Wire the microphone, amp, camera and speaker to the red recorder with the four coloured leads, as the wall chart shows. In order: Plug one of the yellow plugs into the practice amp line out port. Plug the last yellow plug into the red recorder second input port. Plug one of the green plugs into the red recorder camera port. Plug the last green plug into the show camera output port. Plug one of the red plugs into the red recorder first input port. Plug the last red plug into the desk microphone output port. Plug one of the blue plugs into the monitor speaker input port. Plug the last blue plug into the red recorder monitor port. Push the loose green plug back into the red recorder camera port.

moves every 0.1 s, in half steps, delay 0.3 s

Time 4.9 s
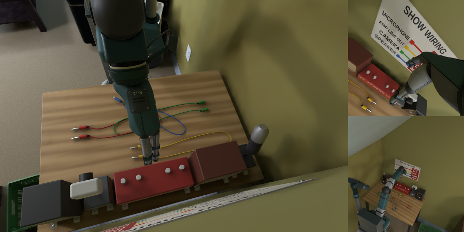C563 R498601289501600500525500403096t515488623i521606624m504606625e464567400

hold
B495500500
B482500500
B467500500
B455500500
B450500501
B452500501
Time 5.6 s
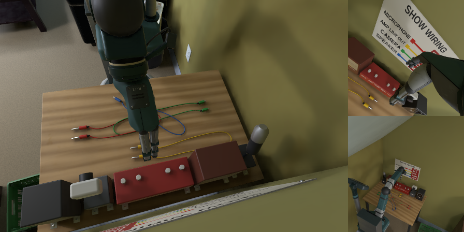C563 R496601295500600500525500403096t515488623i521606624m504606625e462567407

B462500501
B477500500
hold
hold
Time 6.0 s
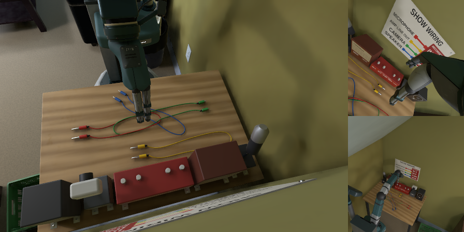C563 R492601314501600500525500403096t515488623i521606624m504606625e459567422

hold
hold
hold
hold
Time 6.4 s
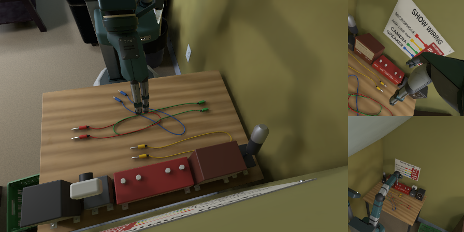C563 R491601317501600500525500403096t515488623i521606624m504606625e457567428

hold
Ri499500500m500495500
Ri497500500m500471496
Ri495500500m501446477
Ri495500500m502446460
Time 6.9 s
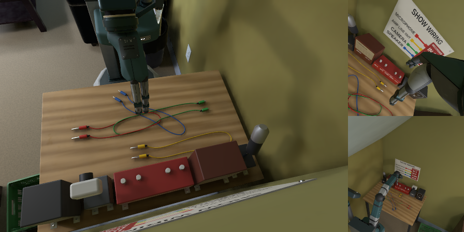C563 R491601317501600500525500403096t515488623i521606624m504606625e457567428

Rm502466454
hold
hold
Rm500499496
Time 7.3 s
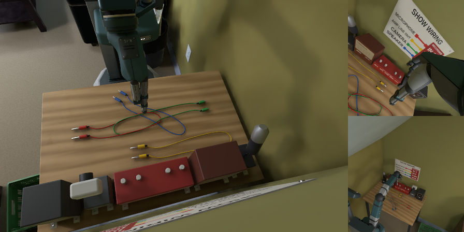C563 R491601317501600500525500403075t515488623i516605624m505550597e457567428

hold
hold
hold
hold
hold
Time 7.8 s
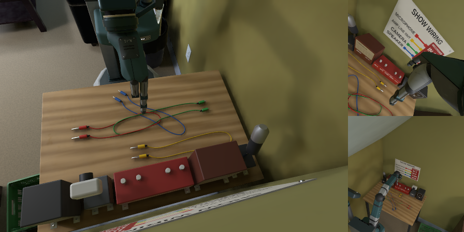C563 R491601317501600500525500403072t515488623i515605624m506543575e457567428

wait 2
R500518494500498502500t500508502i500486502
R500540485501496504500t500512502i500483502
R498574475502494507500t500512501i500484501
R496604468504492509500t500511500i500489500
R492624467504490509500t500509500i500489500
R491630469504490509500t500510500i500489500
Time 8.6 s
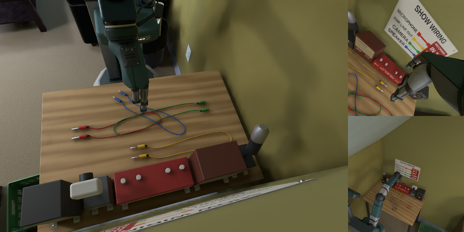C563 R491609314498600501528502404054t515498625i515590626m506543575e458568425

R491630471502488509500t500511500i500489500
R491628469498488510500t500510500i500488500
R492630467494486509500t500509500i500495500
R494628467489486510500t500509500i500494500
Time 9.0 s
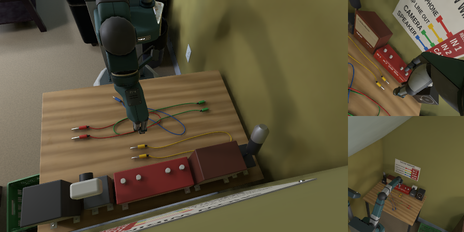C563 R489637307490599503535507407036t515510625i515577626m506543575e459573416

R496620468485484509500t500509500i500496500
R497608472482484508500t500500499i500496499
R499582479482488506500t500506499i500490498m500500498
R501550488487492503500t500502499i500497499m500501500
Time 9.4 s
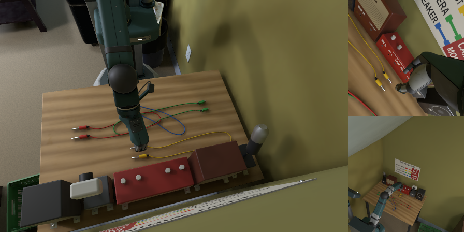C563 R487661301484599497543505410023t515519625i515570626m506543574e461578409

R501524494t501510498i501492498m500500498
Rt500503500i500504501m500500501
Rt500503500i500499500
Rt500507499i501494499m500500498
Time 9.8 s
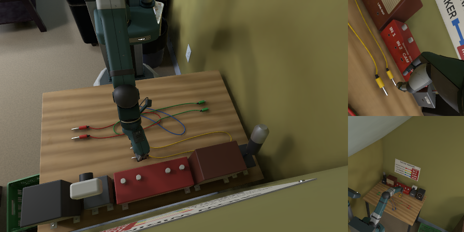C563 R487677296481597486550497413015t515524624i516563624m506544573e462584403

Rt499499501i499503501m500500501
Ri499505501m500500501
hold
hold
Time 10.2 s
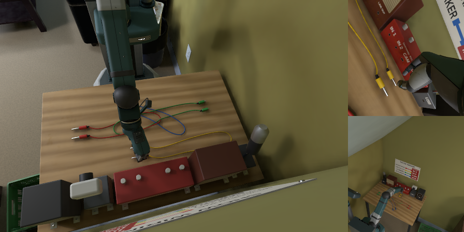C563 R487677296481597486550497414007t516530623i516560624m506543573e462584402

hold
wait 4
R508518502500498500500
R516536502500496502500
R518546503500496502500
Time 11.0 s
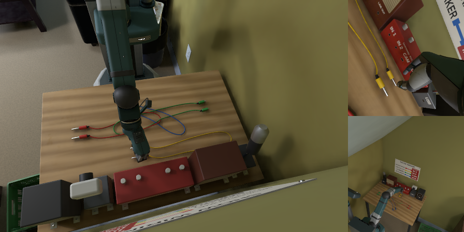C563 R487677296481597486550497413014t515527625i515567625m506543574e462584402

R516544502500494502500t500502500i500498500
R512530501494484509500t501507499i501495499m500500499
R511514499485474519500t500504500i500497500m500500499
R508506500479466524500t501507498i501494498
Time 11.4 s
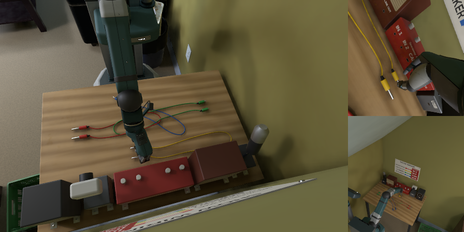C563 R490683296481597485552497415014t515527625i515567625m506543574e463587400

R508504500475464526500t499499500i499501500m500500501
R510504501472464528500t500506498i500494498m500500499
R512504503468466527500t501511497i501489497m500500497
R512506503464468526500t502517495i503484495
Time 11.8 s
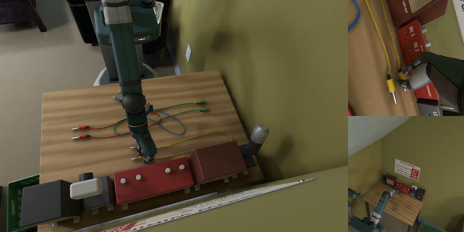C563 R492688296472591469569497428006t516532624i516562624m506543574e465588400

R509508504462472525500i502488496m500500497
R511512507470480519500t502512496m500500497
R510512509481486512500t502512496m500500497
R506510508490492508500t503513496i502488496m500500497
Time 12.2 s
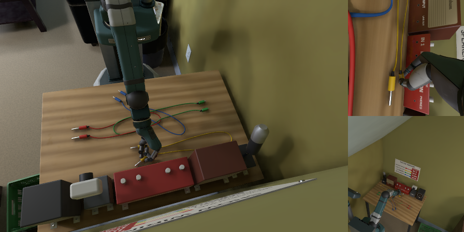C563 R494688295466573440585497448000t515536623i516558624m506543571e467588400

Rt504514496m500500497
Rt505514495i502487495m500500497
Rt505514495i502486495m500500497
Rm500500497
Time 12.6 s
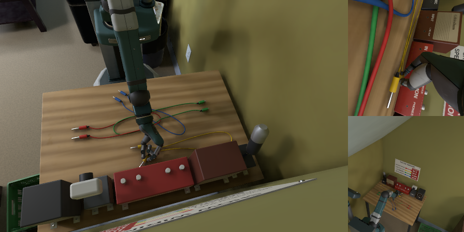C563 R495688296466561428590498456000t513537623i516558624m507544568e468588400

hold
hold
Rt503507498i501493498
Rt501500500i500500499m500500501
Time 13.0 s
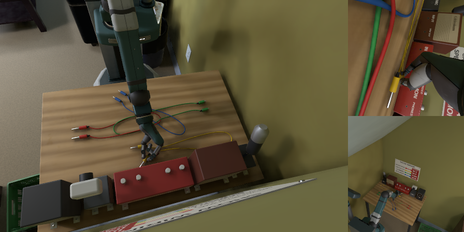C563 R495688296466560428590498456000t513537623i516558624m507544565e468588400

Rt500498500i500502500
Rt501496500i500504500
hold
Rt501498500
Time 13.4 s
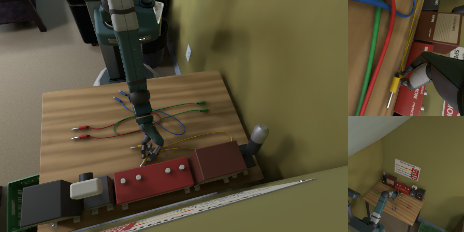C563 R496688296466560428590498456000t512536623i516559624m507544564e468588400

Ri500502500
hold
R500498498505502497500i500502500
R500490498510506492500
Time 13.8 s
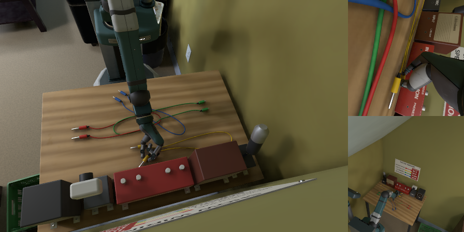C563 R495689296466561428590498456006t513533623i516562624m507544564e468588400

R500480498516510488500
R499470498519514484500t501497501i500501501m500500504
R494462492526520480500t501496501i499501501m500500506
R487458486533528476500t502496501i500502501
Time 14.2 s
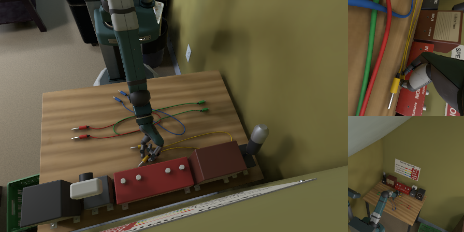C563 R496688296466564431589498454007t513532623i516563624m507544564e468588400

R483458485531528477500i499501500
R486468490523522483500t501498500i500501500m500500502
R491482494515514491500m500500502
R497492497505506495500
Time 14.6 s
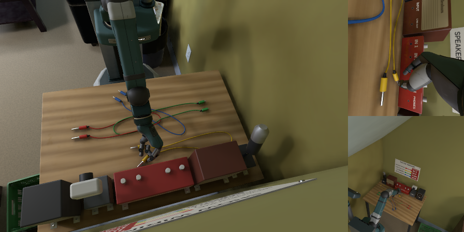C563 R494681295468581450580495441011t514529624i515565625m507543569e466585403

Rm499500502
R500500500500500500500m499500502
hold
Rm500500502
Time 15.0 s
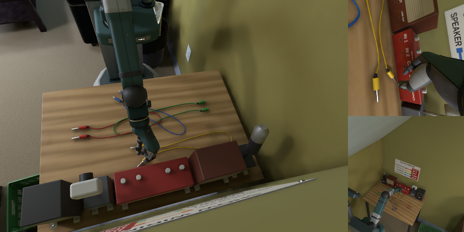C563 R492677294470588464572496431013t515527624i515566625m507543572e464584403

hold
hold
R501504502495494503500
R503508503488488507500
R507514506480482513500
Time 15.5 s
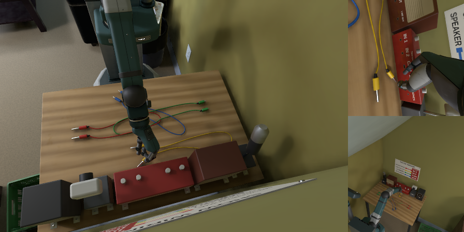C563 R492677294470588464572496431013t515527624i515566625m506543574e464584403

R508520508475476518500
R508524510472474522500
R508526508472476522500
R508530508475480518500
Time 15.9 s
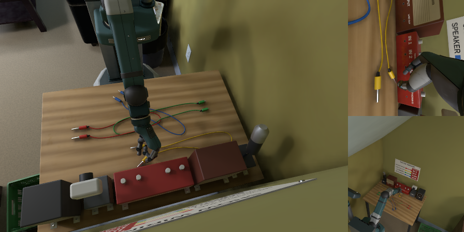C563 R493679294468581451579495439013t515527624i515566625m506543574e465584403

R507534506480486515500
R505532503489492510500
R503528503t500504500i500496500
R502516500
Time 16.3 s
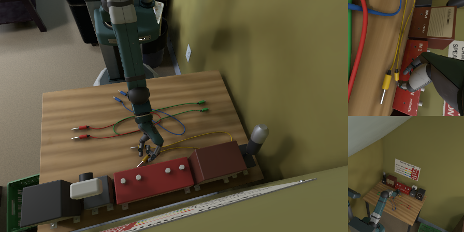C563 R495685296466565432589497454013t515527624i515566625m506543574e467585402

Ri500495500
R500504500500500500500t501504500i500495500
Ri501494500
Rt501504500i501494500
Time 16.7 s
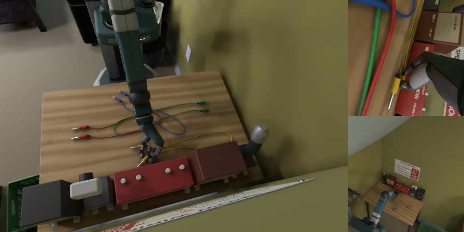C563 R496689296466561429590498456009t514530624i515564626m506543574e468588400

Rt501504500i501493499
Rt501504500i501492499
Rt501503499i501493498
Rt501510497i502487496m500500497
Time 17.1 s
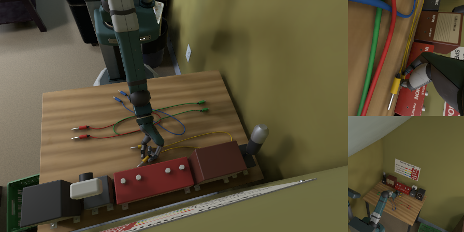C563 R496689296466561428590498456005t514533624i515561626m506543574e468589400

Rt502516494i503481492
Rt502518493i503481492m500500497
Rt503518493i504480492m500500497
Rm500500497
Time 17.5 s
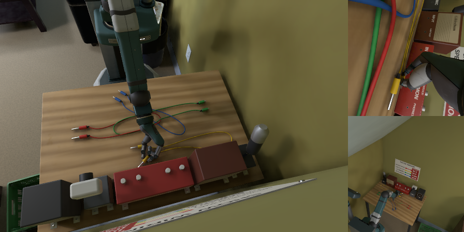C563 R496689296466561428590498456003t515534624i516558626m506543573e468589400

Rt502518494m500500497
Rm500500497
hold
Rt504517494m500500497
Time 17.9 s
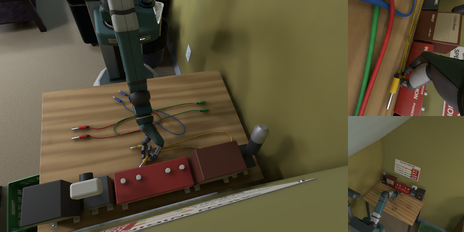C563 R496688295466561428590498456001t514535624i519558626m506544569e468588400

hold
Rt506517494m500500497
hold
R499508504
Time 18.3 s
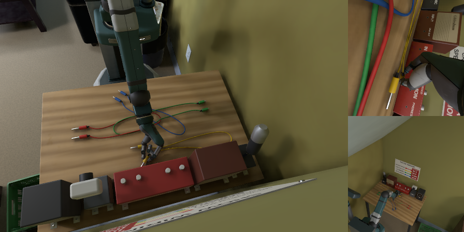C563 R496688295466560428590497456000t513535624i519558626m506544566e468588400

R501496511503498503500m500501498
R504480517505496505500
R509450523504494509500
R515432531503490511500t506512496i498486495
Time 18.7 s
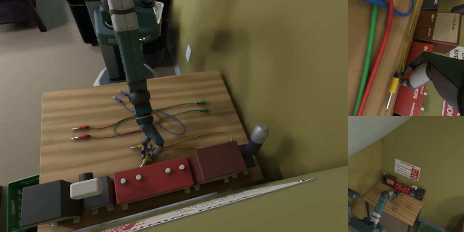C563 R496688296466561428590498456000t514535624i520558626m506544564e468588400

R530436537502482517500t506511497i498488496m500501500
R548452539502476523500t506509497i498489496
R560472538504472526500t503509498i500491497
R567488538504470526500t500509497
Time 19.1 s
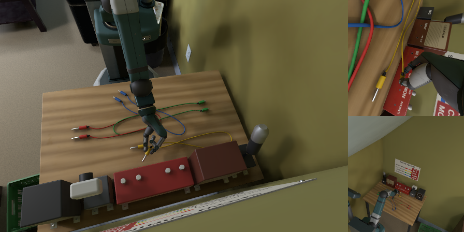C563 R499677301467560427592506462002t515535624i518558626m506545563e467581407

R569496538503468528500t499511497i501490497
R569496538501468527500t499510497i501492497
R569498536502468525500
R570502533502468525500t500511497i501489497
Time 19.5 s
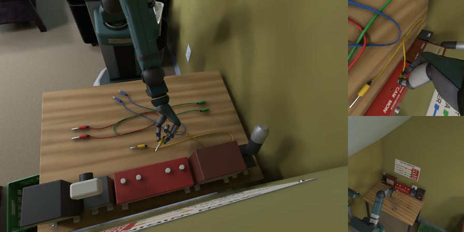C563 R512672310472555421595525483003t518533624i516558626m506545563e470577414

R572508527502466525500t501513496i502487496
R569514520500468525500t501515495i503485495
R559528503499474520500t501516495i503484494
R545538485500482515500t501518494i503482493
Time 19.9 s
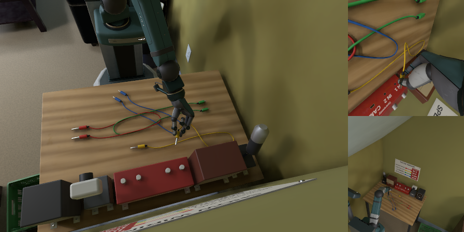C563 R527671316481551416590544506003t517534624i516558626m506545563e474576417

R532536479499490510500t501519493i503481492
R521528483500494506500
R510514492t500516494i502484494
Rt500510497i499490496
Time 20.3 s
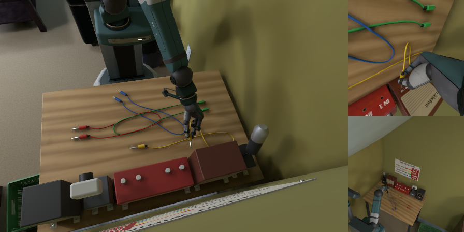C563 R539679315489548413580556521003t517534624i516557626m506545563e482584412

Rt502509497i499492497
R500500500
hold
hold
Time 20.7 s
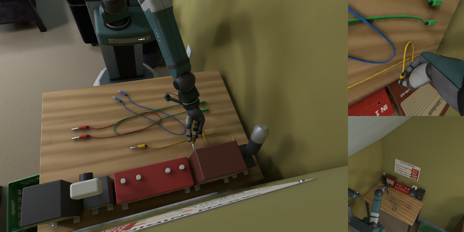C563 R540680314489549413579557522003t515533624i516557626m506545563e483586410

hold
R501500496501498502500
R504500493502496507500
R505500489506494510500
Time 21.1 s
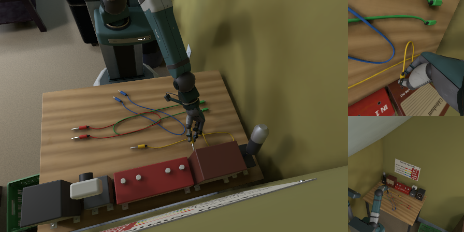C563 R540681314489549413579557522003t516533624i516557626m506545563e483586410

R505500487507494512500
R505500487505494512500
R505500487506494510500t500510497
R503502488
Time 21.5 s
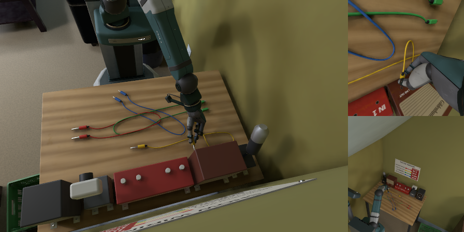C563 R541681312489550414575561526003t516533624i516557626m506545563e484587409

R503500488
R502500490
R501500494
hold
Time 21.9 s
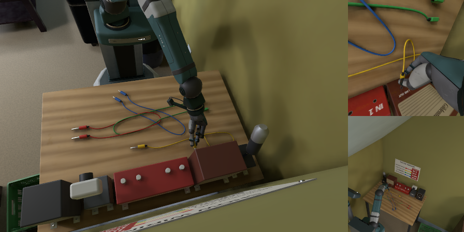C563 R542681309489553416570564531003t515534624i516558626m506545563e486590407

hold
hold
hold
hold
R500500494
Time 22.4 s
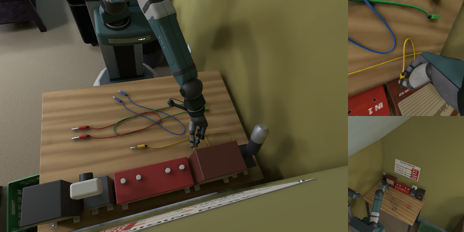C563 R542681308489552416571564531003t515534624i516558626m506545563e486591406

R501500490500500500500
R503500488
R502498490
R501500494500500500500
Rt501512497i502490497
Rt501513496i502488496
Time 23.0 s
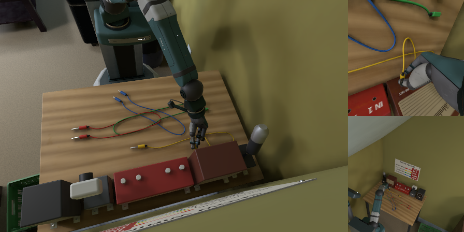C563 R543681307489552416570564531003t515534624i516558626m506545563e486592405

Rt501515495i502486495
Rt501516494i502484494
Rt501518494i503482493
hold
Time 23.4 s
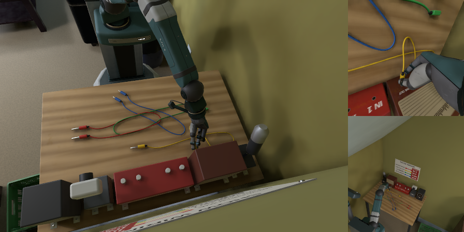C563 R543681306489553416570564531003t515534624i516558626m506545563e486593405

Ri503481493
R501500496t502522491i504478490
R500500492t504532485i507468484
R502498486t504533484i507467483
R504498485t504533484i506467482
R504500485
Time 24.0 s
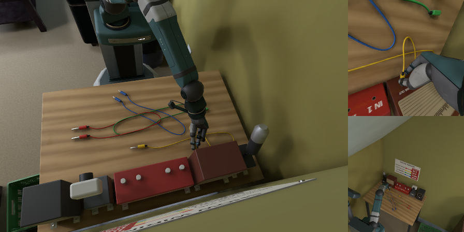C563 R543681306489553416570564531002t515535624i516557626m506545563e486593405

hold
hold
hold
hold
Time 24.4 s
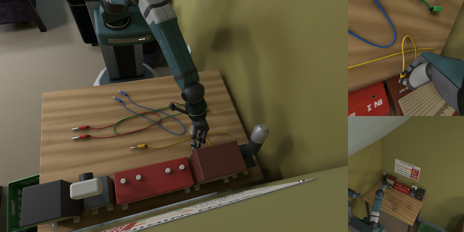C563 R543681304488553416570564531001t516536624i516557626m506545563e487594404

hold
Rt501517494i503482493
Rt500499500i500499500
Rt500498500i500502500
Rt500496500i500504500
Rt499495500i499505499m500500502
R500500500500500500500t499495500i499505499m500498506
Rt499498500i499503499m500499504
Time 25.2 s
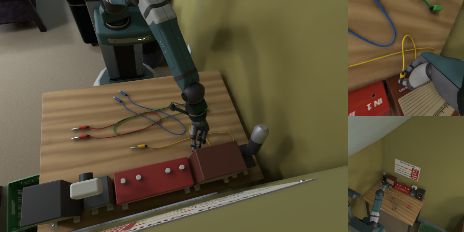C563 R543680303488552416570564530005t516534624i516560626m506546563e487595403

Ri500501500m500499507
R499500504499502498500t500501500i500499500m500501504
R498500510500506494500m500501504
R496502517499508489500m500500502
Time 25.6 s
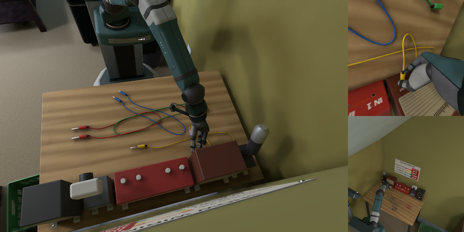C563 R543681303488552416570564530011t515529624i515564625m506544567e487595403

R494500523497510487500m500500502
R494500523497510487500
R495500521497510487500m500500502
R497502514498506491500t500504500i500496500m500499502
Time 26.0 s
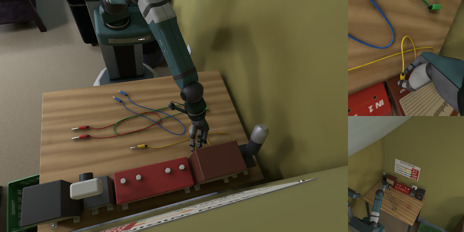C563 R543681306487552416575561526010t515530624i515564625m506544572e486592406

R499500504
Ri501495500
Rt500503500i501495500
Rt500503500
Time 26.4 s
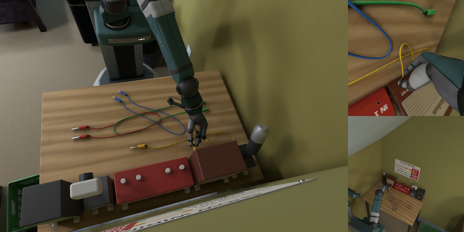C563 R542681309487551415581555521009t515530624i515563625m507544574e485589408

hold
R501500496t500499500
R502500490t500507498i501491497m500500499
R504500485t502518493i503481492m500500497
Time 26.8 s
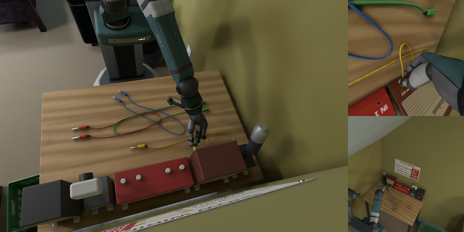C563 R542681309487552415581555521001t515535624i516557626m507543574e485589408

R505500481t503528488i505473486
R504498476t503529486i506472484m500500497
R505498472498500499500m500500497
R506500479i505473485m500500497
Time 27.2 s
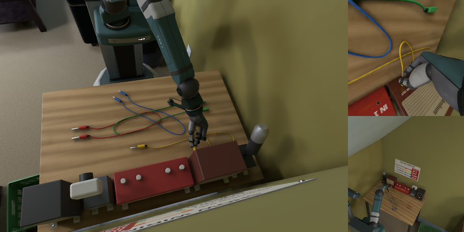C563 R542681308486552416581555521000t516537623i516553624m507543573e486591406

R504498486t502527488i505474486m500500497
Rt502525489i505476488m500500497
Rt502523490i504478489m500500497
Rt501521492i503480491m500500497
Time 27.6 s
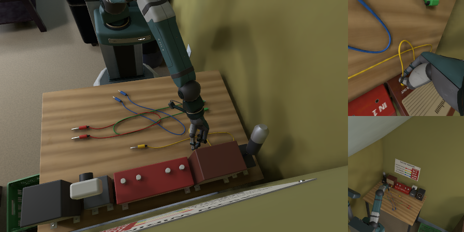C563 R543681305486552415580556521000t517538623i517552624m507544570e486592405

R502498490498500500500t501517494i503484493m500500497
R500498494t500515495i502486494m500500497
R499500498t500513496i502488495m500501498
R498498501t500511497i502490497
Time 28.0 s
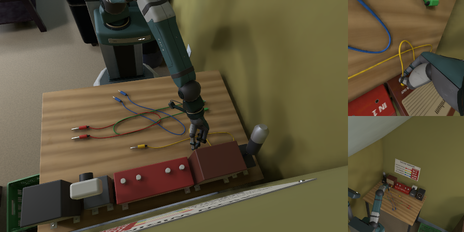C563 R543681305486552416580556521000t517538623i517552624m507544566e486592405

Rt500509497i501492497m500501500
R500500500500500500500t500502499i500499499m500499504
R500500498t499494500i498508500m500499509
Rt500491500i499511500m500500507
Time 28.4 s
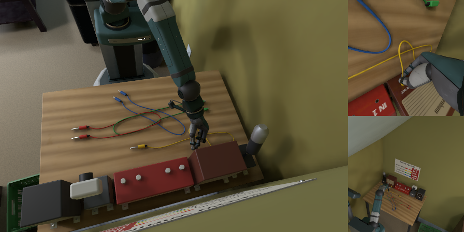C563 R543681306486551415581556521000t516537624i517554626m507545563e486591406

R500490506t499491500i498512500m500500504
R503478521500500498500m500500502
R503464528503504497500t500498500i500503500m499500502
R503460519506508493500
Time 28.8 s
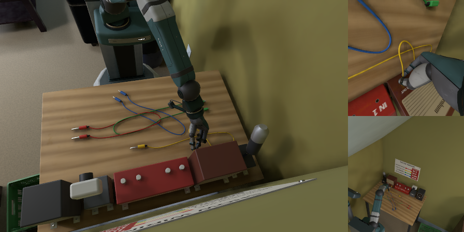C563 R543681305486551415581556521004t515533624i516559625m507544570e486592405

R501468511506508493500i500499500m500500502
hold
hold
R500500498m500500501
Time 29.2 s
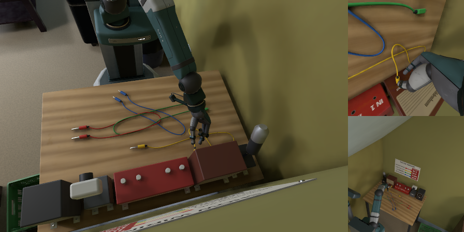C563 R543674310485554417583552519013t515528624i515566625m506544573e484586410

hold
hold
hold
R490496499503508495500t500499500i500501500
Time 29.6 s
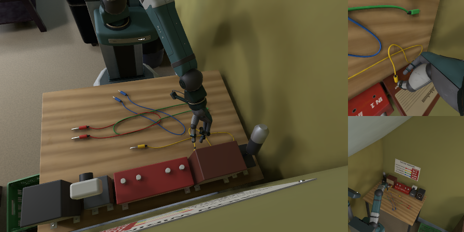C563 R543673310485555418584551519012t515528624i515566625m507543574e484586410

R475492500506516491500
R455486499510528484500
R438482499514538479500
R430480499517544475500
R424480497517546473500
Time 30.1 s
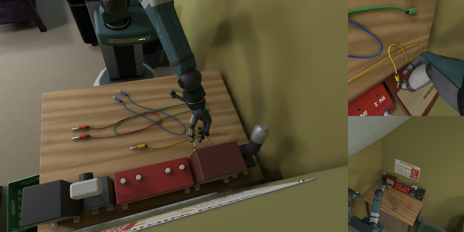C563 R540671311481558421587547513013t515527624i515567625m507544574e481584411

R425484495517548473500
R425490493515548473500
R426498489515548473500
R427502487513548474500
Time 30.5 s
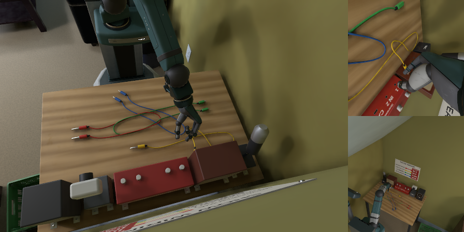C563 R524668311469571437595529487014t515527624i515567625m507544574e474579413

R425510487513548474500
R425514485511548474500
R426522483511548472500
R428526483511548474500
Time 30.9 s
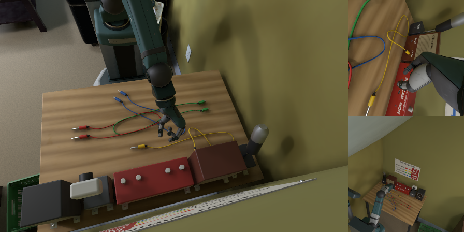C563 R509668310466584457589513456014t515527624i515567625m507544574e468577413

R428526483509546473500
R432524484506544475500
R445520488505534481500
R463512492503522486500
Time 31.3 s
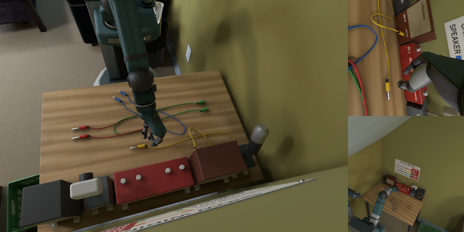C563 R496673307471592474572503430014t515527624i515567625m507544574e464577411

R483506496501512494500
R492502498
hold
hold
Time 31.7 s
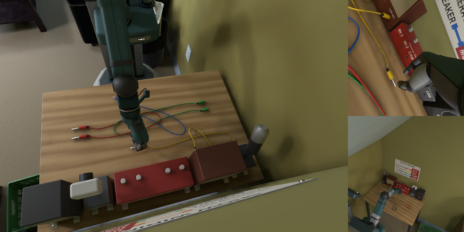C563 R485677306480597485551497414014t515527624i515567625m507544574e460578409

R500498500
hold
hold
hold
R510514502500498500500
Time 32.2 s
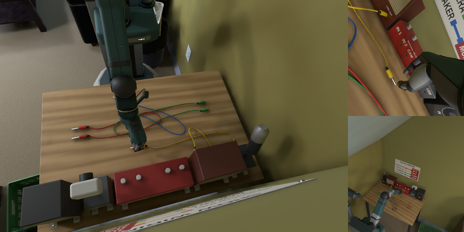C563 R484677305481597485550497413014t515527624i515567625m507544574e460578408

R517528504500496500500
R521540505502496500500
R519544505501494502500t500504500i500496500
R517532498496488507500i500496499m500500499
R514518493491482512500i500497500m499500500
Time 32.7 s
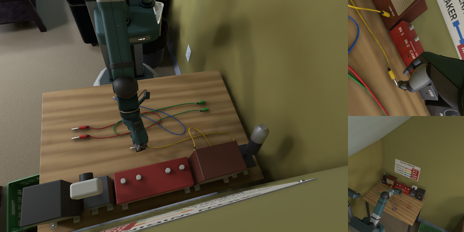C563 R486680306481597485551497414014t515527624i515567625m507544574e461579407

R512508487485474517500t501505499i501495499m500500499
R512506485482470522500t501507498i501493498m500500497
R516504486478468523500t501508498i501492498
R517504490475468525500t501507498i501493498m500500497
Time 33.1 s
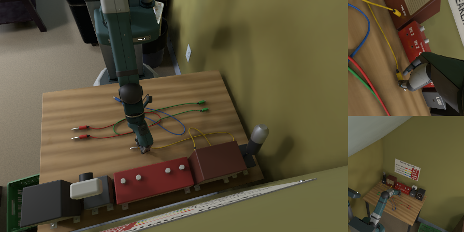C563 R489687305477595481558497419009t515530624i515563625m506544574e463583404

R517504492473470524500t500507498m500500497
R518506494469470523500t500508498i501493498m500500497
R517508496468474521500t501508498m500500497
R517510496468476519500i501493498m500500497
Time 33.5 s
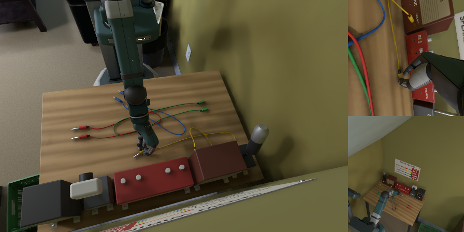C563 R492687301469586460576497435002t516535623i516558624m506544571e465584403

R519512497475482516500t503506499i501495499m500500497
R517512498483488510500t503507498m500500497
R510510501t505513496i501492497
Rt505515495i501491496m500501498
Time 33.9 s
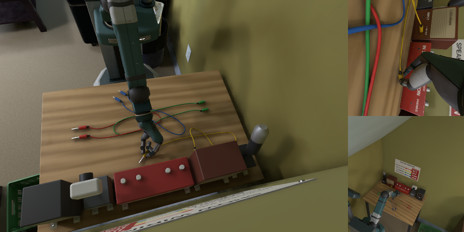C563 R495688299467568435588498452000t514535623i516557624m507544568e467586402

Rt507516495i502488496m500501498
Rt507516495
Ri502489496
R502508500
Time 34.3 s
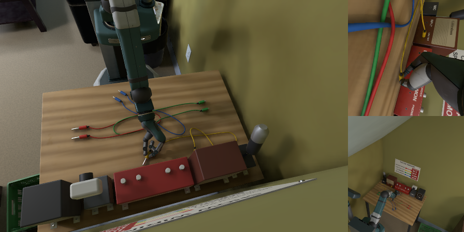C563 R497688299467561428591498458000t512535623i516556624m507544565e469587401

Rt508516494
hold
hold
Rt505508498i501494498
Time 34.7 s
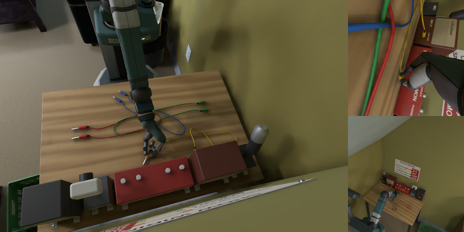C563 R498688299467561428591498458000t512536623i517556624m507545563e469587401

Rt500499500i500499500
Rt500498500i500502500
Rt501497500i500503500
hold
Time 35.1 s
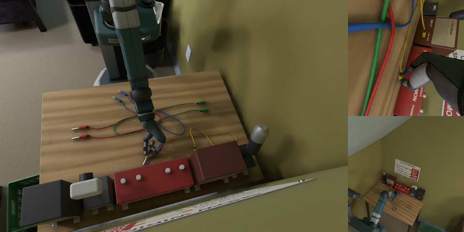C563 R498688299467561428591498458000t512535623i517556624m507545563e469587401

Rt502500500
hold
R501500504500500500500
Rt503499501i499501502m500499511
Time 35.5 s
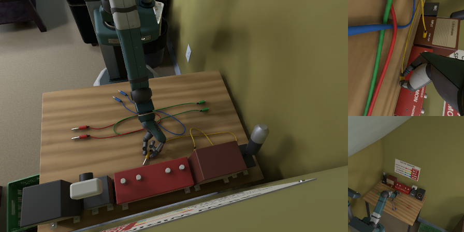C563 R498689299467561428591498458005t512531623i516558624m507545563e469587401

R501498502
Ri500498501
Ri500494500
Ri501494500
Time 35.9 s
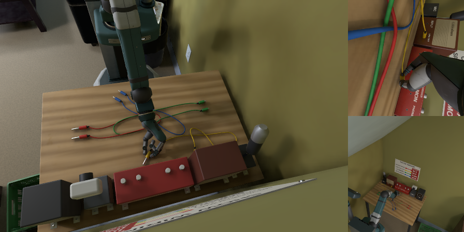C563 R498689299468561428591498458006t512531623i516559625m507544565e469587402

Ri501494500
Rt501508498i501494497m500500499
Rt502515496i502488494m500500497
Rt503521493i503483491
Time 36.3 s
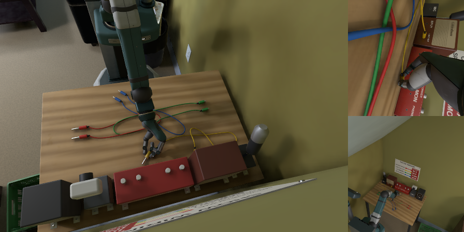C563 R498688300468561428591498458006t514530624i516556626m507544574e469587402

Ri503483493m500500497
Rt502519494m500500497
Rt502518494m500500497
Rm500500497
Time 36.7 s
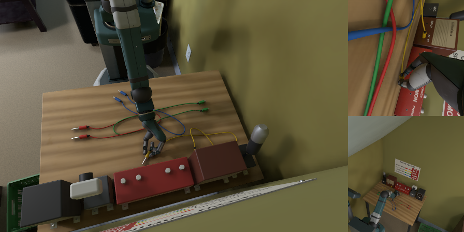C563 R498688299468561428591498458003t515532624i516555625m507544571e469587402

hold
Rm500500497
hold
hold
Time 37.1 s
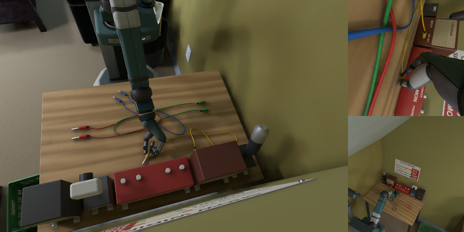C563 R498688300468561428591498458003t514532624i516555626m507544568e469587402

R500486506501498504500m500500497
R501470513502494509500
R503450521502488517500
R505442528504482526500
R512454532504474534500
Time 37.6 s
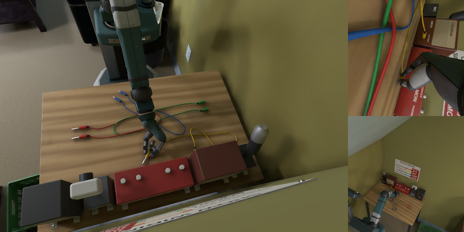C563 R498687300467561428591499458003t514532624i516555626m507544565e469586402

R517476529506468543500
R522490526507464545500
R522494526505462545500
R521498522506460543500
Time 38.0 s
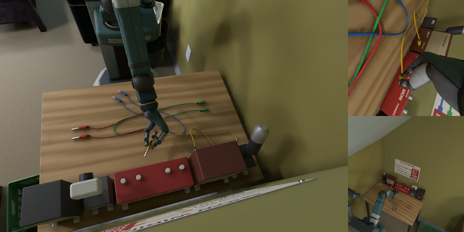C563 R499677306466556425594517471003t514532624i516555626m507544563e467578411

R523504516506460541500
R523516498505464536500
R521524481505472528500
R517526473504482517500
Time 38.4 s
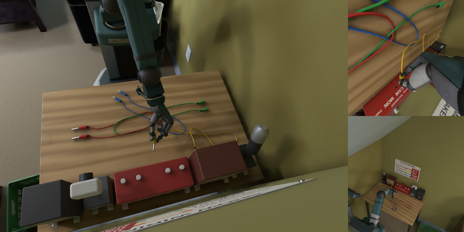C563 R504675311471548417587549498003t514532624i516555626m507544563e469576414

R512520476501490511500
R506512485
hold
R500498500500500500500
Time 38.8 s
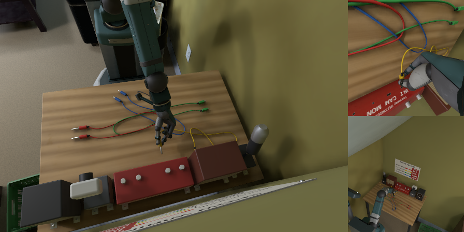C563 R509679308479546414573566518003t514532624i516555626m507544563e472580410

hold
hold
R500500500
hold
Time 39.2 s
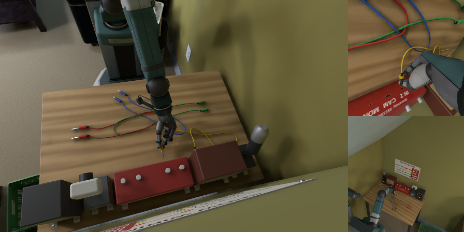C563 R510681306480546413571568519003t514532624i516555626m507544563e473582408

Rt504518494m500501499
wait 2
R502500492500498502500
R504500485501498502500
R505502479501498504500
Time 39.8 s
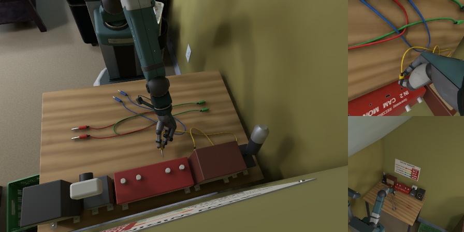C563 R510681306480546413571568519003t515532624i516555626m507545563e473582408

R505502479501498504500
R504500483501498502500
R502500490
R502498492
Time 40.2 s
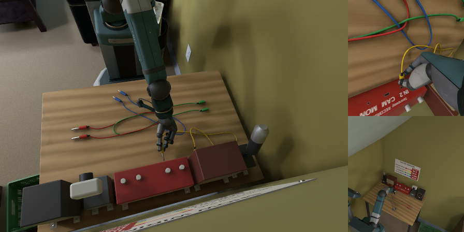C563 R511681303480546413569569521003t515532624i516555626m507545563e473584406

R501500494
hold
hold
hold
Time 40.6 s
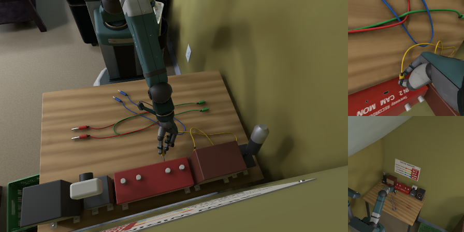C563 R511681300480546413568570522003t515532624i516555626m507545563e474586405

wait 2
R499498496
R501500490
R503500488
R502500490
hold
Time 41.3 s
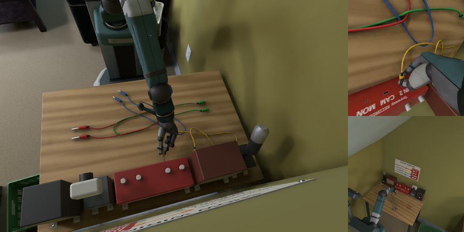C563 R511681300480546413568570522003t515532624i516555626m507545563e474586404

R499500496
hold
hold
hold
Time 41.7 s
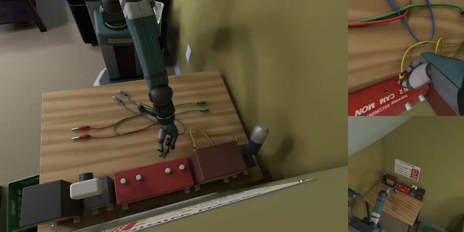C563 R512681298480546414568570522003t516532624i516555626m507545562e474587403

R502498492t503526490i505475487m500500501
R503498486t504532485i507469482
R504500483t504533485i507468482
R504500485t504534484
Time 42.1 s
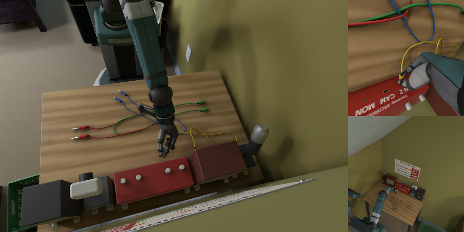C563 R512681298480546414568570522003t516533624i516555625m507545563e474588403

Rm500500499
R500500492498500500500
hold
hold
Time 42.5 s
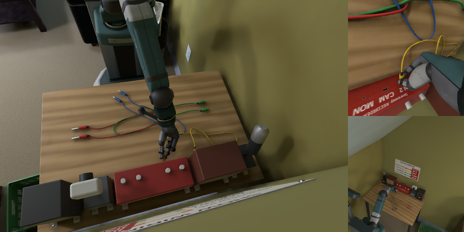C563 R513681296480546414568570522002t516533624i516555625m507545563e475589402

hold
Rt501517494i503483493
Rt500501500i500499500
Rt500498500i500502500
R502500492t500496500i500504500
Rt500496499i500503499
Rt500497500
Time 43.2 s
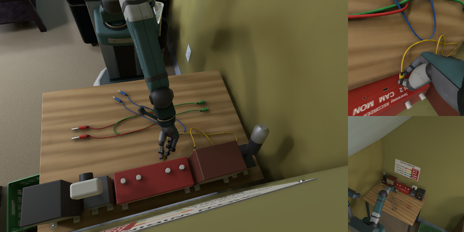C563 R513681295480546413568570521004t516532624i516557626m507545563e475589402

Rt500499500i499504500m500500502
Rt499501501i499504500
R496500507500502498500m500499507
R493500521499504496500m500497506
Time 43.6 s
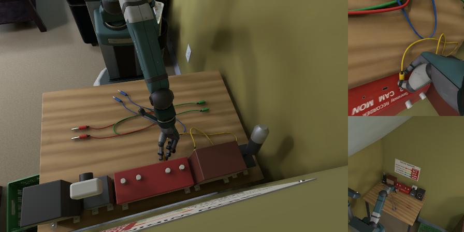C563 R513681295480546413568570521009t516528623i516559625m507545562e475589401

R490500530t500501500m499499507
R490500532499504496500m499501504
R492500523t500505500i500496500m499501505
Rm500500503
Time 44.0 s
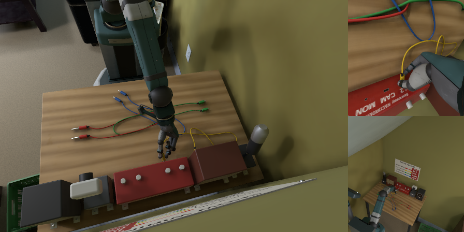C563 R511681299480546413570569520009t515530624i515563625m507543570e474587404

R500502500500500500500i501496500
Rt500504500i501495500
Rt500503499i500497499
Rt501513496i502487496m500500498
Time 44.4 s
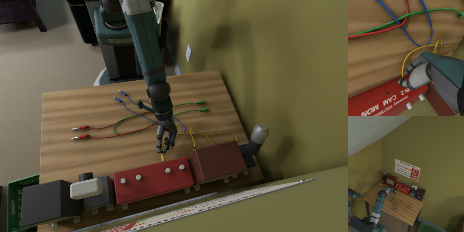C563 R510681301479546414571568518003t515534624i516560625m506543574e473585405

R500500498t500506498i500495498m500500499
R502498492t502517494i503484494m500500498
R504498485t503528487i505474487m500500497
R506498477t504531485i506471484
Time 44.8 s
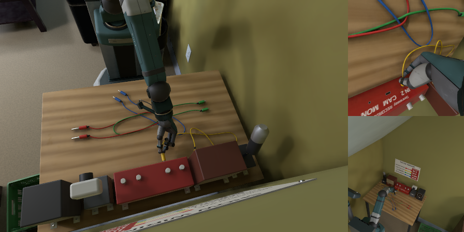C563 R510681301479546414571568518000t515537624i516555624m506543573e473585405

R507498473m500500497
R507500471m500500497
R505500479t503529486i505473485m500500497
Rt502528487i505474486m500500497
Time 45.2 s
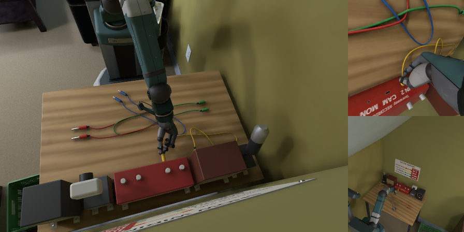C563 R511681299479546414571568519000t517539623i517554624m506544570e474587404

Rt502526488i505475487m500500497
Rt502525489i504476488m500500497
Rt502524490i504477489m500500497
R503498488t502523490i504478489m500501498
R502498492i503479490m500501498
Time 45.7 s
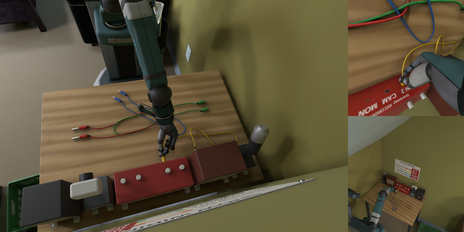C563 R511681298479546414571568519000t517539623i517554624m506544566e474588403

R500500498t501521491
R500500502t501520492i503480491
R500500502t501518493i502483492m500500501
Rt499507497i500494497m500499505
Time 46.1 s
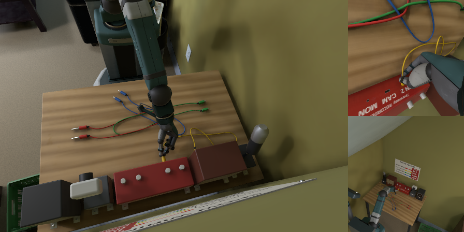C563 R511681298479546414571568518000t517539623i517554624m506545564e474587403

R500500498t499494500i499507500m500499510
Rt499490501i499511501m500500507
R502492507t499489501i499511501m500500503
R504478524500500498500m500500502
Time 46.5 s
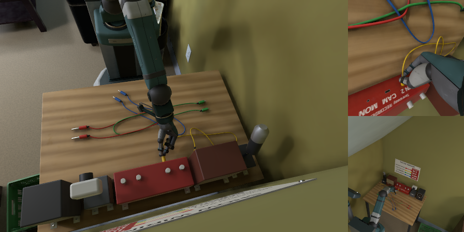C563 R511681298479546414571568518000t516539623i516554625m506544564e474587404

R505466528501504494500t500497500i500502500m500499503
R505460520504510491500m500500502
R504468509504510493500m500500502
R501486504
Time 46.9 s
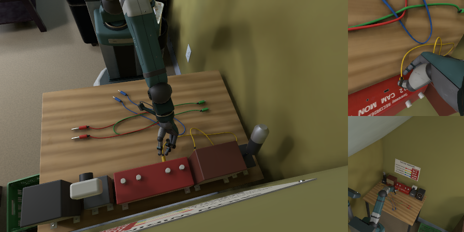C563 R512679300479546414572567518012t515528624i516565625m507544571e474585405

hold
R500500500
hold
hold
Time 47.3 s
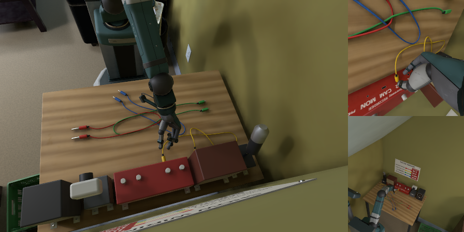C563 R512673303477549416576563516012t515528624i516566625m507543574e473581409

R505498505501508494500t500503500i500497500
R509494513505516487500t500500501i499500500
R517490523508526475500
R525486531511536466500t500499500
R528482536514542462500i500501500
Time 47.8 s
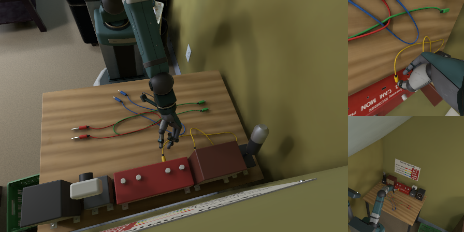C563 R513673304476550417578561514011t515529624i516565625m507543574e473581410

R529484539516542461500
R529484539517542459500
R527486538517544459500
R527486538517542459500
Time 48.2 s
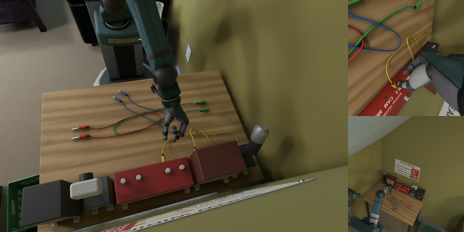C563 R518670311469565430592538495012t515528624i515566625m507544574e473578413

R525490538517542457500
R526492536517542457500
R523496537519542457500
R523500537521542458500
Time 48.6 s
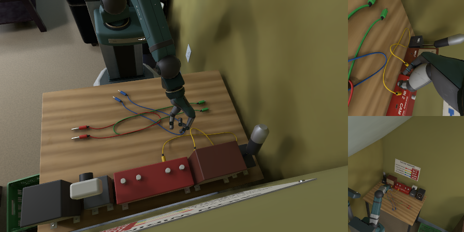C563 R524668321474583451593508464012t515528624i515566625m507544574e472574420

R522504537521540458500
R522506537519540457500
R522508537520540456500
R520514536522540456500
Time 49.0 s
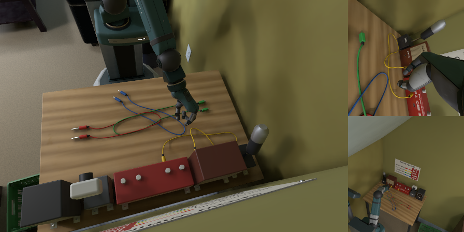C563 R529668330490595471576488437012t515528624i515566625m507544574e471572423

R520516536524538457500
R519518538524538457500
R517522537524538457500
R517524537524536457500
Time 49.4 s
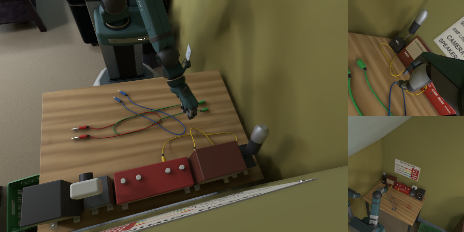C563 R534670337512598484552480417012t515528624i515566625m507544574e471571425

R519524538524534457500
R519524538526534457500
R518524536525532459500
R514518526518524470500
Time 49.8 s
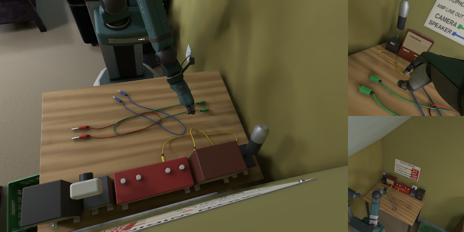C563 R540675347544590494517485403012t515528624i515566625m507544574e473571427

R510510517511514480500
R506506510507506489500
R501502504
R500500500500500500500
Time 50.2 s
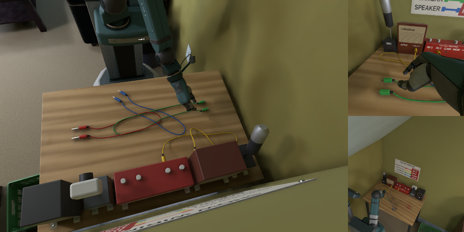C563 R543679352563578496497497400012t515528624i515566625m507544574e475571426

hold
R500500500
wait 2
R517508498499500496500
R534518496500500494500
R547530494500498492500
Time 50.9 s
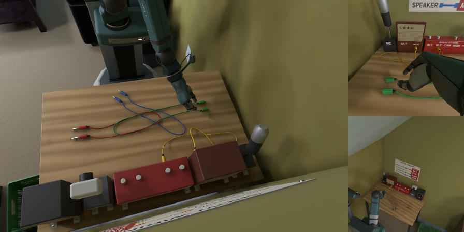C563 R543679353564577496496498400012t515528624i515566625m507544574e475572426

R549538494501498490500t500504500i500496500
R536538495501500490500t500505499i500496499m500500499
R518530492499504489500t500503500i500496500m499500500
R506518485498510477500t500505499i501495499m500500499
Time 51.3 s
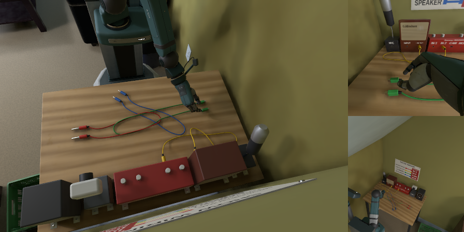C563 R551683352568573497497499400012t515528624i515566625m507544574e482577421

R500510475497518464500t500500501i500499501m500500501
R498508477496516466500t500505499i501495499m500500499
R497506481496512474500t500510497i501491497m500500497
R497504489498506485500t501517494i503484494
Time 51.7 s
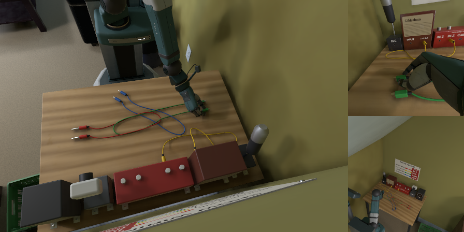C563 R556688350575566494493498400006t516532624i515561625m506543574e486582417

Rt500514495i502487495m500500497
Rt500507498i501494498m500500497
Rt499505499i500496499m500500497
R498500500m500500497
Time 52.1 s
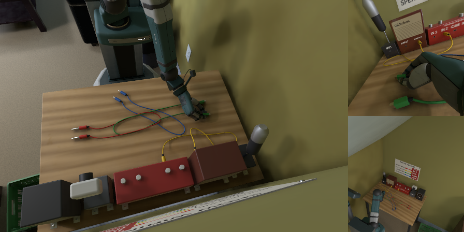C563 R556689346585550486484499401000t517536623i516557624m506544572e488587412

Rm500500497
Rt499506498i501494498m500500497
hold
Rm500500497
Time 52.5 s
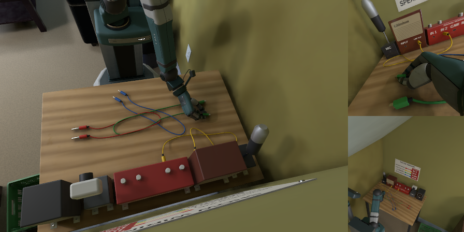C563 R555689346585550486484499401000t517536624i516557624m506544568e488587412

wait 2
R502488499494496507500m500501498
R506474500488492515500
R512456503481484524500
R517446504476478535500
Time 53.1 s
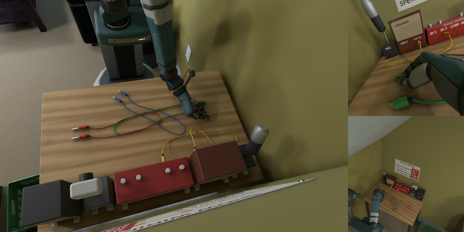C563 R555689346585550486484499401000t517536623i516557624m507544564e488587412

R522452504475472549500
R524464504476466560500
R528472505479460565500t501507498i501493498
R530478506479456565500t501509497i501491497
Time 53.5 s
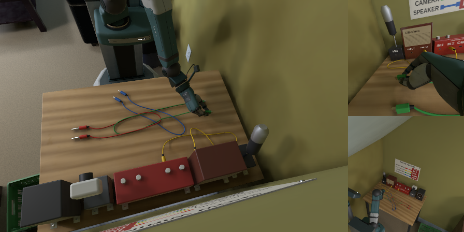C563 R558681346577563487497484401000t516536623i516557624m507545562e485581417

R527484507476452560500t502511496i502490496
R527488507471450557500t502513496i502488496
R527492509467448549500t501511497i501490497
R524498510460446543500t500506499i500495499
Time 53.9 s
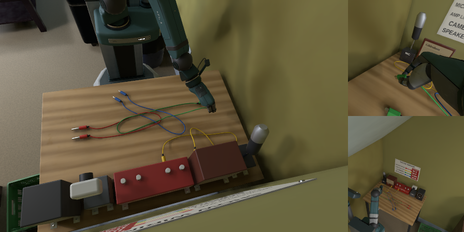C563 R562676347544590492535475410000t516536623i516557624m507545562e483577423

R521504514453446537500t500506498i501495498
R519510515448446532500t500507498i501494498
R517514515445450527500t500509497i501492497
R517518515442452526500t501511496i502490496
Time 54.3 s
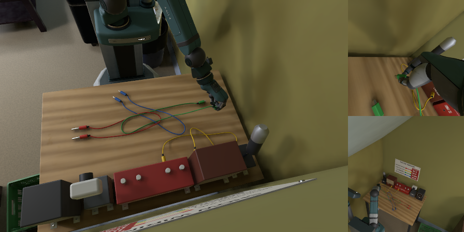C563 R566675348513597478575476438000t517537624i516557625m507545562e485577424

R513520512444456527500t500509497i501492497
R510522511447460528500t500506498i501495498
R504522507461470523500
R503518505475482516500
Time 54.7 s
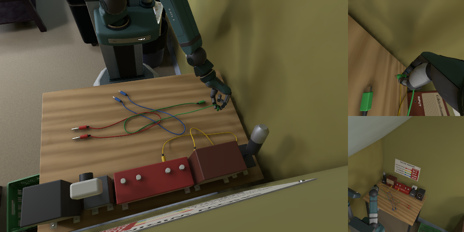C563 R570678350507580440597480486000t517537624i516557624m507545562e489579425

R501510502489490510500
hold
R498500500500500500500
hold
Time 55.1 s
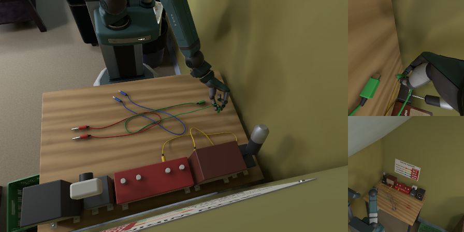C563 R571681350509564424600494507000t517536624i516557624m507545562e492581424

hold
hold
hold
R500512498i501495499
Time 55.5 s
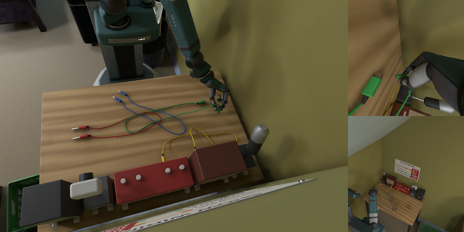C563 R571681351509563423600496509000t517536624i516557624m507545562e492581424

R500522498t499504499i500497500m500500501
R498522508t499503499m500500502
R496516517500498500500t499502499i500498499
R496510515t501502500m500499503
Rm500499503
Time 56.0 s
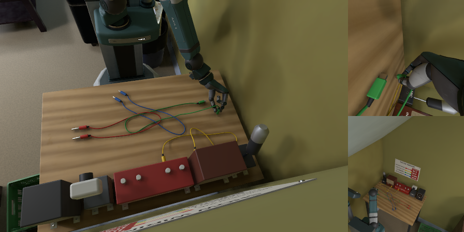C563 R571684350509563423600496508000t516536624i516558625m507545563e493582423

hold
Ri500498500m500500502
Rt499502499
hold
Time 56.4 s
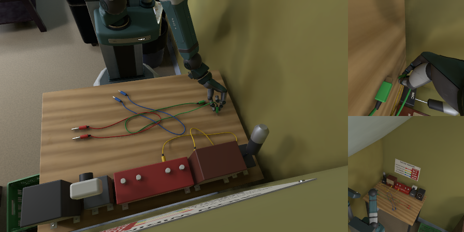C563 R570686353510563423599496509000t516536624i516558625m507544566e493583424

hold
R500504498
R499506496
hold
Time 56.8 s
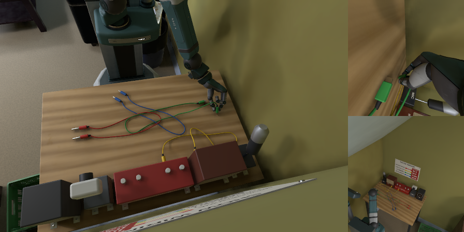C563 R570686353510563423599496509000t515536624i516558625m507544567e493583424

hold
R500500500
hold
hold
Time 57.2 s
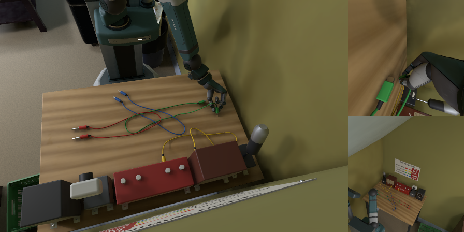C563 R570687352510563423599496509000t515536624i516558625m507544567e494583423

R496488499505504497500t501505499i501495499
R491474496513510491500t501507498i501492498m500500499
R480454491523520481500t501508498m500500497
R469444484534532474500i501492497
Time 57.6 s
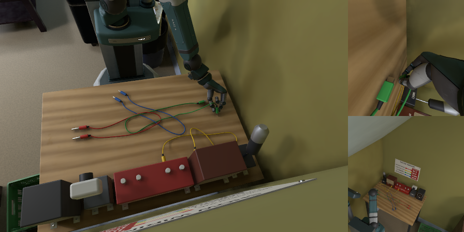C563 R570686352510563423600495509000t515536624i516558625m507544567e494583423

R459454473542542465500t501508498m500500497
R453474465548550459500m500501498
R448488460551554455500
R445492459549554453500
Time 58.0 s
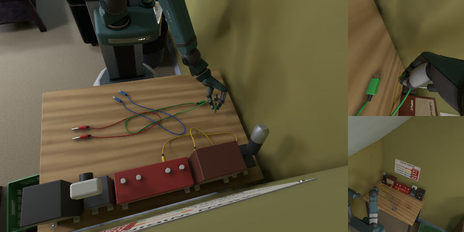C563 R564676350508579439596477483000t515536624i516557625m507544565e486577426

R444494461547554452500
R444496461545556452500
R442498460544556449500
R440500460542556449500t501509497i502491497
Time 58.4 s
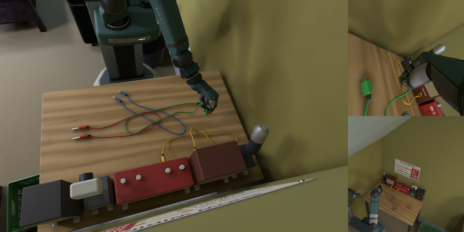C563 R555675343517591463573463442000t515537624i516557625m507545563e482575424

R440500462540556448500t501511496i502489496
R439502464539556446500t501513496i502487496
R439502466539556446500t501514495i502485494
R441504466537556445500t502516494i503483493
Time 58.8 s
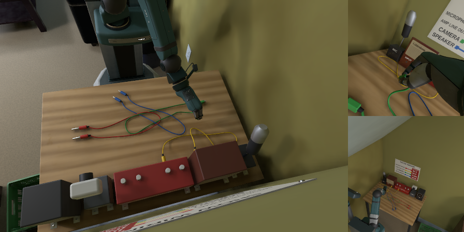C563 R542675335544588483521471407000t515537624i516557625m507545563e476575421

R441504466535556445500t502518493i503482492
R440504468535556443500
R442504469533556443500
R442504469531556442500
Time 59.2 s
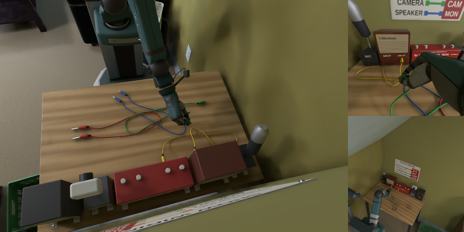C563 R531675328570569481474500404000t515537624i516556625m507545563e472575418

R444504469531556442500
R443506471530556442500
R446506470530556442500
R448506468530556442500
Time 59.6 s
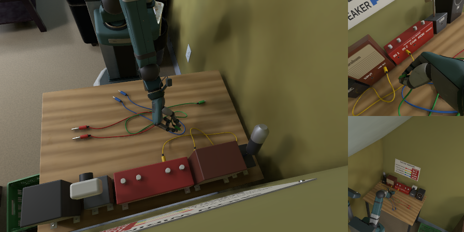C563 R520674321583541462446541426000t515537624i516556625m507545563e469576415

R450506469528556441500
R451508467526556441500
R452510461526556441500
R455512457523554444500
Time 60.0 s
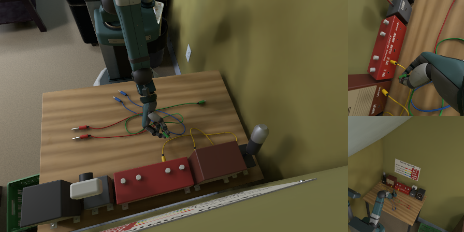C563 R509675314574517435449577462000t515537624i516556625m507545563e467577413

R464516456518544453500
R475522454515534465500
R483522461510524478500
R489518472506514485500t502515494i503485494m500500499
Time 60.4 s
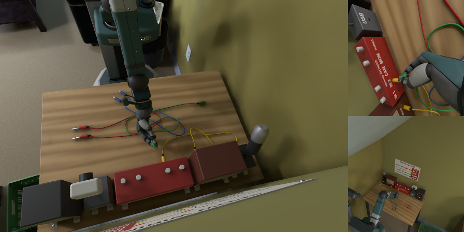C563 R500676305551504414474596489000t515537624i516557625m507545563e466579409

R493510486502508492500t502509497i502491497
Rt501507498i501493498
hold
Ri501492497
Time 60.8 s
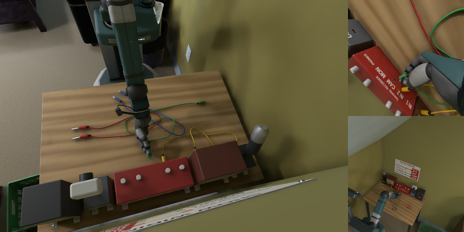C563 R497681297538503407489599499000t515537624i516557625m507545563e466584403

Rt501508498
hold
hold
R502500492
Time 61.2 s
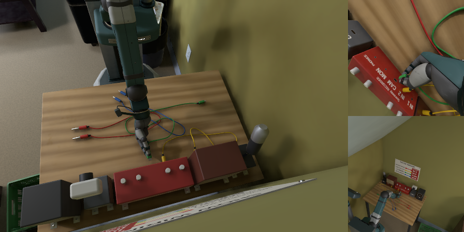C563 R496681297537503407489599498000t515537624i516557625m507545562e466585403

R504502483
R506504477
R506502477
R504500483
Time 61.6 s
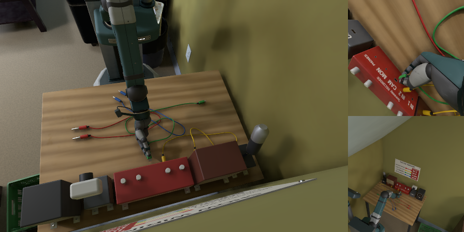C563 R497681296537503407489599499000t515537624i516557625m507545562e466586402

R503500488
R502498492
R501500494
Rt501510497i501490497
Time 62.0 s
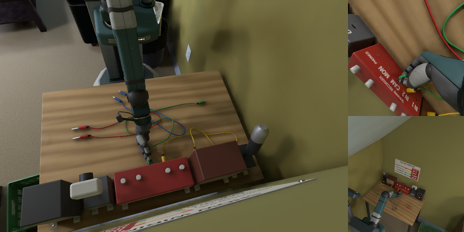C563 R498681292537503407489599499000t515537624i516557625m507545562e467588400

Rt502512496i502488496
R501498496t502514495i502486495
Rt503516494i503484494
Rt503518494i503482493
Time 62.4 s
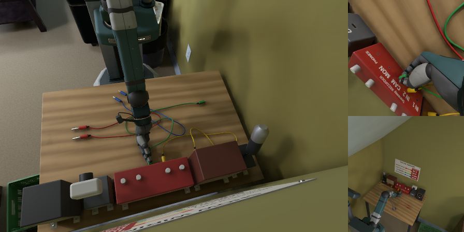C563 R498681291537503407489599499000t514537624i516557625m507545562e467588400

Rt503518493i503481492
hold
Rt503519493
hold
hold
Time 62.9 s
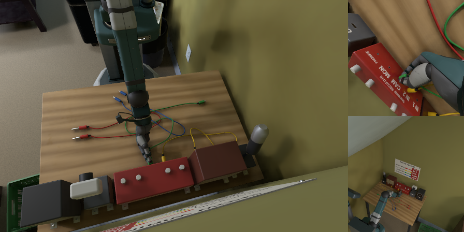C563 R498681291537503407489599499000t514538624i516557625m507545562e467588400

R503500495
R505500495
R508500494
hold
hold
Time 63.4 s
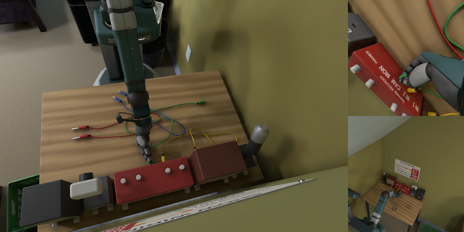C563 R498682291537503407489599499000t514538624i516557625m507545562e467588400

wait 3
R502498492497490512500
R500498492494482523500
R498498491491478529500
R498498491491478529500
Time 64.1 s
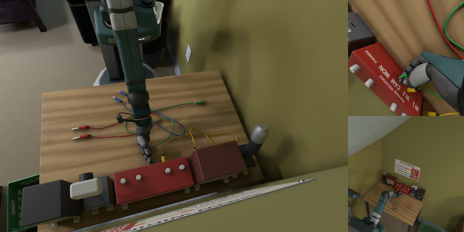C563 R498682291538503408488599498000t515538624i516556625m507545562e467588400

R500498492491478529500
R500498492491480527500
R500498492494488517500
R502498492499496504500
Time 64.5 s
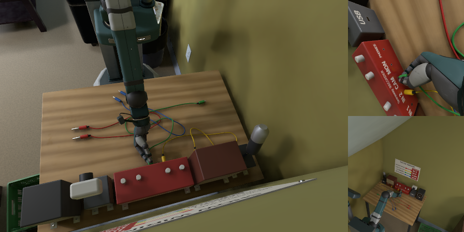C563 R498682291551507414469595489000t517538624i516557625m507545562e466588400

R504498493502508490500
R505500495505516479500
R507500496507520473500
R507500496507522471500
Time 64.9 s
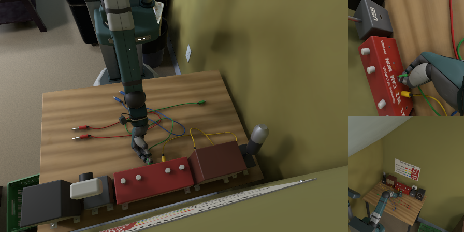C563 R498682291556510417462591485000t517538624i516557625m507545562e466588399

R507500496507522471500
R505500495506520475500
R505498495504512485500
hold
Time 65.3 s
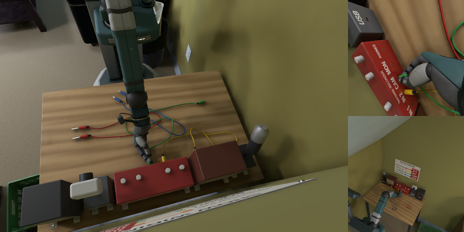C563 R498682291546505411477597494000t516538624i516557625m507545562e467588400

hold
R501500494500500500500
hold
hold
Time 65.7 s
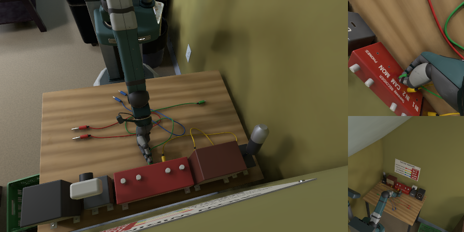C563 R499682291538503407489599499000t515538624i516557625m507545562e467588400

R502498492497490514500
R500498492492480525500
R498498491490476530500
R498498491490476532500
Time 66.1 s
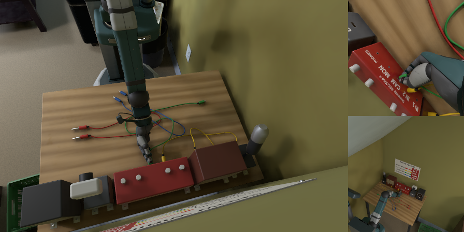C563 R499682291538503408488599498000t515538624i516557625m507545562e467588400

R498496491490476532500
R499496489490478530500
R500496492493486519500
R502498492497496505500
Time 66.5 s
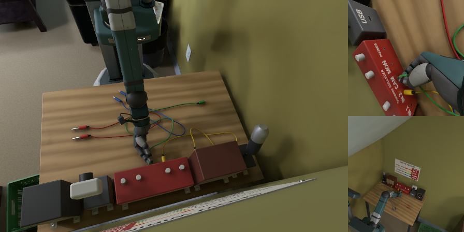C563 R498682291553508415467594488000t517538624i516557625m507545562e466588399

R504498493503508488500
R505498495506518475500
R507500496508522469500
R507500496508524469500
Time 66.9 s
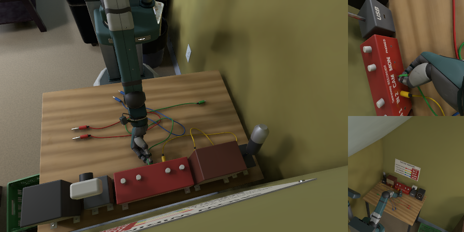C563 R498682291558511419458589482000t518538624i516557625m507545562e466588399

R505500495510524468500
R505500495509522471500
R505498495505514481500
hold
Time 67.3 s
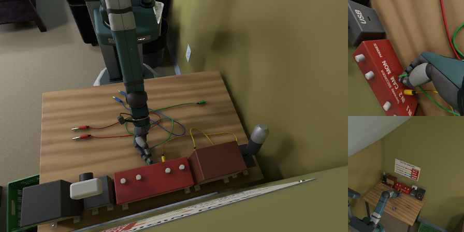C563 R498682291547505412475597493000t516538624i516557625m507545562e467588400

hold
hold
hold
Rt503527487i505472486m500500501
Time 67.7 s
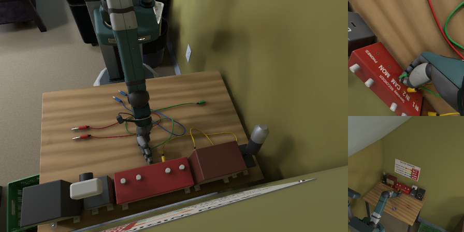C563 R499682291538503407489599499000t515538624i516557625m507545562e467588400

R502500492t505533483i507466481
R502500490t505534482
R503498488i507466480
R504498485i507465480
R505498479
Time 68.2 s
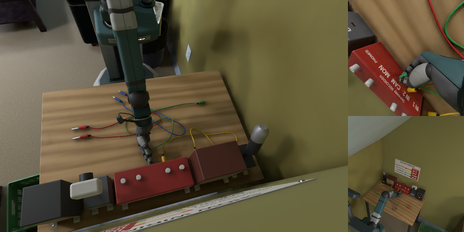C563 R499682291538503407489599499000t515539624i516557625m507545563e467588400

R508498477
R508498477
hold
hold
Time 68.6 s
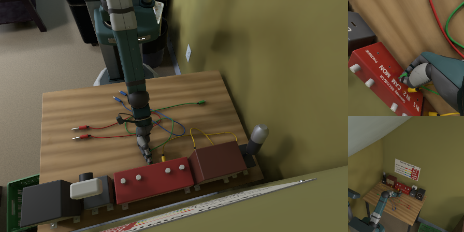C563 R499681291537503407489599499000t515540623i516557625m507545563e467589399

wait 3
R506498477496492509500
R506498477494486517500
R506496477493484521500
R506496477493484519500
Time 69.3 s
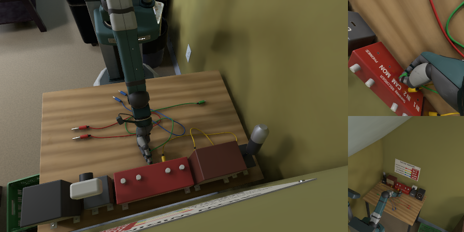C563 R499681290537503407489599499000t516540623i516557625m507545563e467589399

R507496479495490513500
R506496483497496503500
R505498487500506492500
R508498486503512482500
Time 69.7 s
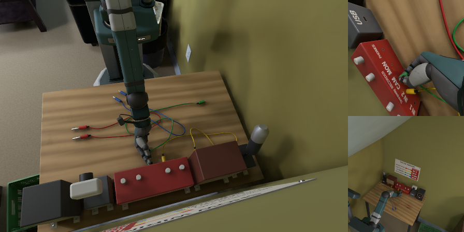C563 R499681290546506412476597494000t518540623i516558625m507545563e467589399

R508498486505514481500
R508498486505514481500
R508498486504510486500
hold
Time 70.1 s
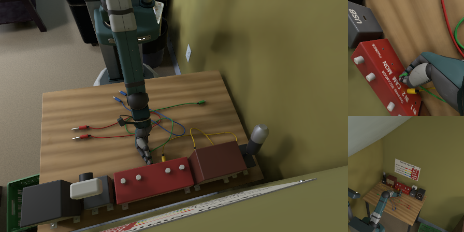C563 R499681289543504410482598496000t517540623i516558625m507545563e467589399

hold
hold
hold
R504498491
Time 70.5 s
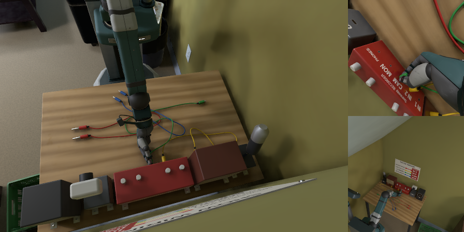C563 R499681289538504407489599500000t516540623i516557625m507545563e468589399

R503498495
R502498499
R501498502t503532483i507465480
Rt502523489i505474487m499500502
R500498498t499504497i501492496m500497505
Rt498490501i499506500m499499509
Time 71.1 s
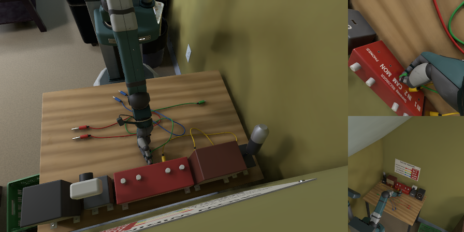C563 R499681290538504407489599499000t517540623i516558625m507545563e468589399

R500498502t498488501i499508500m500499509
R497498518t499488501i499508500m500501508
R491500537t500494501m500501507
R485498558500498502500t500499500i500502500
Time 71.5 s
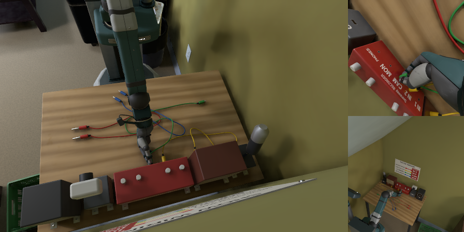C563 R499681289538504407489599499001t516536623i516560625m506543568e467589399

R480488569497494505500i500499500m499500500
R482462561493484519500m500500498
R484442547490476530500
R488444532493478529500
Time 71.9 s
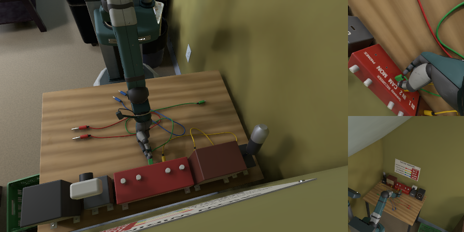C563 R497681297538503408488599499014t515527624i515567625m506544576e467585403

R493462519495486519500
R496482507498492510500
hold
R500498498
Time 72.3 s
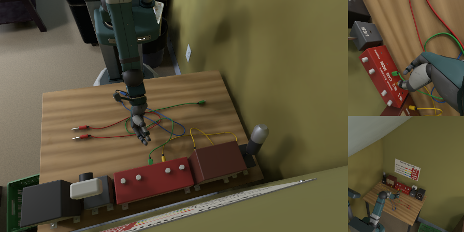C563 R494670309551506414471595490012t515528624i515565625m506544574e462574415

R500500498500500500500
R500500500
hold
hold
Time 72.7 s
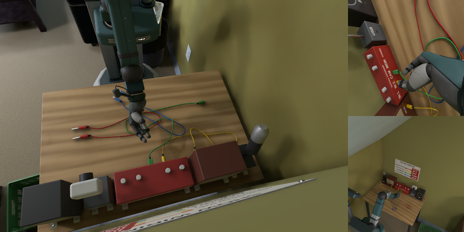C563 R494669309552507415468594488012t515528624i515565625m506544574e462574416

R506496508499494506500i500501500
R514494518495486513500
R525490531493478521500
R535486542489468528500
R541482550487464534500
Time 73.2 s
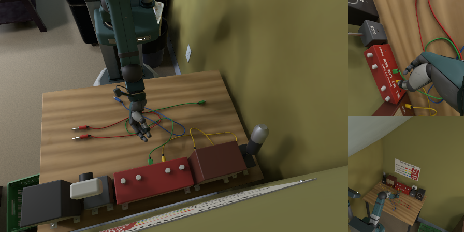C563 R496668311556508418464592485012t515528624i515566625m506544574e462573417

R542482552487462536500
R545484551485460535500
R545488549485460535500
R547492549485460535500
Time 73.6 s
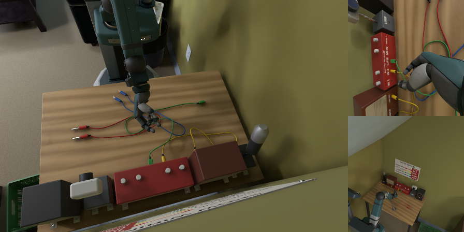C563 R503665320570515430452582469012t515528624i515566625m506544574e462570422

R547496551483460535500
R547504551483460533500
R547508549481460532500
R548514547481460534500
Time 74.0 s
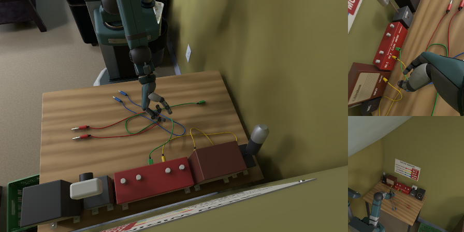C563 R514664333583531453445560442012t515528624i515566625m506544574e462567430

R548518547481460534500
R548522547481460532500
R548526547479460532500
R548528547478460529500
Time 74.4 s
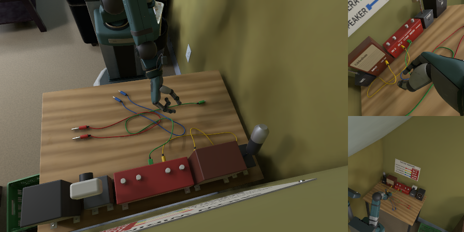C563 R523667344584547473454536419012t515528624i515566625m506544574e464566432

R546530547478460529500
R546528547478460529500
R544526544480462528500
R534520536484472521500
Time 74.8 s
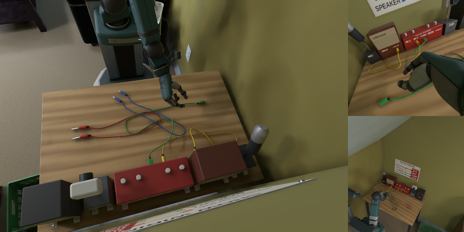C563 R531673353578561487471516406012t515528624i515566625m506544574e467567431

R521512522489482512500
R511506513
R505502505500498502500
hold
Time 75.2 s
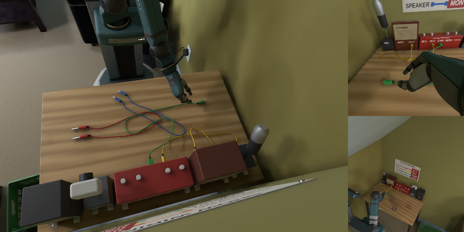C563 R539678361568574495494499400012t515528624i515566625m506544574e472569431

hold
hold
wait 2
R517508498500498498500
R536518495499496496500
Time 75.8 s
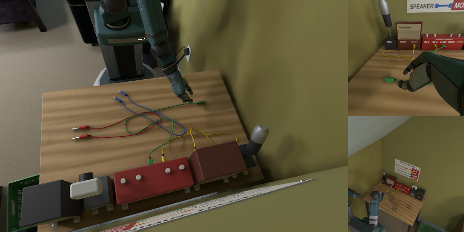C563 R539679362567574496496498400012t515528624i515566625m506544574e473569431

R550530492499496496500
R550538492500496494500t500504500i500497500
R535536493500500494500
R517528492501504490500i500496500
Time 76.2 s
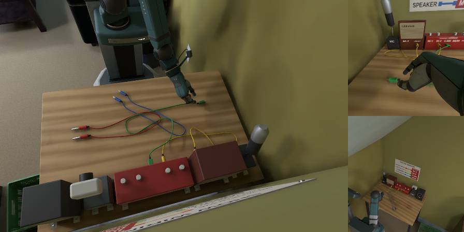C563 R545682362568573497498498400012t515528624i515566625m506544574e475571429

R506518485500512477500i500498500
R502510478497518464500t501508498i501492498m500500498
R498508477496516466500t501515495i502486495m500500497
R497506481498512475500t501515495i502486495m500500497
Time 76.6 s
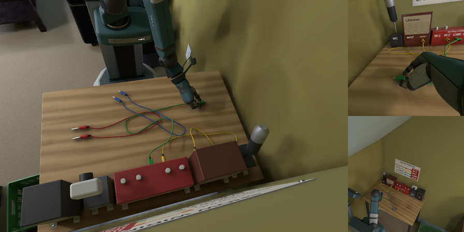C563 R551688360573568497497499400007t515532624i515563625m506544574e483577422

R497502489498506485500t500514495i502488495m500500497
Rt500508498i501493498m500500497
Rt499503499i500498499m500500497
Rt500503499m500500497
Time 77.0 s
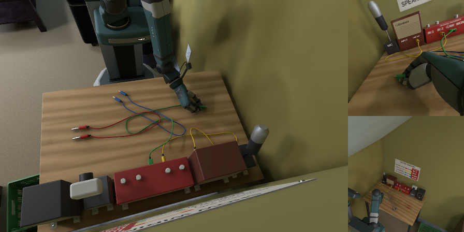C563 R552689355585551488487499401000t516537623i516557624m507544571e487583416

Rm500500497
Rt500505499i500495499m500500497
Rm500500497
Rm500500497
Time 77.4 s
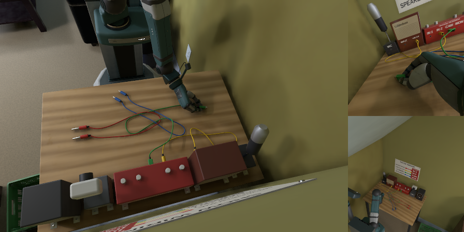C563 R552689355586550487486498401000t516536623i516558624m507544567e487584415

Ri501495499
Rm500501498
Rt500506498
R502488499494496507500i501494498
R506474500488492513500
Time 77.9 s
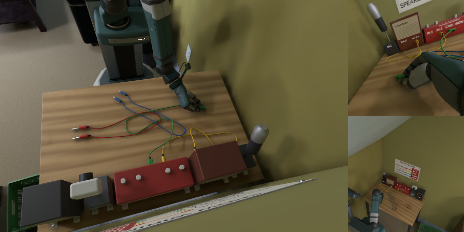C563 R552689355586550487486498401000t516537623i516558624m507544564e487584415

R510458502481484524500
R515450504474478537500
R520454501472470551500
R524464502476466560500
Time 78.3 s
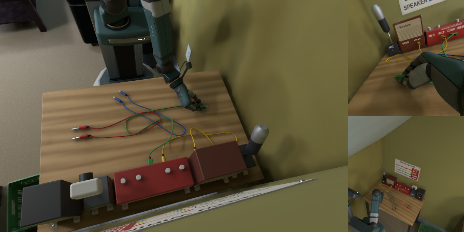C563 R552686355582555488491492401000t516537623i516558624m507545563e485580419

R526472503479460565500t501507498
R526476503477456564500t501509497i501492497
R526482505474452559500t501511497i501490497
R525488506471450555500t502513496i502488496
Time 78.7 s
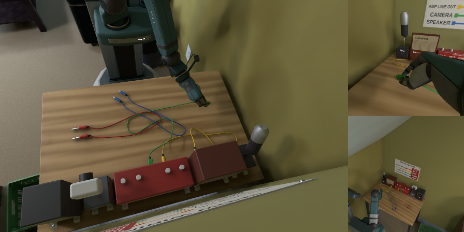C563 R556678355558581491521475405000t516537623i516558624m507545563e480574426

R523494506465448549500t501511497i502490497
R523498508458446543500t501508497i501492497
R520504509452446535500t500506498i501494498
R518508511447448530500t500508497i501492497
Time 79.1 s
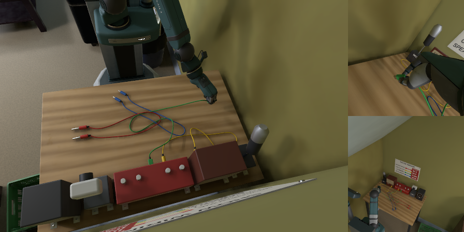C563 R559675356525596489558475422000t516537624i516557624m507545563e480573428

R517512513444450527500t501511496i502490496
R515514512442452526500t501513496i502488496
R512518511442456526500t501515495i502487495
R508522508445460527500t501513496i502489496
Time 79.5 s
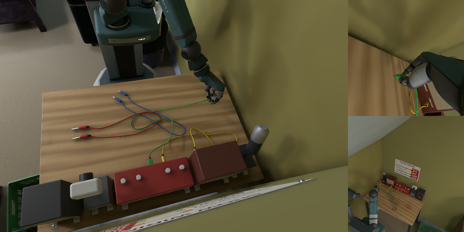C563 R563676356508592461589476461000t516537624i516557624m507545563e483574429

R507520506459470522500t500506498i501494498
R503518505475482516500t500505498i501495498
R500510502490492508500
hold
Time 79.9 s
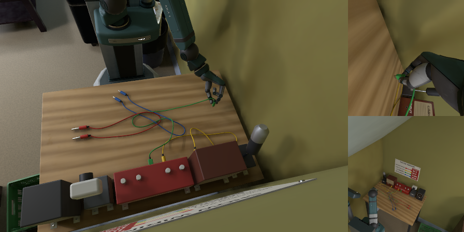C563 R565678357510569429599487501000t517538624i516557624m507545563e487576428

R500500500500500500500t500507498i500494498
hold
hold
R499510496
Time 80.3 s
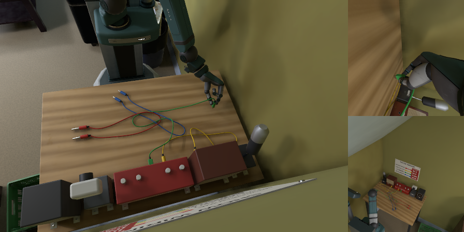C563 R566681358511562422599495511000t517537624i516558624m507545563e489577428

R499520496t500504499i501496499
R499522506t500503499i501497499m500500501
R499516520500498500500i500497500m500499502
R498518522500496500500t500503499m500499503
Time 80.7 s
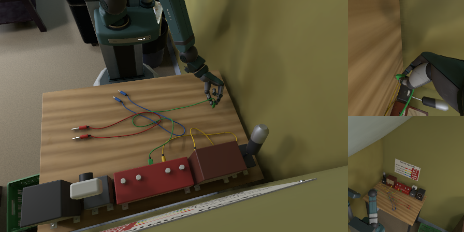C563 R566681357511561422599495511000t517537624i516558624m507545563e489578427

R500518516t501502500i500498500m500499503
R499512510m500500503
Rt499503500i500497499
hold
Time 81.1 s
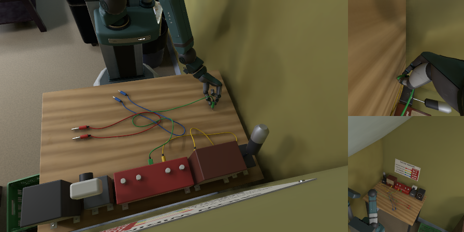C563 R566685360512561422599495512000t516537624i516559625m507544564e491579427

hold
hold
R494488499505504497500t500507498i501493498
R486474497510510492500t501508497i502491497m500500498
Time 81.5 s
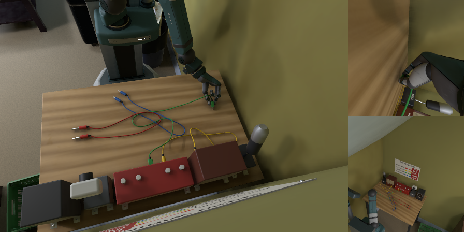C563 R566687361513561422599495512000t515537624i516558625m507544567e492580427

R473456491520520485500t501509497m500500497
R461444482530530479500
R448452470539540471500m500501498
R438470461544548464500m500501498
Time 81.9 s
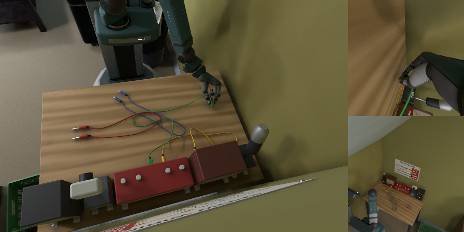C563 R564684361512564424599492509000t515537624i516558625m507544567e490578428

R431484453545552460500
R428492452543552460500
R428496452542554459500
R426496452540554457500t501510497i501490497
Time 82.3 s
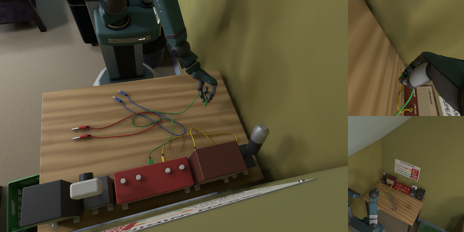C563 R554676356509581442593473477000t515538624i517558625m507545564e480572430

R426498452536554456500t501512496i501488496
R423498453535554453500t502514495i502486495
R423500453535556453500t502516494i503484494
R423500455533554453500t502517493i503482493
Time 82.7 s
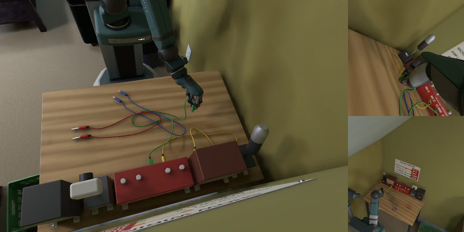C563 R539675348518592465564462433000t515538624i517558625m507545563e474570428

R422500457531556452500t502518493i503481492
R422500457529556450500
R422502459526556449500
R422504459524556448500
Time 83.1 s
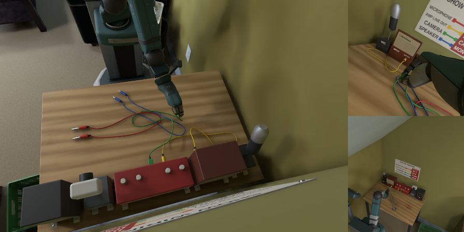C563 R525675339539589478518469407000t515538624i517557625m507545563e468570425

R421504461524554448500
R421504461524554448500
R423504462520556445500
R423504462518556445500
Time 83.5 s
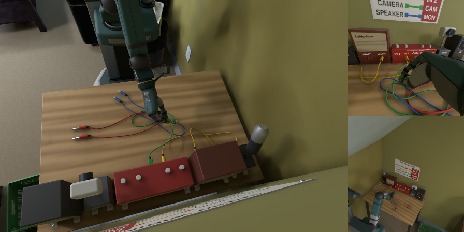C563 R510674330561574474470492405000t515539624i520557625m507545563e464570422

R425504462518554445500
R427504463516554444500
R427504463514554444500
R428506461514554444500
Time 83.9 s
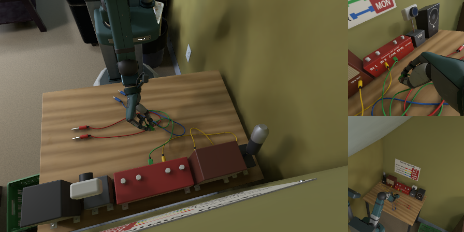C563 R495674322574552456438525426000t514539624i520557625m507545563e460572418

R428506461513554443500
R430506459513554443500
R430506457511554443500
R431506455510554445500
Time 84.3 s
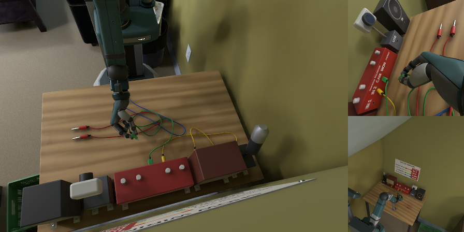C563 R480674313568528432433561458000t514539624i520557625m507545563e456574414

R433510454508552446500
R438512451507548450500
R449520450505540458500
R461524451504530468500
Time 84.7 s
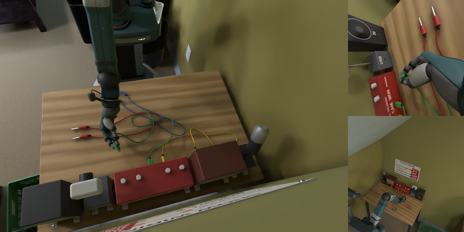C563 R463675301540509409458590490000t514539624i520557625m507545563e452578408

R473522460503520480500
R480516472502514486500
R489508487t503515495i499485494
Rt502509497i497490496
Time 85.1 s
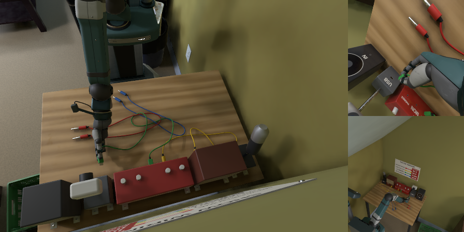C563 R453679291517504402483598501000t514539624i520557625m507545563e451583402

Rt502507498i498492497
hold
hold
hold
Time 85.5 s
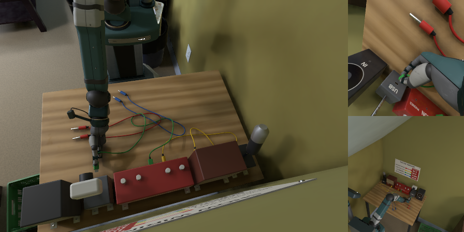C563 R451681288511504401489599502000t514538624i518557625m507545563e450586399

hold
R502500490
R504500483
R506500477
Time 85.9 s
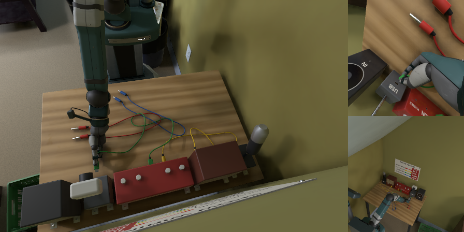C563 R450681288511504401489599502000t514537624i516558625m507545563e450586399

R506498475498500500500
R505500481
R503500488
R502500492
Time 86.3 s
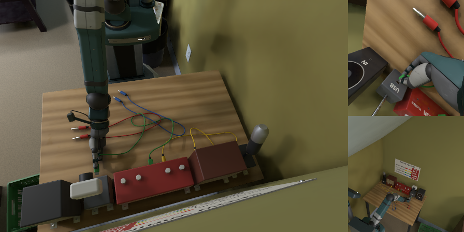C563 R451681284511504401489599502000t514537624i516558625m507545563e450588398

R501498494
Rt502510497i501490497
Rt502511496i501489496
R501500496t502513495i502487495
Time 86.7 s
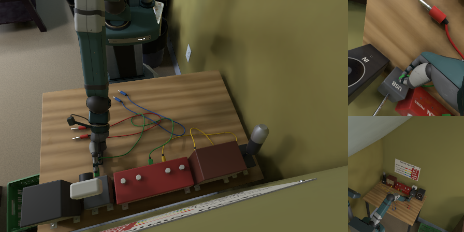C563 R452681281512503401489599502000t514537624i516558625m507545563e451589396

Rt503515494i503485494
Rt503517494i503483493
Rt503519493i503482492
hold
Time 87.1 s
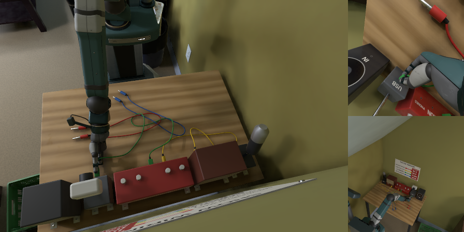C563 R452681281512503401489599502000t514538624i516557625m507545563e451589396

hold
hold
R501500494
R504500493500498502500
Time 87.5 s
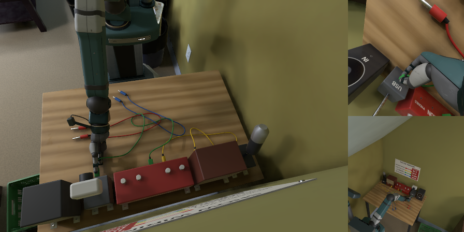C563 R452681281512503401489599502000t515538624i517557625m507545563e451589396

hold
R502500492499492510500
R500498492499484520500
R498498493499480527500
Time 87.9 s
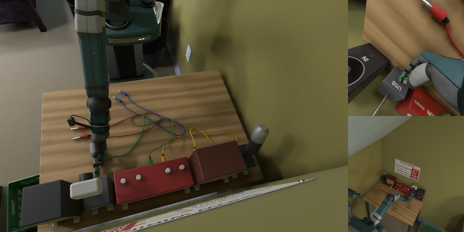C563 R453681281512503401489599502000t515538624i517557625m507545563e451590396

R498498493499480529500
R498498491499480529500
R500498492497482526500
R500498492498488516500
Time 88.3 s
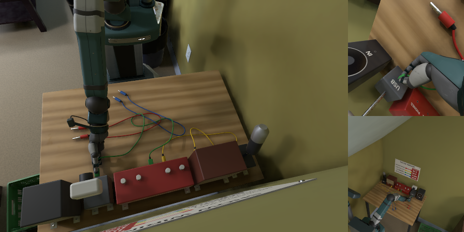C563 R452681281524506403471596499000t517538624i517557625m507545563e450590396

R502500492499496504500
R504500493501506490500
R504500493501514480500
R506500493500518475500
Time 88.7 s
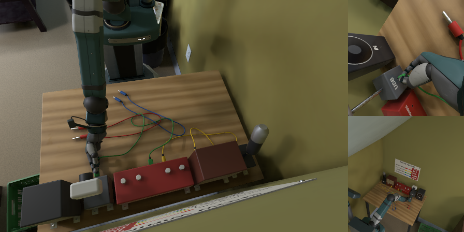C563 R452681281531509405461592495000t518539624i517557625m507545563e449590396

R506500493501520473500
R506500493501520473500
R506500493500518475500
R505500495500510484500
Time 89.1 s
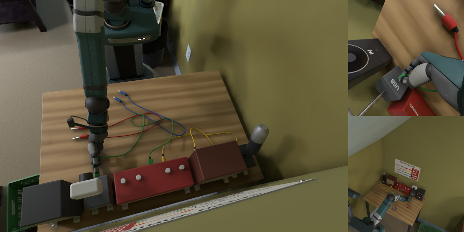C563 R452681281520505402477597500000t516539624i517557625m507545563e450590396

R503498495500504494500
R501498494
hold
hold
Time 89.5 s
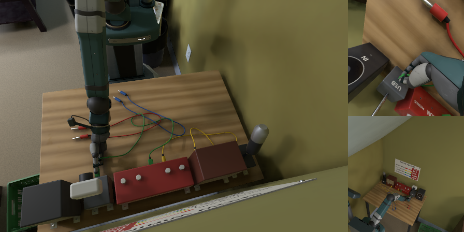C563 R453681281512503401489599502000t516539624i517557625m507545563e451590396

R502500492
R502500490500498502500
R501498490499490512500
R498498491498482524500
R498498491499478529500
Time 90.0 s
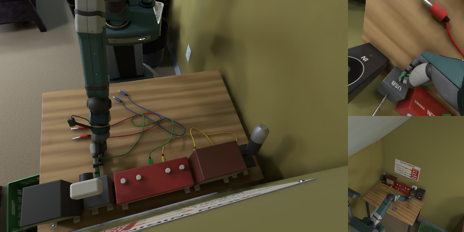C563 R453681281512503401489599502000t516539624i517557625m507545563e451590396

R498498491499478529500
R498498491499478529500
R499498489499480529500
R501498490499486518500
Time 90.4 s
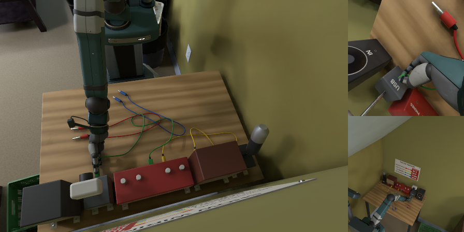C563 R453681281525506403470595499000t518539624i517558625m507545563e450590396

R502498492499496506500
R504498493499508489500
R504500491500516477500
R506500491501520473500
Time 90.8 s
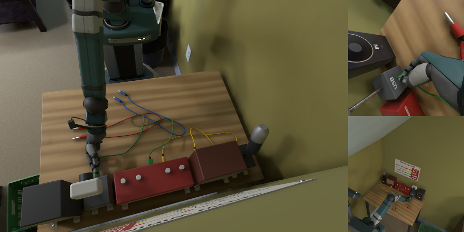C563 R453681281533510406458591495000t519539624i517558625m507545563e449590396

R506500493499520471500
R506498493499522471500
R506498491501520473500
R506498493500512484500
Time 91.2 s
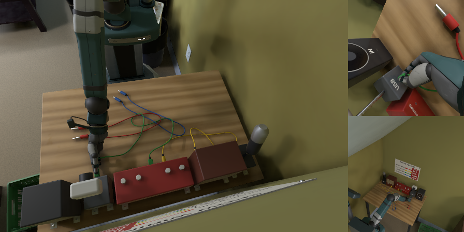C563 R453681281523506403473596499000t518539624i517558625m507545563e450590395

hold
hold
hold
hold
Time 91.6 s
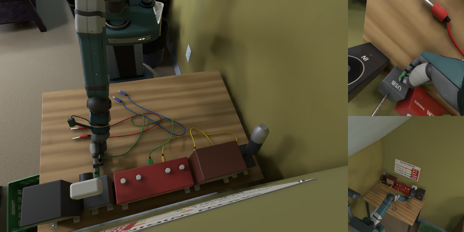C563 R453681281512503401489599502000t517539624i517558625m507545563e451590396

Rt502526488i504472487
R502498490t503532483i505466482
R503498486t503533482i506466481
R504498483
R507498479
R508498477500498502500
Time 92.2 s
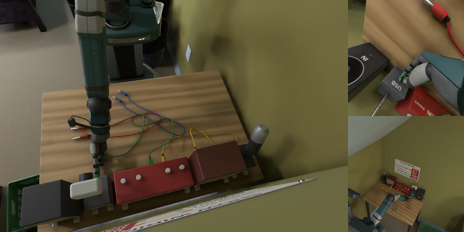C563 R453681280512503401489599502000t517540623i517558625m507545563e451590395

R505496481500492508500
R502496486498488516500
R502498486496484522500
R501498488496484522500
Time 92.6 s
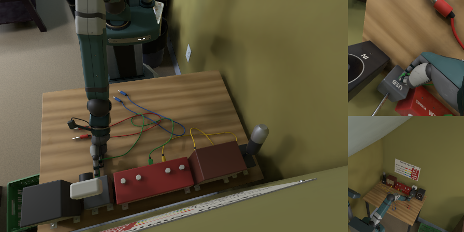C563 R453681279513504401488599502000t517540623i516558625m507545563e451591395

R501498488498490514500
R503498486499496504500
R505498487500506492500
R507498487500512484500
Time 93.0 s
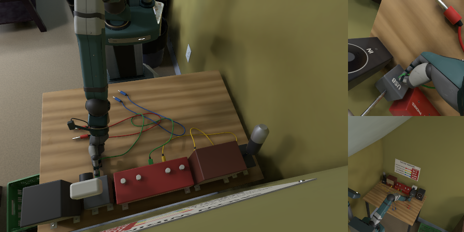C563 R453681279523506403473596499000t518540623i516558625m507545563e450591395

R508498486499514479500
R508498486499514479500
R508498486499508487500
R506498485
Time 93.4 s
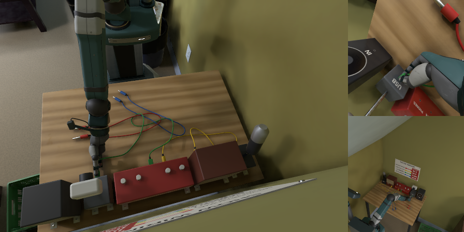C563 R453681279516504401483599502000t518540623i516558625m507545563e451591395

hold
R506498485498500500500
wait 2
R504498491
R503498495
R502498499
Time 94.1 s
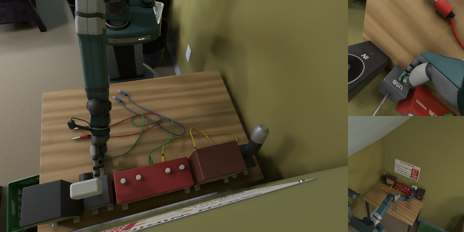C563 R453681279513504401489599502000t517540623i516558625m507545563e451591395

R501498502t503532483
R502498500t501523490i505475488m499500502
R502498499t499504498i501493497m499499504
Rt498490501i499506500m500497508
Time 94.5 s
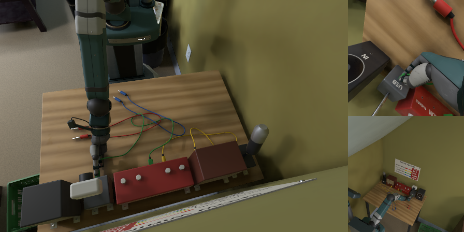C563 R453681279513503401489599502000t517540623i516558625m507545563e451590395

R502498500t498488501i499508500m500499509
R497498518t498487501i499508501
R490500539500502500500t499493500i500505500
R483496558t500499500i500501500m500500502
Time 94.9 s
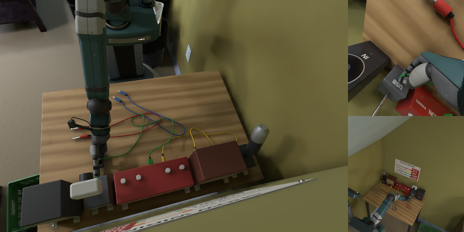C563 R453681279513503401489599502001t516536624i516561625m506543568e451590395

R482488568500498506500i500499500
R482462561499488520500
R483440549500480531500
R487444534501480529500
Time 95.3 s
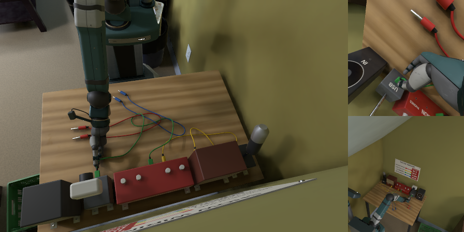C563 R451680289512503401488599502013t515527624i515566625m506544574e450586399

R493462519498486522500
R496482507499492512500
hold
R500498500
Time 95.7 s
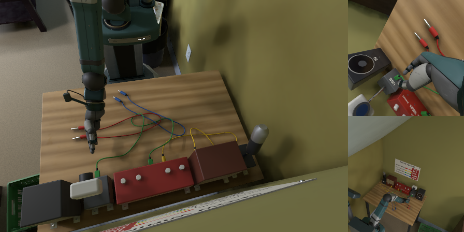C563 R449669299524506403468595498012t515528624i515566626m506543574e448575411

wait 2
R496498501502494509500t500498500i500501500
R493496504501486521500
R485492509501476535500
R481492512502468548500
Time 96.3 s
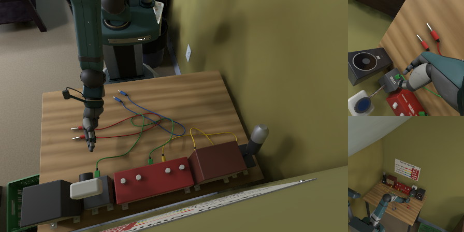C563 R448668299525507404466594498012t515528624i515566626m506543574e448575412

R478490513504462555500
R480490513504460557500
R481488512504460557500
R481490512506460557500
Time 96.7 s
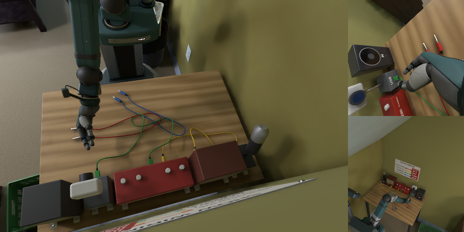C563 R446668301538516409445583491014t515526624i515567626m506543574e447574414

R482490512506458555500
R483494510506458555500
R485496509508458556500
R488498507508456556500
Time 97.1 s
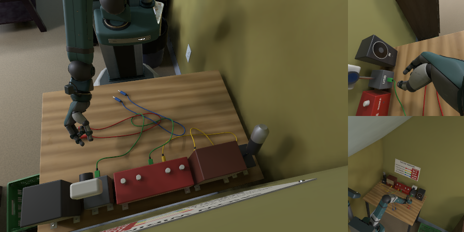C563 R442666304552539424420554473014t515526624i515567626m506543574e445572417

R488498507509456554500
R490502508509456554500
R492504508509454554500
R494506509509454554500
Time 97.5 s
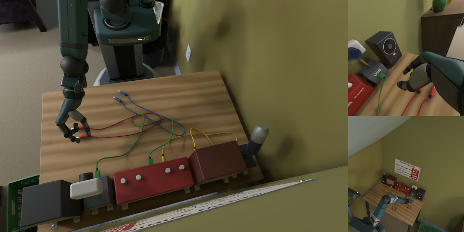C563 R439666307550568447418517445014t515526624i515567626m506543574e443570420

R494508507507454551500
R496510507507454551500
R498512508509454552500
R498512508509452552500
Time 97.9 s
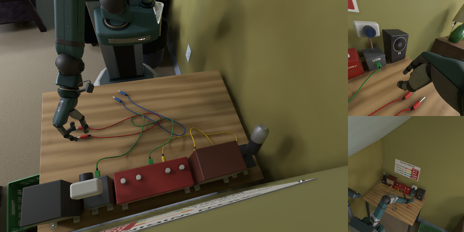C563 R437668309536586464436495424014t515526624i515567626m506543574e443570420

R498514508508452550500
R498516510508452550500
R497516512508452550500
R497516512508452550500
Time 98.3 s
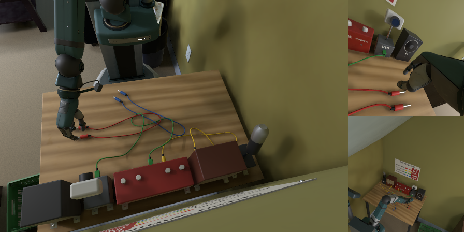C563 R434671312506598479476481405014t515526624i515567626m506543574e443571419

R497516512506452549500
R499516510507454545500
R500512508506466534500
R499508506502478523500
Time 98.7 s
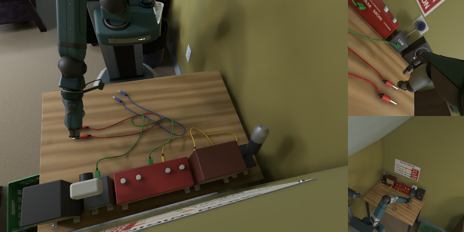C563 R432675314476595482518486403014t515526624i515567626m506543574e444571419

R499504504501488511500
hold
R500500500500500500500
hold
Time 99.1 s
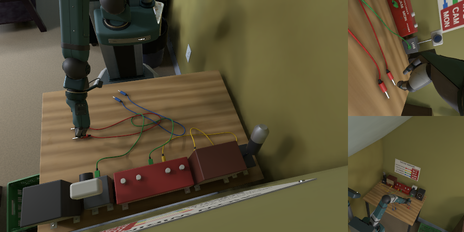C563 R431677316459588477542496409014t515526624i515567626m506543574e444571418

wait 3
R504510501498492508500
R508522500494486515500
R511538499491480520500
R511548499490478522500t500501500i500499500
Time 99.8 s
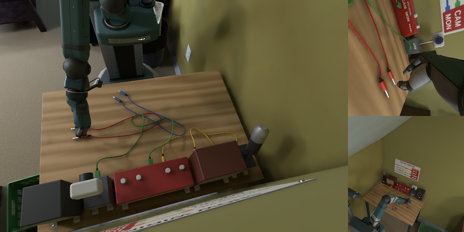C563 R431677316459588477542496410014t515526624i515567626m506543574e444571418

R509544496491484518500t500506499i500494499m500500499
R510534492491488512500t500503500i500498500m499500500
R515520483485484517500t501507498i501493498m500500499
R519510474481478526500t500500501i500501500m500500501
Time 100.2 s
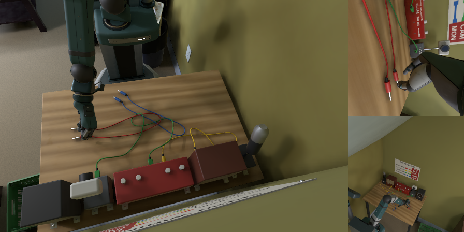C563 R433684315451580466555498416014t515526624i515567626m506543574e445574414

R522508473481480524500
R520508478486486515500t500498501i500502501
R514506487t500499500i499501501
Rt501507499i500496500
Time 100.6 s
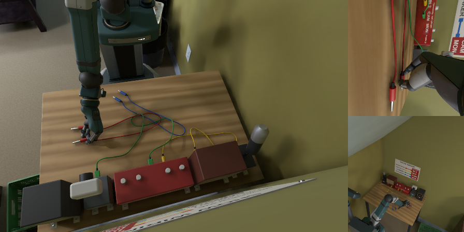C563 R436688310445567449567498426007t515531624i516562625m506543574e446579406

R502502499500500500500i500496500
Rt501506500i500495500
Rt501504500i501494500
R500502502t501505499i501493498m500500499
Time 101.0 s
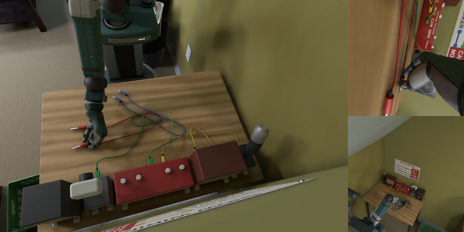C563 R438689308444561444570498429007t514531624i515562626m506543574e447581405

Rt502512496i502487495m500500497
Rt502518493i503482492
Rt503518493m500500497
Rt503519493i503482493m500500497
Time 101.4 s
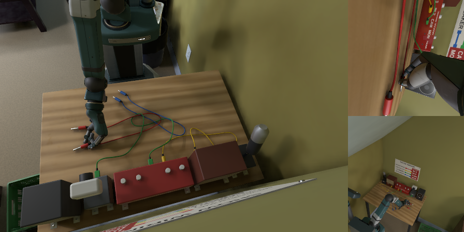C563 R439689308444561444570498429003t514534625i515560626m506543574e447581405

Rm500500497
Rm500500497
hold
Rm500500497
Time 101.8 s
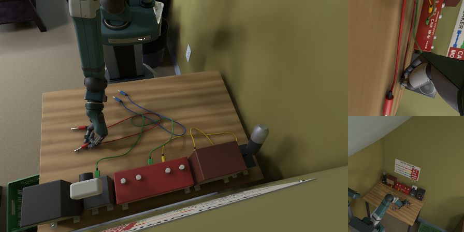C563 R439689308444561444570498429001t514535624i516558625m506544571e447581405

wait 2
R504486501503498503500m500500497
R512468503505496505500
R519442505504492507500t502516495i502486495m500500497
R527428509508488510500t502510497i502491497m500501498
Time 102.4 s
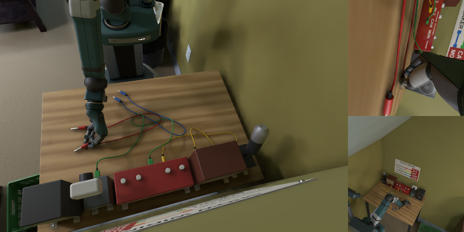C563 R439689308444561444570498429001t514535624i516558625m507544566e447581405

R545430510511482515500
R561442512512476519500t502509498i501493498
R574466511512472519500
R581484513511470521500t502510497i501491497
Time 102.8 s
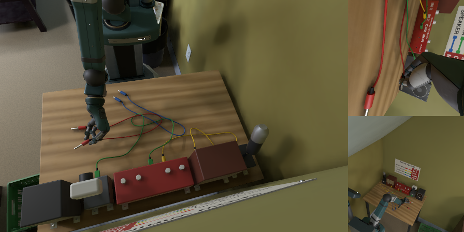C563 R443678309444560443574505433002t514535624i516558625m507544563e448574413

R586496512511468521500t502512496i502489497
R588498512511468521500t502514495i502487496
R587496514509468521500t502515495i502486495
R587496514509466521500t502517494i502484494
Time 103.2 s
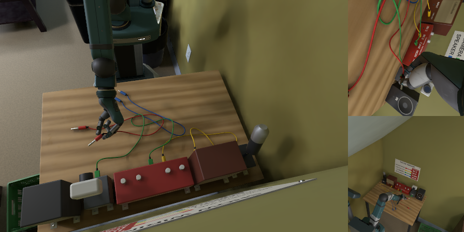C563 R457669311448557437584522451003t515535625i516559625m507545563e453570420

R586498512509466521500t503518493i503482493
R586500512507466520500
R586502512508466518500
R588502512508466518500
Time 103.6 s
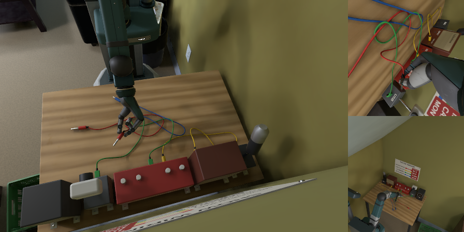C563 R476669314456554428588539475002t514535624i516558625m507545563e458570422

R587504508507466520500
R585508505505466520500
R584516503505466520500
R581522498506468518500
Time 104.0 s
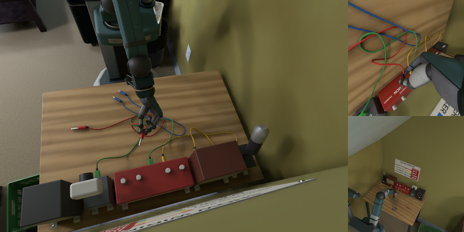C563 R494669316467552421585553499002t514535624i516558625m507545563e464571421

R565532488504476516500
R546542481503482511500
R532540481502488507500
R522530487501492504500
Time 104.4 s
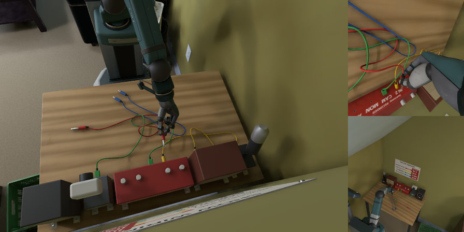C563 R514673315480552417571566524002t514535624i516558625m507545563e473577415

R512514493t503515495i502485495
R505504497t503514496i501487496
Rt503508498i501492498
hold
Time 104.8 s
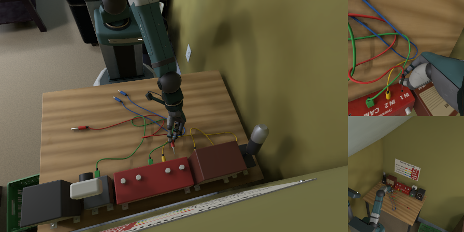C563 R520680311484552416565569531002t514535624i516558625m507545563e477583409

Ri501492497
hold
hold
R501500494500496502500
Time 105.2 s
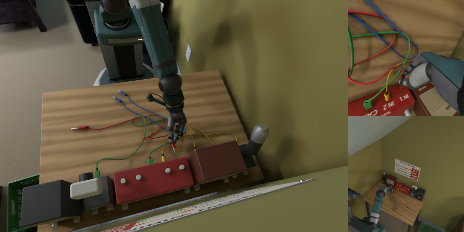C563 R521681311484552416566569530003t515534624i516559626m507545563e477583409

R503500486501494504500
R505500481501494504500
R505500479501494504500
R504500483
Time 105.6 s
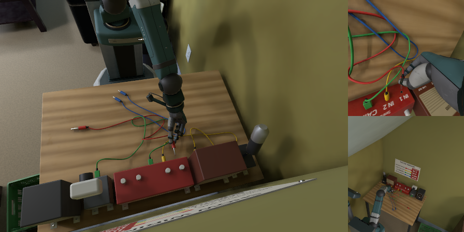C563 R521681311485552416565570531003t516534624i516559625m507545563e477583409

R501500488
R500500492
R501500494500500500500t500509497
hold
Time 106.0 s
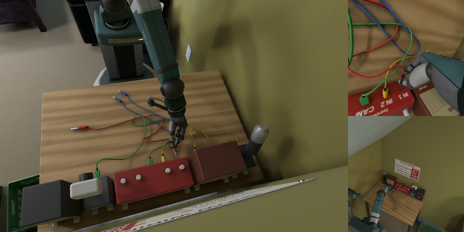C563 R522681307486552416561571534003t516534624i516559625m507545563e478586406

hold
hold
hold
hold
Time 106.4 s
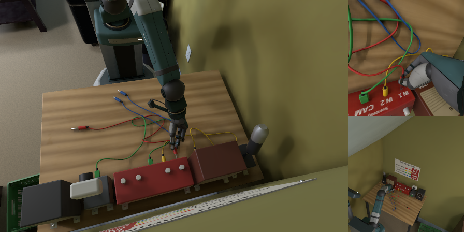C563 R522681305486552416561572534003t515534624i516559625m507545563e478587406

R501500496
R502500490
R501500488
R501500490
R501500494
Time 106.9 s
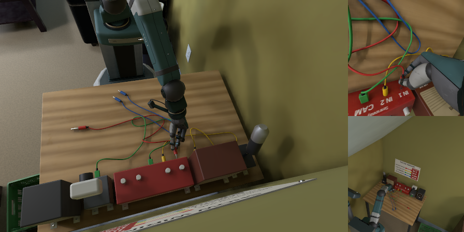C563 R522681305486552416561572534003t515534624i516559625m507545563e478587406

Rt501510497
Rt502512497i502490497
R500500498t501514496i502488496
Rt501515495i502486495
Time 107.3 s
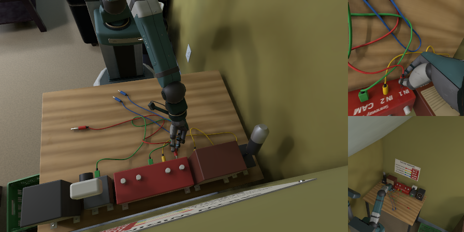C563 R523681303486552416561572534003t515535624i516559625m507545563e479588404

Rt501517494i502484494
R500500498t502518493i503482493
hold
Rt502521491i504478491
R501500494t503531485i506469484
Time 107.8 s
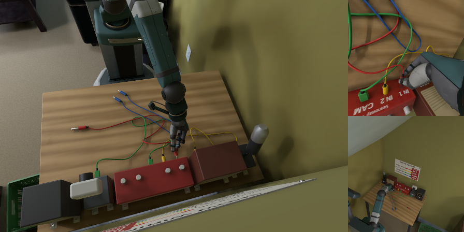C563 R523681303486552416561572534001t515536624i516559625m507545563e479588404

R503498488t504532484i507468483
R503500486i506467483
R503500486
R502500490
hold
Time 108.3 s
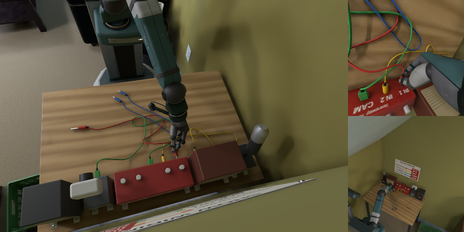C563 R523680302486552416561572533000t515537624i516559625m507545563e479589404

hold
hold
hold
Rt501516494i503482493
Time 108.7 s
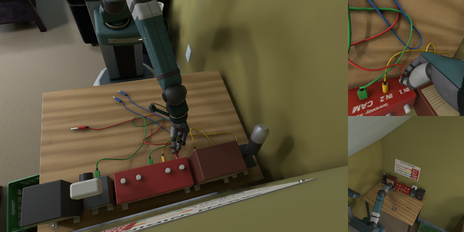C563 R523681301486552416561572534000t516537623i516559625m507545563e479590403

Rt500499500i500499500
Rt500498500i500502500
Rt500496500i500504500
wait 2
Rt500498500m500500502
Rm500497504
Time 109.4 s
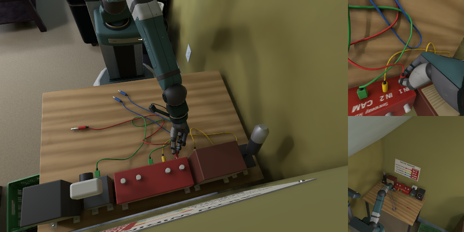C563 R523680301486552415561572533004t516534624i516562626m507545563e479590403

R499500504499502498500m500499507
R498500508496506493500m500500504
R497500512493510488500t500499501m500500503
R497502514492512483500m499501504
R497504514492512483500
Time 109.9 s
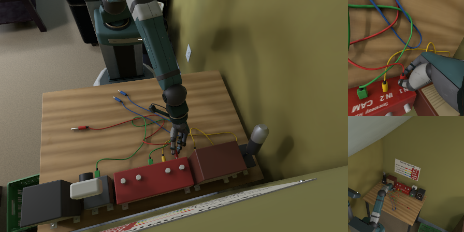C563 R523681301485551415562571533007t516531624i516564626m507543566e479590403

R498502514491510485500m500501504
R500500508494506490500t500505500i500494500m500500503
R500500502t500506500
Ri500494500
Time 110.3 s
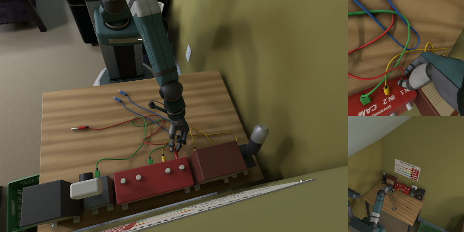C563 R522681303483548414571566523009t515530625i516564626m506544571e478587406

Rt500503499i501496499
R500500500t501513495i503486495m500500498
Rt500506498i501493498m500500499
R501500496t501514495i502485494m500500497
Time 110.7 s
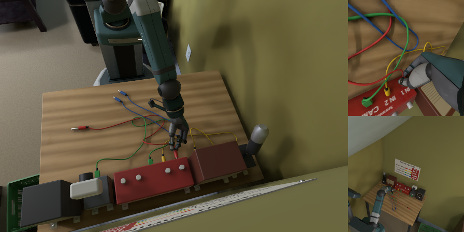C563 R522681304483546413575564519001t516535625i516558626m506544574e478586407

R502500492t503524490i504477489m500500497
R504500485t503527488i505474487m500500497
R505500479t503525489i505476488m500500497
R506498475t502524490i504478489m500500497
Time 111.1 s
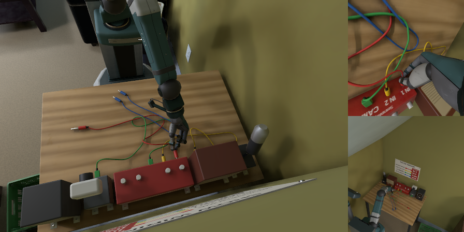C563 R522681304483546413575564519000t516538624i516554625m506544572e478586406

R507498471498500500500t502522491i504479490m500500497
R505498479t501520492i503481491m500500497
R503500486t501518493i503482492m500500497
Rt500517494i502484493m500500497
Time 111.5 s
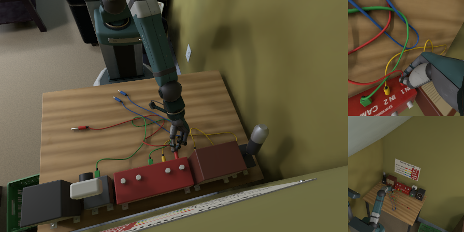C563 R523681302483547413575564519000t516538623i517553625m506544569e478588405

Rt500516494m500500497
Rt500515495i503485494m500501498
R502498490t500515495i502486495m500501498
R501498494
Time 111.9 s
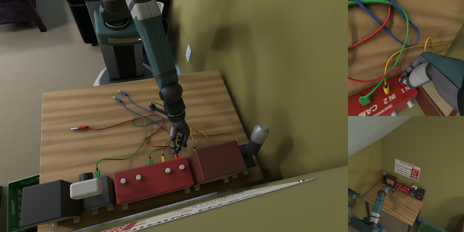C563 R523681301482546413575564519000t517538624i516554625m506544565e478589404

R500500498t500514495
R500498502t500513496i502487495
R500498502t500511496i502490496m500500501
R500498498t499502498i500498498m500501503
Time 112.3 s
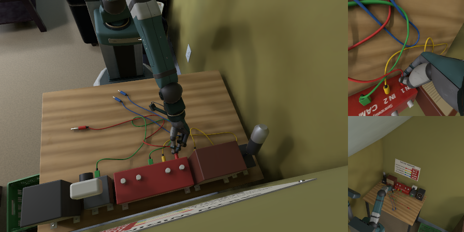C563 R523681301483546413575564519000t517538624i516554625m506545563e478588405

Rt499493500i499507500m500499508
R500500498t499490500i499510500
R502492509t499489501i499511500
R502478523502500499500t499494501m500500502
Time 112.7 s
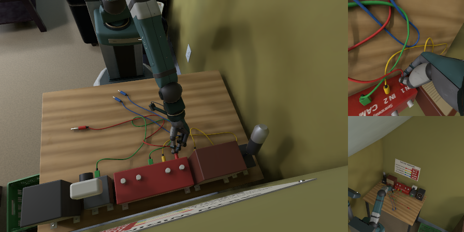C563 R523681301483546413575564519000t516538624i516555625m506545564e478588405

R503466528503504495500i500503500m500500502
R505462520504508491500m500500502
R503470511504510493500t500501500i500499501m500500502
R501484504503506497500m500500502
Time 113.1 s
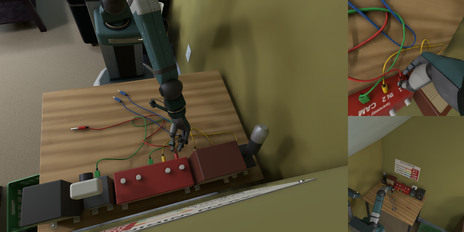C563 R524678304483547413575563519013t515527624i515566625m506544571e478586407

hold
hold
Rm500500501
R498500500500500500500
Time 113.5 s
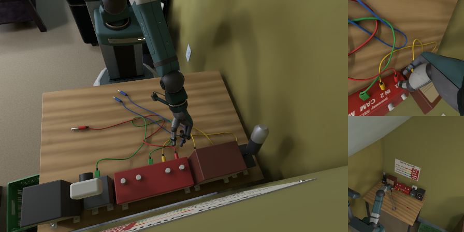C563 R524673306481550415579559517012t515528625i515566626m507544573e477582410

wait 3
R487498503501506496500t500498500i499501500
R467494506504512493500
R441488512505522489500i500501500
R422484515506532483500
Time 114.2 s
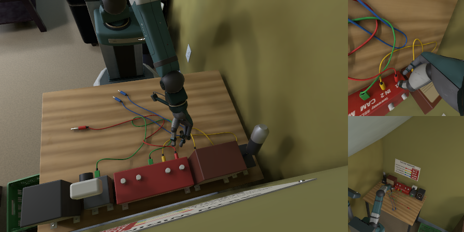C563 R523673306480550416580558516012t515528625i515566626m507544574e476582410

R411482516505536479500
R407484515505538479500
R405486515507538479500
R403486514505540479500
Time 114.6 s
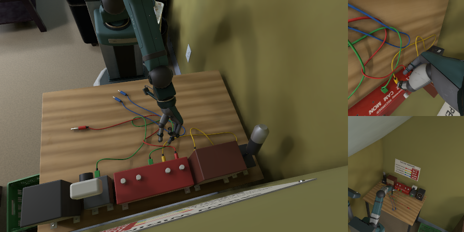C563 R510670309470555422587550502014t515526625i515566626m507544574e471578413

R405490515505540479500
R406494513505540479500
R404498512504540478500
R403502514503540480500
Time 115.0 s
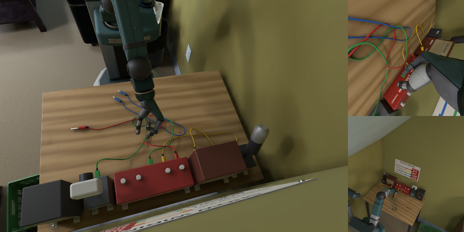C563 R490668313459564435591535478014t515526625i515566626m507544574e463572419

R401506514501540480500
R403510514502542478500
R406512513500542477500
R405516515499540479500
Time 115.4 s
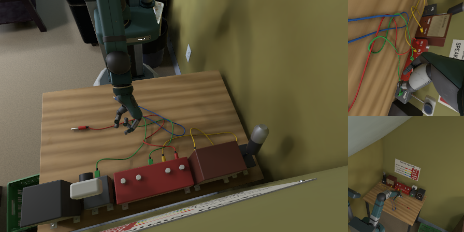C563 R467668318452574452583520449014t515526625i515566626m507544574e455568424

R403520514499540479500
R403520514497542479500
R405520515497542479500
R412518514497538481500
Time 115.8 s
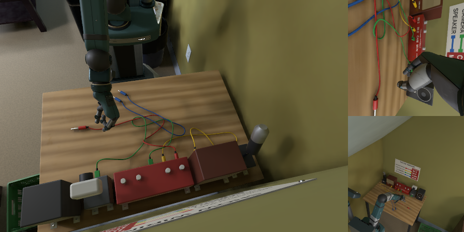C563 R448672321453582467566507425014t515526625i515566626m507544574e449567425

R431514511497528487500
R452510508498518491500
R474504504499510496500
hold
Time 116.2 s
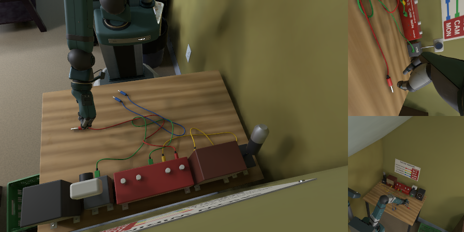C563 R431676325458588477543497410014t515526625i515566626m507544574e444568424

hold
hold
hold
hold
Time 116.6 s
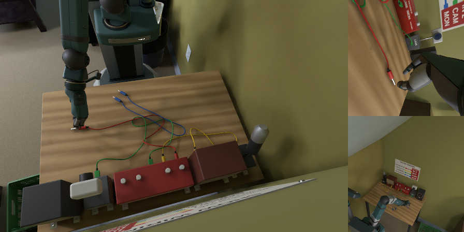C563 R428677325458588479539496408014t515526625i515566626m507544574e443568424

hold
R502514499499494506500
R507532498497488512500
R509546496494486515500
R507550496494486515500t501502500i500498500
R506540491494484517500t501507498i501493498m500500499
R510524484489482520500t500502500i500498500m499500500
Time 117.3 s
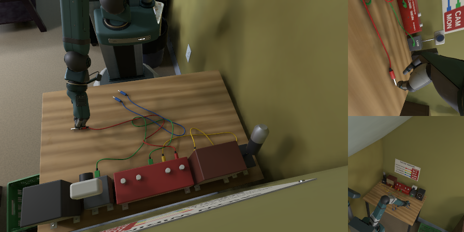C563 R428681325455586475545497411014t515526625i515566626m507544574e443570420

R514512479481478524500t500501500
R519508474478476529500m500500501
R521508474481478526500
R520508480487486517500
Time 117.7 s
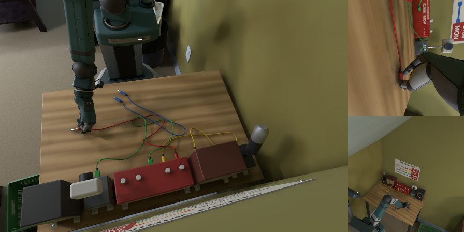C563 R430688322448577463556498417009t515530624i516563625m506544574e444574413

R513506489494492509500
Rt501506500i501494500
hold
Ri501494500
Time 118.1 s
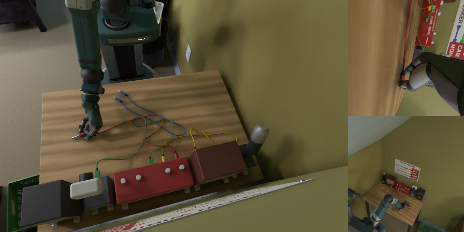C563 R433689316442562447567498426011t514528624i515564626m506544575e445578408

Rt501505500i501492499
Rt500501500i500495499
Rt501508497i502489496m500500498
Rt502515495i503484494m500500497
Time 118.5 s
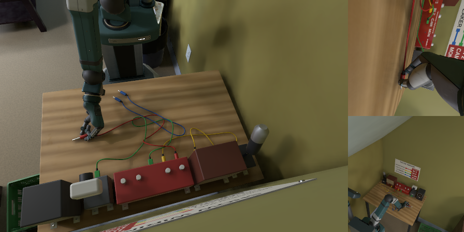C563 R434689316442561446568498426005t515533625i516561627m506544575e445578408

Rt503520493i504480492
Rm500500497
Rm500500497
Rm500500497
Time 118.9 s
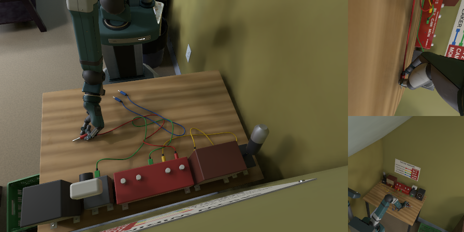C563 R434689316442561446568498427003t515534624i516558626m506544573e445578408

Rm500500497
hold
Rm500500497
hold
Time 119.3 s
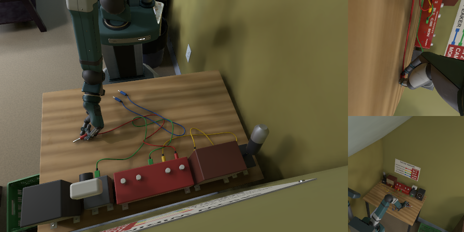C563 R434688315442561445568498426002t514535624i518558626m506544570e445578408

Rt504518493m500500497
hold
R501504502m500500497
R507490504502498500500
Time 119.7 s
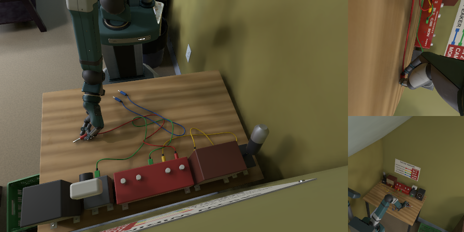C563 R434688315442561445568498426001t514535624i518558626m506544566e445578408

R515470504504496501500t505517494m500501498
R528442503505492503500t505515495i500483493
R542424505505488505500t505509497i499489496
R566428509507482506500t505508498i499490497
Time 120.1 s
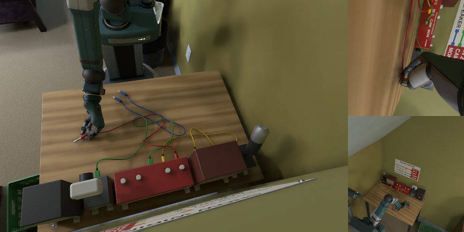C563 R435687316443561445569499427001t514535624i519558626m507544563e445577409

R585444514506478508500i500492498
R601466518506474508500t502510497i501491497
R610484520506472508500t501512496i502489496
R614492521506472508500t500514495i502487495
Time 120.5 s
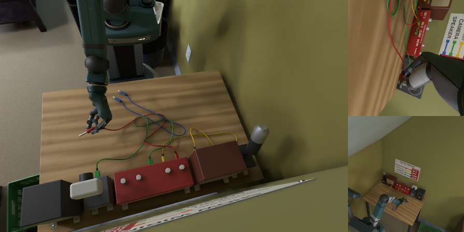C563 R446672317446561442576505435003t517534624i516558626m507545562e449570421

R614494521504470507500t500516495i502485495
R614494521504470509500t500517494i502484494
R614496521504470509500t501519493i503482493
R614496521504472507500
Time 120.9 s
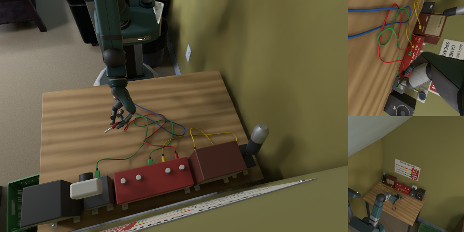C563 R469668321455560434587513452003t518534624i516558626m507545562e454567427

R616494522504472507500
R617496520504472509500t501518494
R617498518502472509500
R617498518502472509500
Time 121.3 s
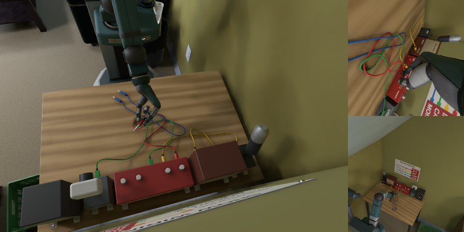C563 R493667325466559427594520472002t517535624i516558626m507545562e460567429

R619500518502472509500
R620502516501472511500
R616504513501474511500
R613504511501476511500
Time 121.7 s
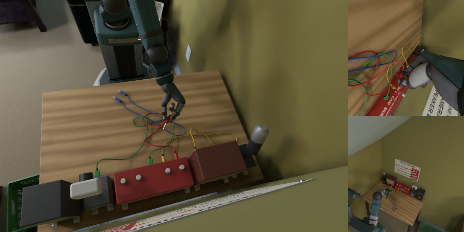C563 R518666328477558422596527492002t517535624i516558626m507545562e467568428

R607504509500476508500t500518493
R597506507500480508500
R587508506500482508500
R584512503500482508500
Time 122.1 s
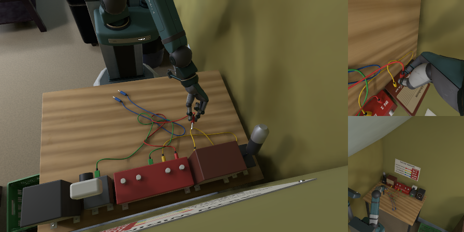C563 R542667330488558419593535511002t517535624i516558626m507545562e476573424

R583514499500484508500
R580520494499486506500
R575526488499486506500
R560534483499490506500
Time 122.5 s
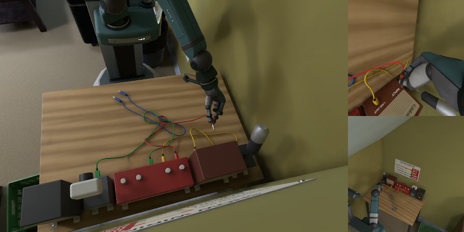C563 R563670330495557418587542525002t514535624i516558626m507545562e488582419

R543538478499494506500
R530534479499494504500
R522526485499496504500
R512514493
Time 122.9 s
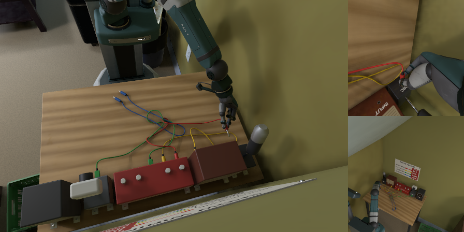C563 R575676327499557418583546530002t514535624i516558626m507545562e495590415

R505504497t503515495i503484494
Rt503510497i502490496
Rt502508498i501492497
hold
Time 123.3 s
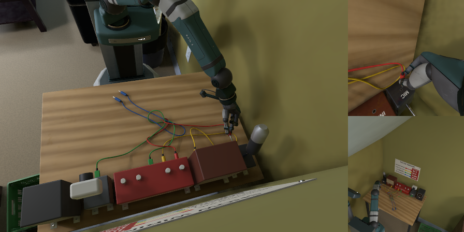C563 R579680324499557418582548532002t514535624i516558626m507545562e500598412

hold
Rt502510497i501492498
hold
hold
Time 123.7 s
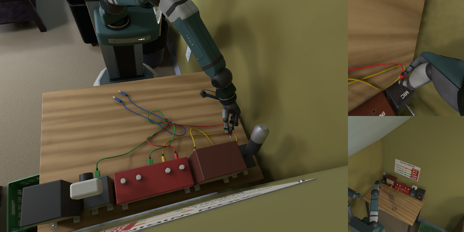C563 R579680324499557418582548532003t515533624i516558625m507545562e500598412

hold
R502500492
R504500485502502500500
R507502479502504500500
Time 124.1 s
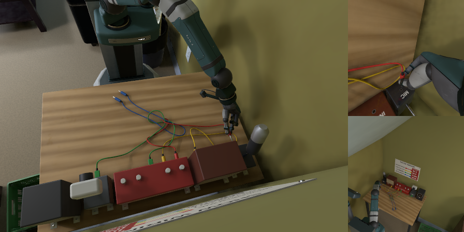C563 R579680324499557418582548532003t515534624i516558626m507545562e500598412

R508502477
R504500483t502510497i501491497
R501500488i501492497
R502500492
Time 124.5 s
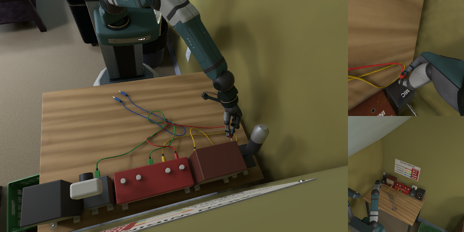C563 R580681321498558418582548532003t515534624i516558626m507545562e501601410

R501500494
R501500496502500500500
hold
R500500500500500500500
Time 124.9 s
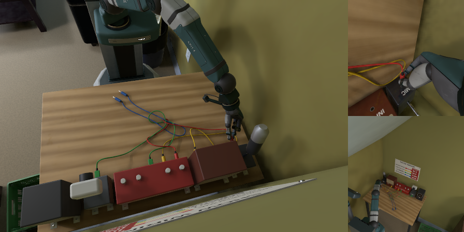C563 R581680318498557418582548531003t515534624i516558625m507545562e502604408

hold
hold
hold
R500500494
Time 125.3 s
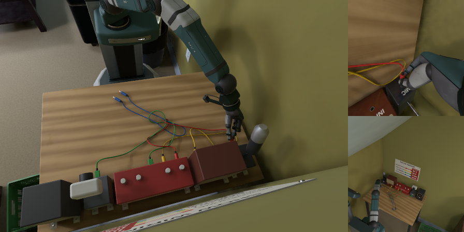C563 R581681318497558418582548531003t515534624i516558625m507545562e502604408

R499498489
R501500488500502500500
R502500490
R502500492
Ri501491498
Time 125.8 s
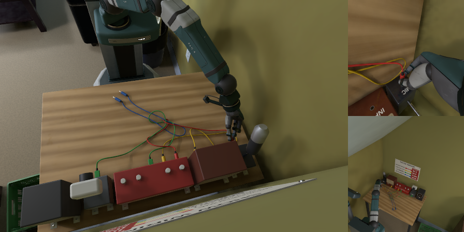C563 R581680316497558418582548531003t515534624i516558625m507545562e502606407

R499500498t502512496i502489497
Rt502514496i502487496
Rt502515495i503485495
Rt502517494i503483493
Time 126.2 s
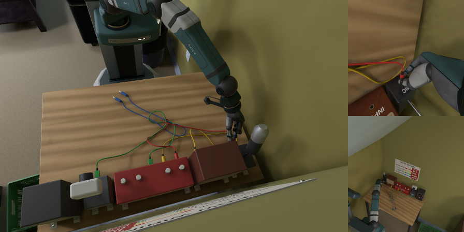C563 R581680316497558418582548531003t516534624i516558626m507545562e502606407

Rt502518493i503482492
hold
R500500498t502522491i503479491m500500501
R503500495t503532485i506469484
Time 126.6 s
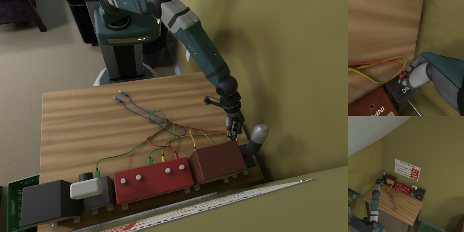C563 R581680315497558418582548531002t516535624i517558626m507545562e502606407

R505498489t503530486i504471485
R505500487t502526489i499472486
R506502485t504528487i504469484m500500499
R502500490t505532484i506467482
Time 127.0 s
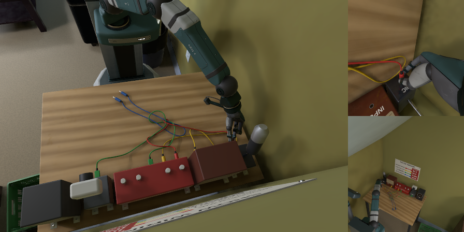C563 R581680315497558418582548530000t516536623i522558626m507545563e502607407

hold
hold
hold
hold
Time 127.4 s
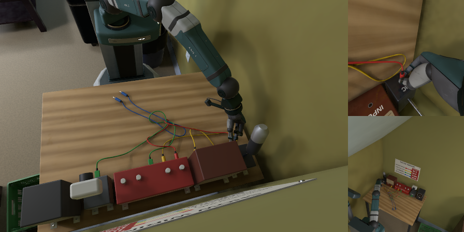C563 R582680313496558418582548530000t516536624i516558625m507545563e503609406

Rt502517494i503482493
Rt499500500i500499500
Rt500498500i500502500
Rt500496500i500504500
hold
Ri500503500
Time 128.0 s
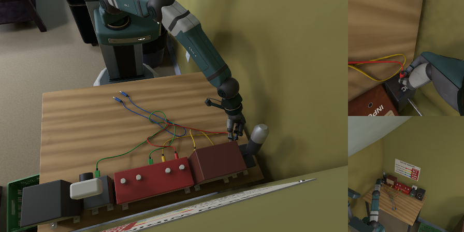C563 R582680313496558418582549530002t516535624i516558626m507545562e503609406

Rt500499500m500500502
Rt499499500m500499505
R499500504500502498500m500497506
R497500512500504494500m500499507
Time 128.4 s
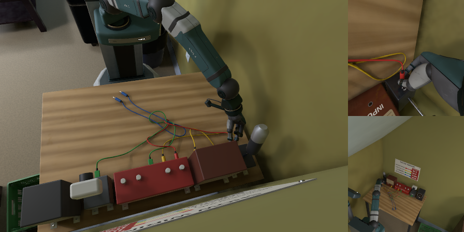C563 R582680312496557418582548530007t516532624i516562626m507545562e503610405

R495500519499506489500m500500503
R492502525498508485500t500499501m500500502
R492502525498508485500m500500502
R493502521497506487500m500501503
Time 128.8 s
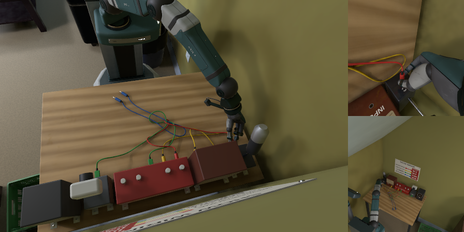C563 R582680314496557418584546528007t515531624i516563626m507543569e502608406

R497502514498504491500t500505500i500494500m500501504
Rt500506500
Rt500506500i501493500
Rt500502499i501497499
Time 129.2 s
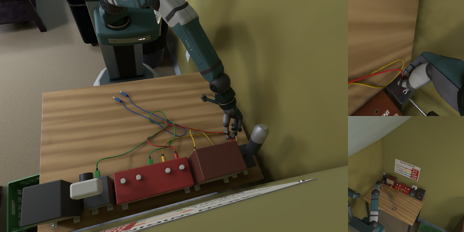C563 R580681319498556417590537523009t515530625i516563626m507544572e500601409

Rt501509497i502490497m500500499
Rt500502500i500499500m499500500
R501500496t499502500
R502498490t500508498i500492497
R502498484t501512496i502487495m500500497
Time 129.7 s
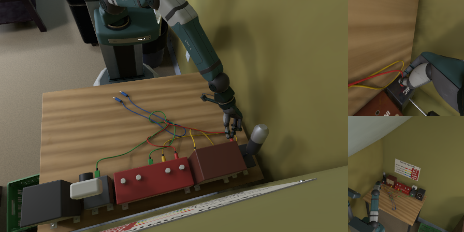C563 R580681319498556417590537523000t516536624i517556625m507544574e500600410

R505500481500500502500t500503499i501496499
R506500477500500502500i500496499
R505500474t499506498i501493498m500500497
R506500479m500500497
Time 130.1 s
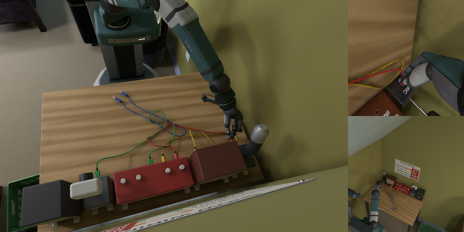C563 R581681318498556417590537523000t516537624i516555625m506544573e501602409

hold
Rm500500497
R501502490
Ri500494498m500500497
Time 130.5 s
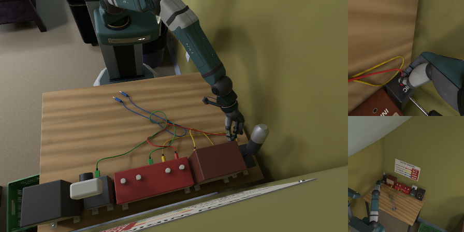C563 R582681315497556417590538523000t517537624i517554625m506544569e501604408

R500502494
R498502501
R498502501t499505498i501495498
Rt499500499i500501499m500500502
R499500498t499493500i499508500m500500505
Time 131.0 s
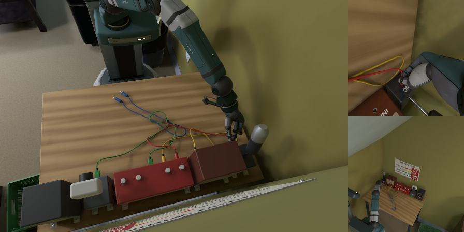C563 R581681315497556417590538523000t517537624i516554625m506544565e501604408

Rt499491501i499510500m500500504
R500492506t499491501i499510500
R501478521t500495500i499507500m500500502
R499464527503502497500t500499500i499502500m500500502
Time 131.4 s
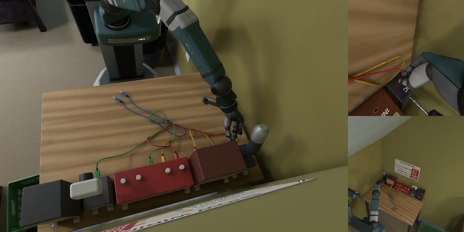C563 R581681315497556417590538523002t516534624i516558625m506544568e501603408

R499456518505506495500m500500502
R502466509507506496500i500499500m500500502
R501484504m500500502
Rm500500502
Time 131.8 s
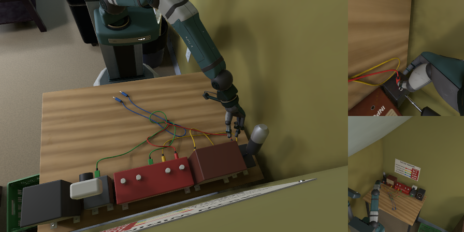C563 R581675319498557418591536523013t515528624i515566625m506544571e500599410

Rm500500502
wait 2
R484498504503506497500t500499500
R468494510506512493500
R444488517511520488500
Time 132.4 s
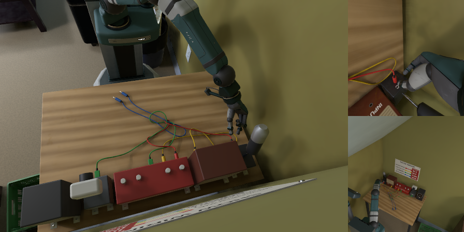C563 R581672320497559420592534522012t515528624i515566625m506544574e499597411

R424488522518528486500
R413486525520532485500
R409486526520534485500
R407486526520534485500
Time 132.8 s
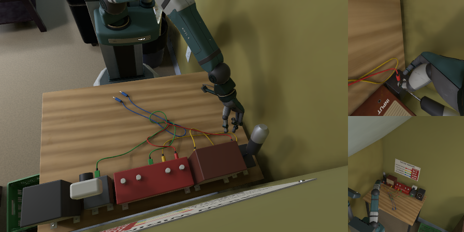C563 R575671322493563423595528515013t515528624i515566625m506544574e495591413

R407486526519536482500
R407488524519536482500
R406488521519536484500
R407492524519536484500
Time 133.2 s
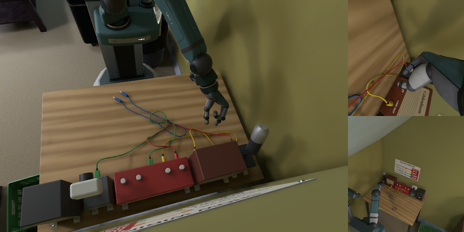C563 R555669329485575436599516495013t515527624i515566625m506544574e484580419

R407494524519538482500
R406496521517540482500
R406498521517540482500
R408500522515540483500
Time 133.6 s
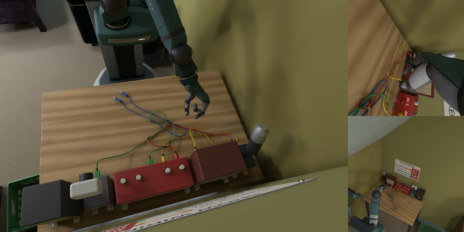C563 R536667335480585451595505470013t515527624i515566625m506544574e474571426

R408502522515540483500
R408504522515540483500
R408506522513542483500
R408508522511542482500
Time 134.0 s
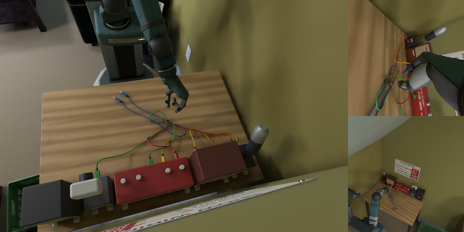C563 R516667341481593468582497443013t515527624i515566625m506544574e464566433

R408510522511544482500
R408512522511544482500
R410514522511544482500
R410514522509544482500
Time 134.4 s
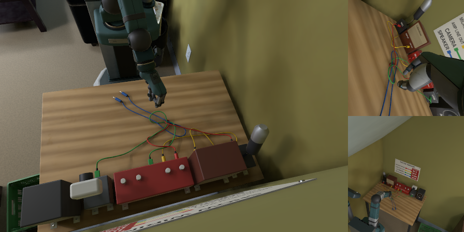C563 R497668347488598482560493421013t515527624i515566625m506544574e457563440

R410514522507546481500
R410516522507546481500
R410516522506546483500
R412514523504546483500
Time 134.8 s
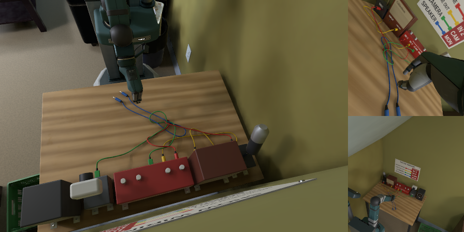C563 R479671353498600492530493405013t515527624i515566625m506544574e452561446

R416514522504544485500
R434512516503534488500
R456506511502522492500
R476502506500510498500
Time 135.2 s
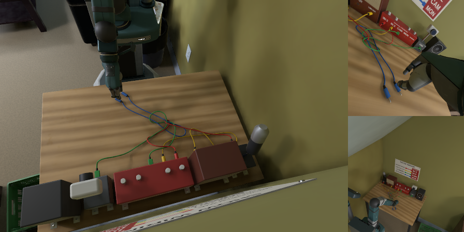C563 R460675359512599494490496401013t515527624i515566625m506544574e449560451

hold
R494502499
hold
hold
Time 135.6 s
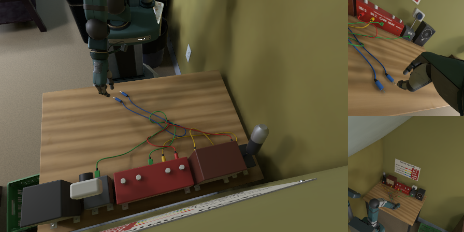C563 R453676361517598493477498403013t515527624i515566625m506544574e448560452

hold
hold
R509512496500496502500
R520526493501490502500
R527542490501486504500
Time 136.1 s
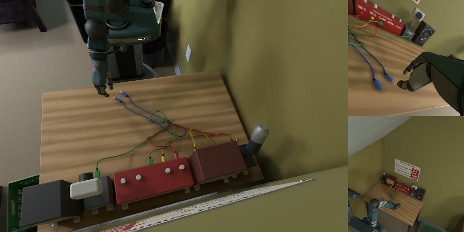C563 R452676361516598494477497403013t515527624i515566625m506544574e448560452

R529548491500486506500t500501500
R519538490500484508500t501505499i501496499
R508522486501482513500t500503500i500497500
R502508478499474518500t501506499i501495499m500500499
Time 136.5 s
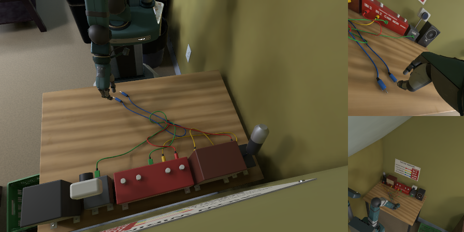C563 R456681360514599495483498402013t515527624i515566625m506544574e449561445

R499502471499466527500t501511497i501490497m500500497
R500500469497462528500t501516495i502485495
R502500469494460530500t499497501i499504501m500500501
R506500470494460530500t499492502
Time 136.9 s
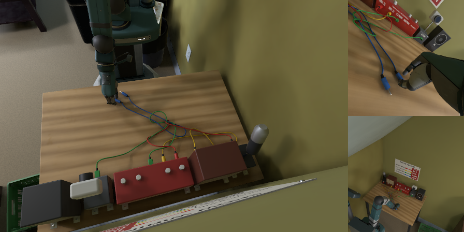C563 R458687356505600497498497400008t515531624i516563625m506544574e449563437

R509502471493462529500t499488503i498511504
R511504474489462528500t499491502i499504502
R512504476487462528500t500496501
R516504479482462528500t500501500i500499499
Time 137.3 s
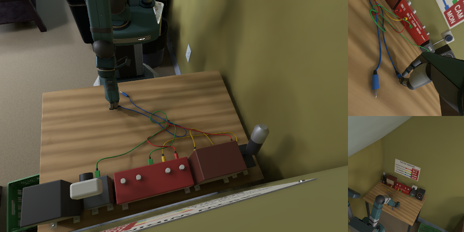C563 R457687349482598491532497405005t515533624i516562625m506544574e451565431

R519504482480462528500i500499499
R518504486478466527500
R518506488475468526500t500502500
R518506488470468527500
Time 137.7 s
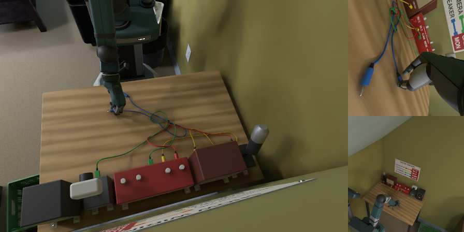C563 R459687344468592476555497416012t515527625i515564626m506544574e452566428

R519506490470470527500
R523498491473474524500
R521486489480482515500t500498499i500502500
R509468488499500498500
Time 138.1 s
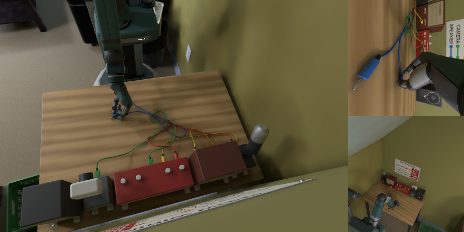C563 R463688339458574447576497435009t515530625i515563625m506544574e455569422

R496456491518516480500t500498500i500502500
R487456493531528469500
R486464492536534466500
R487474493530530473500
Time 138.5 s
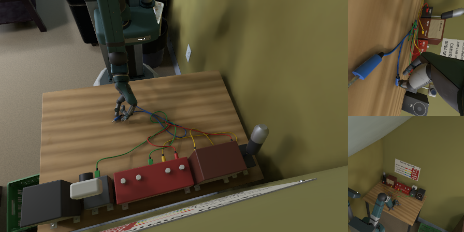C563 R466684337458566437582497442010t515529624i515564625m506544574e455569423

R491484496519520482500
R495492497508510492500
hold
hold
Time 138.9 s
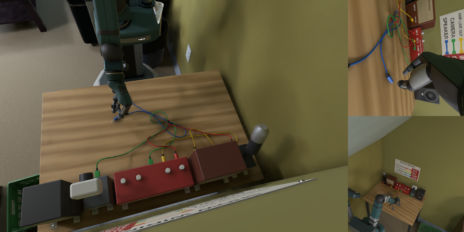C563 R464677336464586463566496425011t515528625i515565625m506544574e453565432

hold
hold
R500504502495496505500
R499510504489490510500
R501516504483482516500
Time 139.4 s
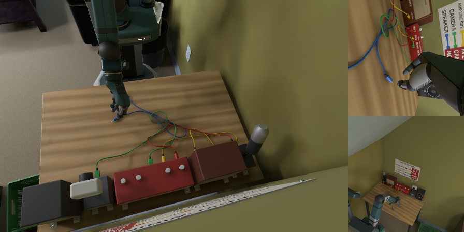C563 R463677336465588468563496422011t515528625i515565625m506544574e452565432

R500522506478478523500
R500524508475476525500
R500526508475478526500
R499530506478482523500
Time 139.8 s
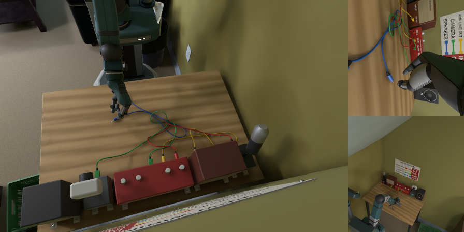C563 R463679336461581456570495429011t515528625i515565625m506544574e453565431

R499536504483486518500
R500534502491492510500
R500526500497498503500t500506500i500496500
R500514502
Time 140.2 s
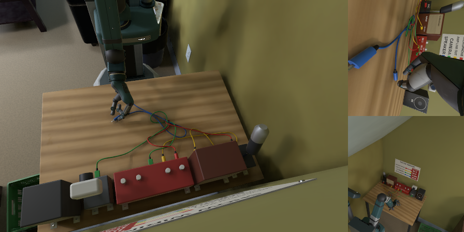C563 R462684337456565437581498441011t515528625i515565625m506544574e454568424

R500506500t500506500
Rt501506499i500496500
Rt501506499i500496500
Ri500496500
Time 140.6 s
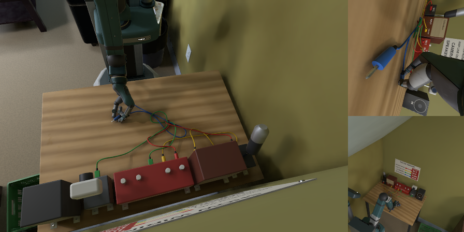C563 R462689337456561435582498443006t514532625i515562625m506544574e455572418

Rt501500500i500498500
R498502500t501506498i501492497m500500499
Rt502512496i502487495m500500497
Rt502517494i503483493
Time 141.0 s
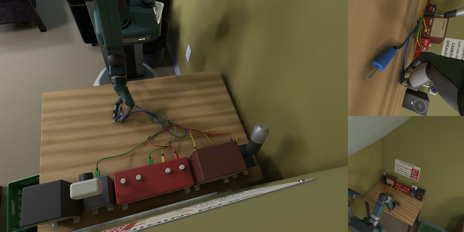C563 R462689337456561435582498443001t514536624i515560626m506544574e455572418

Ri503485494m500500497
R498500500m500500497
R495490495501498504500m500500497
R489476485503496511500m500500497
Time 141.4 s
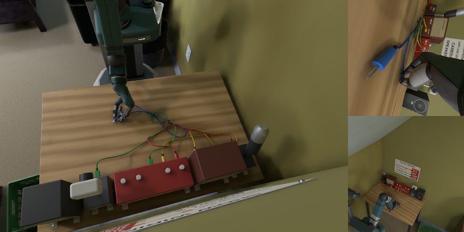C563 R462689337456561435582498443000t515537624i516558625m506544572e455572418

R484458475505492520500t502511497i501490497m500500497
R479448468506490526500t502507498i500495498m500500497
R473454462509488531500m500500497
R467468459510486534500i500493498m500500497
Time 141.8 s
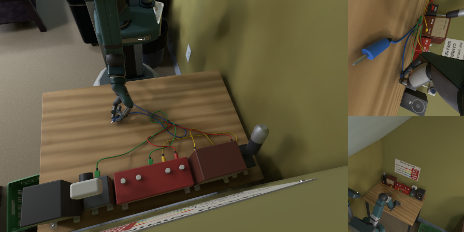C563 R461685335453560435583504445000t514537624i517558625m506544568e455570420

R465484458510484534500i501492498m500500497
R464494456509482535500t500509497i501490497m500501498
R462498455511482536500t500511496i502489496
R462498457512480534500t500509497i501491497
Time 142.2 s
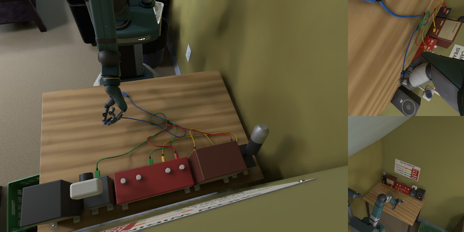C563 R455676327447552433585527454000t515537624i516559625m507544565e452567425

R462498457512480532500t501511496i502489496
R462496457512480532500t501509497i502491497
R462498457515478531500t500506498i501494498
R460498457515478531500t500507498i501493498
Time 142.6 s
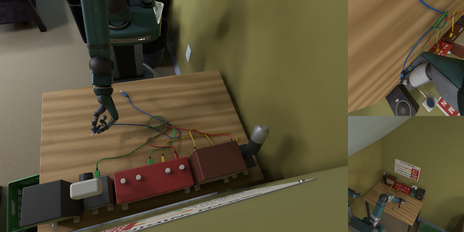C563 R447676317445544429580552470000t515537624i516558625m507545563e451570421

R460498457513476528500
R460498455513476528500t500507498i501493498
R462498455514474526500
R461500453514474524500
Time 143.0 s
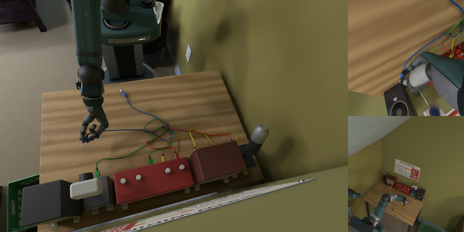C563 R438675306448538423567574492000t515537624i516559625m507545563e448574413

R462502449515474522500
R464506447515474522500
R468510446513474520500
R475512444512478518500
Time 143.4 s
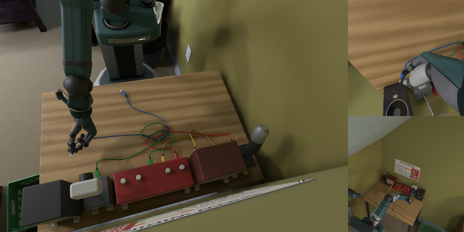C563 R431675297456538419554584510000t515537624i516559625m507545563e446578408

R482516448509482513500
R489518456506486510500
R493514463502490507500
R495512470503492505500
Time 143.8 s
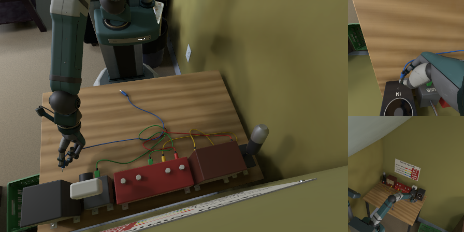C563 R425678283466541416537588528000t515537624i516559625m507545563e442590396

R498508483
hold
hold
hold
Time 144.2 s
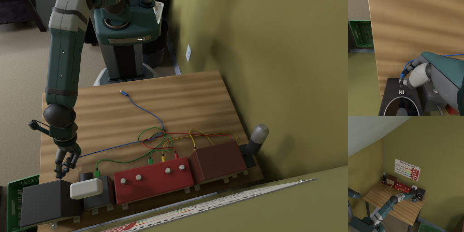C563 R424681277470543415532589533000t515537624i516559625m507545563e442596391

hold
hold
hold
hold
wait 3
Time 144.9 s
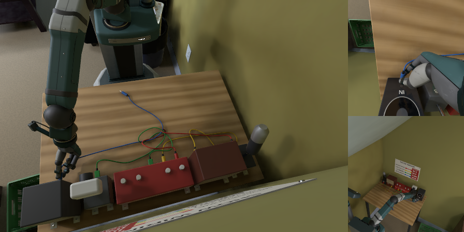C563 R424681277470542415532589533000t515537624i516559625m507545563e442596391

hold
hold
hold
hold
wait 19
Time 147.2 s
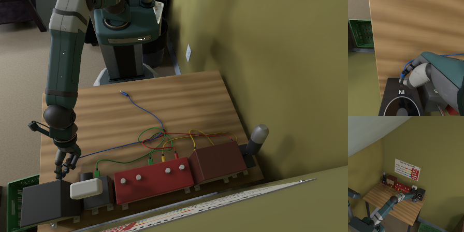C563 R424681277470542415532589533000t515537624i516559625m507545563e442596391

hold
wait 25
R500500498498498501500
R499500498493496504500
R499502496488494505500
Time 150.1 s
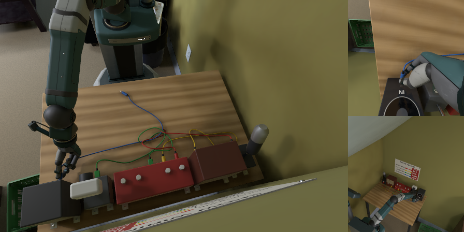C563 R424681277470542415532589533000t515537624i516559625m507545563e442596391

R501502496486494505500
R503502495484496504500
R501502494486496505500
R502502492491496502500
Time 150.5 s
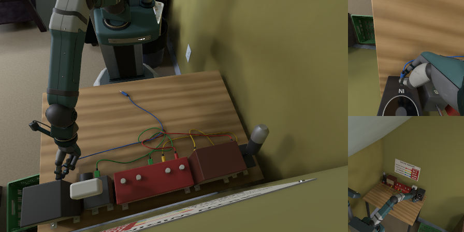C563 R424681276472535411528592527000t515537624i516559625m507545563e442595392

R502502492
R502500492
R501500494500500500500
hold
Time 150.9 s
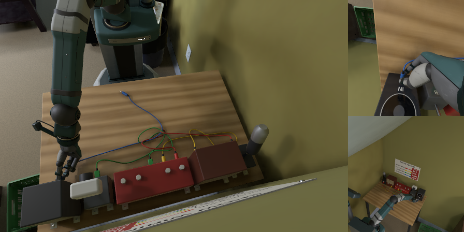C563 R425681274473528408526594521000t515537624i516559625m507545563e442595392

hold
hold
hold
hold
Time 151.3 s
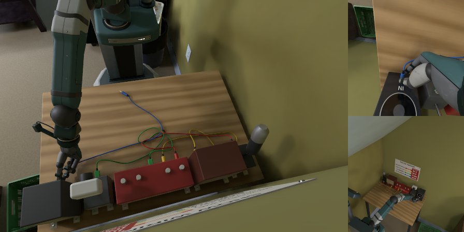C563 R425681274473528408526594521000t515537624i516559625m507545563e442595391

Rt501508497i501491497
R500500498t502511496i502488496
R501500494
R500500492
R501500490t501512496i502487495
R501500490t501515495i502484494
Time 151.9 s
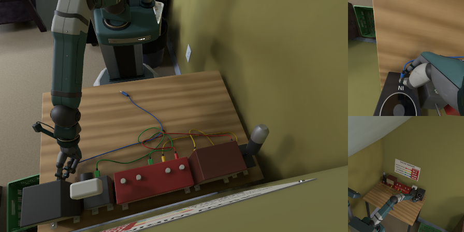C563 R425681273473528408526594521000t516537624i516559625m507545563e442596391

Rt501518494i503482493
Rt502520492i504479491
R501500496t502523491i504477490
Rt502525489i504474488
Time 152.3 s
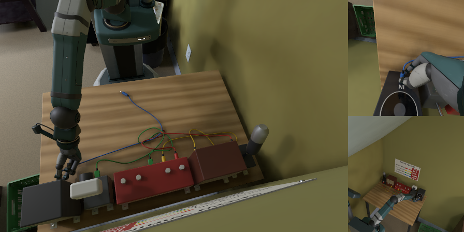C563 R425681272473528408526594521000t516538624i516558625m507545563e442597391

hold
hold
hold
R502500490t503530485i506470484
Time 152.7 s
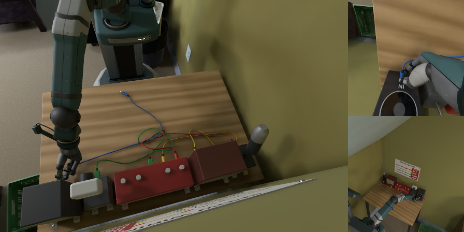C563 R425681272473528408526594521000t516538624i517558625m507545563e442597391

R506500485500498500500t503531484i506468483
R505500481
R503502480
R503502482t501529485
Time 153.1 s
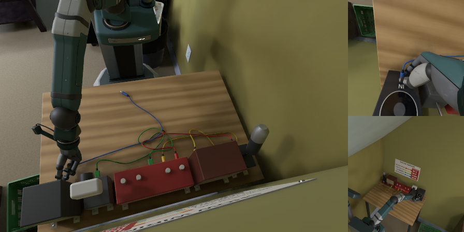C563 R426680271474528408526594521000t517540623i516558625m507545563e442597390

Rt503522489i505474486
Rt503519491i505475487
R492502490t500494504i499505501m500498511
Rt500495504
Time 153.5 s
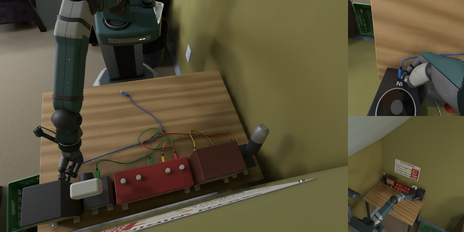C563 R427680270474528408526594522000t515547620i517554624m507545563e443598389

hold
R497504489t502496501i501493498
R497506489t503508496i503479493m500501498
Rt504514493i505474490m500500498
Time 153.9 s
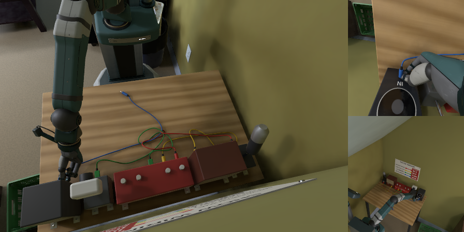C563 R427680270474528408526594521000t514549621i516560625m507543572e443598389

Rt503506497i503483493
Rt502492502i501498498m500500501
Rt501481503i499507500m500500502
Rt501479504i499508501
Rt501476505
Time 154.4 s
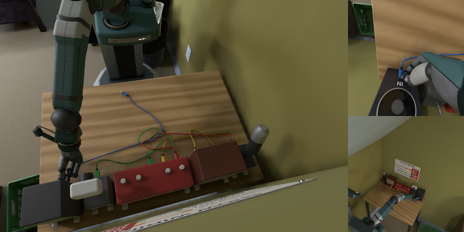C563 R427680270474528408526594521000t514549621i516557625m507543572e443598389

Rt502474505
Rt502473505
Rt502472505
Rt498476504
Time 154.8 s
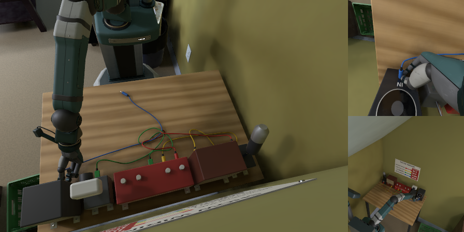C563 R427681270474529408526594522000t514543620i515564625m507543574e443599389

Rt495479503
R497496489500502498500t494479503
R497496487499504496500t493480503
R499496487500506494500t493480503
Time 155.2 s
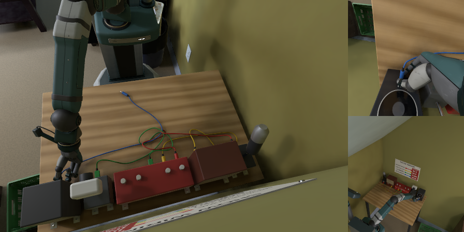C563 R427681270474528408526594522009t520530623i515565626m507543574e442599389

R500496485500508494500t493479502
R500496485500510492500t492479501
R498498483500510492500
R498498483500510492500t492480501
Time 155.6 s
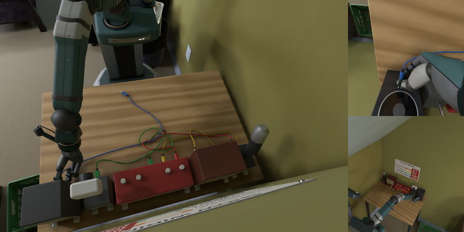C563 R426681271472529409529593521011t518529624i515565626m507543574e443599389

R498498483500510492500t493480501
R498498483500510492500t493480501
R498498483500510492500
R498500483500510492500
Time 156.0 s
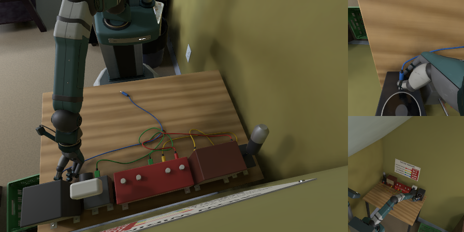C563 R426682271467531411536591518012t516528624i515565626m507543574e443599389

R498500485502510492500t496481501
R497500489502510492500
R495500497502510492500
R491500512501508496500t499482502
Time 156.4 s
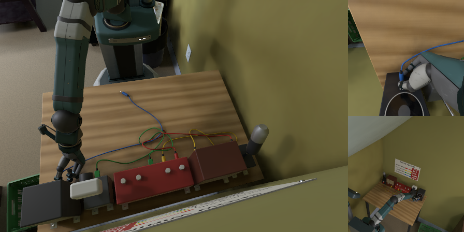C563 R426682271461533414544589515012t513527624i515565626m507543574e443600389

R492502531t499493501
R492500539t503511500
R491498535500502500500t504517499
R495500521t504516498
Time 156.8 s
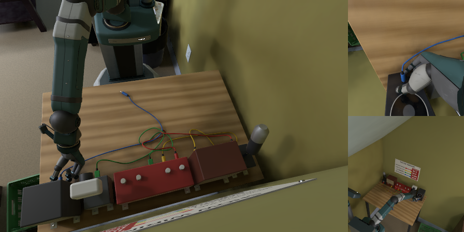C563 R425682273458536417548587512029t510510626i515565626m507543574e442597390

hold
Rt501504499
hold
Ri500501499
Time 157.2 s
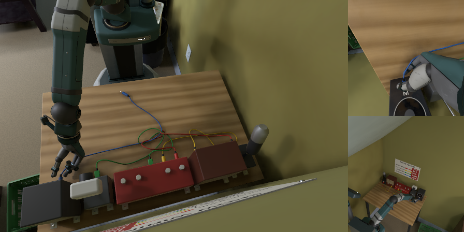C563 R424682279457535417548587512015t514524625i515565626m507543574e442593393

R500500500
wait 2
R500496498
R502492499t500505500i500498501
R502492499
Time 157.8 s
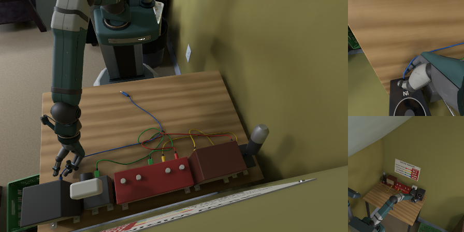C563 R424682279457535417548587512012t515528624i515565625m507543574e442593393

Ri500497500
Rt500504500i500494500
Rt500504500
Rt500504500i500495500
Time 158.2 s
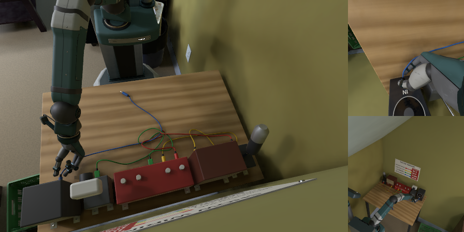C563 R424681278457536417548587512007t515532624i515564626m507543574e442593393

Rt500501500i500498500
Rt501509497i502490497m500500499
Rt500502500i500497500m499500501
Rt501510497i502489496m500500499
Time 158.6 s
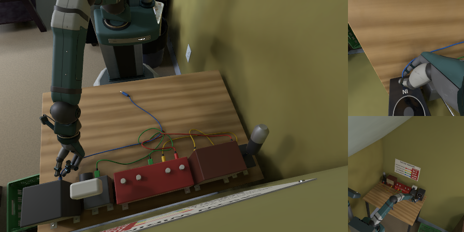C563 R424681278457536417548587512001t515535624i516559626m507543574e442593393

Rt503521492i504479491m500500497
Rt503527488i505474487
Rt502520492i503482492m500500497
Rt502514495i503487495m500500497
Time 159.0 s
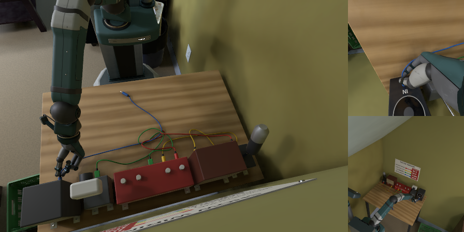C563 R424681278457536417548587512000t515537624i516556625m506543574e442593393

Ri502487495m500500497
Rt501513496i502488496m500500497
Rt501512496i501488496m500500497
R500502494t501511496i502489496m500500497
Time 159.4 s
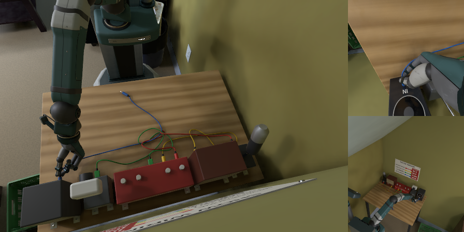C563 R424681278457535417548587512000t515538624i516555625m507544570e442593393

R501502488t501509497i502491497m500500497
R503500482500500498500t501507498i501493498m500500497
R505500479t500506498i500495498m500501498
R506500477i500495498m500501500
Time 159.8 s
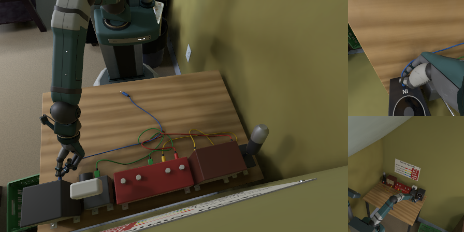C563 R424681278457536417548587512000t515538624i516555625m507544566e442593393

R505500479t498505499m500500502
Rt498507498i501495498
Rm500500502
Rm500500502
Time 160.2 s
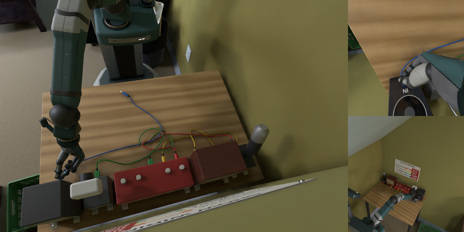C563 R424681276457537418549586513000t518537624i516554625m507544564e442596391

Rm500500502
R502500484m500500502
R501500488m500500502
R500498494
R500498498
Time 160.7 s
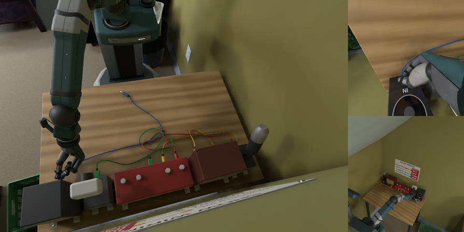C563 R424681276457537418549586513000t519538624i517555625m507544567e442596391

R500500502500500500500
Rt498503499i500498499m500500502
Rt498496500i499505500
R501500496t498491500i499509500
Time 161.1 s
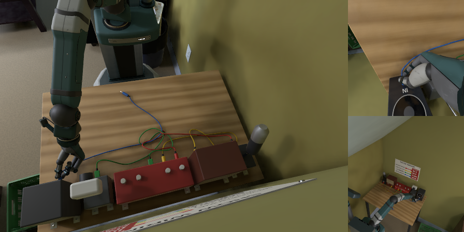C563 R424681276457536417549586513000t517538624i516555625m507544569e442595392

R502498499t498490500i499510500m500500502
R507488514499502498500t499492500m499500502
R511472528499506496500t500497500
R512462524500512492500i500501500m500500502
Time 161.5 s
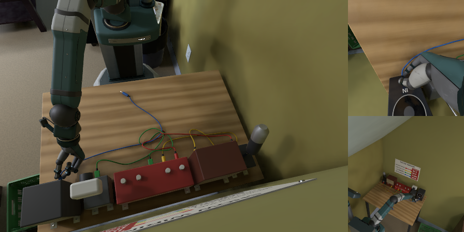C563 R424681276457537418549586513005t516533624i516561625m507544571e442595392

R509466513499514487500
R503480505500510492500
hold
hold
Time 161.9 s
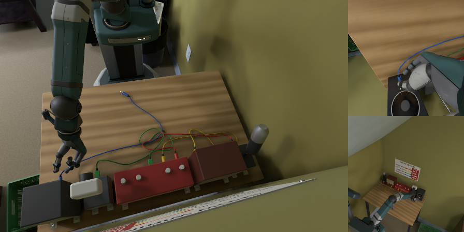C563 R426675281453539421555583508012t515528624i515566625m506544573e444589396

hold
hold
R498506500497494505500i500501500
R496514501493486511500t501507499i501494499
R495520503492482516500t500501500i500499500
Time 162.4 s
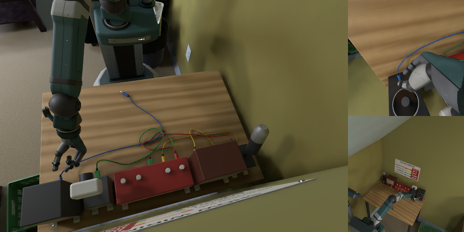C563 R426674281452539421556583507012t515528624i515566625m507544574e444589397

R493522502491478518500t501511498i501491498m500499499
R492524500491478520500t499498501i499503501m500500501
R491524496491480520500t501508498i501493498m500500499
R491520487495488513500t499494501i499504501m500500501
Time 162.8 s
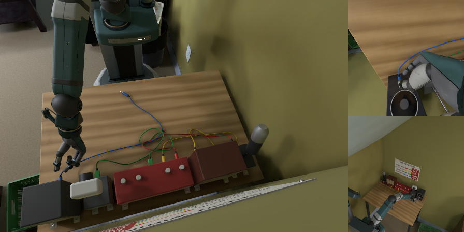C563 R426676281457533416549587508007t516531624i516563624m507544574e443588397

R490516481499496506500
R493508486500498502500i498506502
R497502495
Ri499503501
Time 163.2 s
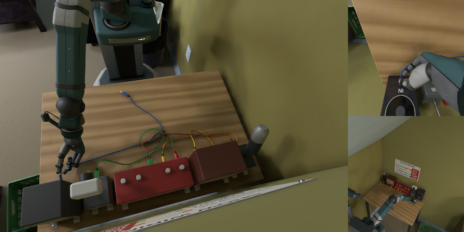C563 R424680279465522409536593509002t516535623i516560624m507544573e442591395

Rt500505500i500495500
Ri501494500
Ri501493500
Rt500504500i501494500
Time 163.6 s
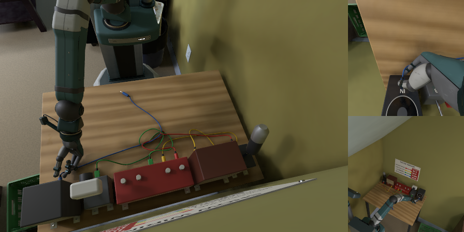C563 R424681278465522409535593509011t515529624i515565626m507544574e442592394

Rt500503500
Rt500502500
Rt501507498i502490497m500500499
Rt502515495i503482493m500500497
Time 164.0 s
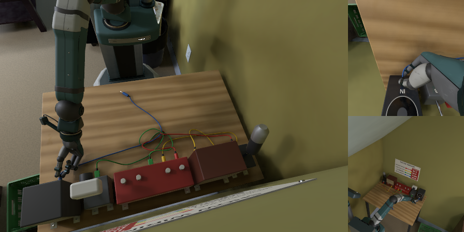C563 R424682278465522409535593509002t515534624i516559626m507544574e442592394

Rt500502500i500500499m499500500
Ri499502500
Ri499503501
Ri500499500m500500501
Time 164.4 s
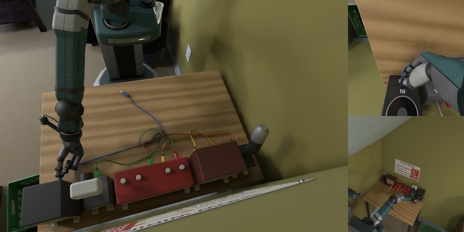C563 R424681278465522409535593509000t515537624i517554625m507544573e442592394

R500500498t501508497i501491497m500500499
R502500490t501508498m501500497
R504500483t501505499i501495499
R506498477t500507498i501492498m500500497
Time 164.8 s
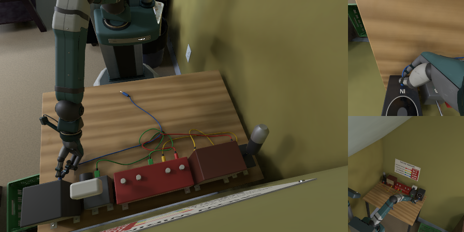C563 R424682278465522409535593509000t515537624i516557626m506544574e442592394

R506498477t500511496i502489496m500500497
R504498476498500500500t498507498i501494498m500500497
R504498478m500500497
Rm500500497
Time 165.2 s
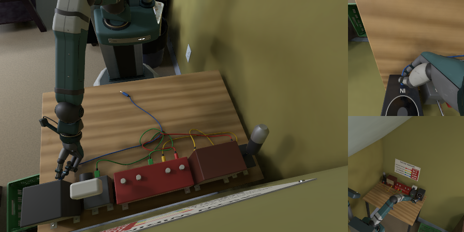C563 R424682276465523409536593510000t518538624i516555625m506544571e442594393

Rm500500497
Rm500501498
hold
R504496478498500500500
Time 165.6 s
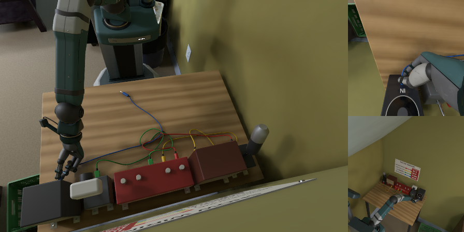C563 R424682276465523409536593510000t518537624i517554625m506544567e442594393

R504496478498506493500m500500499
R505494479497510489500
R505494479499502498500
R504496478499490510500
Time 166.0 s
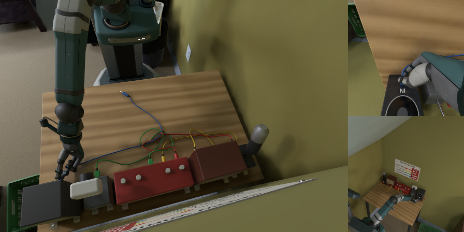C563 R424682276465523409536593510000t519537624i517554625m506545565e442594392

R500500485500484516500t498507498i500495498
R500498484498484514500t498506498i500496499m500500501
R503498482497496503500t498505498i500497499
R503498482498508493500t497506498i500496499m500500502
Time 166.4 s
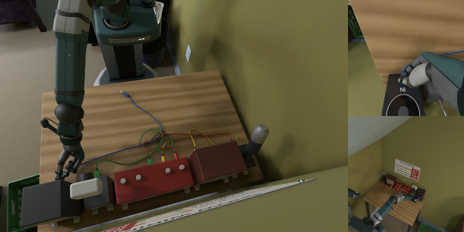C563 R425681275464524410538592509000t518537625i517554625m506545565e442594392

R503498482498508491500t498507498i501494498m500500501
hold
hold
hold
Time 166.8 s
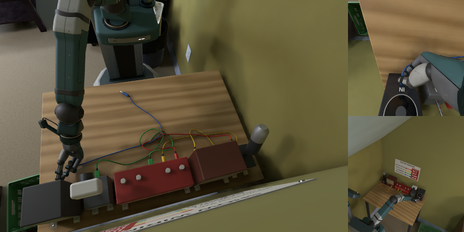C563 R425681275467523408534593510000t518537624i517555625m506544566e442594392

Rm500499501
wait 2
R501498488
R500498492
R497498497
R498498500t498507498
R499498498t498503499i500498499m500500502
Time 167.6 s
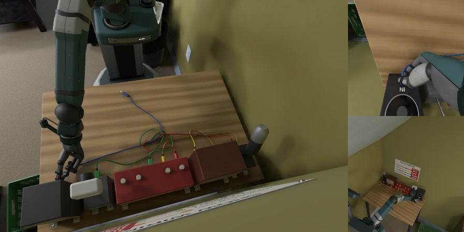C563 R425681275465523409536593510000t518537624i517554625m507544567e442594392

R499498496500500500500t498496500i499505500m500500505
Rt498492500i498510500
R501496498t498491500i498510500m500500505
R505488514499502498500t499493500i499509500m500500502
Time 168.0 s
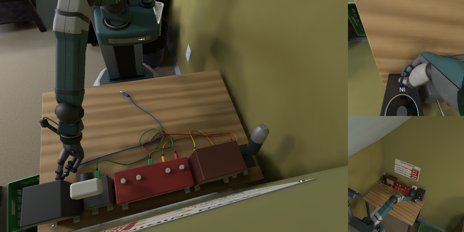C563 R425681275465523409536593509000t517537624i517555625m507543568e442594393

R509476529500506494500t500497500i500507500m500500502
R509468527499510489500i500503500
R509468515500514485500i500499500
R505480505499510489500
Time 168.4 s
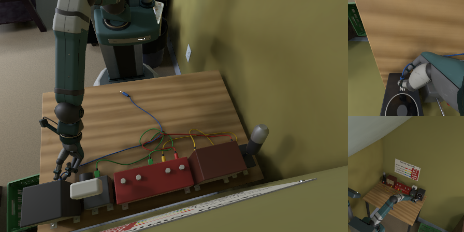C563 R425680276465523409537593509010t515529624i515565625m507543573e442592394

hold
hold
hold
hold
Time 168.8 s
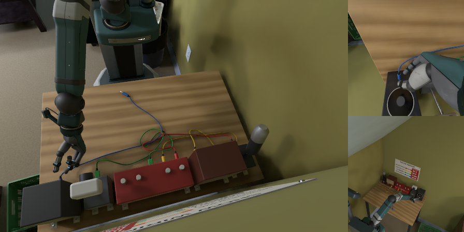C563 R426674280460525412545589505012t515528624i515566625m507543574e443587398

B499500500
B497500500
B494500500
B493500500
B494500500
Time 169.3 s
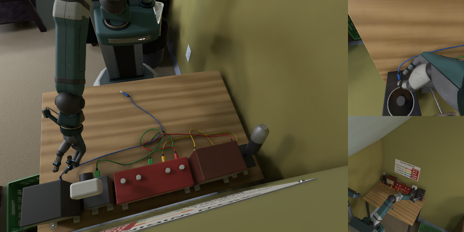C563 R426674280460525412545589505012t515528624i515566625m507543574e443587398

hold
hold
hold
hold
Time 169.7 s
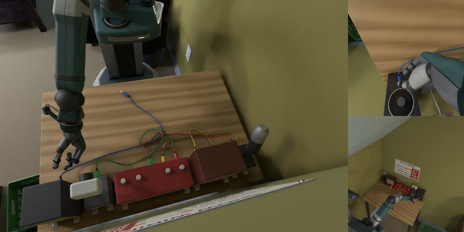C563 R426674283460525412545589504012t515528624i515566625m507543574e443587401

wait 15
R501500502
R504498509500506494500
R510494519500514485500
R520490534498524475500
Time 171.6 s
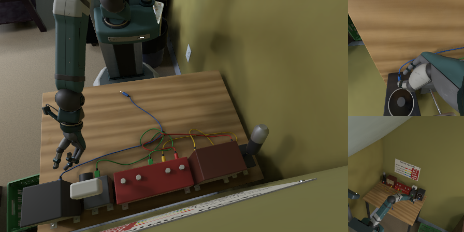C563 R426674283460525412545589505012t515528624i515566625m507543574e443587401

R527488548499534465500
R529484555500540459500
R529484557498542458500
R529484557498542458500
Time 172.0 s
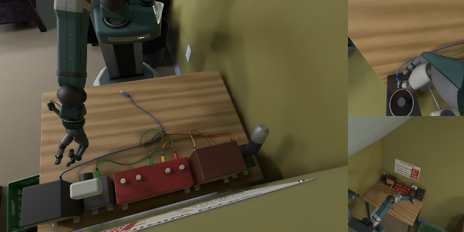C563 R428673289452530418557582497012t515528624i515566625m507543574e444582406

R529486555500542459500
R527486555502542459500
R527488555502542459500
R527488556500544459500
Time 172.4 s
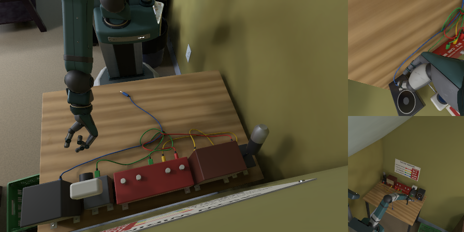C563 R433671300442544432574564478012t515528624i515566625m507543574e446577412

R525490556500544459500
R523494554502544459500
R523498554502544459500
R523500555502544459500
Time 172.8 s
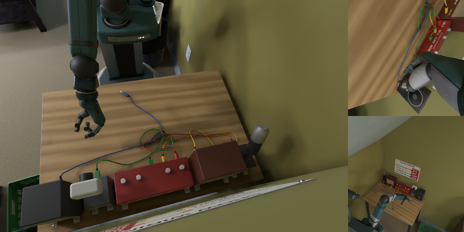C563 R439669313440563451579539453012t515528624i515566625m507543574e447571422

R521500555502544459500
R521504555502544459500
R521508555502544459500
R521510555502546459500
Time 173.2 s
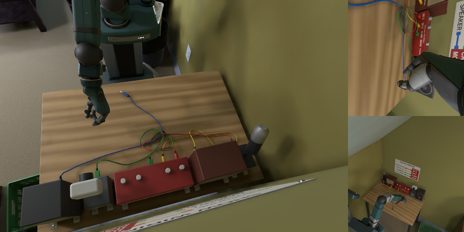C563 R445668328451583473566514426012t515528624i515566625m507543574e448565433

R519510556502546459500
R519512556502544459500
R519516556502544459500
R518518558502544459500
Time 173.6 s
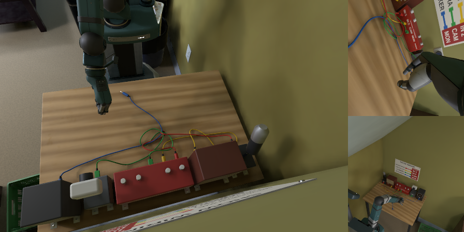C563 R450671340472595487539499408012t515528624i515566625m507543574e448563441

R518516558504544460500
R518516558504544462500
R517516554503540464500
R512514542503530472500
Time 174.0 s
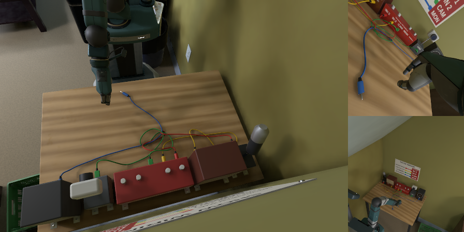C563 R454674351495600492510493401012t515528624i515566625m507543574e448561446

R508508527503520482500
R505506514501510490500
hold
hold
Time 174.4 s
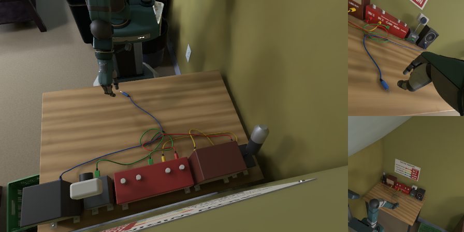C563 R459677363519598492480496402012t515528624i515566625m507543574e448560453

hold
hold
hold
hold
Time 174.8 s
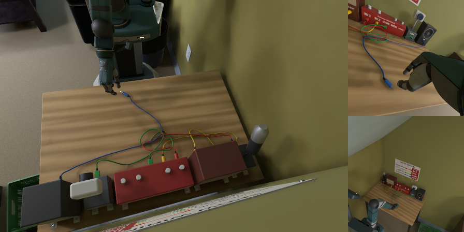C563 R459678364523597491475497403012t515528624i515566625m507543574e448560454

R512512501504498499500t500492500i500507500
R522526502507496498500
R526538503507494498500
R524542502506494500500
R516532494502488507500
R506518485500480515500
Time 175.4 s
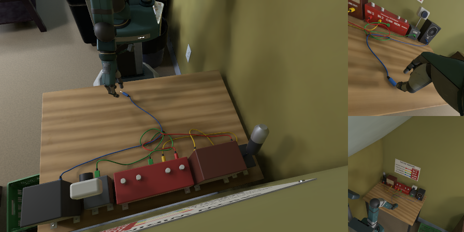C563 R463682365524597496477501403022t515521624i515572625m507543574e449561448

R502506478499470520500
R501502473497464526500
R502498469494460530500
R506498470493458529500
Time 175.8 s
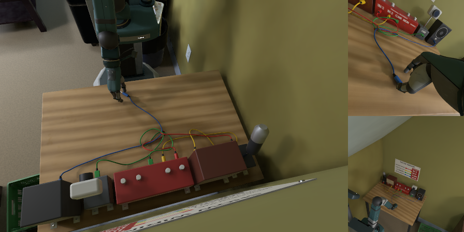C563 R465687363517599499488501401023t515520624i515573625m507543574e450562442

R509500471491458529500
R511500472491460529500
R513500472489460528500
R517502475487460528500
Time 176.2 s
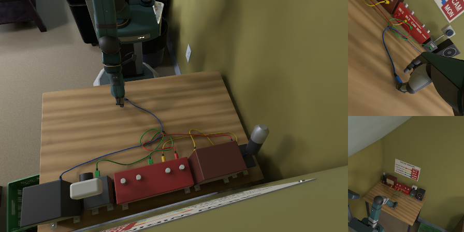C563 R465687357496600497519498402023t515520624i515573625m507543574e451564438

R520502478485460527500
R520502480483460527500
R520504485480462528500
R521506489477462527500
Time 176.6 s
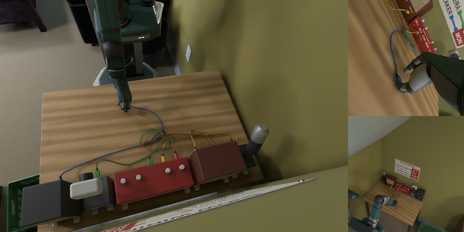C563 R467687350478596484548497412024t515520624i515573625m507543574e452565434

R521504491473464526500
R520506495469466525500
R519508497467470524500
R521506497467472524500t500505500i500496500
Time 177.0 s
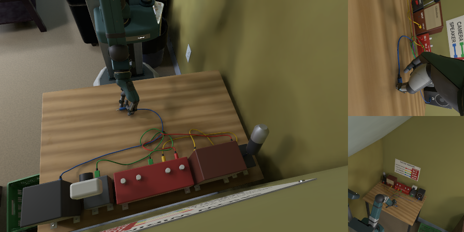C563 R471688346465584458574497433024t515520624i515573625m507543574e455567429

R522492495472476520500
R518476492482486512500t500506500
R503464495503504495500t500505500i500496500
R485458496524522477500t500504500i500496500
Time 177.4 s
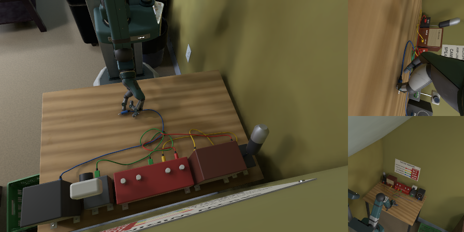C563 R475688344463567435586498449021t515522624i515571625m507543574e458569425

R471460499537534470500t500501500i500499500
R468468498539538469500t500506499i500494499m500500499
R474478497529532476500t500503500i500498500m499500500
R482486497519522484500t501509498i501492498m500500498
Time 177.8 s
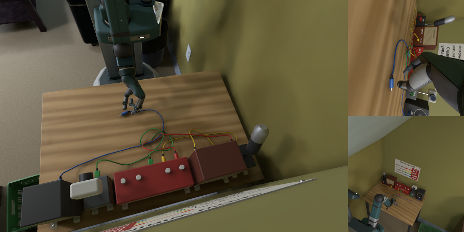C563 R474680343464573442582495443013t515527624i515567625m507543574e456566431

R490492499510512492500t500502500i500499500m499500500
Rt500497501i500502501m500500501
Rt499494501i499504501
hold
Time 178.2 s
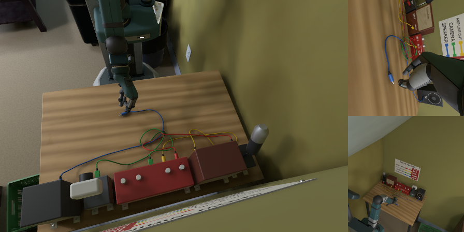C563 R469677344467588465568496427005t516533624i516562624m506543573e453564438

Rt500498500
hold
hold
R500510500497494505500t500499500i500501500
R500520500491490510500
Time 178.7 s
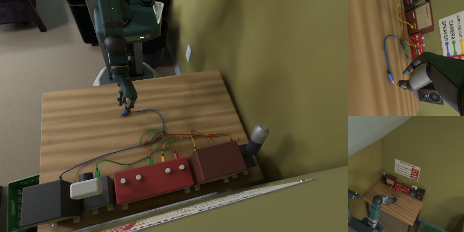C563 R469677344467588466567496426011t515528624i515565625m506543575e453564438

R500532498486484515500
R500540498483480518500
R500544498488486513500
R501538496494492509500t500503500i500497500
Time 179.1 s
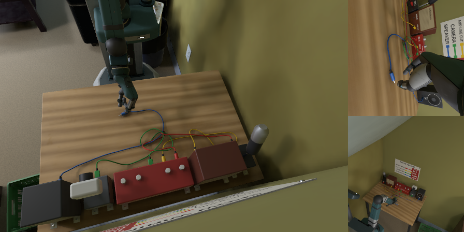C563 R469680343465584458573497431012t515528624i515565625m506543575e454565435

R506524493489488510500t500505499m500500499
R514512487480482515500t500503500
R521508483473478518500t500505499i500496499
R525508484471478517500t500499500i499501500
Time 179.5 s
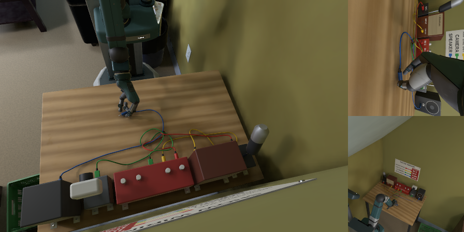C563 R469688342462576448579498439010t515530624i516564625m506543574e456569426

R524508486478484513500t501505499i501495499
R521506489485490509500t501510497i501490497m500500497
R514504495493494504500t502515495i502485495
Rt502513496i502488496m500500497
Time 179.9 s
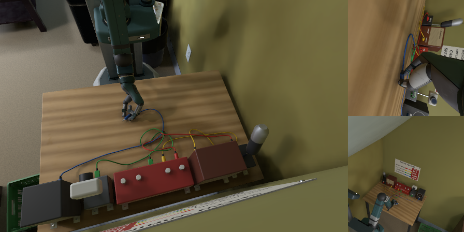C563 R473689338462561431587498450006t515532624i515562625m506543574e458572421

R502502500m500500497
Rt502512496m500500497
Rt502513496i502489496m500500497
Rm500500497
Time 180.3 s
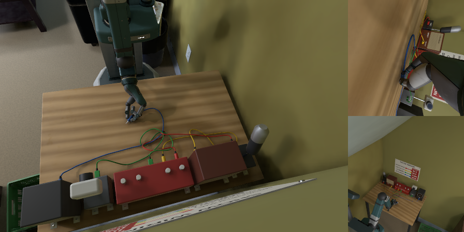C563 R476689337463557427589498454000t515536623i516557624m506544571e460574418

hold
Rm500500497
hold
hold
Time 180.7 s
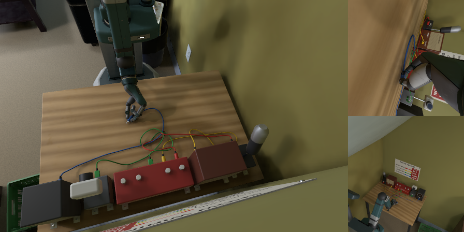C563 R476689337463557427589498454000t515536623i516557624m506544567e460574418

R501488494501498504500m500501498
R503472486504496509500
R506452477504492516500t502511497i501491497m500501498
R506442469505488522500t501506499i500495499
R508450463507484531500t501504499i500497499
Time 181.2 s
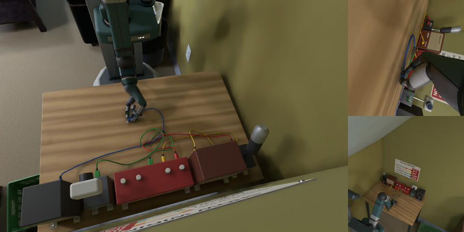C563 R476688337463556426589499454000t515536623i516557624m507544564e460574418

R511466457508480535500t501506498i501494498
R512482454509476537500t501508497i501492497
R512492452508474539500t501510497i501491497
R512494454509474537500t502511496i502490496
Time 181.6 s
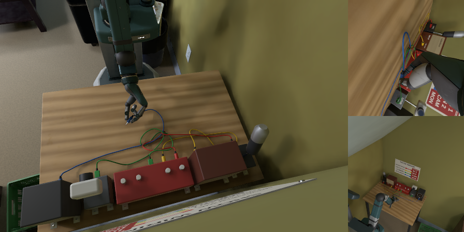C563 R477678330460553425591516462001t515536624i516558624m507545563e458569426

R512494454509472535500t502512496i502488496
R510496453509472535500t502513495i502487495
R511498451509470535500
R511498451508470533500t501514495
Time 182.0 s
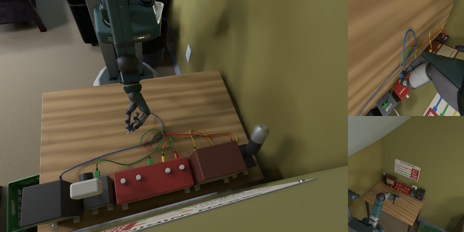C563 R480674318461546420587547484000t515536623i516557624m507545563e460572422

R511502451509470531500
R512508447509470529500
R513514448510472527500
R514520454507476520500
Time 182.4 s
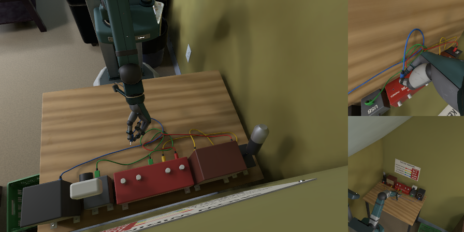C563 R482674308468542415573568506000t515536623i516557624m507545562e462577414

R512524462505484514500
R510524470502488509500
R508520477502492507500t502511497i502489497
R505510489t501506499i501494499
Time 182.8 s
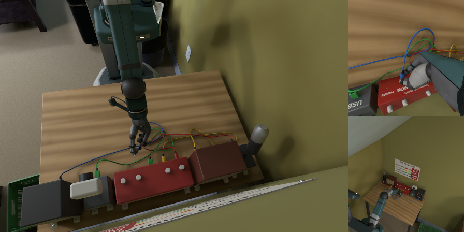C563 R486677297477542412556579524000t515536623i516557624m507545562e464585405

R501504496t501504499i501496499
Rt501506498i501494498
Rt501506498
hold
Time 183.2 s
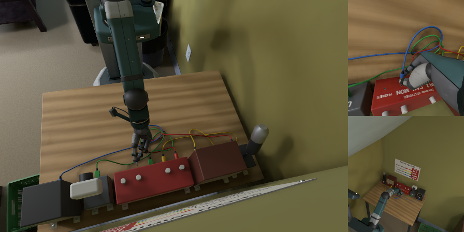C563 R487681293480543412552581528000t515536624i516558625m507545562e465588402

hold
hold
R501498494494500499500
R504496491491502496500
R505498489493502496500
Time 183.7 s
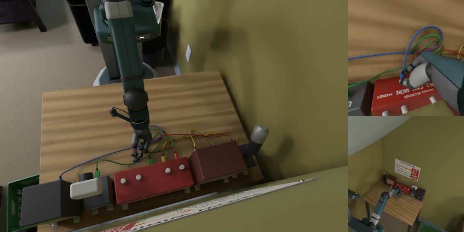C563 R487681293480543412552581527001t515536624i516558625m507545562e465588402

R503500488
R502500490498500500500
R502500492
hold
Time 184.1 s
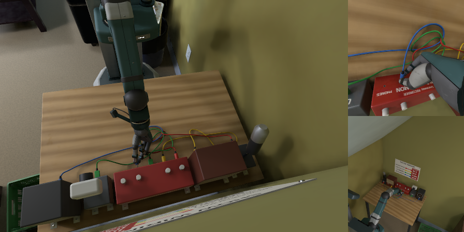C563 R488680291480539410554581523001t515536624i516558625m507545562e465588402

hold
hold
hold
hold
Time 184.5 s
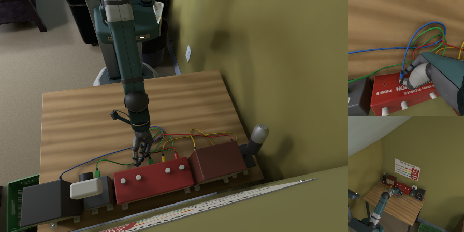C563 R488680289480539410554581523000t515536624i516558625m507545562e465589401

Rt501510497i501490497
hold
R501500496t501511497i501490497
R502500492
R501500490
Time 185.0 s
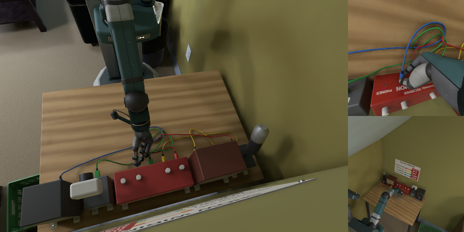C563 R488680289480539410554581523000t515537623i516557625m507545562e465589401

R501500490t501513496i502486495
Rt501515494i503483493
Rt502513495
R499502498t501506498i501492497m500500501
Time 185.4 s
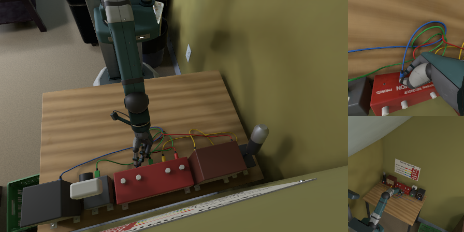C563 R488680288480539410554581522000t516540623i516555624m507545562e466590400

Rt500501500i500498499m500500503
Rt500498502i499506502m500499512
Rt500499502i499506502
hold
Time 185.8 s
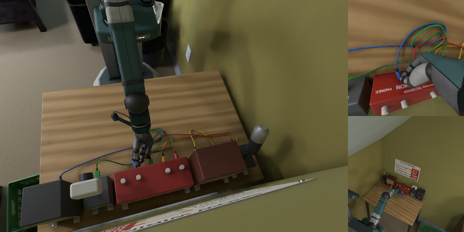C563 R489680288480539410554581523000t515542622i517553624m507545563e466590400

Rt500503501
Rt500504500
Rt500505500
R496502501t500494501i499503500
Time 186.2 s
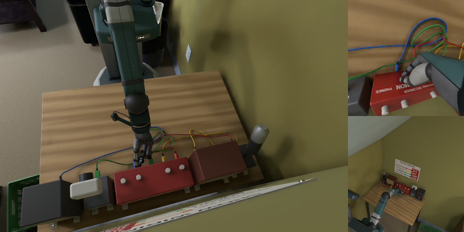C563 R489680288480539410554581523000t515541624i516558626m507543573e466590400

R494496517t500488500
R492490531499504498500m499501501
R492486537497512489500
R495492536495522480500i500501500
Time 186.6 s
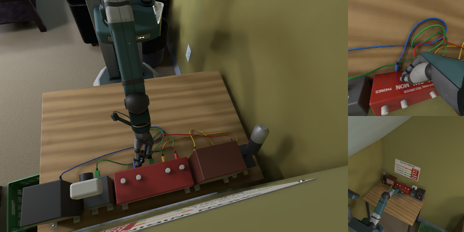C563 R488680289480539410554581523000t515539625i515560626m507544574e465589401

R499498527495528472500
R500502516493530469500
R499502510492530467500
R501502511493530465500
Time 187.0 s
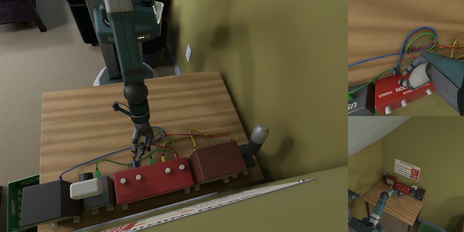C563 R487678296474538411565575514006t515532624i515561626m506544575e465584406

R501500511494530466500
R501500511494528466500
R499502510494526466500
R499502510493526463500
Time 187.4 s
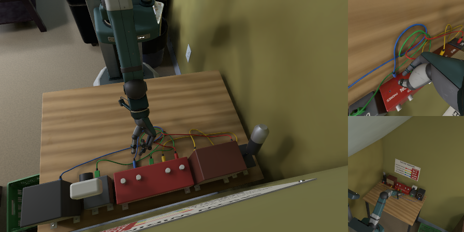C563 R487679299464542416582556493006t515532624i516561625m506544575e464582408

R499500510493526463500
R499500512495524462500
R499502512495524462500
R499500510495520464500
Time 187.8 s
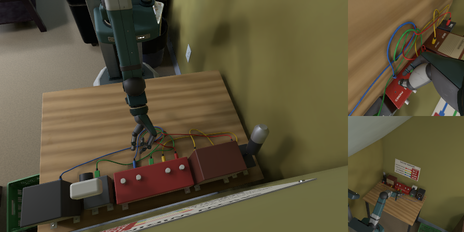C563 R487679302460550423591528471006t515532624i516561625m506544575e464581409

R500500508495516470500
R499500506497512479500
R500500502499506489500
R500500500
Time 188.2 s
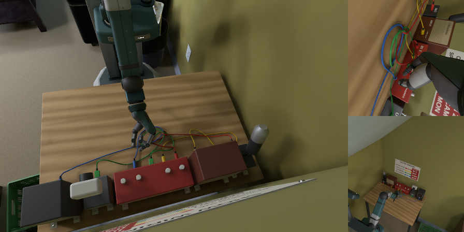C563 R487679304462557427590505457006t515532624i516561626m506544575e463580410

hold
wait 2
R497520495
R495540488
R497546489
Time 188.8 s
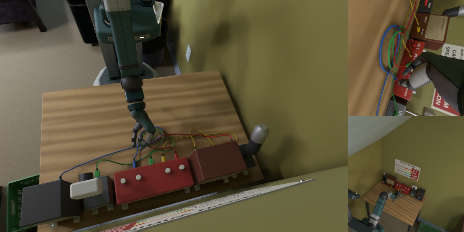C563 R487680304464559428589498454006t515532624i516561626m506544575e463580410

R500536494
R500520498
R500506498500500500500
R500500500
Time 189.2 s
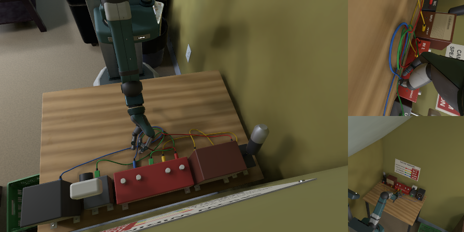C563 R486686303463559428589499454006t515532624i516561626m506544575e464584406

Rt500506500i500495500
hold
Ri501494500
Rt501505500i501494500
Rt500505500i501494500
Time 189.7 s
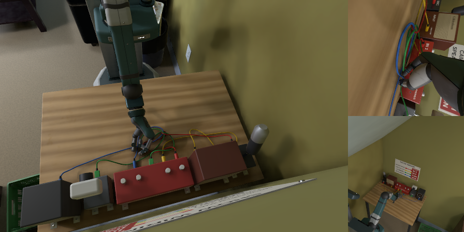C563 R486689302463559428589499453005t515533624i516561626m506544575e464586404

Ri501493499
Rt500506500i501492498
Rt500507499
Rt500505499i501494499
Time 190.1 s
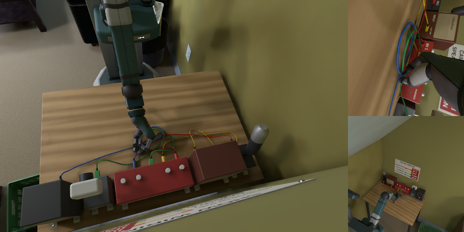C563 R486689302463559428589499454000t515539625i516556627m506544575e464586404

Rt501508497i502489497m501499498
Rt501508497m501500497
hold
Rt501510496i502489496m500500497
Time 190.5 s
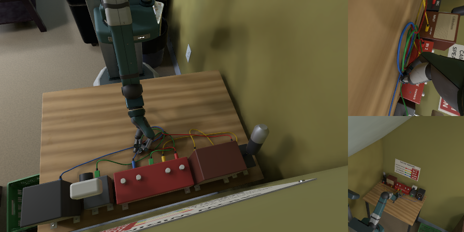C563 R486689302463559428589499454000t515540626i516555626m506544575e464586404

Rt501511496i502487496m500500497
Rt501513496i502486495m500500497
Rt501514495i502485494m500500497
Rt501515495i503484494m500500497
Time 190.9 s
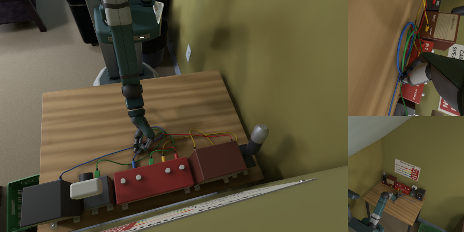C563 R486689302463559428589499454000t515540625i517553626m506544571e464586404

Rt501516494i503484494m500500497
Rm500500497
Rm500500497
R499498504
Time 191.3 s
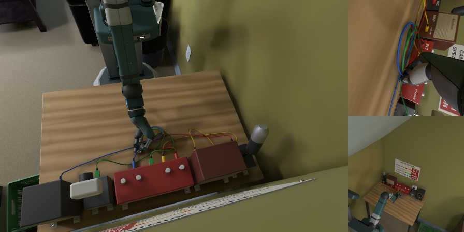C563 R486688302463559428589498454000t516541625i517552626m507544567e464586404

R496484507m500501498
R493470513
R486460523500502500500t499512496i500489496m500501499
R479460532t499508497i500492497
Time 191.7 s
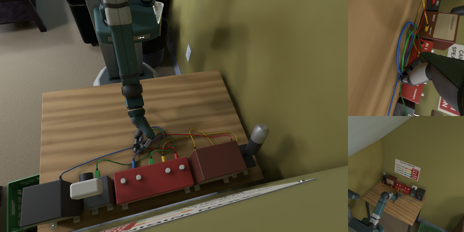C563 R486688302463559428589499453000t516540625i518552626m507544564e464585404

R475466541500502500500m500500501
R475474541500502500500
R476478537500502500500t500511497i501491497m500499502
R481486526500502500500t500513496i501490496m500500501
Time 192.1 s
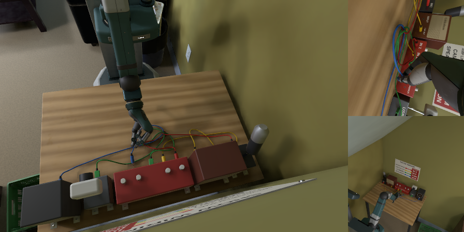C563 R483681307463559428588499453000t515540625i517552626m507545563e462579411

R491492512t500511497i501492497
hold
hold
hold
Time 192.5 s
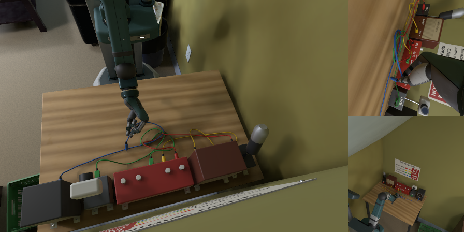C563 R479676315461558429587498452000t515539625i517551625m506544564e459574418

hold
hold
R491488510500502500500t501513497i502491497
R482478520
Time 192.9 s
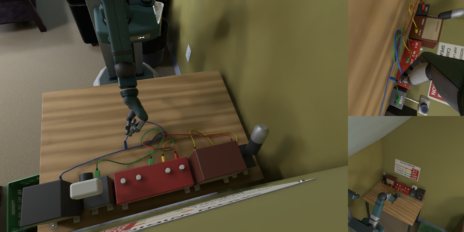C563 R479676316461559429587498451000t515539625i517550625m506545565e459573418

R472486536500504500500t501513496m500500499
R470504546500504500500i501489496
R482522547
R497536545500498500500m500500499
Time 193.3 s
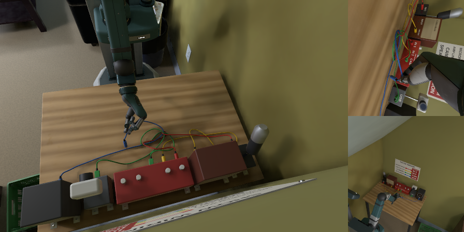C563 R477673318461558429587498451000t515540626i517551626m506545565e458572421

R510542542500496500500t501513496
R515540537500496500500
R520538536502494500500
R522536537502494500500
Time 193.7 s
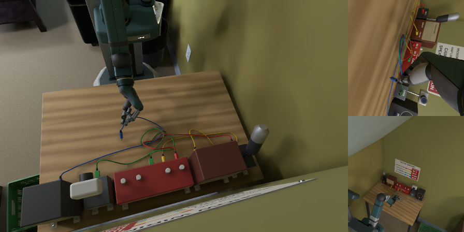C563 R474678329461558429587498450000t515539626i517551625m507545563e457570423

R519528530500494500500
R515518522500496500500
R509508513t501507498i501496499m500499502
Rt500496499i499507500m500500506
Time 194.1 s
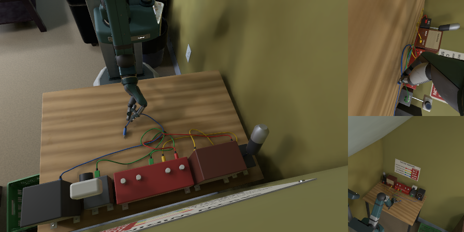C563 R477686336463559428589498454000t515539626i517551625m507545563e460572421

R500500500500500500500t500489499i498517501m500499510
Rt500487499i498515499m500499509
Rt501489499i499512499
Rt501495499i500504499
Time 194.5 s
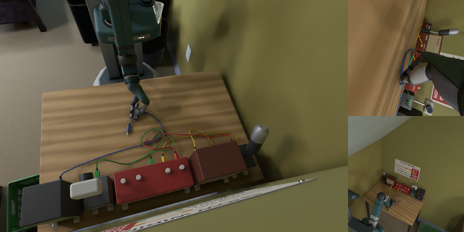C563 R479688339465559427590498455000t515539625i517552626m507544565e461573420

Rt500499500i500501500
R500498500
R499482498i500499500
R495468495503504497500i500499500
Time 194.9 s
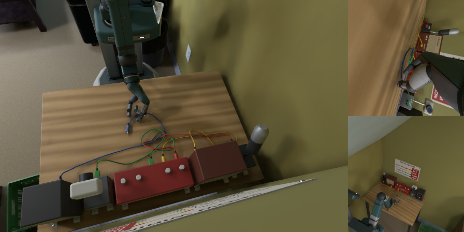C563 R479688339465559427590498455014t515527624i515567625m507543574e461573420

R487464486513512491500
R481468477521520483500
R479474468526524480500
R477480467526526478500
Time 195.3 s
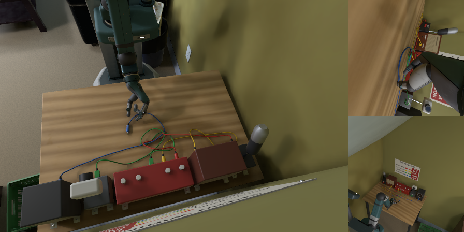C563 R478684338464561429588497453013t515527624i515567625m507543574e459570425

R476482467526528478500
R477482469524528479500
R480484474521524483500
R485488480516518488500
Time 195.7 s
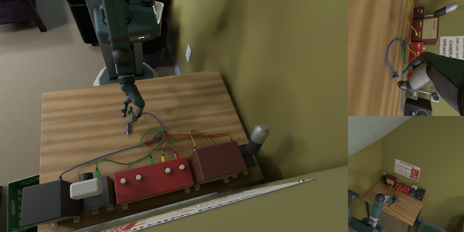C563 R474679332464578449578495437013t515527624i515567625m507543574e456568428

R491494487508510494500
hold
hold
hold
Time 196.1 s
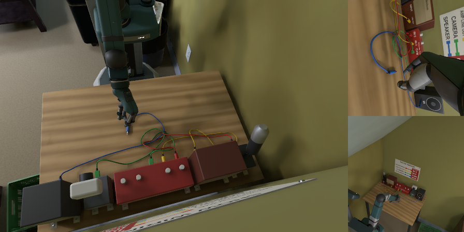C563 R470677328467588465567496426013t515527624i515567625m507543574e454568427

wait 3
R502506500492492506500t500499500i500501500
R506512501484484512500
R512520501477476519500
R514524502471472525500
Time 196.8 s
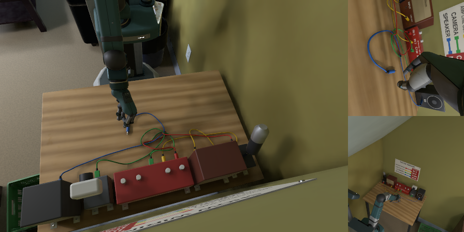C563 R470677327467588466566496425013t515527624i515567625m507543574e454568427

R514528502468470529500
R514530502466472528500
R512536501474480522500
R508540500484488512500
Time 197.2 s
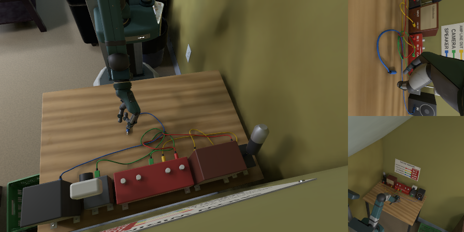C563 R472681327462573444580495440015t515526624i515567625m507543574e457571422

R494530500495498505500
R483518504
R484508504500502500500
Rt501505500i500496500
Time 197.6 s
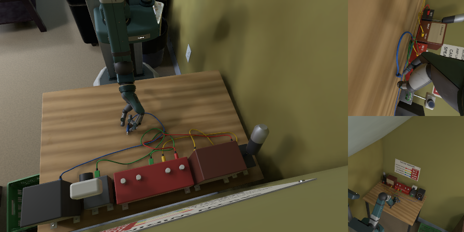C563 R474687326461558429587498451015t515526624i515567625m507543574e459575415

Rt501505500
R500502500500500500500
R500502500t501505500i500495500
Rt501505500i500495500
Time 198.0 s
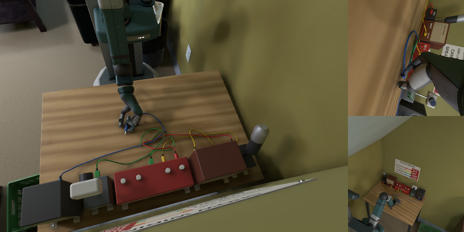C563 R472689327459557429586498450014t514527624i515567625m507543574e459576414

hold
Rt501505500i501494500
Rt501505500i501493500
Rt501505500i501493500
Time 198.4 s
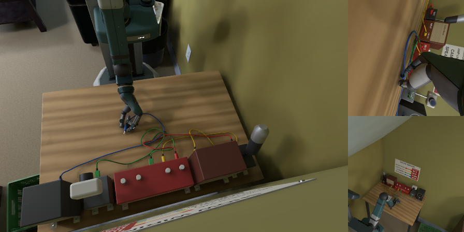C563 R472689327459557429586498450007t514532625i515563626m507543574e459577414

Rt501504499i501494498
Rt502510496i502488495m500500498
Rt502516493i503482492m500500497
Rt502517494i503482493
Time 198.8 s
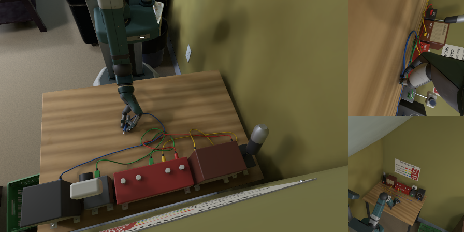C563 R472689327460557428586498450002t514535625i515560627m507543574e459577414

Ri503482493m500500497
Rm500500497
Rm500500497
Rm500500497
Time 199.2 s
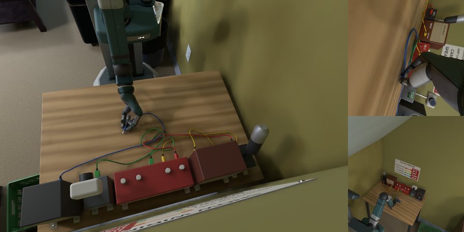C563 R472689327460557428586498450000t515537624i516559626m507543572e459577414

hold
Rm500500497
hold
Rm500500497
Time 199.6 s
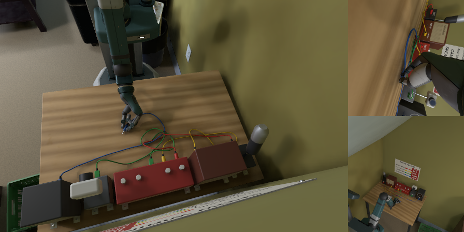C563 R472689327460557428586498450000t515538624i516559626m507544567e459577414

R500500500
R501486496503498505500
R504468491503494511500m500501498
R511450482503486521500t501510497i502487496
R516446471504480532500t501506498i502491497
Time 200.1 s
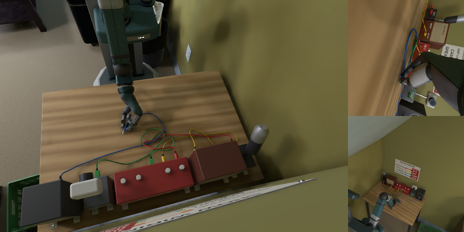C563 R472689327459557429586499450000t515537624i516559626m507544564e459576415

R518460463507476539500t501507498
R519476459508474541500t501509497i502489496
R522488456508470541500t501512496i502487496
R522492456506470541500t501513495i502486495
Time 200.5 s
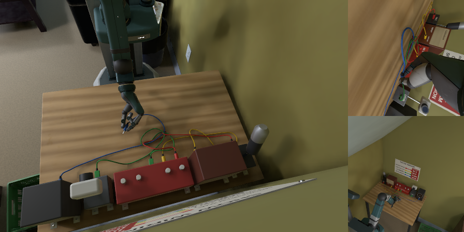C563 R474679322457551425590517460000t515537624i516559626m507545563e458572420

R520494456506468541500t501515495i502484494
R520494454507468539500t502516494i503482493
R521500452507468539500i503482493
R521504450508468535500
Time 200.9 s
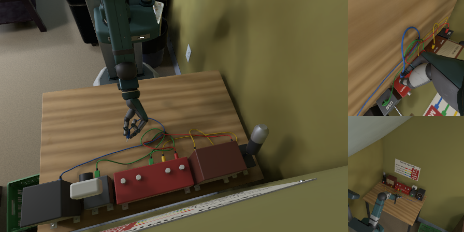C563 R478676313459543420588543479000t515537624i516559626m507545563e460574418

R521514450505474528500
R520522454503480519500
R516522463503486513500
R511518472502490509500
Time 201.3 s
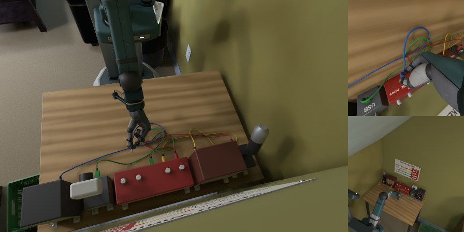C563 R483676302468537413574567502000t515537624i517559626m507545563e462579412

R506510485t501512496i501485494
R503504495t501508498i501490497
Rt501506498i501491497
hold
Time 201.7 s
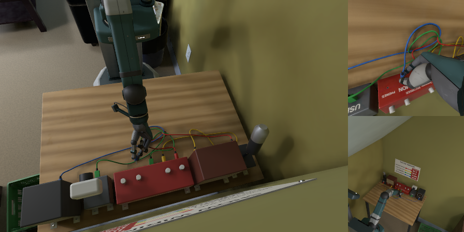C563 R486680294474536410565575512000t515538624i517559626m507545563e464585405

Rt501507498
hold
hold
R500500498497502497500
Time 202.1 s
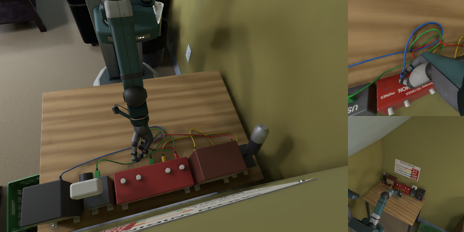C563 R487680293475536410564576512000t515536624i516559626m507545563e465586404

R501502494495504495500
R502502490494506492500
R505502489494508490500
R505500489496504493500
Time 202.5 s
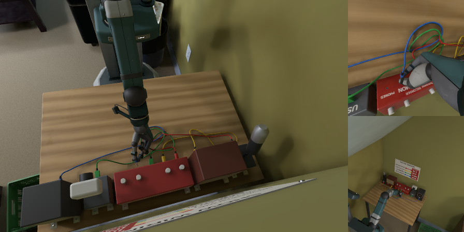C563 R487680293474535410566575510000t515536624i516558626m507545563e465586404

R502500490
R502500492
R501500494500500500500
R501500496
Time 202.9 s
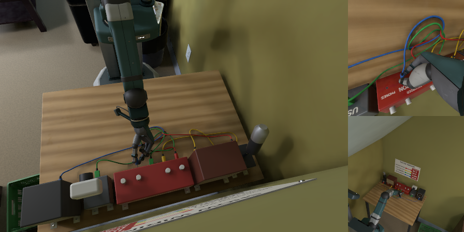C563 R488681291472533410570572505000t515536624i516558626m507545563e465587403

hold
hold
hold
hold
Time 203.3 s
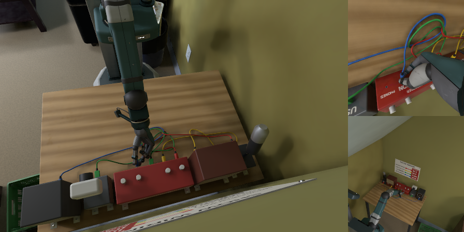C563 R488681289472533410570572505000t515536624i516558626m507545563e465588402

Rt501511497i502488496
Rt501512496i502487495
R501500496
R500500492t501512496
R501500490
R501500488t501515495i502485495
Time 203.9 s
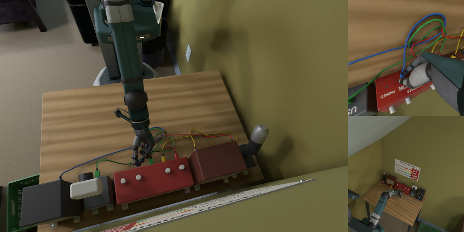C563 R488681289472533410570572505000t515537624i516558626m507545563e465588402

Rt501518493i503482493
Rt501520492i503480492
Rt501523491i504477490
Rt502525489i505475488
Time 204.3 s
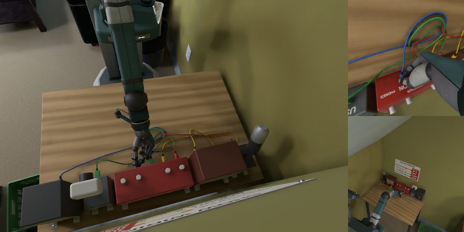C563 R488681288472533410569572505000t516537624i516558625m507544562e465589401

Rt502526489i505474488
hold
hold
R498498491
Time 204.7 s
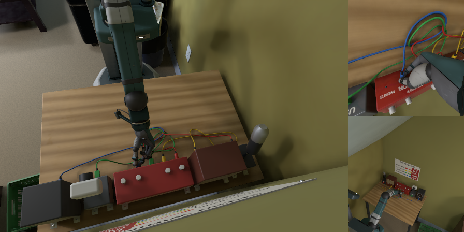C563 R488681288472533410569572505000t516537624i517557625m507544562e465589401

R499498489
R499498487
hold
hold
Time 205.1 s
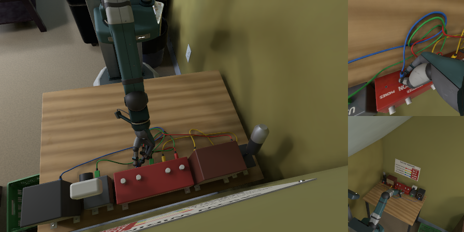C563 R488681288472533410569572505000t516537624i516557625m507544562e465589401

R498498491
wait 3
R499498489
R499498487
hold
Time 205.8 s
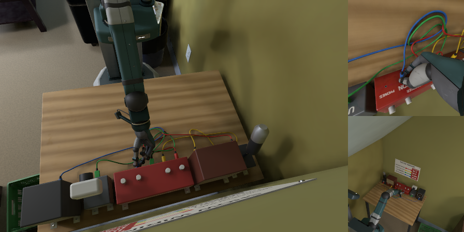C563 R488681288472533410569572505000t516537624i516557625m507544562e466589401

hold
R498500491
R499500496
Rt501518493i503481492m500500502
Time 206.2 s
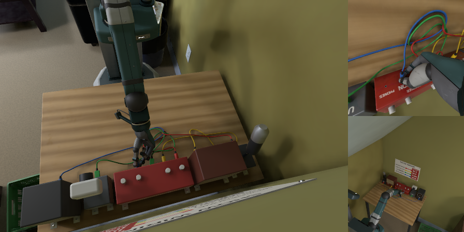C563 R489681288472533410569572505000t516537624i516557625m507544562e466590401

Rt500503498i501496498m500499506
Rt499493500i499506500m499501508
Rt499492500i499508500m499500511
Rt499492500i499508500m499501510
Ri499505500m500502509
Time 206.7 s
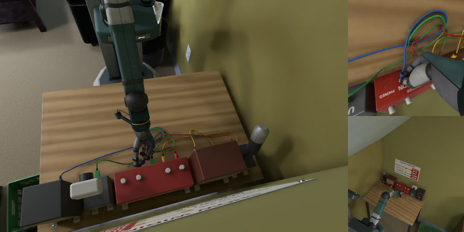C563 R488681288472533410570572505000t516537624i516558625m507543563e466590401

Rt500499500i500501500m500503507
R495500497
R492500506501500502500m500501500
R492500516505496505500m500500498
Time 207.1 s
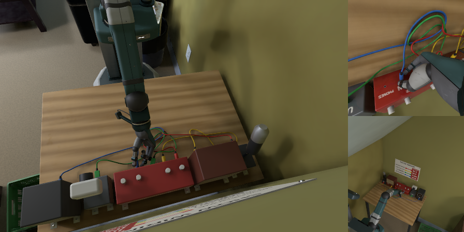C563 R489681287473533410569572505012t515528624i515566625m506543575e466590401

R490500522508494508500
R490500524510494509500
R490502522510494509500m500499499
R493502519508494508500
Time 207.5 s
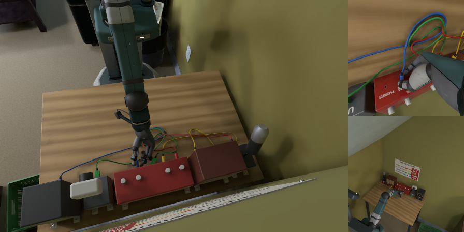C563 R488681289473534410568573507012t515529624i515565625m506545576e465589402

hold
hold
R498500500
hold
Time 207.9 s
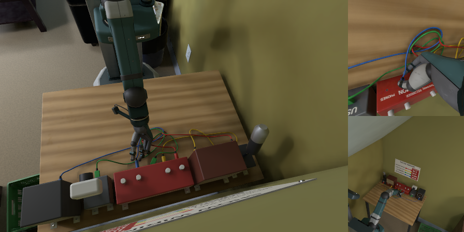C563 R487681294475538411563577515011t515529624i516565625m506544575e465586404

hold
hold
hold
Rt500504500i500496500
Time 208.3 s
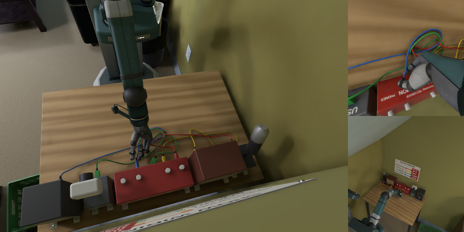C563 R486681294475538411562577516011t515529624i516565625m506544575e465586404

hold
Ri500496500
R500498502t500503500i500496500
Rt500503500i500496500
R500500500t500503500i500495500
Rt500503500
Rt500499500i500499500
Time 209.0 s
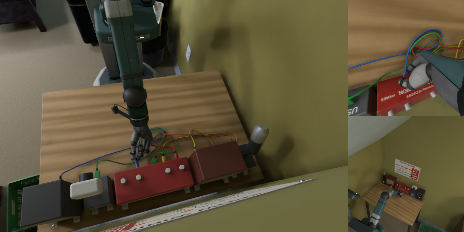C563 R486681294475538411562577516005t515533624i516560625m506544574e464586404

Rt501508498i502491497m500500498
Rt502519493i504481492m500500497
Rt503528488i505473486m500500497
Rt503528487i503474486m500500497
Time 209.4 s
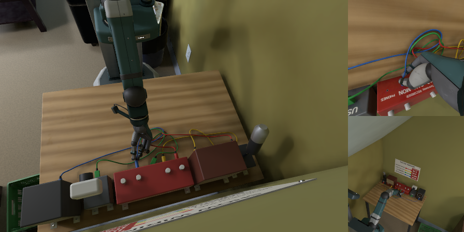C563 R486681294475538411562577516000t515535624i516557626m506544574e465586404

Rt502525489i499478488m500500497
Rt503521491i502481490m500500497
Rt502514495i501487495m500500497
Rt502507498i500494498m500500497
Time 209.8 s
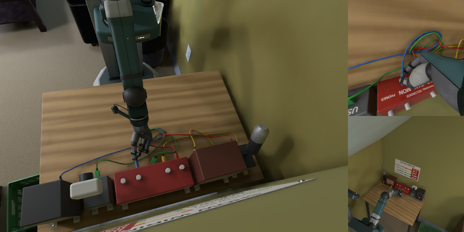C563 R486681294475538411562577516000t515538623i518552624m506544571e464586404

Rm500500497
R501498494t502507498i501494498m500500497
R503498488t502505499i501496499m500500497
R504498485t502506498i501495498m500501498
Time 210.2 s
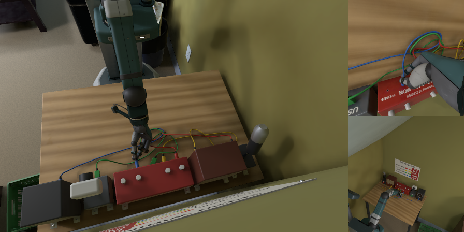C563 R486681294475538411562577516000t514538624i517553625m506544568e464586404

R505498479t501507498i501493498m500501498
R505498479t500508498
R503496480t499510497i501491497
R503496480t499512496i501490496
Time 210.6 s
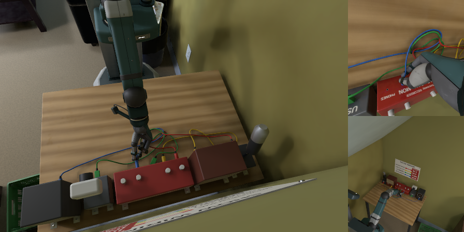C563 R486681293475539411562577516000t516537624i517554625m506544564e465587403

R505496481498500500500t499510497i501491497
Rt499508498i501493498
R504494483t499507498i501494498
Rt498506498i500496498
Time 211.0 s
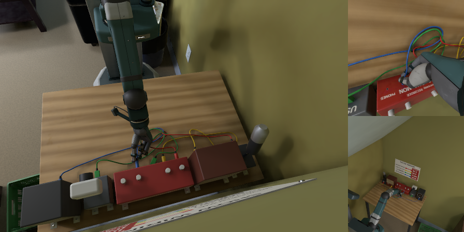C563 R487681292475539412562577516000t517538624i517552625m506545563e465588402

Rt498505499i500497499m500500501
Rt498503499i500499499m500499503
R504494483499506496500t498504499i500498499m500499504
R506492485500510492500t498503499i500497499
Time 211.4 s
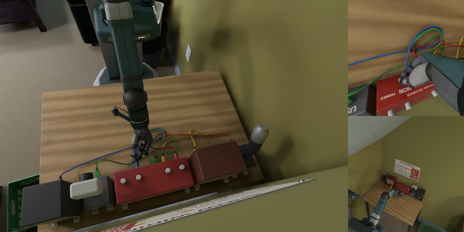C563 R487681292475540412562577516000t518538624i517552625m506545563e465588402

R505494487499502498500t498504499i500496499m500500502
R503494488496492507500t499508498i501492498
R503496488495486511500m500501498
R503496488494488509500t498507498i500494498m500500497
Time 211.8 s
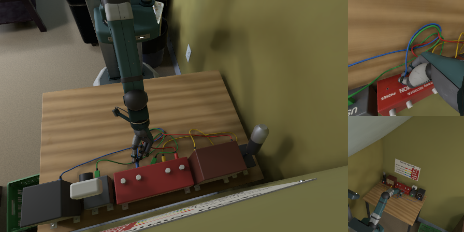C563 R487681291472541413565574515000t518537624i517553625m506544567e465588402

R503494486496498501500t498505498i500496498
R504494485500506494500t497504499i500497499m500499500
R504494485500506494500t497503499i500498500m500500502
Rm500500503
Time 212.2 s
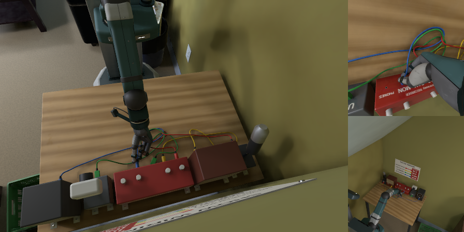C563 R487681291476538411560578518000t518538624i517553625m506544565e465588402

R504494485t497502499i499499500m500500504
hold
Ri500499500m500500503
Rm500500502
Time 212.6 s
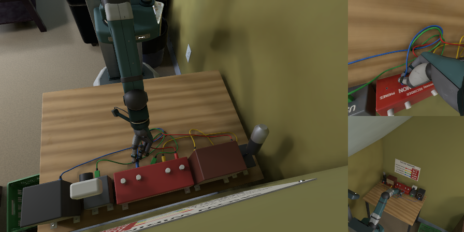C563 R487681291475540412562577516000t518537625i517553625m506544567e465588402

Rm500500502
Rm500500502
R503494486i499500500
R502496490t497502500
R501496494m500500501
R500498498
R500500502
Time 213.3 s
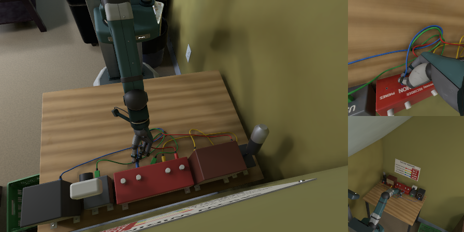C563 R487681291475540412562577517000t518537624i517553626m506544572e465588402

Rt499500499i500502500
R500498498t499495500i499507500m500500501
Rt499492499i499511499m500500502
R502496500i499511500
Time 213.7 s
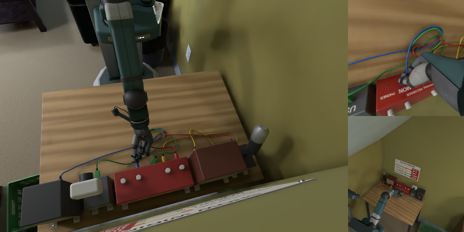C563 R487681292475539411562577516000t516536625i516554626m506544573e465588402

R504486516500500498500i499508500
R507472529501504496500t500498500i500503500
R507460529502508492500
R504462517505512489500
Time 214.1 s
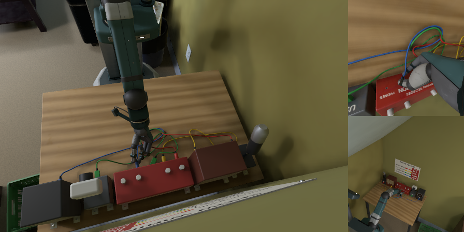C563 R487680292475539411562577516010t515529624i515564625m506544574e465586404

R502476507
hold
R500498500
hold
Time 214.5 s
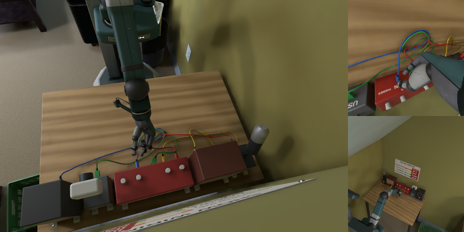C563 R489673297472542414568572513012t515528624i516565625m506544575e464582409

hold
hold
R501500502497492505500
R505498505495484511500
R510496509493474519500
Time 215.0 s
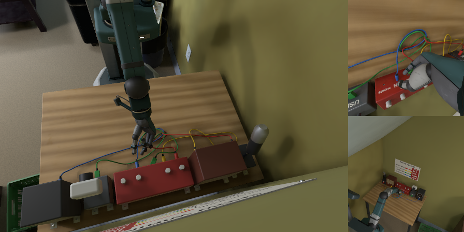C563 R489673297472542414568572513012t515528624i516565625m506544575e464582409

R512496509491464527500
R512496509490460530500
R512496509490460530500
R514500508491462529500
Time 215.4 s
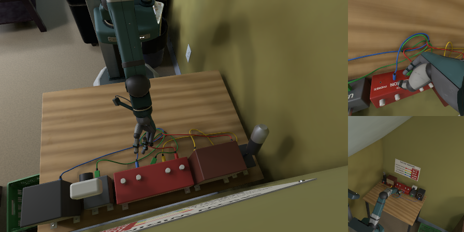C563 R490672298481536409557580519012t515528624i516565625m506544575e464581410

R515502506491462529500
R515504504491462529500
R514504503491464529500
R512504503492470523500
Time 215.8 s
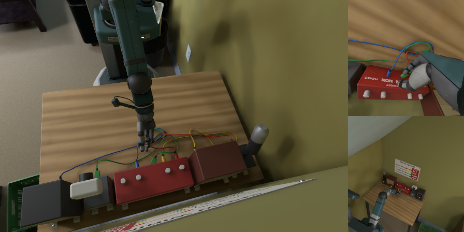C563 R495671300505526404527592526012t515528624i516565625m506544575e465579412

R508502500494478517500
R504500499
R502500500500496502500
hold
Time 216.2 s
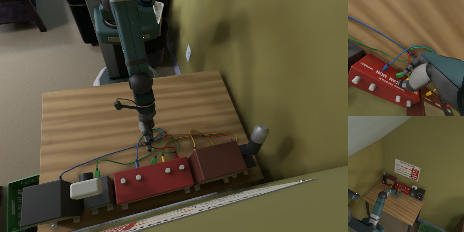C563 R498672301523523405505597524012t515528624i516565625m506544575e465580411

R500498500500500500500
hold
hold
hold
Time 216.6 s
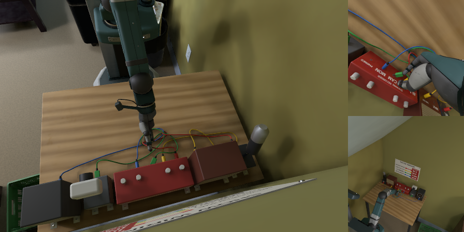C563 R499672301524523406503597524012t515528624i516565625m506544575e466580411

R496512493
R492526483498502500500
R491536479
R493540480496502499500
R502534484
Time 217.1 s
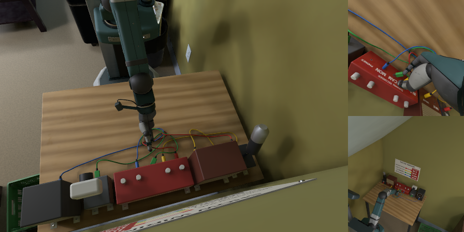C563 R498673299524522405503597524012t515528624i516565625m506544575e466581409

R509528488497500497500
R517516490498498500500
R521506489i499500500
R523500490500498500500
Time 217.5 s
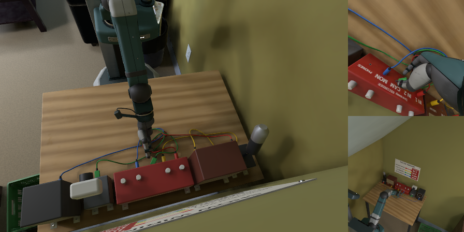C563 R498681295523520405504598522012t515528624i516565625m506544575e467586404

R521502491500498500500i499501500
R512502495
R504500499
hold
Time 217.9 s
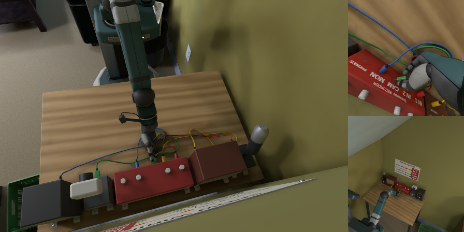C563 R502682293524520405504598521011t515528624i515565625m506544575e469589403

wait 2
Rt500505500i500497500
Ri500496500
hold
Rt500504500i501496500
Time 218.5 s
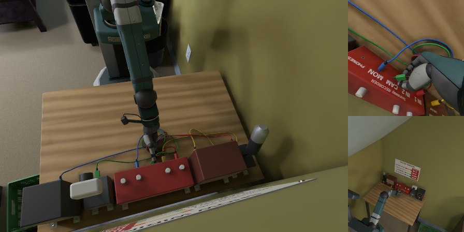C563 R503682293525520405504598521011t515528624i515565625m506544575e469589403

Rt500504500i501496500
Rt500504500i501496500
Rt500499500i500496500
Rt500503499i500497499
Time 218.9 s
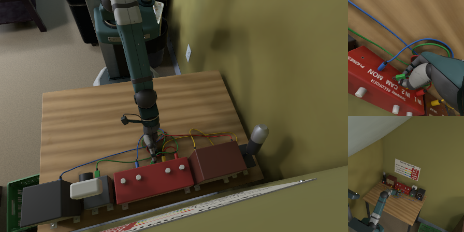C563 R503682293525520405504598521004t515534624i516560625m506544575e469589403

Rt501508498i501493498m500500497
hold
Rm500500497
Rt500507498m500500497
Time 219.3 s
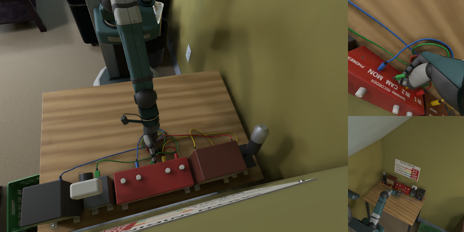C563 R503682293525520405504598521002t515534625i516558626m506544575e469589403

Rm500500497
Rm500500497
hold
Ri501493498m500500497
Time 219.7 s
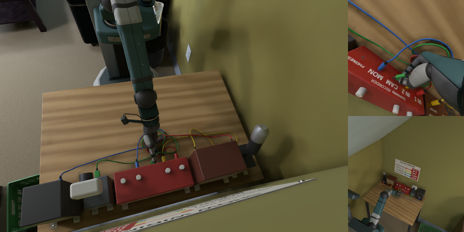C563 R503682293525520405504598521000t515536624i516557625m506544571e469589403

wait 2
R500500500498500500500t501507498m500501498
R498500500496500499500
R496500501496500499500
R494500500494500499500
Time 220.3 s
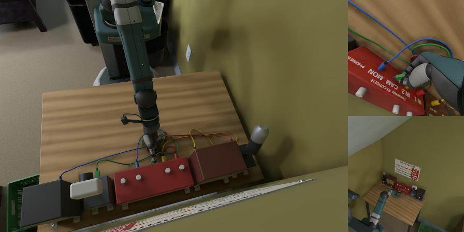C563 R503682293525520405504598521000t515536624i517557626m506544566e469589403

R494500500494502499500
R494500500495502497500
R494500500494502499500
R494500500494500499500
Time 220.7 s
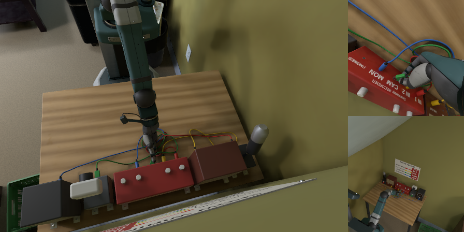C563 R502682293525516404505598517000t515536624i517557626m506545565e469589403

R496500501494500499500
R496500499
R496500499498500500500
hold
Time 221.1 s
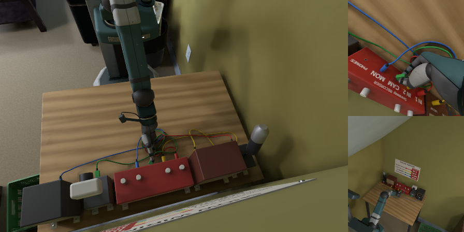C563 R501682293524512404507599514000t515536624i517557625m506545565e468588403

hold
hold
hold
hold
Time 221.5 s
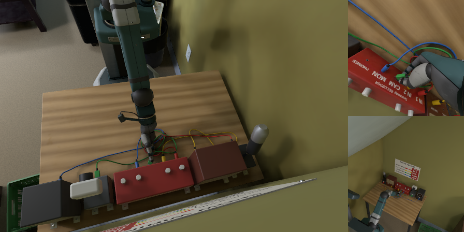C563 R500682293524510403507599512000t515536624i517556625m506545565e468588403

hold
hold
hold
hold
hold
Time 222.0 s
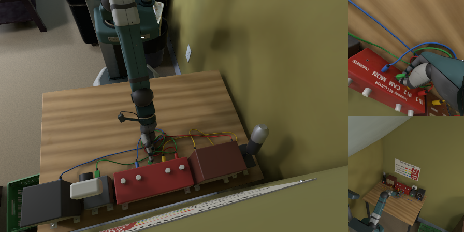C563 R500682293524510403507599512000t515536624i517556625m506545565e468588403

hold
hold
hold
hold
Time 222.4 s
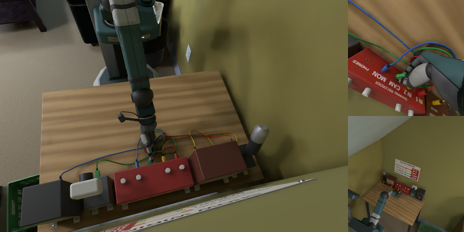C563 R500682293524510403507599512000t515537624i517556625m506545565e468588403

hold
hold
hold
hold
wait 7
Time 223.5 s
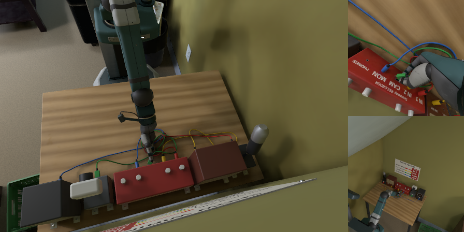C563 R500682293524510403507599512000t515537624i517556625m506545565e468588403

hold
hold
hold
hold
hold
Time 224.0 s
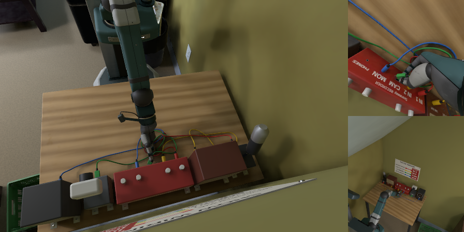C563 R500682293524510403507599512000t515538624i517555625m506545565e468588403

hold
hold
hold
hold
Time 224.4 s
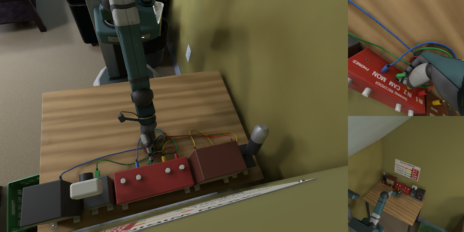C563 R500682293524510403507599512000t515538624i517555625m506545565e468588403

hold
hold
hold
hold
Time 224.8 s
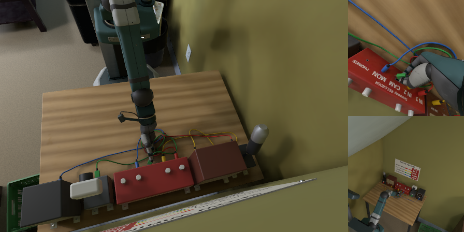C563 R500682293524510403507599512000t515538624i517555625m506545565e468588403

hold
hold
hold
hold
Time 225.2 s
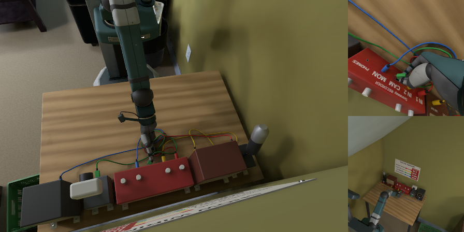C563 R500682293524510403507599512000t515538624i517555625m506545565e468588403

hold
hold
R504500499
R506500500
R509500498
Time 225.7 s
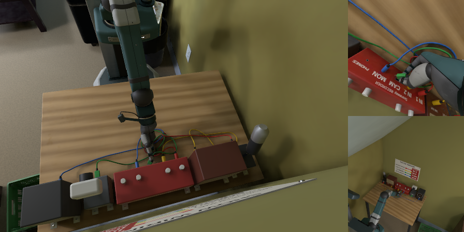C563 R500682293524510403507599512000t515538624i517555625m506545565e468588403

R509500498
R507500496
R505500495
R503500495
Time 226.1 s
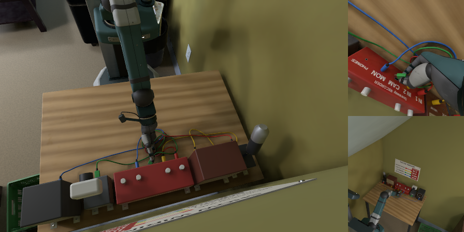C563 R501682293525510404507599512000t515538624i517555625m506545565e469589403

R501500494
hold
hold
hold
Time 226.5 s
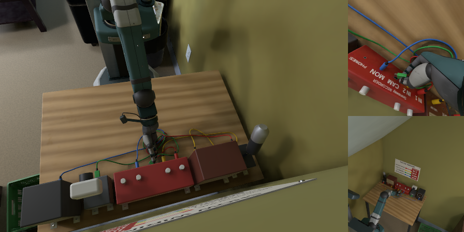C563 R502682292525510404507599513000t515537624i517556625m506545565e469589402

hold
hold
R499488506499502496500t501511497i501489496
R498476514498506491500t502517494i502483493
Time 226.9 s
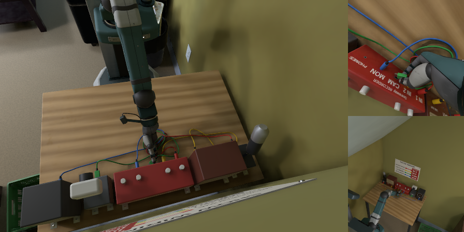C563 R502682292525510404507599513000t515537624i517557626m506545565e469589402

R501466519497514481500t502518493i503482492m500500499
R504464517497520470500t502518493m500500498
R509468513497526462500
R511472507497528456500
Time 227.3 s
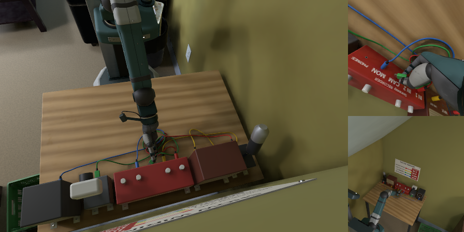C563 R502679293523509403511599512000t515537624i516557625m506545565e469587404

R511474505498528452500
R511472505498526452500
R512474503498524452500
R513476499498522450500
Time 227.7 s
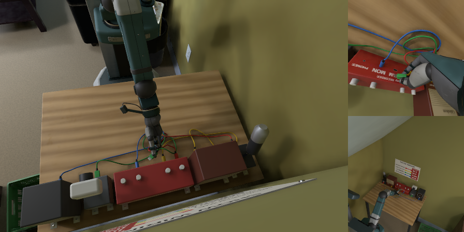C563 R503671296504503400543590504000t514538624i518556625m506545563e469583409

R514480495499522448500
R512482493499520448500
R511482490499518448500
R509482490499518448500
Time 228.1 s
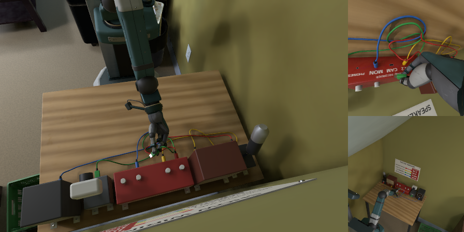C563 R505666296487503401573568493000t513538624i518556625m506545563e469582410

R507482487499516446500
R508484486499514446500
R509488482498512450500
R508490475499510456500
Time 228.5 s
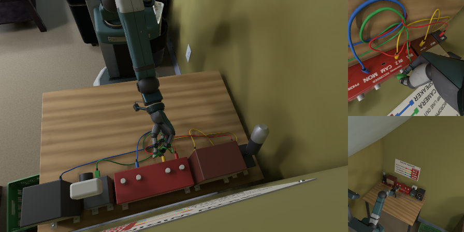C563 R506663294477509403590540482000t513538624i518556625m506545563e469583409

R507494473498506468500
R505500479499504481500
R505500489499502489500
hold
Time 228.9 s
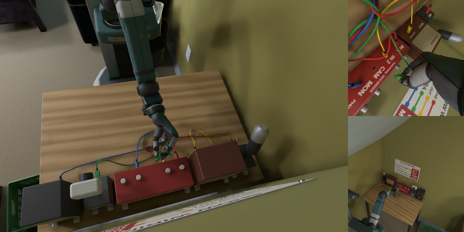C563 R507660290473519406596504473000t513538624i518556625m506545563e470585407

hold
R500500500
hold
hold
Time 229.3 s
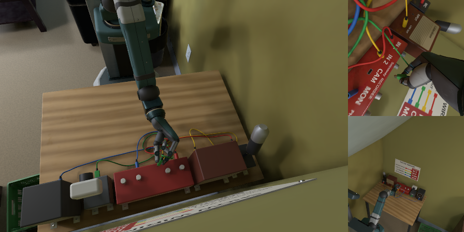C563 R508660287473521406596495471000t513538624i518556625m506545563e471587405

hold
R500506500502500500500
R499514498504500499500
R500514500509502496500
R501510504516502496500
R502504507520502495500
R503500505522502493500
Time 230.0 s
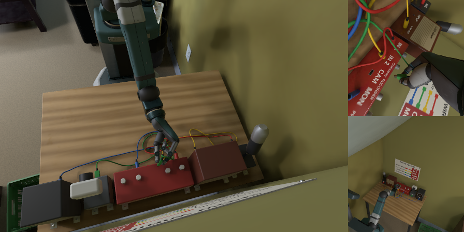C563 R508662287473522406596495471000t513538624i518556625m506545563e471588404

R503500505522504493500
R503502505522504493500
R503502503520504493500
R504502501521506491500
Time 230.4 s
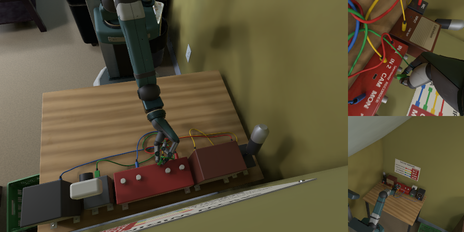C563 R509663288472537411595496469000t513538624i518556625m506545563e470586406

R502502500520506493500
R501502502516504494500
R501502502509502496500
hold
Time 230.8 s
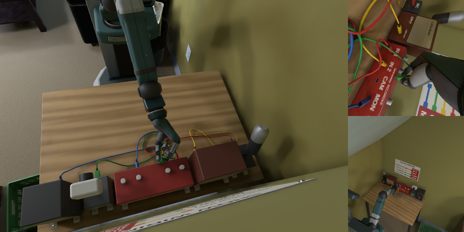C563 R509664289472550418594495465000t511538623i518556625m506545563e470585407

hold
R500502500500500500500
hold
hold
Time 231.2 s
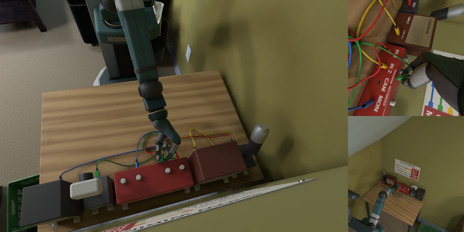C563 R509664289471557423593496462000t510539623i518556625m506545563e470584407

R500498500496498501500
R500492500489496503500
R500490500480494507500
R498492500471492509500
R496500499466492510500
R496506499462494511500
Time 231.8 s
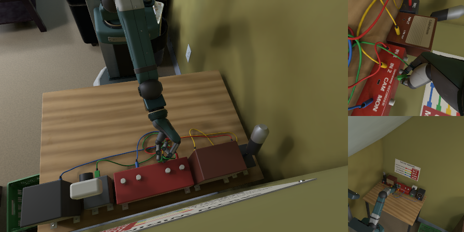C563 R509663289472552420593495464000t511538623i518556625m506545563e470584408

R494508499460494512500
R494508499460496512500
R494508499466498510500
R497506497475500508500
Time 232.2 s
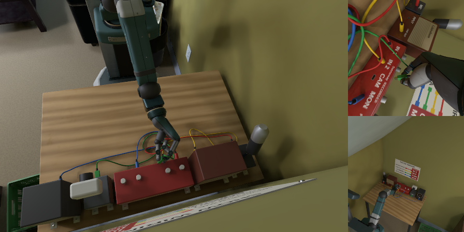C563 R509663289473532409595495470000t511538623i518556625m506545563e470586406

R499502498484500506500
hold
hold
hold
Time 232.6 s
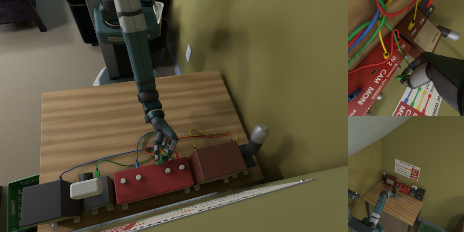C563 R508663288473505404596495473000t511538623i518556625m506545563e472592401

hold
Rt506514496i501486495
Rt505511497i500488496
R500506500t505510497i500490496
R500510500t504509497
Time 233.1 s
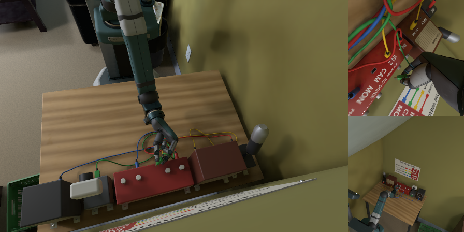C563 R508663288473503404596495473000t511538623i518556625m506545563e472592401

Rt504509498i502491497
Rt503509498
Rt503508498i501492498
hold
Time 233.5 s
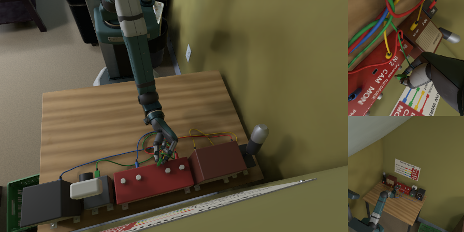C563 R508664288473503404596496473000t513537624i516557625m506545563e473593400

hold
hold
R500502502502500499500
R501504504m500500501
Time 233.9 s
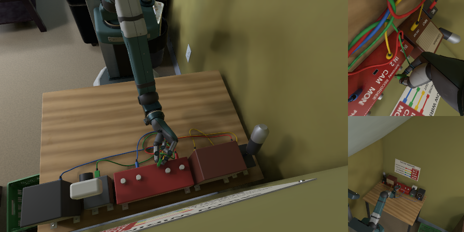C563 R508664288473503404596496473000t514537624i516557626m506545563e473593400

R502504507504500499500
R503504505506500500500
R501504504506500500500
R501504504504500499500
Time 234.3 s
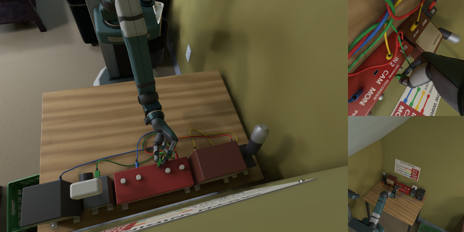C563 R508665289474504404596495473000t514537624i516557626m506545563e473593400

R501502502502500499500
R500502500
hold
hold
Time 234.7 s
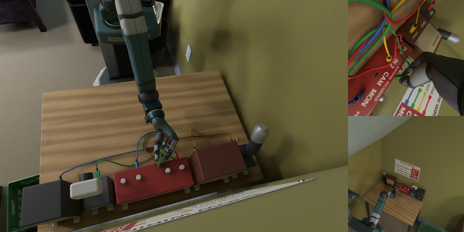C563 R508665290474508404596496473000t514537624i516557626m506545564e472592401

hold
R500500500507500498500
R500498500514500495500
R500496500518502494500
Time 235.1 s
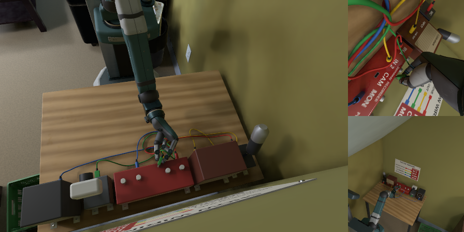C563 R509666290474508404596495473000t514537624i516557626m506545564e472592401

R502498500520502495500
R502498500522502495500
R502496500522502493500
R500498500520504493500
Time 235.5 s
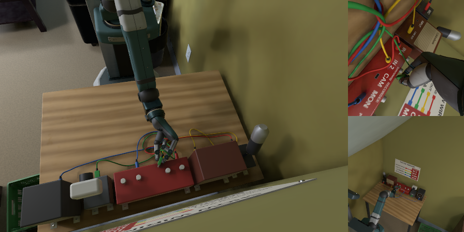C563 R509666290474517405596495473000t514537625i516557626m506545564e472590403

R500498498520504493500
R500498498520504495500
R500498498516504496500
R502498500509502496500
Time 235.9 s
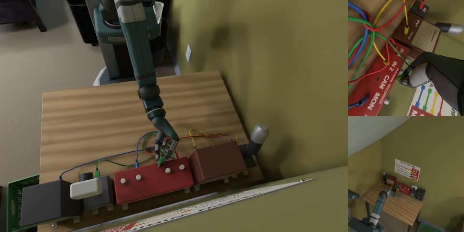C563 R509666290473535410595495470000t514537624i516557626m506545564e470586406

hold
hold
hold
hold
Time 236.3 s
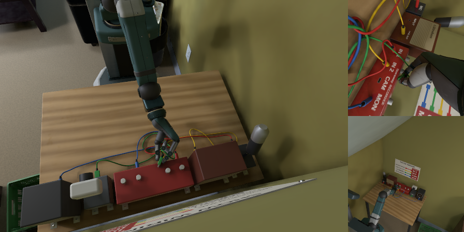C563 R509666290472544414594495467000t514537624i516557626m506545564e470585407

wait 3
Rt502512496i502487496m500500501
Rt503518493i504482492
R497494503500500502500t503519493i504481492m500500499
R496488507500498506500t503519493i503480492
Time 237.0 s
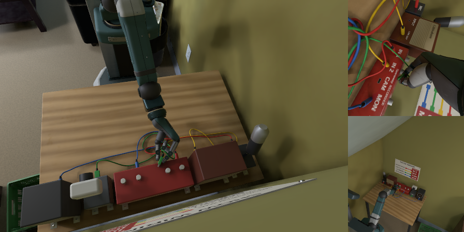C563 R509666290472544414594495467000t514537624i516557626m507545564e470585407

R494490517497494518500
R490496524496488530500i497482492
R487500526495486536500
R486502523494484540500
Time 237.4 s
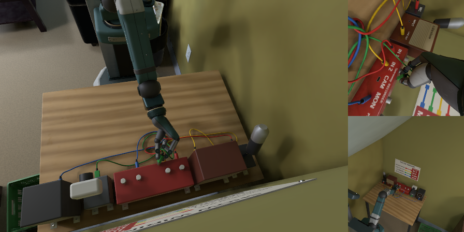C563 R508664292472541413595501470000t511539624i524553625m507545563e469583408

R485508517494480546500
R485512511493478552500
R484514504492476554500
R485512502492474554500
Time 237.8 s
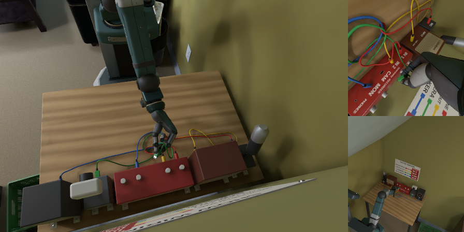C563 R506664297472529408594529481000t508539623i519555626m507545563e469581411

R485512502494474554500
R485514502494472554500
R485514502495470552500
R485512502495470552500
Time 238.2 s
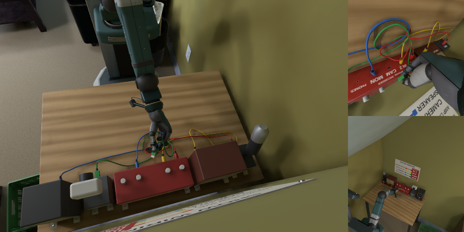C563 R503666297480515403580560493000t508539623i519555626m507545563e468581411

R484512500495470552500
R484512500495468550500
R485518496496470547500
R486526490500472541500
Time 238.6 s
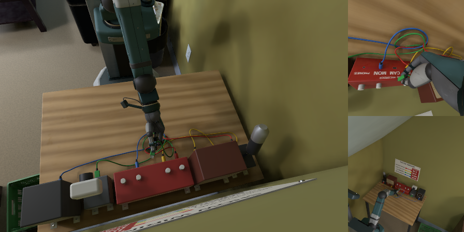C563 R501669298501506400546589506000t508539623i519555626m507545563e467581411

R489536487500478533500
R492540490498484524500
R496536493498490514500
R497528495499498504500
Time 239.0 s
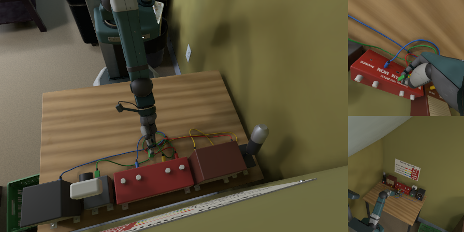C563 R499674297518507402517598510000t508539623i519555626m507545563e467582409

R498516500498500500500
hold
hold
hold
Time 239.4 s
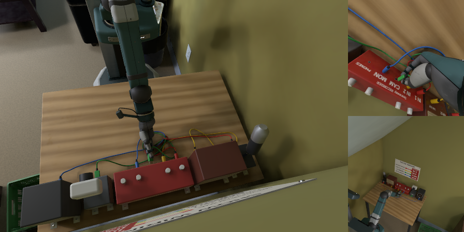C563 R499681295524507403508599509000t508539623i519555626m507545563e467587404

hold
Rt508516495i500484493
Rt508514496i500486494
Rt508513496i501487495
Rt508513496i502487495
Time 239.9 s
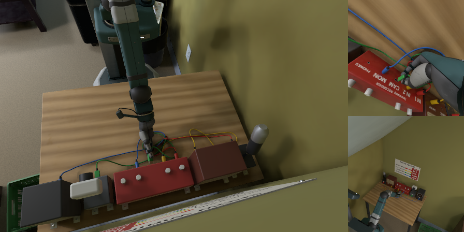C563 R498681295524507403508599509000t508539623i518555626m507545563e467587404

Ri502488495
Rt507513496i502488496
Ri502489496
Rt506512496
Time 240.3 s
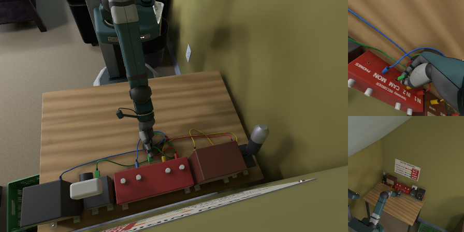C563 R498681295524507403509599509000t510537624i516555626m507545563e467587404

hold
hold
R501502496500502498500t504512497
R501502494
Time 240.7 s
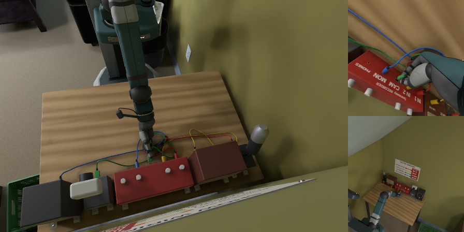C563 R498681295524507403509599509000t512537624i516556626m507545563e467587404

R504502493501502496500
R504500491499502496500
R504500491
R502500492
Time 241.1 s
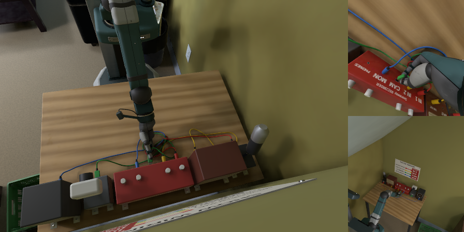C563 R499681295523507403510599510000t512537625i516556626m507545563e467587404

R501500494
R500500494
hold
hold
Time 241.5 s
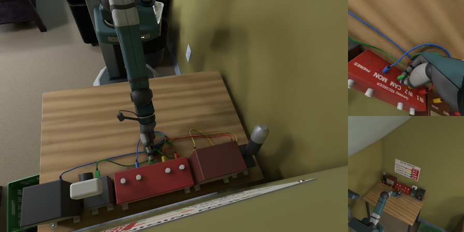C563 R499681293522506403511599509000t512537625i516556626m507545563e468588403

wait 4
R500500494
R498500493500502500500
R496500493
hold
R498502491
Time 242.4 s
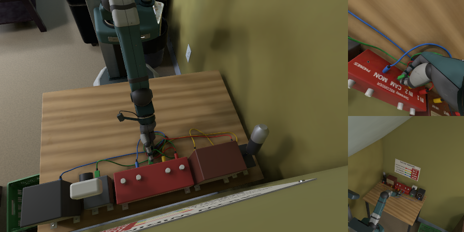C563 R499681293522507403511599509000t511537625i516556626m507545563e468589403

hold
hold
hold
hold
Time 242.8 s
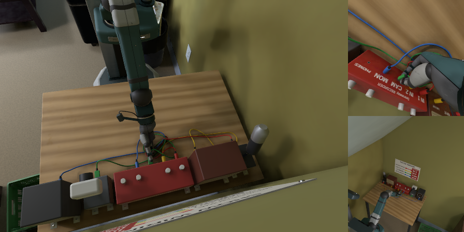C563 R499682293521507403511599509000t511537625i516556626m507545563e468589403

hold
R499500496
R500500500500500500500
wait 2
R500502498
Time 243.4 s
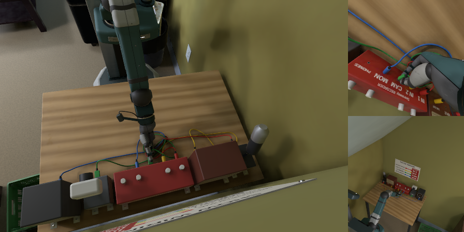C563 R499682293521507403511599509000t511537625i516556626m507545563e468589403

hold
R501500496
hold
R500500494
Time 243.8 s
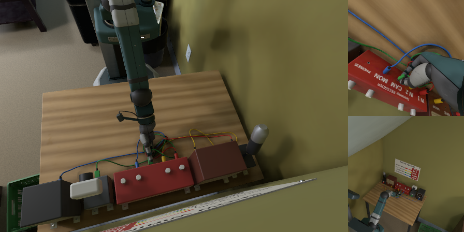C563 R499682293521507403511599510000t511537625i516556626m507545563e468589403

R500500492
R499500489
R499500489
hold
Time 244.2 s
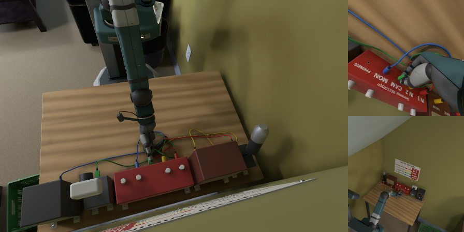C563 R499682293522507403511599510000t511537625i516556626m507545563e468589403

hold
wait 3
R500500492501506494500
R500500492503510488500
R500500492503512486500
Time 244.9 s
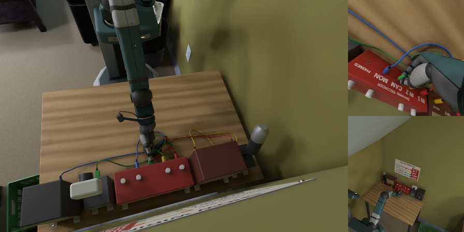C563 R499682292521507403511599510000t511537625i516556626m507545563e468589402

R499500496503512486500
R499500496503510488500
R499500496503510488500
hold
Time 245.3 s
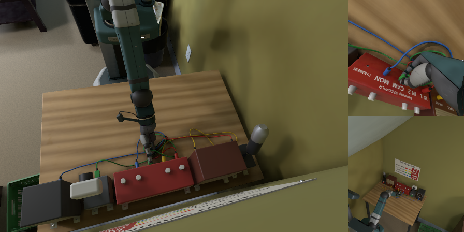C563 R499682292515508402520597511000t511537625i516556626m507545563e468589402

R499500496
R499500496499496506500
R497500495497492512500
R495500495495490513500
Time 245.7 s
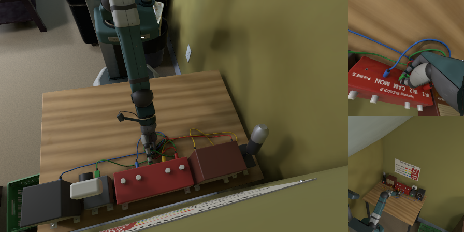C563 R499682292511509401526596512000t511537625i516556626m507545563e468589402

R497500495495490513500
R497500495
R497500495499498504500
hold
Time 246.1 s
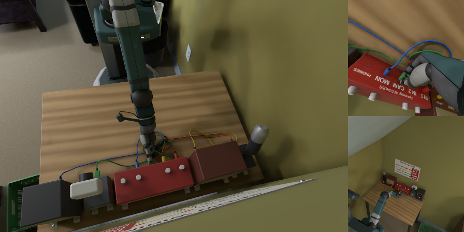C563 R499682292517507402517598510000t511537625i516556626m507545563e468589402

R499500496
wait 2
R499500496500498502500t506518494i503484494
R500500494499496506500t506525490i504477490
R498500493496494507500i504477489
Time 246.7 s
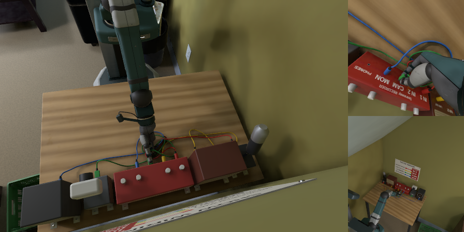C563 R499682292518507402515598510000t511537625i516556626m507545563e468589402

R498500493497494505500t506525490i503476489
R500500492499496506500
hold
R500500492498498501500
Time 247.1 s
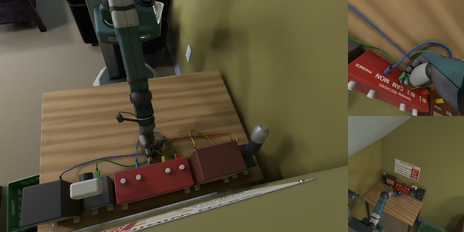C563 R498682292521507402511599509000t511538624i516555626m507545563e468589402

hold
R500498492
R501498490
R501498490500500500500
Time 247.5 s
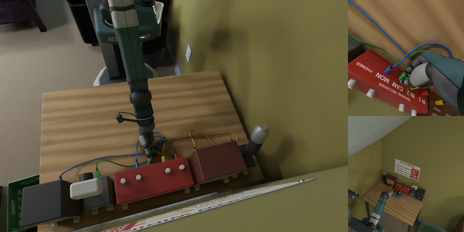C563 R498682292523506403509599509000t511538624i516555626m507545563e468589402

hold
R501498488
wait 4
R501500490501504496500
R502498490502506492500
R505498489502508490500
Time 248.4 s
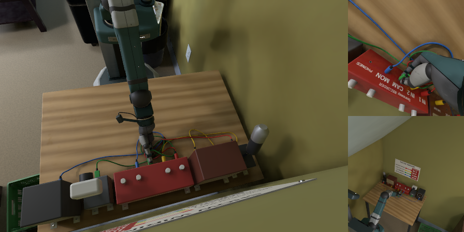C563 R498682291523507403509599509000t511538624i516555626m507545563e468589402

R505498489502508490500
R504498491502508490500
R504498491502508490500
R504498491502508490500
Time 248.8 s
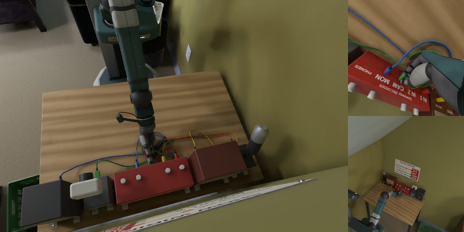C563 R499682291518508402516598511000t510538624i516555626m507545563e468589402

R505500489502506492500
R503500488
R501500488500498502500
hold
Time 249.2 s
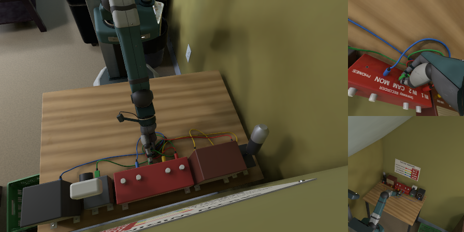C563 R499682291513509401523597512000t510538624i517555626m507545563e468589402

R501498488498498501500
hold
hold
R501500490500500500500
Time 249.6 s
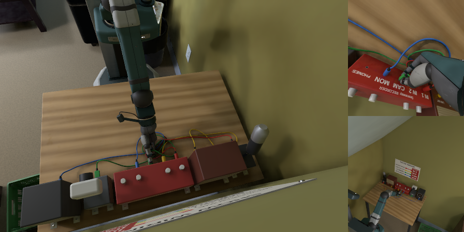C563 R499682291514509401522597512000t511538624i517555626m507545563e468589402

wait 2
Rt508533484i506469483
Rt508535483i506467482
R503498488500502498500i507467481
R503498486
R504498485500502498500
R502498484
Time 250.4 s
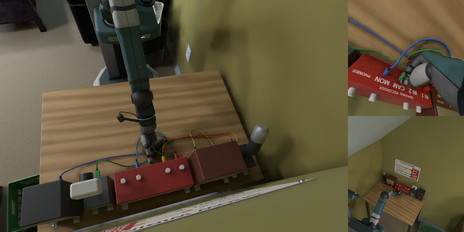C563 R499682291514508401522597511000t510538624i517555626m507545563e468589402

R503498482
R503498480
R504498478
R504498476
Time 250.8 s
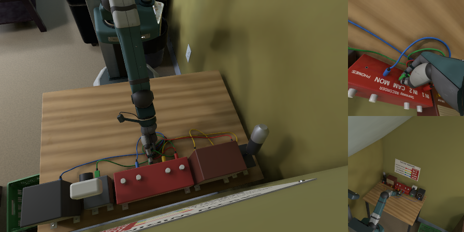C563 R499682291513509401523597512000t510538624i516555625m507545563e468590402

hold
R504498485
hold
hold
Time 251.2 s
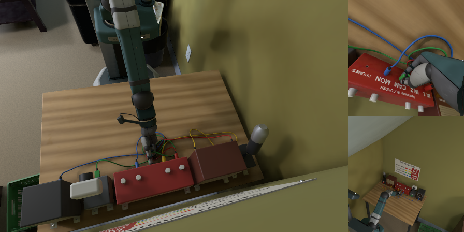C563 R499682290513509401523597512000t510538624i516555625m507545563e469590401

hold
R501498488
R500500494
R500500498
R500500502
hold
R500500498
Rt508526489i505477488m500500502
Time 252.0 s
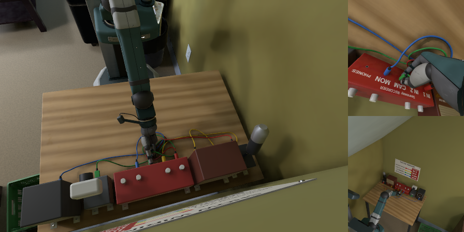C563 R499682290513509401523597512000t510538624i516554625m507545563e468590402

Rt506506497i501495497m500500504
Rt505492500i499509500m500497508
Rt505490500i499511500m500499509
Rt505490500i499512500
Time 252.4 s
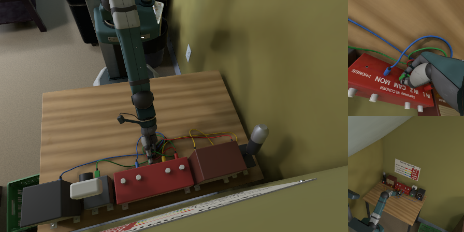C563 R499682290513509401523597512000t510537624i516555625m507545564e468590401

Rt502494500i499510500
Rt500499500i499508500m499500502
R497504503
R495504513502500500500m499500502
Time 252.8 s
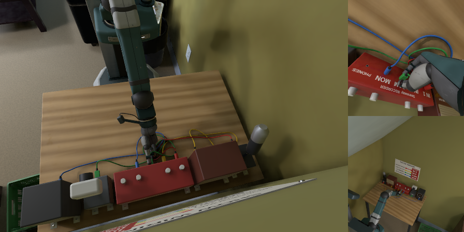C563 R500681290513509401523597512011t515528624i516563625m507544573e468590402

R492504525506500501500i499505501m500500501
R489502534510500502500i499505501
R490502541511500505500
R489496545511500505500i499503501m500500499
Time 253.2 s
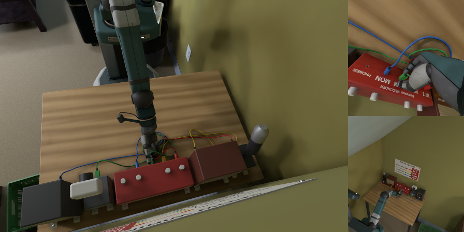C563 R499681291513510401523597513013t515528624i515566624m506543575e468589402

R489490545512500503500i499502501
R491468535512504501500i499501501
R494448523513506497500i500497500
R497448514509506496500i501496499
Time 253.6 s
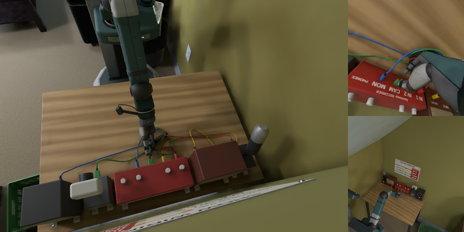C563 R497681300513518403520596520014t515528624i515569626m506544575e467584407

R498462508507504498500i501496499
R499480504
hold
hold
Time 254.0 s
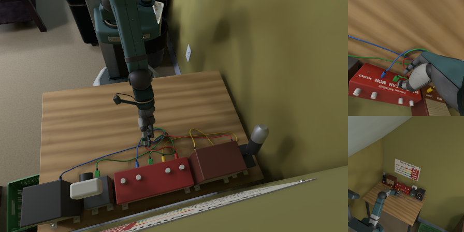C563 R496672305510525404522594527013t515528624i515567626m506543574e465578414

hold
hold
R495496505501508494500t500491500i500508500
R489494512503518486500
R479488519508530477500
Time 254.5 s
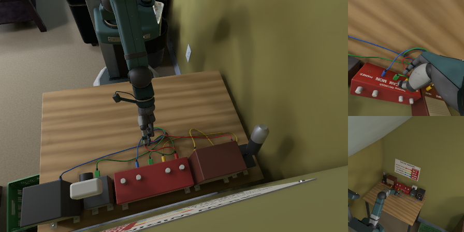C563 R495670305509526404522593528012t515528624i515566625m506543574e464577415

R471486525510540470500t500497500
R464482528511546466500
R458482526511548466500
R455480523509548465500
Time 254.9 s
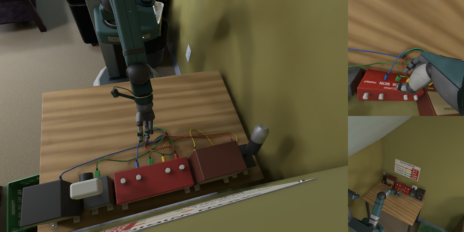C563 R492669308497530405538589526024t515520624i516574625m506543574e463575417

R451480522507548467500
R446480519507548467500
R442480516505548466500
R440480516504548468500
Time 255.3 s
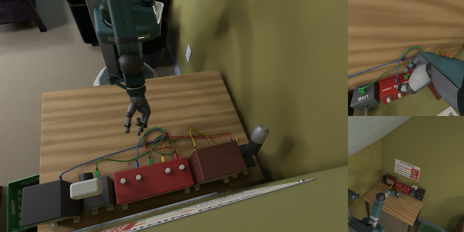C563 R480664315470541414570571510025t515519624i516574625m506543574e459570425

R441478514502548468500
R439480513502548468500
R437480513500548467500
R436480515500546467500
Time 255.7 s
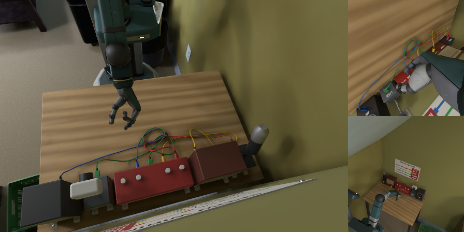C563 R469661319455552427583554487025t515519624i516574625m506543574e455567429

R436480515500546467500
R437480513498548467500
R435480512498548467500
R434480514496548468500
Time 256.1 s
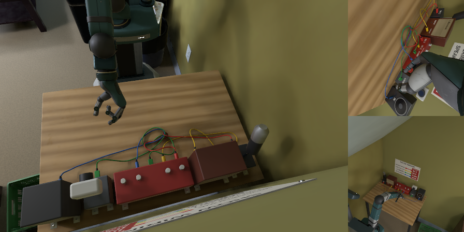C563 R456657323447565446584533457025t515519624i516574625m506543574e451565435

R434480514496546468500
R436480515496546468500
R438482515495542470500
R451486512495532478500
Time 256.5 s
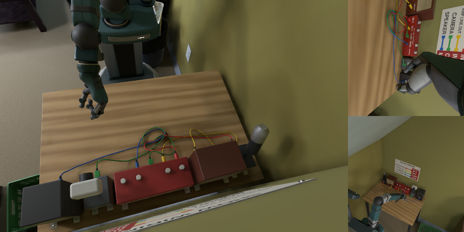C563 R443653326448577463569512428025t515519624i516574625m506543574e448563440

R467492508495522486500
R483496504498510493500
hold
R498500500500500500500
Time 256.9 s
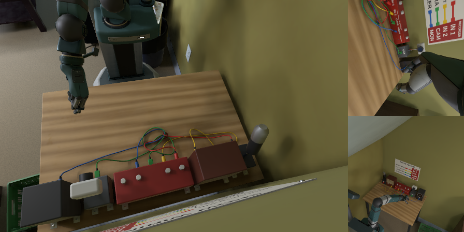C563 R432650330456586474546497411025t515519624i516574625m506543574e446562444

R498500500
hold
hold
hold
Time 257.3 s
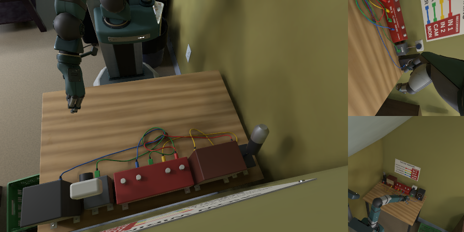C563 R431650330457586475545496411025t515519624i516574625m506543574e446562445

hold
hold
hold
hold
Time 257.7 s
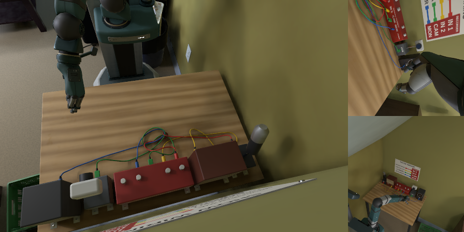C563 R431650330457586475545496411025t515519624i516574625m506543574e446562445

done
